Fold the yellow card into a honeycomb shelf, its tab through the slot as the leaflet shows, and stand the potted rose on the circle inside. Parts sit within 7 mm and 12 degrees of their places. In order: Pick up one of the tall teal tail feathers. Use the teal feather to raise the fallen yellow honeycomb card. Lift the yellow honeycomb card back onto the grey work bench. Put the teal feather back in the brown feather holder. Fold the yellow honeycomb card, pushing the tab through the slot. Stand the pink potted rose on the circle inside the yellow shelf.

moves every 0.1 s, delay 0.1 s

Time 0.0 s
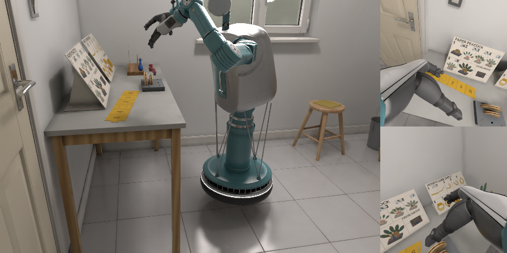C523 R445538711449563442425501566096t515488623i521606624m504606625e512525789 L466540600473564572573465559096t515512623i521394624m504394625e534549539

hold
R501496500e505493500 L501496500
R502488500e514478499 L502488500e494498505
R503480501500500501500e519466498 L502480501500500501500e491495509
R502477501e520460497 L501478501e493490510
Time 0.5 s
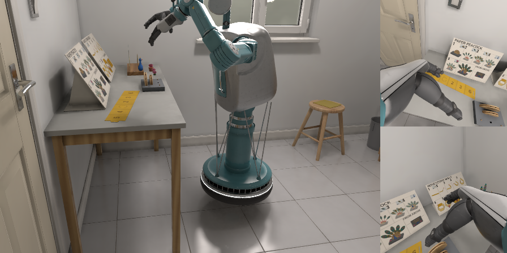C523 R445534711449563441425501566096t515488623i521606624m504606625e514521789 L467537600473564572573465559096t515512623i521394624m504394625e533549540

R499480500e517460496 L500480500e496488509
R497487499500500499500e512469495 L498488499500500499500e495493508
R497496499e507482496 L497497499e494501506
R498501500e503494498
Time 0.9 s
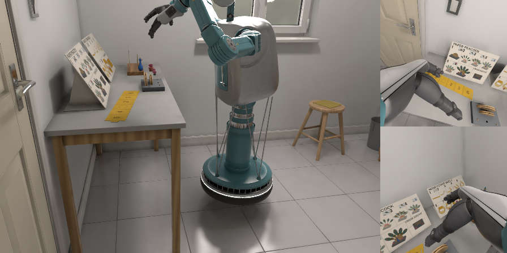C523 R445527711449563441425501566096t515488623i521606624m504606625e521505787 L467530600473564572573465559096t515512623i521394624m504394625e531545544

hold
hold
hold
B500501500
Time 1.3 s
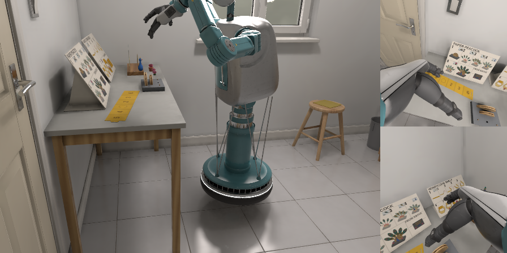C523 R445527711449563441425501566096t515488623i521606624m504606625e522503786 L466530600473564572573465559096t515512623i521394624m504394625e530546544

B497507498
B493518495
B489530492
B486540490
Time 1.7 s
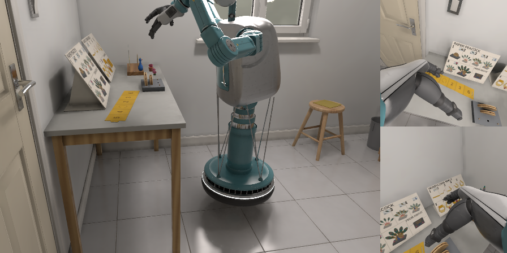C523 R448528708448563442426501567096t515488623i521606624m504606625e525503784 L469530597474564572573465558096t515512623i521394624m504394625e531546542

B483549488
B481555486
B480558485
B479558485
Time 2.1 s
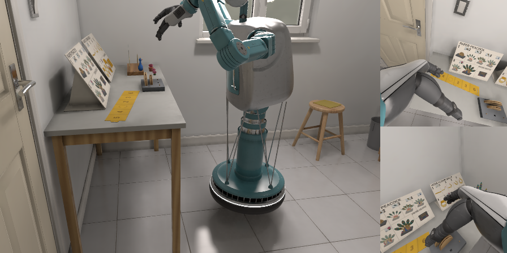C523 R462527693446563444429501570096t515488623i521606624m504606625e541503767 L479530581476564573576465555096t515512623i521394624m504394625e538546525

B480556486
B482552487
B484546488
B487537490
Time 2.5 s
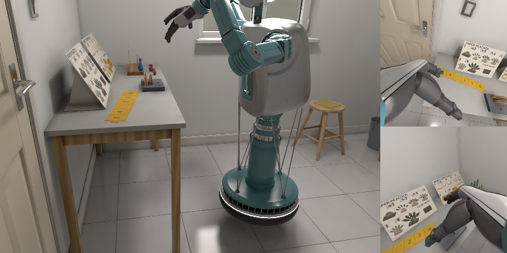C523 R478527676444563446432501573096t515488623i521606624m504606625e560503746 L489530564479564574578465552096t515512623i521394624m504394625e546546505

B490527493
B494515496
hold
R499501502
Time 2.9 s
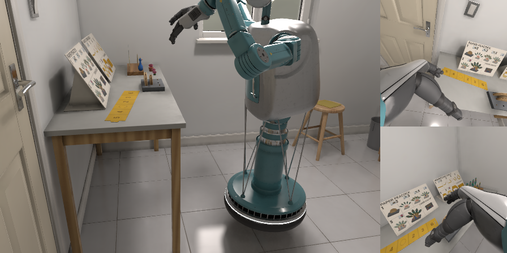C523 R484527669443563448433501574096t515488623i521606624m504606625e569503736 L493530556481564575579465550096t515512623i521394624m504394625e550546494

hold
hold
hold
hold
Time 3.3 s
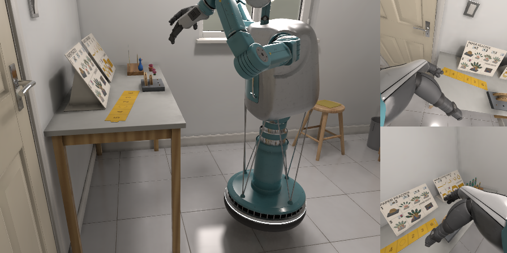C523 R484527670443563447433501574096t515488623i521606624m504606625e569503736 L493530557481564574579465550096t515512623i521394624m504394625e550546495

hold
hold
R498499503499500501500
R494497508498501502500
R489494515496502503500e502511507
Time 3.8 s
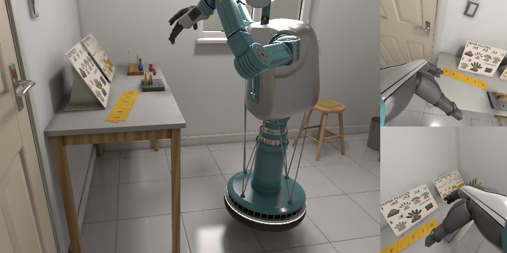C523 R483527670442562447433501574096t515488623i521606624m504606625e569504736 L493530557481564574579465550096t515512623i521394624m504394625e550546495

R484493522495502504500e504516510
R480494529494503505500e503523513
R476496536493503506500e501530514
R472500541493503506500e499535514
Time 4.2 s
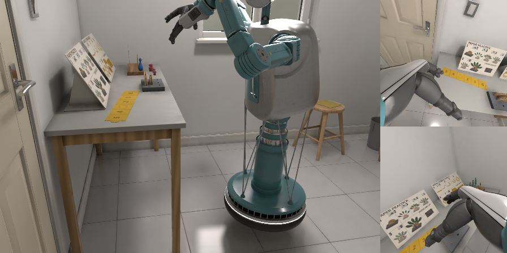C523 R476524681436554445436503576096t515488623i521606624m504606625e570511740 L493530557481564574579465550096t515512623i521394624m504394625e550546495

R469507544493504506500e496539513
R467515544494504506500e493543511
R464525540495503506500e488549508
R462535533497501505500e482550504
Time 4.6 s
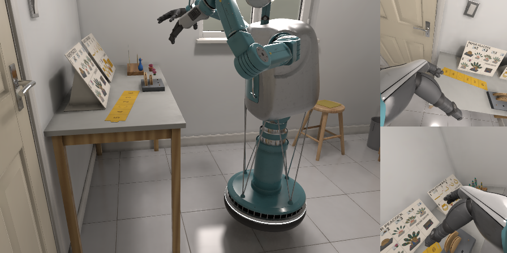C523 R462528699430543443439505579096t515488623i521606624m504606625e569528746 L493530557481564574579465550096t515512623i521394624m504394625e550546495

R459545522499500504500e478551498
R458552508503498503500e473552492
R457555492508495503500e467549485
R456560477515494503500e462544478
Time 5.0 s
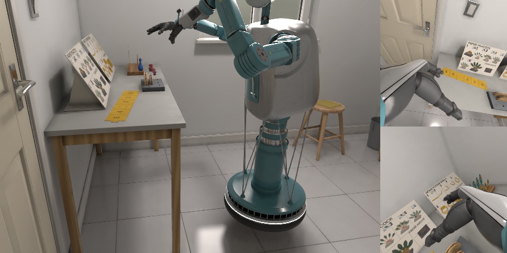C523 R445547707429540441436500577096t515488623i521606624m504606625e560549746 L493530557481564574579465550096t515512623i521394624m504394625e550545495

R456557463522493504500e459538472
R459550451528491505500e456531466
R464542441532490506500e457524462
R469532434534489507500e459517459
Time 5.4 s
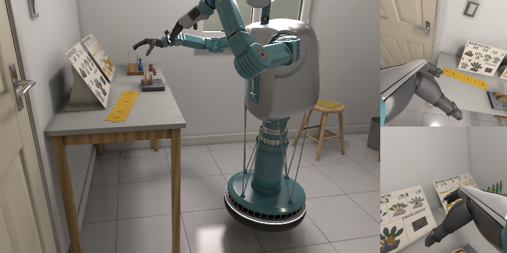C523 R427571691434555449428473563096t515488623i521606624m504606625e542565735 L493530557481564574579465551096t515512623i521394624m504394625e550546495

R475522431534488509500e462510459
R480514431533488511500e467505460
R485507434531488512500e471500462
R490501440528489512500e476497466
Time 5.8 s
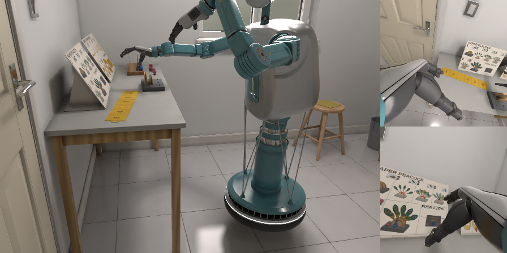C523 R416580662433568469425440528096t515488623i521606624m504606625e525570718 L493530557481564574579465551096t515512623i521394624m504394625e550546495

R494498449525491511500e481496470
R496497458520493510500e486495475
R498496468515494508500
R500497479510496505500
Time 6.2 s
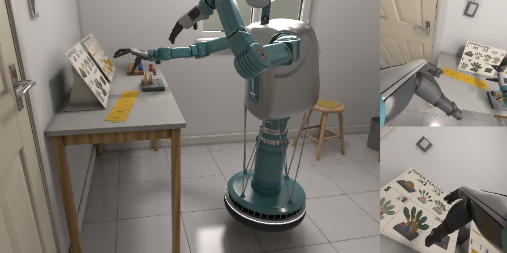C523 R413579642426566483434425495096t515488623i521606624m504606625e517569705 L493530557481564574579465550096t515512623i521394624m504394625e550546495

R500498490505498502500
hold
R500500500
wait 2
R500504500t500505501i500495501m500495500 L489501498501497502500t500496501i500505501m500505500
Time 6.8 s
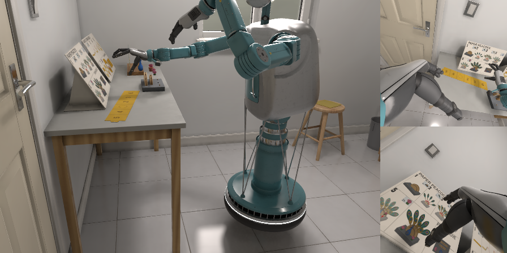C523 R412579639425565486437424488096t515488623i521606624m504606625e515568701 L493530557481564574579465550096t515512623i521394624m504394625e550546495

R500507500t500510501i500490501m500489500 L476503495501494504500t500490501i500510501m500511500
R500509500t500511501i500488501m500488500 L462505492502491506500t500489501i500512501m500512500
R500509500t500513500i500488500m500488500 L453506490502489508500t500487500i500512500m500512500
R500509500t500512500i500489500m500488500 L447508488502487510500t500488500i500511500m500512500
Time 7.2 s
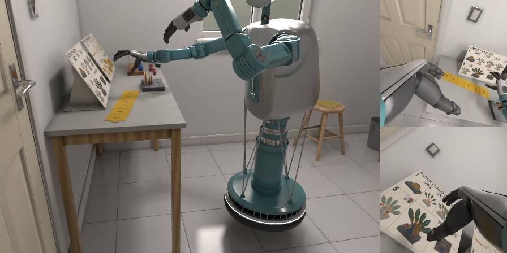C523 R412581639425565486437424488088t515495624i521597626m504598625e515569701 L486531556474562574577467554088t515505624i521403626m504402625e548547496

R500510500t500512500i500489500m500488500 L445510487501486511500t500488500i500511500m500512500
R500510500t500513500i500489500m500488500 L445514485498486511500t500488500i500511500m500512500
R500510500t500511500i500489500m500488500 L446516483496486512500t500489500i500511500m500512500
R500511500t500509500i500495500m500495500 L447519482493487513500t500490500i500505500m500505500e490511512
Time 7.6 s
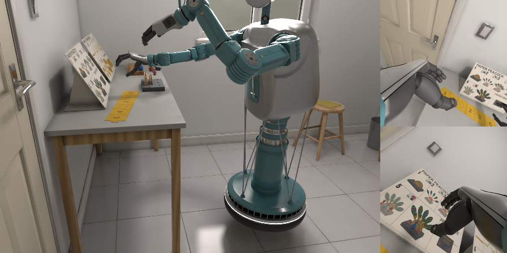C523 R412585639425565486437424488058t515510624i521583626m504583625e516572700 L463534551453556569570476567058t515490624i521417626m504417625e544552501

R500512500t500502500i500494500m500495500 L449522482490487513500t500498500i500506500m500505500e490511513
R500511500t500502500m500497500 L450526484486488514500t500497500m500503500e489513515
R500511500t500502500m500498500 L452530486482490515500m500502500
R500511500t501511498i500492498m500496499e501504498 L457533492477494514500t500489498i500507498m500504499
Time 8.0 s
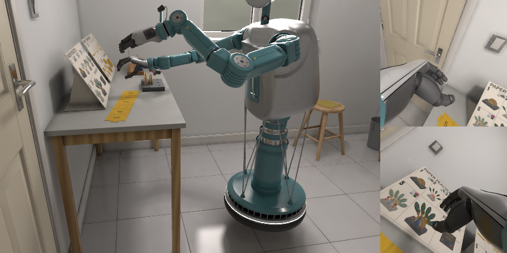C523 R412590639425565486437424488039t515519625i521573626m504573625e517574699 L437544542430552549558500582039t515481625i521427626m504427625e539556507

R500510500t500501500i500499500m500499500e501503498 L464535499474498513500t500499500i500501500m500501500
R500510500500500501500t500499500i500502500e501504497 L471535506473501511500t500501500i500498500
R500512500 L476537511473503509500
R500512500 L481538517473506507500
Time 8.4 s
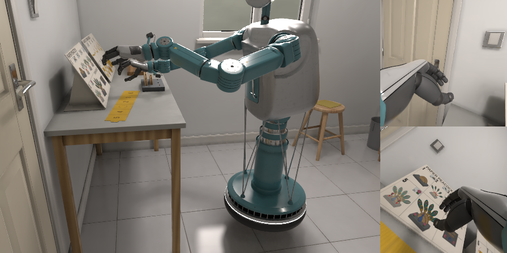C523 R412594639425564486437423488031t516524624i521569625m504571625e517576698 L422556540420551530551534579031t515476624i521431625m504429625e535563515

R500511500 L486539521473508505500
R500510500 L490539524473510503500
R500511500 L493541526473511501500e496510515
R500510500 L496544527474512499500e497509514
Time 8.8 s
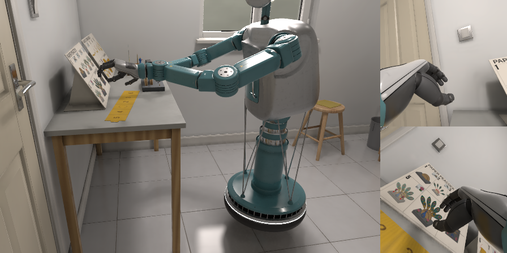C523 R412599639424564486437423488035t515522624i521572625m504572625e518579697 L414574549417553516554569549035t515478624i521428625m504428625e533570523

R500509500 L499545528475513498500e498510514
R500509500 L501546527476513497500e498510515
R500509500 L502544524478511497500e498510517
R500508500 L502537516486507498500e499510517
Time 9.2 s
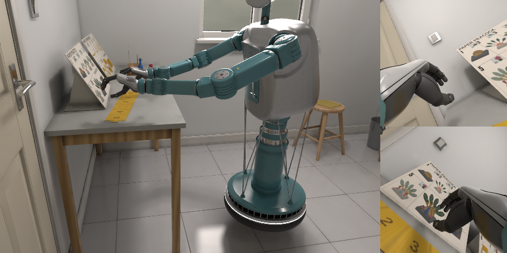C523 R412603639424564486437423488035t515522624i521572625m504572625e519581696 L413594560420559510560579509035t515478624i521428625m504428625e532574529

R500507500 L501527508494504499500e500509514
R500504500 L500515502
hold
L500500500
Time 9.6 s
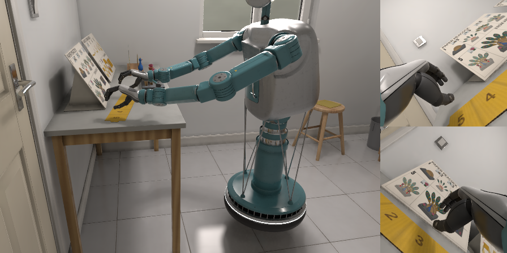C523 R412606639424564486437423488035t515522624i521572625m504572625e519583694 L414606565422562508561579494035t515478624i521428625m504428625e532578535

hold
R500502500 L500502500
R500512501 L500511500
R499521501 L501520501
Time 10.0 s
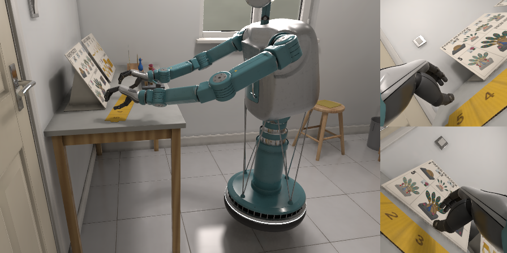C523 R412607639424564486437423488035t515522624i521572625m504572625e519583694 L414607565422562508561579494035t515478624i521428625m504428625e532578535

R499521501 L501521501
R500516500 L500516501
R500512500 L500512500
R500509498 L501509499
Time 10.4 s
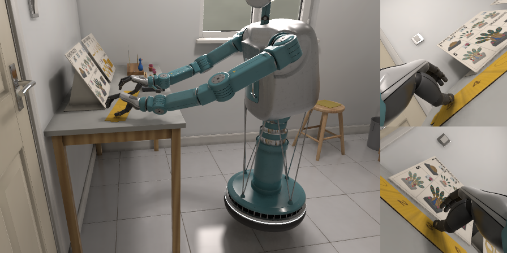C523 R412614639424564486437423488035t515522624i521572625m504572625e521587691 L414614565422562508561579494035t515478624i521428625m504428625e532580541

R500507491 L505506491
R500505483t500496501 L510505484t499504501
R502503478 L515504480t499506501
R507503479t501492502e498501491 L520503480t498507501
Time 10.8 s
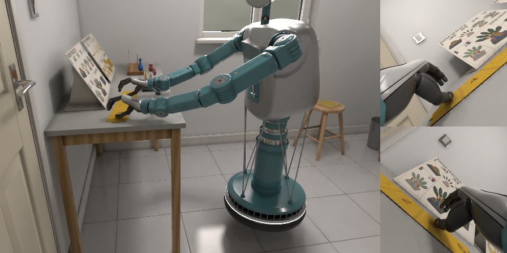C523 R412616635424564486437423488030t514527623i521572625m504572625e521588687 L417616561422561508561579495029t517473623i521428625m504428625e533581537

R513503482t502491502 L526502484t498509501
R519503486t502490502 L532502488t497510501
R524503492t502489501 L536503494t498511501e526505465
R527504497t502488501 L538503498t498512501e525503468
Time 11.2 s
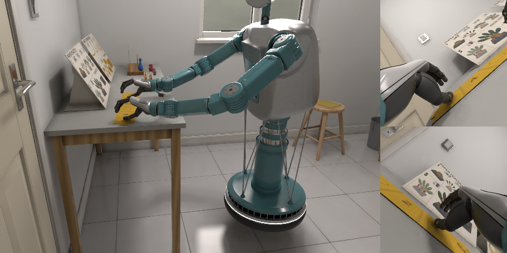C523 R418616628424564486437423488030t515527624i521572625m504572625e521589686 L428616555421561508561579495031t515474624i521428625m504428625e542586522

R529504500t501487501 L539503502t498512502e525503473
R531504502 L539504503t499512502e525503477
R533504504t500487501 L539504505t499512501e524503480
R534505506t500486501 L539505506t500513501e522503482
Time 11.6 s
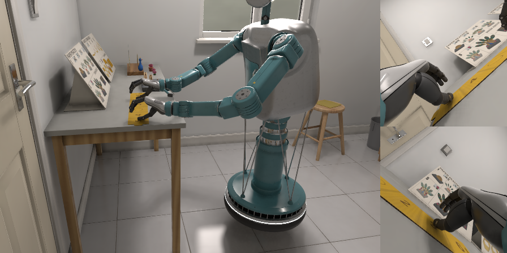C523 R430615628424563486438423489032t517525624i521572625m504572625e526592693 L444615555421561507561579495032t514476624i521428625m504428625e552586510

R535505506t499486501 L538505507e521502484
R536505507 L537505507t500514501e521502487
R536505507t498485501 L537505507e520502489
R535506507 L536505507t501515501e519502490
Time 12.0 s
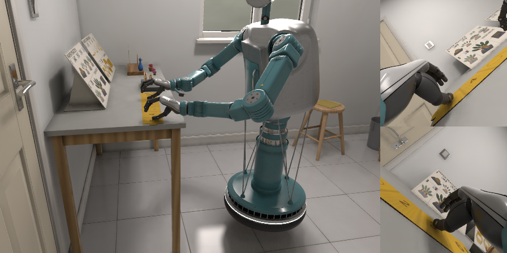C523 R445615630424563485438423489033t517524624i521572625m504572625e532594702 L460615558421561508561579495033t514476624i521428625m504428625e561587503

R534506507t497485501 L534505507e518502491
R533506507 L533505507t501515501e517502492
R532506506t497484501 L532505507e516502493
R530506506 L530505506t500516501e514502495
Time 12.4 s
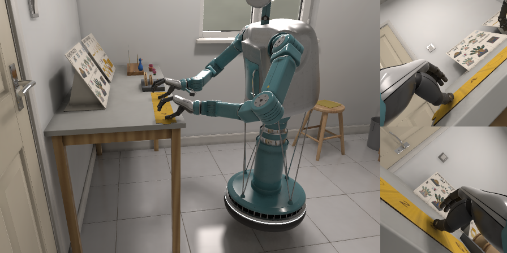C523 R458615633424563485438422489033t516524624i521572625m504572625e539596709 L473615560421561508561579495033t515477624i521428625m504428625e568587499

R527506506t498483501 L527505506e513501496
R524506506 L525506505t500516501e512502497
R522506505t498482501 L522506504e510501497
R518506504 L518506504t499517500
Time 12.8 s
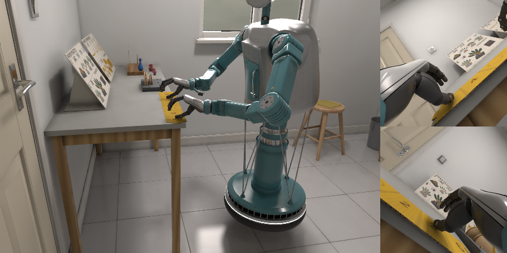C523 R469615635424563485438422489034t515523624i521572625m504572625e544596714 L484615562421561508560580495034t516477624i521428625m504428625e574588497

R511506503 L511506503
L505506501
Rt498482501 Lt499517501
Lt499518501
R502506500t498481501
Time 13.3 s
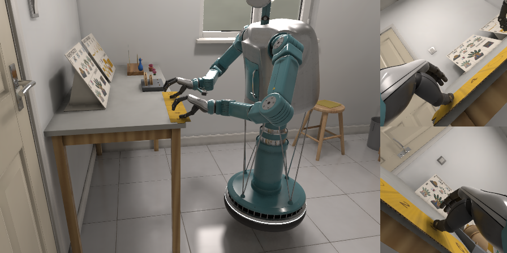C523 R472615635424563485438422489034t515523624i521572625m504572625e546596715 L487615563421561508560579495034t515477624i521428625m504428625e575588496

R503500500 L504506500
R505494502 L505506500t499518501
R509492506500499501500t499483500 L506506501
R513494511499498504500 L506505501t499518501
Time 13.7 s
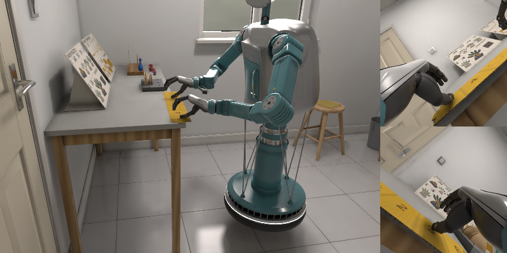C523 R473613636424563485438423489041t515516625i521572625m504572625e546596716 L488615563421561508560579495034t515478624i521428625m504428625e576588496

R516496516498497507500t499495500 L506499501t499519501
R519499519497496510500t500501500e516488523 L507492501499500499500
R522501522496495512500t501507500 L512489501500500503500
R524503525495494513500t501512499 L519492502501501508500t500510500
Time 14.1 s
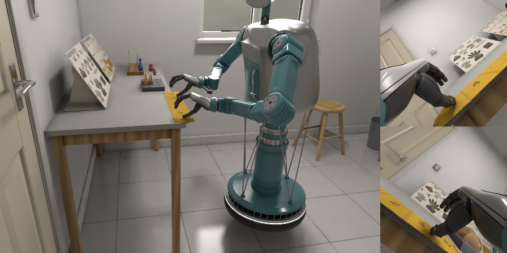C523 R481611643418553479448415489049t514508625i521572625m504572625e552593724 L491612563421561508560580494046t514489625i521428625m504428625e577587495

R525506525495494513500t501512499 L529498503501501514500t500495500
R523507524495494514500 L536504504501502518500t501486499e520509503
R517512520494493516500 L537509504502502521500t501485499e516512506
R510517514494493517500t500502500 L532513503503503523500
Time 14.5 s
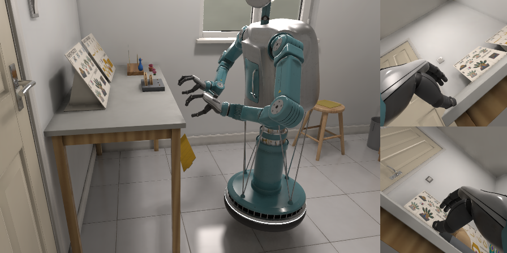C523 R490612651412537470464407491038t515519624i521572625m504572625e560587732 L501611564412546510545589495045t515488625i521428625m504428625e584589495

R503520508494493516500 L519522502503503523500
R499520504494494515500 L505528500502503522500
R495519501496495512500 L495525499501502517500
R493516499497496508500 L492518499501501510500
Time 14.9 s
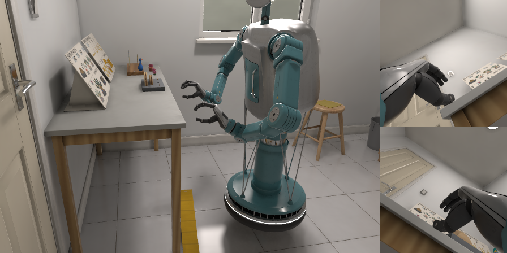C523 R492620655410510458491400497036t515521624i521572625m504572625e560593727 L509619565402511516511599498036t516479624i521428625m504428625e585597501

R495509499498498504500 L494510499501500504500
R498503499 L497504500500500501500
hold
L500500500
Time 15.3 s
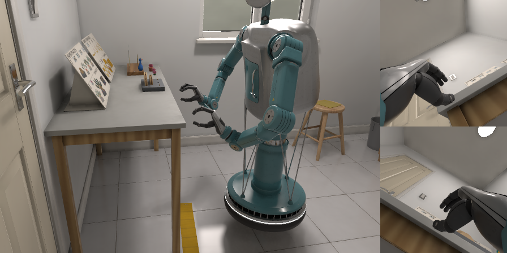C523 R491623655411504455496400499036t515521624i521572625m504572625e558597722 L507623565402504517504600499036t516479624i521428625m504428625e583601507

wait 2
R499500501
hold
R499500501
hold
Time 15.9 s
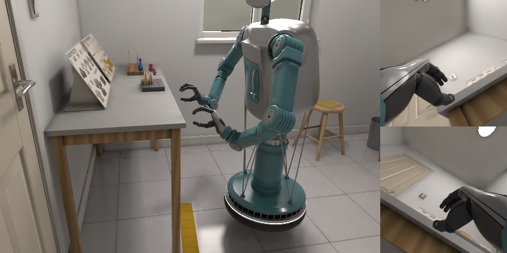C523 R491623655411504455496400499036t515521624i521572625m504572625e558597722 L507623565402504517504600499036t516479624i521428625m504428625e583601507

hold
hold
R504488501501501497500t500501500 L509506502500499496500
R508474502502501494500t500508498i500496499m500497499 L520513503499499492500
R509458503504502489500t500502500i500498500m500498500 L529519503499499487500
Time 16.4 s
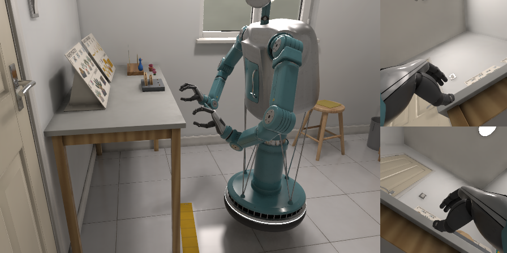C523 R491621655411506456494400498036t515521624i521572625m504572625e558595724 L508624565402507516507600499036t516479624i521428625m504428625e584601506

R506449502505503485500t500505500i500497500m500498500 L532525501499499484500
R492448501507504480500t501513497i500492498m500496499 L531530495499498482500
R479453500508504477500t500501500i500499500m500499500e493454522 L528533488498498482500
R474460499507504477500t500495501i500502501 L522532483498498483500
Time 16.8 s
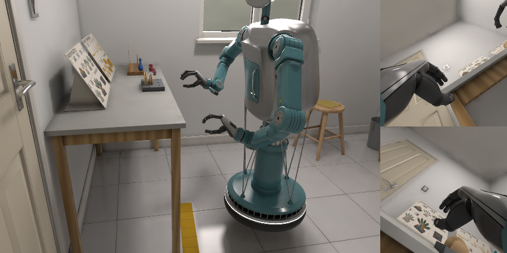C523 R493605656412524460476403493028t515527624i521569625m504569625e561579738 L520633565404525514525597498036t516479624i521428625m504428625e592600503

R474466499506504479500t499492502 L517530481499498485500
R474470499506503480500 L515529482499499485500
R474472499506503481500 L514528482499499486500e504491492
R473473499506504481500 L513527482499499486500
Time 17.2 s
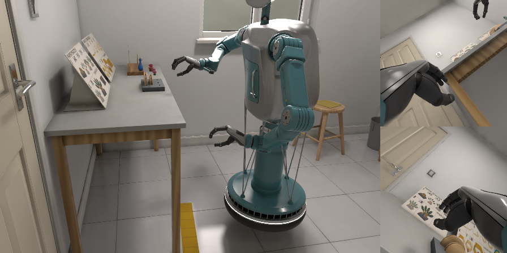C523 R481588657425559470443419486029t515525624i521569625m504569625e556565742 L530649557414550511550587496036t516479624i521428625m504428625e597597500

R471476499506504480500 L513527480498498486500
R468479500507504479500 L515530480498498485500
R464481500507504477500 L516532478499498484500
R458483500508504475500e455487472 L516534477499498483500
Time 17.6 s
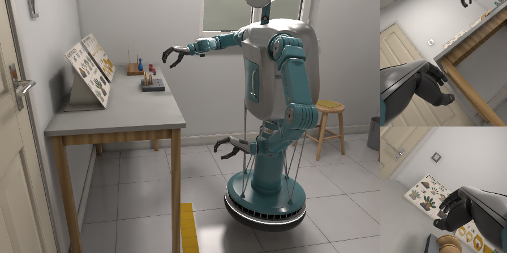C523 R469579657444580480421440483029t515525625i521569625m504569625e546560738 L536661548426567507567574495036t516479624i521428625m504428625e599594497

R454486500508504474500e452484464 L517536476498498482500
R451489500508505474500e452483457 L517536476498498482500
R453491501508504475500 L515532478499499483500
R460494501507503479500 L512526482499499487500
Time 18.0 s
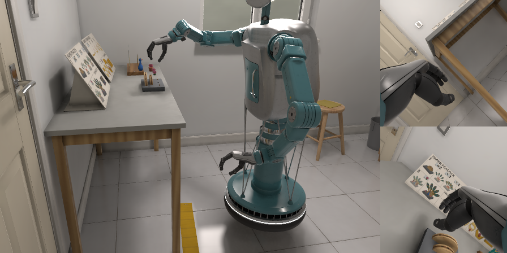C523 R451573658477597492404476485029t515525625i521569625m504569625e525554724 L544677538445583504583555496036t516479624i521428625m504428625e600592495

R471496501505503485500 L509518486499499491500
R485499501503502493500 L505509494500499495500
hold
hold
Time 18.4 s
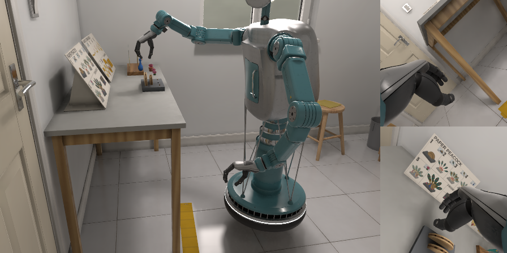C523 R439571659500600499401500487029t515525625i521569625m504569625e514548709 L548686532457590502590543496036t516479624i521428625m504428625e600591494

L499500500
R500500500
hold
hold
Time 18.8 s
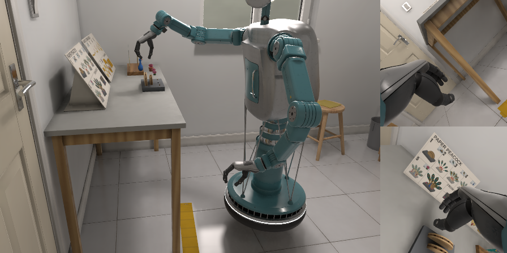C523 R439571659500600500401499487029t515525625i521569625m504569625e514548709 L548686532458591502590543496036t516479624i521428625m504428625e600591494

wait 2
B500499500
B501494500
R500500500 B502487501
B504479501
B505471502
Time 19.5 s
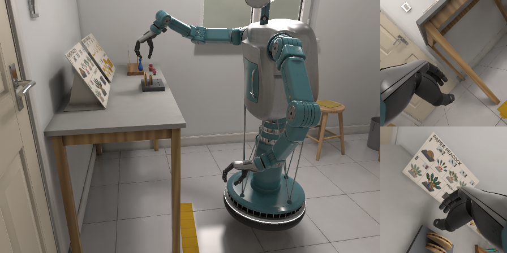C523 R438571661499600500401499487029t515525625i521569625m504569625e513548711 L547686535457590502590543497036t516479624i521428625m504428625e599591497

B506464502
R500500501 B507457502
B509451503
B510446503
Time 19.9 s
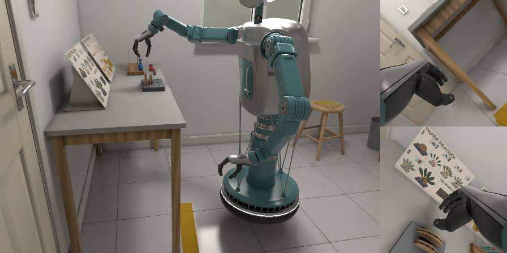C523 R434571675499600500401499486029t515525625i521569625m504569625e508548726 L543686549457590502590543497036t516479624i521428625m504428625e595591512

B510442503
B511438504
B511435504
B511433504
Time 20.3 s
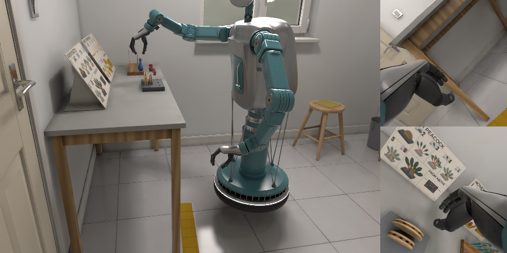C523 R426571695499600500401499486029t515525625i521569625m504569625e499548749 L537686570457590502590543498036t516479624i521428625m504428625e589591536

B512432504
B512432504
L500500500 B512433503
B511435503
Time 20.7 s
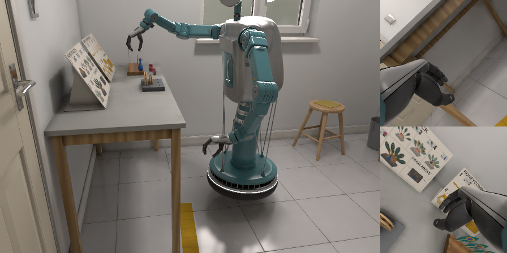C523 R414571725499600500401499484029t515525625i521569625m504569625e488548777 L527686601457590501590543499036t516479624i521428625m504428625e580591565

B511438504
B510441504
B510445503
B509450503
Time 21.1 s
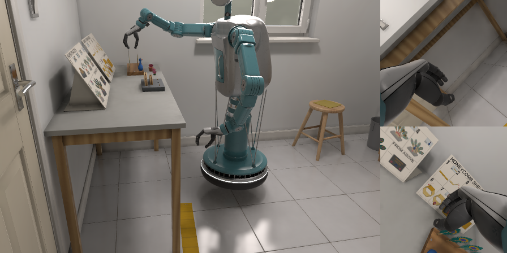C523 R405571750499600500401499483029t515525625i521569625m504569625e477548803 L518686628457590500590543500036t516479624i521428625m504428625e572591592

B508456502
B506463502
B505470502
B504478501
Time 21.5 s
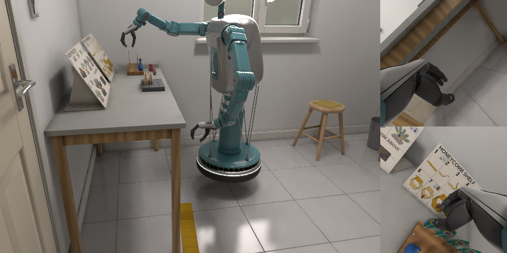C523 R398571766499600500402499482029t515525625i521569625m504569625e470548821 L512686645457591500591543501036t516479624i521428625m504428625e566591611

B502485501
B501493501
hold
hold
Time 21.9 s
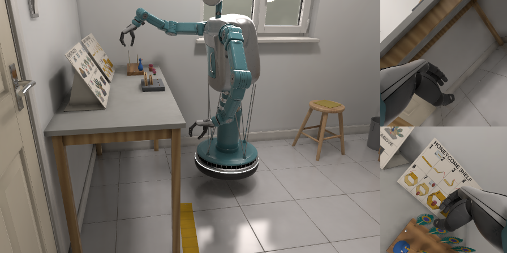C523 R395571774499600500402499482029t515525625i521569625m504569625e467548828 L510686653457590500590543501036t516479624i521428625m504428625e564591618

hold
hold
hold
hold
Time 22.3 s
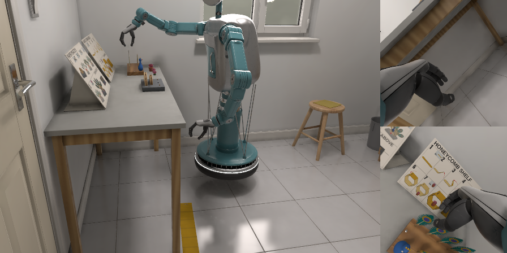C523 R395571774499600500402499482029t515525625i521569625m504569625e467548827 L510686653457590500590543501036t516479624i521428625m504428625e564591618

R501505496t500504500i500496500m500497500
R502511493t500505499i500497499m500499500
R502515492t501515497i500491498m500496499
R502515495500500499500t500502500i500499500m499500500
R501514497t501507498i500495499m500497499
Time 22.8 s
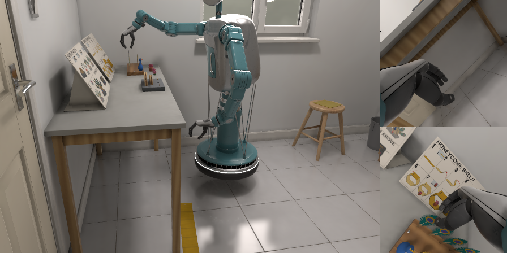C523 R395575771499600500402499482019t515531624i521564624m504566625e467550827 L510686653457590500590543501036t516479624i521428625m504428625e564591618

R501514499t500494501i500503501m500499501
R500514500i500502501
R500513501
R500509500
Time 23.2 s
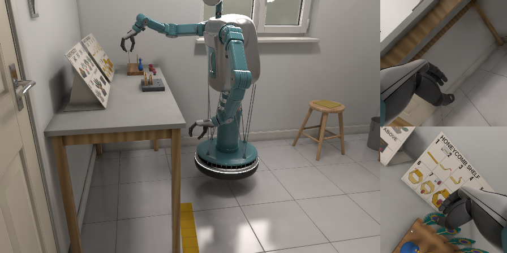C523 R396581771500600500402500482018t516531624i521564625m504565625e467553827 L510686653457590500590543501036t516479624i521428625m504428625e564591618

hold
hold
hold
Rt500504501i500494500m500494500
hold
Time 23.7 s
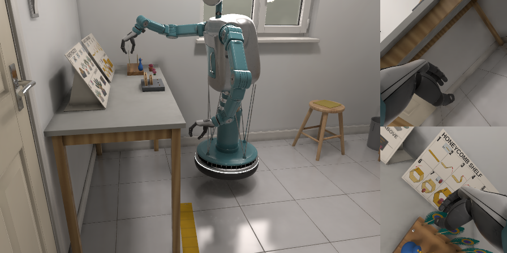C523 R396583771500600500402500482021t515529624i521564626m504564626e468554827 L510686653457590500590543501036t516479624i521428625m504428625e564591618

Rt500505500i500494500m500494500
Rt500506500i500494500m500494500
Rt500506500i500494500m500494500
Rt500505500i500493500m500494500
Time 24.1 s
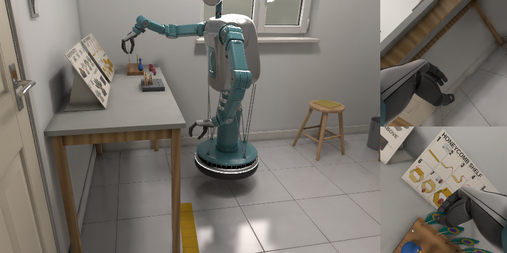C523 R396583771500600500402500482006t516535625i521556626m504556626e468554827 L510686653457590500590543501036t516479624i521428625m504428625e564591618

Rt500506499m500495499
Rt500502499i500497499m500499499
Rt501513495i499491496m500496497
Rt502524490i498485493m501493496
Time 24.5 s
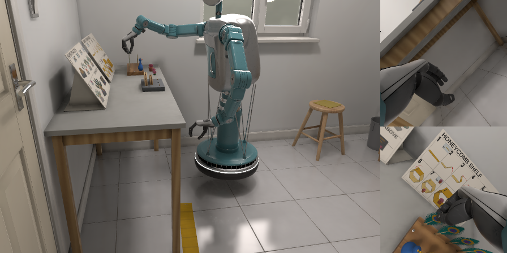C523 R396583771500600500402500482000t515538625i521551626m504552625e468554827 L510686653457590500590543501036t516479624i521428625m504428625e564591618

Rt504532485i498483491m501490495
hold
Rt505532485i500482491
Ri498481490m500490495
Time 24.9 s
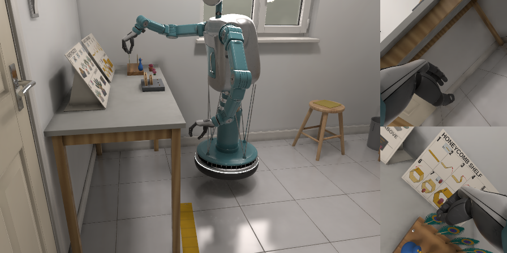C523 R396583771500600500402500482000t515540624i521550625m505551625e468554827 L510686653457590500590543501036t516479624i521428625m504428625e564591618

Rt504530485
hold
hold
hold
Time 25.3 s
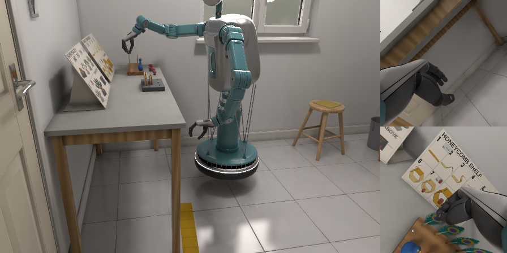C523 R396583771500600500402500482000t515540624i521550625m503551625e468554827 L510686653457590500590543501036t516479624i521428625m504428625e564591618

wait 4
R500498499
R500496499
R500495500
R500495500
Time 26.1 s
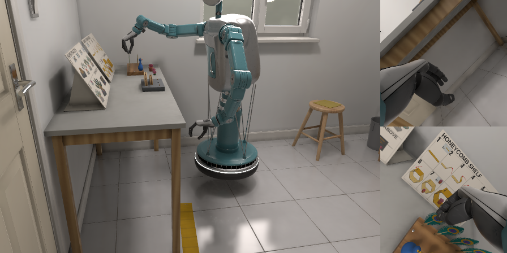C523 R396582771500600500402500482000t515540624i521550625m503551625e467554827 L510686653457590500590543501036t516479624i521428625m504428625e564591618

R500495500
R500494500
R501494500
R501494500
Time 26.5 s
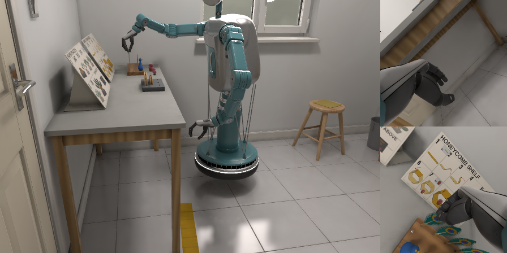C523 R396580771500600500402500482000t515540624i521550625m503551625e467553827 L510686653457590500590543501036t516479624i521428625m504428625e564591618

R500494500
R500494500
R500494499
R500494499
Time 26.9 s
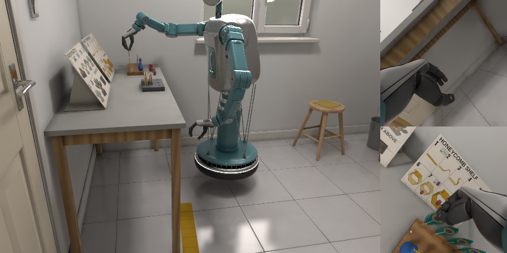C523 R396577771500600500402500482000t515540624i521550625m503551625e467552827 L510686653457590500590543501036t516479624i521428625m504428625e564591618

R500494500
R500496501
hold
R500500500
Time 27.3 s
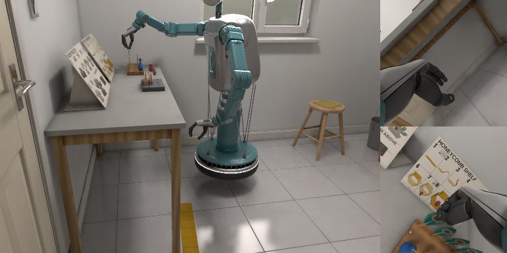C523 R396575771500600500402500482000t515540624i521550625m503551625e467551826 L510686653457590500590543501036t516479624i521428625m504428625e564591618

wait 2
R500491500
R500482500
R500477500
R500475500
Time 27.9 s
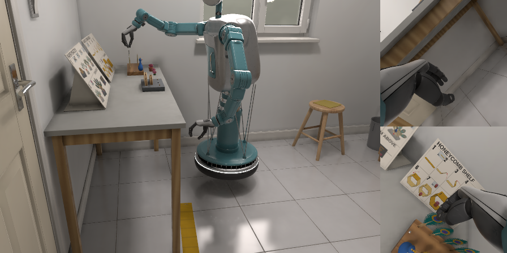C523 R396571771500600500402500482000t515540624i521550625m503551625e466549825 L510686653457590500590543501036t516479624i521428625m504428625e564591618

R500467500e497480494
R500460500e497475492
R500456499
R500457499
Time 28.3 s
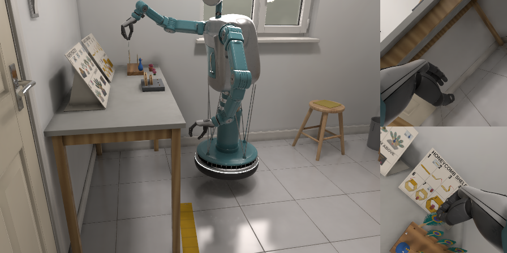C523 R396558771500600500402500482000t515540624i521550625m503551625e465541823 L510686653457590500590543501036t516479624i521428625m504428625e564591618

R500464500
R500473501
R500486500
hold
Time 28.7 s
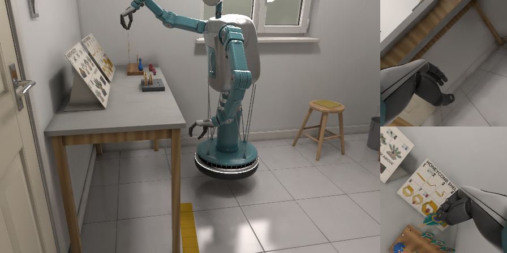C523 R396544770500600500402500482000t515540624i521550625m503551625e464532818 L510686653457590500590543501036t516479624i521428625m504428625e564591618

hold
R500500500
B500501500
B498504499
B495510499
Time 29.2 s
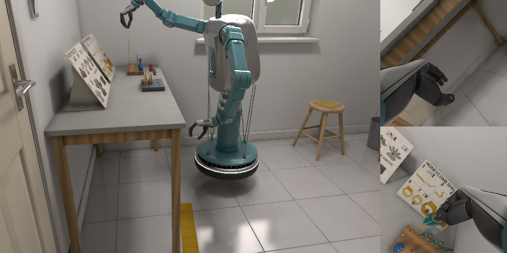C523 R396541770500600500402500482000t515540624i521550625m503551625e464532817 L510686653457590500590543501036t516479624i521428625m504428625e564591617

B492518498
B490526497
B487533496
B484539495
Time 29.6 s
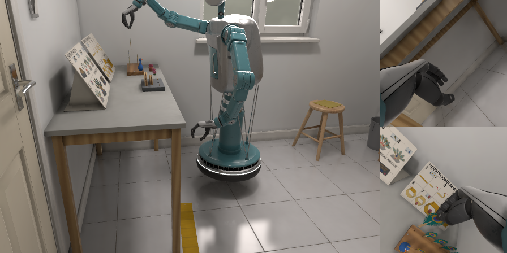C523 R400541765500600500402500483000t515540624i521550625m503551625e469532812 L514686646457591500591543501036t516479624i521428625m504428625e568591611

B481545494
B479550494
B478554494
B476558493
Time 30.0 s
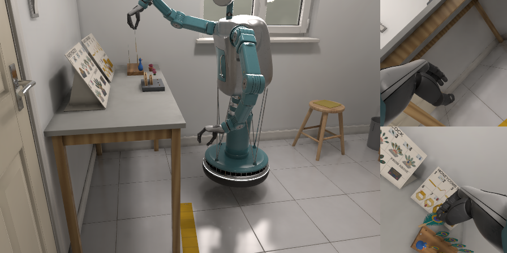C523 R412541750500600500401500484000t515540624i521550625m503551625e482532796 L524686630457591501591543499036t516479624i521428625m504428625e577591593

B475561493
B474563492
B474563492
B474564492
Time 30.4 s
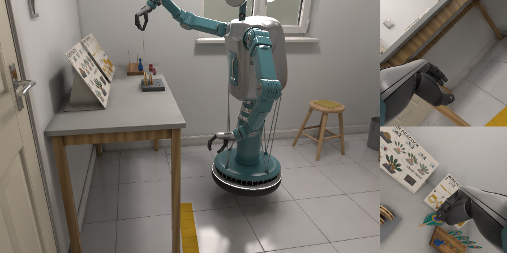C523 R428541729500600500401500486000t515540624i521550625m503551625e499532773 L537686606457590502590543497036t516479624i521428625m504428625e589591569

Rt503530484i498480489 B474563493
B474562493
B475559493
B477556493
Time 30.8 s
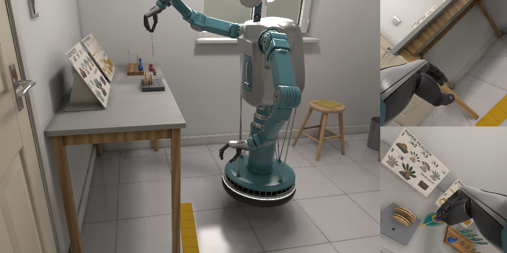C523 R445541707500600500401500489000t515541624i520551625m503551625e516532749 L550686581458590503590543495036t516479624i521428625m504428625e602591543

B479551493
B481546494
B483541495
B485535496
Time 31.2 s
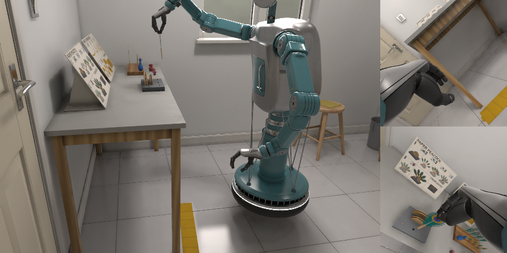C523 R458541688500600500400500491000t515541624i520551625m503551625e530532729 L561686561458590504590543493036t516479624i521428625m504428625e612591521

B488529497
B491522497
B494514498
B498506499
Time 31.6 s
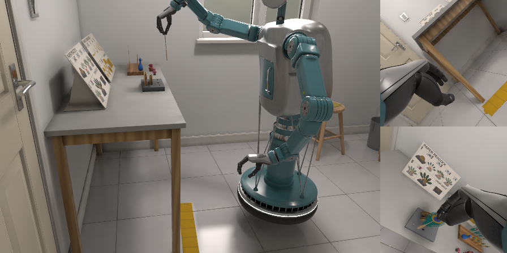C523 R465541677500600500400500492000t515541624i520551625m503551625e538532718 L567686549458590504590543492036t516479624i521428625m504428625e617591509

hold
hold
hold
hold
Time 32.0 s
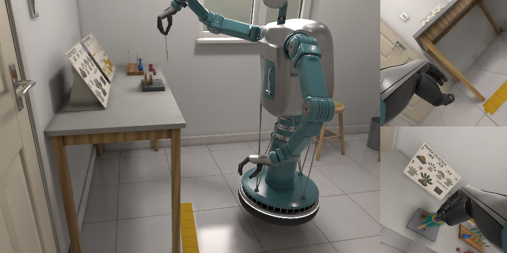C523 R466541677500600500400500492000t515541624i520551625m503551625e539532716 L567686548458591504590543492036t516479624i521428625m504428625e617591507

hold
hold
R508509503500495500500 L499501505501500499500
R517518506501489499500 L499502510
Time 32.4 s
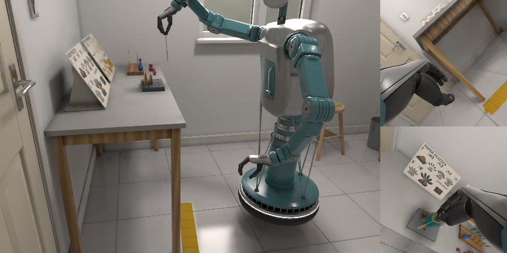C523 R466542677500600500400500491000t515541624i520551625m503551625e539532716 L567686548458591504590542492036t516479624i521428625m504428625e617591507

R523526510501485499500 L499503512501499498500
R526529511501483499500t502529486i499479490 L499503512502499498500
R528530511502482499500 L498504515502500498500
R528530511502482498500 L498504517502500497500
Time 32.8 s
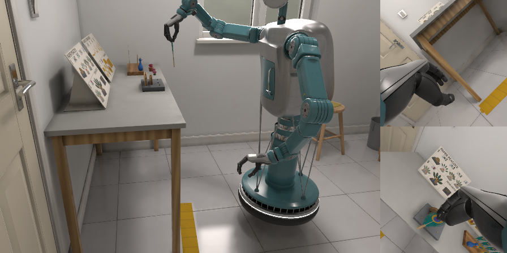C523 R476553680500600502405501469000t515541624i520551625m503551625e543540728 L567687553460591506591540494036t516479624i521428625m504428625e617593509

R528530510501482498500 L498505519502499497500
R528531510501481498500 L498505520503499497500
R528531511501481498500 L498505520503499497500
R528531511501482498500 L497505521503500497500
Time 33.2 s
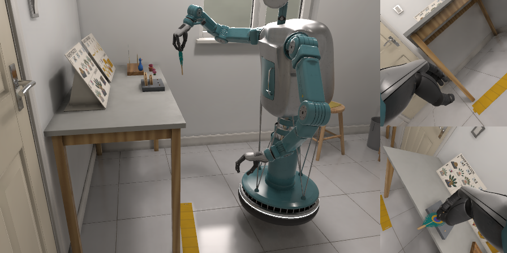C523 R487564684501600505415503448000t515541624i521551625m503551625e552549739 L566689560464593509593537496036t516479624i521428625m504428625e617596512

R528533510501482498500 L498505521502500496500
R529535508502482499500e526507520 L498505520502499497500
R529538507502482499500 L498505520503499497500
R529539506501483498500 L498505520503499497500e493508509
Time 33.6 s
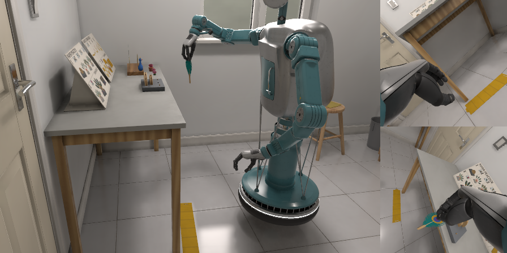C523 R501580688501600508434507425000t515541624i521551625m503551625e563554748 L566692570469594512595532498036t516479624i521428625m504428625e616600516

R528542503501484498500 L497505521503499497500
R527543501501485499500 L497506520502500496500
R526544498501487499500 L497505520502500496500
R524544496501489499500 L498505521503499497500
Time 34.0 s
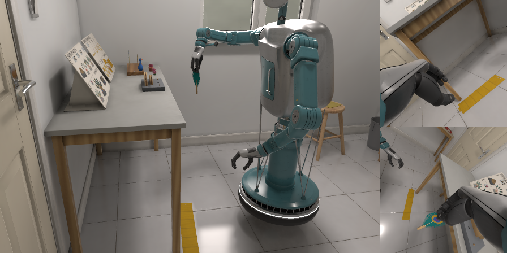C523 R513598689501600510454509412000t515541624i521551625m503551625e573557753 L565694579474595515596527500036t516479624i521428625m504428625e613604520

R522545494501490499500 L498505520503499497500
R521545492501492499500 L498505520503499497500
R520546490500493499500 L497505520502499497500
R519546488500494500500 L498505520502499497500
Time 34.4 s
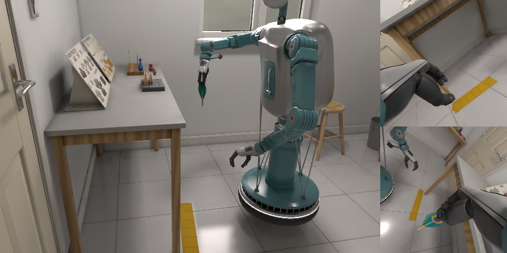C523 R522617686501599511466511407000t515541624i521551625m503551625e577561755 L564696588477596519597523502036t516479624i521428625m504428625e612608525

R519546488500494500500e499514496 L498505521503500496500e493507513
R519546488501494500500 L498505521503500496500e492507513
R518546489501494500500 L497505520503499497500e494507514
R519546489500494499500 L498506520502499497500e495507515
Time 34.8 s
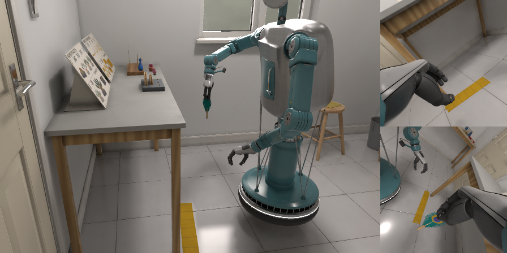C523 R529635682500599512474511404000t515541624i521551625m503551625e577567753 L564698596482596522598518503036t516479624i521428625m504428625e610611531

R519545488500494500500 L498505520502499497500
R518545488500494500500 L498505521503500497500
R518545488501494500500 L498506520503500496500
R519546489501494500500 L497505520503499497500
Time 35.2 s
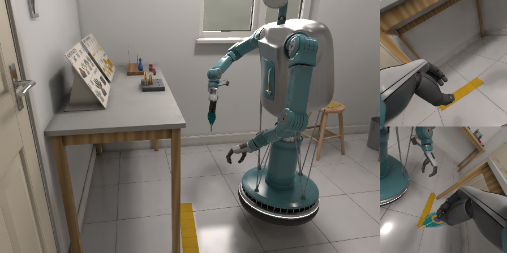C523 R538657676500599512484512402000t515541624i521551625m503551625e577577748 L563701606487596526599512505036t516479624i521428625m504428625e608614538

R519546489500494500500 L497505520502499497500
R519546488500494500500 L498505521502499497500
R519546488501494500500t502530485i498478489 L498505520503499497500
R519545489501494500500 L498505519503499497500e493503516
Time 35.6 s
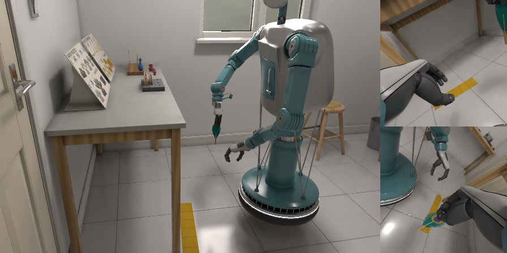C523 R546677671499599513493513401000t515541624i521551625m503551625e577588741 L562703615491595529599508507036t516479624i521428625m504428625e607616545

R518545489500494500500 L498505518502500497500
R518546488500494500500 L497505518502500497500
R518545488501494500500 L498504515502499497500
R518543489501494500500 L499503512502499498500
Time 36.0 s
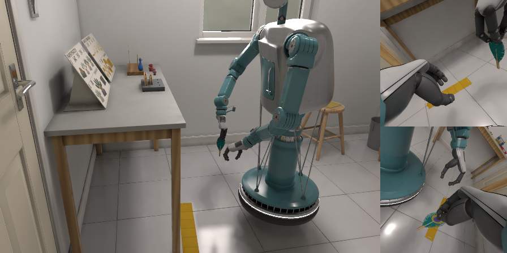C523 R553697666498599514502514401000t515541624i521551626m503551625e578598732 L562705623495595532600503508036t516479624i521428625m504428625e605618552

R515536491500495500500 L499503511501500498500
R511527493500496500500 L499502511501500498500
R506514497 L499501506
R502504499
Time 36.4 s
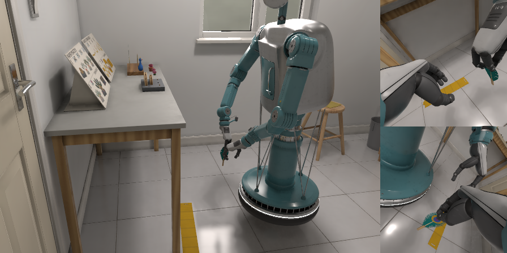C523 R559711662498599514508514401000t515541624i521551626m503551625e578606721 L561706627497594534600500509036t516479624i521428625m504428625e604618556

hold
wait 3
R499500501
hold
hold
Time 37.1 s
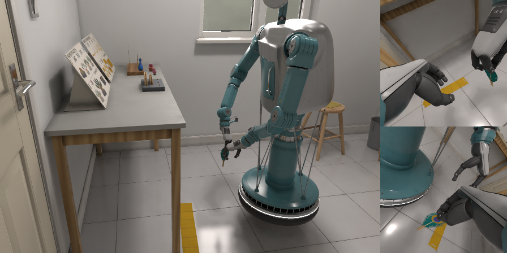C523 R559711662497599514509514401000t515541624i521551626m503551625e579606720 L561706627497594534600500509036t516479624i521428625m504428625e604618557

hold
R501503500 L500503500
R502510500e496509500 L501510500e498509499
R502519500500500499500e495518502 L502518500e497519498
R500523500e495523503 L501523500500500499500e497524497
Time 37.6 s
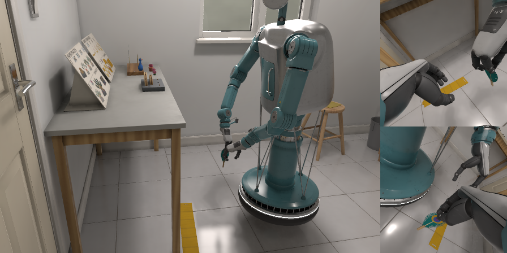C523 R560714662498599514509514401000t515541624i521551626m503551625e578607720 L562709627497594534600500509036t516479624i521428625m504428625e604619557

R499521500e496522504 L499521500e497523497
R499515500e497518505 L499516500e497519496
R498507500500500501500e499510504 L498507500500500501500e498510497
R498501500
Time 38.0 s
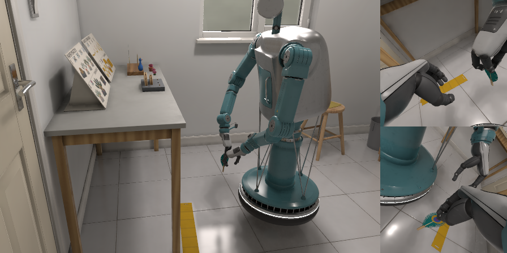C523 R559722662498599514509514401000t515541624i521551626m503551625e576617721 L562717627498594534600499509036t516479624i521428625m504428625e602629556

hold
hold
hold
hold
Lt499505501i500492500m500497500
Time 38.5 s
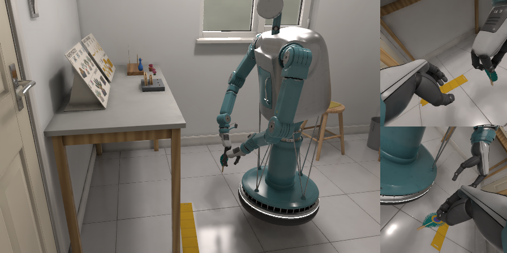C523 R559722662497599514508514401000t515541624i521551626m503551625e576617721 L562717627497594534600500508036t516479624i521428625m504428625e602630556

Lt499523501i500473498m500482500
Lt498540494i500459491m500466496
Lt500546484i500455483m500452486
Lt500535482i500471486m500459483
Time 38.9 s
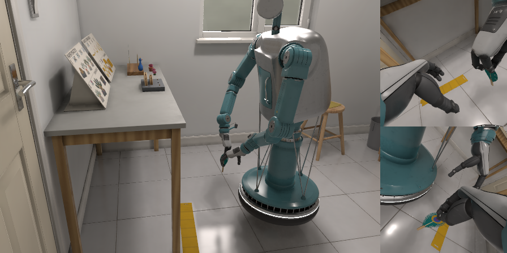C523 R559722662497599514508514401000t515541624i521551626m503551625e576617721 L562717627497594534600500509096t514509623i521394621m504403624e602630556

Li500483490
Lt501507494
Lt501502497
hold
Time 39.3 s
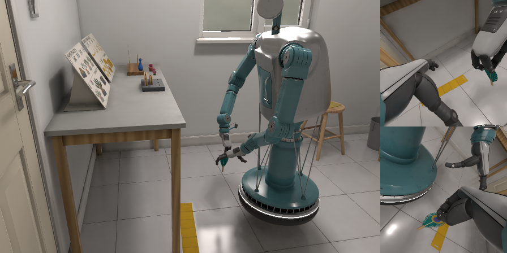C523 R559722662497599514508514401000t515541624i521551626m503551625e576617721 L562717627497594534600500509096t515535608i521371608m504370609e602630556

R501504500e499503500 L500504500e500503500
R501508500e499508500 L501508500e499508499
R500509500e499510501 L500509500e499510499
Re499506502 Le499506498
R499501500
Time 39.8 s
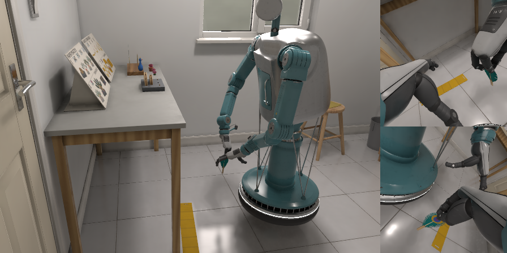C523 R559724662498599514509514401000t515541624i521551626m503551625e576620722 L562720627497594534600500508096t515536606i521370607m504370608e602632556

hold
hold
hold
L499499489499501500500
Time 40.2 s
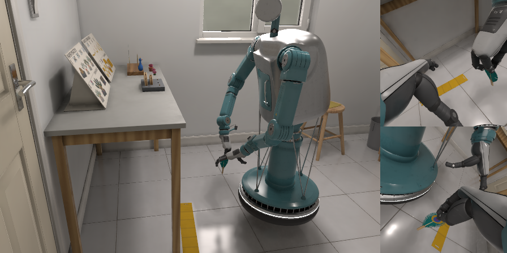C523 R559725662497599514508514401000t515541624i521551626m503551625e576620722 L561720627497594534600500509096t515536606i521370607m504370608e602633555

L498498476498503500500
L497497462496505500500
L496496455495507500500e494488461
L496495451494507500500e492484459
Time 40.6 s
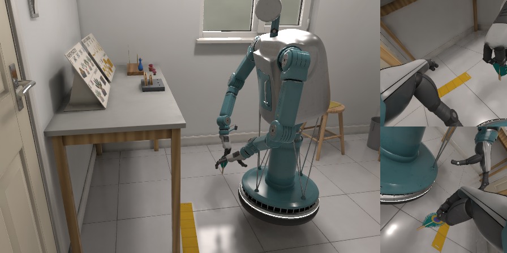C523 R559725662497599514508514401000t515541624i521551626m503551625e576620722 L561719618499595531600500504096t515536606i521370607m504370608e602631547

L496495450494507500500e494482461
L496495451494507500500e496481463
L497496453495507500500e497481467
L497497461496505500500e498484474
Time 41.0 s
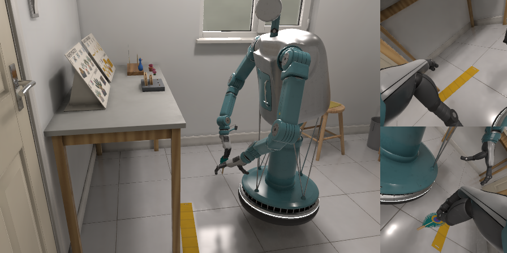C523 R559725662497599514508514401000t515541624i521551626m503551625e576620722 L558717594501598521600501493096t515536606i521370607m504370608e599624531

Rt503530485i498477488m502489495 L498497472497504500500
L499499485
hold
Ri498478488m504488493 L500500500
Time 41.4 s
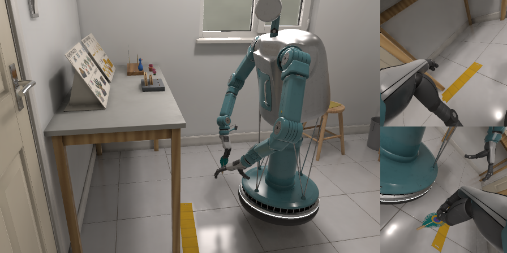C523 R559725662497599514508514401000t515540624i521551625m502550625e576620722 L557716584502598518599500488096t515536606i521370607m504370608e598619522

hold
hold
R501504500e502505500 L500505501e510507502
R502511500e503513501 L501512501e521518504
R502519500500500499500e503521502 L502519500500500499500e526526505
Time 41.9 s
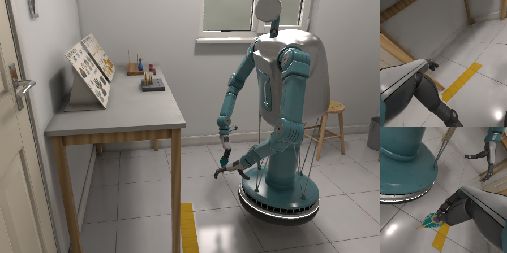C523 R560726662498599514508514401000t515540624i521550625m502550625e576621722 L558717584502598518599500488096t515536606i521370607m504370608e600620523

R500524501e501525500 L501524499e525529507
R500527500e500526498 L500527500e523530511
R501525500e499524500 L500524500e518527509
R501523500e499523501 L501523500e514525508
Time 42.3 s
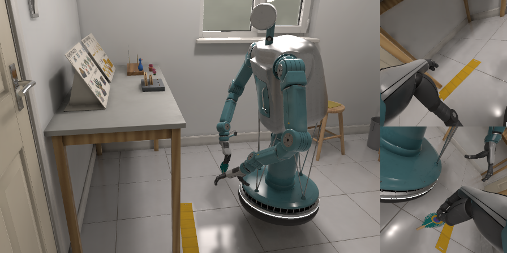C523 R560735662499599514509514401000t515540624i521550625m502550625e577631721 L558727584503598518599499488096t515536606i521370607m504370608e610631526

R500521500e499522502 L500521500e512523507
R500520500e498522503 L500520500e512523507
R499520500e498522503 L499520500e512523507
R499520500e498522503 L500520500e511522508
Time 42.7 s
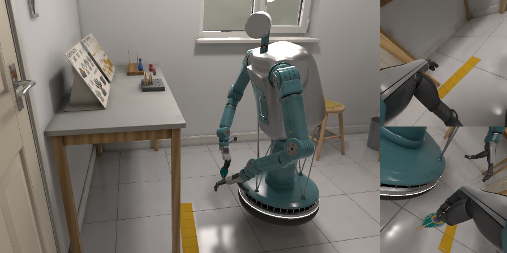C523 R560746662498599514509514401000t515540624i521550625m502550625e576640722 L558737584503598518599499488096t515536606i521370607m504370608e615641528

R499520500e498522502 L499520500e512522511
R498519500e498521503 L499519500e513521512
R498515500500500501500e499520506 L498515500e513519510
R498508500e500513506 L498507500499500501500e513513510
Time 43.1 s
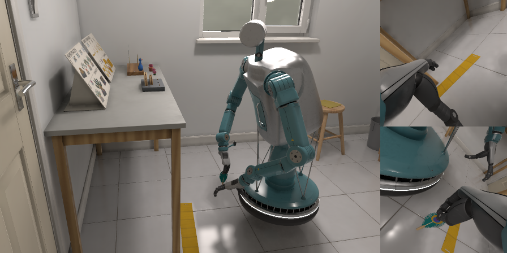C523 R560754662498599514509514401000t515540624i521550625m502550625e575650723 L558745584503598518599499488096t515536606i521370607m504370608e620651532

R498502500 Le510505508
L500500500500500501500
L500501500
hold
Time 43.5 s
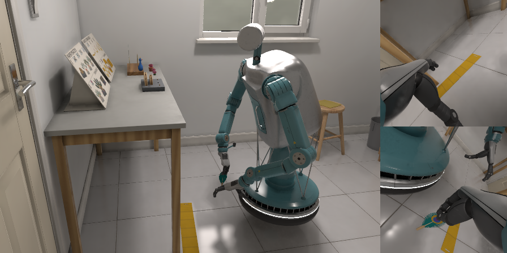C523 R559755662498599514508514401000t515540624i521550625m502550625e575653725 L557746584502598518599500487096t515536606i521370607m504370608e624654535

hold
R500493499
R498482498
R495470496
R493460494
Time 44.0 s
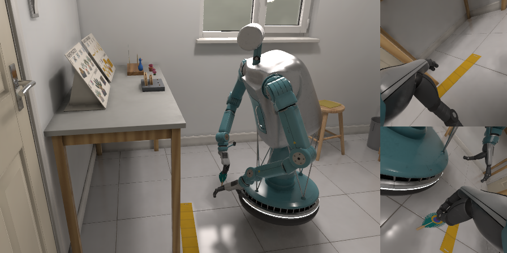C523 R559753662498599514508514401000t515540624i521550625m502550625e576652727 L557746584502598518599500488096t515536606i521370607m504370608e624654535

R492453494
R492450494
R492451493
R492452493
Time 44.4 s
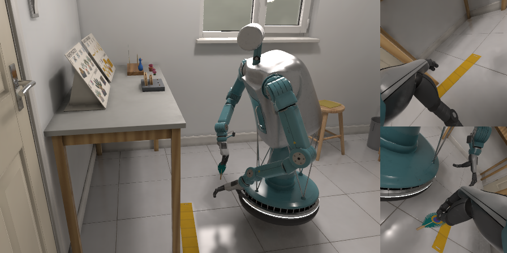C523 R556735660497599514508514401000t515540624i521550625m502550625e576646734 L557746584502598518599500488096t515536606i521370607m504370608e624654535

R493458494
R494468496
R496481497t502531484i498478488
R499492499
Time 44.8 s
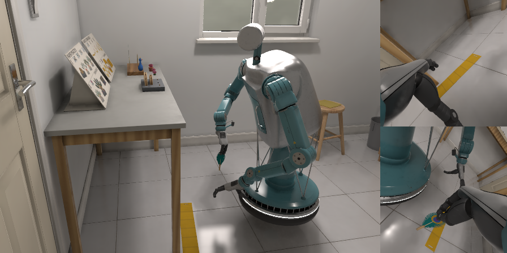C523 R553716657497599514508514401000t515540624i521550625m502550625e573642737 L557746584502598518599500488096t515536606i521370607m504370608e624654535

hold
R500500500
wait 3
R500500499
hold
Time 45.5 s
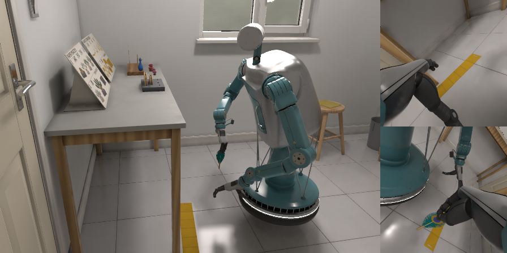C523 R552712657498599514508514401000t515540624i520550625m502550625e572642738 L557746584502598518599500488096t515536606i521370607m504370608e624654535

hold
L499501501500501500500
L494505504500506500500
L488510508501512499500
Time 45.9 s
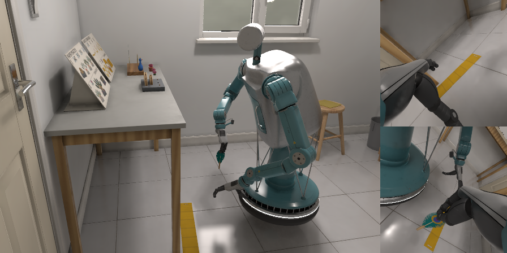C523 R552712656498599514508514401000t515540624i520550625m502550625e572642738 L557746584502598518599500487096t515536606i521370607m504370608e624654535

L484512510501516499500
L483513510501517499500
L483513511502518499500
L483513510502518499500
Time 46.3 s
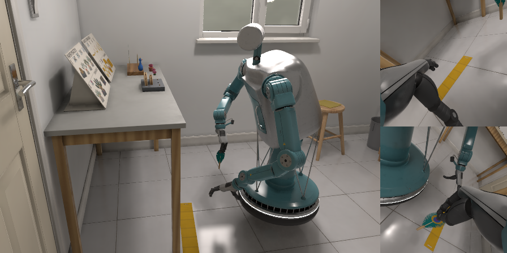C523 R552712656498599514508514401000t515540624i520550625m502550625e572642738 L551751589506598518594500467096t515536606i521370607m504369608e608657531

L483513509501516499500
L485511508501514500500
L491506504501509500500
L497502501
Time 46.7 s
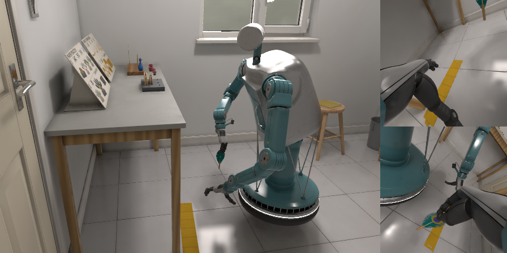C523 R552712656498599514508514401000t515540624i520550625m502550625e572642738 L545757593511598517584500445096t515536606i521370607m504369608e588657531

hold
Rt501531485i499478489
hold
hold
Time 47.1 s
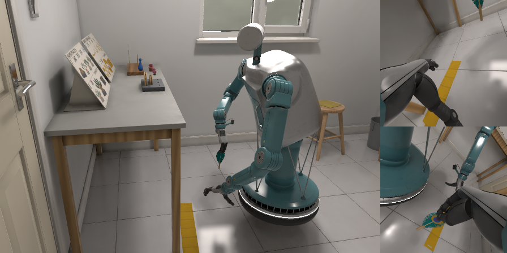C523 R552712656498599514508514401000t515540624i520550625m502550625e572642738 L544757593512598517582500443096t515536606i521370607m504369608e585656532

Le493497498
hold
Le490497498
hold
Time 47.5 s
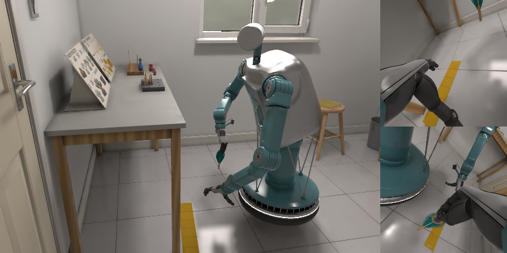C523 R552712656498599514508514401000t514540624i520551625m502550625e572642738 L544757593512598517582500443096t515536606i521370607m504369608e584656531

Le489496498
hold
Le487495499
R501504500 L501501502
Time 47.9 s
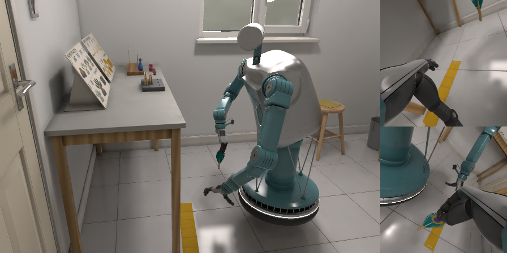C523 R552712656498599514508514401000t514540624i520551625m502550625e572642738 L544757593512598517582500443096t515536606i521370607m504369608e580655531

R505513502498502500500 L501502508501497499500
R509524505497504501500 L503504515501495499500e500506510
R512535507496506501500 L504505520502494499500e502508514
R515542508495507500500 L505506523502492499500
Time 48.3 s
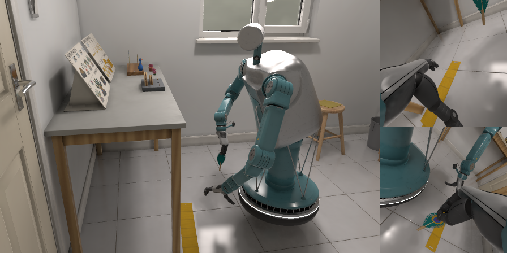C523 R554718657498599512505512401000t514540624i520551625m502550625e575642738 L545758596512598519584500446096t515536606i521370607m504369608e578655533

R517545509494508501500 L506507527503491499500
R517546509494508501500 L506508530503491499500
R517547509494508501500 L506509530503490499500
R517547509494508501500 L506508530503490499500
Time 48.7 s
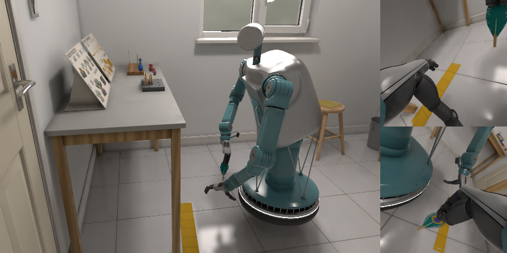C523 R561737660498600504494504400000t514540624i520551625m502550625e582645736 L547761607511596524590500456096t515536606i521370607m504369608e582660542

R518547508494508501500 L507508530503490499500
R517546508495508501500 L506508529503491499500e510507534
R516546509495508501500 L505508526502492499500
R513542509495508501500 L504506523502492499500
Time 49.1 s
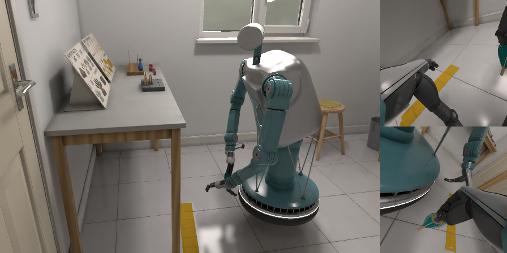C523 R569757663497600496482496402000t514540624i520551625m502550625e580651729 L550765620509595530595500470096t515536606i521370607m504369608e589664556

R510533508496506501500 L505505519502494499500
R508523505498504500500 L503503514502496500500
R504512503 L501502508501497500500
hold
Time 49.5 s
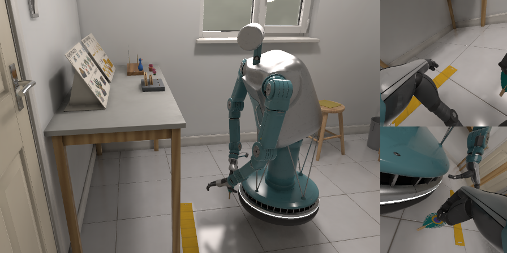C523 R573771666495599490474489404000t514540624i520551625m502550625e577658715 L552767629508594533598500478096t515536606i521370607m504369608e590665567

hold
hold
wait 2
R500500499
R501499498499500500500
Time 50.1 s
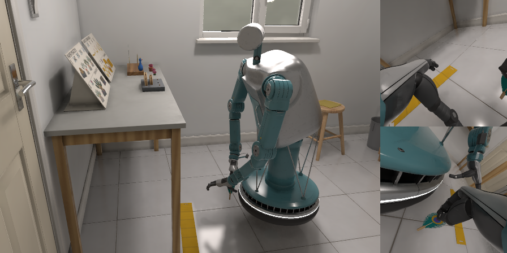C523 R573772666495599491473490404000t514540624i520551625m502550625e577659714 L552767629507594534598500480096t515536606i521370607m504369608e590665568

R501499496498500500500e507501501
R501499495e512501501
R500499497499500500500e513501502
R499499500e513500502
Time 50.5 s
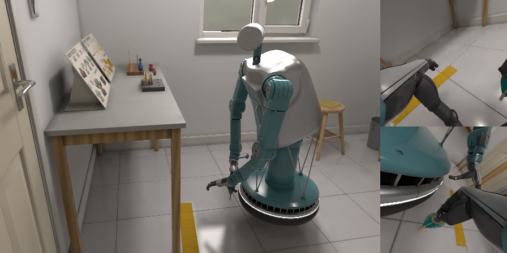C523 R574772665495599489473488404000t514540624i520551625m502550625e580659714 L552767629507594534598500480096t515536606i521370607m504369608e590665568

R499501504501500500500e512500502
R499501506502500500500e509500501
R499501504e506500501
hold
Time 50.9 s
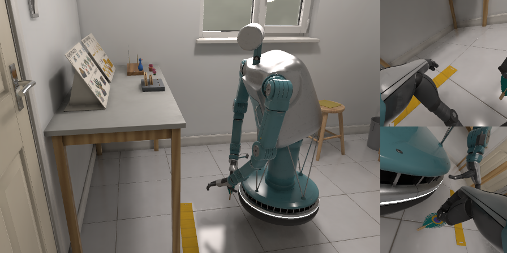C523 R573772666495599490473489404000t514540624i520551625m502550625e585659715 L552767629507594534598500480096t515536606i521370607m504369608e590665568

hold
hold
Rt501531484i500479489
hold
B505496504
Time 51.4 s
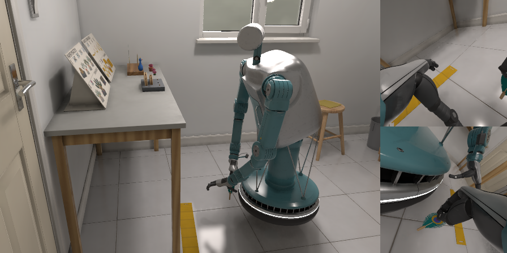C523 R573772666495599490473489404000t514540624i520551625m502550625e585659715 L552767629507594534598500480096t515536606i521370607m504369608e590665568

B513490513
B523484523
B532478531
B540473538
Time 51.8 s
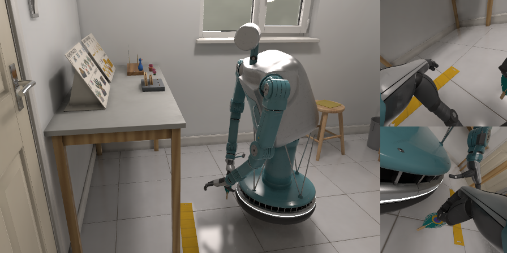C523 R568772667496599490476489404000t514541624i519551625m502550625e576659717 L548767629506594534598500483096t515536606i521370607m504369608e587665569

B546469544
B551467549
B553466551
B553466550
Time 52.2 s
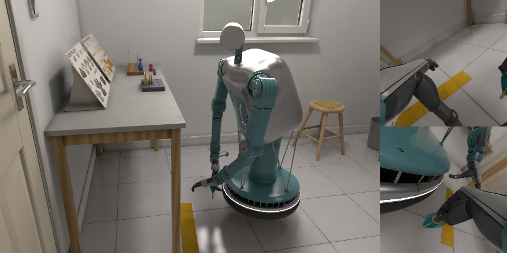C523 R541772668497599490490489401000t514541624i519551625m502550625e544659719 L526767628501594534600500497096t515536606i521370607m504369608e574665574

B550467548
B546470545
B540473540
B533478532
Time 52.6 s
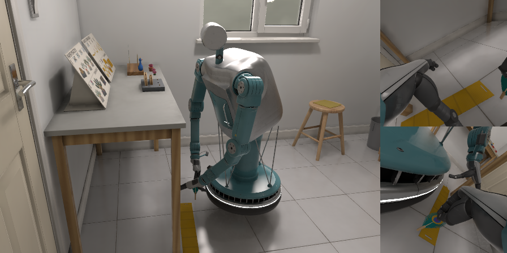C523 R512772665499599489505489401000t514541624i519551625m502550625e508659716 L503767624496594534599500512096t515536606i521370607m504369608e559665577

B524484524
B515490515
hold
hold
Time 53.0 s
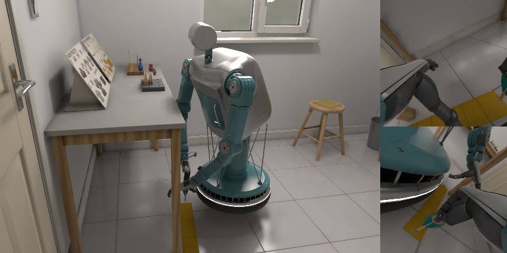C523 R498772662500599489512489401000t514541624i519551625m502550625e489659712 L492767620494594534598500519096t515536606i521370607m504369608e551665578

hold
hold
hold
R500501500
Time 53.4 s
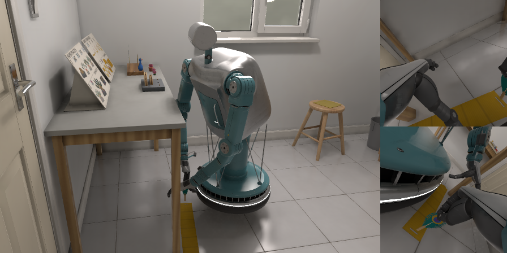C523 R497772662500599489513489401000t514541624i519551625m502550625e489659712 L492767620494594534598500520096t515536606i521370607m504369608e551665578

R500504500500499500500
R500507500500498500500
R500509500500498499500
R500509500500498499500
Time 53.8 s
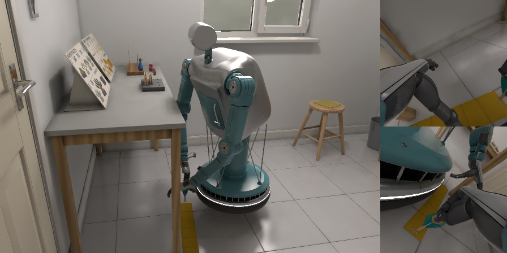C523 R498774662500599489514489402000t514541624i519551625m502550625e489660709 L492767620493594534598500520096t515536606i521370607m504369608e551665578

R500509500500498499500
R500508500500498500500
R500505500
R500502500500499500500
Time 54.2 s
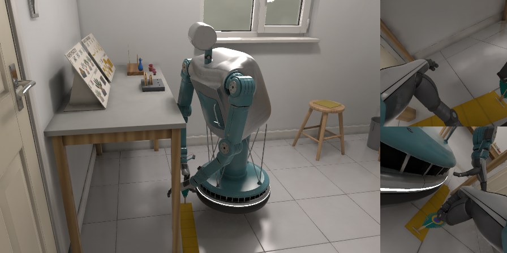C523 R497778662501599489517489402000t514541624i519551625m502550625e491663701 L492767620494594534598500520096t515536606i521370607m504369608e551665578

hold
hold
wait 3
R501500501
hold
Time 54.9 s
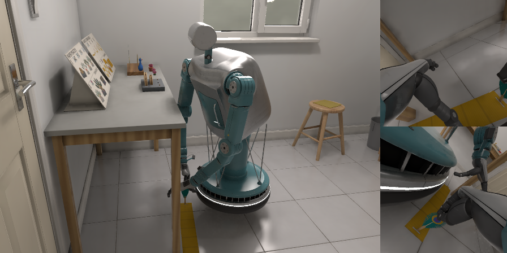C523 R497778662501599489518489402000t514541624i519551625m502550625e491663700 L492767620493594534598500520096t515536606i521370607m504369608e551665578

hold
hold
R503501496502500500500
R504501494505499500500
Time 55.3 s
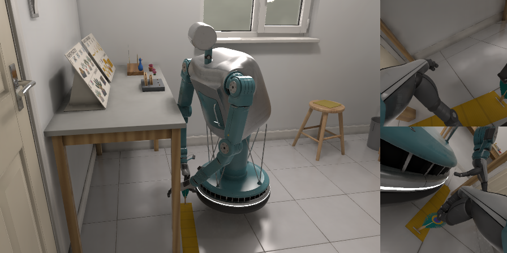C523 R498778662501599489518489402000t514541624i519551625m502550625e491663700 L492767620493594534598500520096t515536606i521370607m504369608e551665578

R503501495
R501502499
R500502500
R500502500
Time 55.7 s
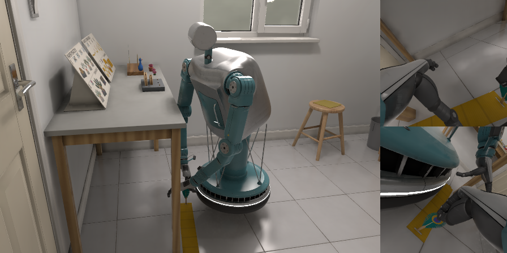C523 R499779661501600493518493402000t514541624i519551625m502550625e490663700 L492767620493594534598500520096t515536606i521370607m504369608e551665578

R500502500
hold
R499502500
hold
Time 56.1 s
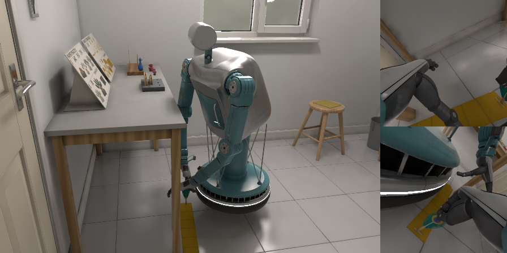C523 R499779660502600493518493402000t514541624i519551625m502550625e491663699 L492767620493594534598500520096t515536606i521370607m504369608e551665578

hold
Rt500531484
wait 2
R500501501500503500500
R499501501500506500500
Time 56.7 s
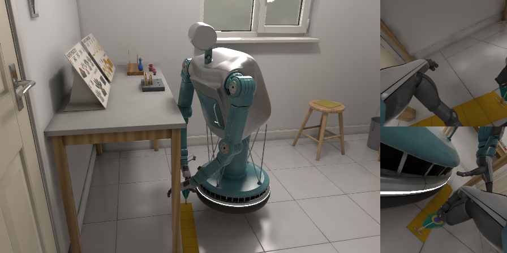C523 R499779660502600493518493402000t514541624i519551625m502550625e491663698 L492767620493594534598500520096t515536606i521370607m504369608e551665578

R499501501501507500500
R499501501501507500500
R500501501500507500500
R500501501500507500500
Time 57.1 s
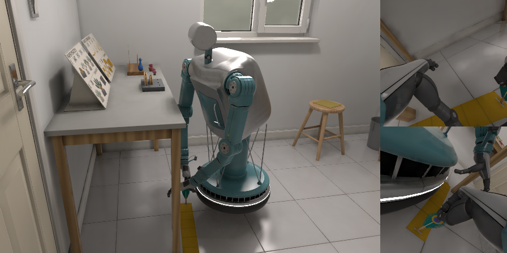C523 R498779660501600493509493401000t514541624i519551625m502550625e493663700 L492767620493594534598500520096t515536606i521370607m504369608e551665578

R500501501500507500500
R499501501500507501500
hold
R500501501500502500500
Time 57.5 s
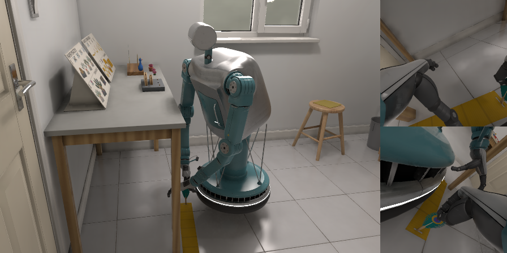C523 R498779660500600493499493400000t514541624i519551625m502550625e495663701 L492767620493594534598500520096t515536606i521370607m504369608e551665578

R500501500
hold
hold
R500501501500503500500
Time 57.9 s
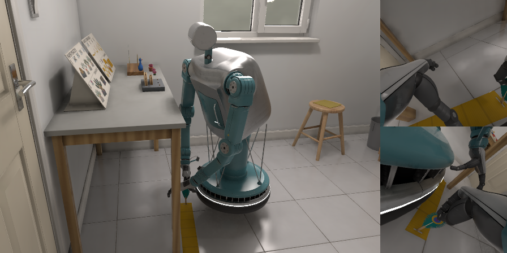C523 R498779660500600493498493400000t514541624i519551625m502550625e496663701 L492767620493594534598500520096t515536606i521370607m504369608e551665578

R499501501500506500500
R500501500500507500500
R500501500500507500500
R500501500501507500500
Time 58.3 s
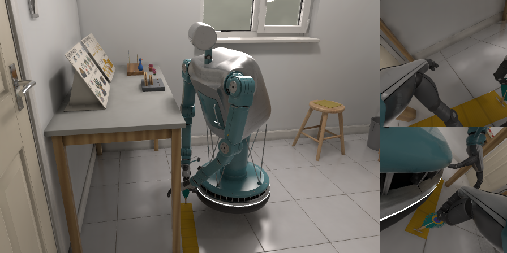C523 R498779660499600493490493401000t513541624i519551625m502550625e498663701 L492767620493594534598500520096t515536606i521370607m504369608e551665578

R500501501501507500500
R500502501500507500500
R500501501500507500500
R500501501500505500500
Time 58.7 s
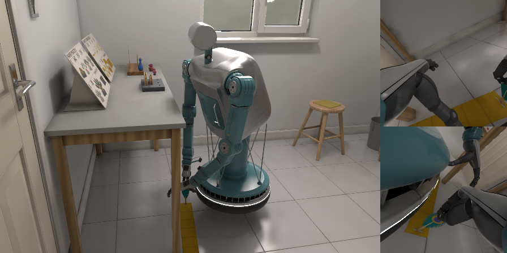C523 R498779660499600493480493402000t513541624i519550625m501551625e500664701 L492767620493594534598500520096t515536606i521370607m504369608e551665578

hold
hold
hold
R500502501501502500500
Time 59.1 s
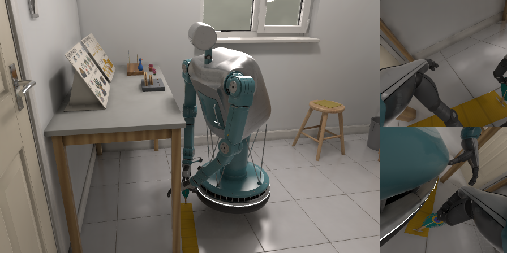C523 R498779660498600493477493403000t513541624i519550625m501551625e501664702 L492767620493594534598500520096t515536606i521370607m504369608e551665578

R500502501501504500500
R500501502500505500500
R500500502500505500500
R500500501500504500500t502530484i500480490m504486491
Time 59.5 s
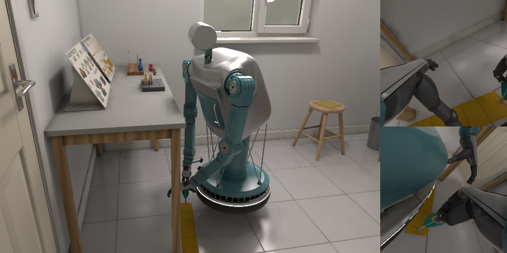C523 R498779660498600493472493404000t512541624i519550625m501552625e502664702 L492767620493594534598500520096t515536606i521370607m504369608e551665578

R500499500500503500500
R500497499500503500500
R500496500500503500500m502488494
R500496500
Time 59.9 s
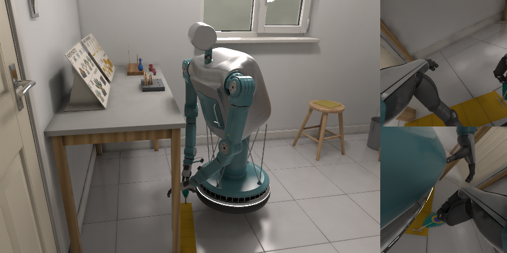C523 R497778660498600493468493406000t513541624i520550625m503551625e504663703 L492767620493594534598500520096t515536606i521370607m504369608e551665578

R500497501
hold
hold
hold
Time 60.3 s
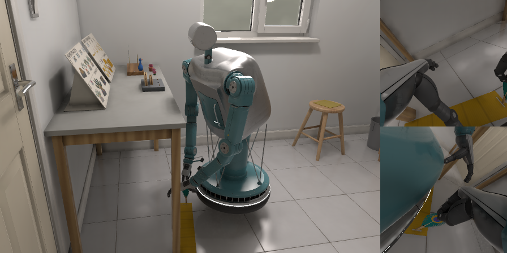C523 R497777661498600493467493406000t513541624i520550625m504552626e505663706 L492767620493594534598500520096t515536606i521370607m504369608e551665578

R501500498501494500500
R501500497501487500500
R500501498501484500500
R500501499501483500500t502530485m501488494
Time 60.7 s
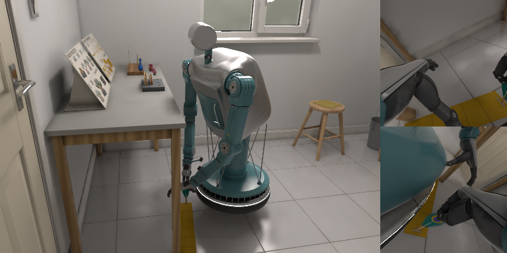C523 R498777660498600494479494402000t513541624i520550625m504552626e502662706 L492767620493594534598500520096t515536606i521370607m504369608e551665578

R500501498501482500500
R500501498501482500500
R500501499501485500500
R500501499501489499500t503530485m502487493
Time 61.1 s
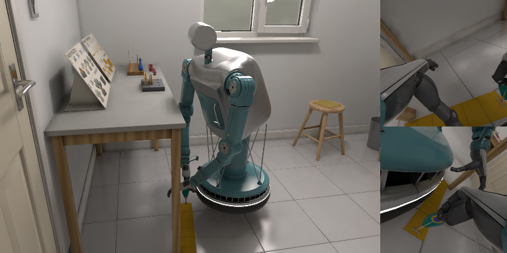C523 R498778659499600495504495400000t513541624i520550625m503552626e494662704 L492767620493594534598500520096t515536606i521370607m504369608e551665578

R500500500501494499500
Rm501488494
Rm499490495
R500500499
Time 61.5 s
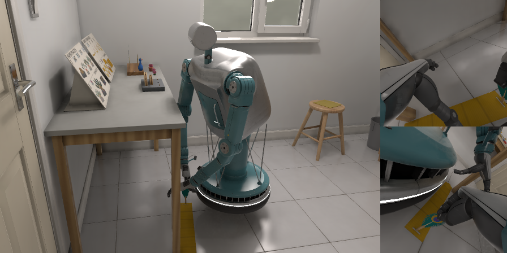C523 R498778659500600496512496401000t514541624i520550625m506552626e491662703 L492767620493594534598500520096t515536606i521370607m504369608e551665578

hold
Rt503530485m501488494
R499501500500502500500
R498501499500504500500
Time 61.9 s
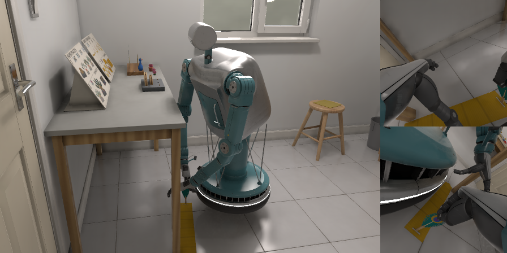C523 R498778659500600496511496401000t514541624i520550625m506552626e491662703 L492767620493594534598500520096t515536606i521370607m504369608e551665578

R498501499500505500500t504530485m498491495
R499502500
R500503500
R500502500m499488493
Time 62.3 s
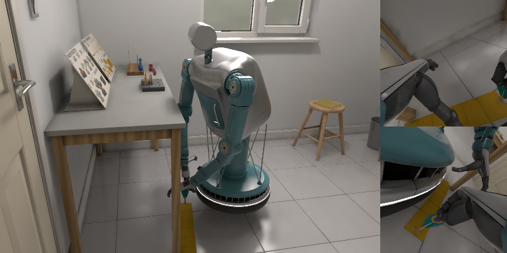C523 R497779659500600496506496400000t514541624i520550625m505552626e492663702 L492767620493594534598500520096t515536606i521370607m504369608e551665578

R500501500
hold
Rt505530485m503486492
hold
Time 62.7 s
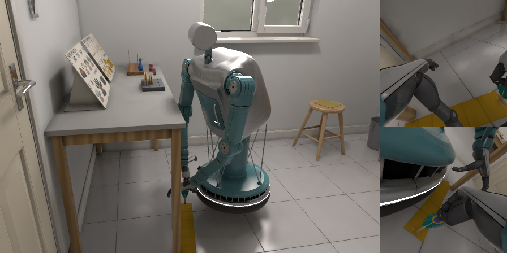C523 R497779659500600496506496400000t513541624i520551625m502552626e492663701 L492767620493594534598500520096t515536606i521370607m504369608e551665578

hold
R500499500
R500498500
hold
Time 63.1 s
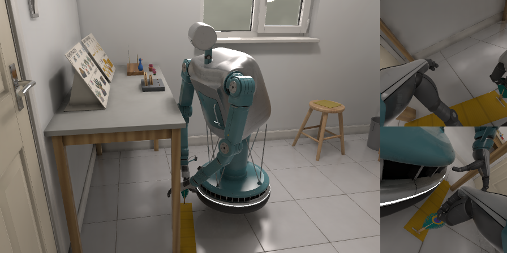C523 R497779659500600496506496400000t514541624i520551625m501551625e492663701 L492767620493594534598500520096t515536606i521370607m504369608e551665578

R500500499
R500500499
hold
hold
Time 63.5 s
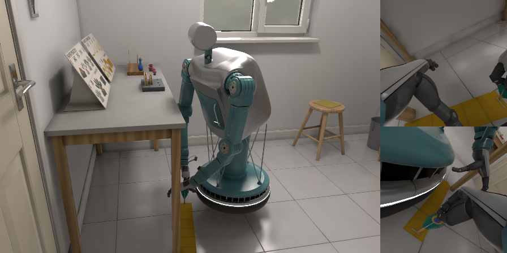C523 R497778658500600496506496400000t514541624i520551625m501551625e492663702 L492767620493594534598500520096t515536606i521370607m504369608e551665578

hold
R500500499
hold
R500502498
R500503499
hold
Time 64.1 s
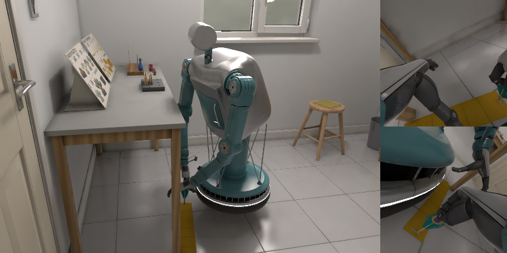C523 R497779658500600496506496400000t514541624i520551625m501551625e492663701 L492767620493594534598500520096t515536606i521370607m504369608e551665578

hold
hold
R500501498501500500500
R500502496503500500500
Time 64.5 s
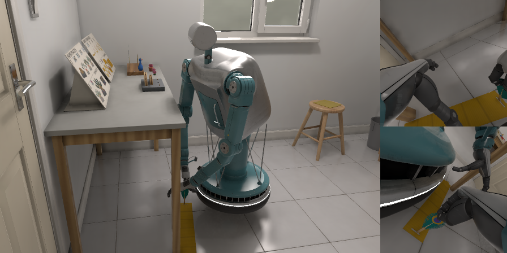C523 R497779658500600496506496400000t514541624i520551625m502551625e493663700 L492767620493594534598500520096t515536606i521370607m504369608e551665578

R501503491506500501500m504486492
R501503486510500501500
R501504485512500501500
R501505485512500501500m503487492
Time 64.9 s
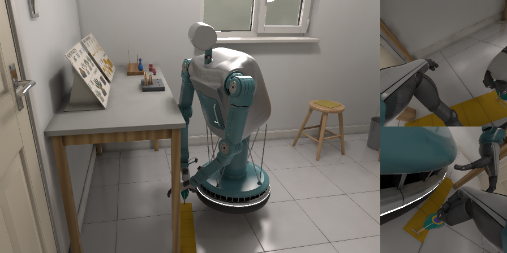C523 R497780654499600507506507400000t514541624i520551625m502550625e493663699 L492767620493594534598500520096t515536606i521370607m504369608e551665578

R501505485511500501500
R501505487509501501500
R501503492505505502500
R500501497501510504500
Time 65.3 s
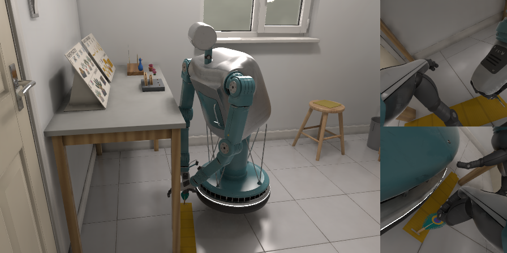C523 R498782648498598521505521402000t514541624i520551625m503551625e494665692 L492767620494594534598500520096t515536606i521370607m504369608e551665578

R500500499499513505500
R500500500499513506500
R500500500499511506500
R500501501500509504500
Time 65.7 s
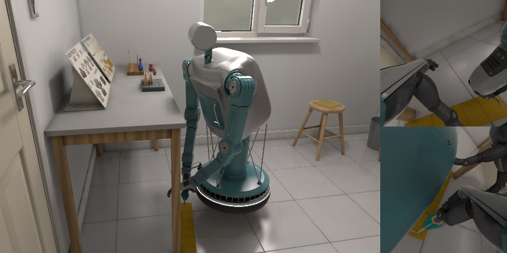C523 R498782648495598521486521403000t514541624i520551625m503551625e506665691 L492767620493594534598500520096t515536606i521370607m504369608e551665578

R500501502500506502500
hold
R500501501500500501500
R500501501
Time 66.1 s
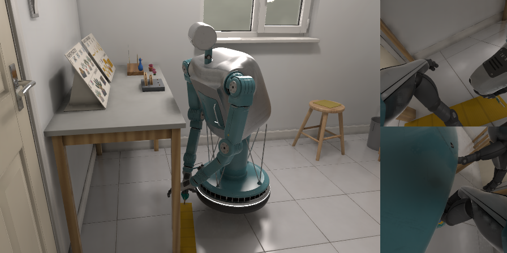C523 R498782648494597522479520404000t514541624i520551625m502551625e512665689 L492767620493594534598500520096t515536606i521370607m504369608e551665578

hold
hold
R499500500500502501500
R499499501500504501500
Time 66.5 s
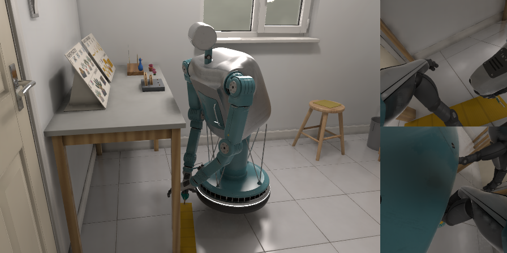C523 R498782648494597522479520404000t514541624i520551625m502551625e513665689 L492767620493594534598500520096t515536606i521370607m504369608e551665578

R498499500500505502500
R497498500500504502500
R497496500
R497495499
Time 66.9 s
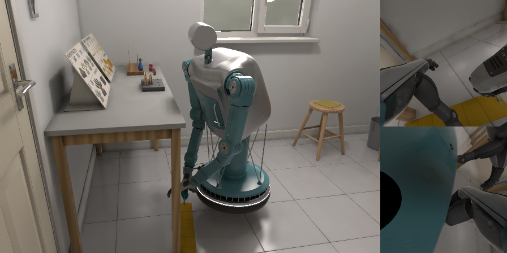C523 R497781648493597522473520406000t514541624i520551625m503551625e516664688 L492767620493594534598500520096t515536606i521370607m504369608e551665578

R498496499
R500496499
R500497500
R500498500
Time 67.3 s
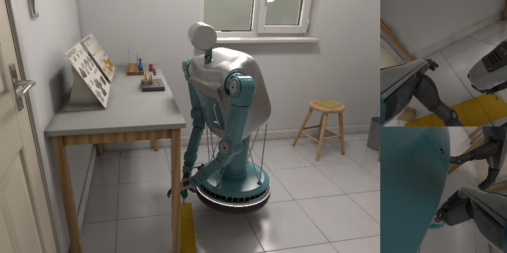C523 R496780648493597522473520406000t514541624i520551625m503551625e517664690 L492767620493594534598500520096t515536606i521370607m504369608e551665578

R499499500
hold
hold
hold
R500498505496496498500
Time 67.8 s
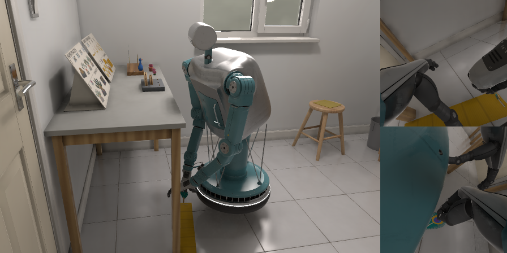C523 R496779648493597522473520406000t514541624i520551625m503551625e518664691 L492767620493594534598500520096t515536606i521370607m504369608e551665578

R501497512492491497500
R502498517491487495500
R503498518491487494500
R502498520491487494500
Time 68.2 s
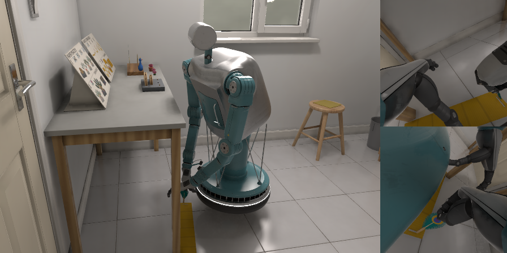C523 R497778651494599513484512402000t514541624i520551625m503551625e508664700 L492767620493594534598500520096t515536606i521370607m504369608e551665578

R502498518491487494500
R500500512492489495500
R499502506494491496500
R499502501496494497500
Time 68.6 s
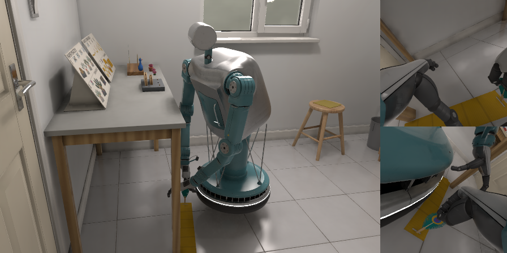C523 R498778658500600500502500400000t514541624i520551625m503551625e495662705 L492767620493594534598500520096t515536606i521370607m504369608e551665578

hold
R500500500
hold
hold
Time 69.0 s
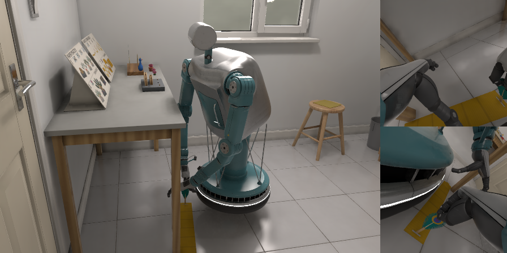C523 R498778658503600496508496400000t514541624i520551625m503551625e492663702 L492767620493594534598500520096t515536606i521370607m504369608e551665578

R500501501
R500502501
R500504500
R500504500
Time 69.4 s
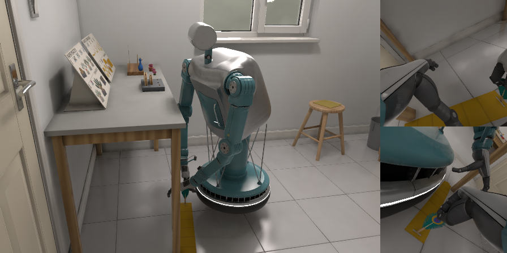C523 R498779658503600496508496400000t514541624i520551625m503551625e492663701 L492767620493594534598500520096t515536606i521370607m504369608e551665578

hold
R500501500
hold
hold
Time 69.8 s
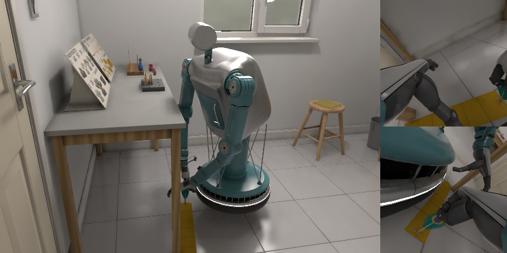C523 R498779658503600496508496400000t514541624i520551625m503550625e493663699 L492767620493594534598500520096t515536606i521370607m504369608e551665578

hold
R500501501
hold
R500501501
R499501504498500500500
R499501509495500500500
R499501511493500500500
R500500511494501500500e512505470
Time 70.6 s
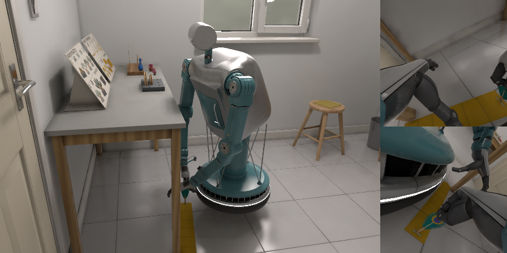C523 R497779659503600494508494400000t514541624i520551625m503550625e494664698 L492767620493594534598500520096t515536606i521370607m504369608e551665578

R500499508496505500500e510503483
R500499503499509500500e507501500
R500500500500510500500e506500506
R500500500500509500500
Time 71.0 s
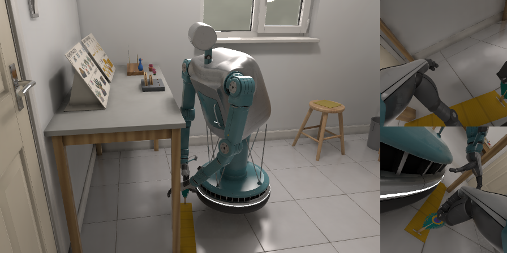C523 R497779662502599486501486401000t514541624i520551625m503550625e497665692 L492767620494594534598500520096t515536606i521370607m504369608e551665578

R500501500500506500500
R500500500e502500500
Re501500502
Re500500501
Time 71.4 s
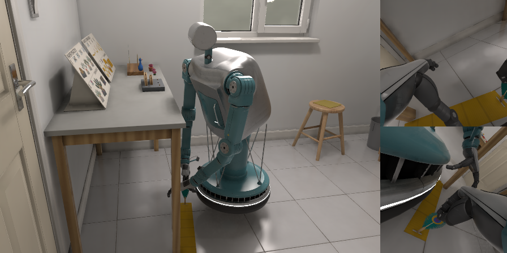C523 R497779662501599486492486401000t514541624i520551625m503550625e499665692 L492767620493594534598500520096t515536606i521370607m504369608e551665578

Re500501500
hold
hold
R500502496503500500500
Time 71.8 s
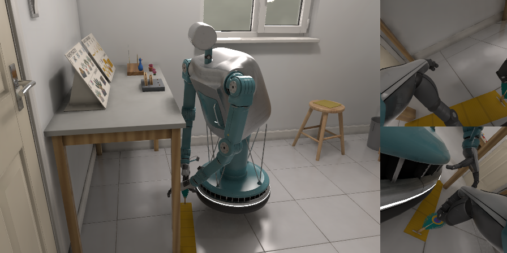C523 R497779662501599486492486401000t514541624i520551625m503550625e499665693 L492767620493594534598500520096t515536606i521370607m504369608e551665578

R501502492505500500500
R501501493506500500500
R500501496505500500500
R500501498
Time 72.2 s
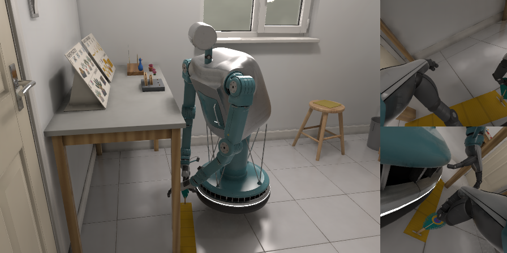C523 R497779659501600491492492401000t514541624i520551625m503550625e499664699 L492767620493594534598500520096t515536606i521370607m504369608e551665578

hold
hold
hold
R500499501
R500498502499500500500
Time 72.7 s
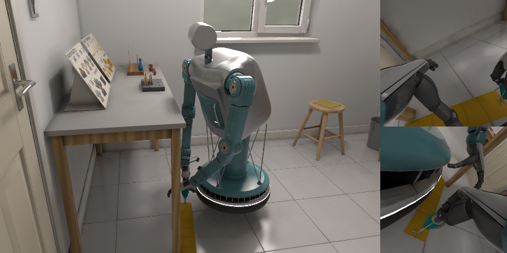C523 R497779659501600494492494401000t514541624i520551625m503550625e499664700 L492767620493594534598500520096t515536606i521370607m504369608e551665578

R500497503498500500500
R500497504498500500500
R500496503497500500500
R500495502
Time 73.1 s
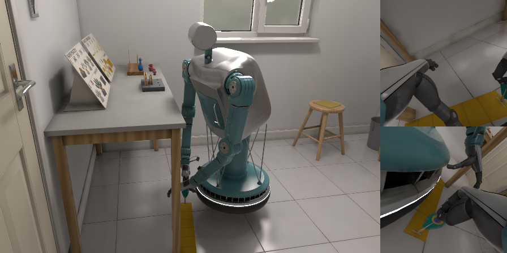C523 R497778660501600492492492401000t514541624i520551625m503550625e499663702 L492767620493594534598500520096t515536606i521370607m504369608e551665578

R500495502
R500497502499500500500
hold
hold
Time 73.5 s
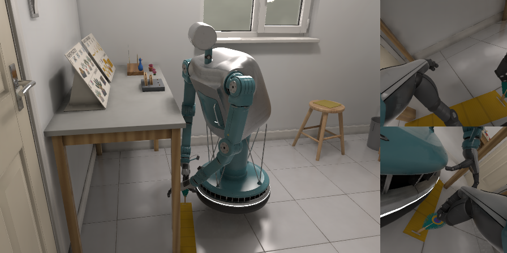C523 R497777661501599489492489401000t514541624i520551625m503550625e499662705 L492767620493594534598500520096t515536606i521370607m504369608e551665578

hold
R500502497502495500500
R500503494504489499500
R500504494504489499500
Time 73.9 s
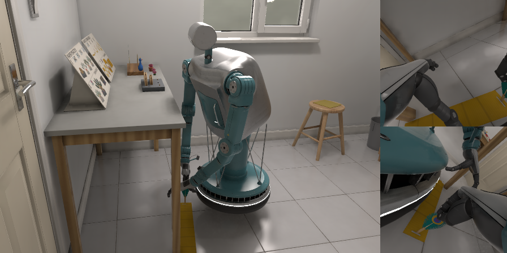C523 R497777660501599490495490401000t514541624i520551625m503550625e498663705 L492767620493594534598500520096t515536606i521370607m504369608e551665578

R500505496503492500500
R501505497502495500500
hold
R500503500
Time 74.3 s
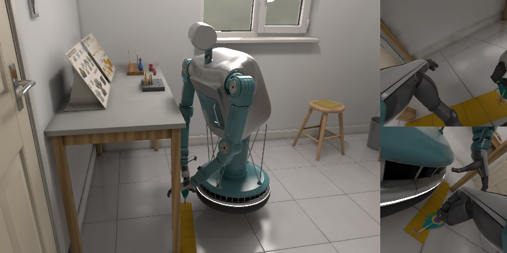C523 R498779658502600495507494400000t514541624i520551625m503550625e495663701 L492767620493594534598500520096t515536606i521370607m504369608e551665578

R500503501t504529486i499478489
hold
hold
R500500502
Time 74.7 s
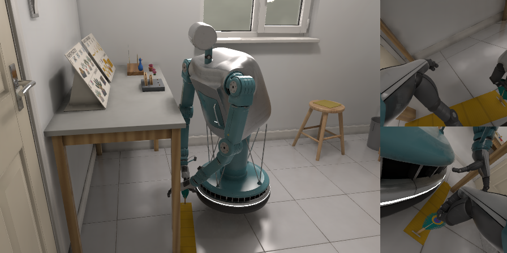C523 R498779658503600494508494400000t515541624i520551626m503550625e495663699 L492767620493594534598500520096t515536606i521370607m504369608e551665578

R500498502
hold
R500499501
hold
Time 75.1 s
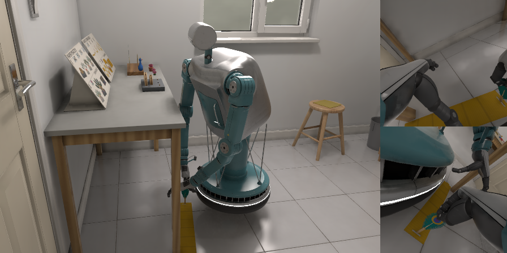C523 R498779659503600495508495400000t515541624i521551625m503550625e494663701 L492767620493594534598500520096t515536606i521370607m504369608e551665578

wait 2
R500500500
R500501501
R500502500
R500503500
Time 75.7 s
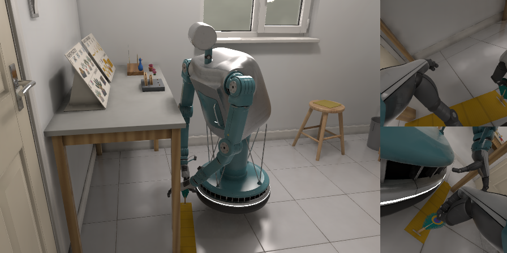C523 R498779659503600495508495400000t515541624i521551625m503550625e494663701 L492767620493594534598500520096t515536606i521370607m504369608e551665578

hold
hold
hold
R500500502
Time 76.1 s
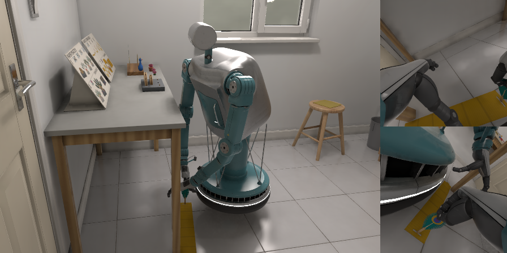C523 R498779659503600495508495400000t515541624i521551625m503550625e495663699 L492767620493594534598500520096t515536606i521370607m504369608e551665578

R499500503
R499500505
R500501506
R500501509
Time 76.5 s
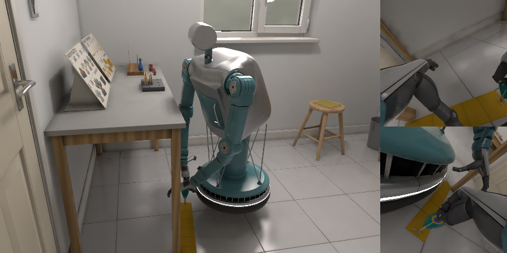C523 R497779660503600495508495400000t515541624i521551625m503550625e495663700 L492767620493594534598500520096t515536606i521370607m504369608e551665578

R499501511
R498501513
R498501513
R499501514
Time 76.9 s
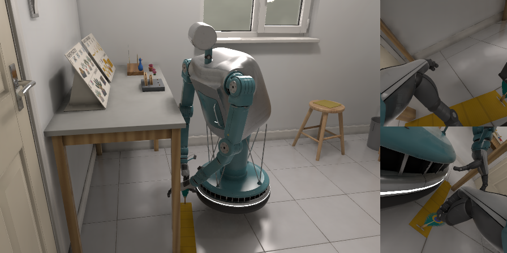C523 R497779664503600495508494400000t515540624i521551625m503550625e495663701 L492767620493594534598500520096t515536606i521370607m504369608e551665578

R499500514
R499500513
R499500513
R499501512
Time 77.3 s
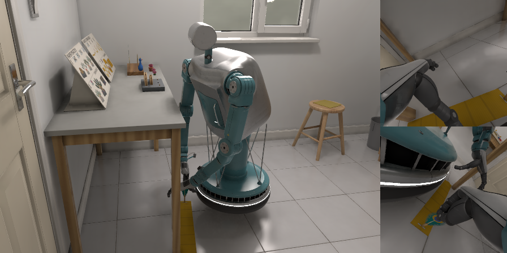C523 R497779670503600495508495400000t515540624i521550625m503550625e495663703 L492767620493594534598500520096t515536606i521370607m504369608e551665578

R499501510
R499500507
R500500505
R500500503
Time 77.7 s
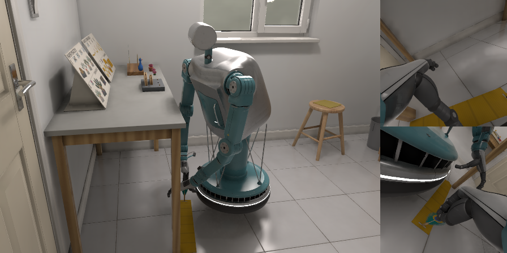C523 R497779674503600495508495400000t515540624i521550625m503550625e495663703 L492767620493594534598500520096t515536606i521370607m504369608e551665578

hold
hold
R500500502501500500500
R500500503
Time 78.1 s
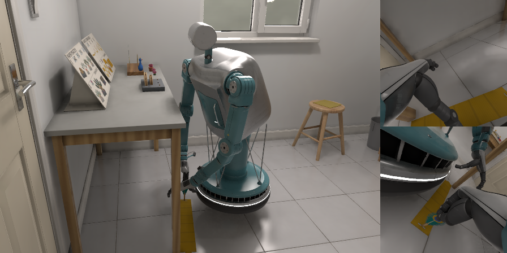C523 R497779675503600495508495400000t515540624i521550625m503550625e495662704 L492767620493594534598500520096t515536606i521370607m504369608e551665578

R500500505501500500500
R499501506501500500500
R499500508502500500500
R499500508
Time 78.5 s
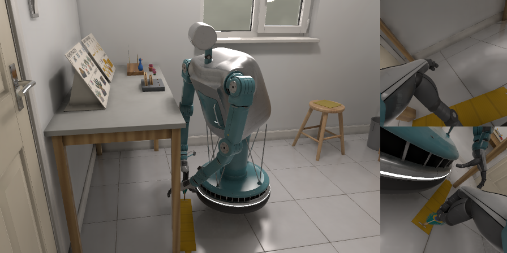C523 R496779677503600497508496400000t515540624i521550625m503550625e495662705 L492767620493594534598500520096t515536606i521370607m504369608e551665578

R499500509
R499500507501500500500
R499501506t504531485m502488493
R500501503
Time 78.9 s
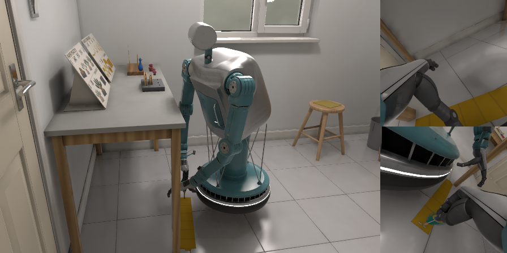C523 R496779681503600498508498400000t515540624i521550625m503550625e495662707 L492767620493594534598500520096t515536606i521370607m504369608e551665578

Rm501490495
R500500499m498494497
R500500496
R501500494499500500500t504531484m500491494
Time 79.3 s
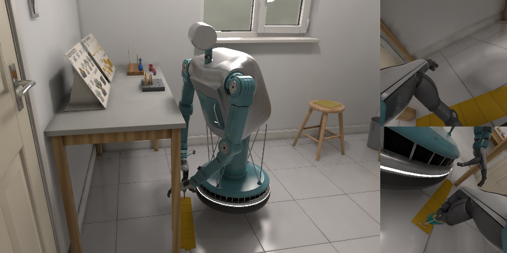C523 R496779681503600498508498400000t515540624i521550625m505550625e495661707 L492767620493594534598500520096t515536606i521370607m504369608e551665578

R501501492m501489494
R501501492499500500500
R500500494499500500500m503488493
R500501495m503487492
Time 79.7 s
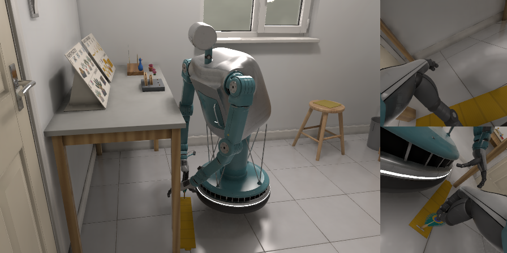C523 R497779678503600497508497400000t515540624i521550625m502550625e495662706 L492767620493594534598500520096t515536606i521370607m504369608e551665578

R500501496499501500500
hold
Rm500492496
hold
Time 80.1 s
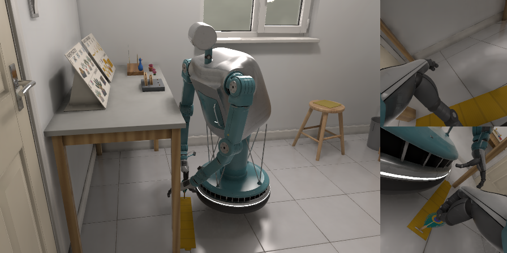C523 R496779677503600496507496400000t516540624i521550625m506550625e495662705 L492767620493594534598500520096t515536606i521370607m504369608e551665578

hold
R500500498
R500500497
R501500496
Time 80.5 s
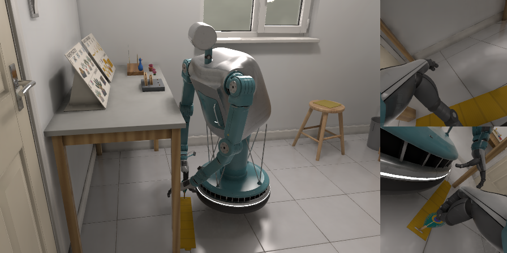C523 R496779676502600496507496400000t516541624i521551625m505551625e495662705 L492767620493594534598500520096t515536606i521370607m504369608e551665578

R501500496
R504500498
R508500499
R510500500
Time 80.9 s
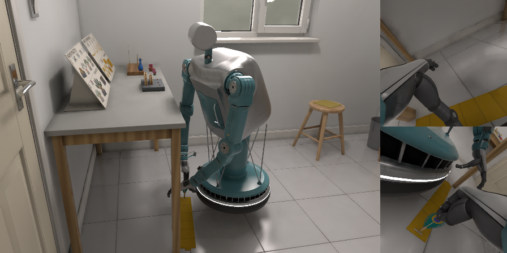C523 R498779675502600496507496400000t516541624i521551625m505551625e495662705 L492767620493594534598500520096t515536606i521370607m504369608e551665578

R509500501
R506500501
hold
hold
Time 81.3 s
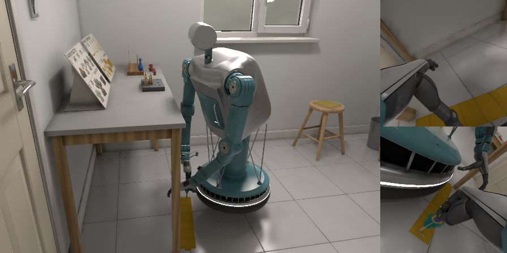C523 R501779675502600496507496400000t515541624i521551626m505551625e497662706 L492767620493594534598500520096t515536606i521370607m504369608e551665578

hold
B498504496
B495514483
B491527467
B488539452
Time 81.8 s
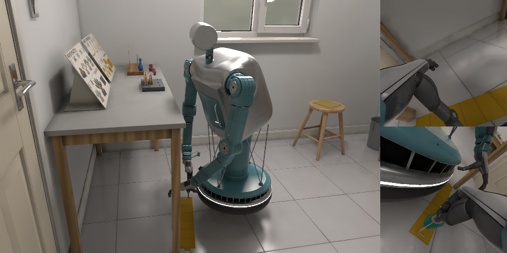C523 R504779675502600496504496400000t515541624i521551626m505551625e500662706 L494767620495594534599500516096t515536606i521370607m504369608e551665577

B485548441
B484553435
B484552436
Rt504530485i498478488m500490494 B486547442
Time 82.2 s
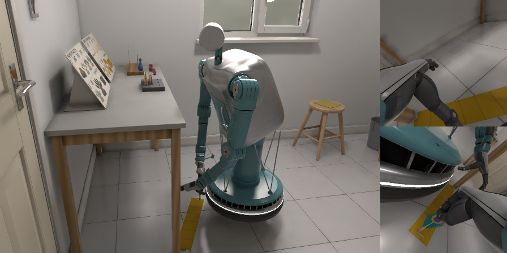C523 R525779670502600495485496401000t515541624i521551626m505551625e525662702 L504767618501594534600500498096t515536606i521370607m504369608e553665566

B488538452
B492527466
B496513484
Rm499491495
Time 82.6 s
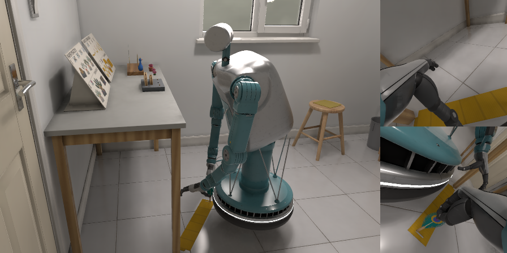C523 R538779665501600495473496404000t516541624i521551625m506551625e545662695 L511767615505594534599500485096t515536606i521370607m504369608e553665556

hold
hold
hold
hold
hold
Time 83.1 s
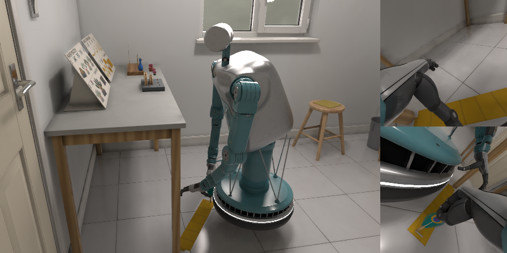C523 R538779665501600495473496404000t516541624i521551625m506552625e546662695 L511767615505594534599500485096t515536606i521370607m504369608e553665556

Lt500499501i500502501m500501500
Lt500494506i500508507m500505504
Lt502487511i500515512m500513510
Lt500482513i500523515m500515513
Lt499483511i500514509m500517512
Rt505530485m499490494 Lt500488507i500510505m500513508
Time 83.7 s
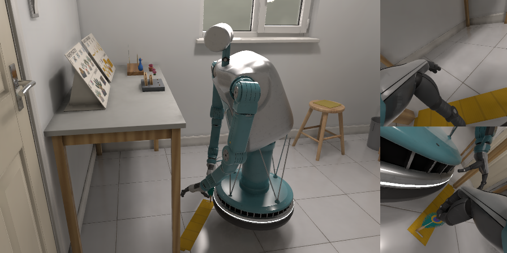C523 R539779665501600495473496404000t516541624i521551625m506552625e546662695 L511767615505594534599500485096t516527614i521381617m504378615e553665556

hold
Lt500498501
Lt499498501i500502501m500502500
R499499500 Lt499493501i500506501m500507500
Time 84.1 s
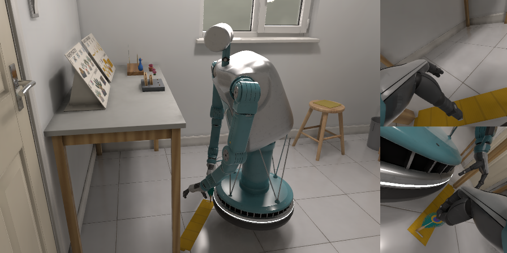C523 R539779665501600495473496404000t516541624i521551625m506551625e546662695 L511767615505594534599500485096t516513623i521394624m504393625e553665556

R499497501 Lt500488501i500512501m500512500
R499495501 Lt500488501i500510500m500512500
R499492501 Lt500487500i500507499m500512500
R499489500 Lt500488500i500508499m500512500
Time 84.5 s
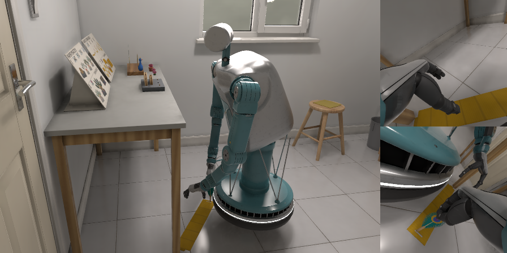C523 R538778665501600495473496404000t516541624i521551625m506551625e546661698 L511767615505594534599500485081t516501624i521407626m504405625e553665556

R500487501 Lt500488500i500511500m500512500
R499488500 Lt500495500i500511500m500510500
R500490500 Lt500496500i500505500m500505500
R500494500 Lt500497500i500504500m500503500
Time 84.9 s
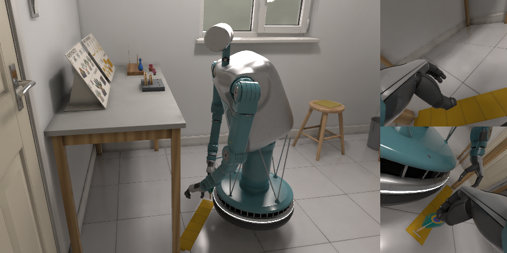C523 R538773665501600495473496404000t516541624i521551625m506551625e548657706 L511767615505594534599500485055t515488624i521418626m504419625e553665556

Lt500497500
Lt500497500i500503500m500502500
Lt499500500i500501500m500501500
Lt500499500
hold
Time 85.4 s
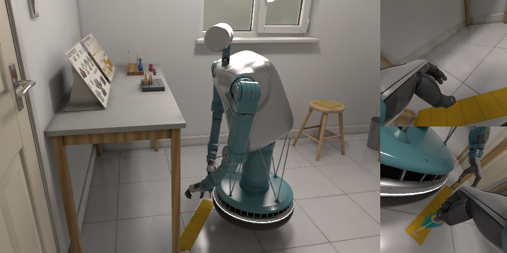C523 R538772665501600495473496404000t516541624i521551625m506551625e548656708 L511767615505594534599500485047t515485624i521422625m504422625e553665556

hold
R499500500
hold
Rt506530485i498479489m499489494
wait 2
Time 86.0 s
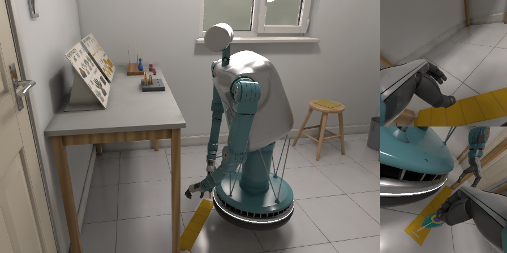C523 R538772665501600495473496404000t516541624i521551625m506551625e548656708 L511767615505594534599500485047t515484624i521422625m504423625e553665556

B499499502
B495496510
B488490523
B481485538
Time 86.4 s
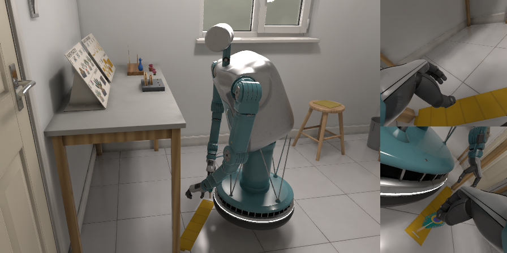C523 R538772665501600495474496404000t516541624i521551625m506551625e548656708 L512767615505594534599500486047t515484624i521422625m504423625e554665556

B474480550
B470475560
B466472567
R499501500 B465470571
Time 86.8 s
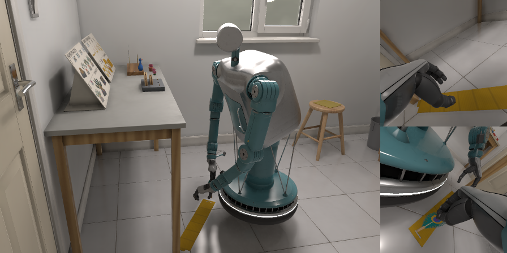C523 R541772666502600496491496401000t516541624i521551625m506551625e544656710 L525767613499594535600500503047t515484624i521422625m504423625e573665561

B465470571
R500500500 B466472569
B468474563
B473478554
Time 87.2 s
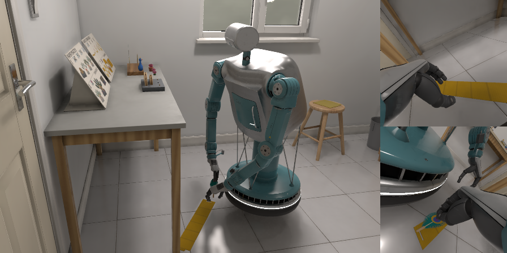C523 R545772668503600496510496401000t516541624i521551625m506551625e539656712 L539767613493594534597500522047t515484624i521422625m504423625e599665573

B478483543
B485488531
B492494517
hold
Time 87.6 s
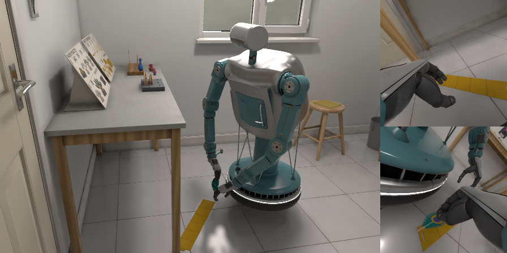C523 R547772670503600496524496403000t516541624i521551625m506551625e535656713 L550767614488594532593500536047t515484624i521422625m504423625e614665583

hold
hold
hold
hold
R490502513503498505500 L497496498494510502500
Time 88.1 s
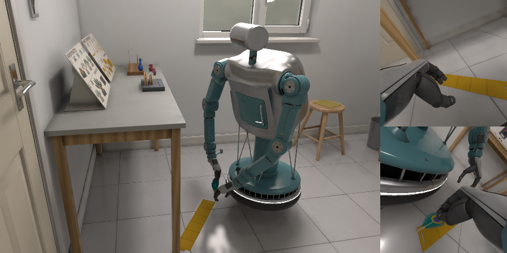C523 R547772670503600496524496403000t516541624i521551625m506551625e535656713 L550767614488594532593500536047t515484624i521422625m504423625e615665584

R480503525505497511500 L495491496488520504500
R476503530506495513500 L494490494486523504500
R476502528506494512500 L494490494485523505500
R478501525507492511500 L494490494485524505500
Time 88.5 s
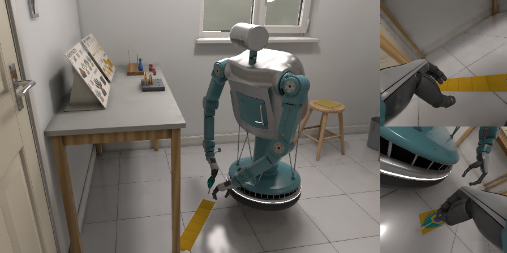C523 R541773679491600502529505404000t516541624i521551625m506551625e535654717 L548764612489597522599508514047t515484624i521422625m504423625e616665579

R480500522507490511500 L495490494485524505500
R482500517506488510500 L495491495486523506500
R484500513506485509500 L496492495485523506500e492495480
R487500508506483508500 L496492494485523506500e490494479
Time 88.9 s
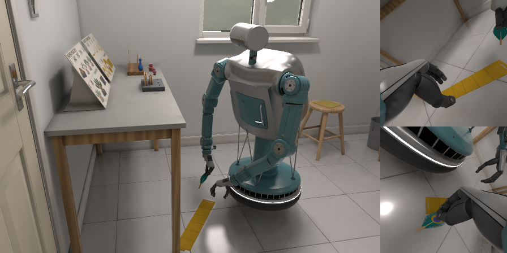C523 R531773689475596509540519410000t516541624i521551625m506551625e534652720 L546760609485599504596515477047t515484624i521422625m504423625e615663571

R490499505506481507500 L496492494485523506500e490493481
R493499501506479506500 L497492496485522507500e491493484
R496500499506477505500 L498493496485522507500
R498500498506474504500 L498493497485522507500
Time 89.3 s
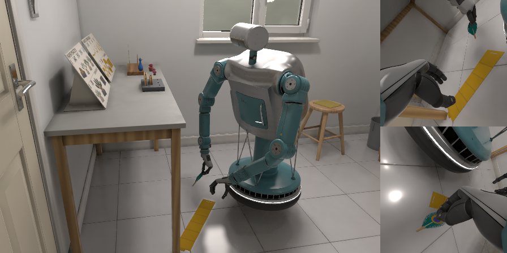C523 R527772691463593509558530424000t516541624i521551625m506551625e527650720 L544757607476597490583515447047t515484624i521422625m504423625e610661563

R499500499506473503500 L498493498485522507500
R499501500506472502500 L499494499485522508500
R500501501507470501500 L499495499485522508500
R500501503508469500500 L500495500485522508500
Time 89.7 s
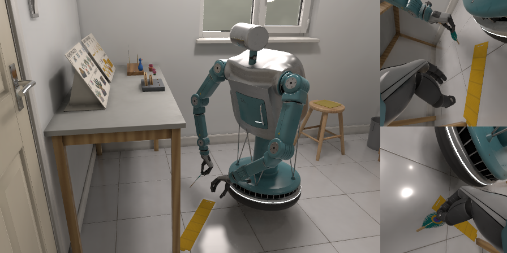C523 R526772690456590501579540454000t516541624i521551625m506551625e516650712 L542754605460589480560509420047t515484624i521422625m504423625e607658558

R499501505509469500500 L501495501485522508500
R497502505509469499500 L502496503485521509500e489494494
R494502506509470499500 L502497504486520509500
R493502504508476500500 L501498503489516507500
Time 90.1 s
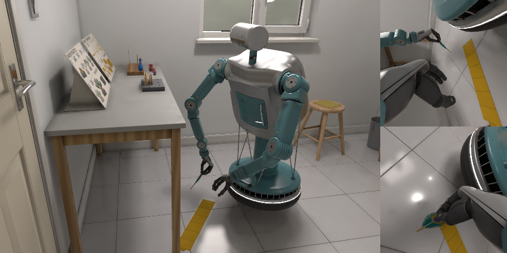C523 R525773691458590490590543504000t516541624i521551625m506551625e506650695 L542751606439576477527493404047t515484624i521422625m504423625e603656555

R495502502506483500500 L501498503492512505500
R499502501505486499500 L502499503493510504500
R499501501505486499500 L502499503493510504500
R497502501506484499500 L502499504492512505500e501500500
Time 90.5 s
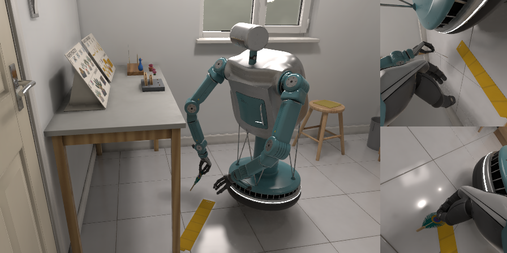C523 R523774693462591486585541534000t516541624i521551625m506551625e505651686 L542750607428567481509481402047t515484624i521422625m504423625e601655554

R496503499507480498500 L503498505490515507500e502501500
R497504497509477497500 L505499507488518509500
R498504494509476496500e510507489 L505499508487520510500e501501501
R502505490509477495500e514509491 L506499509486521510500e502502501
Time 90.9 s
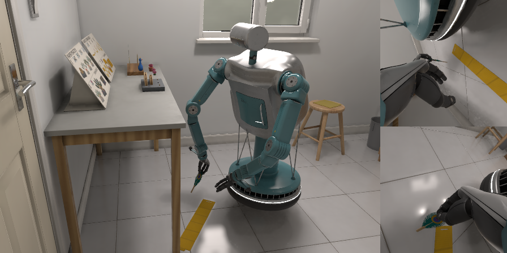C523 R521775693468594486572534560000t516541624i521551625m506551625e507652681 L543749610418557489490467406047t515484624i521422625m504423625e601655554

R507506485509479494500e518511491 L508499510486521511500e504502502
R513505482508480493500e521512490 L509500512486521511500e504502503
R519502480507482492500e521510489 L510501512486521511500e505503503
R526500477507485491500e522510489 L510501512487522511500e504502503
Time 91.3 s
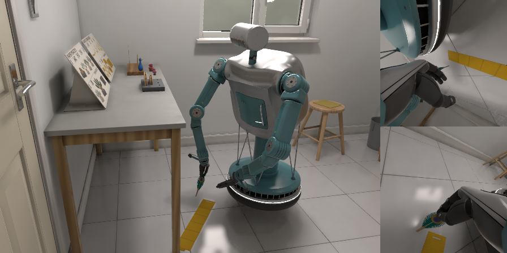C523 R525777687481598489552519583000t516541624i521551625m506551625e514656677 L546748614409542506470446421047t515484624i521422625m504423625e602656555

R533499475507487490500e525510489 L511501512487522511500e505503503
R533498478505490490500e524509490 L510501511489519510500e503502503
R520498488503494494500e515504494 L506500507494511506500
R506500496
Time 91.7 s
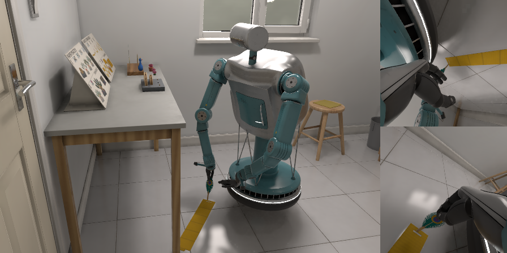C523 R538777677497600496536504593000t516541624i521551625m506551625e523660672 L551748620409530528460428444047t515484624i521422625m504423625e604657557

hold
hold
R496502499
R493504498
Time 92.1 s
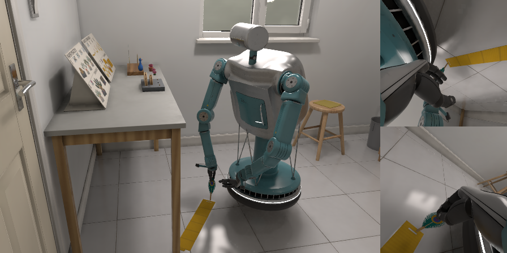C523 R539777676499600497534503594000t516541624i521551625m506551625e525661672 L551748621409529530459426447047t515484624i521422625m504423625e604657557

R494504498i498480490m499489494
R496504499501500501500
R498503499
R500502500500500500500m503493496
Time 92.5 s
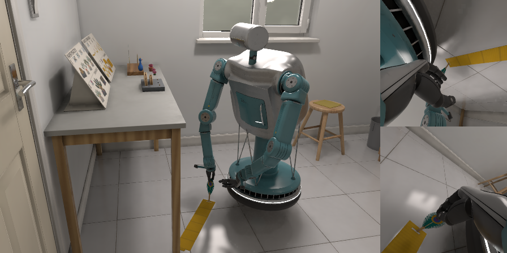C523 R537778676499600498535502594000t516541624i522551626m502550625e529662670 L551748621409529530459426447047t515484624i521422625m504423625e604657557

R500502500
R500503500
Rm501490495
hold
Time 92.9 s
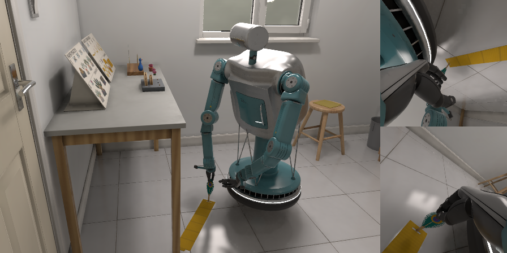C523 R537779676499600498535502594000t517541624i522551626m504551625e532662669 L551748621409529530459426447047t515484624i521422625m504423625e604657557

hold
R498499494501500500500
R496498489502500500500t504529485m503492495
R496498487500500500500
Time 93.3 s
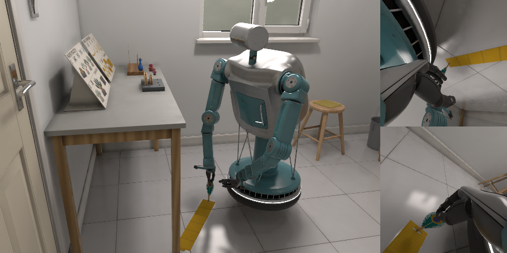C523 R536779675499600498535502594000t517541624i522551626m502550625e534663668 L551748621409529530459426447047t515484624i521422625m504423625e604657557

R495499488
R494501491496500502500
R499501494494500502500m501490494
R498500497494500502500
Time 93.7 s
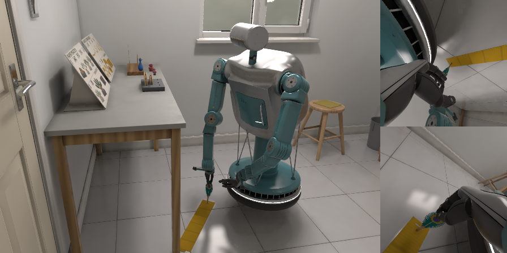C523 R535779670499600498535503594000t517541624i522551626m504551625e535662664 L551748621409529530459426447047t515484624i521422625m504423625e604657557

R500499496494500502500
R500500497494500502500
R500500496494500502500
R500500496495500501500
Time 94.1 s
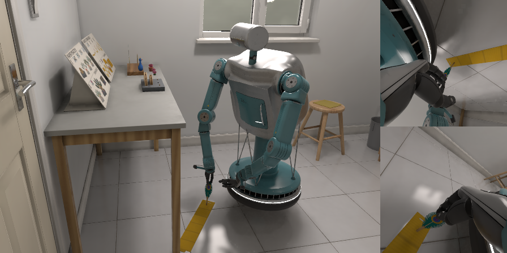C523 R534779668494599488534513593000t517541624i522551626m503551625e526661669 L551748621409529530459426447047t515484624i521422625m504423625e604657557

R500500497496500501500
hold
Rt503529485i497479489m502491495
hold
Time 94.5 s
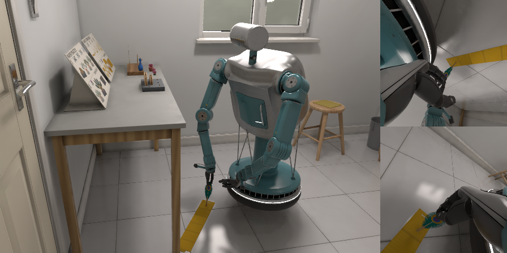C523 R534779667493598482534519592000t517541624i522551626m503551625e523660671 L551748621409529530459426447047t515484624i521422625m504423625e604657557

hold
R502499506503500499500
R504499512506500498500
R505500515506499498500
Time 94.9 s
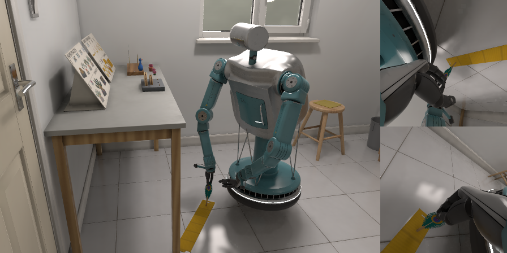C523 R534779668493598484534518592000t517541624i521551626m505551625e524660671 L551748621409529530459426447047t515484624i521422625m504423625e604657557

R504501516504499499500
R504501517503500499500
R504501515503500499500
R502501509
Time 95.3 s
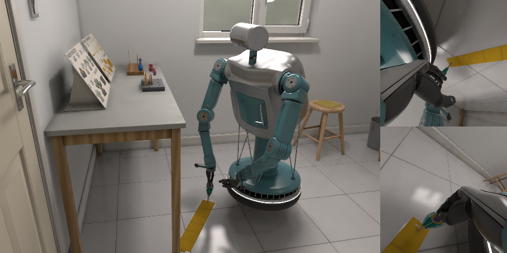C523 R536779675496599490534511594000t517541624i521551626m505551625e526661673 L551748621409529530459426447047t515484624i521422625m504423625e604657557

hold
hold
Rt502529486i498478489m500490495
hold
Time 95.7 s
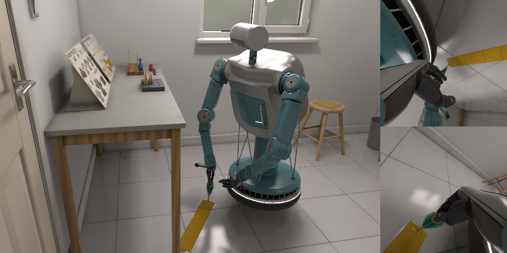C523 R537779677496600492534509594000t517541624i521551626m505551625e526661673 L551748621409529530459426447047t515484624i521422625m504423625e604657557

R500501500
R500502500
R501503499
hold
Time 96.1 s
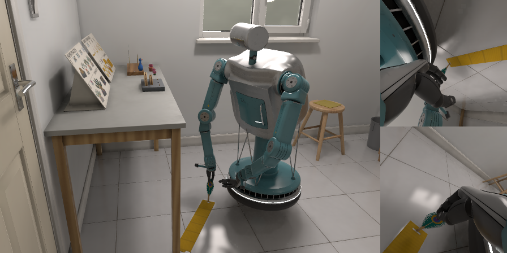C523 R537780677496600492534509594000t516541624i521551626m503551625e527662673 L551748621409529530459426447047t515484624i521422625m504423625e604657557

R500501500
hold
hold
hold
hold
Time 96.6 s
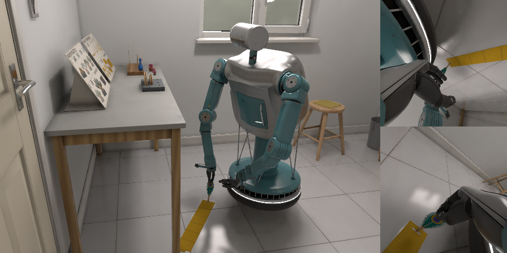C523 R537780677496600492534509594000t516541624i521551626m503551625e528662673 L551748621409529530459426447047t515484624i521422625m504423625e604657557

R498500496498500501500
R497499493496500501500
R496498490495500501500
R495498487496500502500
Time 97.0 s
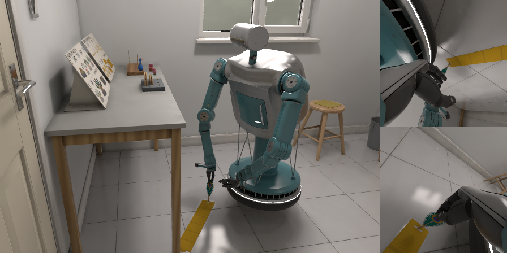C523 R536780675495599489533512593000t516541624i521551626m503551625e526661673 L551748621409529530459426447047t515484624i521422625m504423625e604657557

R494499486496500502500
R495499486497500501500
R495499487
R495500486
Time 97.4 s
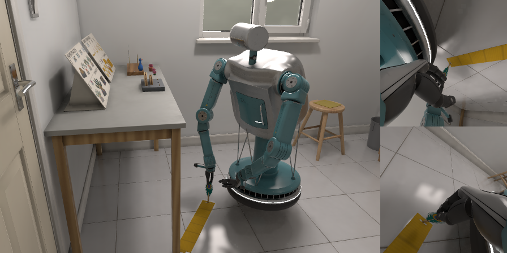C523 R534779669493598484533517593000t516540624i521551625m503551625e524660672 L551748621409529530459426447047t515484624i521422625m504423625e604657557

R495501487
R496501488
R497501492
R499501494
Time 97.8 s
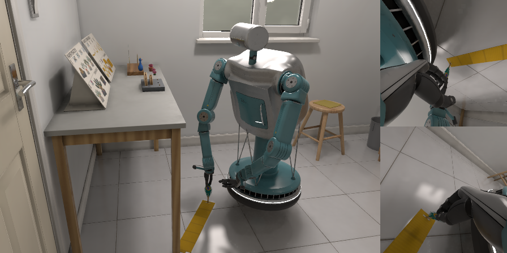C523 R532779665493599484533517593000t516540624i521550625m503551625e526661669 L551748621409529530459426447047t515484624i521422625m504423625e604657557

R499501496
R499501496
R499500496
R499500496
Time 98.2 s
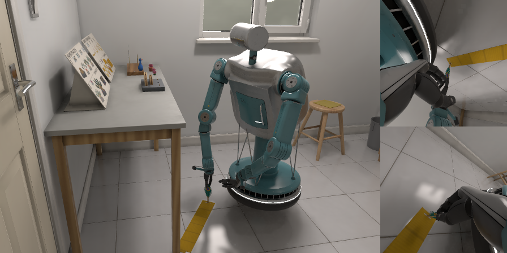C523 R532779662493599485533517593000t516539625i521551625m503551625e528661667 L551748621409529530459426447047t515484624i521422625m504423625e604657557

hold
hold
hold
R501501502498500501500
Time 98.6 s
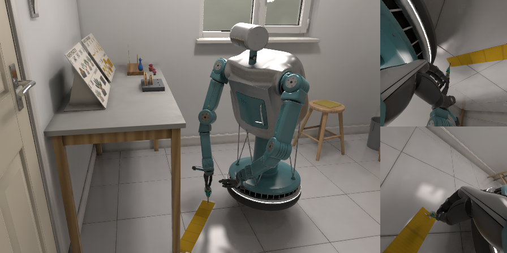C523 R531779662493599485533517593000t516539625i521551625m503551625e528661666 L551748621409529530459426447047t515484624i521422625m504423625e604657557

R502502505497500501500t502531485i498480490
R501502509494499503500
R503501512491500503500
R505500514489500503500
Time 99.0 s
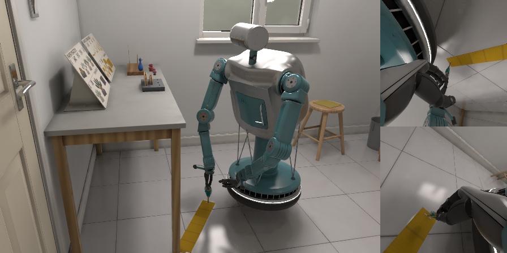C523 R532779664491597480532522592000t516539625i521551625m503550625e525660670 L551748621409529530459426447047t515484624i521422625m504423625e604657557

R506501515488500504500
R506502517487500505500
R507503519487500505500
R507505519487500504500
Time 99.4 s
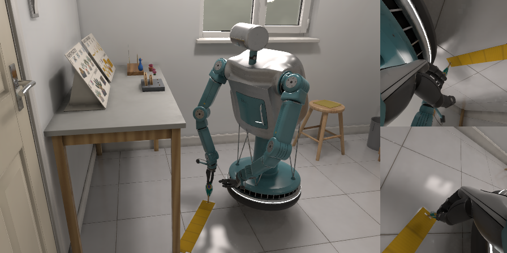C523 R535780671485592464530539587000t516539625i521551625m503550625e520659679 L551748621409529530459426447047t515484624i521422625m504423625e604657557

R507506518487501504500
R506507517486501505500
R505508516486500505500
R504508513487500505500
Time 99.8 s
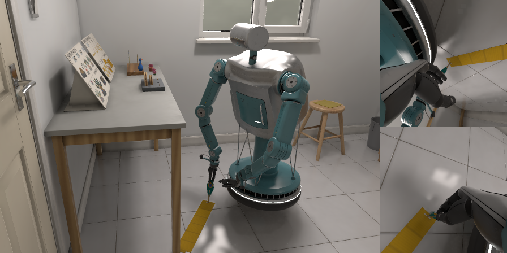C523 R537781677480584450528554579000t516539625i521550625m503550625e524660691 L551748621409529530459426447047t515484624i521422625m504423625e604657557

R503507511490500504500
R502505507t501531484m501492496
hold
hold
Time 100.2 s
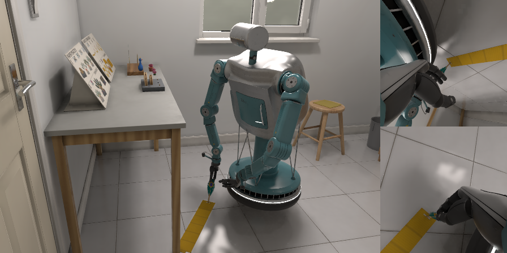C523 R540783682476576440525565572000t515539625i521550625m503550625e533661699 L551748621409529530459426447047t515484624i521422625m504423625e604657557

hold
hold
R499500498
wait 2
R498499499
hold
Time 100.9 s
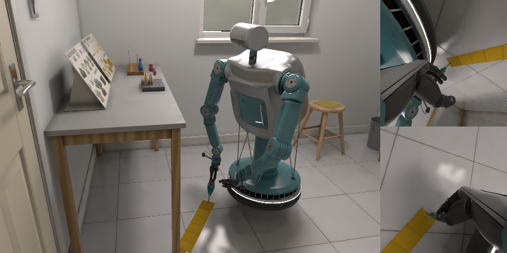C523 R539783682476576439525565572000t515539624i521550625m503550625e533661699 L551748621409529530459426447047t515484624i521422625m504423625e604657557

R499499499
hold
R499498499
hold
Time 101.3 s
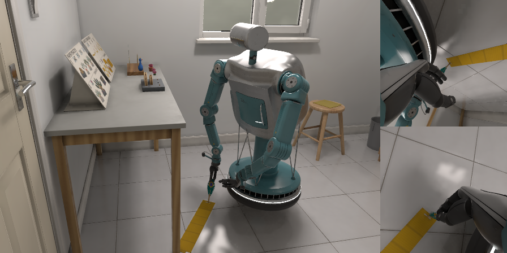C523 R539782682476576440525565572000t515539624i521550625m503550625e532661699 L551748621409529530459426447047t515484624i521422625m504423625e604657557

R500498500
R500498500499500500500
R500497499
R500497499
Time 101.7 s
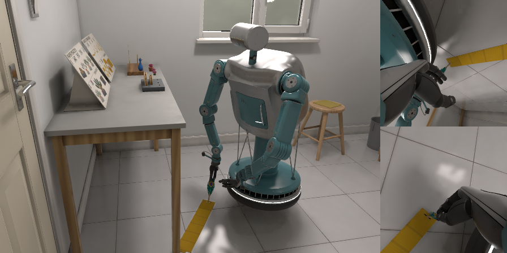C523 R539782682476576439525565572000t515539624i521550625m503550625e531660700 L551748621409529530459426447047t515484624i521422625m504423625e604657557

R499497500
R499497500
R500497499
R500497499
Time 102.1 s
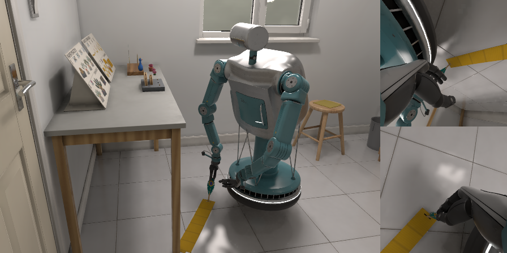C523 R539780682476576439525565572000t515539624i521550625m503550625e529660701 L551748621409529530459426447047t515484624i521422625m504423625e604657557

R500496499
R500496500
R500496500
R500497499
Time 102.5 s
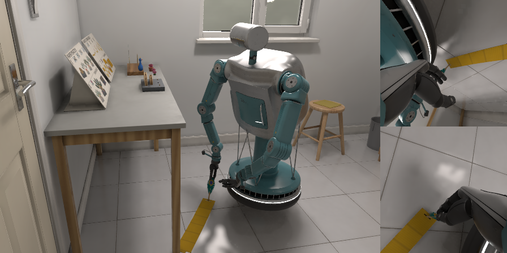C523 R539779682476576439525565572000t515539624i521550625m503550625e528659702 L551748621409529530459426447047t515484624i521422625m504423625e604657557

R500498499
R499498500
hold
hold
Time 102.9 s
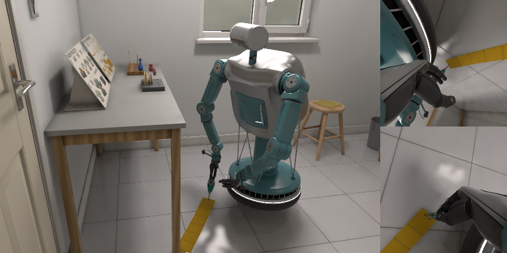C523 R539778682476576439525565572000t515539624i521550625m503550625e527658703 L551748621409529530459426447047t515484624i521422625m504423625e604657557

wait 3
R501499498
hold
R500500499
hold
hold
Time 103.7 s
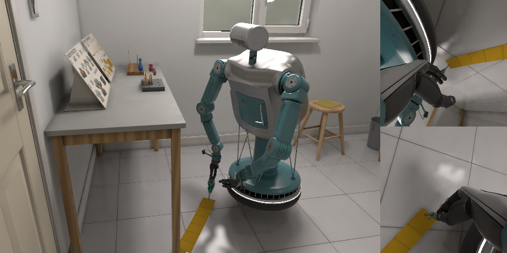C523 R539778682476576439525565572000t515539624i521550625m503550625e526658703 L551748621409529530459426447047t515484624i521422625m504423625e604657557

R500498499 L503504498501503500500e497499500
R500497498500501500500 L505508495503507500500e490497500
R500495496501501500500 L506509492504509500500e482495501
R501494494502501499500 L507509492504509500500e479494504
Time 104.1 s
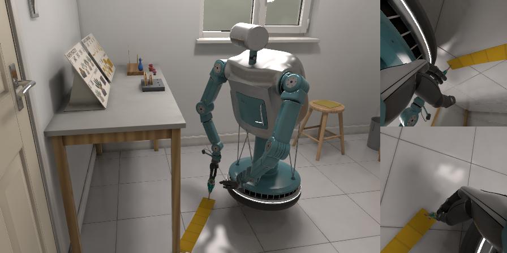C523 R539777681476576440526565572000t515539624i521550625m503550625e526658703 L553750620411528536456427447047t515484624i521422625m504423625e602656557

R501492493503501499500t501532483 L507509493504509500500e482496508
R501491493504501499500 L506509494504508499500e487499509
R501490492505501498500 L503505496503505499500e493500506
R501489492505501498500
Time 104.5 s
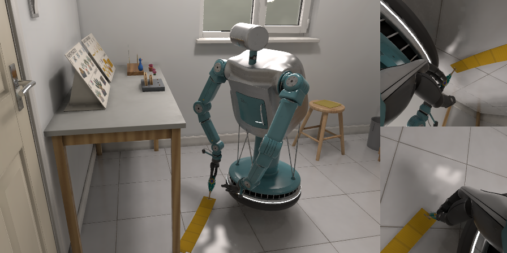C523 R540773679477580445528560575000t515539624i521550625m503550625e521657702 L555753617416525549449430449047t515484624i521422625m504423625e595655560

R501487491505501498500
R502486490505501498500
R502486489505501498500
R502486490505501498500
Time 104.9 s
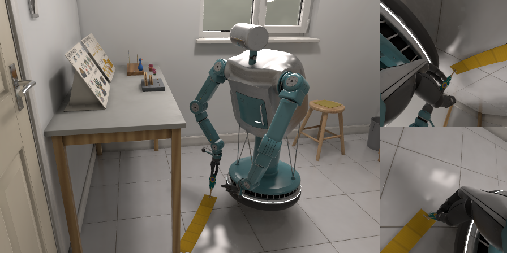C523 R541768675479585452531552579000t515540624i521550625m503550625e515655699 L555753617417525549449431449047t515484624i521422625m504423625e594655560

R502485491505501498500
R502485492504501498500
R502487492503501499500
R502488492502501499500
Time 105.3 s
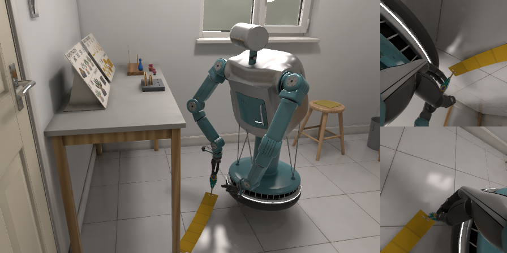C523 R542761672481589458534546582000t515540624i521550625m503550625e511653697 L555753617417525549449431449047t515484624i521422625m504423625e594655560

R501489492502501499500
R501490494502501499500
R501492494
R500494495501501500500
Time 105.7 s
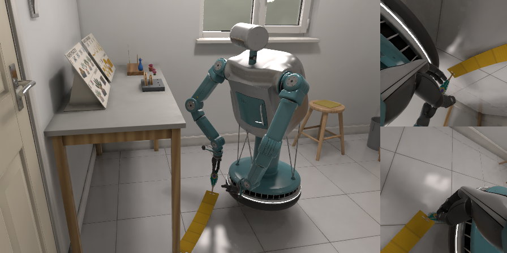C523 R542757669482590461536543583000t515540624i521550625m503550625e508651696 L555753617417525549449431449047t515484624i521422625m504423625e594655560

R500497497
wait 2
R500500500
hold
R500499500501500499500
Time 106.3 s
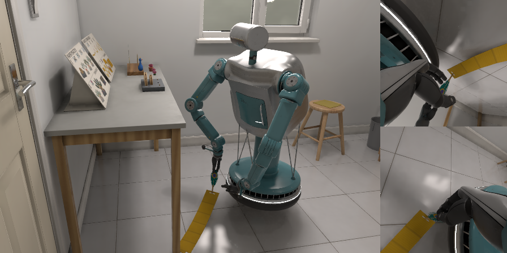C523 R542756668481591462536542583000t515540624i521550625m503550625e508651695 L555753617417525549449431449047t515484624i521422625m504423625e594655560

R500498499503500498500
R500496497504500498500
R500495496504500498500t502531484m502490494
R500493495505501498500
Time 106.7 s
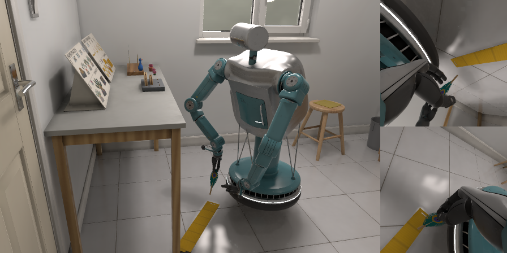C523 R542755667484592466537538585000t514541624i521550625m502551625e507651694 L555753617417525549449431449047t515484624i521422625m504423625e594655560

R500492494505501498500
R500491493505501498500
R501490493504501498500
R501489492504501499500
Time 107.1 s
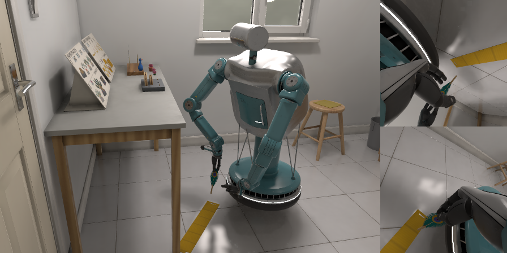C523 R542752665486595472539531587000t514541624i521551625m502551625e505650691 L555753617417525549449431449047t515484624i521422625m504423625e594655560

R500488491503501499500
R501487490503501498500
R501487490503501498500
R500487490503501499500
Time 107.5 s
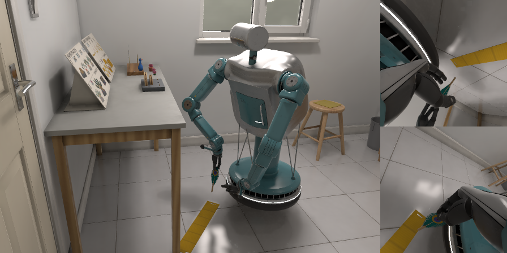C523 R543746662488597477541526587000t514541624i521551625m502551625e503649688 L555753617417525549449431449047t515484624i521422625m504423625e594655560

R500487490503501499500
R500488490503501499500
R500488490503501499500m503489494
R500489491503501499500
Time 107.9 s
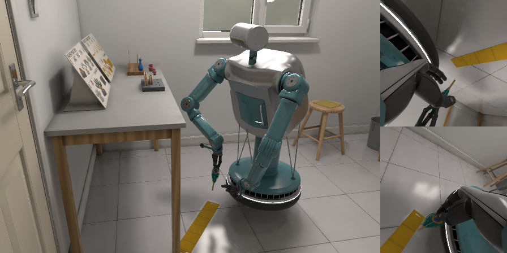C523 R543741658490598482543521588000t514541624i521551625m502551625e502648685 L555753617417525549449431449047t515484624i521422625m504423625e594655560

R500490491502501498500
R500492492502501498500
R500493494
R499494495501501500500
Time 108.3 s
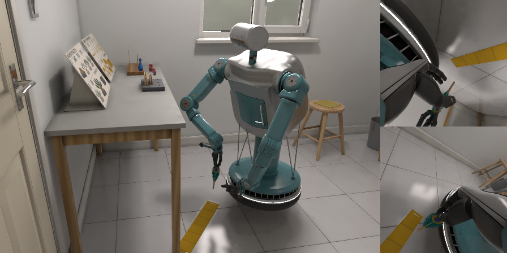C523 R543737654492599485545517588000t514541624i521551625m501551625e500647682 L555753617417525549449431449047t515484624i521422625m504423625e594655560

R499495496501501500500
hold
R500499499
hold
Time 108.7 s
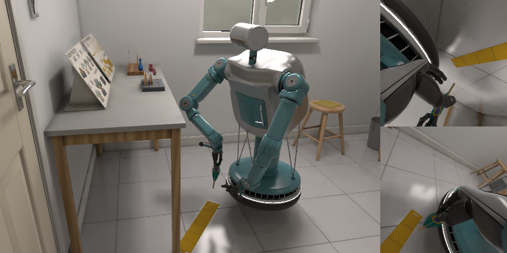C523 R543735653492599486546516588000t514541624i521551625m501551625e500647681 L555753617417525549449431449047t515484624i521422625m504423625e594655560

hold
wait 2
R500501501t502530485m504488494
hold
hold
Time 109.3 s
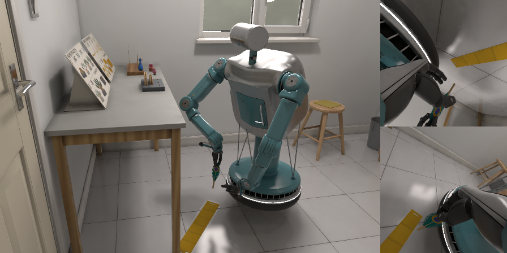C523 R543735653492599486546516588000t514541624i521550625m505551625e500647681 L555753617417525549449431449047t515484624i521422625m504423625e594655560

Rm499491495
hold
hold
R501509508500499500500t503530485m500489494
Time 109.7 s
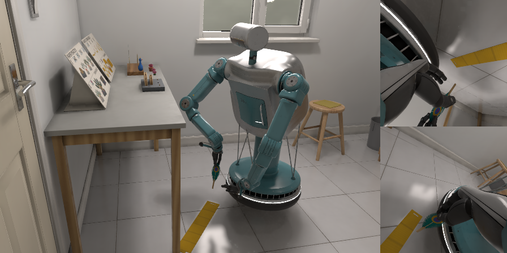C523 R543735653492599486546516588000t514541624i521550625m505552626e500647681 L555753617417525549449431449047t515484624i521422625m504423625e594655560

R503519516
R505525521499499500500
R506527523498499501500
R506528525498498501500
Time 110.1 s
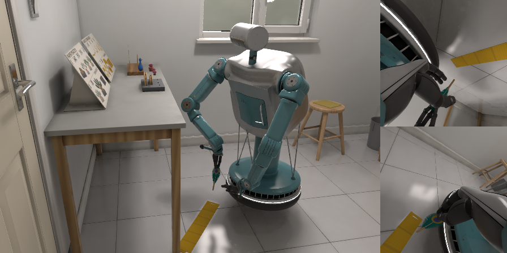C523 R544743659492599486544517588000t514541624i521550625m505552626e502649684 L555753617417525549449431449047t515484624i521422625m504423625e594655560

R505529525
R505529524499499500500
R506528524499498500500t504530485
R506528525499498501500
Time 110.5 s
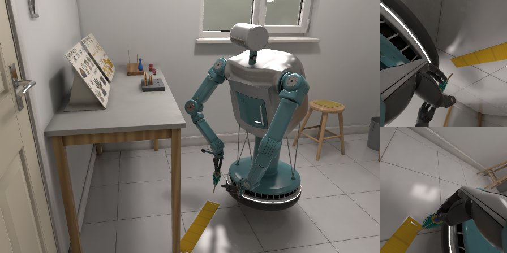C523 R547755670491598484542518589000t514541624i521550625m505552626e508653687 L555753617417525549449431449047t515484624i521422625m504423625e594655560

R506528524499498501500
R505528523
R504527521499499500500
R503523514
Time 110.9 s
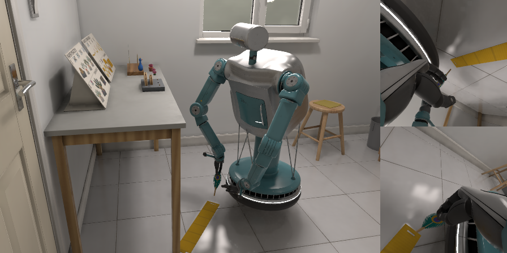C523 R549768680491598482540520590000t514541624i521550625m505552626e516657689 L555753617417525549449431449047t515484624i521422625m504423625e594655560

R501518507t505530485
R500516501499500500500
R499515498
R498515497
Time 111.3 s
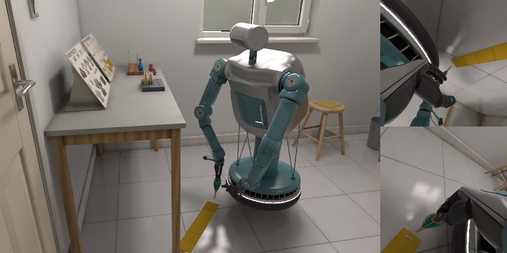C523 R550776682491598481539521590000t514541624i521550625m505552626e522660688 L555753617417525549449431449047t515484624i521422625m504423625e594655560

R499514497
R500508498
hold
Rt506530485m499488493
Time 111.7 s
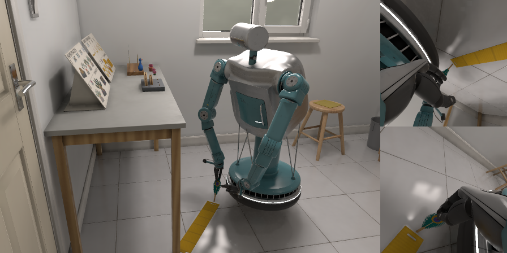C523 R549780681491598481539521589000t514541624i521550625m505552626e528662684 L555753617417525549449431449047t515484624i521422625m504423625e594655560

hold
hold
R500502500
R499504499
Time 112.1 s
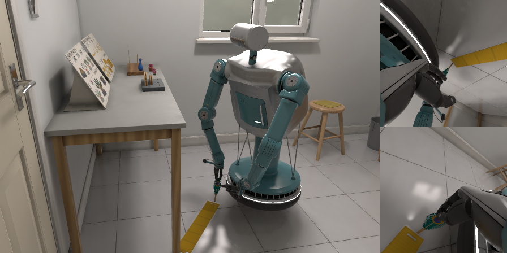C523 R549780681491598481539521589000t515541624i521551625m501551625e528662684 L555753617417525549449431449047t515484624i521422625m504423625e594655560

R500504499
hold
R500501500
R500501500
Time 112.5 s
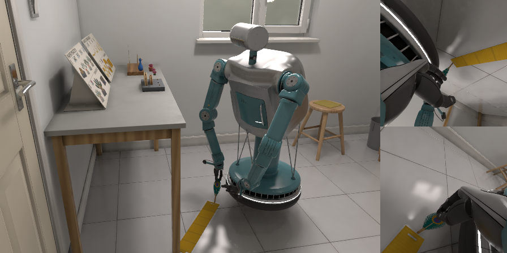C523 R549782681491598481539521589000t515541624i521551625m501551625e530663683 L555753617417525549449431449047t515484624i521422625m504423625e594655560

hold
R500500500
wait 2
R500501500t505530485i498479489m504488493
hold
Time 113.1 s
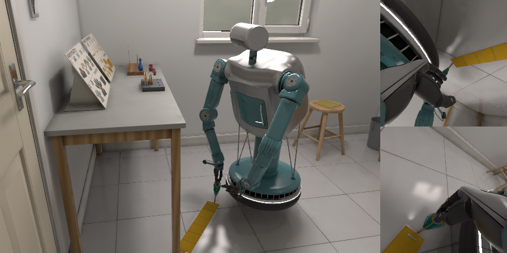C523 R549782681491598481539521589000t515541624i521551625m501551625e531663683 L555753617417525549449431449047t515484624i521422625m504423625e594655560

hold
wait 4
R499501500497500502500
R500502501493500504500
R501502501490500505500
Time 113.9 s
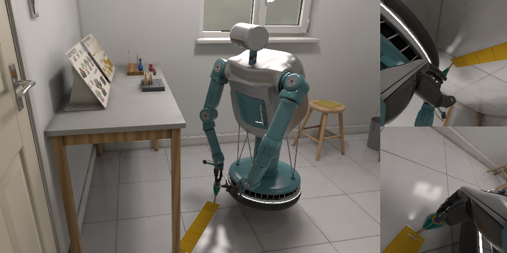C523 R549782681490598480539522589000t515541624i521551625m502550625e531663683 L555753617417525549449431449047t515484624i521422625m504423625e594655560

R501502500488500505500
R500502500486500506500
R501502500486500506500
R501503500488500505500
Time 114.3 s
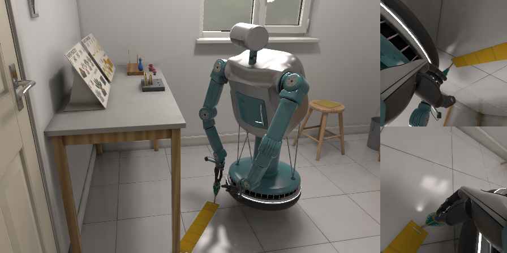C523 R549782681482592464536540584000t516540624i521550625m502550624e530662689 L555753617417525549449431449047t515484624i521422625m504423625e594655560

R501502499490500504500
R500502499493500502500t503531484
R500501499496500501500
hold
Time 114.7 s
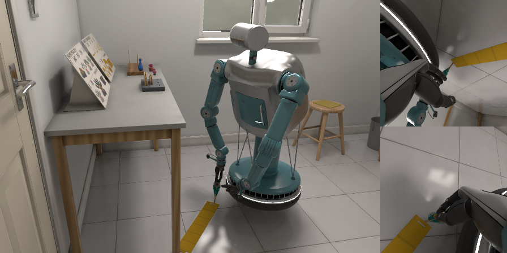C523 R549783681477585452534553578000t516540624i521550625m502549624e533662695 L555753617417525549449431449047t515484624i521422625m504423625e594655560

hold
R500500498
R500499499
R500499499
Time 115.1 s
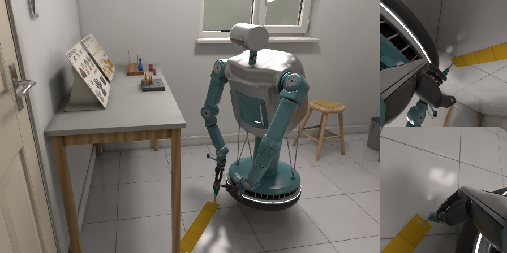C523 R549782681476584451534554577000t515539624i521550625m502549624e533662695 L555753617417525549449431449047t515484624i521422625m504423625e594655560

hold
R500499500
R500498500
hold
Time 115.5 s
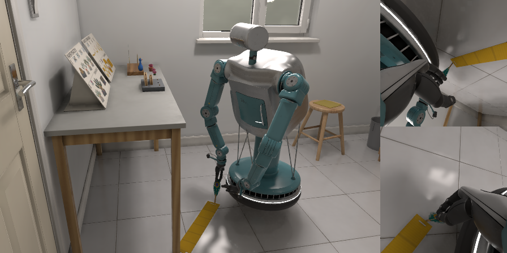C523 R549782681477584451534554577000t515539624i521550625m502549624e533662696 L555753617417525549449431449047t515484624i521422625m504423625e594655560

R500498500499500501500
R500498501498500501500
R501498503497500501500
R502498504496500502500
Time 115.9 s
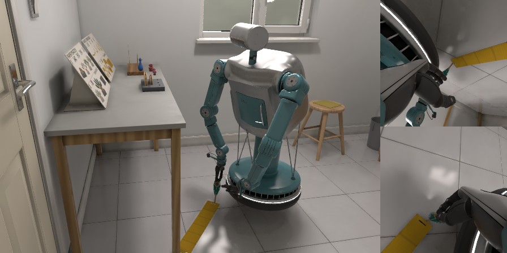C523 R549781681476583450533555577000t515539624i521550625m502549624e532662697 L555753617417525549449431449047t515484624i521422625m504423625e594655560

R503498504
R502497505497500501500
R502497505496500501500
R502497505496500502500
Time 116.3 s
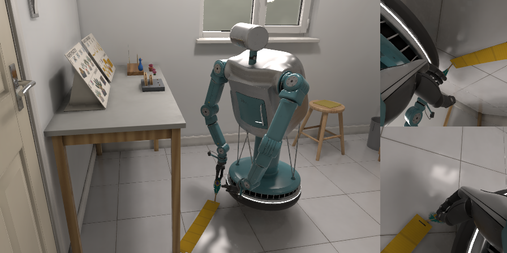C523 R550780683474580446532560574000t515539624i521550625m502549624e533661700 L555753617417525549449431449047t515484624i521422625m504423625e594655560

R502496504497500502500
R502495504
R501495503
R501496502499500500500
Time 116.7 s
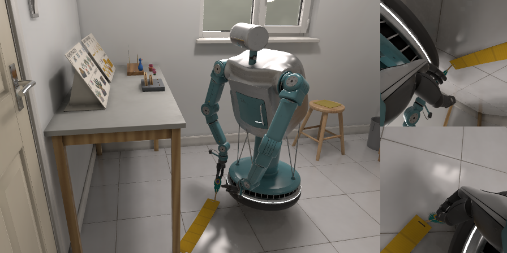C523 R551778685473578444531563572000t515539624i521550625m502549624e534660704 L555753617417525549449431449047t515484624i521422625m504423625e594655560

R501496501t502532484i498479489
R500496500500500500500
R499497499
hold
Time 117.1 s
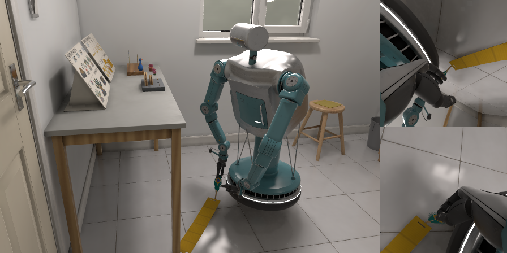C523 R551776685473578443531563572000t515539624i520550625m502549624e533659706 L555753617417525549449431449047t515484624i521422625m504423625e594655560

Ri499480490
hold
hold
R500497499501500500500
R499493498501500499500
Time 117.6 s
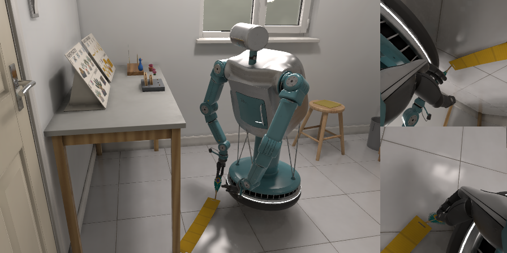C523 R551776685473578444531563572000t515540624i521550625m502549624e532659706 L555753617417525549449431449047t515484624i521422625m504423625e594655560

R498491497502500499500
R498490497502500499500
R499489495502500499500
R499488496502500499500e486495499
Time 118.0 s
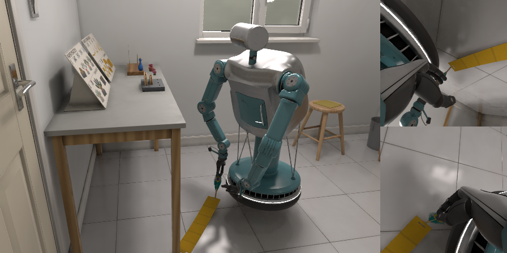C523 R550772684474580446532560574000t515540624i521550625m502549624e528657707 L555753617417525549449431449047t515484624i521422625m504423625e594655560

R499486495502500499500
R497485495503500499500
R497484494503500499500i498479489
R497484493503500498500
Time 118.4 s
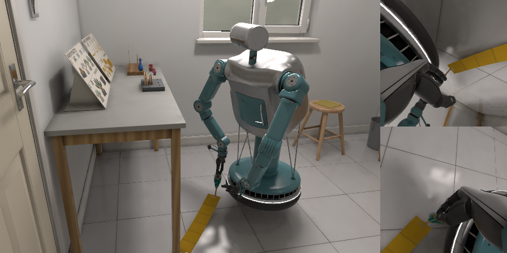C523 R550766682476583449533556576000t515540624i521550625m502549624e522655707 L555753617417525549449431449047t515484624i521422625m504423625e594655560

R497483493503500498500
R497482492503500499500
R498482491504501499500
R498481490504501498500
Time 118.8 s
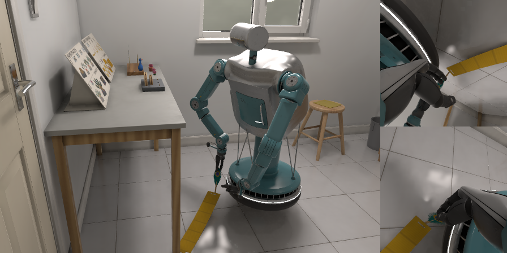C523 R548759679478586453534552578000t515540624i521550625m502549624e516652707 L555753617417525549449431449047t515484624i521422625m504423625e594655560

R497480489504501498500
R498480489504500498500
R498480488504500498500
R498479488504501498500
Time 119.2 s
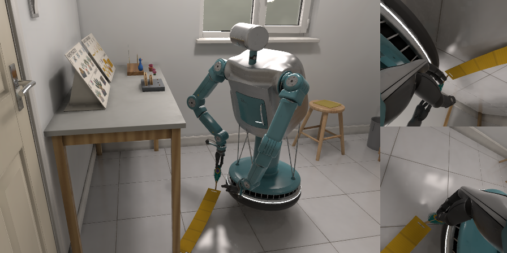C523 R548751675480589458536546581000t515540624i521550625m502549624e511650706 L555753617417525549449431449047t515484624i521422625m504423625e594655560

R498479487504501498500
R497479486504501498500
R497479486504501498500
R497480486504501498500
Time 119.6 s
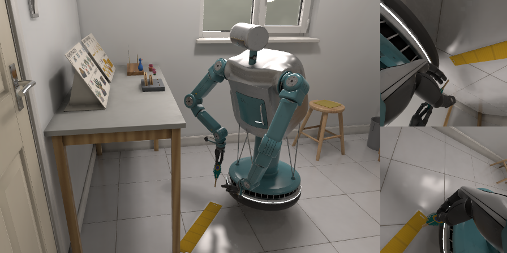C523 R546741669483592465539539583000t515540624i521550625m502549624e507648704 L555753617417525549449431449047t515484624i521422625m504423625e594655560

R496480486504501498500
R496480485504501498500
R497480485504501498500
R496481485504500498500
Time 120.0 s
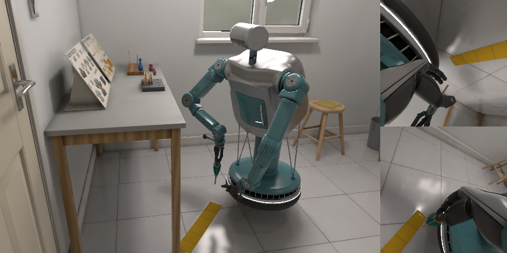C523 R545732663485594471541533585000t515540624i521550625m502549624e503646700 L555753617417525549449431449047t515484624i521422625m504423625e594655560

R496481485505500498500
R495481485505501498500
R495482484504501498500
R495483485504501498500
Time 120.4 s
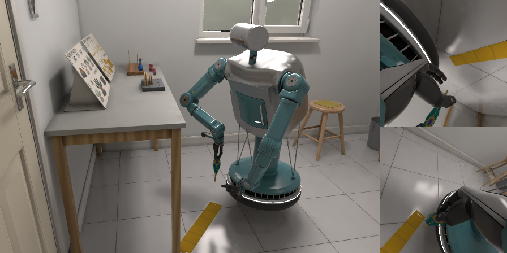C523 R543724657488597477543526587000t515540624i521550625m502549624e500645695 L555753617417525549449431449047t515484624i521422625m504423625e594655560

R495484485504501498500
R496484485504501498500i498478489m503490495
R496485485504501498500
R495486486503501499500t502533483
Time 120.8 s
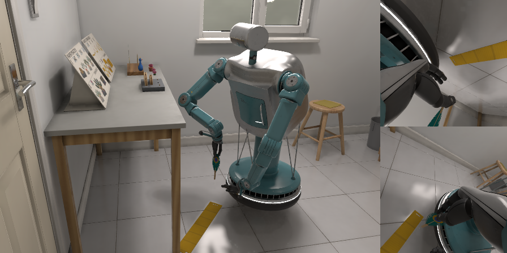C523 R541718652491598482545520587000t515540624i521550625m502550624e498644690 L555753617417525549449431449047t515484624i521422625m504423625e594655560

R495486487503500499500
R495487487503500498500
R495488487503501498500
R496489488503501498500
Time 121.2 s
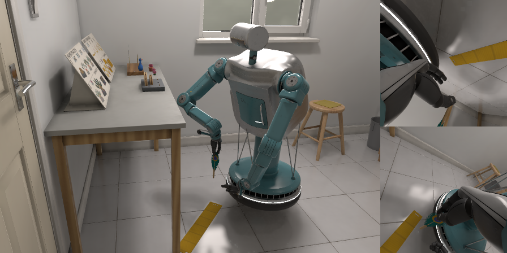C523 R539711646493599487546514588000t514540624i520550625m502550625e496643685 L555753617417525549449431449047t515484624i521422625m504423625e594655560

R496490489503500499500
R496491490503500499500
R496492491502500499500
R497493492502501499500
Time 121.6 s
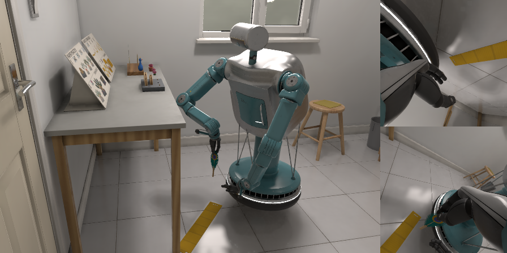C523 R537707641495600491547510588000t514540624i520550625m502550625e495642680 L555753617417525549449431449047t515484624i521422625m504423625e594655560

R498494493502501499500
R497495494
R498497496
hold
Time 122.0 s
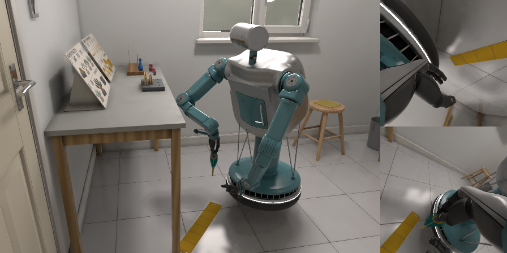C523 R536704639496600493547508588000t514540624i520550625m502550625e494642677 L555753617417525549449431449047t515484624i521422625m504423625e594655560

hold
R500500500
R500502501
R502510507
R504520515499499500500
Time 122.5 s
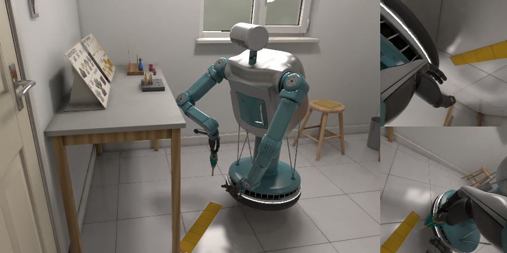C523 R536705639496600493547508588000t514540624i520550625m502550625e494641677 L555753617417525549449431449047t515484624i521422625m504423625e594655560

R505529522498498500500
R506535525498498500500
R506537526497499500500
R507537527497499500500
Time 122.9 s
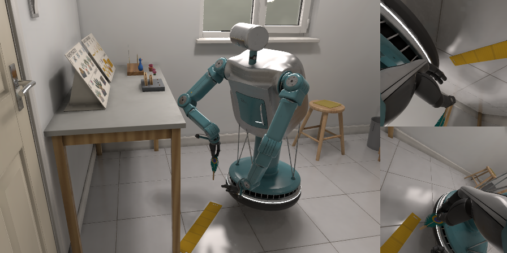C523 R538716647496600492546509589000t514540624i520550625m502550625e497644683 L555753617417525549449431449047t515484624i521422625m504423625e594655560

R507537527497499500500
R506537527497499500500
R506536527497498500500
R506536527498498501500
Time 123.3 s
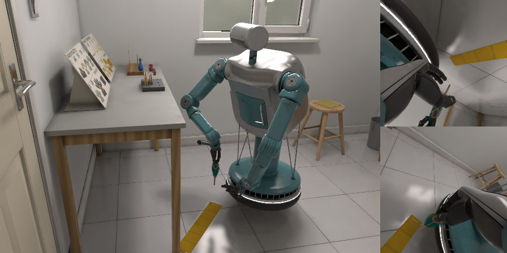C523 R542734659497599487544513589000t514540624i520550625m502550625e501647691 L555753617417525549449431449047t515484624i521422625m504423625e594655560

R507537526498499501500
R507537526497499500500
R507536527497498500500
R507536527497498500500
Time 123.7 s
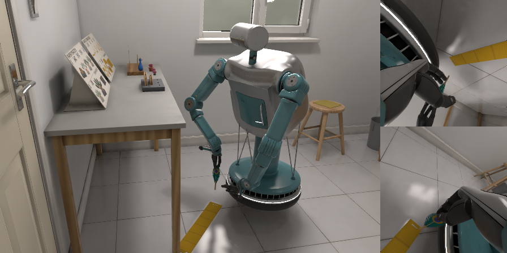C523 R545750670496599483542517589000t514540624i520550625m502550625e507651695 L555753617417525549449431449047t515484624i521422625m504423625e594655560

R507536526497499500500
R506535526498499500500
R505531521498499501500
R504526513
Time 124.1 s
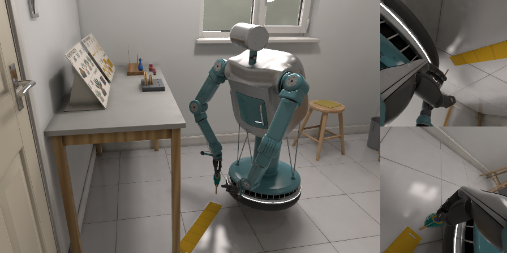C523 R548766681496598480540520589000t514540624i520550625m502550625e515655697 L555753617417525549449431449047t515484624i521422625m504423625e594655560

R502520506499500500500
R501516500
R501515497
R500515496
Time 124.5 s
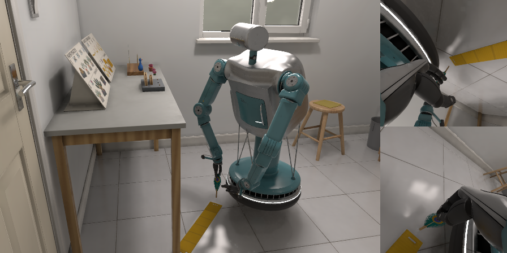C523 R549774683496598478540521589000t514540624i520550625m502550625e521659694 L555753617417525549449431449047t515484624i521422625m504423625e594655560

R500515495
R500514495
R500511497
R500507499
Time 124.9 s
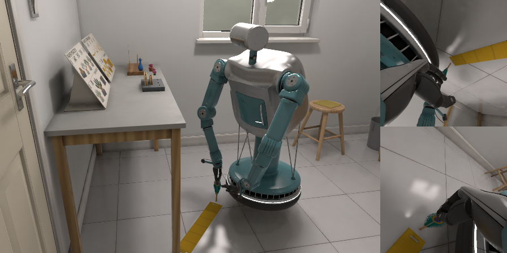C523 R549780681496598478540521589000t514540624i520550625m502550625e528662688 L555753617417525549449431449047t515484624i521422625m504423625e594655560

R500504500
R499503498
R500503497
Rt504532483i499479489
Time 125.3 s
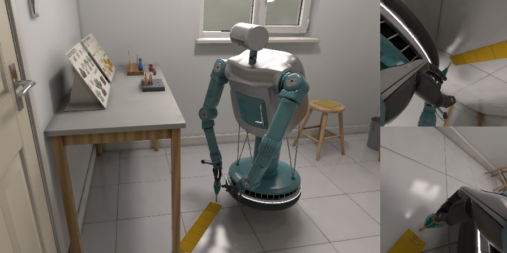C523 R549781682496598479540521589000t514540624i520550625m502550625e530662687 L555753617417525549449431449047t515484624i521422625m504423625e594655560

R500503497
hold
hold
R500501496
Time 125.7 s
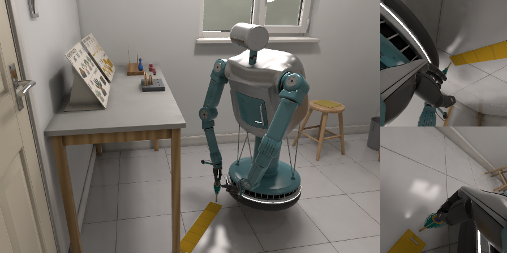C523 R549782682496598479540521589000t514541624i520550625m502550625e530663687 L555753617417525549449431449047t515484624i521422625m504423625e594655560

R500499497
R500498498
R500497499
hold
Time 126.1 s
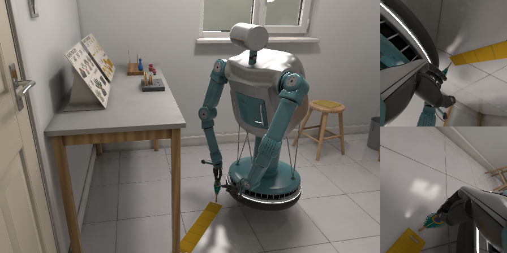C523 R549781681496598478540521589000t514541624i520551625m502550625e529662687 L555753617417525549449431449047t515484624i521422625m504423625e594655560

hold
hold
R500501502499501503500
R501502503497502505500
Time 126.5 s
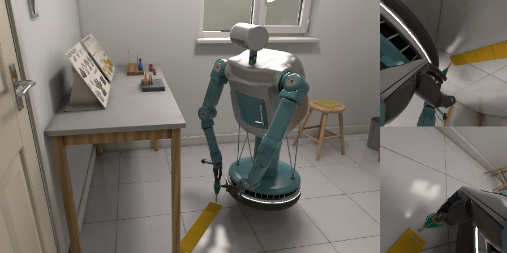C523 R549781681495597478540522589000t514541624i520551625m502550625e529662687 L555753617417525549449431449047t515484624i521422625m504423625e594655560

R501502501497502504500
hold
R500501499
R500502499
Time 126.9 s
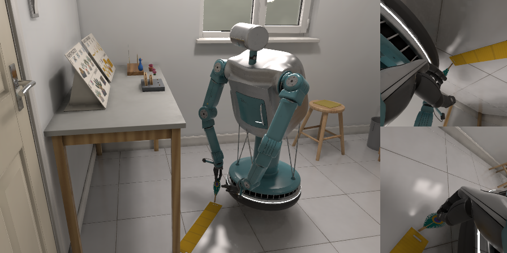C523 R549781682490597476541526588000t514541624i520551625m502550625e530662689 L555753617417525549449431449047t515484624i521422625m504423625e594655560

hold
R500501500
R500501500
R500501500
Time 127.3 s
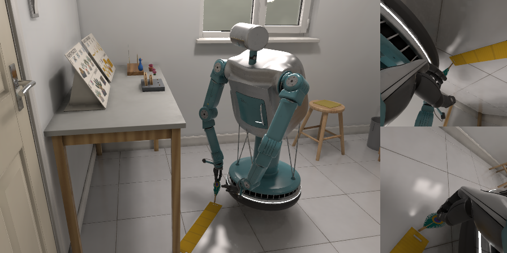C523 R549782681491597476541526588000t514541624i520551625m502550625e530662688 L555753617417525549449431449047t515484624i521422625m504423625e594655560

hold
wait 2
R500501500
R500502500
R500502499498500501500
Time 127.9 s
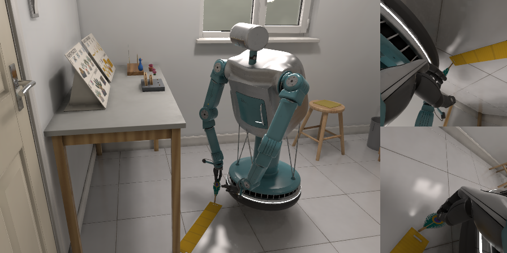C523 R549782681491597476541526588000t514541624i520551625m502550625e531663688 L555753617417525549449431449047t515484624i521422625m504423625e594655560

R500502499494500503500
R500503499490501504500
R500503500488501505500
R500503498487501506500
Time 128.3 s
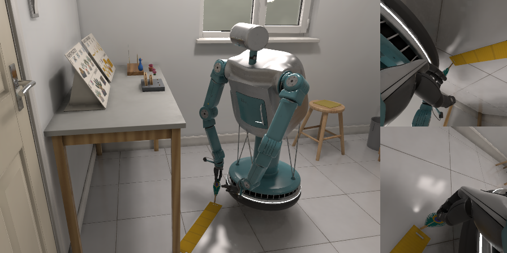C523 R549782682486593467540536585000t514541624i520551625m502550625e531662691 L555753617417525549449431449047t515484624i521422625m504423625e594655560

R500503498486501506500
R501503498486501505500
R500503498488501505500
R500503498491501504500
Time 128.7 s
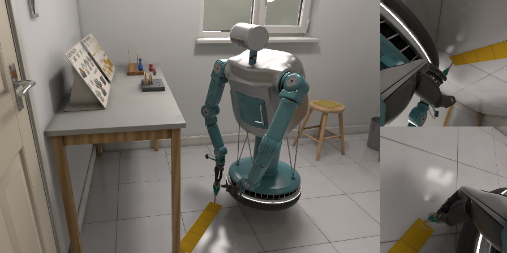C523 R549783682478585451537553576000t514540624i520550625m502550625e534662698 L555753617417525549449431449047t515484624i521422625m504423625e594655560

R500503498494500502500
R500502497496500501500
hold
hold
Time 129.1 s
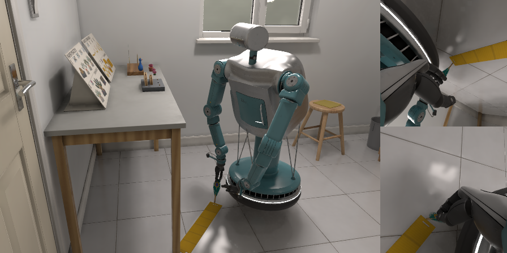C523 R549783682476580446536560572000t514539624i520550625m503550625e538662701 L555753617417525549449431449047t515484624i521422625m504423625e594655560

Ri499481490
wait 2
Ri498480489
R499500497
hold
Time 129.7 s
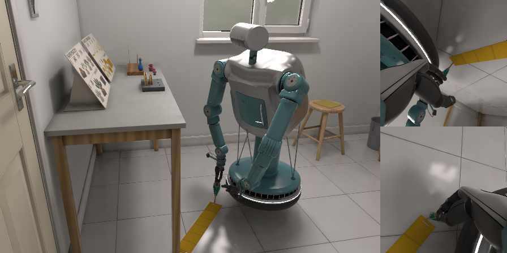C523 R549783682476580446536560572000t515539624i521549625m503550625e538662701 L555753617417525549449431449047t515484624i521422625m504423625e594655560

R498500497
R499499498
hold
R500499500
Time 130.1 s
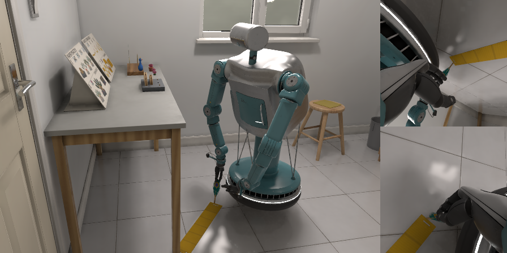C523 R549783681476580445536560572000t515539624i521550625m503550625e538661701 L555753617417525549449431449047t515484624i521422625m504423625e594655560

R500498500
hold
R499499499
R499499499
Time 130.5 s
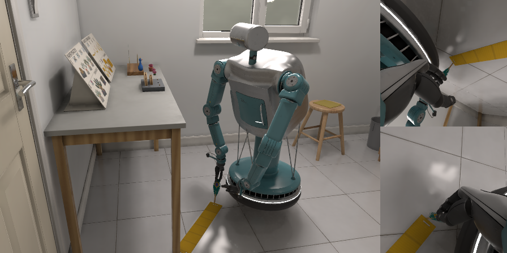C523 R549782681476580445536560572000t515539624i521550625m503550625e537661702 L555753617417525549449431449047t515484624i521422625m504423625e594655560

R500498500
R499498502499499501500
R498497504498497502500
R498497505497496502500
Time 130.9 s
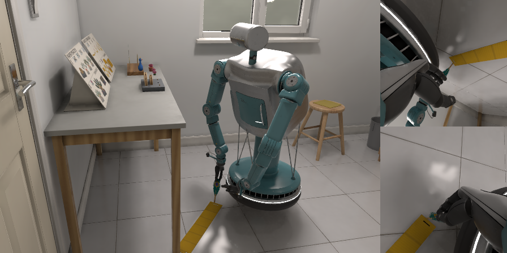C523 R549781681476580445535560572000t515539624i521550625m503550625e536661703 L555753617417525549449431449047t515484624i521422625m504423625e594655560

R498497506496495503500
R497497507496494504500
R496496506497494504500
R496496506497495504500
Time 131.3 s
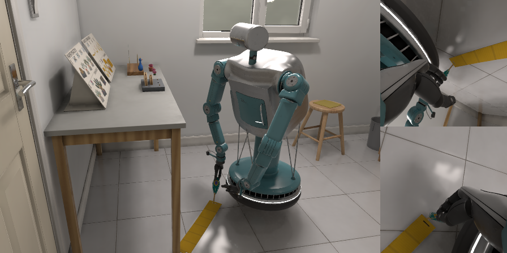C523 R547780684476576440527564572000t515539624i521550625m503550625e538660706 L555753617417525549449431449047t515484624i521422625m504423625e594655560

R495495505498496504500
R496495505499498504500
R497495502
R499497500499502501500
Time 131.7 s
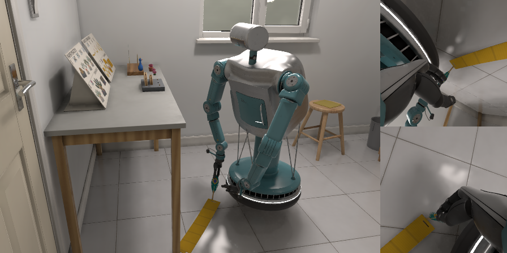C523 R546778686476574437519567572000t515539624i521550625m503550625e538658710 L555753617417525549449431449047t515484624i521422625m504423625e594655560

R500499500499504500500
R501499500500504500500
hold
hold
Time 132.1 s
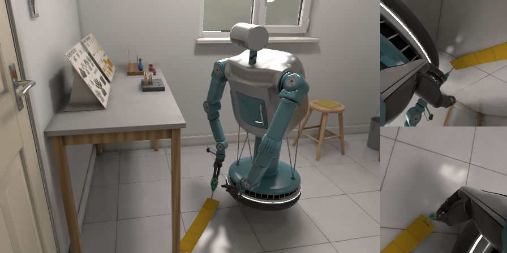C523 R546777686473574438522568570000t515539624i521550625m503550625e538658711 L555753617417525549449431449047t515484624i521422625m504423625e594655560

hold
R503500499499506500500
R507500497499512499500
R509500496499515498500
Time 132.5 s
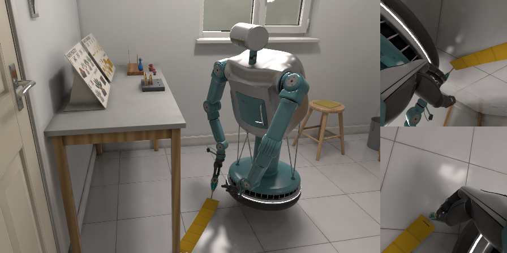C523 R546777686471574439524568570000t515539624i521550625m503550625e538658711 L555753617417525549449431449047t515484624i521422625m504423625e594655560

R509500495499516498500
R508500495499514499500
R505500497498511498500
R496501502496506494500
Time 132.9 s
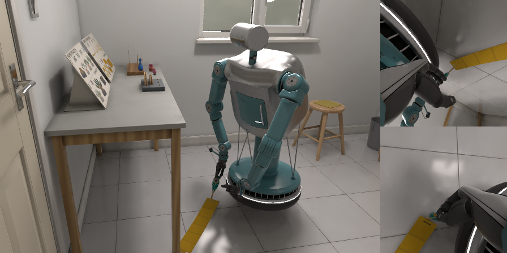C523 R549777685461574445539567563000t515539624i521549625m503550625e542659710 L555753617417525549449431449047t515484624i521422625m504423625e594655560

R488502508493501491500
R482504511490498488500
R481505512490498486500
R480506512490498486500
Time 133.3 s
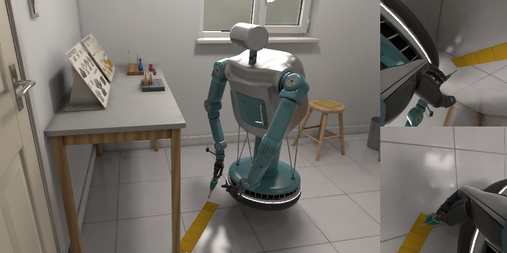C523 R546778687467573440551567553000t514539624i521549625m503550625e539657713 L555753617417525549449431449047t515484624i521422625m504423625e594655560

R482506512491496487500
R486503508495491492500
R486500501499485498500
R486500497501482501500
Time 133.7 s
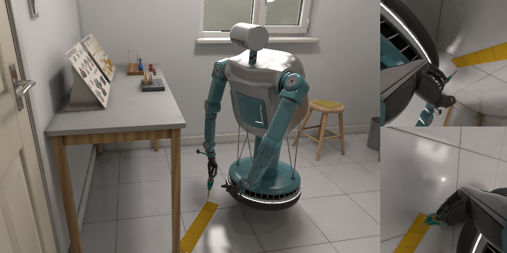C523 R539780691483569430559564549000t514539624i521549625m503550625e538658710 L555753617417525549449431449047t515484624i521422625m504423625e594655560

R486499496501481502500
R486499496501481502500
R488499495501483503500
R497498495502489506500
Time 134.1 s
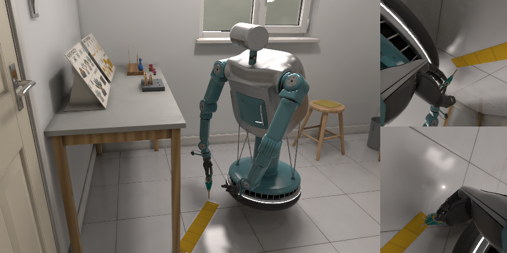C523 R534780690501570429542564564000t514539624i521549625m503550625e530658707 L555753617417525549449431449047t515484624i521422625m504423625e594655560

R509497495502497510500
R518496494502501512500
R519496496502502513500
R518496499503502514500
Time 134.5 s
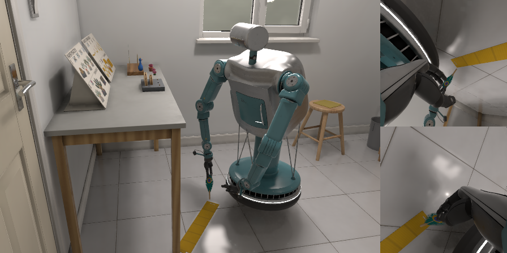C523 R536779687498572431528567569000t514539624i521549625m503550625e524656706 L555753617417525549449431449047t515484624i521422625m504423625e594655560

R520498500504502515500
R520499498504503514500
R516500498503506508500
R510500498501510502500
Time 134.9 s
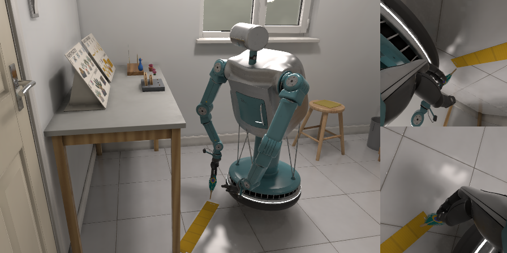C523 R543778686481574435516568572000t514539624i521549625m503550625e526659699 L555753617417525549449431449047t515484624i521422625m504423625e594655560

R508500497499513499500
R509500497499514499500
R505500498500509499500
hold
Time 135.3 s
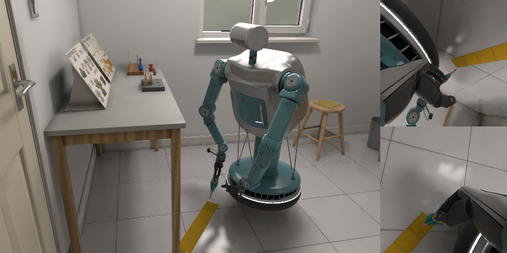C523 R546778686471574439526568569000t514539624i521549625m503550625e530660699 L555753617417525549449431449047t515484624i521422625m504423625e594655560

R500500500
Rt504534482i498481490m502489493
R500500499501500500500
R500497497506500497500m500492496
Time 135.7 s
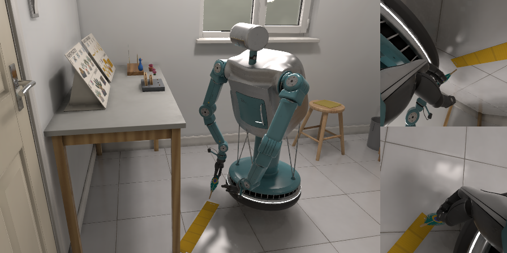C523 R547778685468574441530567568000t515540624i521549625m505550625e530660699 L555753617417525549449431449047t515484624i521422625m504423625e594655560

R500495495512499494500m496498499
R500493494516499492500m497496498e477496481
R501493493518499491500t506533483m500490495e482497482
R500495491518499491500m500486493e487498480
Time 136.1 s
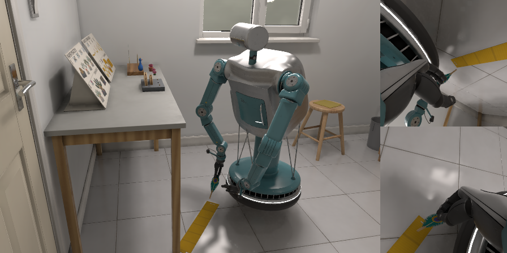C523 R547776684474584452534554577000t513541623i521550625m505554626e523659695 L555753617417525549449431449047t515484624i521422625m504423625e594655560

R499498489517499492500e494501478
R497502487514499493500e502503478
R495506486511500495500t507532483m503485491
R494509487509500496500
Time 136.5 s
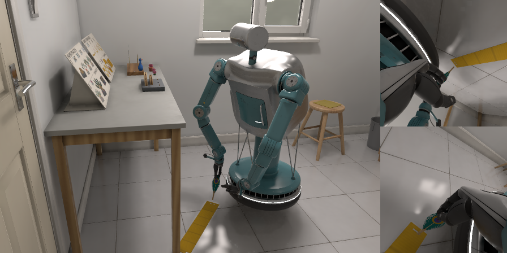C523 R547775682484595471537533587000t513541623i521550625m502552626e520659686 L555753617417525549449431449047t515484624i521422625m504423625e594655560

R495509488507500497500
R497505492504500498500
Rm502487493
hold
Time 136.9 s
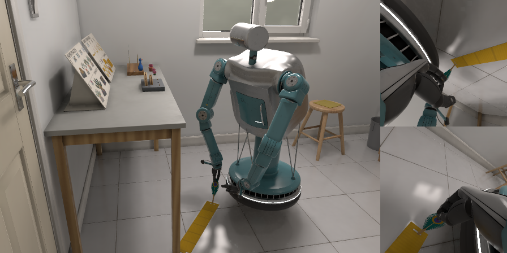C523 R545779676490598483539520590000t514541624i521550625m503551625e525661678 L555753617417525549449431449047t515484624i521422625m504423625e594655560

Rm500489494
Rt506532483m497493497
Rm498491496
Rm500488493
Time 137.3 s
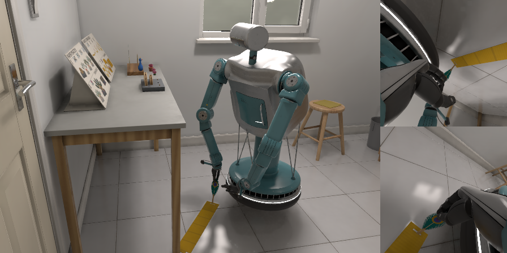C523 R545779676490598483539519590000t514541624i521550625m505552626e525661678 L555753617417525549449431449047t515484624i521422625m504423625e594655560

hold
R501500501501500500500m501487492
R502500505503500499500t507532483m504485491
R504500508504500498500
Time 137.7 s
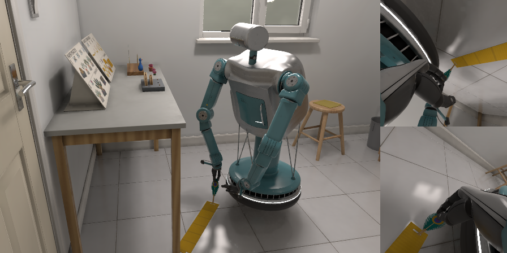C523 R545779677490598484539519590000t514541624i521551625m501551625e525661678 L555753617417525549449431449047t515484624i521422625m504423625e594655560

R504501508504500498500
R503502506m502487493
R501503503501500499500
R500504501
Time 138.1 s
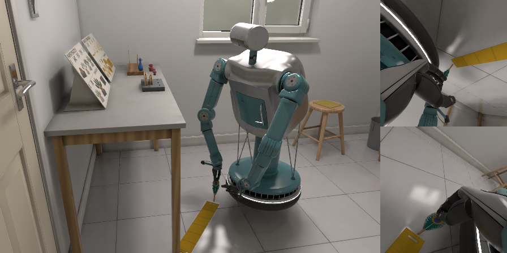C523 R547779680493599488539514591000t515541624i521551625m504551625e527662678 L555753617417525549449431449047t515484624i521422625m504423625e594655560

Rm501488493
hold
Rm499490494
Rt506532483m496493496
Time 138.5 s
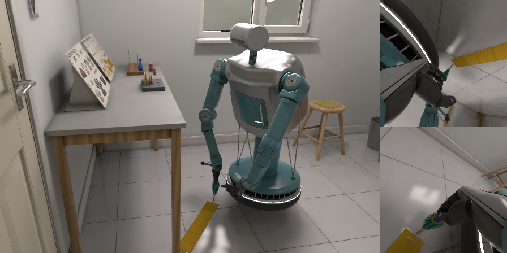C523 R547780680493599489539513591000t516541624i521551625m509551625e529662678 L555753617417525549449431449047t515484624i521422625m504423625e594655560

hold
Rm499489494
Rm500487493
hold
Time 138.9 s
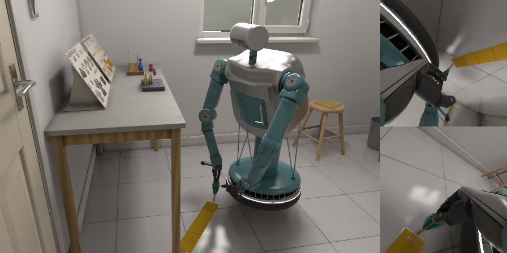C523 R547780680493599489539513591000t515542623i521551625m505553626e529662678 L555753617417525549449431449047t515484624i521422625m504423625e594655560

hold
R500501500
R499502500
R499502500
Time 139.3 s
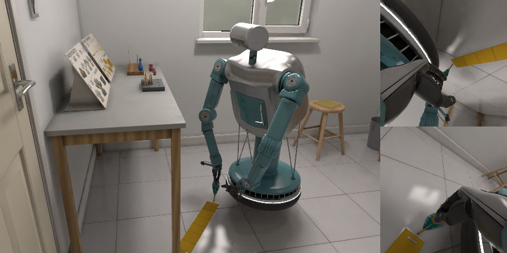C523 R547780680493599489539513591000t515541624i521551625m504552626e529662677 L555753617417525549449431449047t515484624i521422625m504423625e594655560

R499502500t508531483m501487492
hold
R499501500
Rm498490494
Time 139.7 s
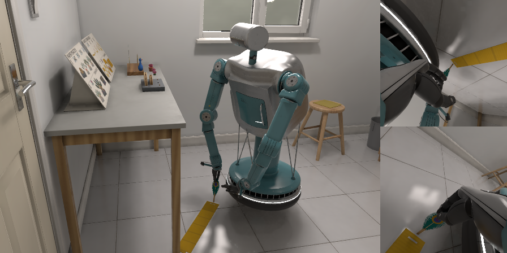C523 R547781680493599489540513591000t516541624i521551625m507552625e530663677 L555753617417525549449431449047t515484624i521422625m504423625e594655560

hold
R500501500
Rt507531484m501487493
hold
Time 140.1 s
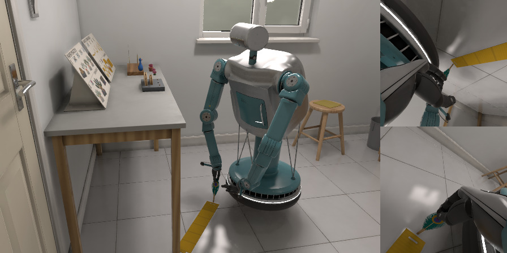C523 R546781680493599489539513591000t515542623i521551625m504552625e531663677 L555753617417525549449431449047t515484624i521422625m504423625e594655560

hold
Rm496490495
R500501499
Rt507531484m497489494
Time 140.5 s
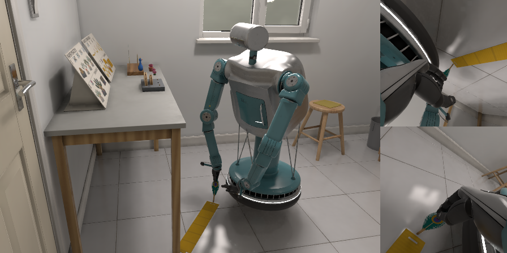C523 R546781680493599489539513591000t516542624i521551625m508552626e531663677 L555753617417525549449431449047t515484624i521422625m504423625e594655560

R500501499m500487492
hold
Rm502486492
hold
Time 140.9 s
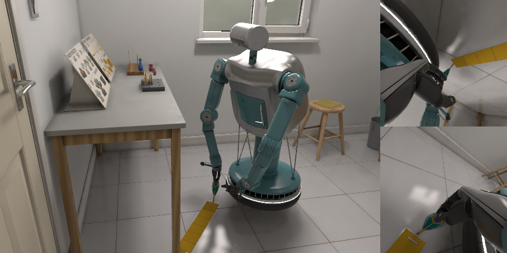C523 R546781680493599489539513591000t515542624i521551625m503552625e531663677 L555753617417525549449431449047t515484624i521422625m504423625e594655560

hold
hold
R499500497m500488493
R498500494
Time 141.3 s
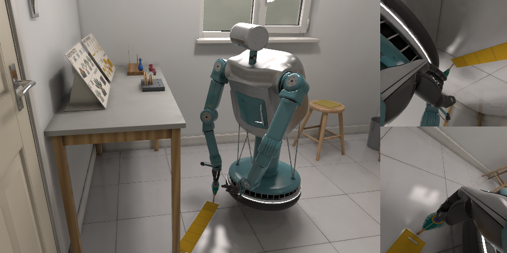C523 R546781680493599489539513591000t516542624i521551625m505552625e531663677 L555753617417525549449431449047t515484624i521422625m504423625e594655560

R496499492
R496498490
R495498489
R495499488
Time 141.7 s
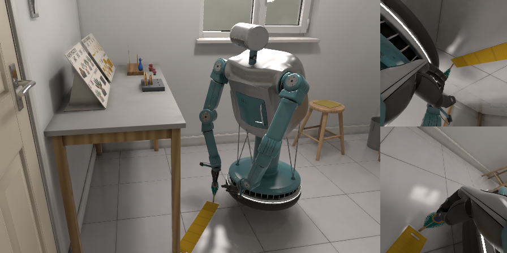C523 R545780677493599489539513591000t517541624i521551625m508552625e530662676 L555753617417525549449431449047t515484624i521422625m504423625e594655560

R495499488
R495499488
R495500488
R495500488
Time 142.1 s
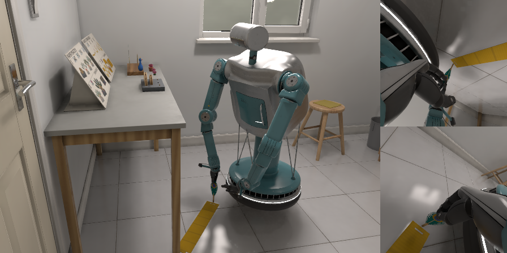C523 R543780673493599489539513591000t517541624i521551625m508551625e529662674 L555753617417525549449431449047t515484624i521422625m504423625e594655560

R495500488
R496501488
R496501489
R496501492
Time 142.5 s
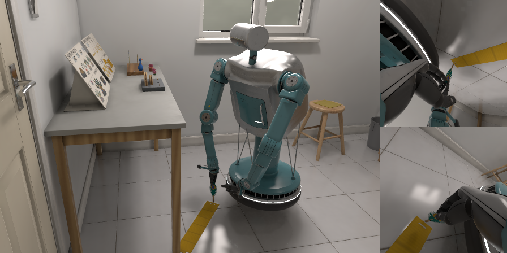C523 R541780668494599489539513591000t517541624i521551625m508551625e530662670 L555753617417525549449431449047t515484624i521422625m504423625e594655560

R497501494
R499501496
R499501498
hold
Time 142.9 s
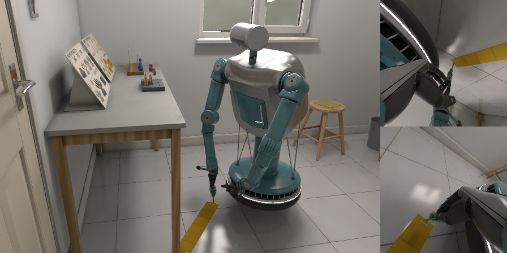C523 R540780665494599489539513591000t517540624i521551625m508551625e532662668 L555753617417525549449431449047t515484624i521422625m504423625e594655560

hold
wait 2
R502501506495502503500t507533482i498480490
R505501514490504505500
R508501519487504505500
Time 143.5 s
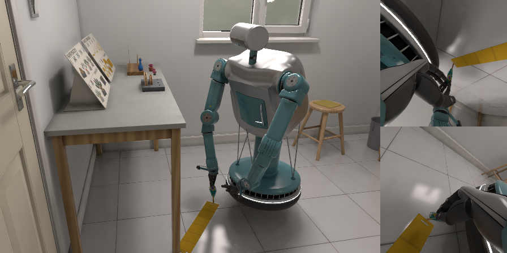C523 R540780666492599487540515590000t517540624i521551625m508551625e530662670 L555753617417525549449431449047t515484624i521422625m504423625e594655560

R509502519487504505500
R510502518487505505500
R510503516488507505500e499500522
R511503515489508505500
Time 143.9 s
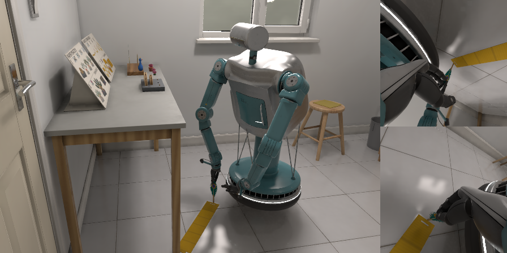C523 R543780673483594471543534583000t517540624i521551625m508551625e524661682 L555753617417525549449431449047t515484624i521422625m504423625e594655560

R511502513489509505500
R510503512489509505500
R507503511490508504500
R499503511491504498500
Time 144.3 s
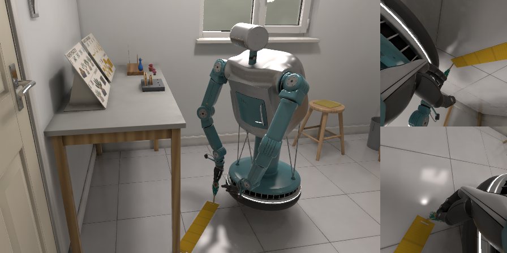C523 R547781678473588461549548573000t517540624i521551625m508551625e528661691 L555753617417525549449431449047t515484624i521422625m504423625e594655560

R490503511492501492500
R485503510492500488500
R484504510492500488500
R484505509492500489500
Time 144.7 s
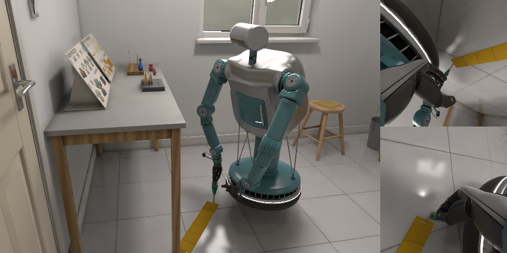C523 R545782683477584451558552563000t517540624i521551625m508551625e526660696 L555753617417525549449431449047t515484624i521422625m504423625e594655560

R485505508493498490500
R486503503495493493500
R488501499498488496500
R488500497500485499500
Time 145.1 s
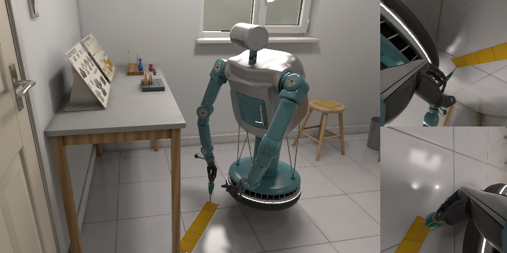C523 R539784685491581442562550560000t517541624i521551626m507551625e526660693 L555753617417525549449431449047t515484624i521422625m504423625e594655560

R488500496500485500500
R490500496500485501500
R494500496501487502500
R503498496502492507500
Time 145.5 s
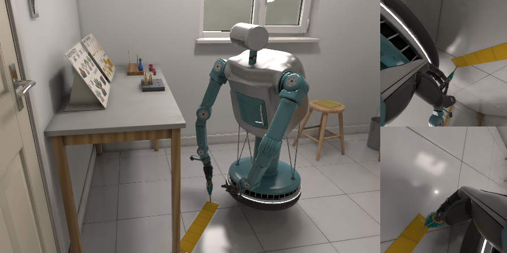C523 R535784684504581441548550572000t518541624i521551626m507551625e524660688 L555753617417525549449431449047t515484624i521422625m504423625e594655560

R513495495503497512500
R519494495504500515500
R521495494504501516500
R521496495504501515500e516505505
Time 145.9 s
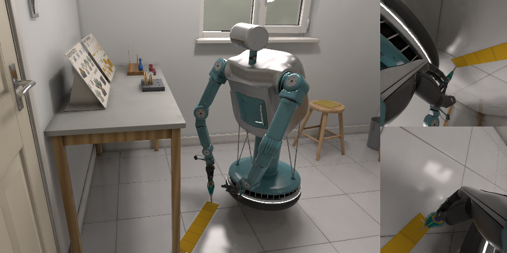C523 R538782682496583445535553578000t518541624i521551626m507551625e520659687 L555753617417525549449431449047t515484624i521422625m504423625e594655560

R519498495503502513500e520507507
R515499497503506509500e519506507
R511500498501509505500m498488493
R508500500499510502500
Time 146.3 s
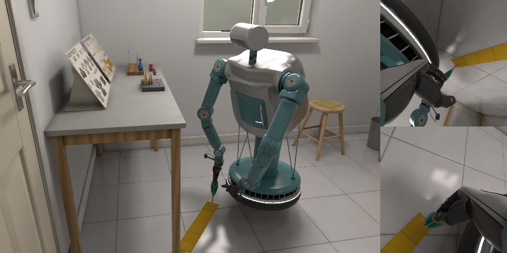C523 R546781680479584450528554579000t518541624i521551626m507551625e527661689 L555753617417525549449431449047t515484624i521422625m504423625e594655560

R506501500498510501500t507531483m500490494
R504501500m503495498
hold
Rt505531484m500492496
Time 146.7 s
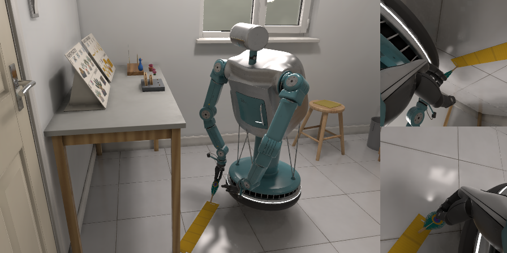C523 R548781680471583452537556574000t519542624i521552626m505550624e530662691 L555753617417525549449431449047t515484624i521422625m504423625e594655560

hold
R500499501501500499500
R500498503505500497500
R500496505510499495500
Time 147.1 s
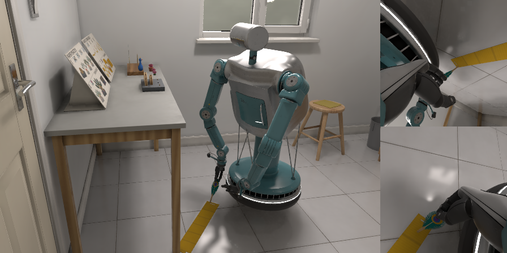C523 R548781680471583452537556575000t518542624i521552626m504550625e530662691 L555753617417525549449431449047t515484624i521422625m504423625e594655560

R501495505514498493500t504531483e489498491
R502495505514498493500e492498493
R502498504512498493500e498500493
R500502502510499495500
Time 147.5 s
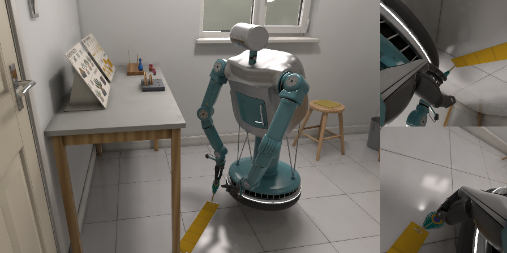C523 R549780683480592467540538584000t518542624i521552626m504550625e526661688 L555753617417525549449431449047t515484624i521422625m504423625e594655560

R500505501507500497500t503530484
R499506499504500498500
R500504498
hold
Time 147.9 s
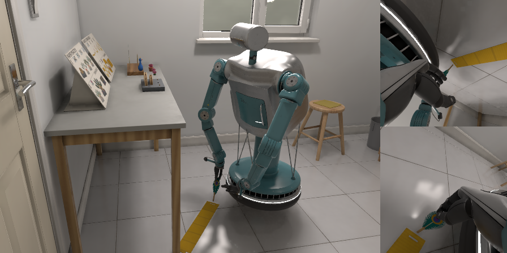C523 R549781684486596477541527587000t518542624i521552626m504550625e528662684 L555753617417525549449431449047t515484624i521422625m504423625e594655560

hold
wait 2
R499501499
R499502498
R499502498
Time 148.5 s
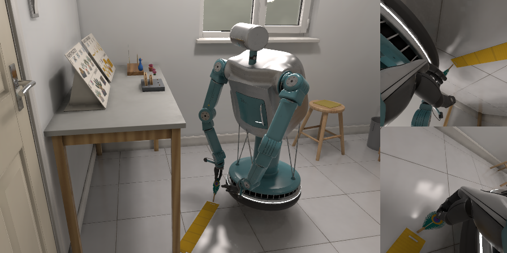C523 R549782683486596477541526587000t518542624i521552626m504550625e529662683 L555753617417525549449431449047t515484624i521422625m504423625e594655560

Rt502530484i498478489
R500501500499500500500
R500502500498500501500
R500502501494500503500
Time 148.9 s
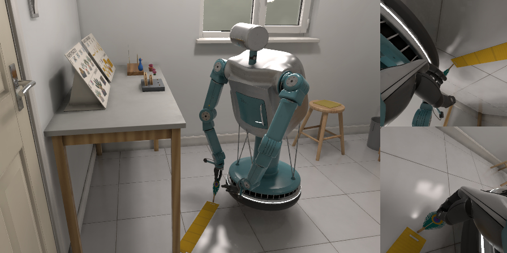C523 R549783683486596477541527587000t517542624i521552626m504550625e530663682 L555753617417525549449431449047t515484624i521422625m504423625e594655560

R501501502491500504500
R500502502488500505500
R501502501487500506500
R501502501486500506500
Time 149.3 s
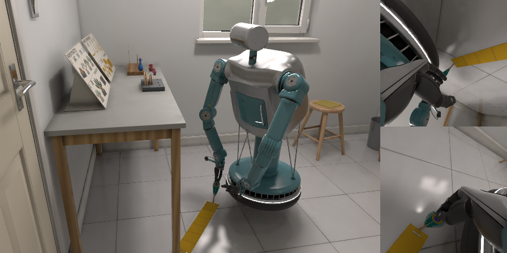C523 R549783683480592466539539584000t517542624i521552626m504550625e530663687 L555753617417525549449431449047t515484624i521422625m504423625e594655560

R501502501487500505500
R500502501487500505500t501530484
R501502500488500505500
R500502500491500504500
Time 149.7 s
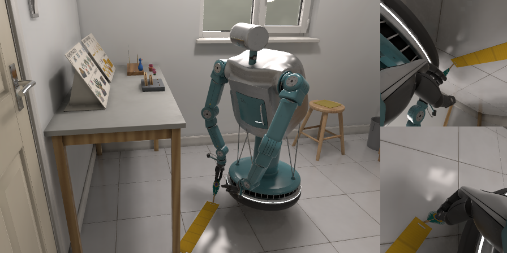C523 R549783683473582450535557575000t517541624i521552626m504550625e534662695 L555753617417525549449431449047t515484624i521422625m504423625e594655560

R500501500493500503500
R500501499
hold
hold
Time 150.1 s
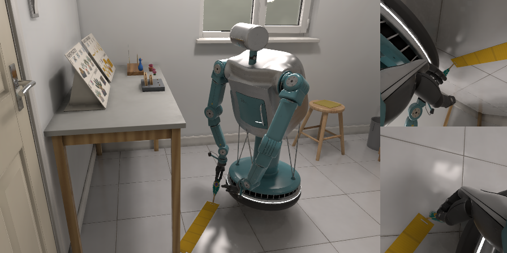C523 R549783684470576443533565569000t517540624i521551626m504550625e539663698 L555753617417525549449431449047t515484624i521422625m504423625e594655560

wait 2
R500499498
R501498498499502500500
R501498498500504501500
R502498499500505500500
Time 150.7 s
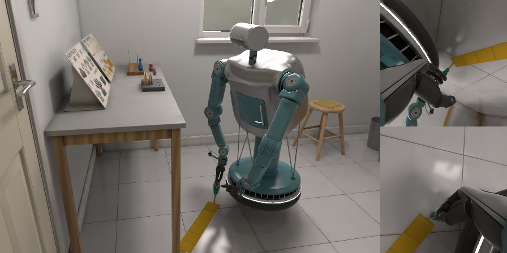C523 R550783683469576443533565568000t517540624i521551625m504550625e539663698 L555753617417525549449431449047t515484624i521422625m504423625e594655560

R500498500498505498500
R496499503496505495500t500531484m501492496
R493501504494503493500
R490502506493501492500
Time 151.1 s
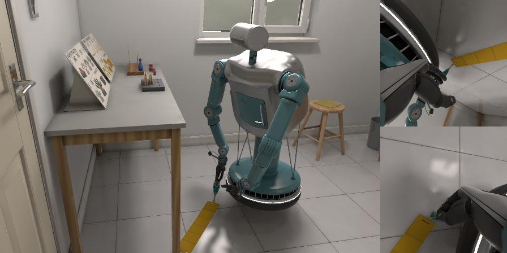C523 R550783683467576444539565565000t517540624i521551625m504550625e538662700 L555753617417525549449431449047t515484624i521422625m504423625e594655560

R491502505494500493500
R493501504496500495500
R495501499496500496500
R495501498496500496500
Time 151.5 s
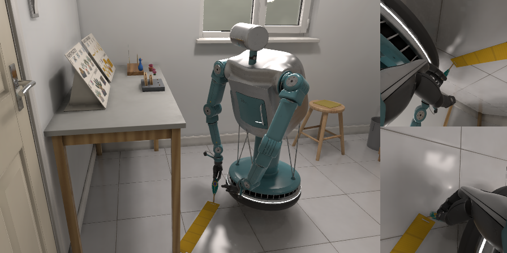C523 R546784686474574438548566559000t516540624i521551625m504551625e538661703 L555753617417525549449431449047t515484624i521422625m504423625e594655560

R494500505497499497500
R492500508497499497500
R495500506497500498500
R498500502498501499500
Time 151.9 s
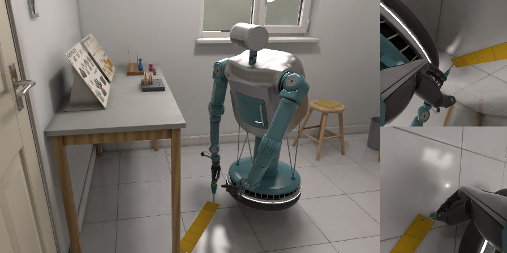C523 R544784687479573435551565557000t516540624i521551625m504551625e545661705 L555753617417525549449431449047t515484624i521422625m504423625e594655560

hold
hold
hold
hold
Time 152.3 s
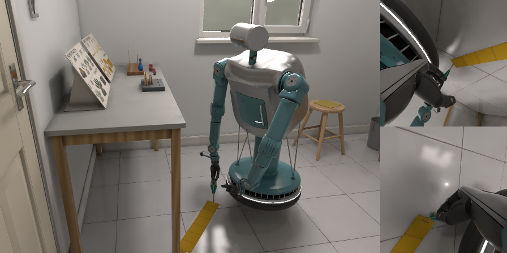C523 R544784688480572434552565555000t516540624i521551625m504551625e546661705 L555753617417525549449431449047t515484624i521422625m504423625e594655560

R500499499
R500499498
hold
hold
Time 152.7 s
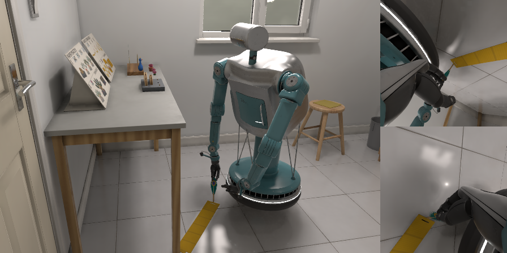C523 R544784688480572434552565555000t516540624i521551625m504551625e546661705 L555753617417525549449431449047t515484624i521422625m504423625e594655560

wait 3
Re494499500
hold
hold
Re493500499
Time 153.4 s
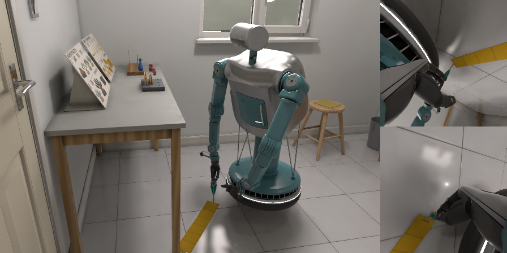C523 R544784687480572434552565555000t516540624i521551625m504551625e544661705 L555753617417525549449431449047t515484624i521422625m504423625e594655560

hold
hold
hold
R499500499499499500500t500532483i498480490e493500497
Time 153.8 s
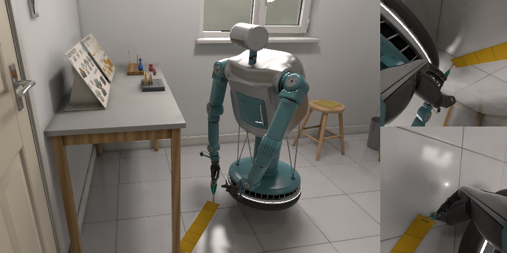C523 R544784688480572434552565555000t516540624i521551625m504551625e542661705 L555753617417525549449431449047t515484624i521422625m504423625e594655560

R494500500499494499500e489501493
R488501501499489499500
R485501500499486499500
R487500498499484499500i497481491m501491495
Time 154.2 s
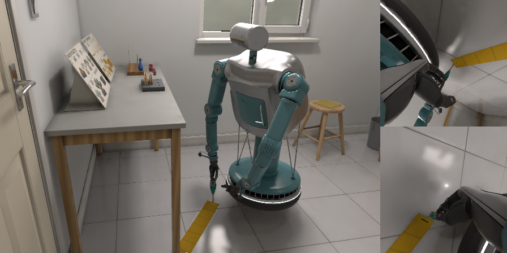C523 R541784688486572432548565559000t516540624i522551625m504551625e539661702 L555753617417525549449431449047t515484624i521422625m504423625e594655560

R486500498500484500500
R487500497500485501500
R494499496501489503500
R502498496501493506500
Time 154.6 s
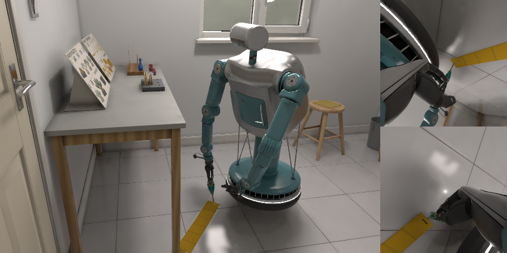C523 R536784687503572430533565568000t516540624i521551626m504551625e535662698 L555753617417525549449431449047t515484624i521422625m504423625e594655560

R509496497502497510500
R515496497503500512500
R517496496503500513500
R517497495502500513500t500530484i498480490
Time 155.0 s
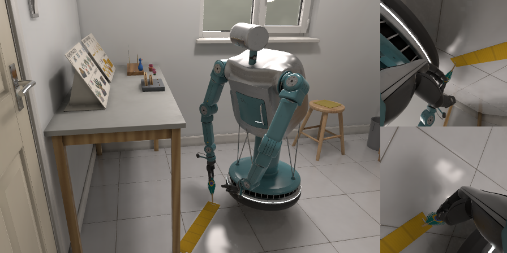C523 R539783686499574433522566572000t516541624i521551626m504551625e532660702 L555753617417525549449431449047t515484624i521422625m504423625e594655560

R513498497501500510500
R508498498501501507500
R504499499
hold
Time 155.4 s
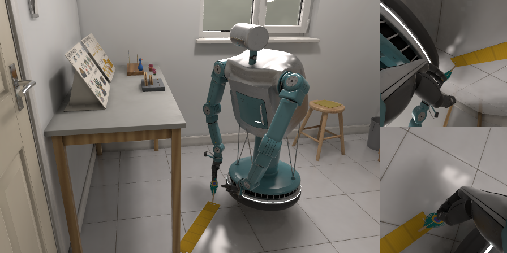C523 R544782684486575436510566575000t515541624i521551626m504551625e537661704 L555753617417525549449431449047t515484624i521422625m504423625e594655560

hold
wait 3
R500501501
hold
hold
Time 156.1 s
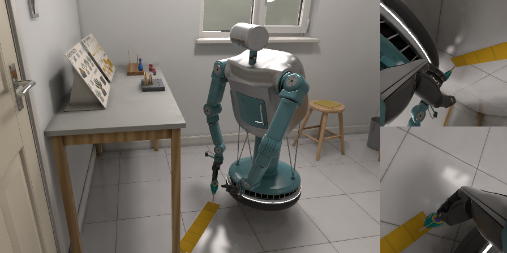C523 R545782684485575436510566575000t515541624i521551626m504551625e538661703 L555753617417525549449431449047t515484624i521422625m504423625e594655560

R500500500501499500500
hold
R500499499502502499500
R503497498506506498500
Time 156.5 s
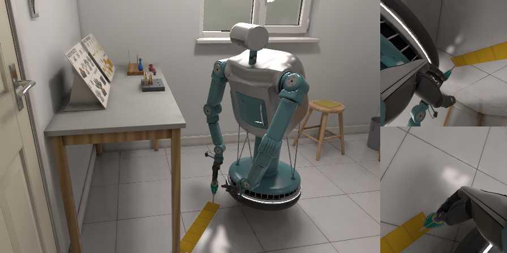C523 R545783684486576436510565575000t515541624i521551626m504551625e538661703 L555753617417525549449431449047t515484624i521422625m504423625e594655560

R506496498510508497500
R508496498512509496500
R508496498512509496500
R508495497512510496500
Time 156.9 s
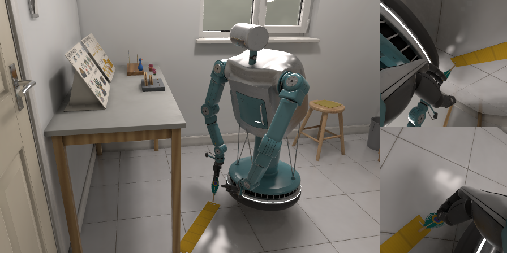C523 R547781684483584448521555581000t515541624i521551626m504551625e533661701 L555753617417525549449431449047t515484624i521422625m504423625e594655560

R507495497513510495500
R507496497513510495500
R506498496511508496500
R503500495510506497500
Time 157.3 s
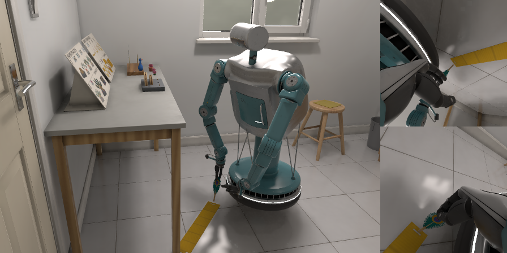C523 R550780684483593466536538585000t515541624i521551626m504551625e530661695 L555753617417525549449431449047t515484624i521422625m504423625e594655560

R500503495508503497500
R498505495506501497500
R498504496504501498500t500529485i498479489m501490495
hold
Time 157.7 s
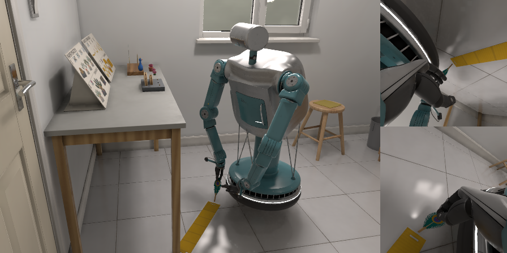C523 R550781682486597478542526587000t515541624i521551626m504551625e532663689 L555753617417525549449431449047t515484624i521422625m504423625e594655560

hold
hold
R500501500i497480490m501489494
hold
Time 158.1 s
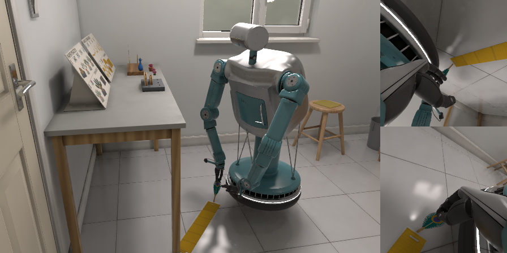C523 R550781681487597480543524587000t515541624i522551625m504552626e532663687 L555753617417525549449431449047t515484624i521422625m504423625e594655560

hold
hold
R502500499500504500500
R504501498500508500500
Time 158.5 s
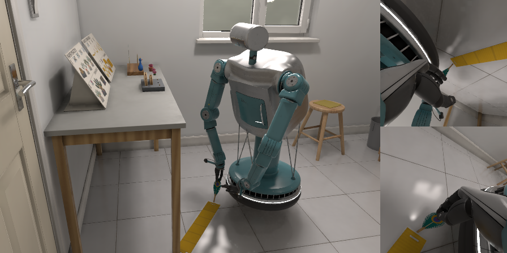C523 R550781681487597480543524587000t515541624i522551625m504552626e533663687 L555753617417525549449431449047t515484624i521422625m504423625e594655560

R503502498500507500500
hold
R500501499
R501502499498500501500
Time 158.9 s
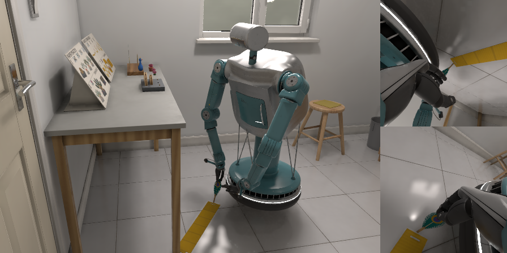C523 R551782681485597481550524583000t515541624i522551625m504552626e534663687 L555753617417525549449431449047t515484624i521422625m504423625e594655560

R501502500494500503500
R501501502491500505500
R500502502489500506500
R501502501490500506500
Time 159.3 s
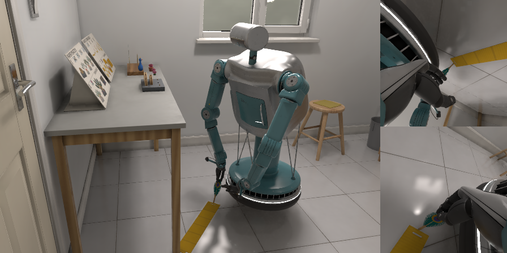C523 R551782681481595474549532581000t515541624i522551625m504552626e534663690 L555753617417525549449431449047t515484624i521422625m504423625e594655560

R501501500494500504500
hold
hold
hold
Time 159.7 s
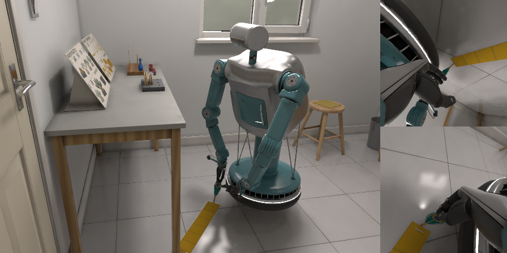C523 R552783681475591466547542578000t515541624i522551625m504552625e535663693 L555753617417525549449431449047t515484624i521422625m504423625e594655560

R497501501496500500500
R495501503492500500500
R494502504489500501500t501530485
R495502503488501501500
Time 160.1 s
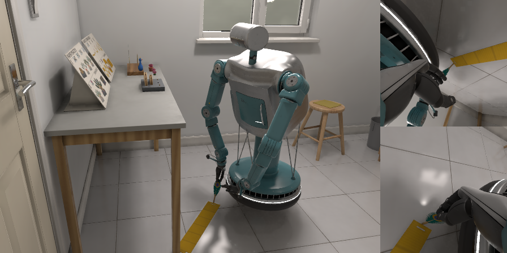C523 R550783682475588459546548575000t515541624i522551625m504552625e535662696 L555753617417525549449431449047t515484624i521422625m504423625e594655560

R496501503488501501500
R496500503490501501500
R495499504493500499500
R493498504495500497500
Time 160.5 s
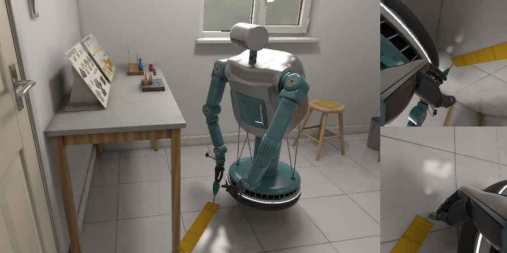C523 R549783682473581448547558567000t515540624i522550625m504551625e537661702 L555753617417525549449431449047t515484624i521422625m504423625e594655560

R492498503495500495500
R492498503496500494500
R491498503497500494500
R491498504497500494500
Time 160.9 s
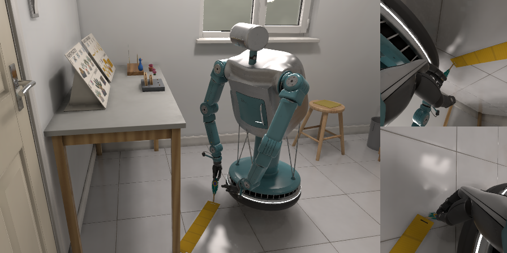C523 R546782684480579442551559562000t515540624i522550625m504551625e533660704 L555753617417525549449431449047t515484624i521422625m504423625e594655560

R491499504497500494500
R492499504496500494500
R492499504496500493500
R492500504497500493500t502532484
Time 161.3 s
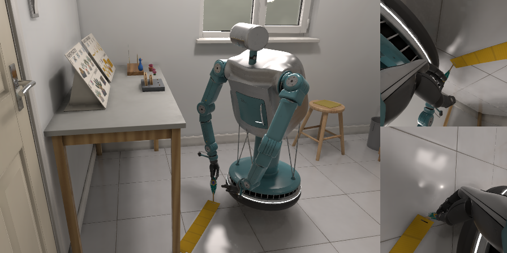C523 R543781685486578439556558560000t515540624i522550625m504551625e527658703 L555753617417525549449431449047t515484624i521422625m504423625e594655560

R491501502497500494500
R493501502498500495500
R495500502498500496500
R497500501
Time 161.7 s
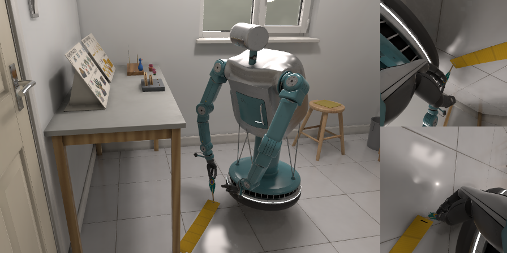C523 R540781687493576436561554558000t515540624i522550625m504551625e525659700 L555753617417525549449431449047t515484624i521422625m504423625e594655560

R498500501499500499500
hold
hold
hold
R501499501499500501500
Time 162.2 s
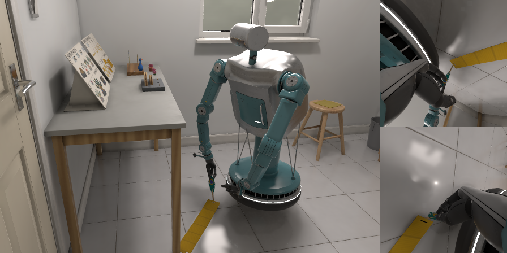C523 R539781687495576435562554557000t515540624i522550625m504551625e526659699 L555753617417525549449431449047t515484624i521422625m504423625e594655560

R501498502498500501500
R501497503497500501500
R502497502497500501500
R502497503496500502500
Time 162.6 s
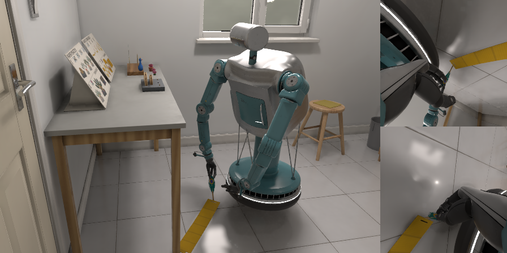C523 R539780688494574433562555556000t515540624i522550625m504551625e526658701 L555753617417525549449431449047t515484624i521422625m504423625e594655560

R501497504496500502500t503532484m501489494
R502498505496501502500
R503498504496500502500
R502497504495500502500
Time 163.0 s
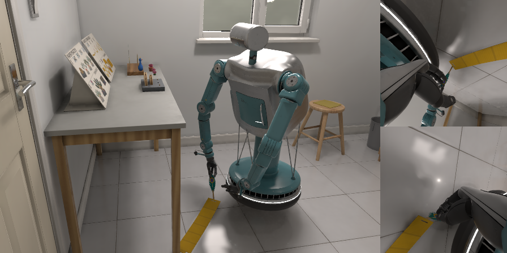C523 R540779689492570429560560553000t515540624i522550625m503551625e528658705 L555753617417525549449431449047t515484624i521422625m504423625e594655560

R501497504495500502500
R502498504496500502500
R502498504496500502500
R502497504496500502500
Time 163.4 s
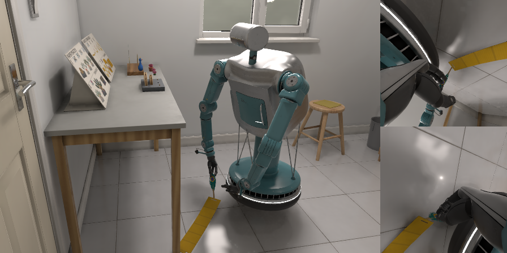C523 R541778691491566426558564550000t515540624i522550625m503551625e531658708 L555753617417525549449431449047t515484624i521422625m504423625e594655560

R501497503496500502500
R501496503496500502500
R501496503496500502500
hold
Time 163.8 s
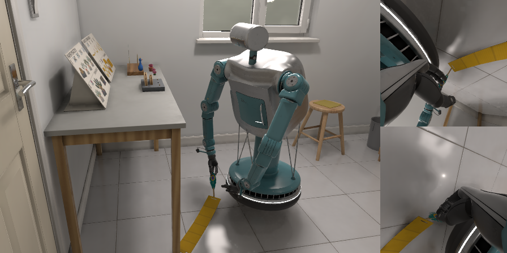C523 R542777692489562422556568546000t515540624i522550625m503551625e534657710 L555753617417525549449431449047t515484624i521422625m504423625e594655560

hold
hold
R500498501499500501500
R501497502497500501500
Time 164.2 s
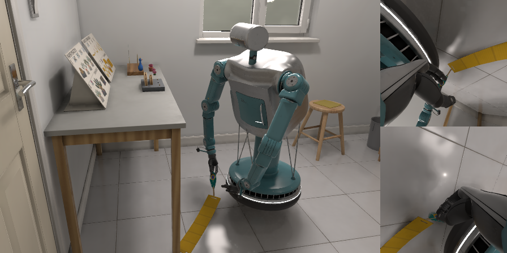C523 R542776693488560421555570545000t515540624i522550625m503551625e535657711 L555753617417525549449431449047t515484624i521422625m504423625e594655560

R501496503497500501500
R502496502497500501500
R500495502498500501500
R501493500498500501500
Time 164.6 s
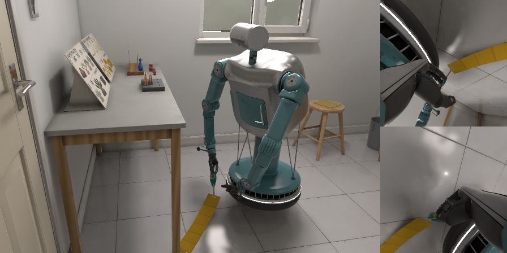C523 R542774694488557418554573542000t515540624i522550625m503551625e536657713 L555753617417525549449431449047t515484624i521422625m504423625e594655560

R500492499
R500492500
R499490498501499500500
R499488496502499499500
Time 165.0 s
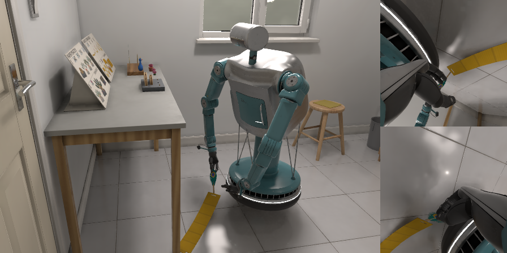C523 R542771694487555418553574541000t515540624i522550625m503551625e534653718 L555753617417525549449431449047t515484624i521422625m504423625e594655560

R498486495503499498500
R498486494503500498500
R499485494503500498500
R500485494502500499500
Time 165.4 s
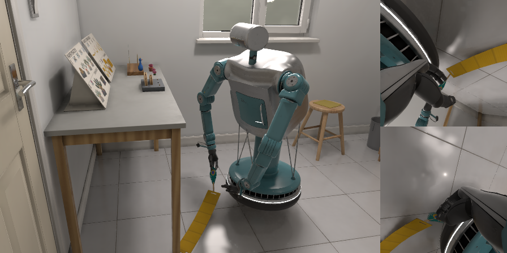C523 R542765692489559420554571545000t515540624i522550625m503551625e527648724 L555753617417525549449431449047t515484624i521422625m504423625e594655560

R499486494502500499500
R499486494503501498500
R499485493
R500485493502500499500
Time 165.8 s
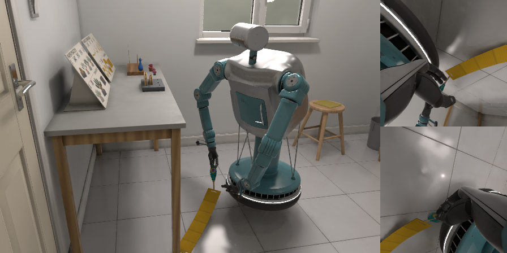C523 R541760690490562422556568547000t515540624i522550625m503551625e521642727 L555753617417525549449431449047t515484624i521422625m504423625e594655560

R499485493503500499500
R499485493503501498500
R499491495
R500497498
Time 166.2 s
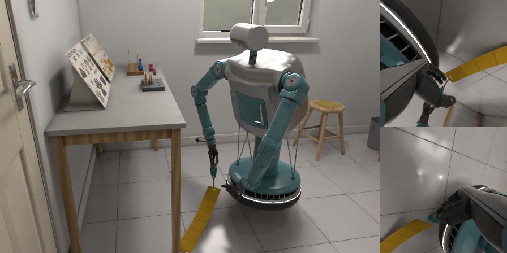C523 R541753687491566426558564550000t515540624i522550625m503551625e516638728 L555753617417525549449431449047t515484624i521422625m504423625e594655560

hold
hold
R499493497501500500500
R499486493502500499500
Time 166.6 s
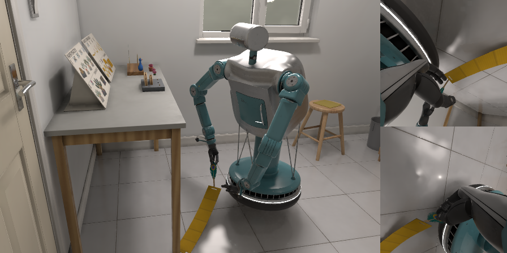C523 R541752686491566426558564550000t515540624i522550625m503551625e515637728 L555753617417525549449431449047t515484624i521422625m504423625e594655560

R498483491503500498500
R498484491503500498500
R498484491504501499500
R498484490503501499500e492491501
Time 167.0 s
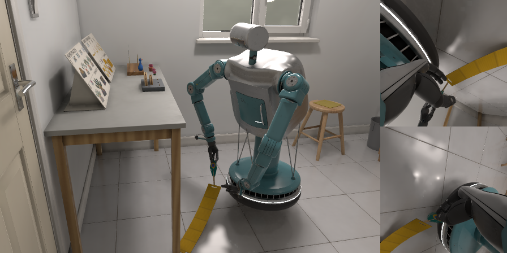C523 R540747683492569428559561552000t515540624i522550625m503551625e510633728 L555753617417525549449431449047t515484624i521422625m504423625e594655560

R498483490503500498500e492491501
R498483490503500498500e491491499
R498484490503501498500
R497485490503501499500
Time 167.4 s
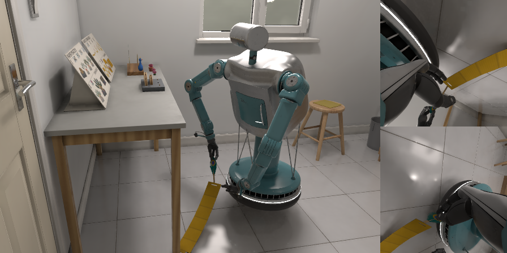C523 R540739679494573432561556555000t515540624i522550625m503551625e506629728 L555753617417525549449431449047t515484624i521422625m504423625e594655560

R497485490503500498500
R497484489503500498500
R497485489503501498500
R497485490503501499500
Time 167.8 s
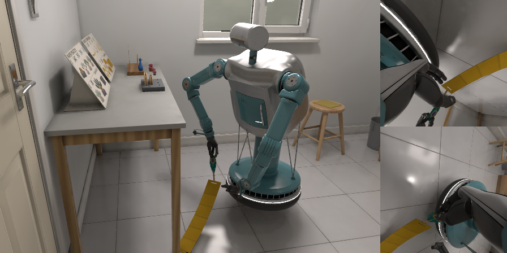C523 R538733675495576435563553557000t515540624i522550625m503551625e503626727 L555753617417525549449431449047t515484624i521422625m504423625e594655561

R497485490503500499500
R497485489503500498500
R497485488503501498500
R497485488502501498500
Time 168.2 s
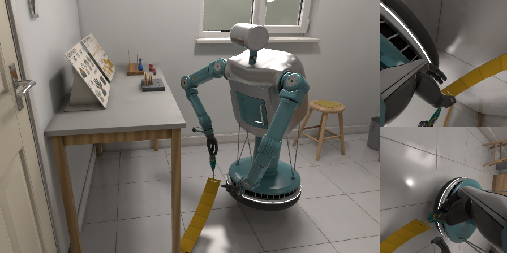C523 R537726671497580440565548559000t515540624i522550625m503551625e500624726 L555753617417525549449431449047t515484624i521422625m504423625e594655561

R496486488502501499500 L497499503502498499500
R496486489503500499500 L494497507504496498500e501502501
R497487489503500498500t503533483i497480490m502489494 L493496509504495497500e503503501
R497488489503501498500 L494497508504495497500
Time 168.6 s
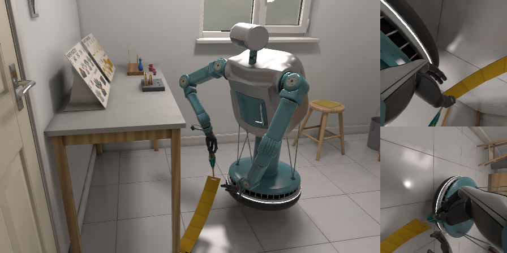C523 R536719666498582443566544561000t515540624i522550625m503551625e498623725 L554753619416525547449433446047t515484624i521422625m504423625e594655561

R497488489502501499500 L496498504503496498500
R496489490502500499500t503532483m503488493
R496490491503500499500 L500500500
R496490491502500499500m502490494
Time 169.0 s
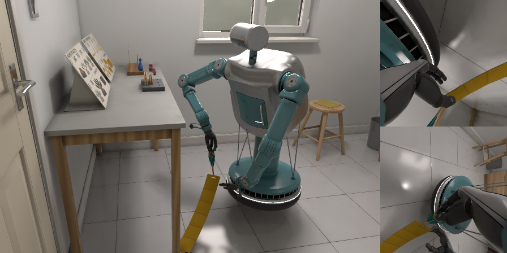C523 R534714662499584446568540562000t515540624i521550625m503550625e496623723 L552752621414526544451437440047t515484624i521422625m504423625e595656562

R497491492502500499500m497494497
R497492493502500499500
R497493494502500499500m498492496
R497494495501500499500m500489494
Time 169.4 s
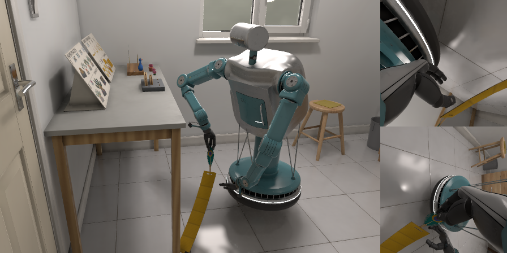C523 R533711659501586449568537563000t515541624i521551625m505552625e494623721 L552752621414526544451437440047t515484624i521422625m504423625e595656562

R498496495
R498496496501500499500
hold
hold
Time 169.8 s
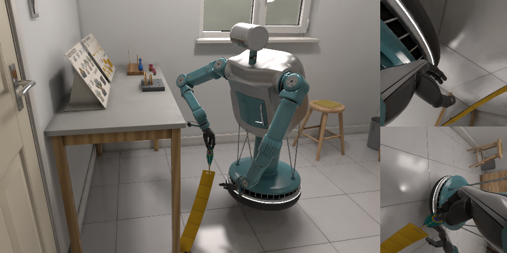C523 R532708657502587451569535564000t515541624i521550625m506552625e493622719 L552752621414526544451437440047t515484624i521422625m504423625e595656562

hold
L495495499499502497500
Rt505531484 L489489497498504494500e486488485
L484485496497505492500e479482483
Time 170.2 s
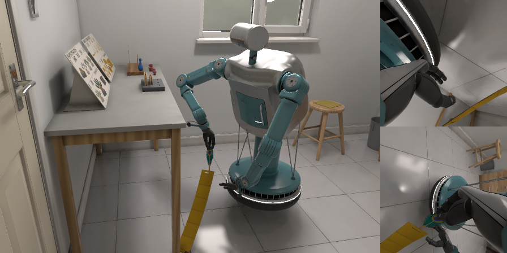C523 R531708657502587451569534564000t515541624i521550625m506552625e493622719 L552751621415528545449437441047t515484624i521422625m504423625e594655561

L483483495497505491500e472478486
L483483495497506491500e468475492
L484486496497506492500e470477496
L485491499498504494500e478485502
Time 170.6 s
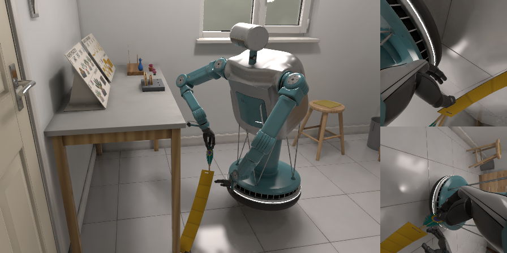C523 R531708657502587451569534564000t515541624i521551625m506552625e493622719 L545745619423540549437442448047t515484624i521422625m504423625e583646555

L485496502499502496500e487493507
L488500503e493499510
L491502504e496502509
L495503503e499502505
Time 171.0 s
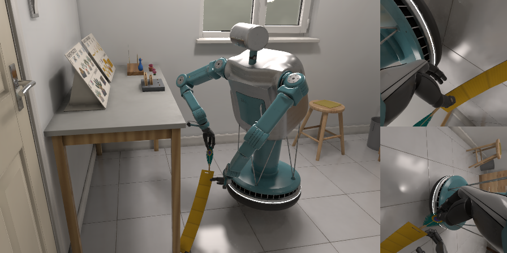C523 R531708657502587451569534564000t515541624i521551625m506552625e493622719 L539743619427546551432445452047t515484624i521422625m504423625e576642557

hold
L500500500
hold
L499500500t500497500i500503500m500503500
L495502503t500495500i500505500m500505500
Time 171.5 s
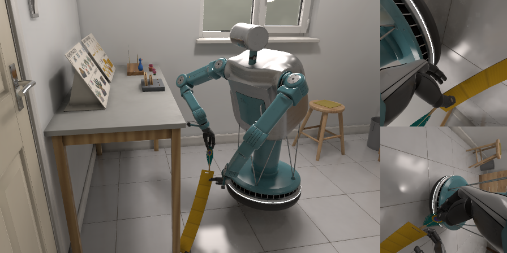C523 R531708657502587451569534564000t515541624i521551625m506552625e493622719 L538743620427545551432445452047t515484624i521422625m504423625e576643559

Rt506531484m499488494 L491504506i500505500m500505500
L489506507500500499500t500496500i500505500m500505500
L489506506t500496500i500505500m500505500
L490504505t500496500i500505500m500505500
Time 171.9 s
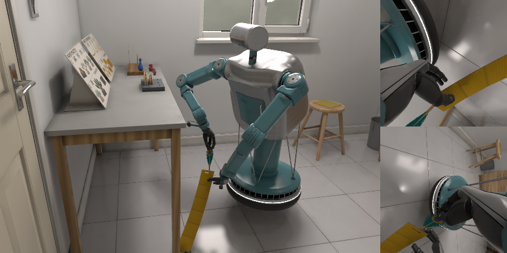C523 R531708657502587451569534564000t516541624i521551626m502551625e493622719 L535745622427546551432445452036t515480624i521428626m504428625e575644563

L493503504t500496500i500506500m500505500
Lt500495500i500506500m500505500
Lt500495500i500506500m500505500
L500500500t500495500i500506500m500505500
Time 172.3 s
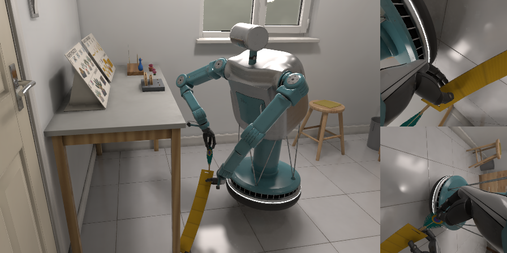C523 R531708657502587451569534564000t516541624i521551626m502550625e493622719 L532746624428546551431445452025t516475625i521435626m504435625e575645568

Lt499495500i500506500m500505500
Rt504531484i498478489m503489494 Lt499495500i500506500m500505500
Lt500495500i500506500m500505500
Lt500495500i500506500m500506500
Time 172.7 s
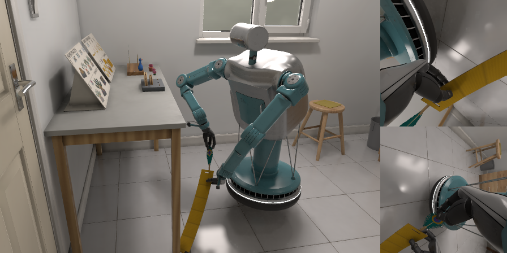C523 R531708657502587451569534564000t516541624i521551626m502550625e493622719 L532746624428546551431445452014t515469625i521441626m504440626e575645568

Lt500495500i500506500m500506500
Lt500494500m500505500
R500500499 Lt500494500
Lt500494498i500506498m500502499
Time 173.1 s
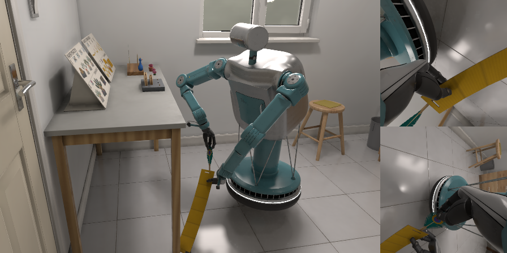C523 R531708657502587451569534564000t516541624i520551626m502550625e493622719 L532746624427546551431445452000t515463625i521448626m504448626e575645568

Lt501485494i499512495m500504497
Lt503477489i498518492m500508495
Lt503475488i498517491
Lt503475489i498518492m501508496
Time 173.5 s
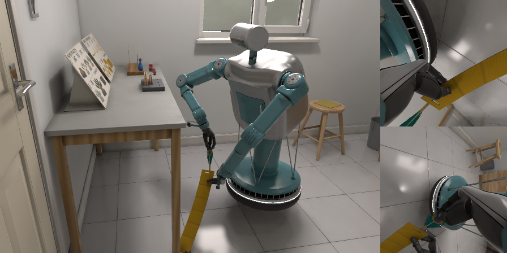C523 R531708656502587451569534564000t516541624i520551626m502549625e493623719 L532746624427546551431445452000t515461624i521450625m504449625e575645568

Rt503531484 Lm501508496
hold
hold
R500492505
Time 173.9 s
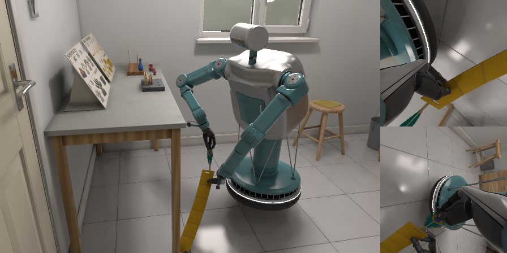C523 R531708656502587451569534564000t516541624i520551626m502549625e493623719 L532746624427546551431445452000t515462624i520451625m505450625e575645567

R501485511
R501482513500501501500
R500483513501503501500
R495488512503509503500
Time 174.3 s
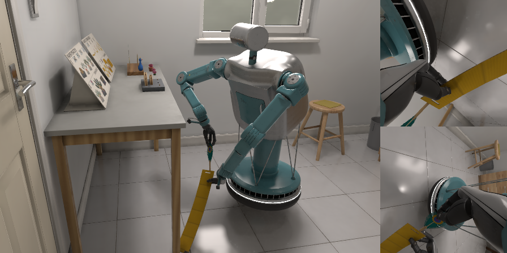C523 R532703660501587451569535563000t516541624i520551626m502549625e494618723 L532746624427546551431445452000t515462624i520451625m504450625e575645568

R490494510506516505500
R487501507508522506500t502531484m503489493
R485505505508525507500 L500499500
R486507505508526508500m501491494 L501490502501498500500
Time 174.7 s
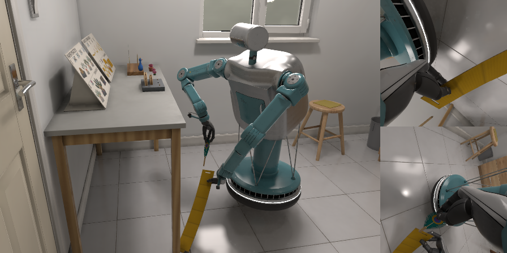C523 R528700664486590459579535550000t516541624i520551626m503550625e495614727 L532746624427546551431445452000t515462624i520451625m504450625e575645568

R486507504507527508500m498494497 L501479504502496501500e503492475
R487506503506528508500 L501473505503494501500
R487505503505528508500m501490494 L502471505503494501500
R488505502504528507500 L503470505503494501500
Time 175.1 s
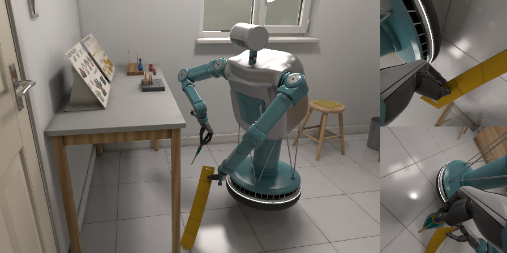C523 R522703667466591476589540525000t515541624i520551626m504551625e496616727 L532741625425545549434446448000t515462624i520451625m504450625e576643559

R488504502503528506500 L504470503504494501500
R489504501502528506500m503488493 L509472500505492502500
R490504501502528507500 L513473495506491502500
R491504500501528506500m501489494 L519476488507489503500e557514473
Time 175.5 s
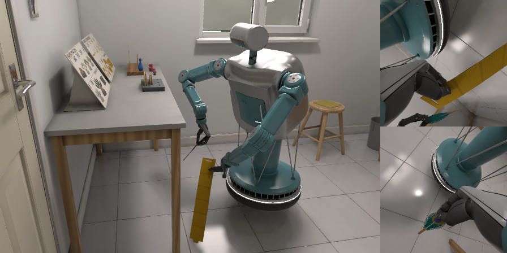C523 R515705669451587502586549486000t514541624i520551626m503551625e497617727 L535726626419541542441448438000t515462624i520451625m504450625e582641548

R490503499499528506500m497493497 L524479481508487503500e572517478
R492503498498528506500m498492496 L528483476508486503500e578515484
R492503498497528505500m502489494 L529485474507485503500e574508491
R492503497496529504500 L529486474507485503500t504474488m500507497e570502496
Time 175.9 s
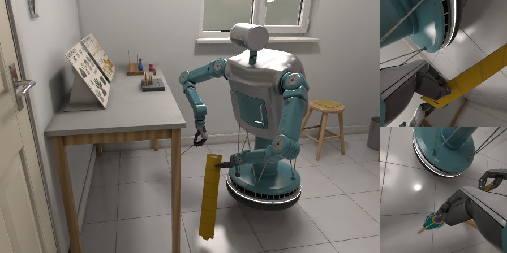C523 R511706670448582523568556453000t514541624i520551626m504552626e498620727 L544717618412535531455454424000t515462624i520451625m504450625e609646538

R493503495495529504500 L529486474508485504500e565497499
R493503494494528504500 L529486474508486504500e558492500
R493502494493527504500 L529486475508486503500e552488501
R493502493492527504500 L529486475508485503500e546484501
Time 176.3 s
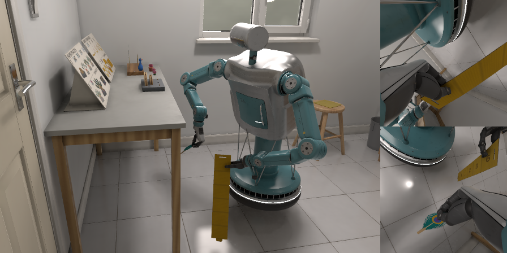C523 R508708668457582538539555426000t514541624i520551626m505552625e500622728 L555710606405529515474461412000t515462624i520451625m503450625e636645536

R493502491491527503500 L529486475508485503500e541482501
R494502490490527502500 L528486474507485503500
R494502490489527502500 L528485475507486503500
R493501489488527501500 L528485475508486504500
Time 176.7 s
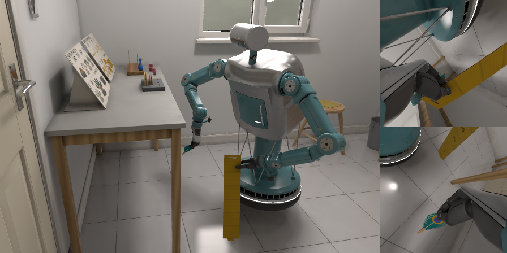C523 R506708666467584542508547412000t514541624i520551626m505552625e502624728 L566705596403525500493470405000t515462624i520451625m503450625e654638535

R493500488488526501500e503504500 L528486475508485504500
R493500487487526500500 L528485475507485503500
R493499486486525499500t504530485m500489494 L527485475507486503500
R493499486485525499500 L527485475507486503500
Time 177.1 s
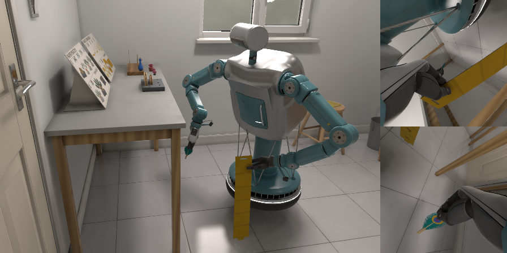C523 R504709661482591538471532410000t514541624i520551626m505552625e503626729 L577698584404522482514481403000t515462624i520451625m503450625e664628534

R493498485484524499500 L527485475508485503500
R493497485483523498500 L527485475508485503500
R492496485483523498500 L527486475507486503500
R493496487485520498500 L524487478506488503500
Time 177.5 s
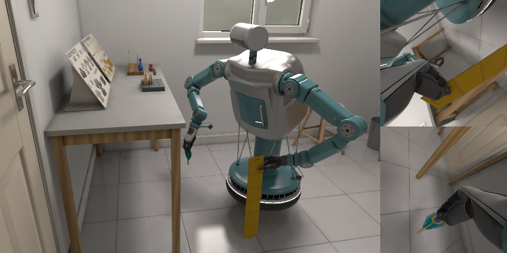C523 R500708653495598517437511423000t515541624i520551626m505552625e507628730 L590691570410522462537494407000t515462624i520451625m503450625e669618532

R495497489488515498500 L519489482505490503500
R497498493493509499500 L511494490503494502500
hold
R500500500 L500500500500499500500
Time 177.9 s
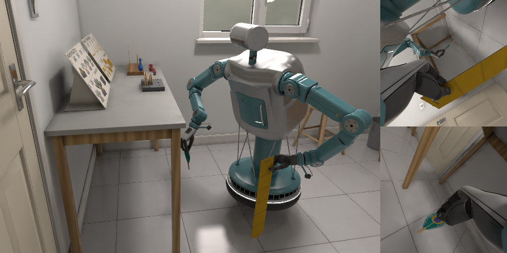C523 R498707648500600501422501438000t515541624i520551626m505552625e510631730 L598686562415523452550502413000t515462624i520451625m503450625e671612531

Rt505530485
Lt503474488
hold
hold
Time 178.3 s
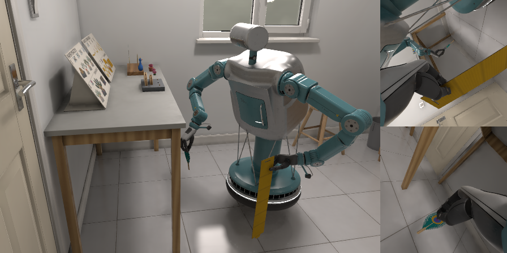C523 R498707648500600500421500439000t515541624i520551626m505551625e510631730 L599686562416523451551502414000t515462624i520451625m503450625e671612531

R500498500 L500498500
R500493500e506497502 L500494500e504494503
R499487499e512494504 L500488500e506488506
R500482500e515490504 L500482500499500501500e507482507
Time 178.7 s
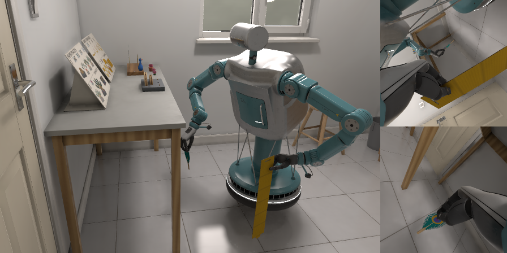C523 R498706647500600500421500439000t515541624i520551626m505551625e511630731 L599685562416523451551502414000t514462624i520451625m503450625e671611531

R500477500e515486505 L500478500e507478506
R500472500499500500500e515484505 L499473500e507474504
R500473500e513484504 L500473500e507474504
R500477500e511485502 L500477500e507477505
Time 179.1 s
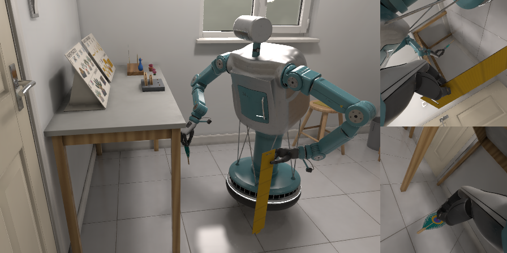C523 R498696647500600500421499439000t515541624i520551626m505551625e517625733 L598675562416522451551502414000t514462624i520451625m503450625e674602534

R500479500e510486501 L500479500e506479505
R500479500500500501500e510486501 L500479500e506479505
R500479500e510486501 L500479500e506478504
R500480500e509485500 L500480500e505480505
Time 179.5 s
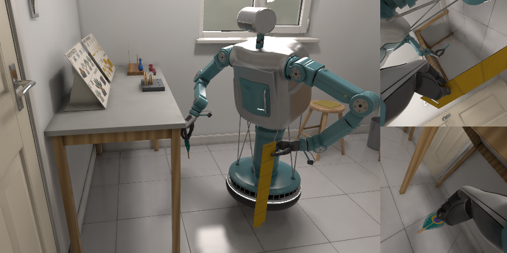C523 R498687647499600499421499439000t515541624i520551626m505551625e522618734 L598667562416522451551502414000t514462624i520451625m503450625e677593536

R501481500e509485500 L500480500e506480505
R500480500e509485500 L500480500e506480505
R500480500e509485500 L500480500e506480505
R500479500e510485500 L500479500e506479505
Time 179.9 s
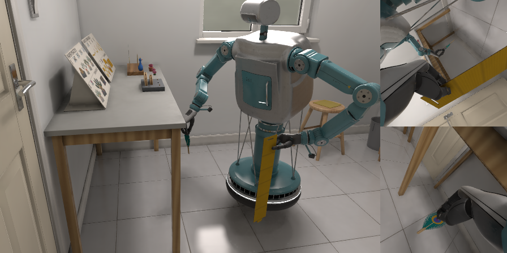C523 R498677647499600499421499439000t515541624i520551626m505551625e526612734 L598657562416522451551502414000t514462624i520451625m503450625e680584538

R500479501e511485500 L501478500e506479505
R500480500501500499500t506530485m500488493e511486499 L500479500e505479505
R501481500e512486498 L500481500e505480505
R501483500e513487498 L500484500501500499500e505483506
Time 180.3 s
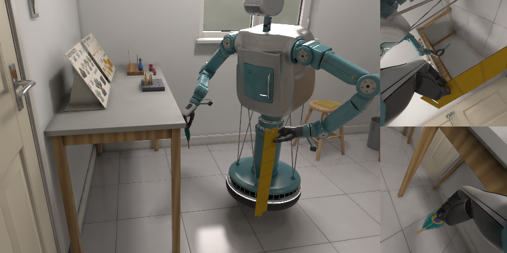C523 R498668647499600500421499439000t515541624i520551626m507551625e530606734 L599648562416522451551502414000t514462624i520451625m503450625e682575540

R501488501e513491498 L500488500e504487506
Re511498498
hold
Rm497487493
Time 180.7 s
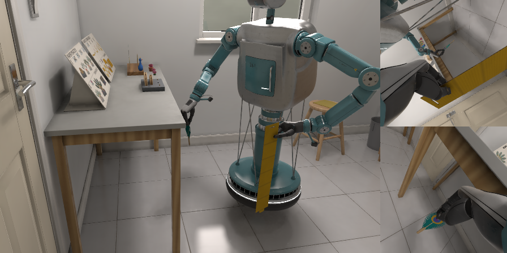C523 R498663648500600500421500439000t516541624i520551626m509551625e535602733 L599643562416523451551502414000t514462624i520451625m503450625e684570542

R499499500500500500500
Rm499489493
R500499500m503494496
R503494493
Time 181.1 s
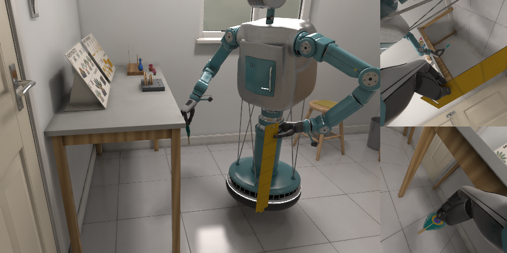C523 R498664648500600500421500439000t516541624i520551626m502549625e536602733 L599643562416523451551502414000t514462624i520451625m503450625e684570542

R507486484m501491495
R511476474
R514469466
R517465461
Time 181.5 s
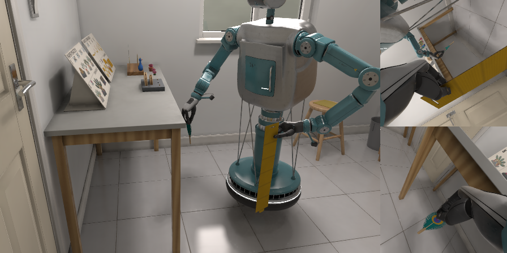C523 R501658641500600500421500439000t516541624i520551626m504551625e535605728 L599643562416523451551502414000t514462624i520451625m503450625e684570542

R517463459
R517462459
R516462461
R512459464499500501500
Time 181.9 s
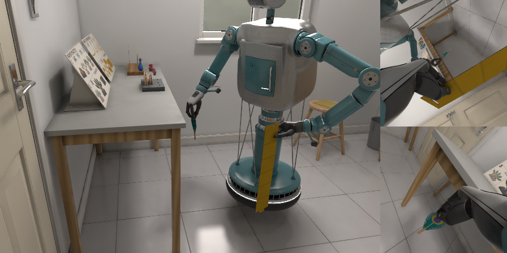C523 R507643624500600500421500439000t516541624i520551626m503551625e534612710 L599643562416523451551502414000t514462624i520451625m503450625e684570542

R508455468
R503451473498500502500
R498448478498500503500e483489458
R493447483497500503500e480484462
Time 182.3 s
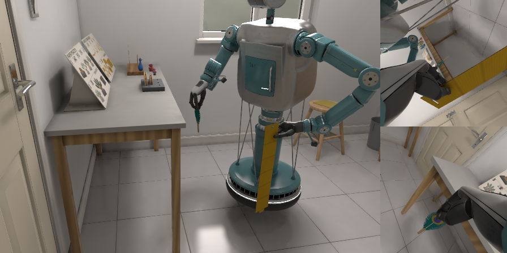C523 R511627612499600499421498439000t516541624i520551626m503551625e530612690 L599643562416523451551502414000t514462624i520451625m503450625e684570542

R490446488497500503500
R485446492497500504500
R481447496497500504500e469470480 Lt503474488i499516492m501508495
R475450501497500504500e458463496
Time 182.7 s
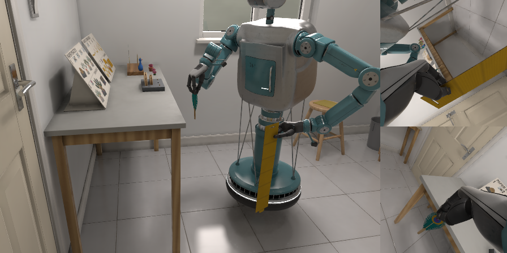C523 R506601605493600494421491439000t516541624i520551626m503551625e521605675 L599643562416523451551502414000t514462624i520451625m503450625e684570542

R470453507496500505500t504530485i499478488e461463505
R467457512496500505500e472471509
R464460515496500505500e479478511
R462462517496500505500e480478516
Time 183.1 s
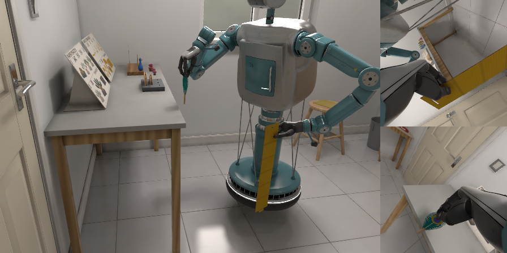C523 R494581607486598489422482440000t516541624i521551626m503551625e506590675 L599643562416523451551502414000t514461624i521451625m503450625e684570542

R461464518496500505500e476471525
R461464517496500505500e476466531
R462464517496500504500e482471526
R468469515496500504500
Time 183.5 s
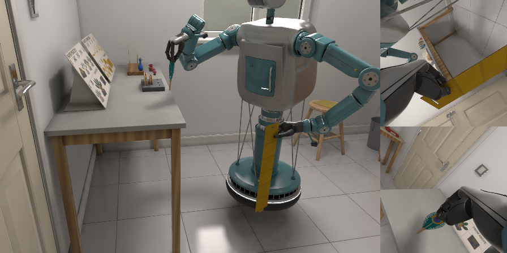C523 R480567614479597485424474441000t516541624i521551625m503551625e497578685 L599643562416523451551502414000t514461624i521451625m503450625e684570542

R476477512497500503500
R486487507
R494494503499500501500t503529485i498478489
hold
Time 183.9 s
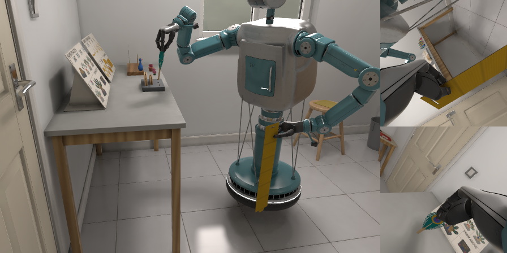C523 R467555620475595480425468442000t516541624i521551625m503551625e494572690 L599643562416523451551502414000t514461624i521451625m503450625e684570542

hold
hold
B501496496
B501487488
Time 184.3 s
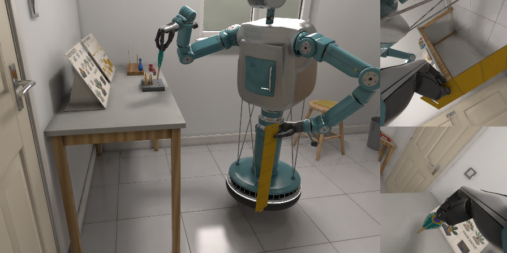C523 R466554620474595480425467442000t516541624i521551626m503551625e494572690 L599643562416523451551502414000t514461624i521451625m503450625e684570542

B501476479
L499499502 B501465469
R499500501500500500500 B502455460
B502447453
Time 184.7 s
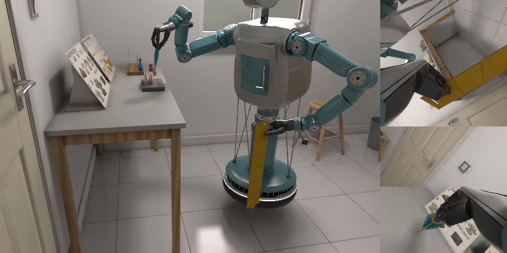C523 R458554637473595482422467447000t516541624i521551626m503551625e490572706 L586643571413523456545502411000t514461624i521451625m503450625e670570546

R499501501 B501441449
B501437445
B501436443
B501437444
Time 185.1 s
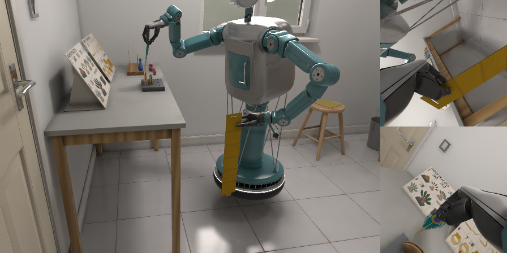C523 R441554683471595486414467460000t516541624i521551626m503551625e483572746 L557643598407523470531502405000t514461624i521451625m503450625e636570560

B501440446
B501444450
B501450456
B501459463
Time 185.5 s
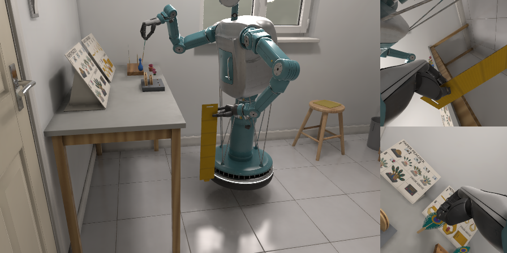C523 R431554735469595491409467475000t516541624i521551626m503551625e483572789 L531643632404523486515502401000t514461624i521451625m503450625e603570580

B501469472
B501480482
B501491492
Rt502529485
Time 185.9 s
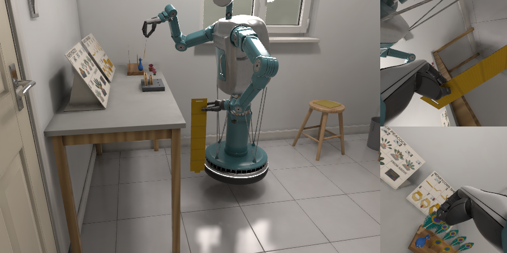C523 R429554762468595493407467482000t516541624i521551626m503551625e486572813 L521643650403523494506502400000t514461624i521451625m503450625e587570594

hold
hold
hold
hold
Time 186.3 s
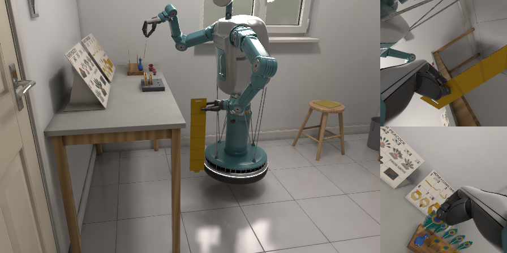C523 R429554763468595494407467483000t516541624i521551626m503551625e486572813 L520643651403523495506502400000t514461624i521451625m503450625e586570594

hold
R490503499500500499500
R478507499499499497500
R468510498499498496500
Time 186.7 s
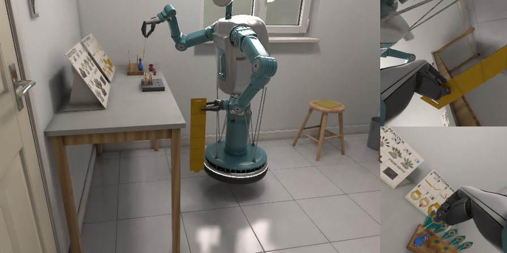C523 R426555763469595494407468483000t516541624i521551626m503551625e486572813 L520643652403523495505502400000t514461624i521451625m503450625e586570594

R463512498499498495500 Lt502474488i498518491m502509495
R461512498498499495500
R461512498498499495500
R463513499499498496500
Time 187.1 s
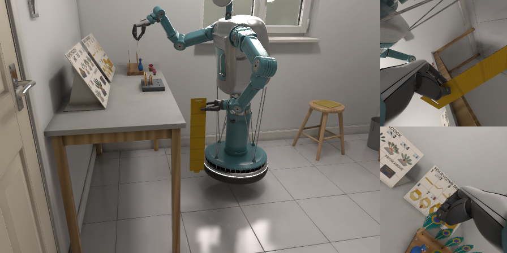C523 R411560763477597491405476482000t516541624i521551626m503551625e483570809 L520643652403523495506502400000t514461624i521451625m503450625e586570594

R467514502499499497500
R475514505499499498500
R482514508
R487515511
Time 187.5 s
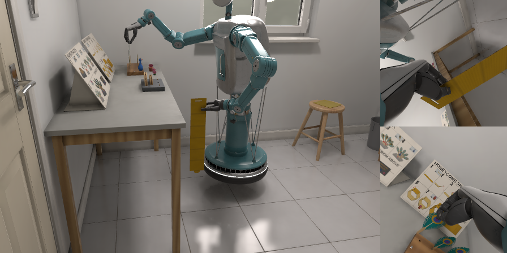C523 R400566764482598489404481480000t516541624i521551626m503551625e480567804 L520643652403523495506502400000t514461624i521451625m503450625e586570594

R490516513
R492515513
R493514511
R496509507
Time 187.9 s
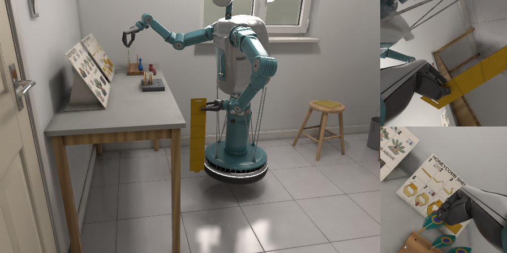C523 R395573769482598489404480480000t516541624i521551626m503551625e481569805 L520643652403523495505502400000t514461624i521451625m503450625e586570594

hold
R500500500
hold
hold
R501503500502498498500
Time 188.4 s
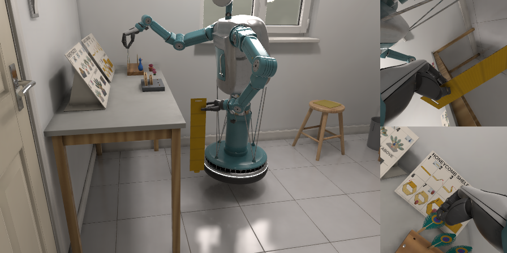C523 R394574771482598489404480480000t516541624i521551626m503551625e482570806 L520643652403523495505502400000t514461624i521451625m503450625e586570594

R503506500504496497500t501529486i497477488
R503508500504496498500
R502508501502497499500
R501505500501499499500
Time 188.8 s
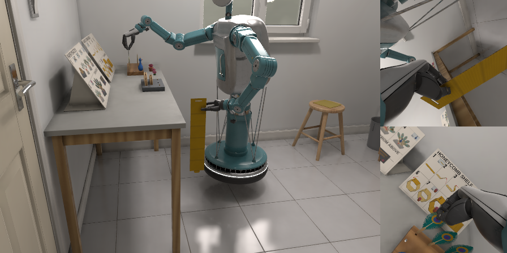C523 R395577771485599493405484474000t515541624i522551626m503551625e482569806 L520643652403523495505502400000t514461624i521451625m503450625e586570594

R500502500
hold
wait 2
R500502500500501500500
R500503500500502500500
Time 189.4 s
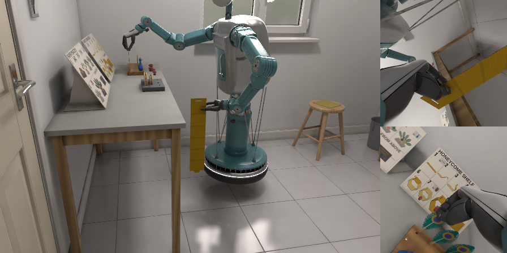C523 R395578771486599493405485474000t515541624i522551626m503551625e482570806 L520643652403523495505502400000t514461624i521451625m503450625e586570594

R500504500500502500500
R500506500
R500500500
hold
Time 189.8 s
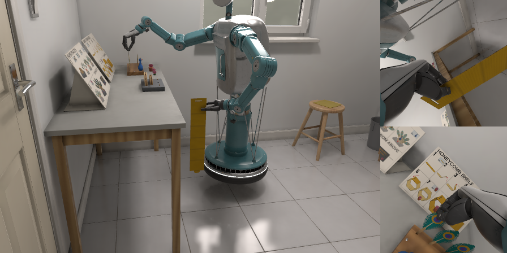C523 R395578771485599493404484476000t515541624i522551626m503551625e482570806 L520643652403523495505502400000t514461624i521451625m503450625e586570594

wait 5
R500500500
R500499500
R501499500
R502499500
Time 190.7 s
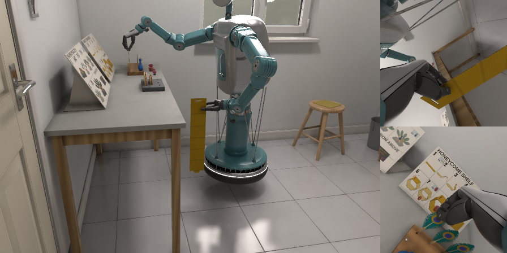C523 R395578771486599494404485476000t515541624i522551626m503551625e482570806 L520643652403523495505502400000t514461624i521451625m503450625e586570594

R501501500
R500502500
R500502500
R500502500
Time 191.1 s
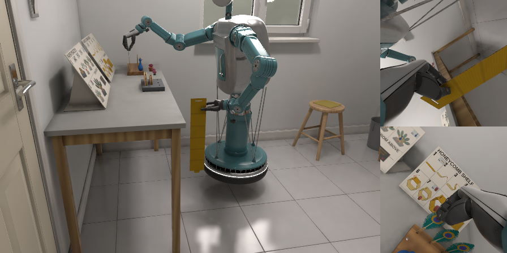C523 R396578771486599494404485476000t515541624i522551626m503551625e482570806 L520643652403523495505502400000t514461624i521451625m503450625e586570594

R500503500
R500503500
R500504500
R500504500
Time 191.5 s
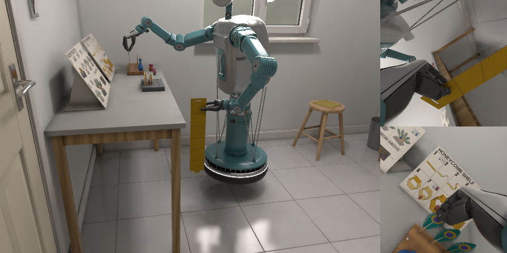C523 R396579771486599494404485476000t515541624i522551626m503551625e482571806 L520643652403523495505502400000t514461624i521451625m503450625e586570594

R500504500
R500504500
R500505500
R500504500
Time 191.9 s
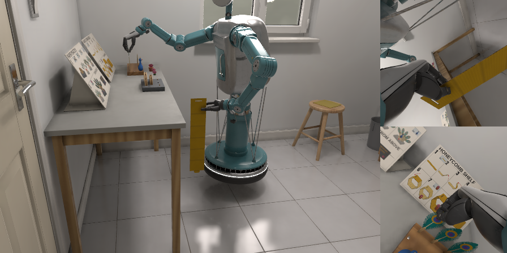C523 R396581771486599494404485476000t515541624i522551626m503551625e483572806 L520643652403523495505502400000t514461624i521451625m503450625e586570594

R500504500
R500503500
R500503500
R500502500
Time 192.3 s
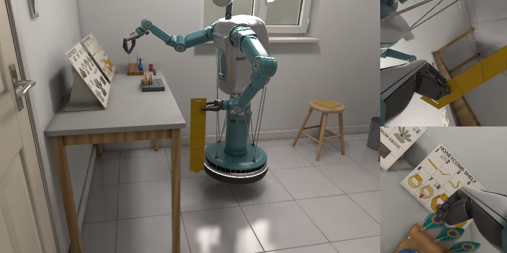C523 R396583771486599494404485476000t515541624i522551626m503551625e483573806 L520643652403523495505502400000t514461624i521451625m503450625e586570594

R500502500
R500502500
R500503500
hold
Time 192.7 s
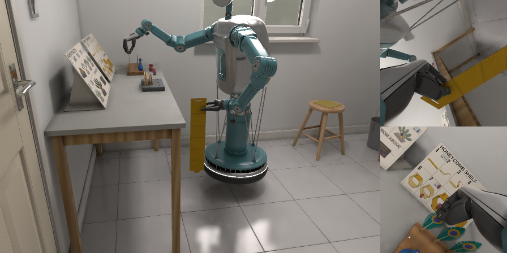C523 R396583771486599493404484476000t515541624i522551626m503551625e484573806 L520643652403523495505502400000t514461624i521451625m503450625e586570594

R500503500
R500500500
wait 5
Rt501517493i498487494m501494497
Rt500502500i500499500m500499500
Rt500499500i500501500m500501500
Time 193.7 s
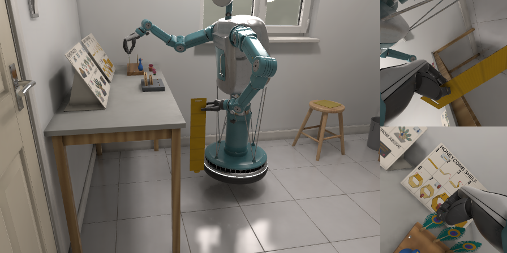C523 R396583771486599494404485476000t515541624i521551626m503551625e484573806 L520643652403523495505502400000t514461624i521451625m503450625e586570594

Rt500499500i501501500m500502500
Rt500498499i500502499m500502499
Rt500498499i500502499m500502499
Rt500492500i500510500m500508500
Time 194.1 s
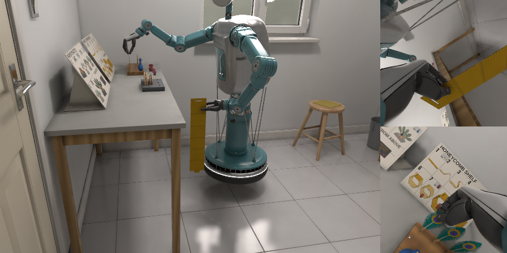C523 R396583771486599494404485476000t515538624i522554626m503553625e484573806 L520643652403523495505502400000t514461624i521451625m503450625e586570594

Rt500487500i500514500m500514500
Rt500485500i500516500m501515500
Rt500490500m501511500
Ri500505500
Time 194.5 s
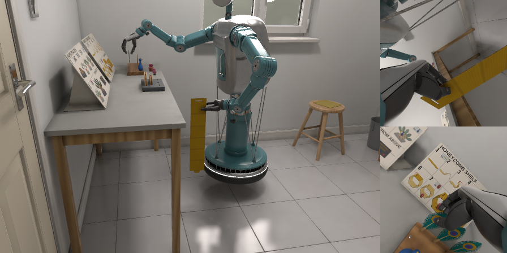C523 R396583771486599494404485476025t515526624i521567625m504566625e484573806 L520643652403523495505502400000t514461624i521451625m503450625e586570594

hold
hold
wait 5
R500496500
R500486500
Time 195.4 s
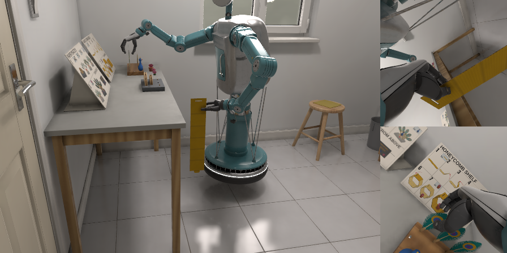C523 R396583771486599494404485476036t515521624i521572625m504572625e484573806 L520643652403523495505502400000t514461624i521451625m503450625e586570594

R502478499500500501500
R506475499500500502500
R514477498499500506500
R528481496497500511500
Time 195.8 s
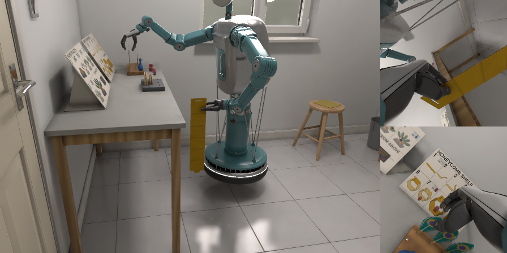C523 R397576770484599494404483476036t515521624i521572625m504572625e482570806 L520643652403523495506502400000t514461624i521451625m503450625e586570594

R536487494497500514500
R534490494497500513500
R525494495498500509500
R512497498499500504500
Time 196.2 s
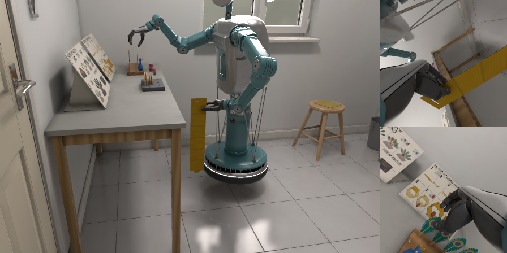C523 R409569768466594490409465477036t515521624i521572625m504572625e489579814 L520643652403523495505502400000t514461624i521451625m503450625e586570594

hold
hold
R499500500500500500500
R500500500 B499504500
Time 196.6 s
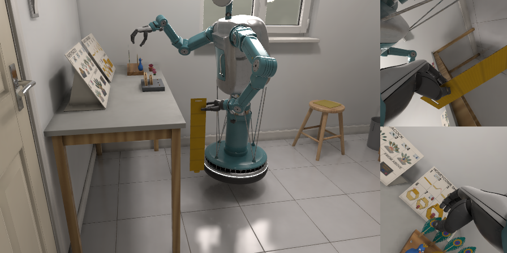C523 R412568767463592490410462478036t515521624i521572625m504572625e491580816 L520643652403523495505502400000t514461624i521451625m503450625e586570594

B498512500
B496522500
B494531500
B492538500
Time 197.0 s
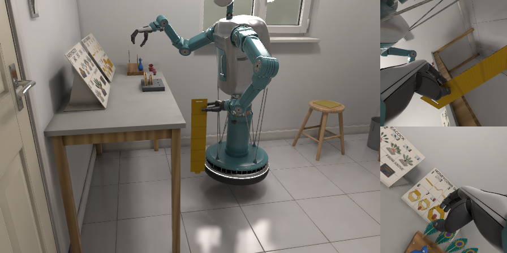C523 R413568763463592489410461478036t515521624i521572625m504572625e493580811 L521643647403523495506502400000t514461624i521451625m503450625e588570590

B491545500
B490552499
R500500499 B489558499
B488562500
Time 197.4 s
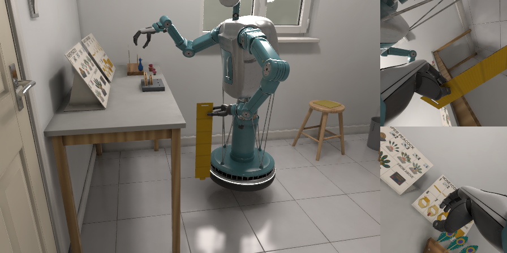C523 R420568747463592489411461478036t515521624i521572625m504572625e501580793 L528643632403523495505502400000t514461624i521451625m503450625e595570571

B487564500
Lt503473488i498519491 B487565500
B487566499
B487566499
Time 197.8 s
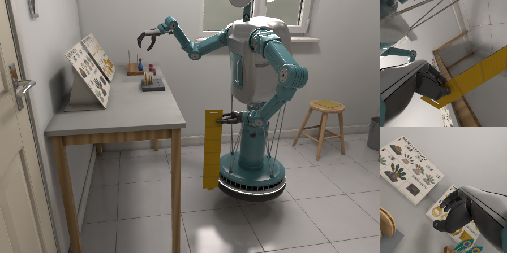C523 R430568721463592490410461478036t515521624i521572625m504572625e511580766 L538643605403523495505502400000t514461624i521451625m503450625e605570544

B487563500
B488559500
B489555500
B490550500
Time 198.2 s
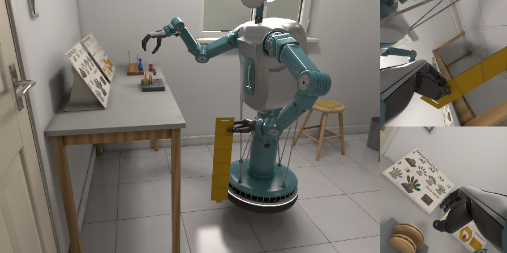C523 R442568691463592490410461478036t515521624i521572625m504572625e522580739 L550643575403523496505502400000t514462624i521451625m503450625e616570517

B492543500
B493535499
B495527499
B496518500
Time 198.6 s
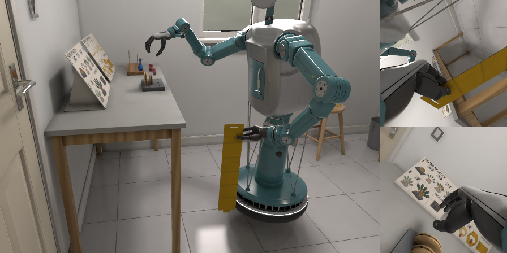C523 R450568672463592490410461478036t515521624i521572625m504572625e529580720 L557643556403523496505502400000t514462624i521451625m503450625e623570499

B498509500
hold
hold
hold
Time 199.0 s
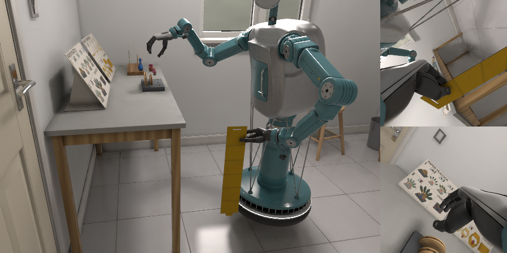C523 R452568668463592490410461478036t515521624i521572625m504572625e531580716 L559643551403523496505502400000t514462624i521451625m503450625e625570494

hold
hold
hold
R508503504499499502500 L497492499506500501500
R516506508497498505500 L493485498513499502500
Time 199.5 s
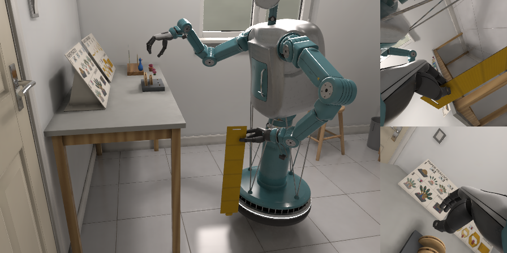C523 R451568668463592490410461478036t515521624i521572625m504572625e531580716 L559643552403523496505502400000t514462624i521451625m503450625e625570494

R522508511496498507500 L491481498517499503500
R525510512496497508500 L491480497517499504500
R528511513496497508500 L491479497517499504500
R530512514495496509500 L491480497517499503500
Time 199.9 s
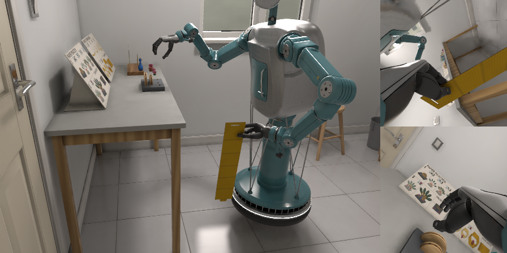C523 R460571672454588484415452477036t515521624i521572625m504572625e542587724 L556635551402520499506524403000t514462624i521451625m503450625e624569493

R531512515495496510500 L490480498518499503500
R531512515495496510500 L490480498518499504500
R531512515495496509500 L490480498517499504500
R532513515495496509500 L490481498517499504500
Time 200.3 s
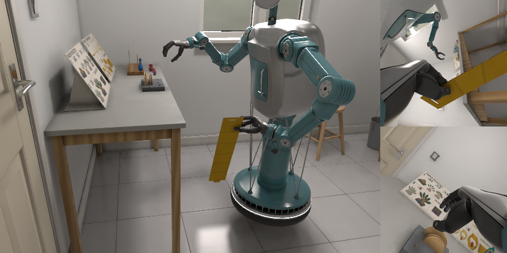C523 R473575677443579475425438477036t515521624i521572625m504572625e563594734 L551626550401516503506549413000t514462624i521451625m503450625e623569493

R531514514495497509500 L490482499518499504500
R531515514495497510500 L491482499517499504500
R530515515495496510500 L490483500517499503500
R529516514495496510500 L490483500517499503500
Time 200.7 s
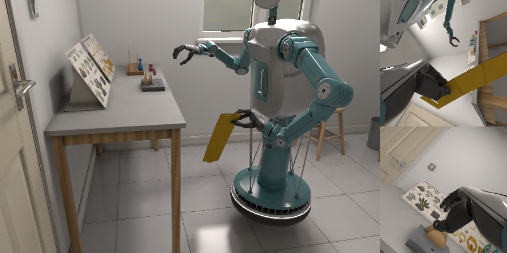C523 R486580683434567467436426478036t515521624i521572625m504572625e589598737 L547618550401511505504569428000t514462624i521451625m503450625e622572494

R524518511495496510500 L489484501518499504500
R519521508494496511500 L489485501518500504500
R514523505494496511500 L489485502517500504500
R511525503494496511500 L489486502517500504500
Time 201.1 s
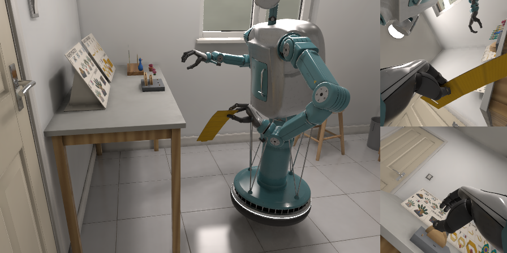C523 R496587687427554458450416480036t515521624i521572625m504572625e608587743 L543611550400505507501586449000t514462624i521451625m503450625e621576496

R508526501494496511500 L489486502517500504500
R505526499494496511500 L489487502517499503500
R502527497494496511500 L489487503518499503500
R500529496494496511500 L489487504518500504500
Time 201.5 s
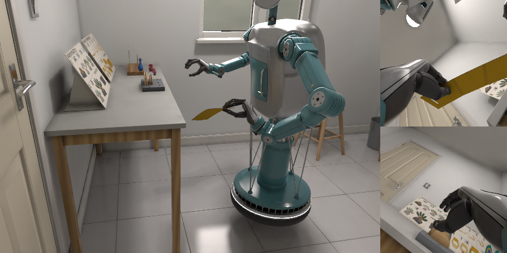C523 R500596687422539451463408484036t515521624i521572625m504572625e605582746 L539605551400499507497595469000t514462624i521451625m503450625e619582498

R498530495495496511500 L489487504517500504500
R498530494495496511500 L489487503517500504500
R498528494495496510500 L489487503517500503500
R498526494495496509500 L489487503517500503500
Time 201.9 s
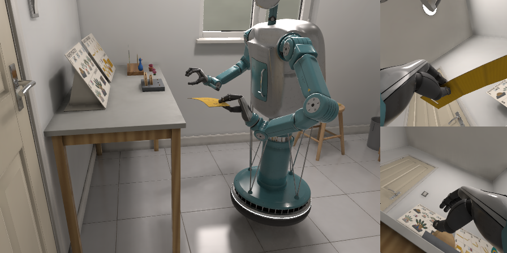C523 R499608685420522444480402490036t515521624i521572625m504572625e597592741 L534600552400493505493600494000t514462624i521451625m503450625e617589502

R498523495496496508500 L489488503516500504500
R498520496497497507500 L490490503515500503500
R498512497498498504500 L495494502509500502500
L499497501t503472487m502508496
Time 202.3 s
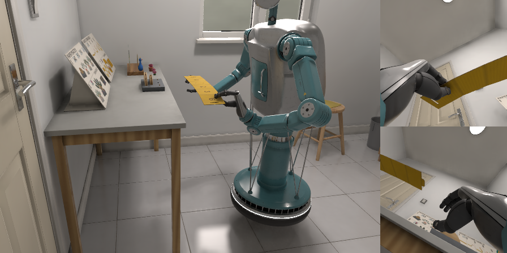C523 R499619683421505438496400497036t515521624i521572625m504572625e590601733 L529594554401487503488597522000t514462624i521451625m503450625e614595507

R500500500
hold
hold
hold
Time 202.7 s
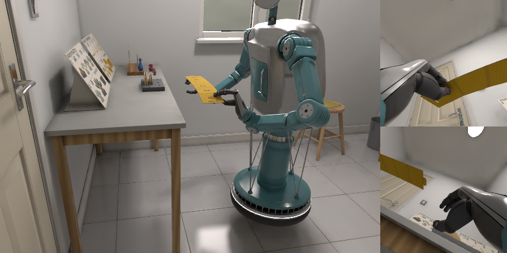C523 R498620682422504438497400497036t515521624i521572625m504572625e589602732 L528593554401486502487596524000t514462624i521451625m504449625e614595508

hold
R500499501
hold
hold
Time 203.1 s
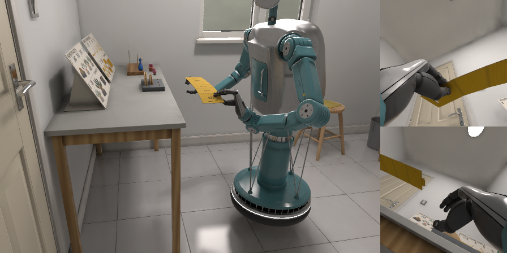C523 R498620683422504438497400497036t515521624i521572625m504572625e589602732 L528593554401486502487596524000t514462624i521451625m504449625e614595508

hold
L489505498
L478511496
L469515494501499499500
L466517493
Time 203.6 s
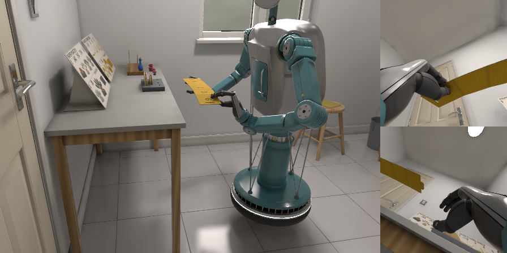C523 R498620683422504438497400497036t515521624i521572625m504572625e589602732 L524595553401486502487596524000t514462624i521451625m504449625e611597509

L465518493500499499500
R500500498 L466519493
R502501488500501500500 L472520494499500498500
R505501475500503500500 L480520496
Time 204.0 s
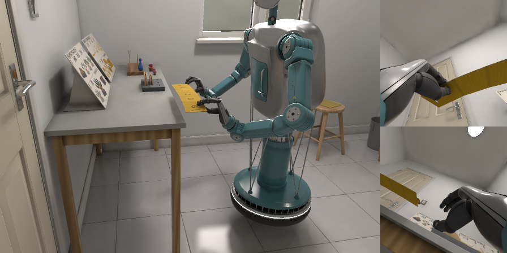C523 R498620682422504438497400497036t515521624i521572625m504572625e589602732 L509603551401486501487596524000t514462624i521452625m504449625e603602515

R507501463500504500500 L487522497498500498500
R508502456500504500500e509515480 L492523498498500498500
R509502453500504500500e508516476 L495521499497500497500
R509501452500505500500e509516472 L496518499496501496500
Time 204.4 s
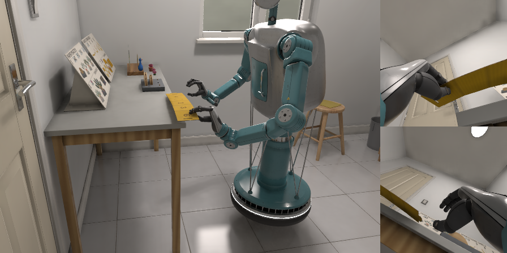C523 R501620668419504442496400498036t515521624i521572625m504572625e592607726 L502612549401489502489597521000t514462624i521452625m504449625e598605520

R509501452500505500500e509516469 L498514499495501496500
R506502455500504500500e507516468 L499511499494501496500
R497503465500503500500 L499509500493501495500
R488503476 L499508500491502494500
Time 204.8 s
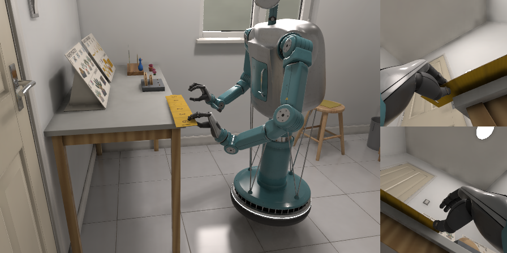C523 R503621648415504448496400498036t515521624i521572625m504572625e596614712 L501619549400494504495599514000t514462624i521451625m504449625e597605520

R481504486 L500507500491502494500
R480504493 L500507500491502494500
R487502497
R495501499 L500502500498500498500
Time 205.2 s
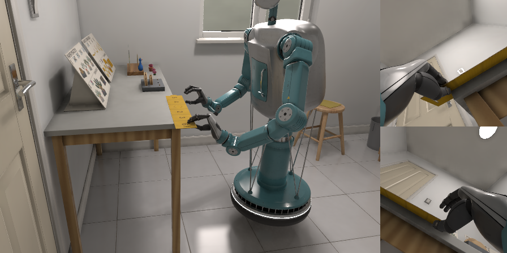C523 R497622641414504449497400498036t515521624i521572625m504572625e590617705 L501622549400502506502600503000t514462624i521451625m504450625e598603517

Lt504472487i498518491m501507496
hold
R499500500t500503500i500498500m500498500
R494500499t500505500i500495500m500495500
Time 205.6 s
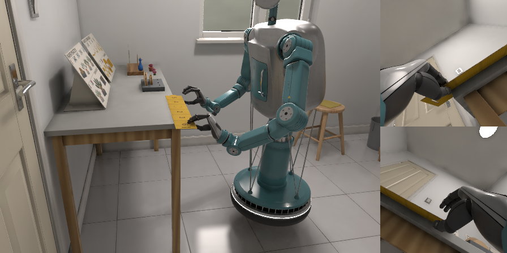C523 R495623641414504449497400498036t515521624i521572625m504572625e589618705 L501622549400504506504600500000t515462624i521451625m505450625e598602516

R488500498 L499502500500499500500i497520490m500506497
R485500497t500504500i500495500m500495500 L499502500500498500500
R484500497t500503500i500495500m500495500 L499501500
R484500497t500503500i500495500m500495500 L499501500500499499500
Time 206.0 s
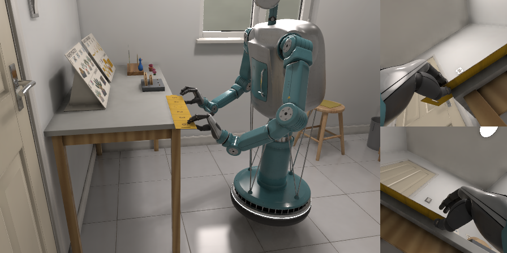C523 R491623640414504449497400498026t515526624i521567625m504567625e585618703 L501622549400504505504600500000t515461624i521451625m504450625e598603517

R486500498t500503500i500495500m500495500
R492500499t500504500i500495500m500495500
R497500499t500504500i500495500m500495500
Rt500504500i500495500m500495500
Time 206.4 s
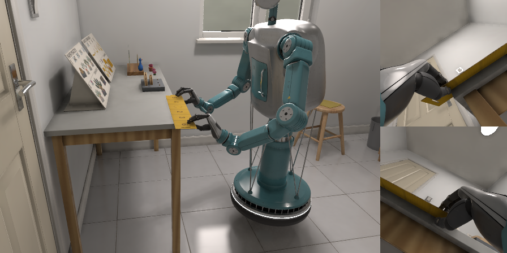C523 R486623640414504449497400498017t515529624i521561625m504561625e581618701 L501622549400504504504600500000t515461624i521451625m504450625e598603517

Rt500504500i500495500m500495500
Rt500504500i500495500m500495500
Rt500504500i500494500m500495500
Rt499504500m500496500
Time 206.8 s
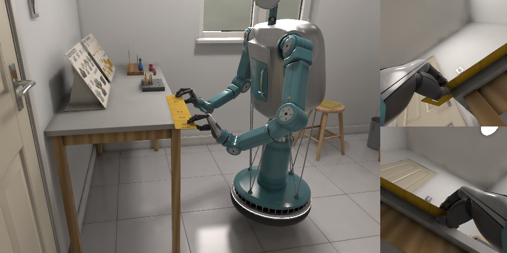C523 R485623639414504449497400498005t516535624i522554626m504554625e580618701 L501622549400504504504600500000t515461624i521451625m504450625e598603517

Rt499504500
Rt500504499i499495498m500498499
Rt502513495i498489496m500495497
Rt503522490i498484492m500492495
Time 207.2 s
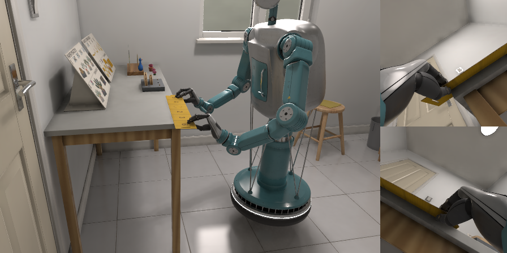C523 R485622639414504449497400498000t515537625i521551626m504552626e581618701 L501622549400504504504600500000t515461624i521451625m504450625e598603517

Rt503524489i498482492m501491495
R500500500502500500500t503524489 L499501500499500499500
R500499500508500501500 L500500500492500498500
R500497499516500502500 L500498500484500497500
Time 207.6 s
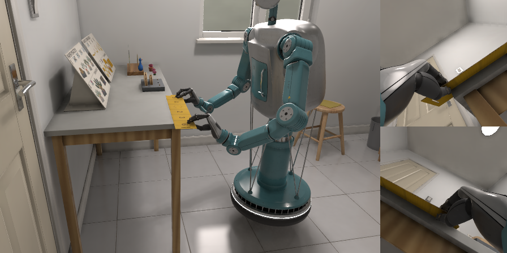C523 R485622639414505449497400496000t516539624i522550626m505551625e581618701 L501622549400505504505600498000t515461624i521451625m504450625e598603516

R500494498526500504500 L500496501474500495500
R500492497533500506500 L499495503467500494500
R501492496535500506500 L499495504465500494500
R501492495533500506500 L499495504467500494500
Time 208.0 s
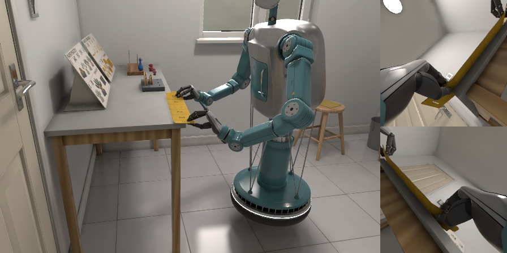C523 R485620639413519454503410457000t516538624i522550626m505550624e581615711 L501620550401512501510591459000t515462624i521450626m504451625e600596509

R499493493532500506500 L497495505468500493500
R496494492531500505500 L494496505469501493500
R492495490530499504500 L490497505469501494500
R488496489529499504500 L486498504471500494500
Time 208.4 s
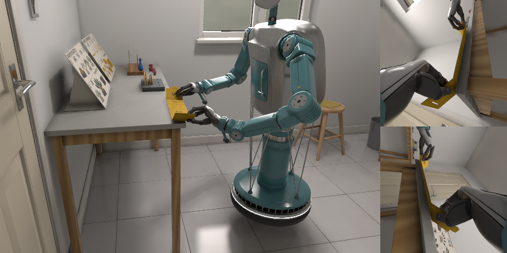C523 R485617636411531466508439421000t516538624i522550626m505549624e577609720 L499618551402518494516562423000t515462624i521450626m504451624e602587502

R488498491524500504500t502525489i497482491m499494497 L486500504476500495500
R490500493519500503500 L488501503481500496500e495497499
R490501493516500502500 L489502502484500496500e496500501
R490501494515500501500 L489502502485500496500
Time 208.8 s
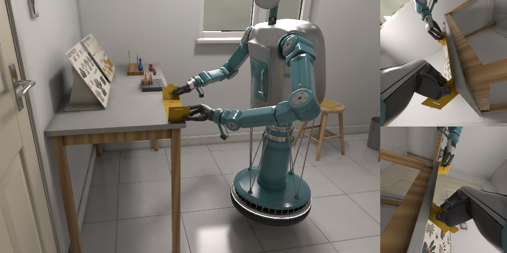C523 R481615633409535476511466407000t516538624i522550626m504549624e564602725 L495617553403519488519535408000t515461624i521450626m504451624e601585500

R492502495513500501500 L492503502487500497500
R494502496512500501500 L493503502489500497500
R494502496511500501500 L493503501490500497500
R493503496510500501500m501495498 L493502502491500498500t504472487m500504498
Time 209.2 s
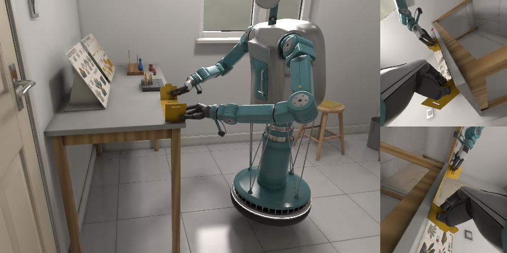C523 R478615631409537483512485402000t516538624i522550626m503549624e555597725 L491616553403520484519515403000t515461624i521450626m504451624e601587502

R494503495510500501500 L494503502490500498500
R494503495510500501500 L494503501490499497500
R495503495512500501500 L494503500488499497500
R495503495513501501500 L494503501487499497500
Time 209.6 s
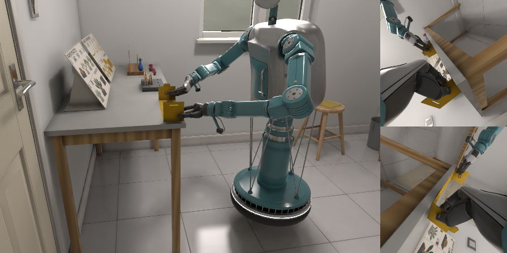C523 R476615630407536490512502401000t516538624i522550626m504549625e548594723 L489616555404519481519499402000t515461624i521450625m504450625e595582500

R496504494514501502500e487498488 L494503501486499497500
R496504495513500502500e488498488 L495504501487499497500
R497503497508500500500e492498492 L496504499492499497500
L498503498497499498500
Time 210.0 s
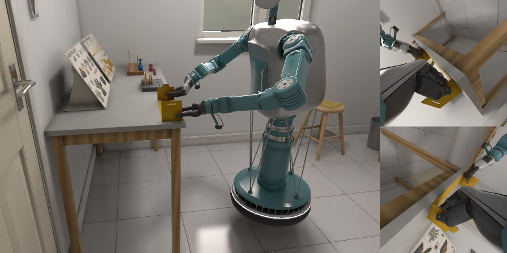C523 R475615628406535496511520403000t516538624i522550625m504549625e543592719 L487616556404518478519481404000t515461624i521450625m504450625e586574498

R498503500501500499500
hold
hold
L498501502489500498500
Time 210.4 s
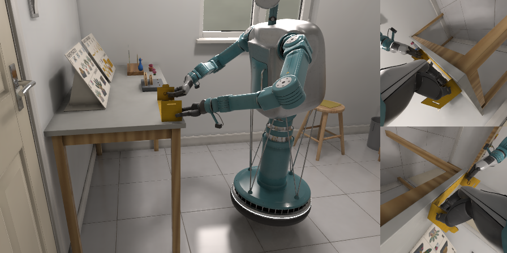C523 R474615628406535497511523403000t516538624i522550625m504549625e542592718 L487616556404518477519478404000t515461624i521450625m504450625e585572498

L497500506477499496500
L497497507472499495500
R499503500 L498495508472500494500
R499503500 L498493509471500494500
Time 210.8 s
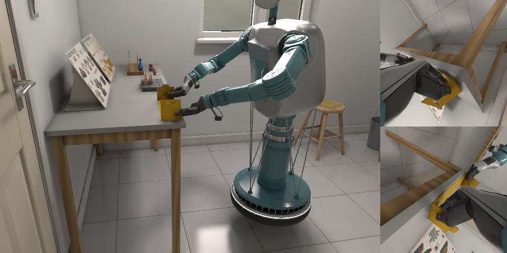C523 R474615628406535497511523403000t516538624i522550625m504549625e542592718 L486615558405515472517449416000t515461624i521450625m504450625e576565500

L498492510470500494500e462478520
Rt501525489 L498492511470500494500e462480524
L497492511473499495500m501506497e465483526
L497489512482499497500
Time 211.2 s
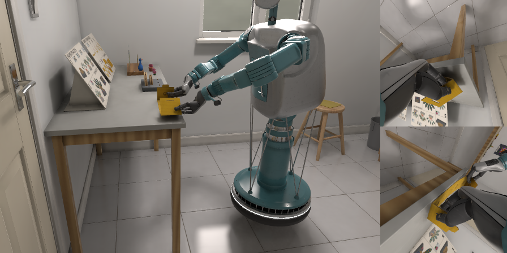C523 R474615628406535497511523403000t516538624i522550625m504549625e541592718 L486612562406508467512417445000t515462624i521451625m504450625e562556507

L497486513
L497484514503500501500
L497485515510500502500
L497487515512500502500
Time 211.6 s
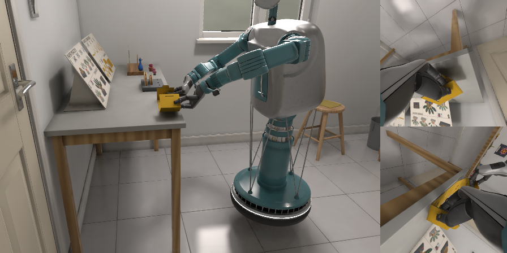C523 R474615628406535498511523403000t515538624i522549625m504550625e541592718 L485606567406506466512413451000t515462624i521452625m505449625e555552513

L497489513511500502500
L498492512509500502500
L499495508508500502500
Ri497483492m501492496 L500499500512500502500
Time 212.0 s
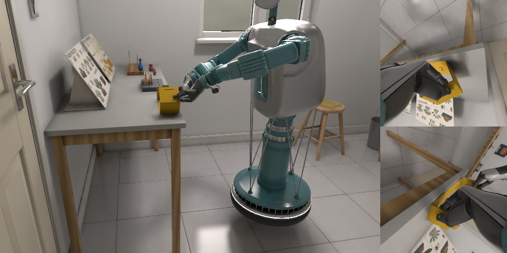C523 R474615628406535498511523403000t515538624i522549625m504550625e541592718 L484602573406509467514422439000t515462624i521452625m505449625e555552513

L501502491517500503500
L502503485521500504500
R500501498500500500500 L503504483524500505500
R500500496505500500500 L503504482525500505500
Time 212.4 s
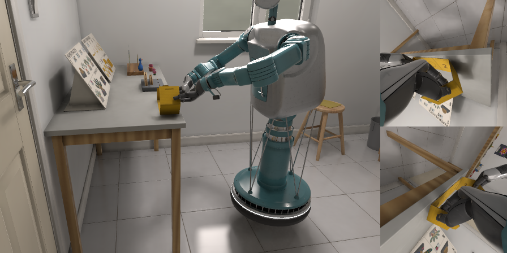C523 R474615628406535498511523403000t515538624i520549625m504550625e541592718 L485602569406514470517441421000t515462624i521451625m505449625e562556506

R501499494511500501500 L503504482525500505500
R501496491516500503500 L503503484522501504500
R501493490521501504500 L503503487517501503500
R502491488524501504500 L501502492510500502500t505471487i498519491
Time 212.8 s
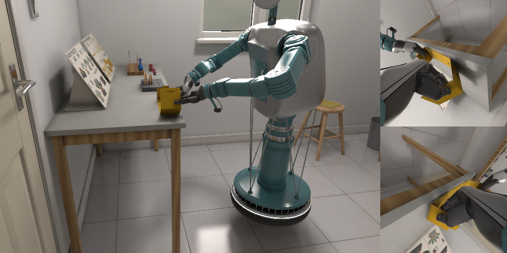C523 R474614625405532504510541409000t515538624i520549625m504550625e537590714 L486604562405519476519473406000t515462624i521451625m505449625e577564499

R502491487525500504500
R502492488523500504500
R502491488520501503500 Lt506471486i499517492
R503488488514501502500
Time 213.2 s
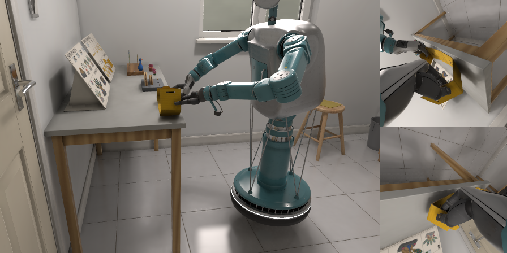C523 R475610621404524513508567427000t515538624i520549625m504550625e529587701 L486604561405519477519478404000t514462624i520452625m505449625e581566497

R503486488508500501500
R503486486501500500500
R503486484496500499500
R503487483494500499500
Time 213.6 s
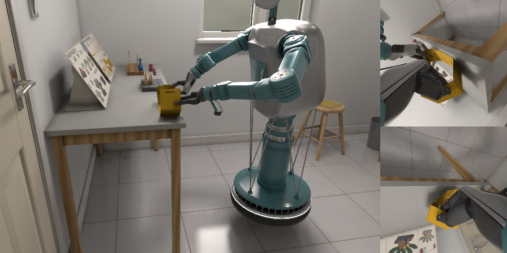C523 R476604615404521516506576436000t515538624i520549625m504550625e525583691 L486604561405519476519478404000t514462624i520452625m505449626e581566497

R503489482495500499500
R503492483
R502495485497500500500
R500499497491500499500
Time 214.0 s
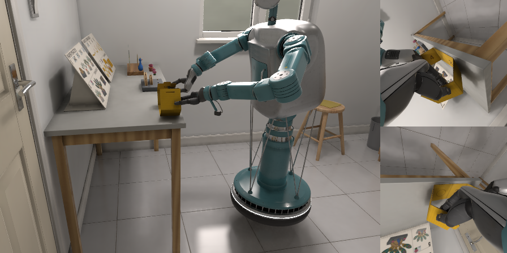C523 R477600608404523515507572431000t515538624i520549625m504550625e523583685 L486604561405519477519478404000t514462624i520452625m505449626e581566497

R498502510484500497500
R496503520478500496500
R496504523475500495500t503525489i499485493m501492495
R496504524474500495500
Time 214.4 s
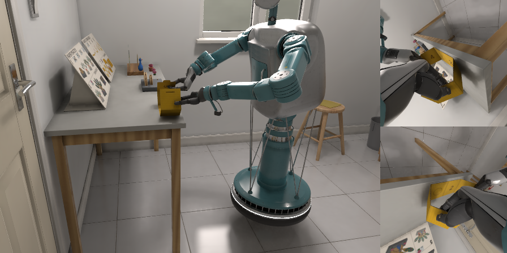C523 R476600612405530508509553415000t514538624i520549625m504551626e527586693 L486604561405519477519478404000t514462624i520452625m505448626e581566498

R496504523474500496500
R496503521477500497500
R497503517482500497500 L500500500
R498502510490500498500
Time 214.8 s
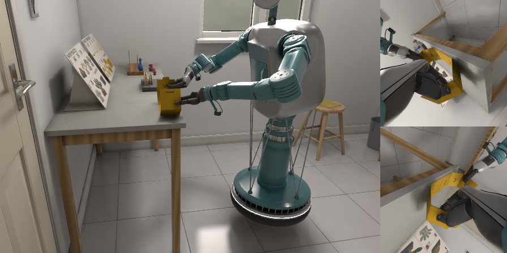C523 R475602621407536496511520403000t515538624i520549625m505551625e536591711 L486604561405519477519478404000t515461624i520451625m505449626e581567497

hold
hold
hold
Rt503519492i499488495m499493497
Rt501507498i500496499m500498499
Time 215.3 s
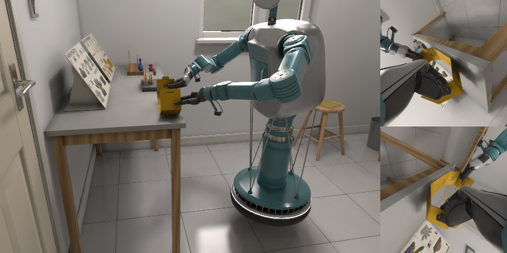C523 R475602623407536494512514402000t515538624i520549625m505551625e539592715 L486604561405519477519478404000t515461624i520451625m505449626e581567498

Rt500499500i500501500m501500500
Rt500499500m501501500
Rt500498500i500501500m500502500
Rt500498500i500502500m500503500
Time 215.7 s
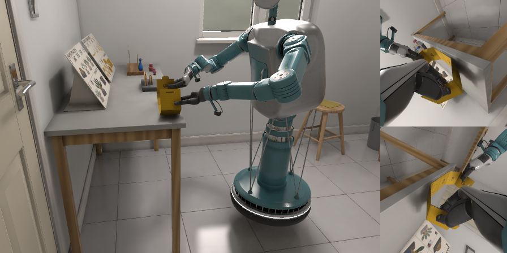C523 R475603623407536494512514402000t515536624i521551626m506552626e539592715 L486604561405519477519478404000t515461624i520451625m505449626e581567498

Rt500495500i500507500m500507500
R500500500499500500500t500490500i500515500m500512500
Rt500489500i500516500m499513500
Rt500494500i500510500
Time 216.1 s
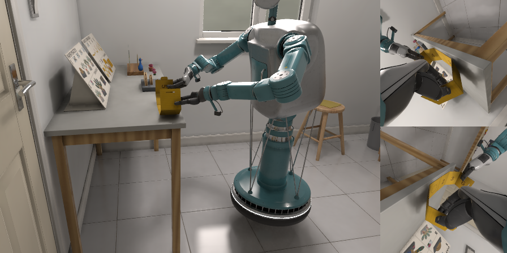C523 R475602623407536494512514402013t515531624i521558626m506559625e539592715 L486604561405519477519478404000t515461624i520451625m505449626e581567498

Lt507471486i499516492m500508496
hold
hold
hold
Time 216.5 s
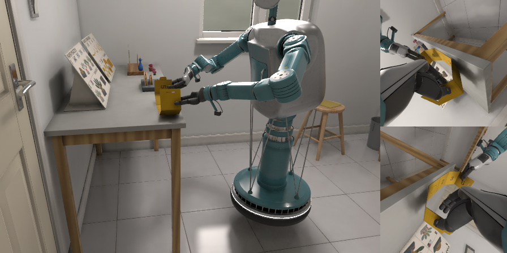C523 R475602623407536494511513402029t515525624i521568626m505568625e539592715 L486604561405519477519478404000t515461624i521451625m505449625e581567498

R502500500
R510499502
R518498504
R523498504
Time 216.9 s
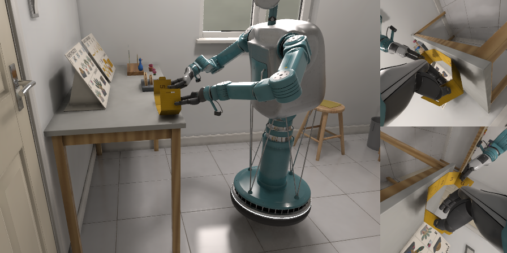C523 R476602623407536494512513402029t515525624i521568626m505568625e540592715 L486604561405519477519478404000t515461624i521450625m505449625e581567498

R524498503499501499500
R522499502494503496500 Lt506472487i498519492
R519500499488506493500
R512501496483508490500
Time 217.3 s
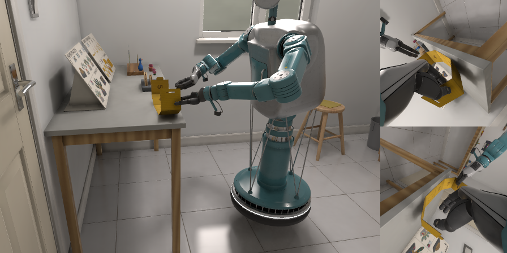C523 R486602624408538494510510401028t515525624i521568626m505568625e545595718 L486604561405519477519478404000t516460624i521450626m505449625e581567498

R505501493479510487500
R502501492476511486500
R502502492476511486500
R502502492476511486500
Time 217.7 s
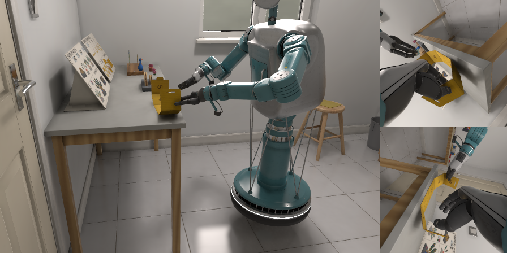C523 R490602622414550494498484401028t515525624i521568626m505568625e552604713 L486604561405519477519478404000t516461624i522451625m505449625e581567498

R501502492476511486500
R501503492476511486500
R502503493477511486500
R502502493477511487500
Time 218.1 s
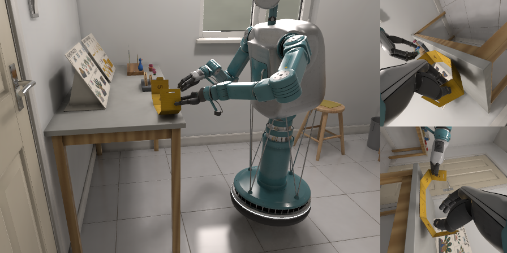C523 R491604618425565485473450418028t515525624i521568626m505568625e563613704 L486604561405519477519478404000t516461624i522451625m505449625e581567498

R502502493477511487500
R501503493476511486500e526509476
R501504494476511486500e518505484
R502504494477511486500e513503488
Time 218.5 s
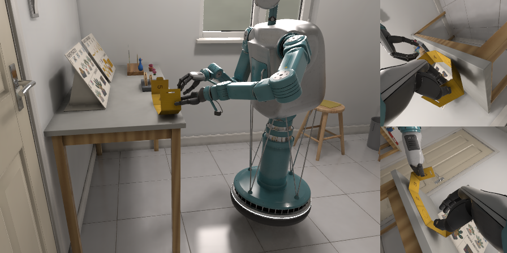C523 R492605614436571472449433446028t515525624i521568626m505568625e575619693 L486604561405519477519478404000t516461624i522451625m505449625e581566498

R502504493477511486500e511503489
R502503492476511486500e510502489
R501504493476511486500e508502489
R497505492476511486500e504501488
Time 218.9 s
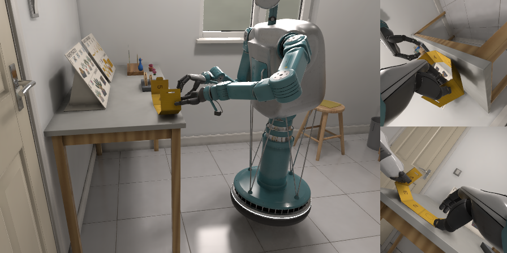C523 R493607611444571456429432480028t515525624i521568626m505568625e580620688 L486604561405519477519478404000t516461624i522451625m505449625e581566498

R492506490476511486500e500501486
R488507488476511486500e494499484
R485508487477511486500e490498484
R486507489480510488500e491498486
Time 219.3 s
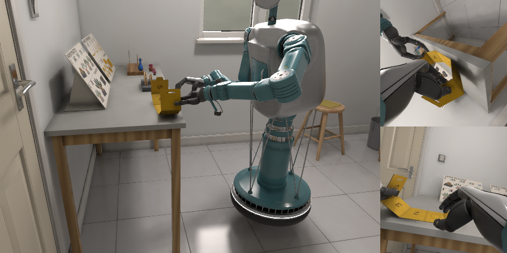C523 R490609606450563441417447515028t515525624i521568626m505568625e580620682 L486604561405519477519478404000t516461624i522451625m505449625e581567498

R489505492484508490500e493499488
R494503495491504494500e496499493
hold
hold
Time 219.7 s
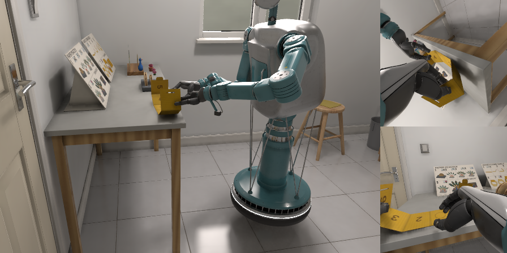C523 R485611602451555432413465535028t515525624i521568626m505568625e577620677 L486604561405519477519478404000t516461624i522451625m505449625e581567498

hold
R490504498e489498502 L502500498500506500500
R481508496e478496504 L504500495500511500500
R477509495e473494505 L503500495500509500500
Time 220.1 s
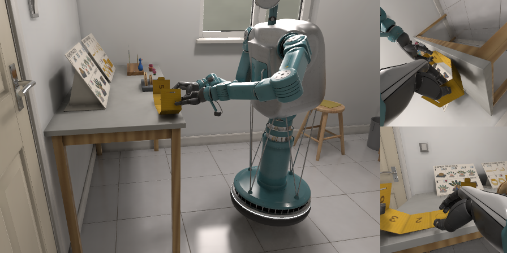C523 R484612602451555432413465535028t515525624i521568626m505568625e575619677 L486604561404519480516478404000t516461624i522451625m505449625e582566497

R478509495e474493504
R484509497e481494504
R492510498e489497504 Li497519490m500509495
R497509499e494498504
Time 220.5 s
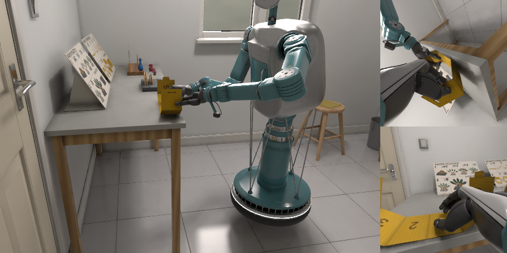C523 R475616600451555432413465535028t515525624i521568626m505568625e565617679 L487604560403519487508478403000t516461624i522451625m505449625e584565496

R499508500e497499504 L500499502499500500500
R500506500e499499502 L497491508495500498500
Re500500501 L495483516489500496500i498518491
L494479523482499495500
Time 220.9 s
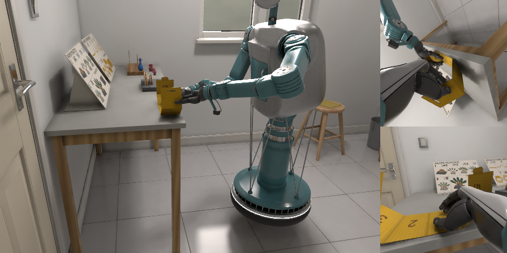C523 R474618600451554432413465535026t518527624i521568626m505568625e563616681 L486602562403520486508473404000t516461624i521450625m505449625e582562496

Rt496497501 L494480527477499494500e453452520
Rt495496501 L494482528475500494500e451451530
L494484528474500494500
Rt494495501 L495485529474500495500
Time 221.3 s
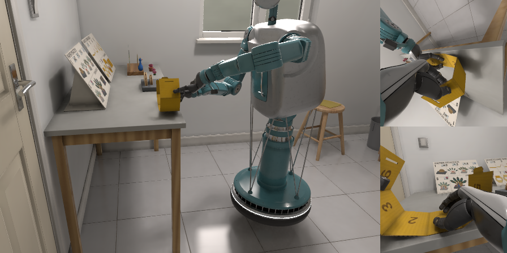C523 R474618600451554432413465535026t518527624i521568626m505568625e563616681 L484594573404520479506443418000t516461624i521450625m505449625e564544504

Rt494495501 L494486531474499495500
Rt493495501 L493490534475499495500
Rt493494500 L493494538476500495500
Rt492494500 L493498540477500495500
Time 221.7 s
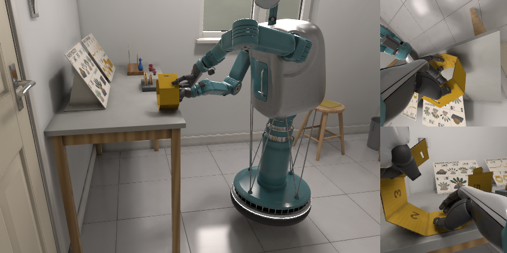C523 R474618600451554432413465535026t517527625i521568626m505568625e563616681 L482589586406517472501416446000t516461624i521450625m506449625e548528525

L493499539478499496500e477498562
Rt492494500 L494499535480500497500e484504552
Rt492493500 L496500526486500497500
L500500506497500499500
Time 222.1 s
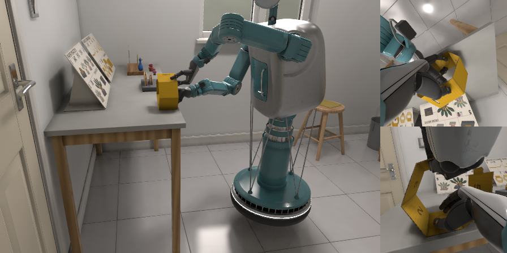C523 R474618600451554432413465535027t517526624i521568626m505568625e563616681 L480588601406512467497403475000t516461624i521450625m505449625e539525551

R500505501t492493500 L503500485509500501500
R500505500 L505499468518500503500
Rt491493501 L507500461523500504500
L507503461525500505500
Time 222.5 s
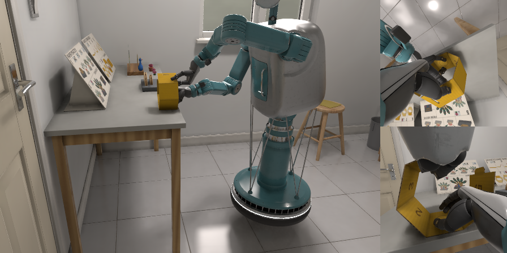C523 R474618600451554432413465535027t516526624i521568626m505568625e563615681 L481587596406514468498407464000t516461624i521450625m505449625e540525544

R501504501 L507506464524500505500
R503500505t491493500 L506507470521500504500
R507495511 L504506477517500503500
R511491514e501502518 L502503487509500502500
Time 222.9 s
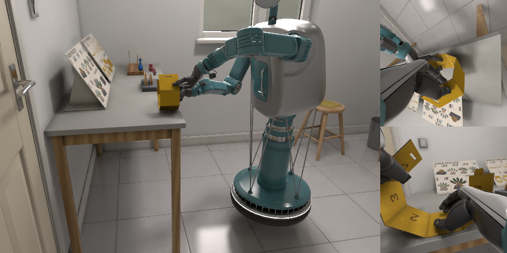C523 R475617601451554432413465535029t513524625i521568626m505568625e563616681 L483590579405519474503426432000t516461624i521450625m505449625e552533518

R514490514e502502519 L500501495
R521491516t503501500e510503519
R528493517t507505500e519504520 L500500500500500500500
R533495518e523504521
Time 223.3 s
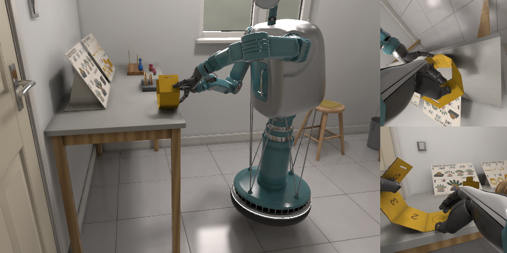C523 R483613608451555432413465535033t509520624i521568626m505568625e565617689 L484590577405520475504430429000t516461624i521450625m505449625e556537512

R533496517t504504500e524503521
R529497515e522502518
R524497512e518501514
R514498507e511500508
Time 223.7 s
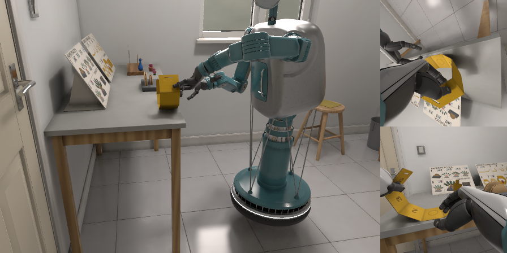C523 R496611614451555432413465535028t515525624i521568626m505568625e575618697 L484590577405520475504430429000t516461624i521450625m505449625e556537512

Re504500503
hold
R499501500
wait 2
R497497509495495498500t500495500i501506500m499505500
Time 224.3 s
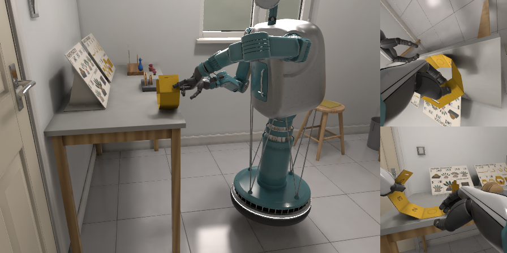C523 R498611615451555432413465535028t515525624i521568626m505568625e578618699 L484590577405520475504430429000t516461624i521450625m505449625e556537512

R494493519490490495500t500489500i501511500m499511500
R492490527486485493500t500485500i500515500m500515500
R491488529484483493500t500483500i500517500m500517500e480466560
R491487530483482492500t500482500i500517500m500517500
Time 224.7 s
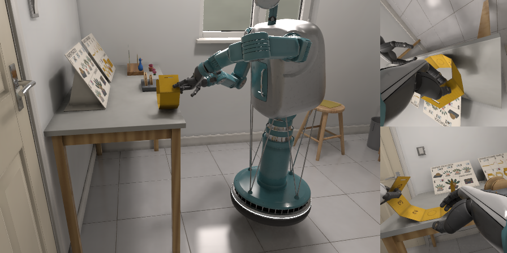C523 R497609620460550423409472529043t515518625i521576626m504576626e574613713 L484590577405520475504430429000t516461624i521450625m505449625e556537512

R490488530483482491500t500482500i500517500m500518500
R489489530483482491500t501483498i500515498m500517499
R487488528483483492500i500509498
R480490522485485493500m500505500
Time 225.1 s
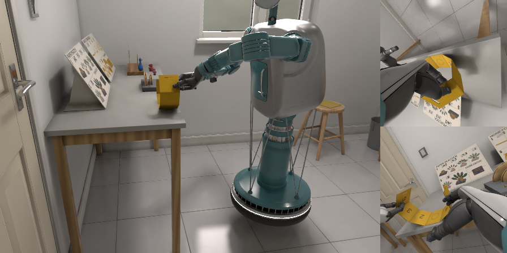C523 R494603633492528405401489506094t515493624i521601626m504601626e566594735 L484590577405520475504430429000t516461624i521450625m505449625e556537512

R473493516488488494500
R468496508492492496500i500501500
R468498501495495498500
R469500497497496499500
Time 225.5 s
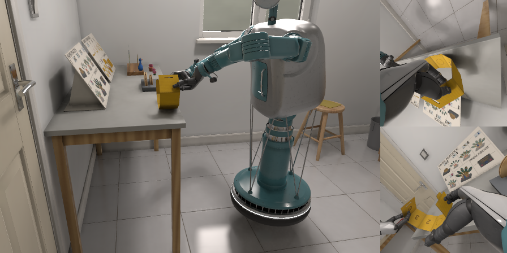C523 R484599641510510401401497489096t516488623i521606624m504606626e552578740 L484590577405520475504430429000t516461624i521450625m505449625e556537512

R468501496497496499500 Lt505473487i498518492
R468500496497497498500
R471500495498498498500
R482501491499499499500
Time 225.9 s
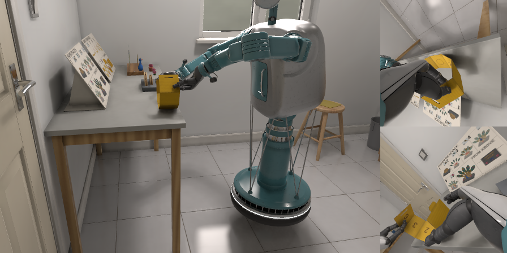C523 R473599640516505401401498484096t516488623i521606624m504606626e541576732 L484590577405520475504430429000t516461624i522450626m505449625e556537512

R494501488
R499500491500500500500
hold
hold
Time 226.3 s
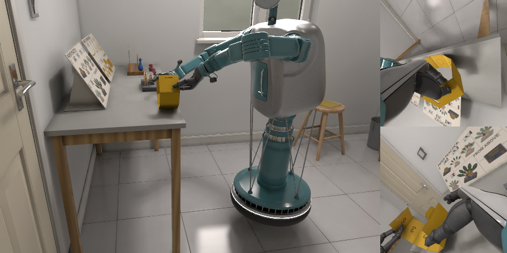C523 R466599636518503402402499482096t516488623i521606624m504606626e536576727 L484590577405520475504430429000t516461624i522450626m506449625e556537512

hold
hold
R502501495
R504501490
R504501488500501500500
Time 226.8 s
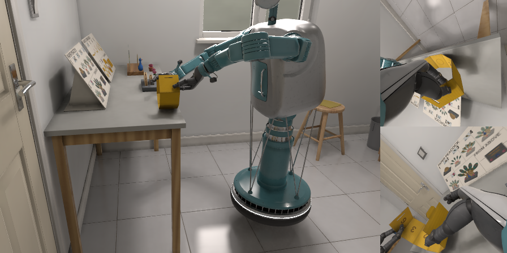C523 R467599635518504402402499482096t516488623i521606624m504606626e536577726 L484590577405520475504430429000t516461624i522450626m506449625e556537512

R502500489
R502500490
R502500492
R501501495
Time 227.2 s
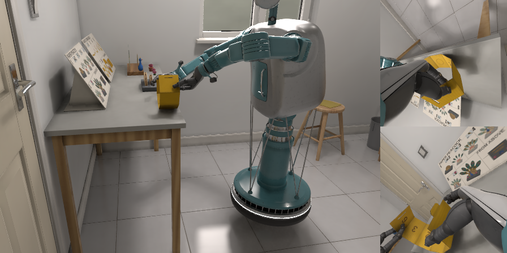C523 R468599630517504402401499483096t516488623i521606624m504606626e536578725 L484590577405520475504430429000t516461624i522450626m506449625e556537512

hold
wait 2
Rt500511501i500495501m500495499
Rt500516501i500489501m500489499 Li497519491
Rt499509501i500488501m500488500
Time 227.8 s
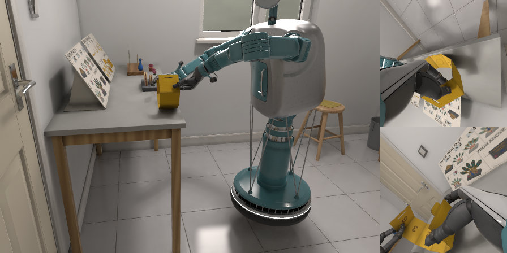C523 R468599629517504402401499483096t516490623i521604625m504605625e536579724 L484590577405520475504430429000t516461624i522450626m506449625e556537512

Ri500497500m500499500
Rt500515502i499493502m500499501
Rt502532500i499484503m500494501
Rt503541497i499475502m500489500
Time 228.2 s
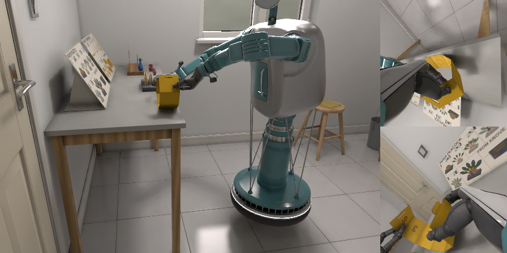C523 R468599629517504402401499483086t515497624i521598625m504597625e536579724 L484590577405520475504430429000t516461624i521450625m506449625e556537512

Rt502538497i499472502m500489500
Rt502538495i499470501m500489499
hold
hold
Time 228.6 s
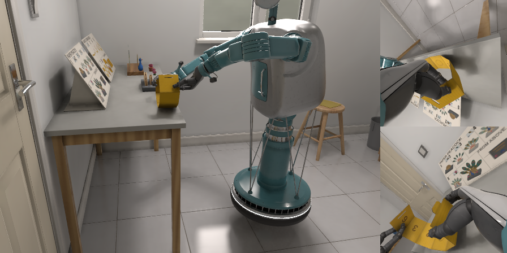C523 R468599629517504402402499483080t515502625i521599625m504594626e536579724 L484590577405520475504430429000t516461624i521450625m506449625e556537512

hold
Rt503536496i499474501m500493500
Rt503533497i499476501m500494500
R500499499501500500500t503530498i499479502m500495500 L499499503499500499500
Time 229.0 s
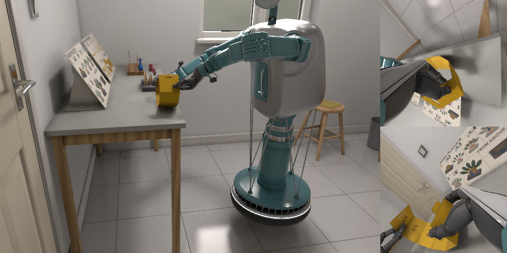C523 R468599629517504402402499483079t515502624i521598625m504593625e536579724 L484590577405520475504430429000t516461624i521450625m506449625e556537512

R500496495503500500500t503527499i499480502m500496500 L497498512494500498500e486487518
R500493492505500500500t502525499i499482502m500497500 L494496521489500497500
R501493491506500500500t502523499 L493496526485500496500
R501493490507501500500i500482502 L493496528484500495500
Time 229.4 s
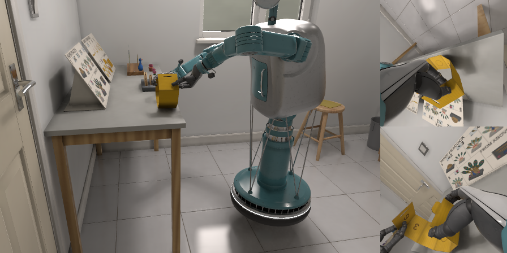C523 R468598627518507402402500482079t515502624i521599625m504593625e535576724 L482590582406520474502424435000t516461624i521450625m506449625e551532519

R502494489507501500500t502522500 L493497528484500495500
R502494489506500500500t502521500i499483502m500497500 L493499527484500496500
R502495489506500501500t502520500m500498500 L495501526484500496500
R502496488506500501500t502521500i499481502 L495502524484500496500
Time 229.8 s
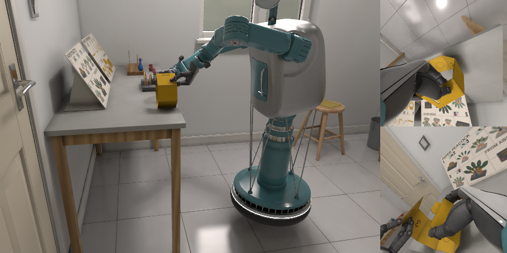C523 R468596623517517403401501483079t515502624i522599625m504593625e532571724 L480588593407518469497411455000t516461624i521450625m506449625e542526539

R502497489505500501500 L496502522485500497500
R502498490504500501500 L497502519488500498500
R501499494503500500500t502523500 L498501511493500499500
hold
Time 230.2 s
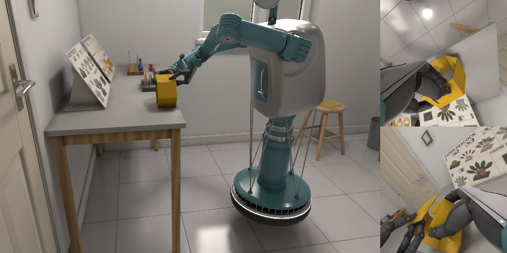C523 R469595618517524404401501483079t515502624i522599625m504593625e529567723 L478589603407515465494403476000t516461624i521450625m506449625e538525556

Ri499480502
Rt503525499i499479502m500498500
Rt503526499i499478502m500497500 L500501500
L500502500
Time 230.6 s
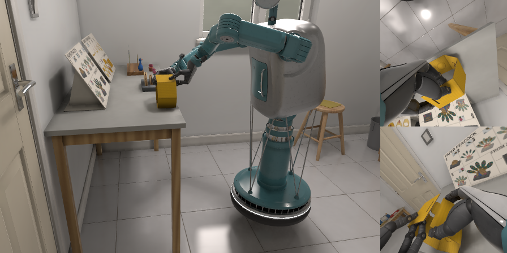C523 R469595618517525405401502483078t515503624i522599625m504592625e528566722 L478589603407514465494403477000t516461624i521450625m506449625e538525558

Ri498479502 L500503500499500499500
Rt503525499i498481502m500498500 L500503502
L500503503499500500500
Rt503523499m500499500 L500502504498500500500
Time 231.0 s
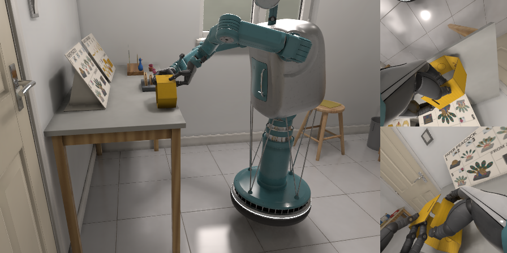C523 R469595618517525405401502483078t515503624i521599625m504592625e528566722 L478590604408515465493403478000t516461624i521450625m505450625e537526558

L499500505497500499500e498505507
Rt503522500i499482503 L499499506496500499500e498506507
Rt503521500i499483502 L499499506496500499500e498507507
Ri499481502 L499499507497500499500e498508507
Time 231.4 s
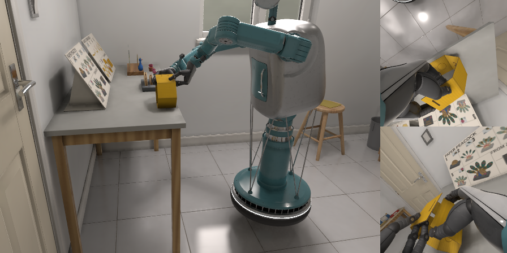C523 R469595618517525405401502483078t515503624i521600625m504592625e528566722 L477590606408514464492402483000t516461624i521450625m505450625e537528561

R500500500502500500500t503522500i499479502 L500499506497500500500e498508506
R500501500504500501500t503523500 L499499506496500500500e498508507
R500501500505500501500 L499501505496500499500e498509506
R500500500505500501500t503525499i499479502 L499501504497500499500e498509506
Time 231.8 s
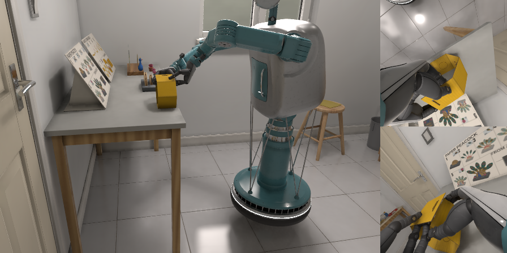C523 R469595618517529406401501483078t515502624i521599625m504592625e528564722 L477590608408513463491401488000t516461624i521450625m505450625e536531564

R500499500506500501500t503526499i499478502m500498500 L500501503497500500500e499508504
R500500500505500501500 L500501502497500500500e499508503
R500500499504500501500 L500502501498500500500e499507502
Ri499479502 L500502501e499505501
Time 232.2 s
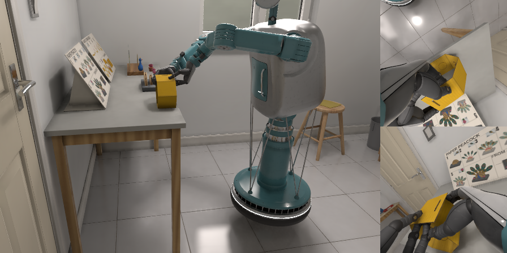C523 R469595619516536408401501483078t515502624i521599625m504592625e527559722 L477590609408512462491401492000t517461624i521450625m505450625e536534565

Lt503473487i498518491m499507496
R500499500
hold
hold
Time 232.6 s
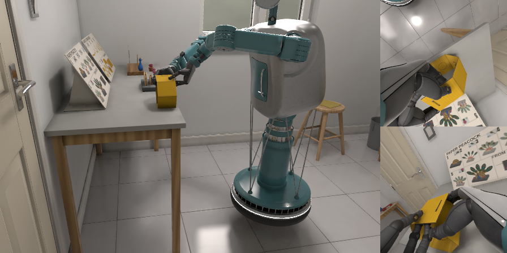C523 R469595618516537408401501483078t515502624i521599625m504592625e526558722 L477590609408511463491401492000t516461624i521450626m504450625e535536565

R500500500501501500500 L500500499
L501500497e500504494
R500500500501500500500 L501500495e499508493
L501500495e499508493
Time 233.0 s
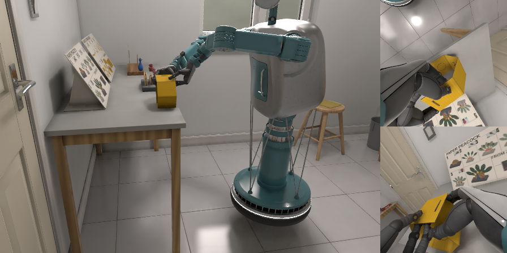C523 R469595619516537409401501483078t515502624i521599625m504592625e526557722 L477590608408512463491401492000t516461624i521450626m504450625e535536564

R499500500501500500500 L501500496499500500500e500506493
L501500496e500506495
R500500500501500500500 L501501498498500500500e500508497
L500502499e499510500
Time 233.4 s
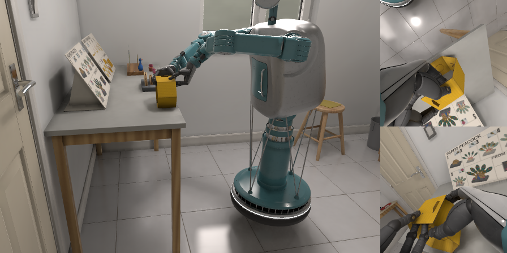C523 R469595618516538409401501483078t516502624i521599625m504592625e526556722 L477590607408511463491401493000t516461624i521450625m503450625e535539562

L500502500e499510500
R500500500501501500500 L500502499499500500500e500508499
R500500500 L500502499e500508499
L500503500499500499500e500508500
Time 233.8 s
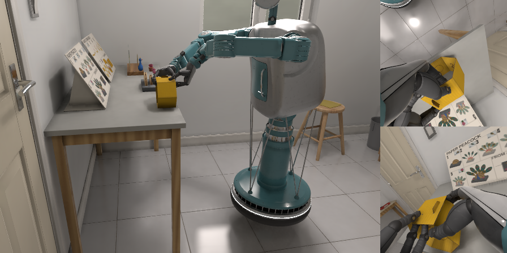C523 R469595618515539409401501484078t516502624i521599625m504592625e526556722 L477591606408511462490401495000t516461624i521450625m503450625e535543561

R499501500500500499500
hold
hold
R500500500500500500500t502519500i500485502 Lt502479491i498514494m501506497
Rt501506500i500495501m500499500 Lt500493498i499505498m500502499
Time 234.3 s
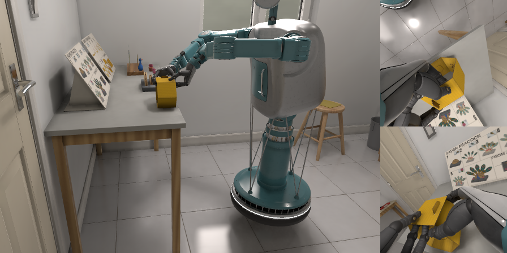C523 R469595618516539409401502484078t516502624i521599625m504592625e526556722 L477591606408511462490401496000t516461624i521450625m504450625e535545561

Rt500499500i500501500m500501500 Lt500501500i501500500m500499500
R500500500t500499500m500502500 Lt501501500i501499500
Rt500499500i500501500m500502500 Lt501501500i501498500m500498500
Rt500499500i500502500m500503500 Lt500501500i500497500m500497500
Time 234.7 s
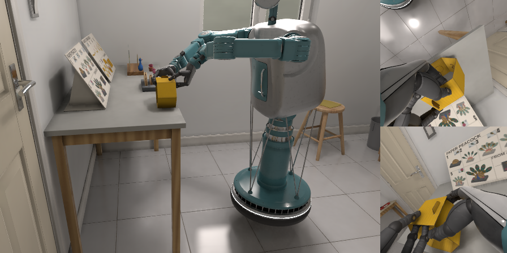C523 R469595619516539409401502483083t515500624i521601625m504593625e526556722 L477592606408511462490401496000t515464625i521449626m504449625e535545561

Rt500494500i500504500m500506500 Lt500504499i501493500m500492500
Rt500488499i500505499m500511500 Lt500511499i500486500m500487500
Rm500510500 Lt500514499i500485500m500486500
Ri499500500 Lt500508500
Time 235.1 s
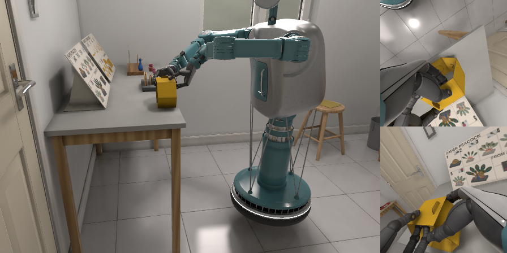C523 R469595619516539409401502484096t515493624i521606624m504600625e526556722 L477592606408511462489401496012t515468624i521442625m503441625e535545561

Rt500499500i500501500 Lt500502501
hold
hold
Lt500499500
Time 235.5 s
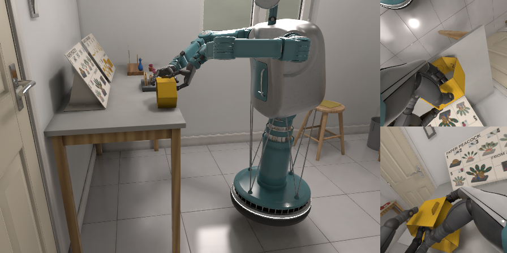C523 R469595619516539409401502484096t515487623i521605624m503606625e526556722 L477592606408511462490401496030t515476625i521431625m503431625e535545561

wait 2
R500499501 L502500500
R498497508 L508500500500503500500
R497493515 L515500500500505500500
R497490520 L518500499500506501500
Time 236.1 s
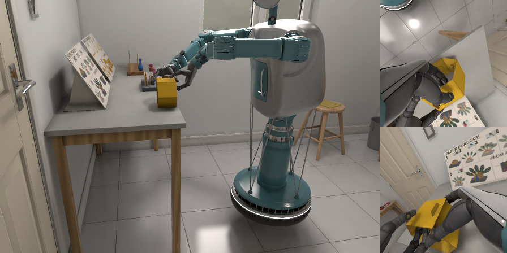C523 R469594621516539409401502484096t515488623i521605624m504606625e526555723 L480592606407511465489401496029t515475625i521431625m503431625e535545560

R498489522 L519500499500507500500
R501485522 L519499497500508500500
R505481522 L519498493500509500500
R507481519 L520496486500511500500
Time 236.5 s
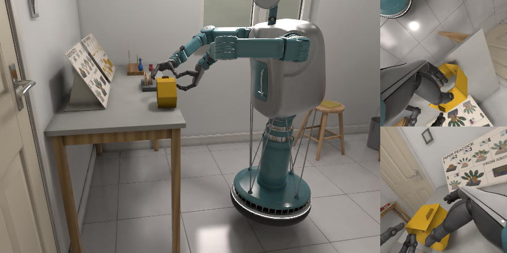C523 R468590629516539409401502484096t515488623i521605624m504607625e529549728 L487592606404511474490401497029t515475625i521431625m503431625e535544554

R507485515 L521495479500513500500
R505491508 L519496478500512500500
L514496482500510500500
L507497490499506500500
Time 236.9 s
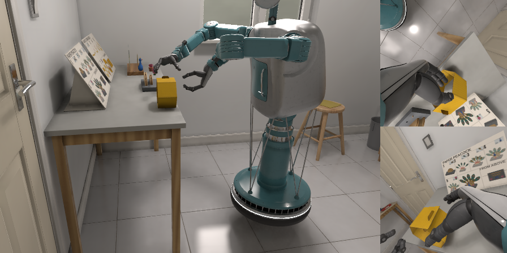C523 R471583635516539409401502484096t515488623i521605624m504607625e533543733 L496590598401511493489401499029t515475625i521431625m503431625e539541539

hold
hold
hold
B500499500
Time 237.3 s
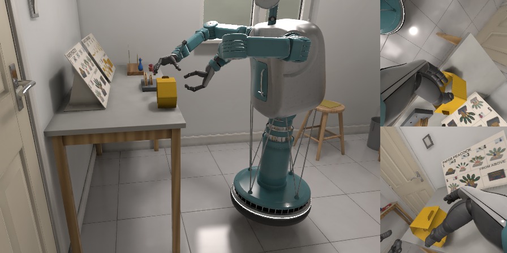C523 R471583635516539409401502484096t515488623i521605624m504607625e533542733 L497589597401511496489401500029t515475625i521431625m503431625e541540535

B500491500
B499477500
L500500502 B499462500
B499451500
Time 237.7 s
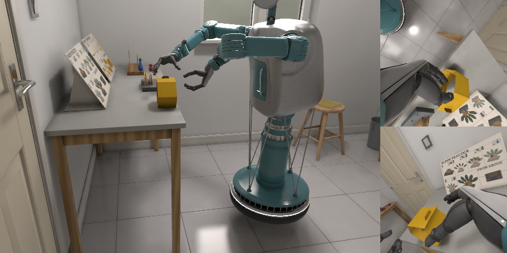C523 R470583641516540410401502484096t515488623i521605624m504607625e533542738 L496589603401511496489401500029t515475625i521431625m503431625e540540539

B499446500
B498448500
R500500500 B498457500
B499470500
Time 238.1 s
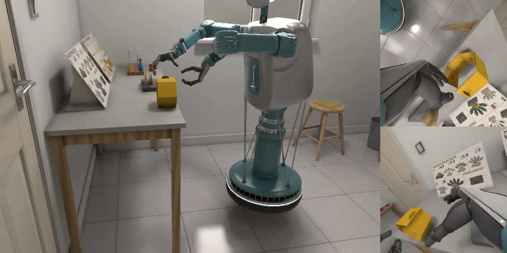C523 R467583665516539409401502484096t515488623i521605624m504607625e529542760 L492589626401511496489401500029t515475625i521431625m503431625e537540562

B500485500
hold
hold
hold
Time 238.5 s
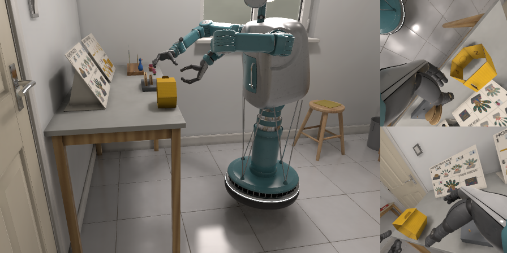C523 R466583670516539409401502484096t515488623i521605624m504607625e528542769 L492589632401511496489401500029t515475625i521431625m503431625e535540570

hold
hold
hold
R497498509503501508500t500503501i500499500m501499500 L503499489500498500500
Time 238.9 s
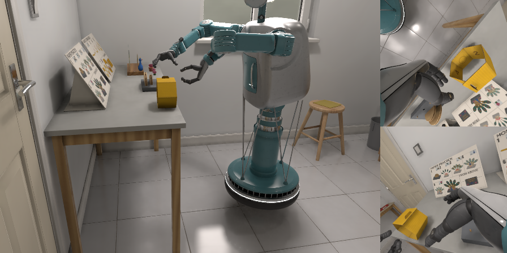C523 R466583670516539409401502484096t515488623i521605624m504607625e528542768 L492589631401511496489401500029t515475625i521431625m503431625e536540570

R493495520507502517500t500508501i500493501m501493500 L506499476500496500500
R491493529510503524500t500513501i500489501m500488500 L509498464500494500500
R489492534512504529500t500512500i500492499m500488500 L511498456500493500500
R488492539515506530500t500512500i500495498m500488500 L512498452500493500500
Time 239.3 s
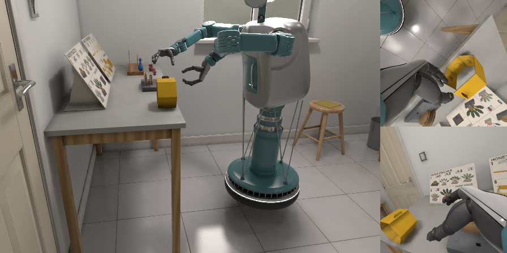C523 R463581679500552415404477486083t515498624i521594627m504597625e533544773 L494588620401511490489401500029t515475625i521431625m503431625e539539563

R488492541517508529500t500506500i500493499m500488500 L512498450500492500500
R487492541519509528500t500507500i500495500m500495500 L512498450500492500500
R486495543520511526500t500505500i500494500m500495500 L512498450500492500500
R486495544522512523500t500503500i500498500m500499500 L512497450500492500500
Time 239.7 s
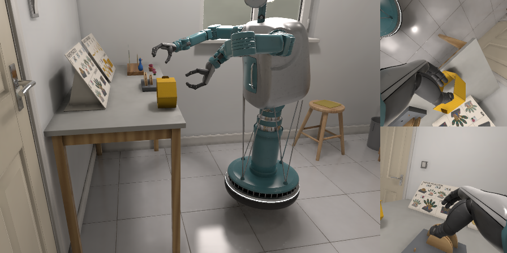C523 R456579698466566433419443485064t515508624i521587625m504586625e543549781 L499588598403511479489401498029t515475625i521431625m503431625e551539546

R487496545524513520500t500512500i500492500m500495500 L512498451500491500500e540497471
R486497546526515517500t500502500i500498500m500499500 L512498452500491500500
R485500548527516514500t500510499i500492499m500495499 L511498454499492500500
R486501549529516510500t500495500i500502500m500501500 L509499462499494500500
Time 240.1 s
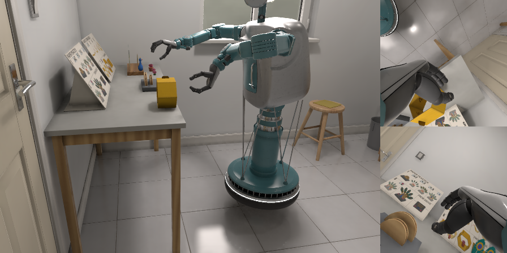C523 R450578716439571464432430477051t515516624i521581625m504582625e550548785 L503587579406511469490401497029t515475625i521431625m503431625e568538533

R486502550530516506500m500501500 L507499472500496500500
R486504551531516502500 L504499485500497500500
R486506552531516498500
R486508552531515493500e491491496
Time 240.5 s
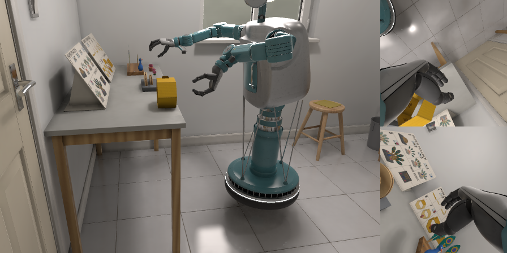C523 R444578740429570511432437463056t515512624i521583625m504583625e553546786 L506586566408511462490401496029t515475625i521431625m503431625e580540528

R487509553531514490500
R488508553530512486500
R489512553528511483500
R488519551525509482500
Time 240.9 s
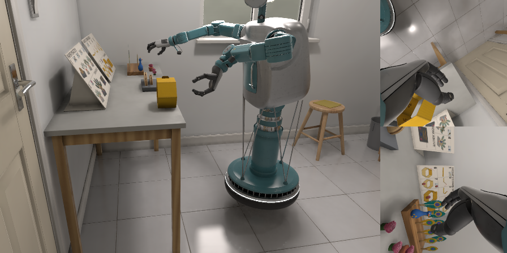C523 R439582767449564558414472457057t515511624i521583625m504583625e548543784 L506586566408511462490401497029t515475625i521431625m503431625e580540528

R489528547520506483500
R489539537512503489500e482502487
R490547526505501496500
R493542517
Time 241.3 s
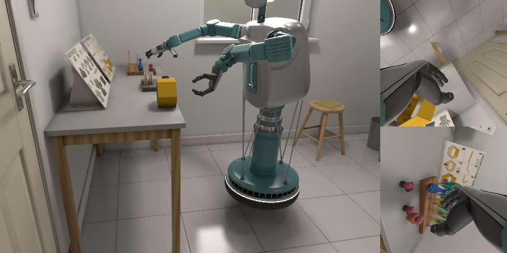C523 R436595786467556576408500460057t515511624i521583625m504583625e540542779 L506586566408511462490401497029t515475625i521431625m503431625e580540528

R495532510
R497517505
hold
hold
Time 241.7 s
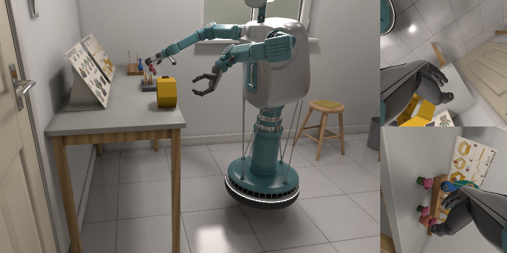C523 R434607791467556576408500460057t515511624i521583625m504583625e536547776 L506586566408511462490401497029t515475625i521431625m503431625e580540528

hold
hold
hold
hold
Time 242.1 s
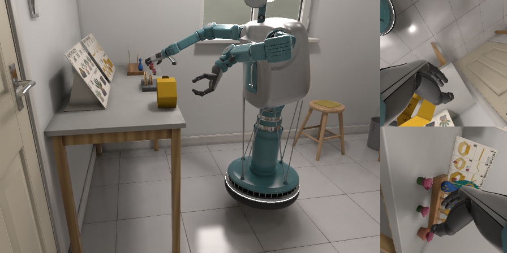C523 R434607790467556576408500460057t515511624i521583625m504583625e536547776 L506586566408511462490401497029t515475625i521431625m503431625e580540528

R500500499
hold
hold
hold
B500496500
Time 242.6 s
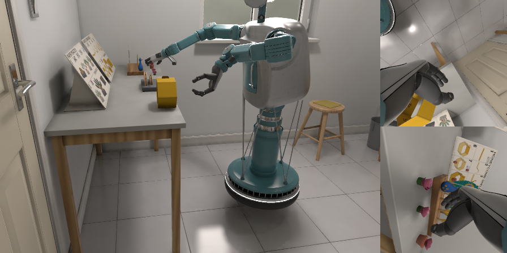C523 R434607790467556576408500460057t515511624i521583625m504583625e536547776 L506586566408511462490401497029t515475625i521431625m503431625e580540528

B499484500
R500501501 B499471500
B499466500
B499473500
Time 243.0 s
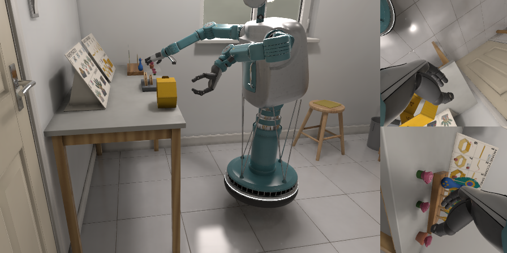C523 R433606796467556576408500460057t515511624i521583625m504583625e535547782 L505586572408511462490401496029t515475625i521431625m503431625e579540534

hold
hold
hold
hold
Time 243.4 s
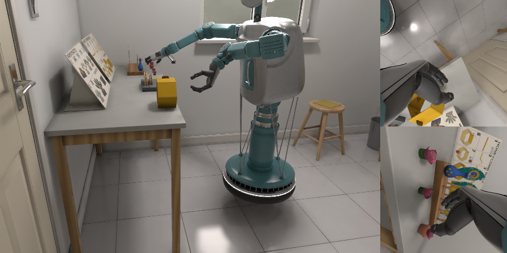C523 R432607804467556576408500460057t515511624i521583625m504583625e534547789 L504586580408511462490401497029t515475625i521431625m503431625e578540541

L500499501
hold
hold
hold
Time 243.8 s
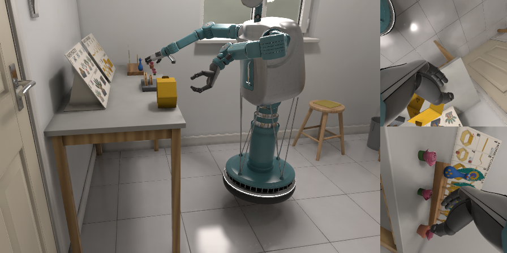C523 R432607803467556576408500460057t515511624i521583625m504583625e534547789 L504586579408511462490401497029t515475625i521431625m503431625e578540541

R500501502
R499502510
R499505520
R498507527
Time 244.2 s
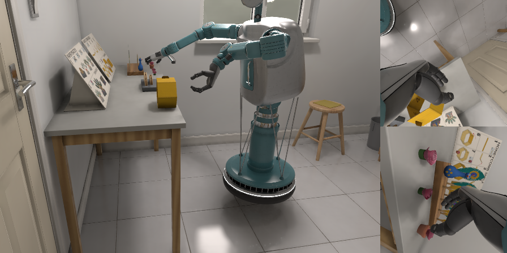C523 R432607805467556576408500460057t515511624i521583625m504583625e534548789 L504586579408511462490401497029t515475625i521431625m503431625e578540541

R497508529
R496510526
R495511522
R494512518
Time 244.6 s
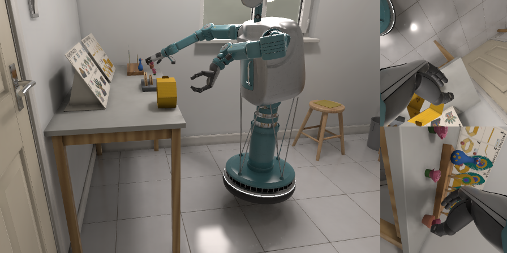C523 R431611816467556576408500460057t515511624i521583625m504583625e534550788 L504586579408511462490401497029t515475625i521431625m503431625e578540541

R493514517
R493514516
R494512514
R496507508
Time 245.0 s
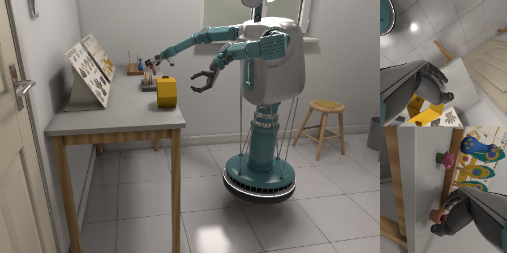C523 R429616824467556576408500460057t515511624i521583625m504583625e529556783 L504586579408511462490401497029t515475625i521431625m503431625e578540541

hold
hold
hold
Rt500506500i500494500m500495500
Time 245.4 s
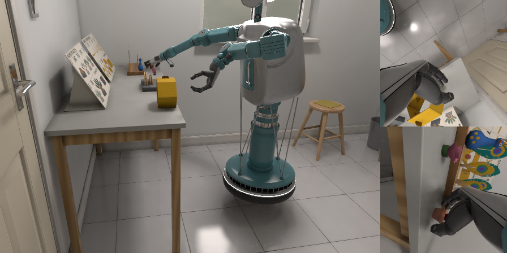C523 R428618826467556576408500460057t515511624i521583625m504583625e527559780 L504586579408511462490401497029t515475625i521431625m503431625e578540541

Rt500512500i500489500m500489500
Rt500512500i500488500m500488500
Rt500511500i500488500m500488500
Rt500510500i500489500m500489500
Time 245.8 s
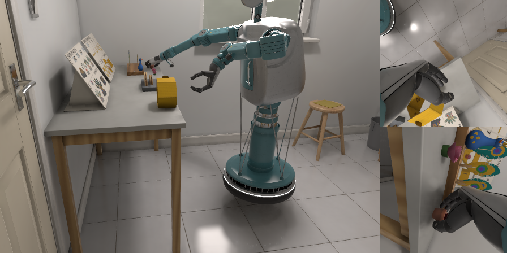C523 R428618826467556576408500460035t515522625i521572625m504572625e527559780 L504586579408511462490401497029t515475625i521431625m503431625e578540541

Rt500499500i500494500m500501500
Rt500505499i500498499m500500499
R500500501t501512497i500496498m500498498
Rt501515497i500494498m500496499
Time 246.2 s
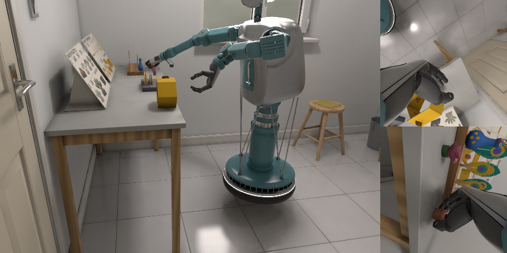C523 R428618826467556576408500460031t515522625i521567626m504569625e527559780 L504586579408511462490401497029t515475625i521431625m503431625e578540541

Rt501510497i500495498m500497499
Rt501511497i500493498m500495499
Rt501510498
hold
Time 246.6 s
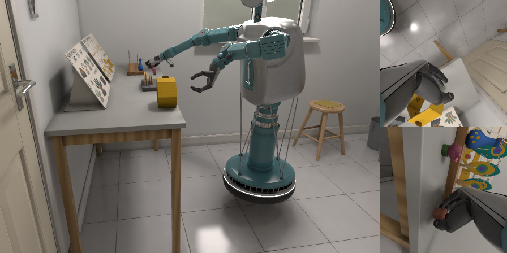C523 R428618826467556576408500460030t515524624i521568625m504569625e527559780 L504586579408511462490401497029t515475625i521431625m503431625e578540541

hold
R500489499
R501477498
R503471496
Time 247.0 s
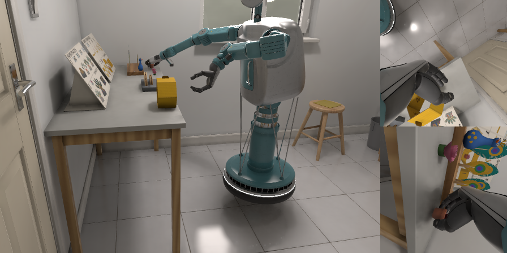C523 R427615826467556576408500460030t516524624i521567625m504569625e527557781 L504586579408511462490401497029t515475625i521431625m503431625e578540541

R506472493
R511476483500498499500e522483522
R518481471500496499500
R524485461500494500500t500512498i499493499
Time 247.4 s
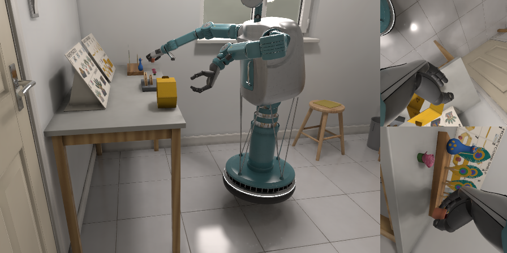C523 R431604820466556575409501458030t516524624i521567625m504569625e533548788 L504586579408511462490401497029t515475625i521431625m503431625e578540541

R527489456500494501500t501513497i499492498
R528491454500494500500t501515496i499491498m500494498
R529492453500493500500
R529492453500493500500
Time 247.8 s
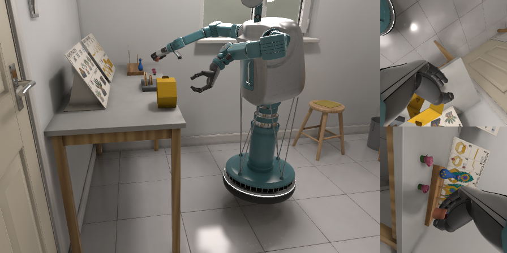C523 R442599801459556572413500450029t516524624i521567625m504569625e546546797 L504586579408511462490401497029t515475625i521431625m503431625e578540541

R529492453499493500500i500490498
R528493453499493500500
R527495452500492500500
R525496451500491500500
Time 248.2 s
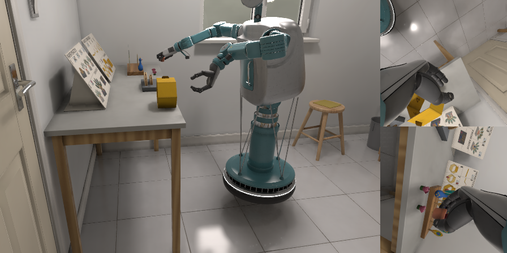C523 R453596781451556567419500441029t516524624i521567626m504569625e554546801 L504586579408511462490401497029t515475625i521431625m503431625e578540541

R523498450500491499500
R521499450500490499500e492497497
R520500449500489500500t500513498i500492498m501495499e488495495
R519501448500488500500t500511498i500493498
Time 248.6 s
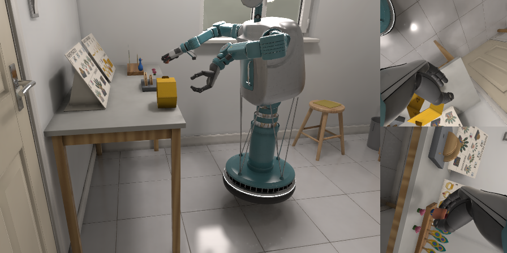C523 R462595762444556561427500432029t516524624i521567626m504569625e553546800 L504586579408511462490401497029t515475625i521431625m503431625e578540541

R518503448500488499500m501496499
R517503449500487500500
R517503449500487500500
R517503449499487500500
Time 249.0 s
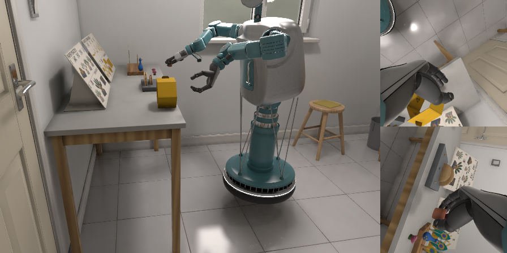C523 R469596736432555548442500418029t515524625i521567625m505569626e546545797 L504586579408511462490401497029t515475625i521431625m503431625e578540541

R516503448500487500500e472499480
R516503448500487500500e470498476
R516503448500487500500e470499473
R517503449500487499500e472502472
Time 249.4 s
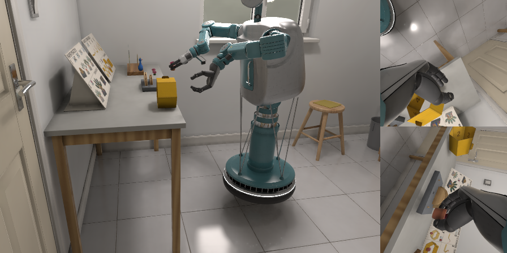C523 R475597716425555536457500410029t515524625i521567625m505569626e534545788 L504586579408511462490401497029t515475625i521431625m503431625e578540541

R517503449499487499500e473501468
R516503449499487500500
R515503448500488500500
R513504448500489500500
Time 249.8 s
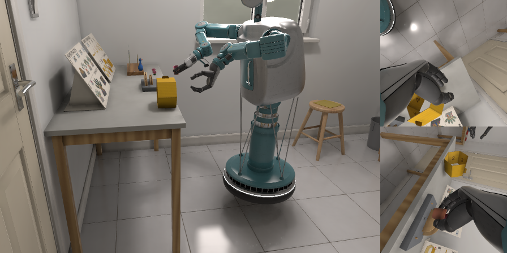C523 R482598691419556519476500403029t515524625i521567625m505569626e521546775 L504586579408511462490401497029t515475625i521431625m503431625e578540541

R512505447500489500500e479506457
R511505448500490500500t501512497i499493498m500495498e482505455
R511505447500491500500t501513497i499492498e484504453
R509506447500492500500t502515497i499491498m500494498e488505452
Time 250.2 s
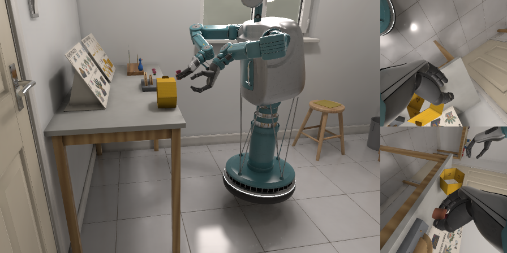C523 R486600668417556508491500400029t515524624i521567625m505568625e512548757 L504586579408511462490401497029t515475625i521431625m503431625e578540541

R508506447499493500500t502516496e491505454
R508505447499493500500
R508506446500493500500
R507507446500494500500
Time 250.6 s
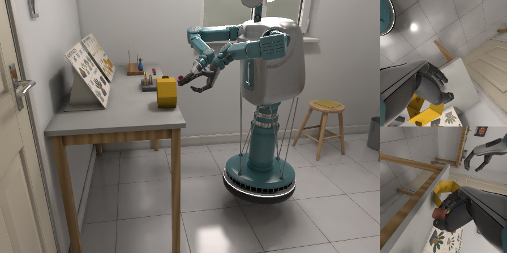C523 R489603644417556499501500400029t516524624i521567626m504568625e507551737 L504586579408511462490401497029t515475625i521431625m503431625e578540541

R507506447499494500500e504505456
R507506448499493500500
R506506450500493500500
R505505459500495500500
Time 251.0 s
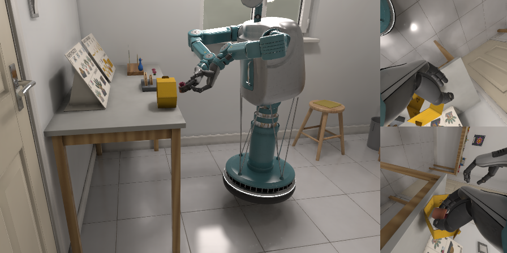C523 R491605624417556493509500400029t516524624i521567626m504568625e508554717 L504586579408511462490401497029t515475625i521431625m503431625e578540541

R504503470500496500500
R502502484
Rt500515496
hold
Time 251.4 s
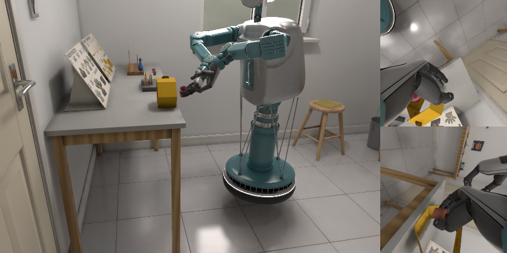C523 R493607610418556489514500401029t516524624i521567626m504568625e511556706 L504586579408511462490401497029t515475625i521431625m503431625e578540541

hold
hold
R491503498e501511503
R482506497e502519505
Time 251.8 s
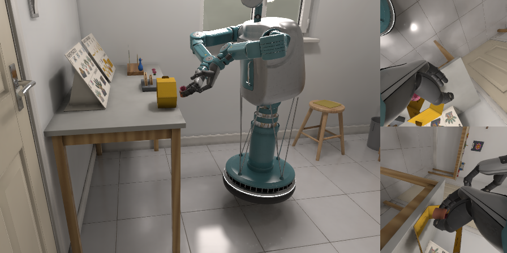C523 R493607610418556488515500401029t515524624i521567626m504568625e511556707 L504586579408511462490401497029t515475625i521431625m503431625e578540541

R477509497e503520505
R476509496e503517503
R477509496e504516501
R477508496e505516500
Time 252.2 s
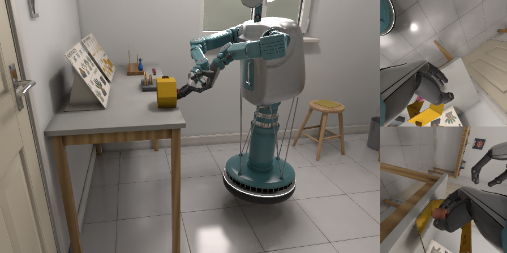C523 R484610609418556488514500401029t515524624i521567626m504568625e513564708 L504586579408511462490401497029t515475625i521431625m503431625e578540541

R477508496e506515498
R478509496e506513497
R483508497e505511497
R490508498e505510498
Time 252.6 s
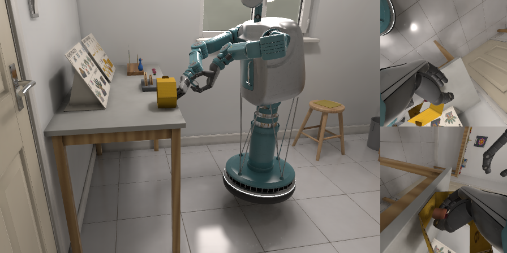C523 R474614607418556488514500401029t515524624i521567626m504568625e515570707 L504586579408511462490401497029t515475625i521431625m503431625e578540541

R496508499e505510499
R499508500e505509500
Re503506501
hold
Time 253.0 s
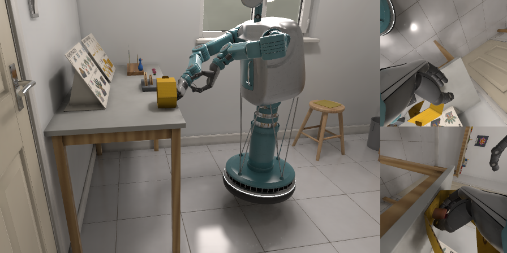C523 R472617607418556488514500401029t515524624i521567626m504568625e517574706 L504586579408511462490401497029t515475625i521431625m503431625e578540541

hold
hold
R500501500t500507499i500495499m500497499
R501501500t501500500i500499500m500499500
Rt500499500i500501500m500501500
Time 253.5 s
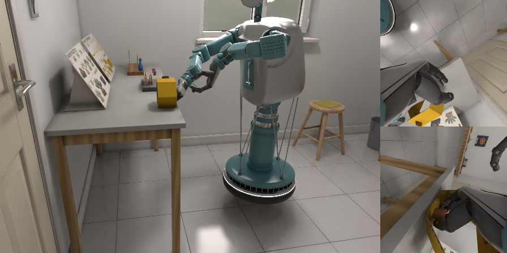C523 R472618607418556488515500401030t515523624i521567626m504569625e517575706 L504586579408511462490401497029t515475625i521431625m503431625e578540541

Rt500499500i500502500m500502500
Rt500499500i500503500m500503500
R501500501t500498500i500503500m500503500
R507495502t500492500i500509500m500508500
R514491502t500493500i500509500m500508500
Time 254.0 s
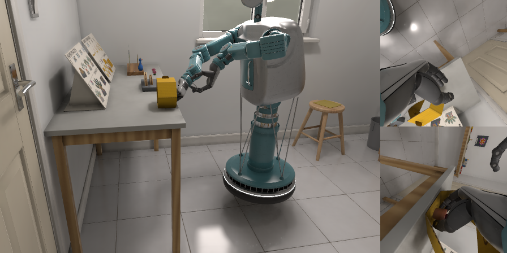C523 R472618607418556488514500401035t515521624i521571626m504572625e517575706 L504586579408511462490401497029t515475625i521431625m503431625e578540541

R518488502
R518488503m500502500
R518487505
R518487506
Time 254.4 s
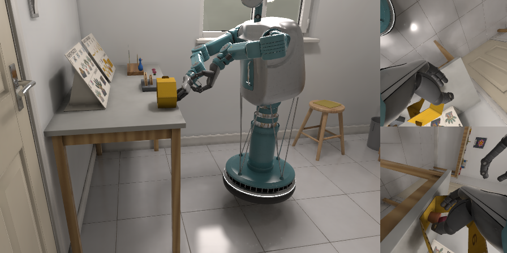C523 R479613608418556488515500401050t515515624i521579626m504579626e516575709 L504586579408511462490401497029t515475625i521431625m503431625e578540541

R518487509
R518486514
R520483522e492494519
R521481531e491492526
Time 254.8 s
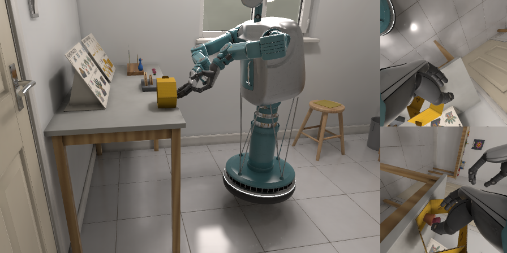C523 R486608611418556488515500401050t515514624i521579626m504579626e515574713 L504586579408511462490401497029t515475625i521431625m503431625e578540541

R521481536e492493529
R520481535
R517485529
R512489521
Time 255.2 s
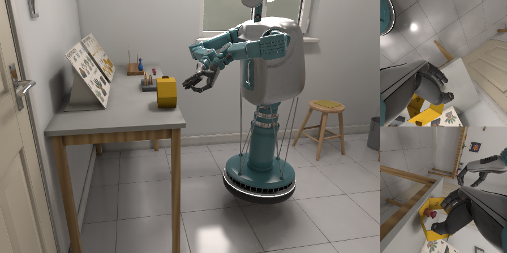C523 R496599626418556488515500401050t515514624i521579626m504579626e512571725 L504586579408510462490401497029t515475625i521431625m503431625e578540541

R506494511
R502498504
hold
hold
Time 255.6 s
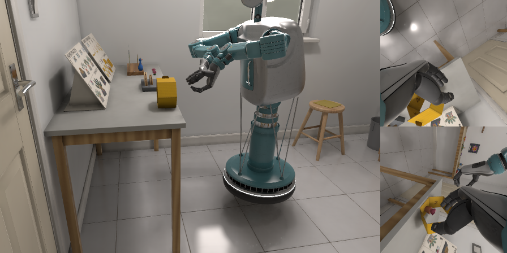C523 R500596631418556488515500401050t515514624i521579626m504579626e511570729 L504586579408511462490401497029t515475625i521431625m503431625e578540541

hold
hold
hold
hold
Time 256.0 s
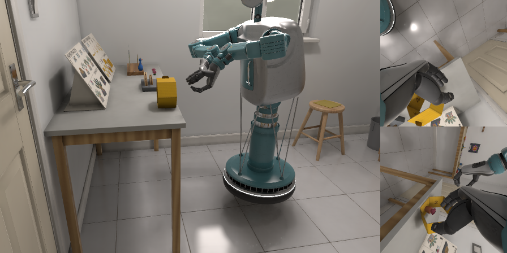C523 R500596631418556488514500401050t515514624i521579626m504579626e511570729 L504586579408511462490401497029t515475625i521431625m503431625e578540541

hold
hold
hold
hold
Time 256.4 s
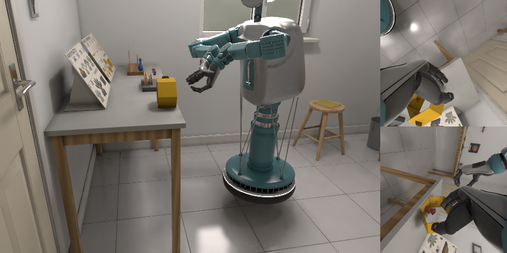C523 R500596631418556488514500401050t515514624i521579626m504579626e511570729 L504586579408511462490401497029t515475625i521431625m503431625e578540541

done
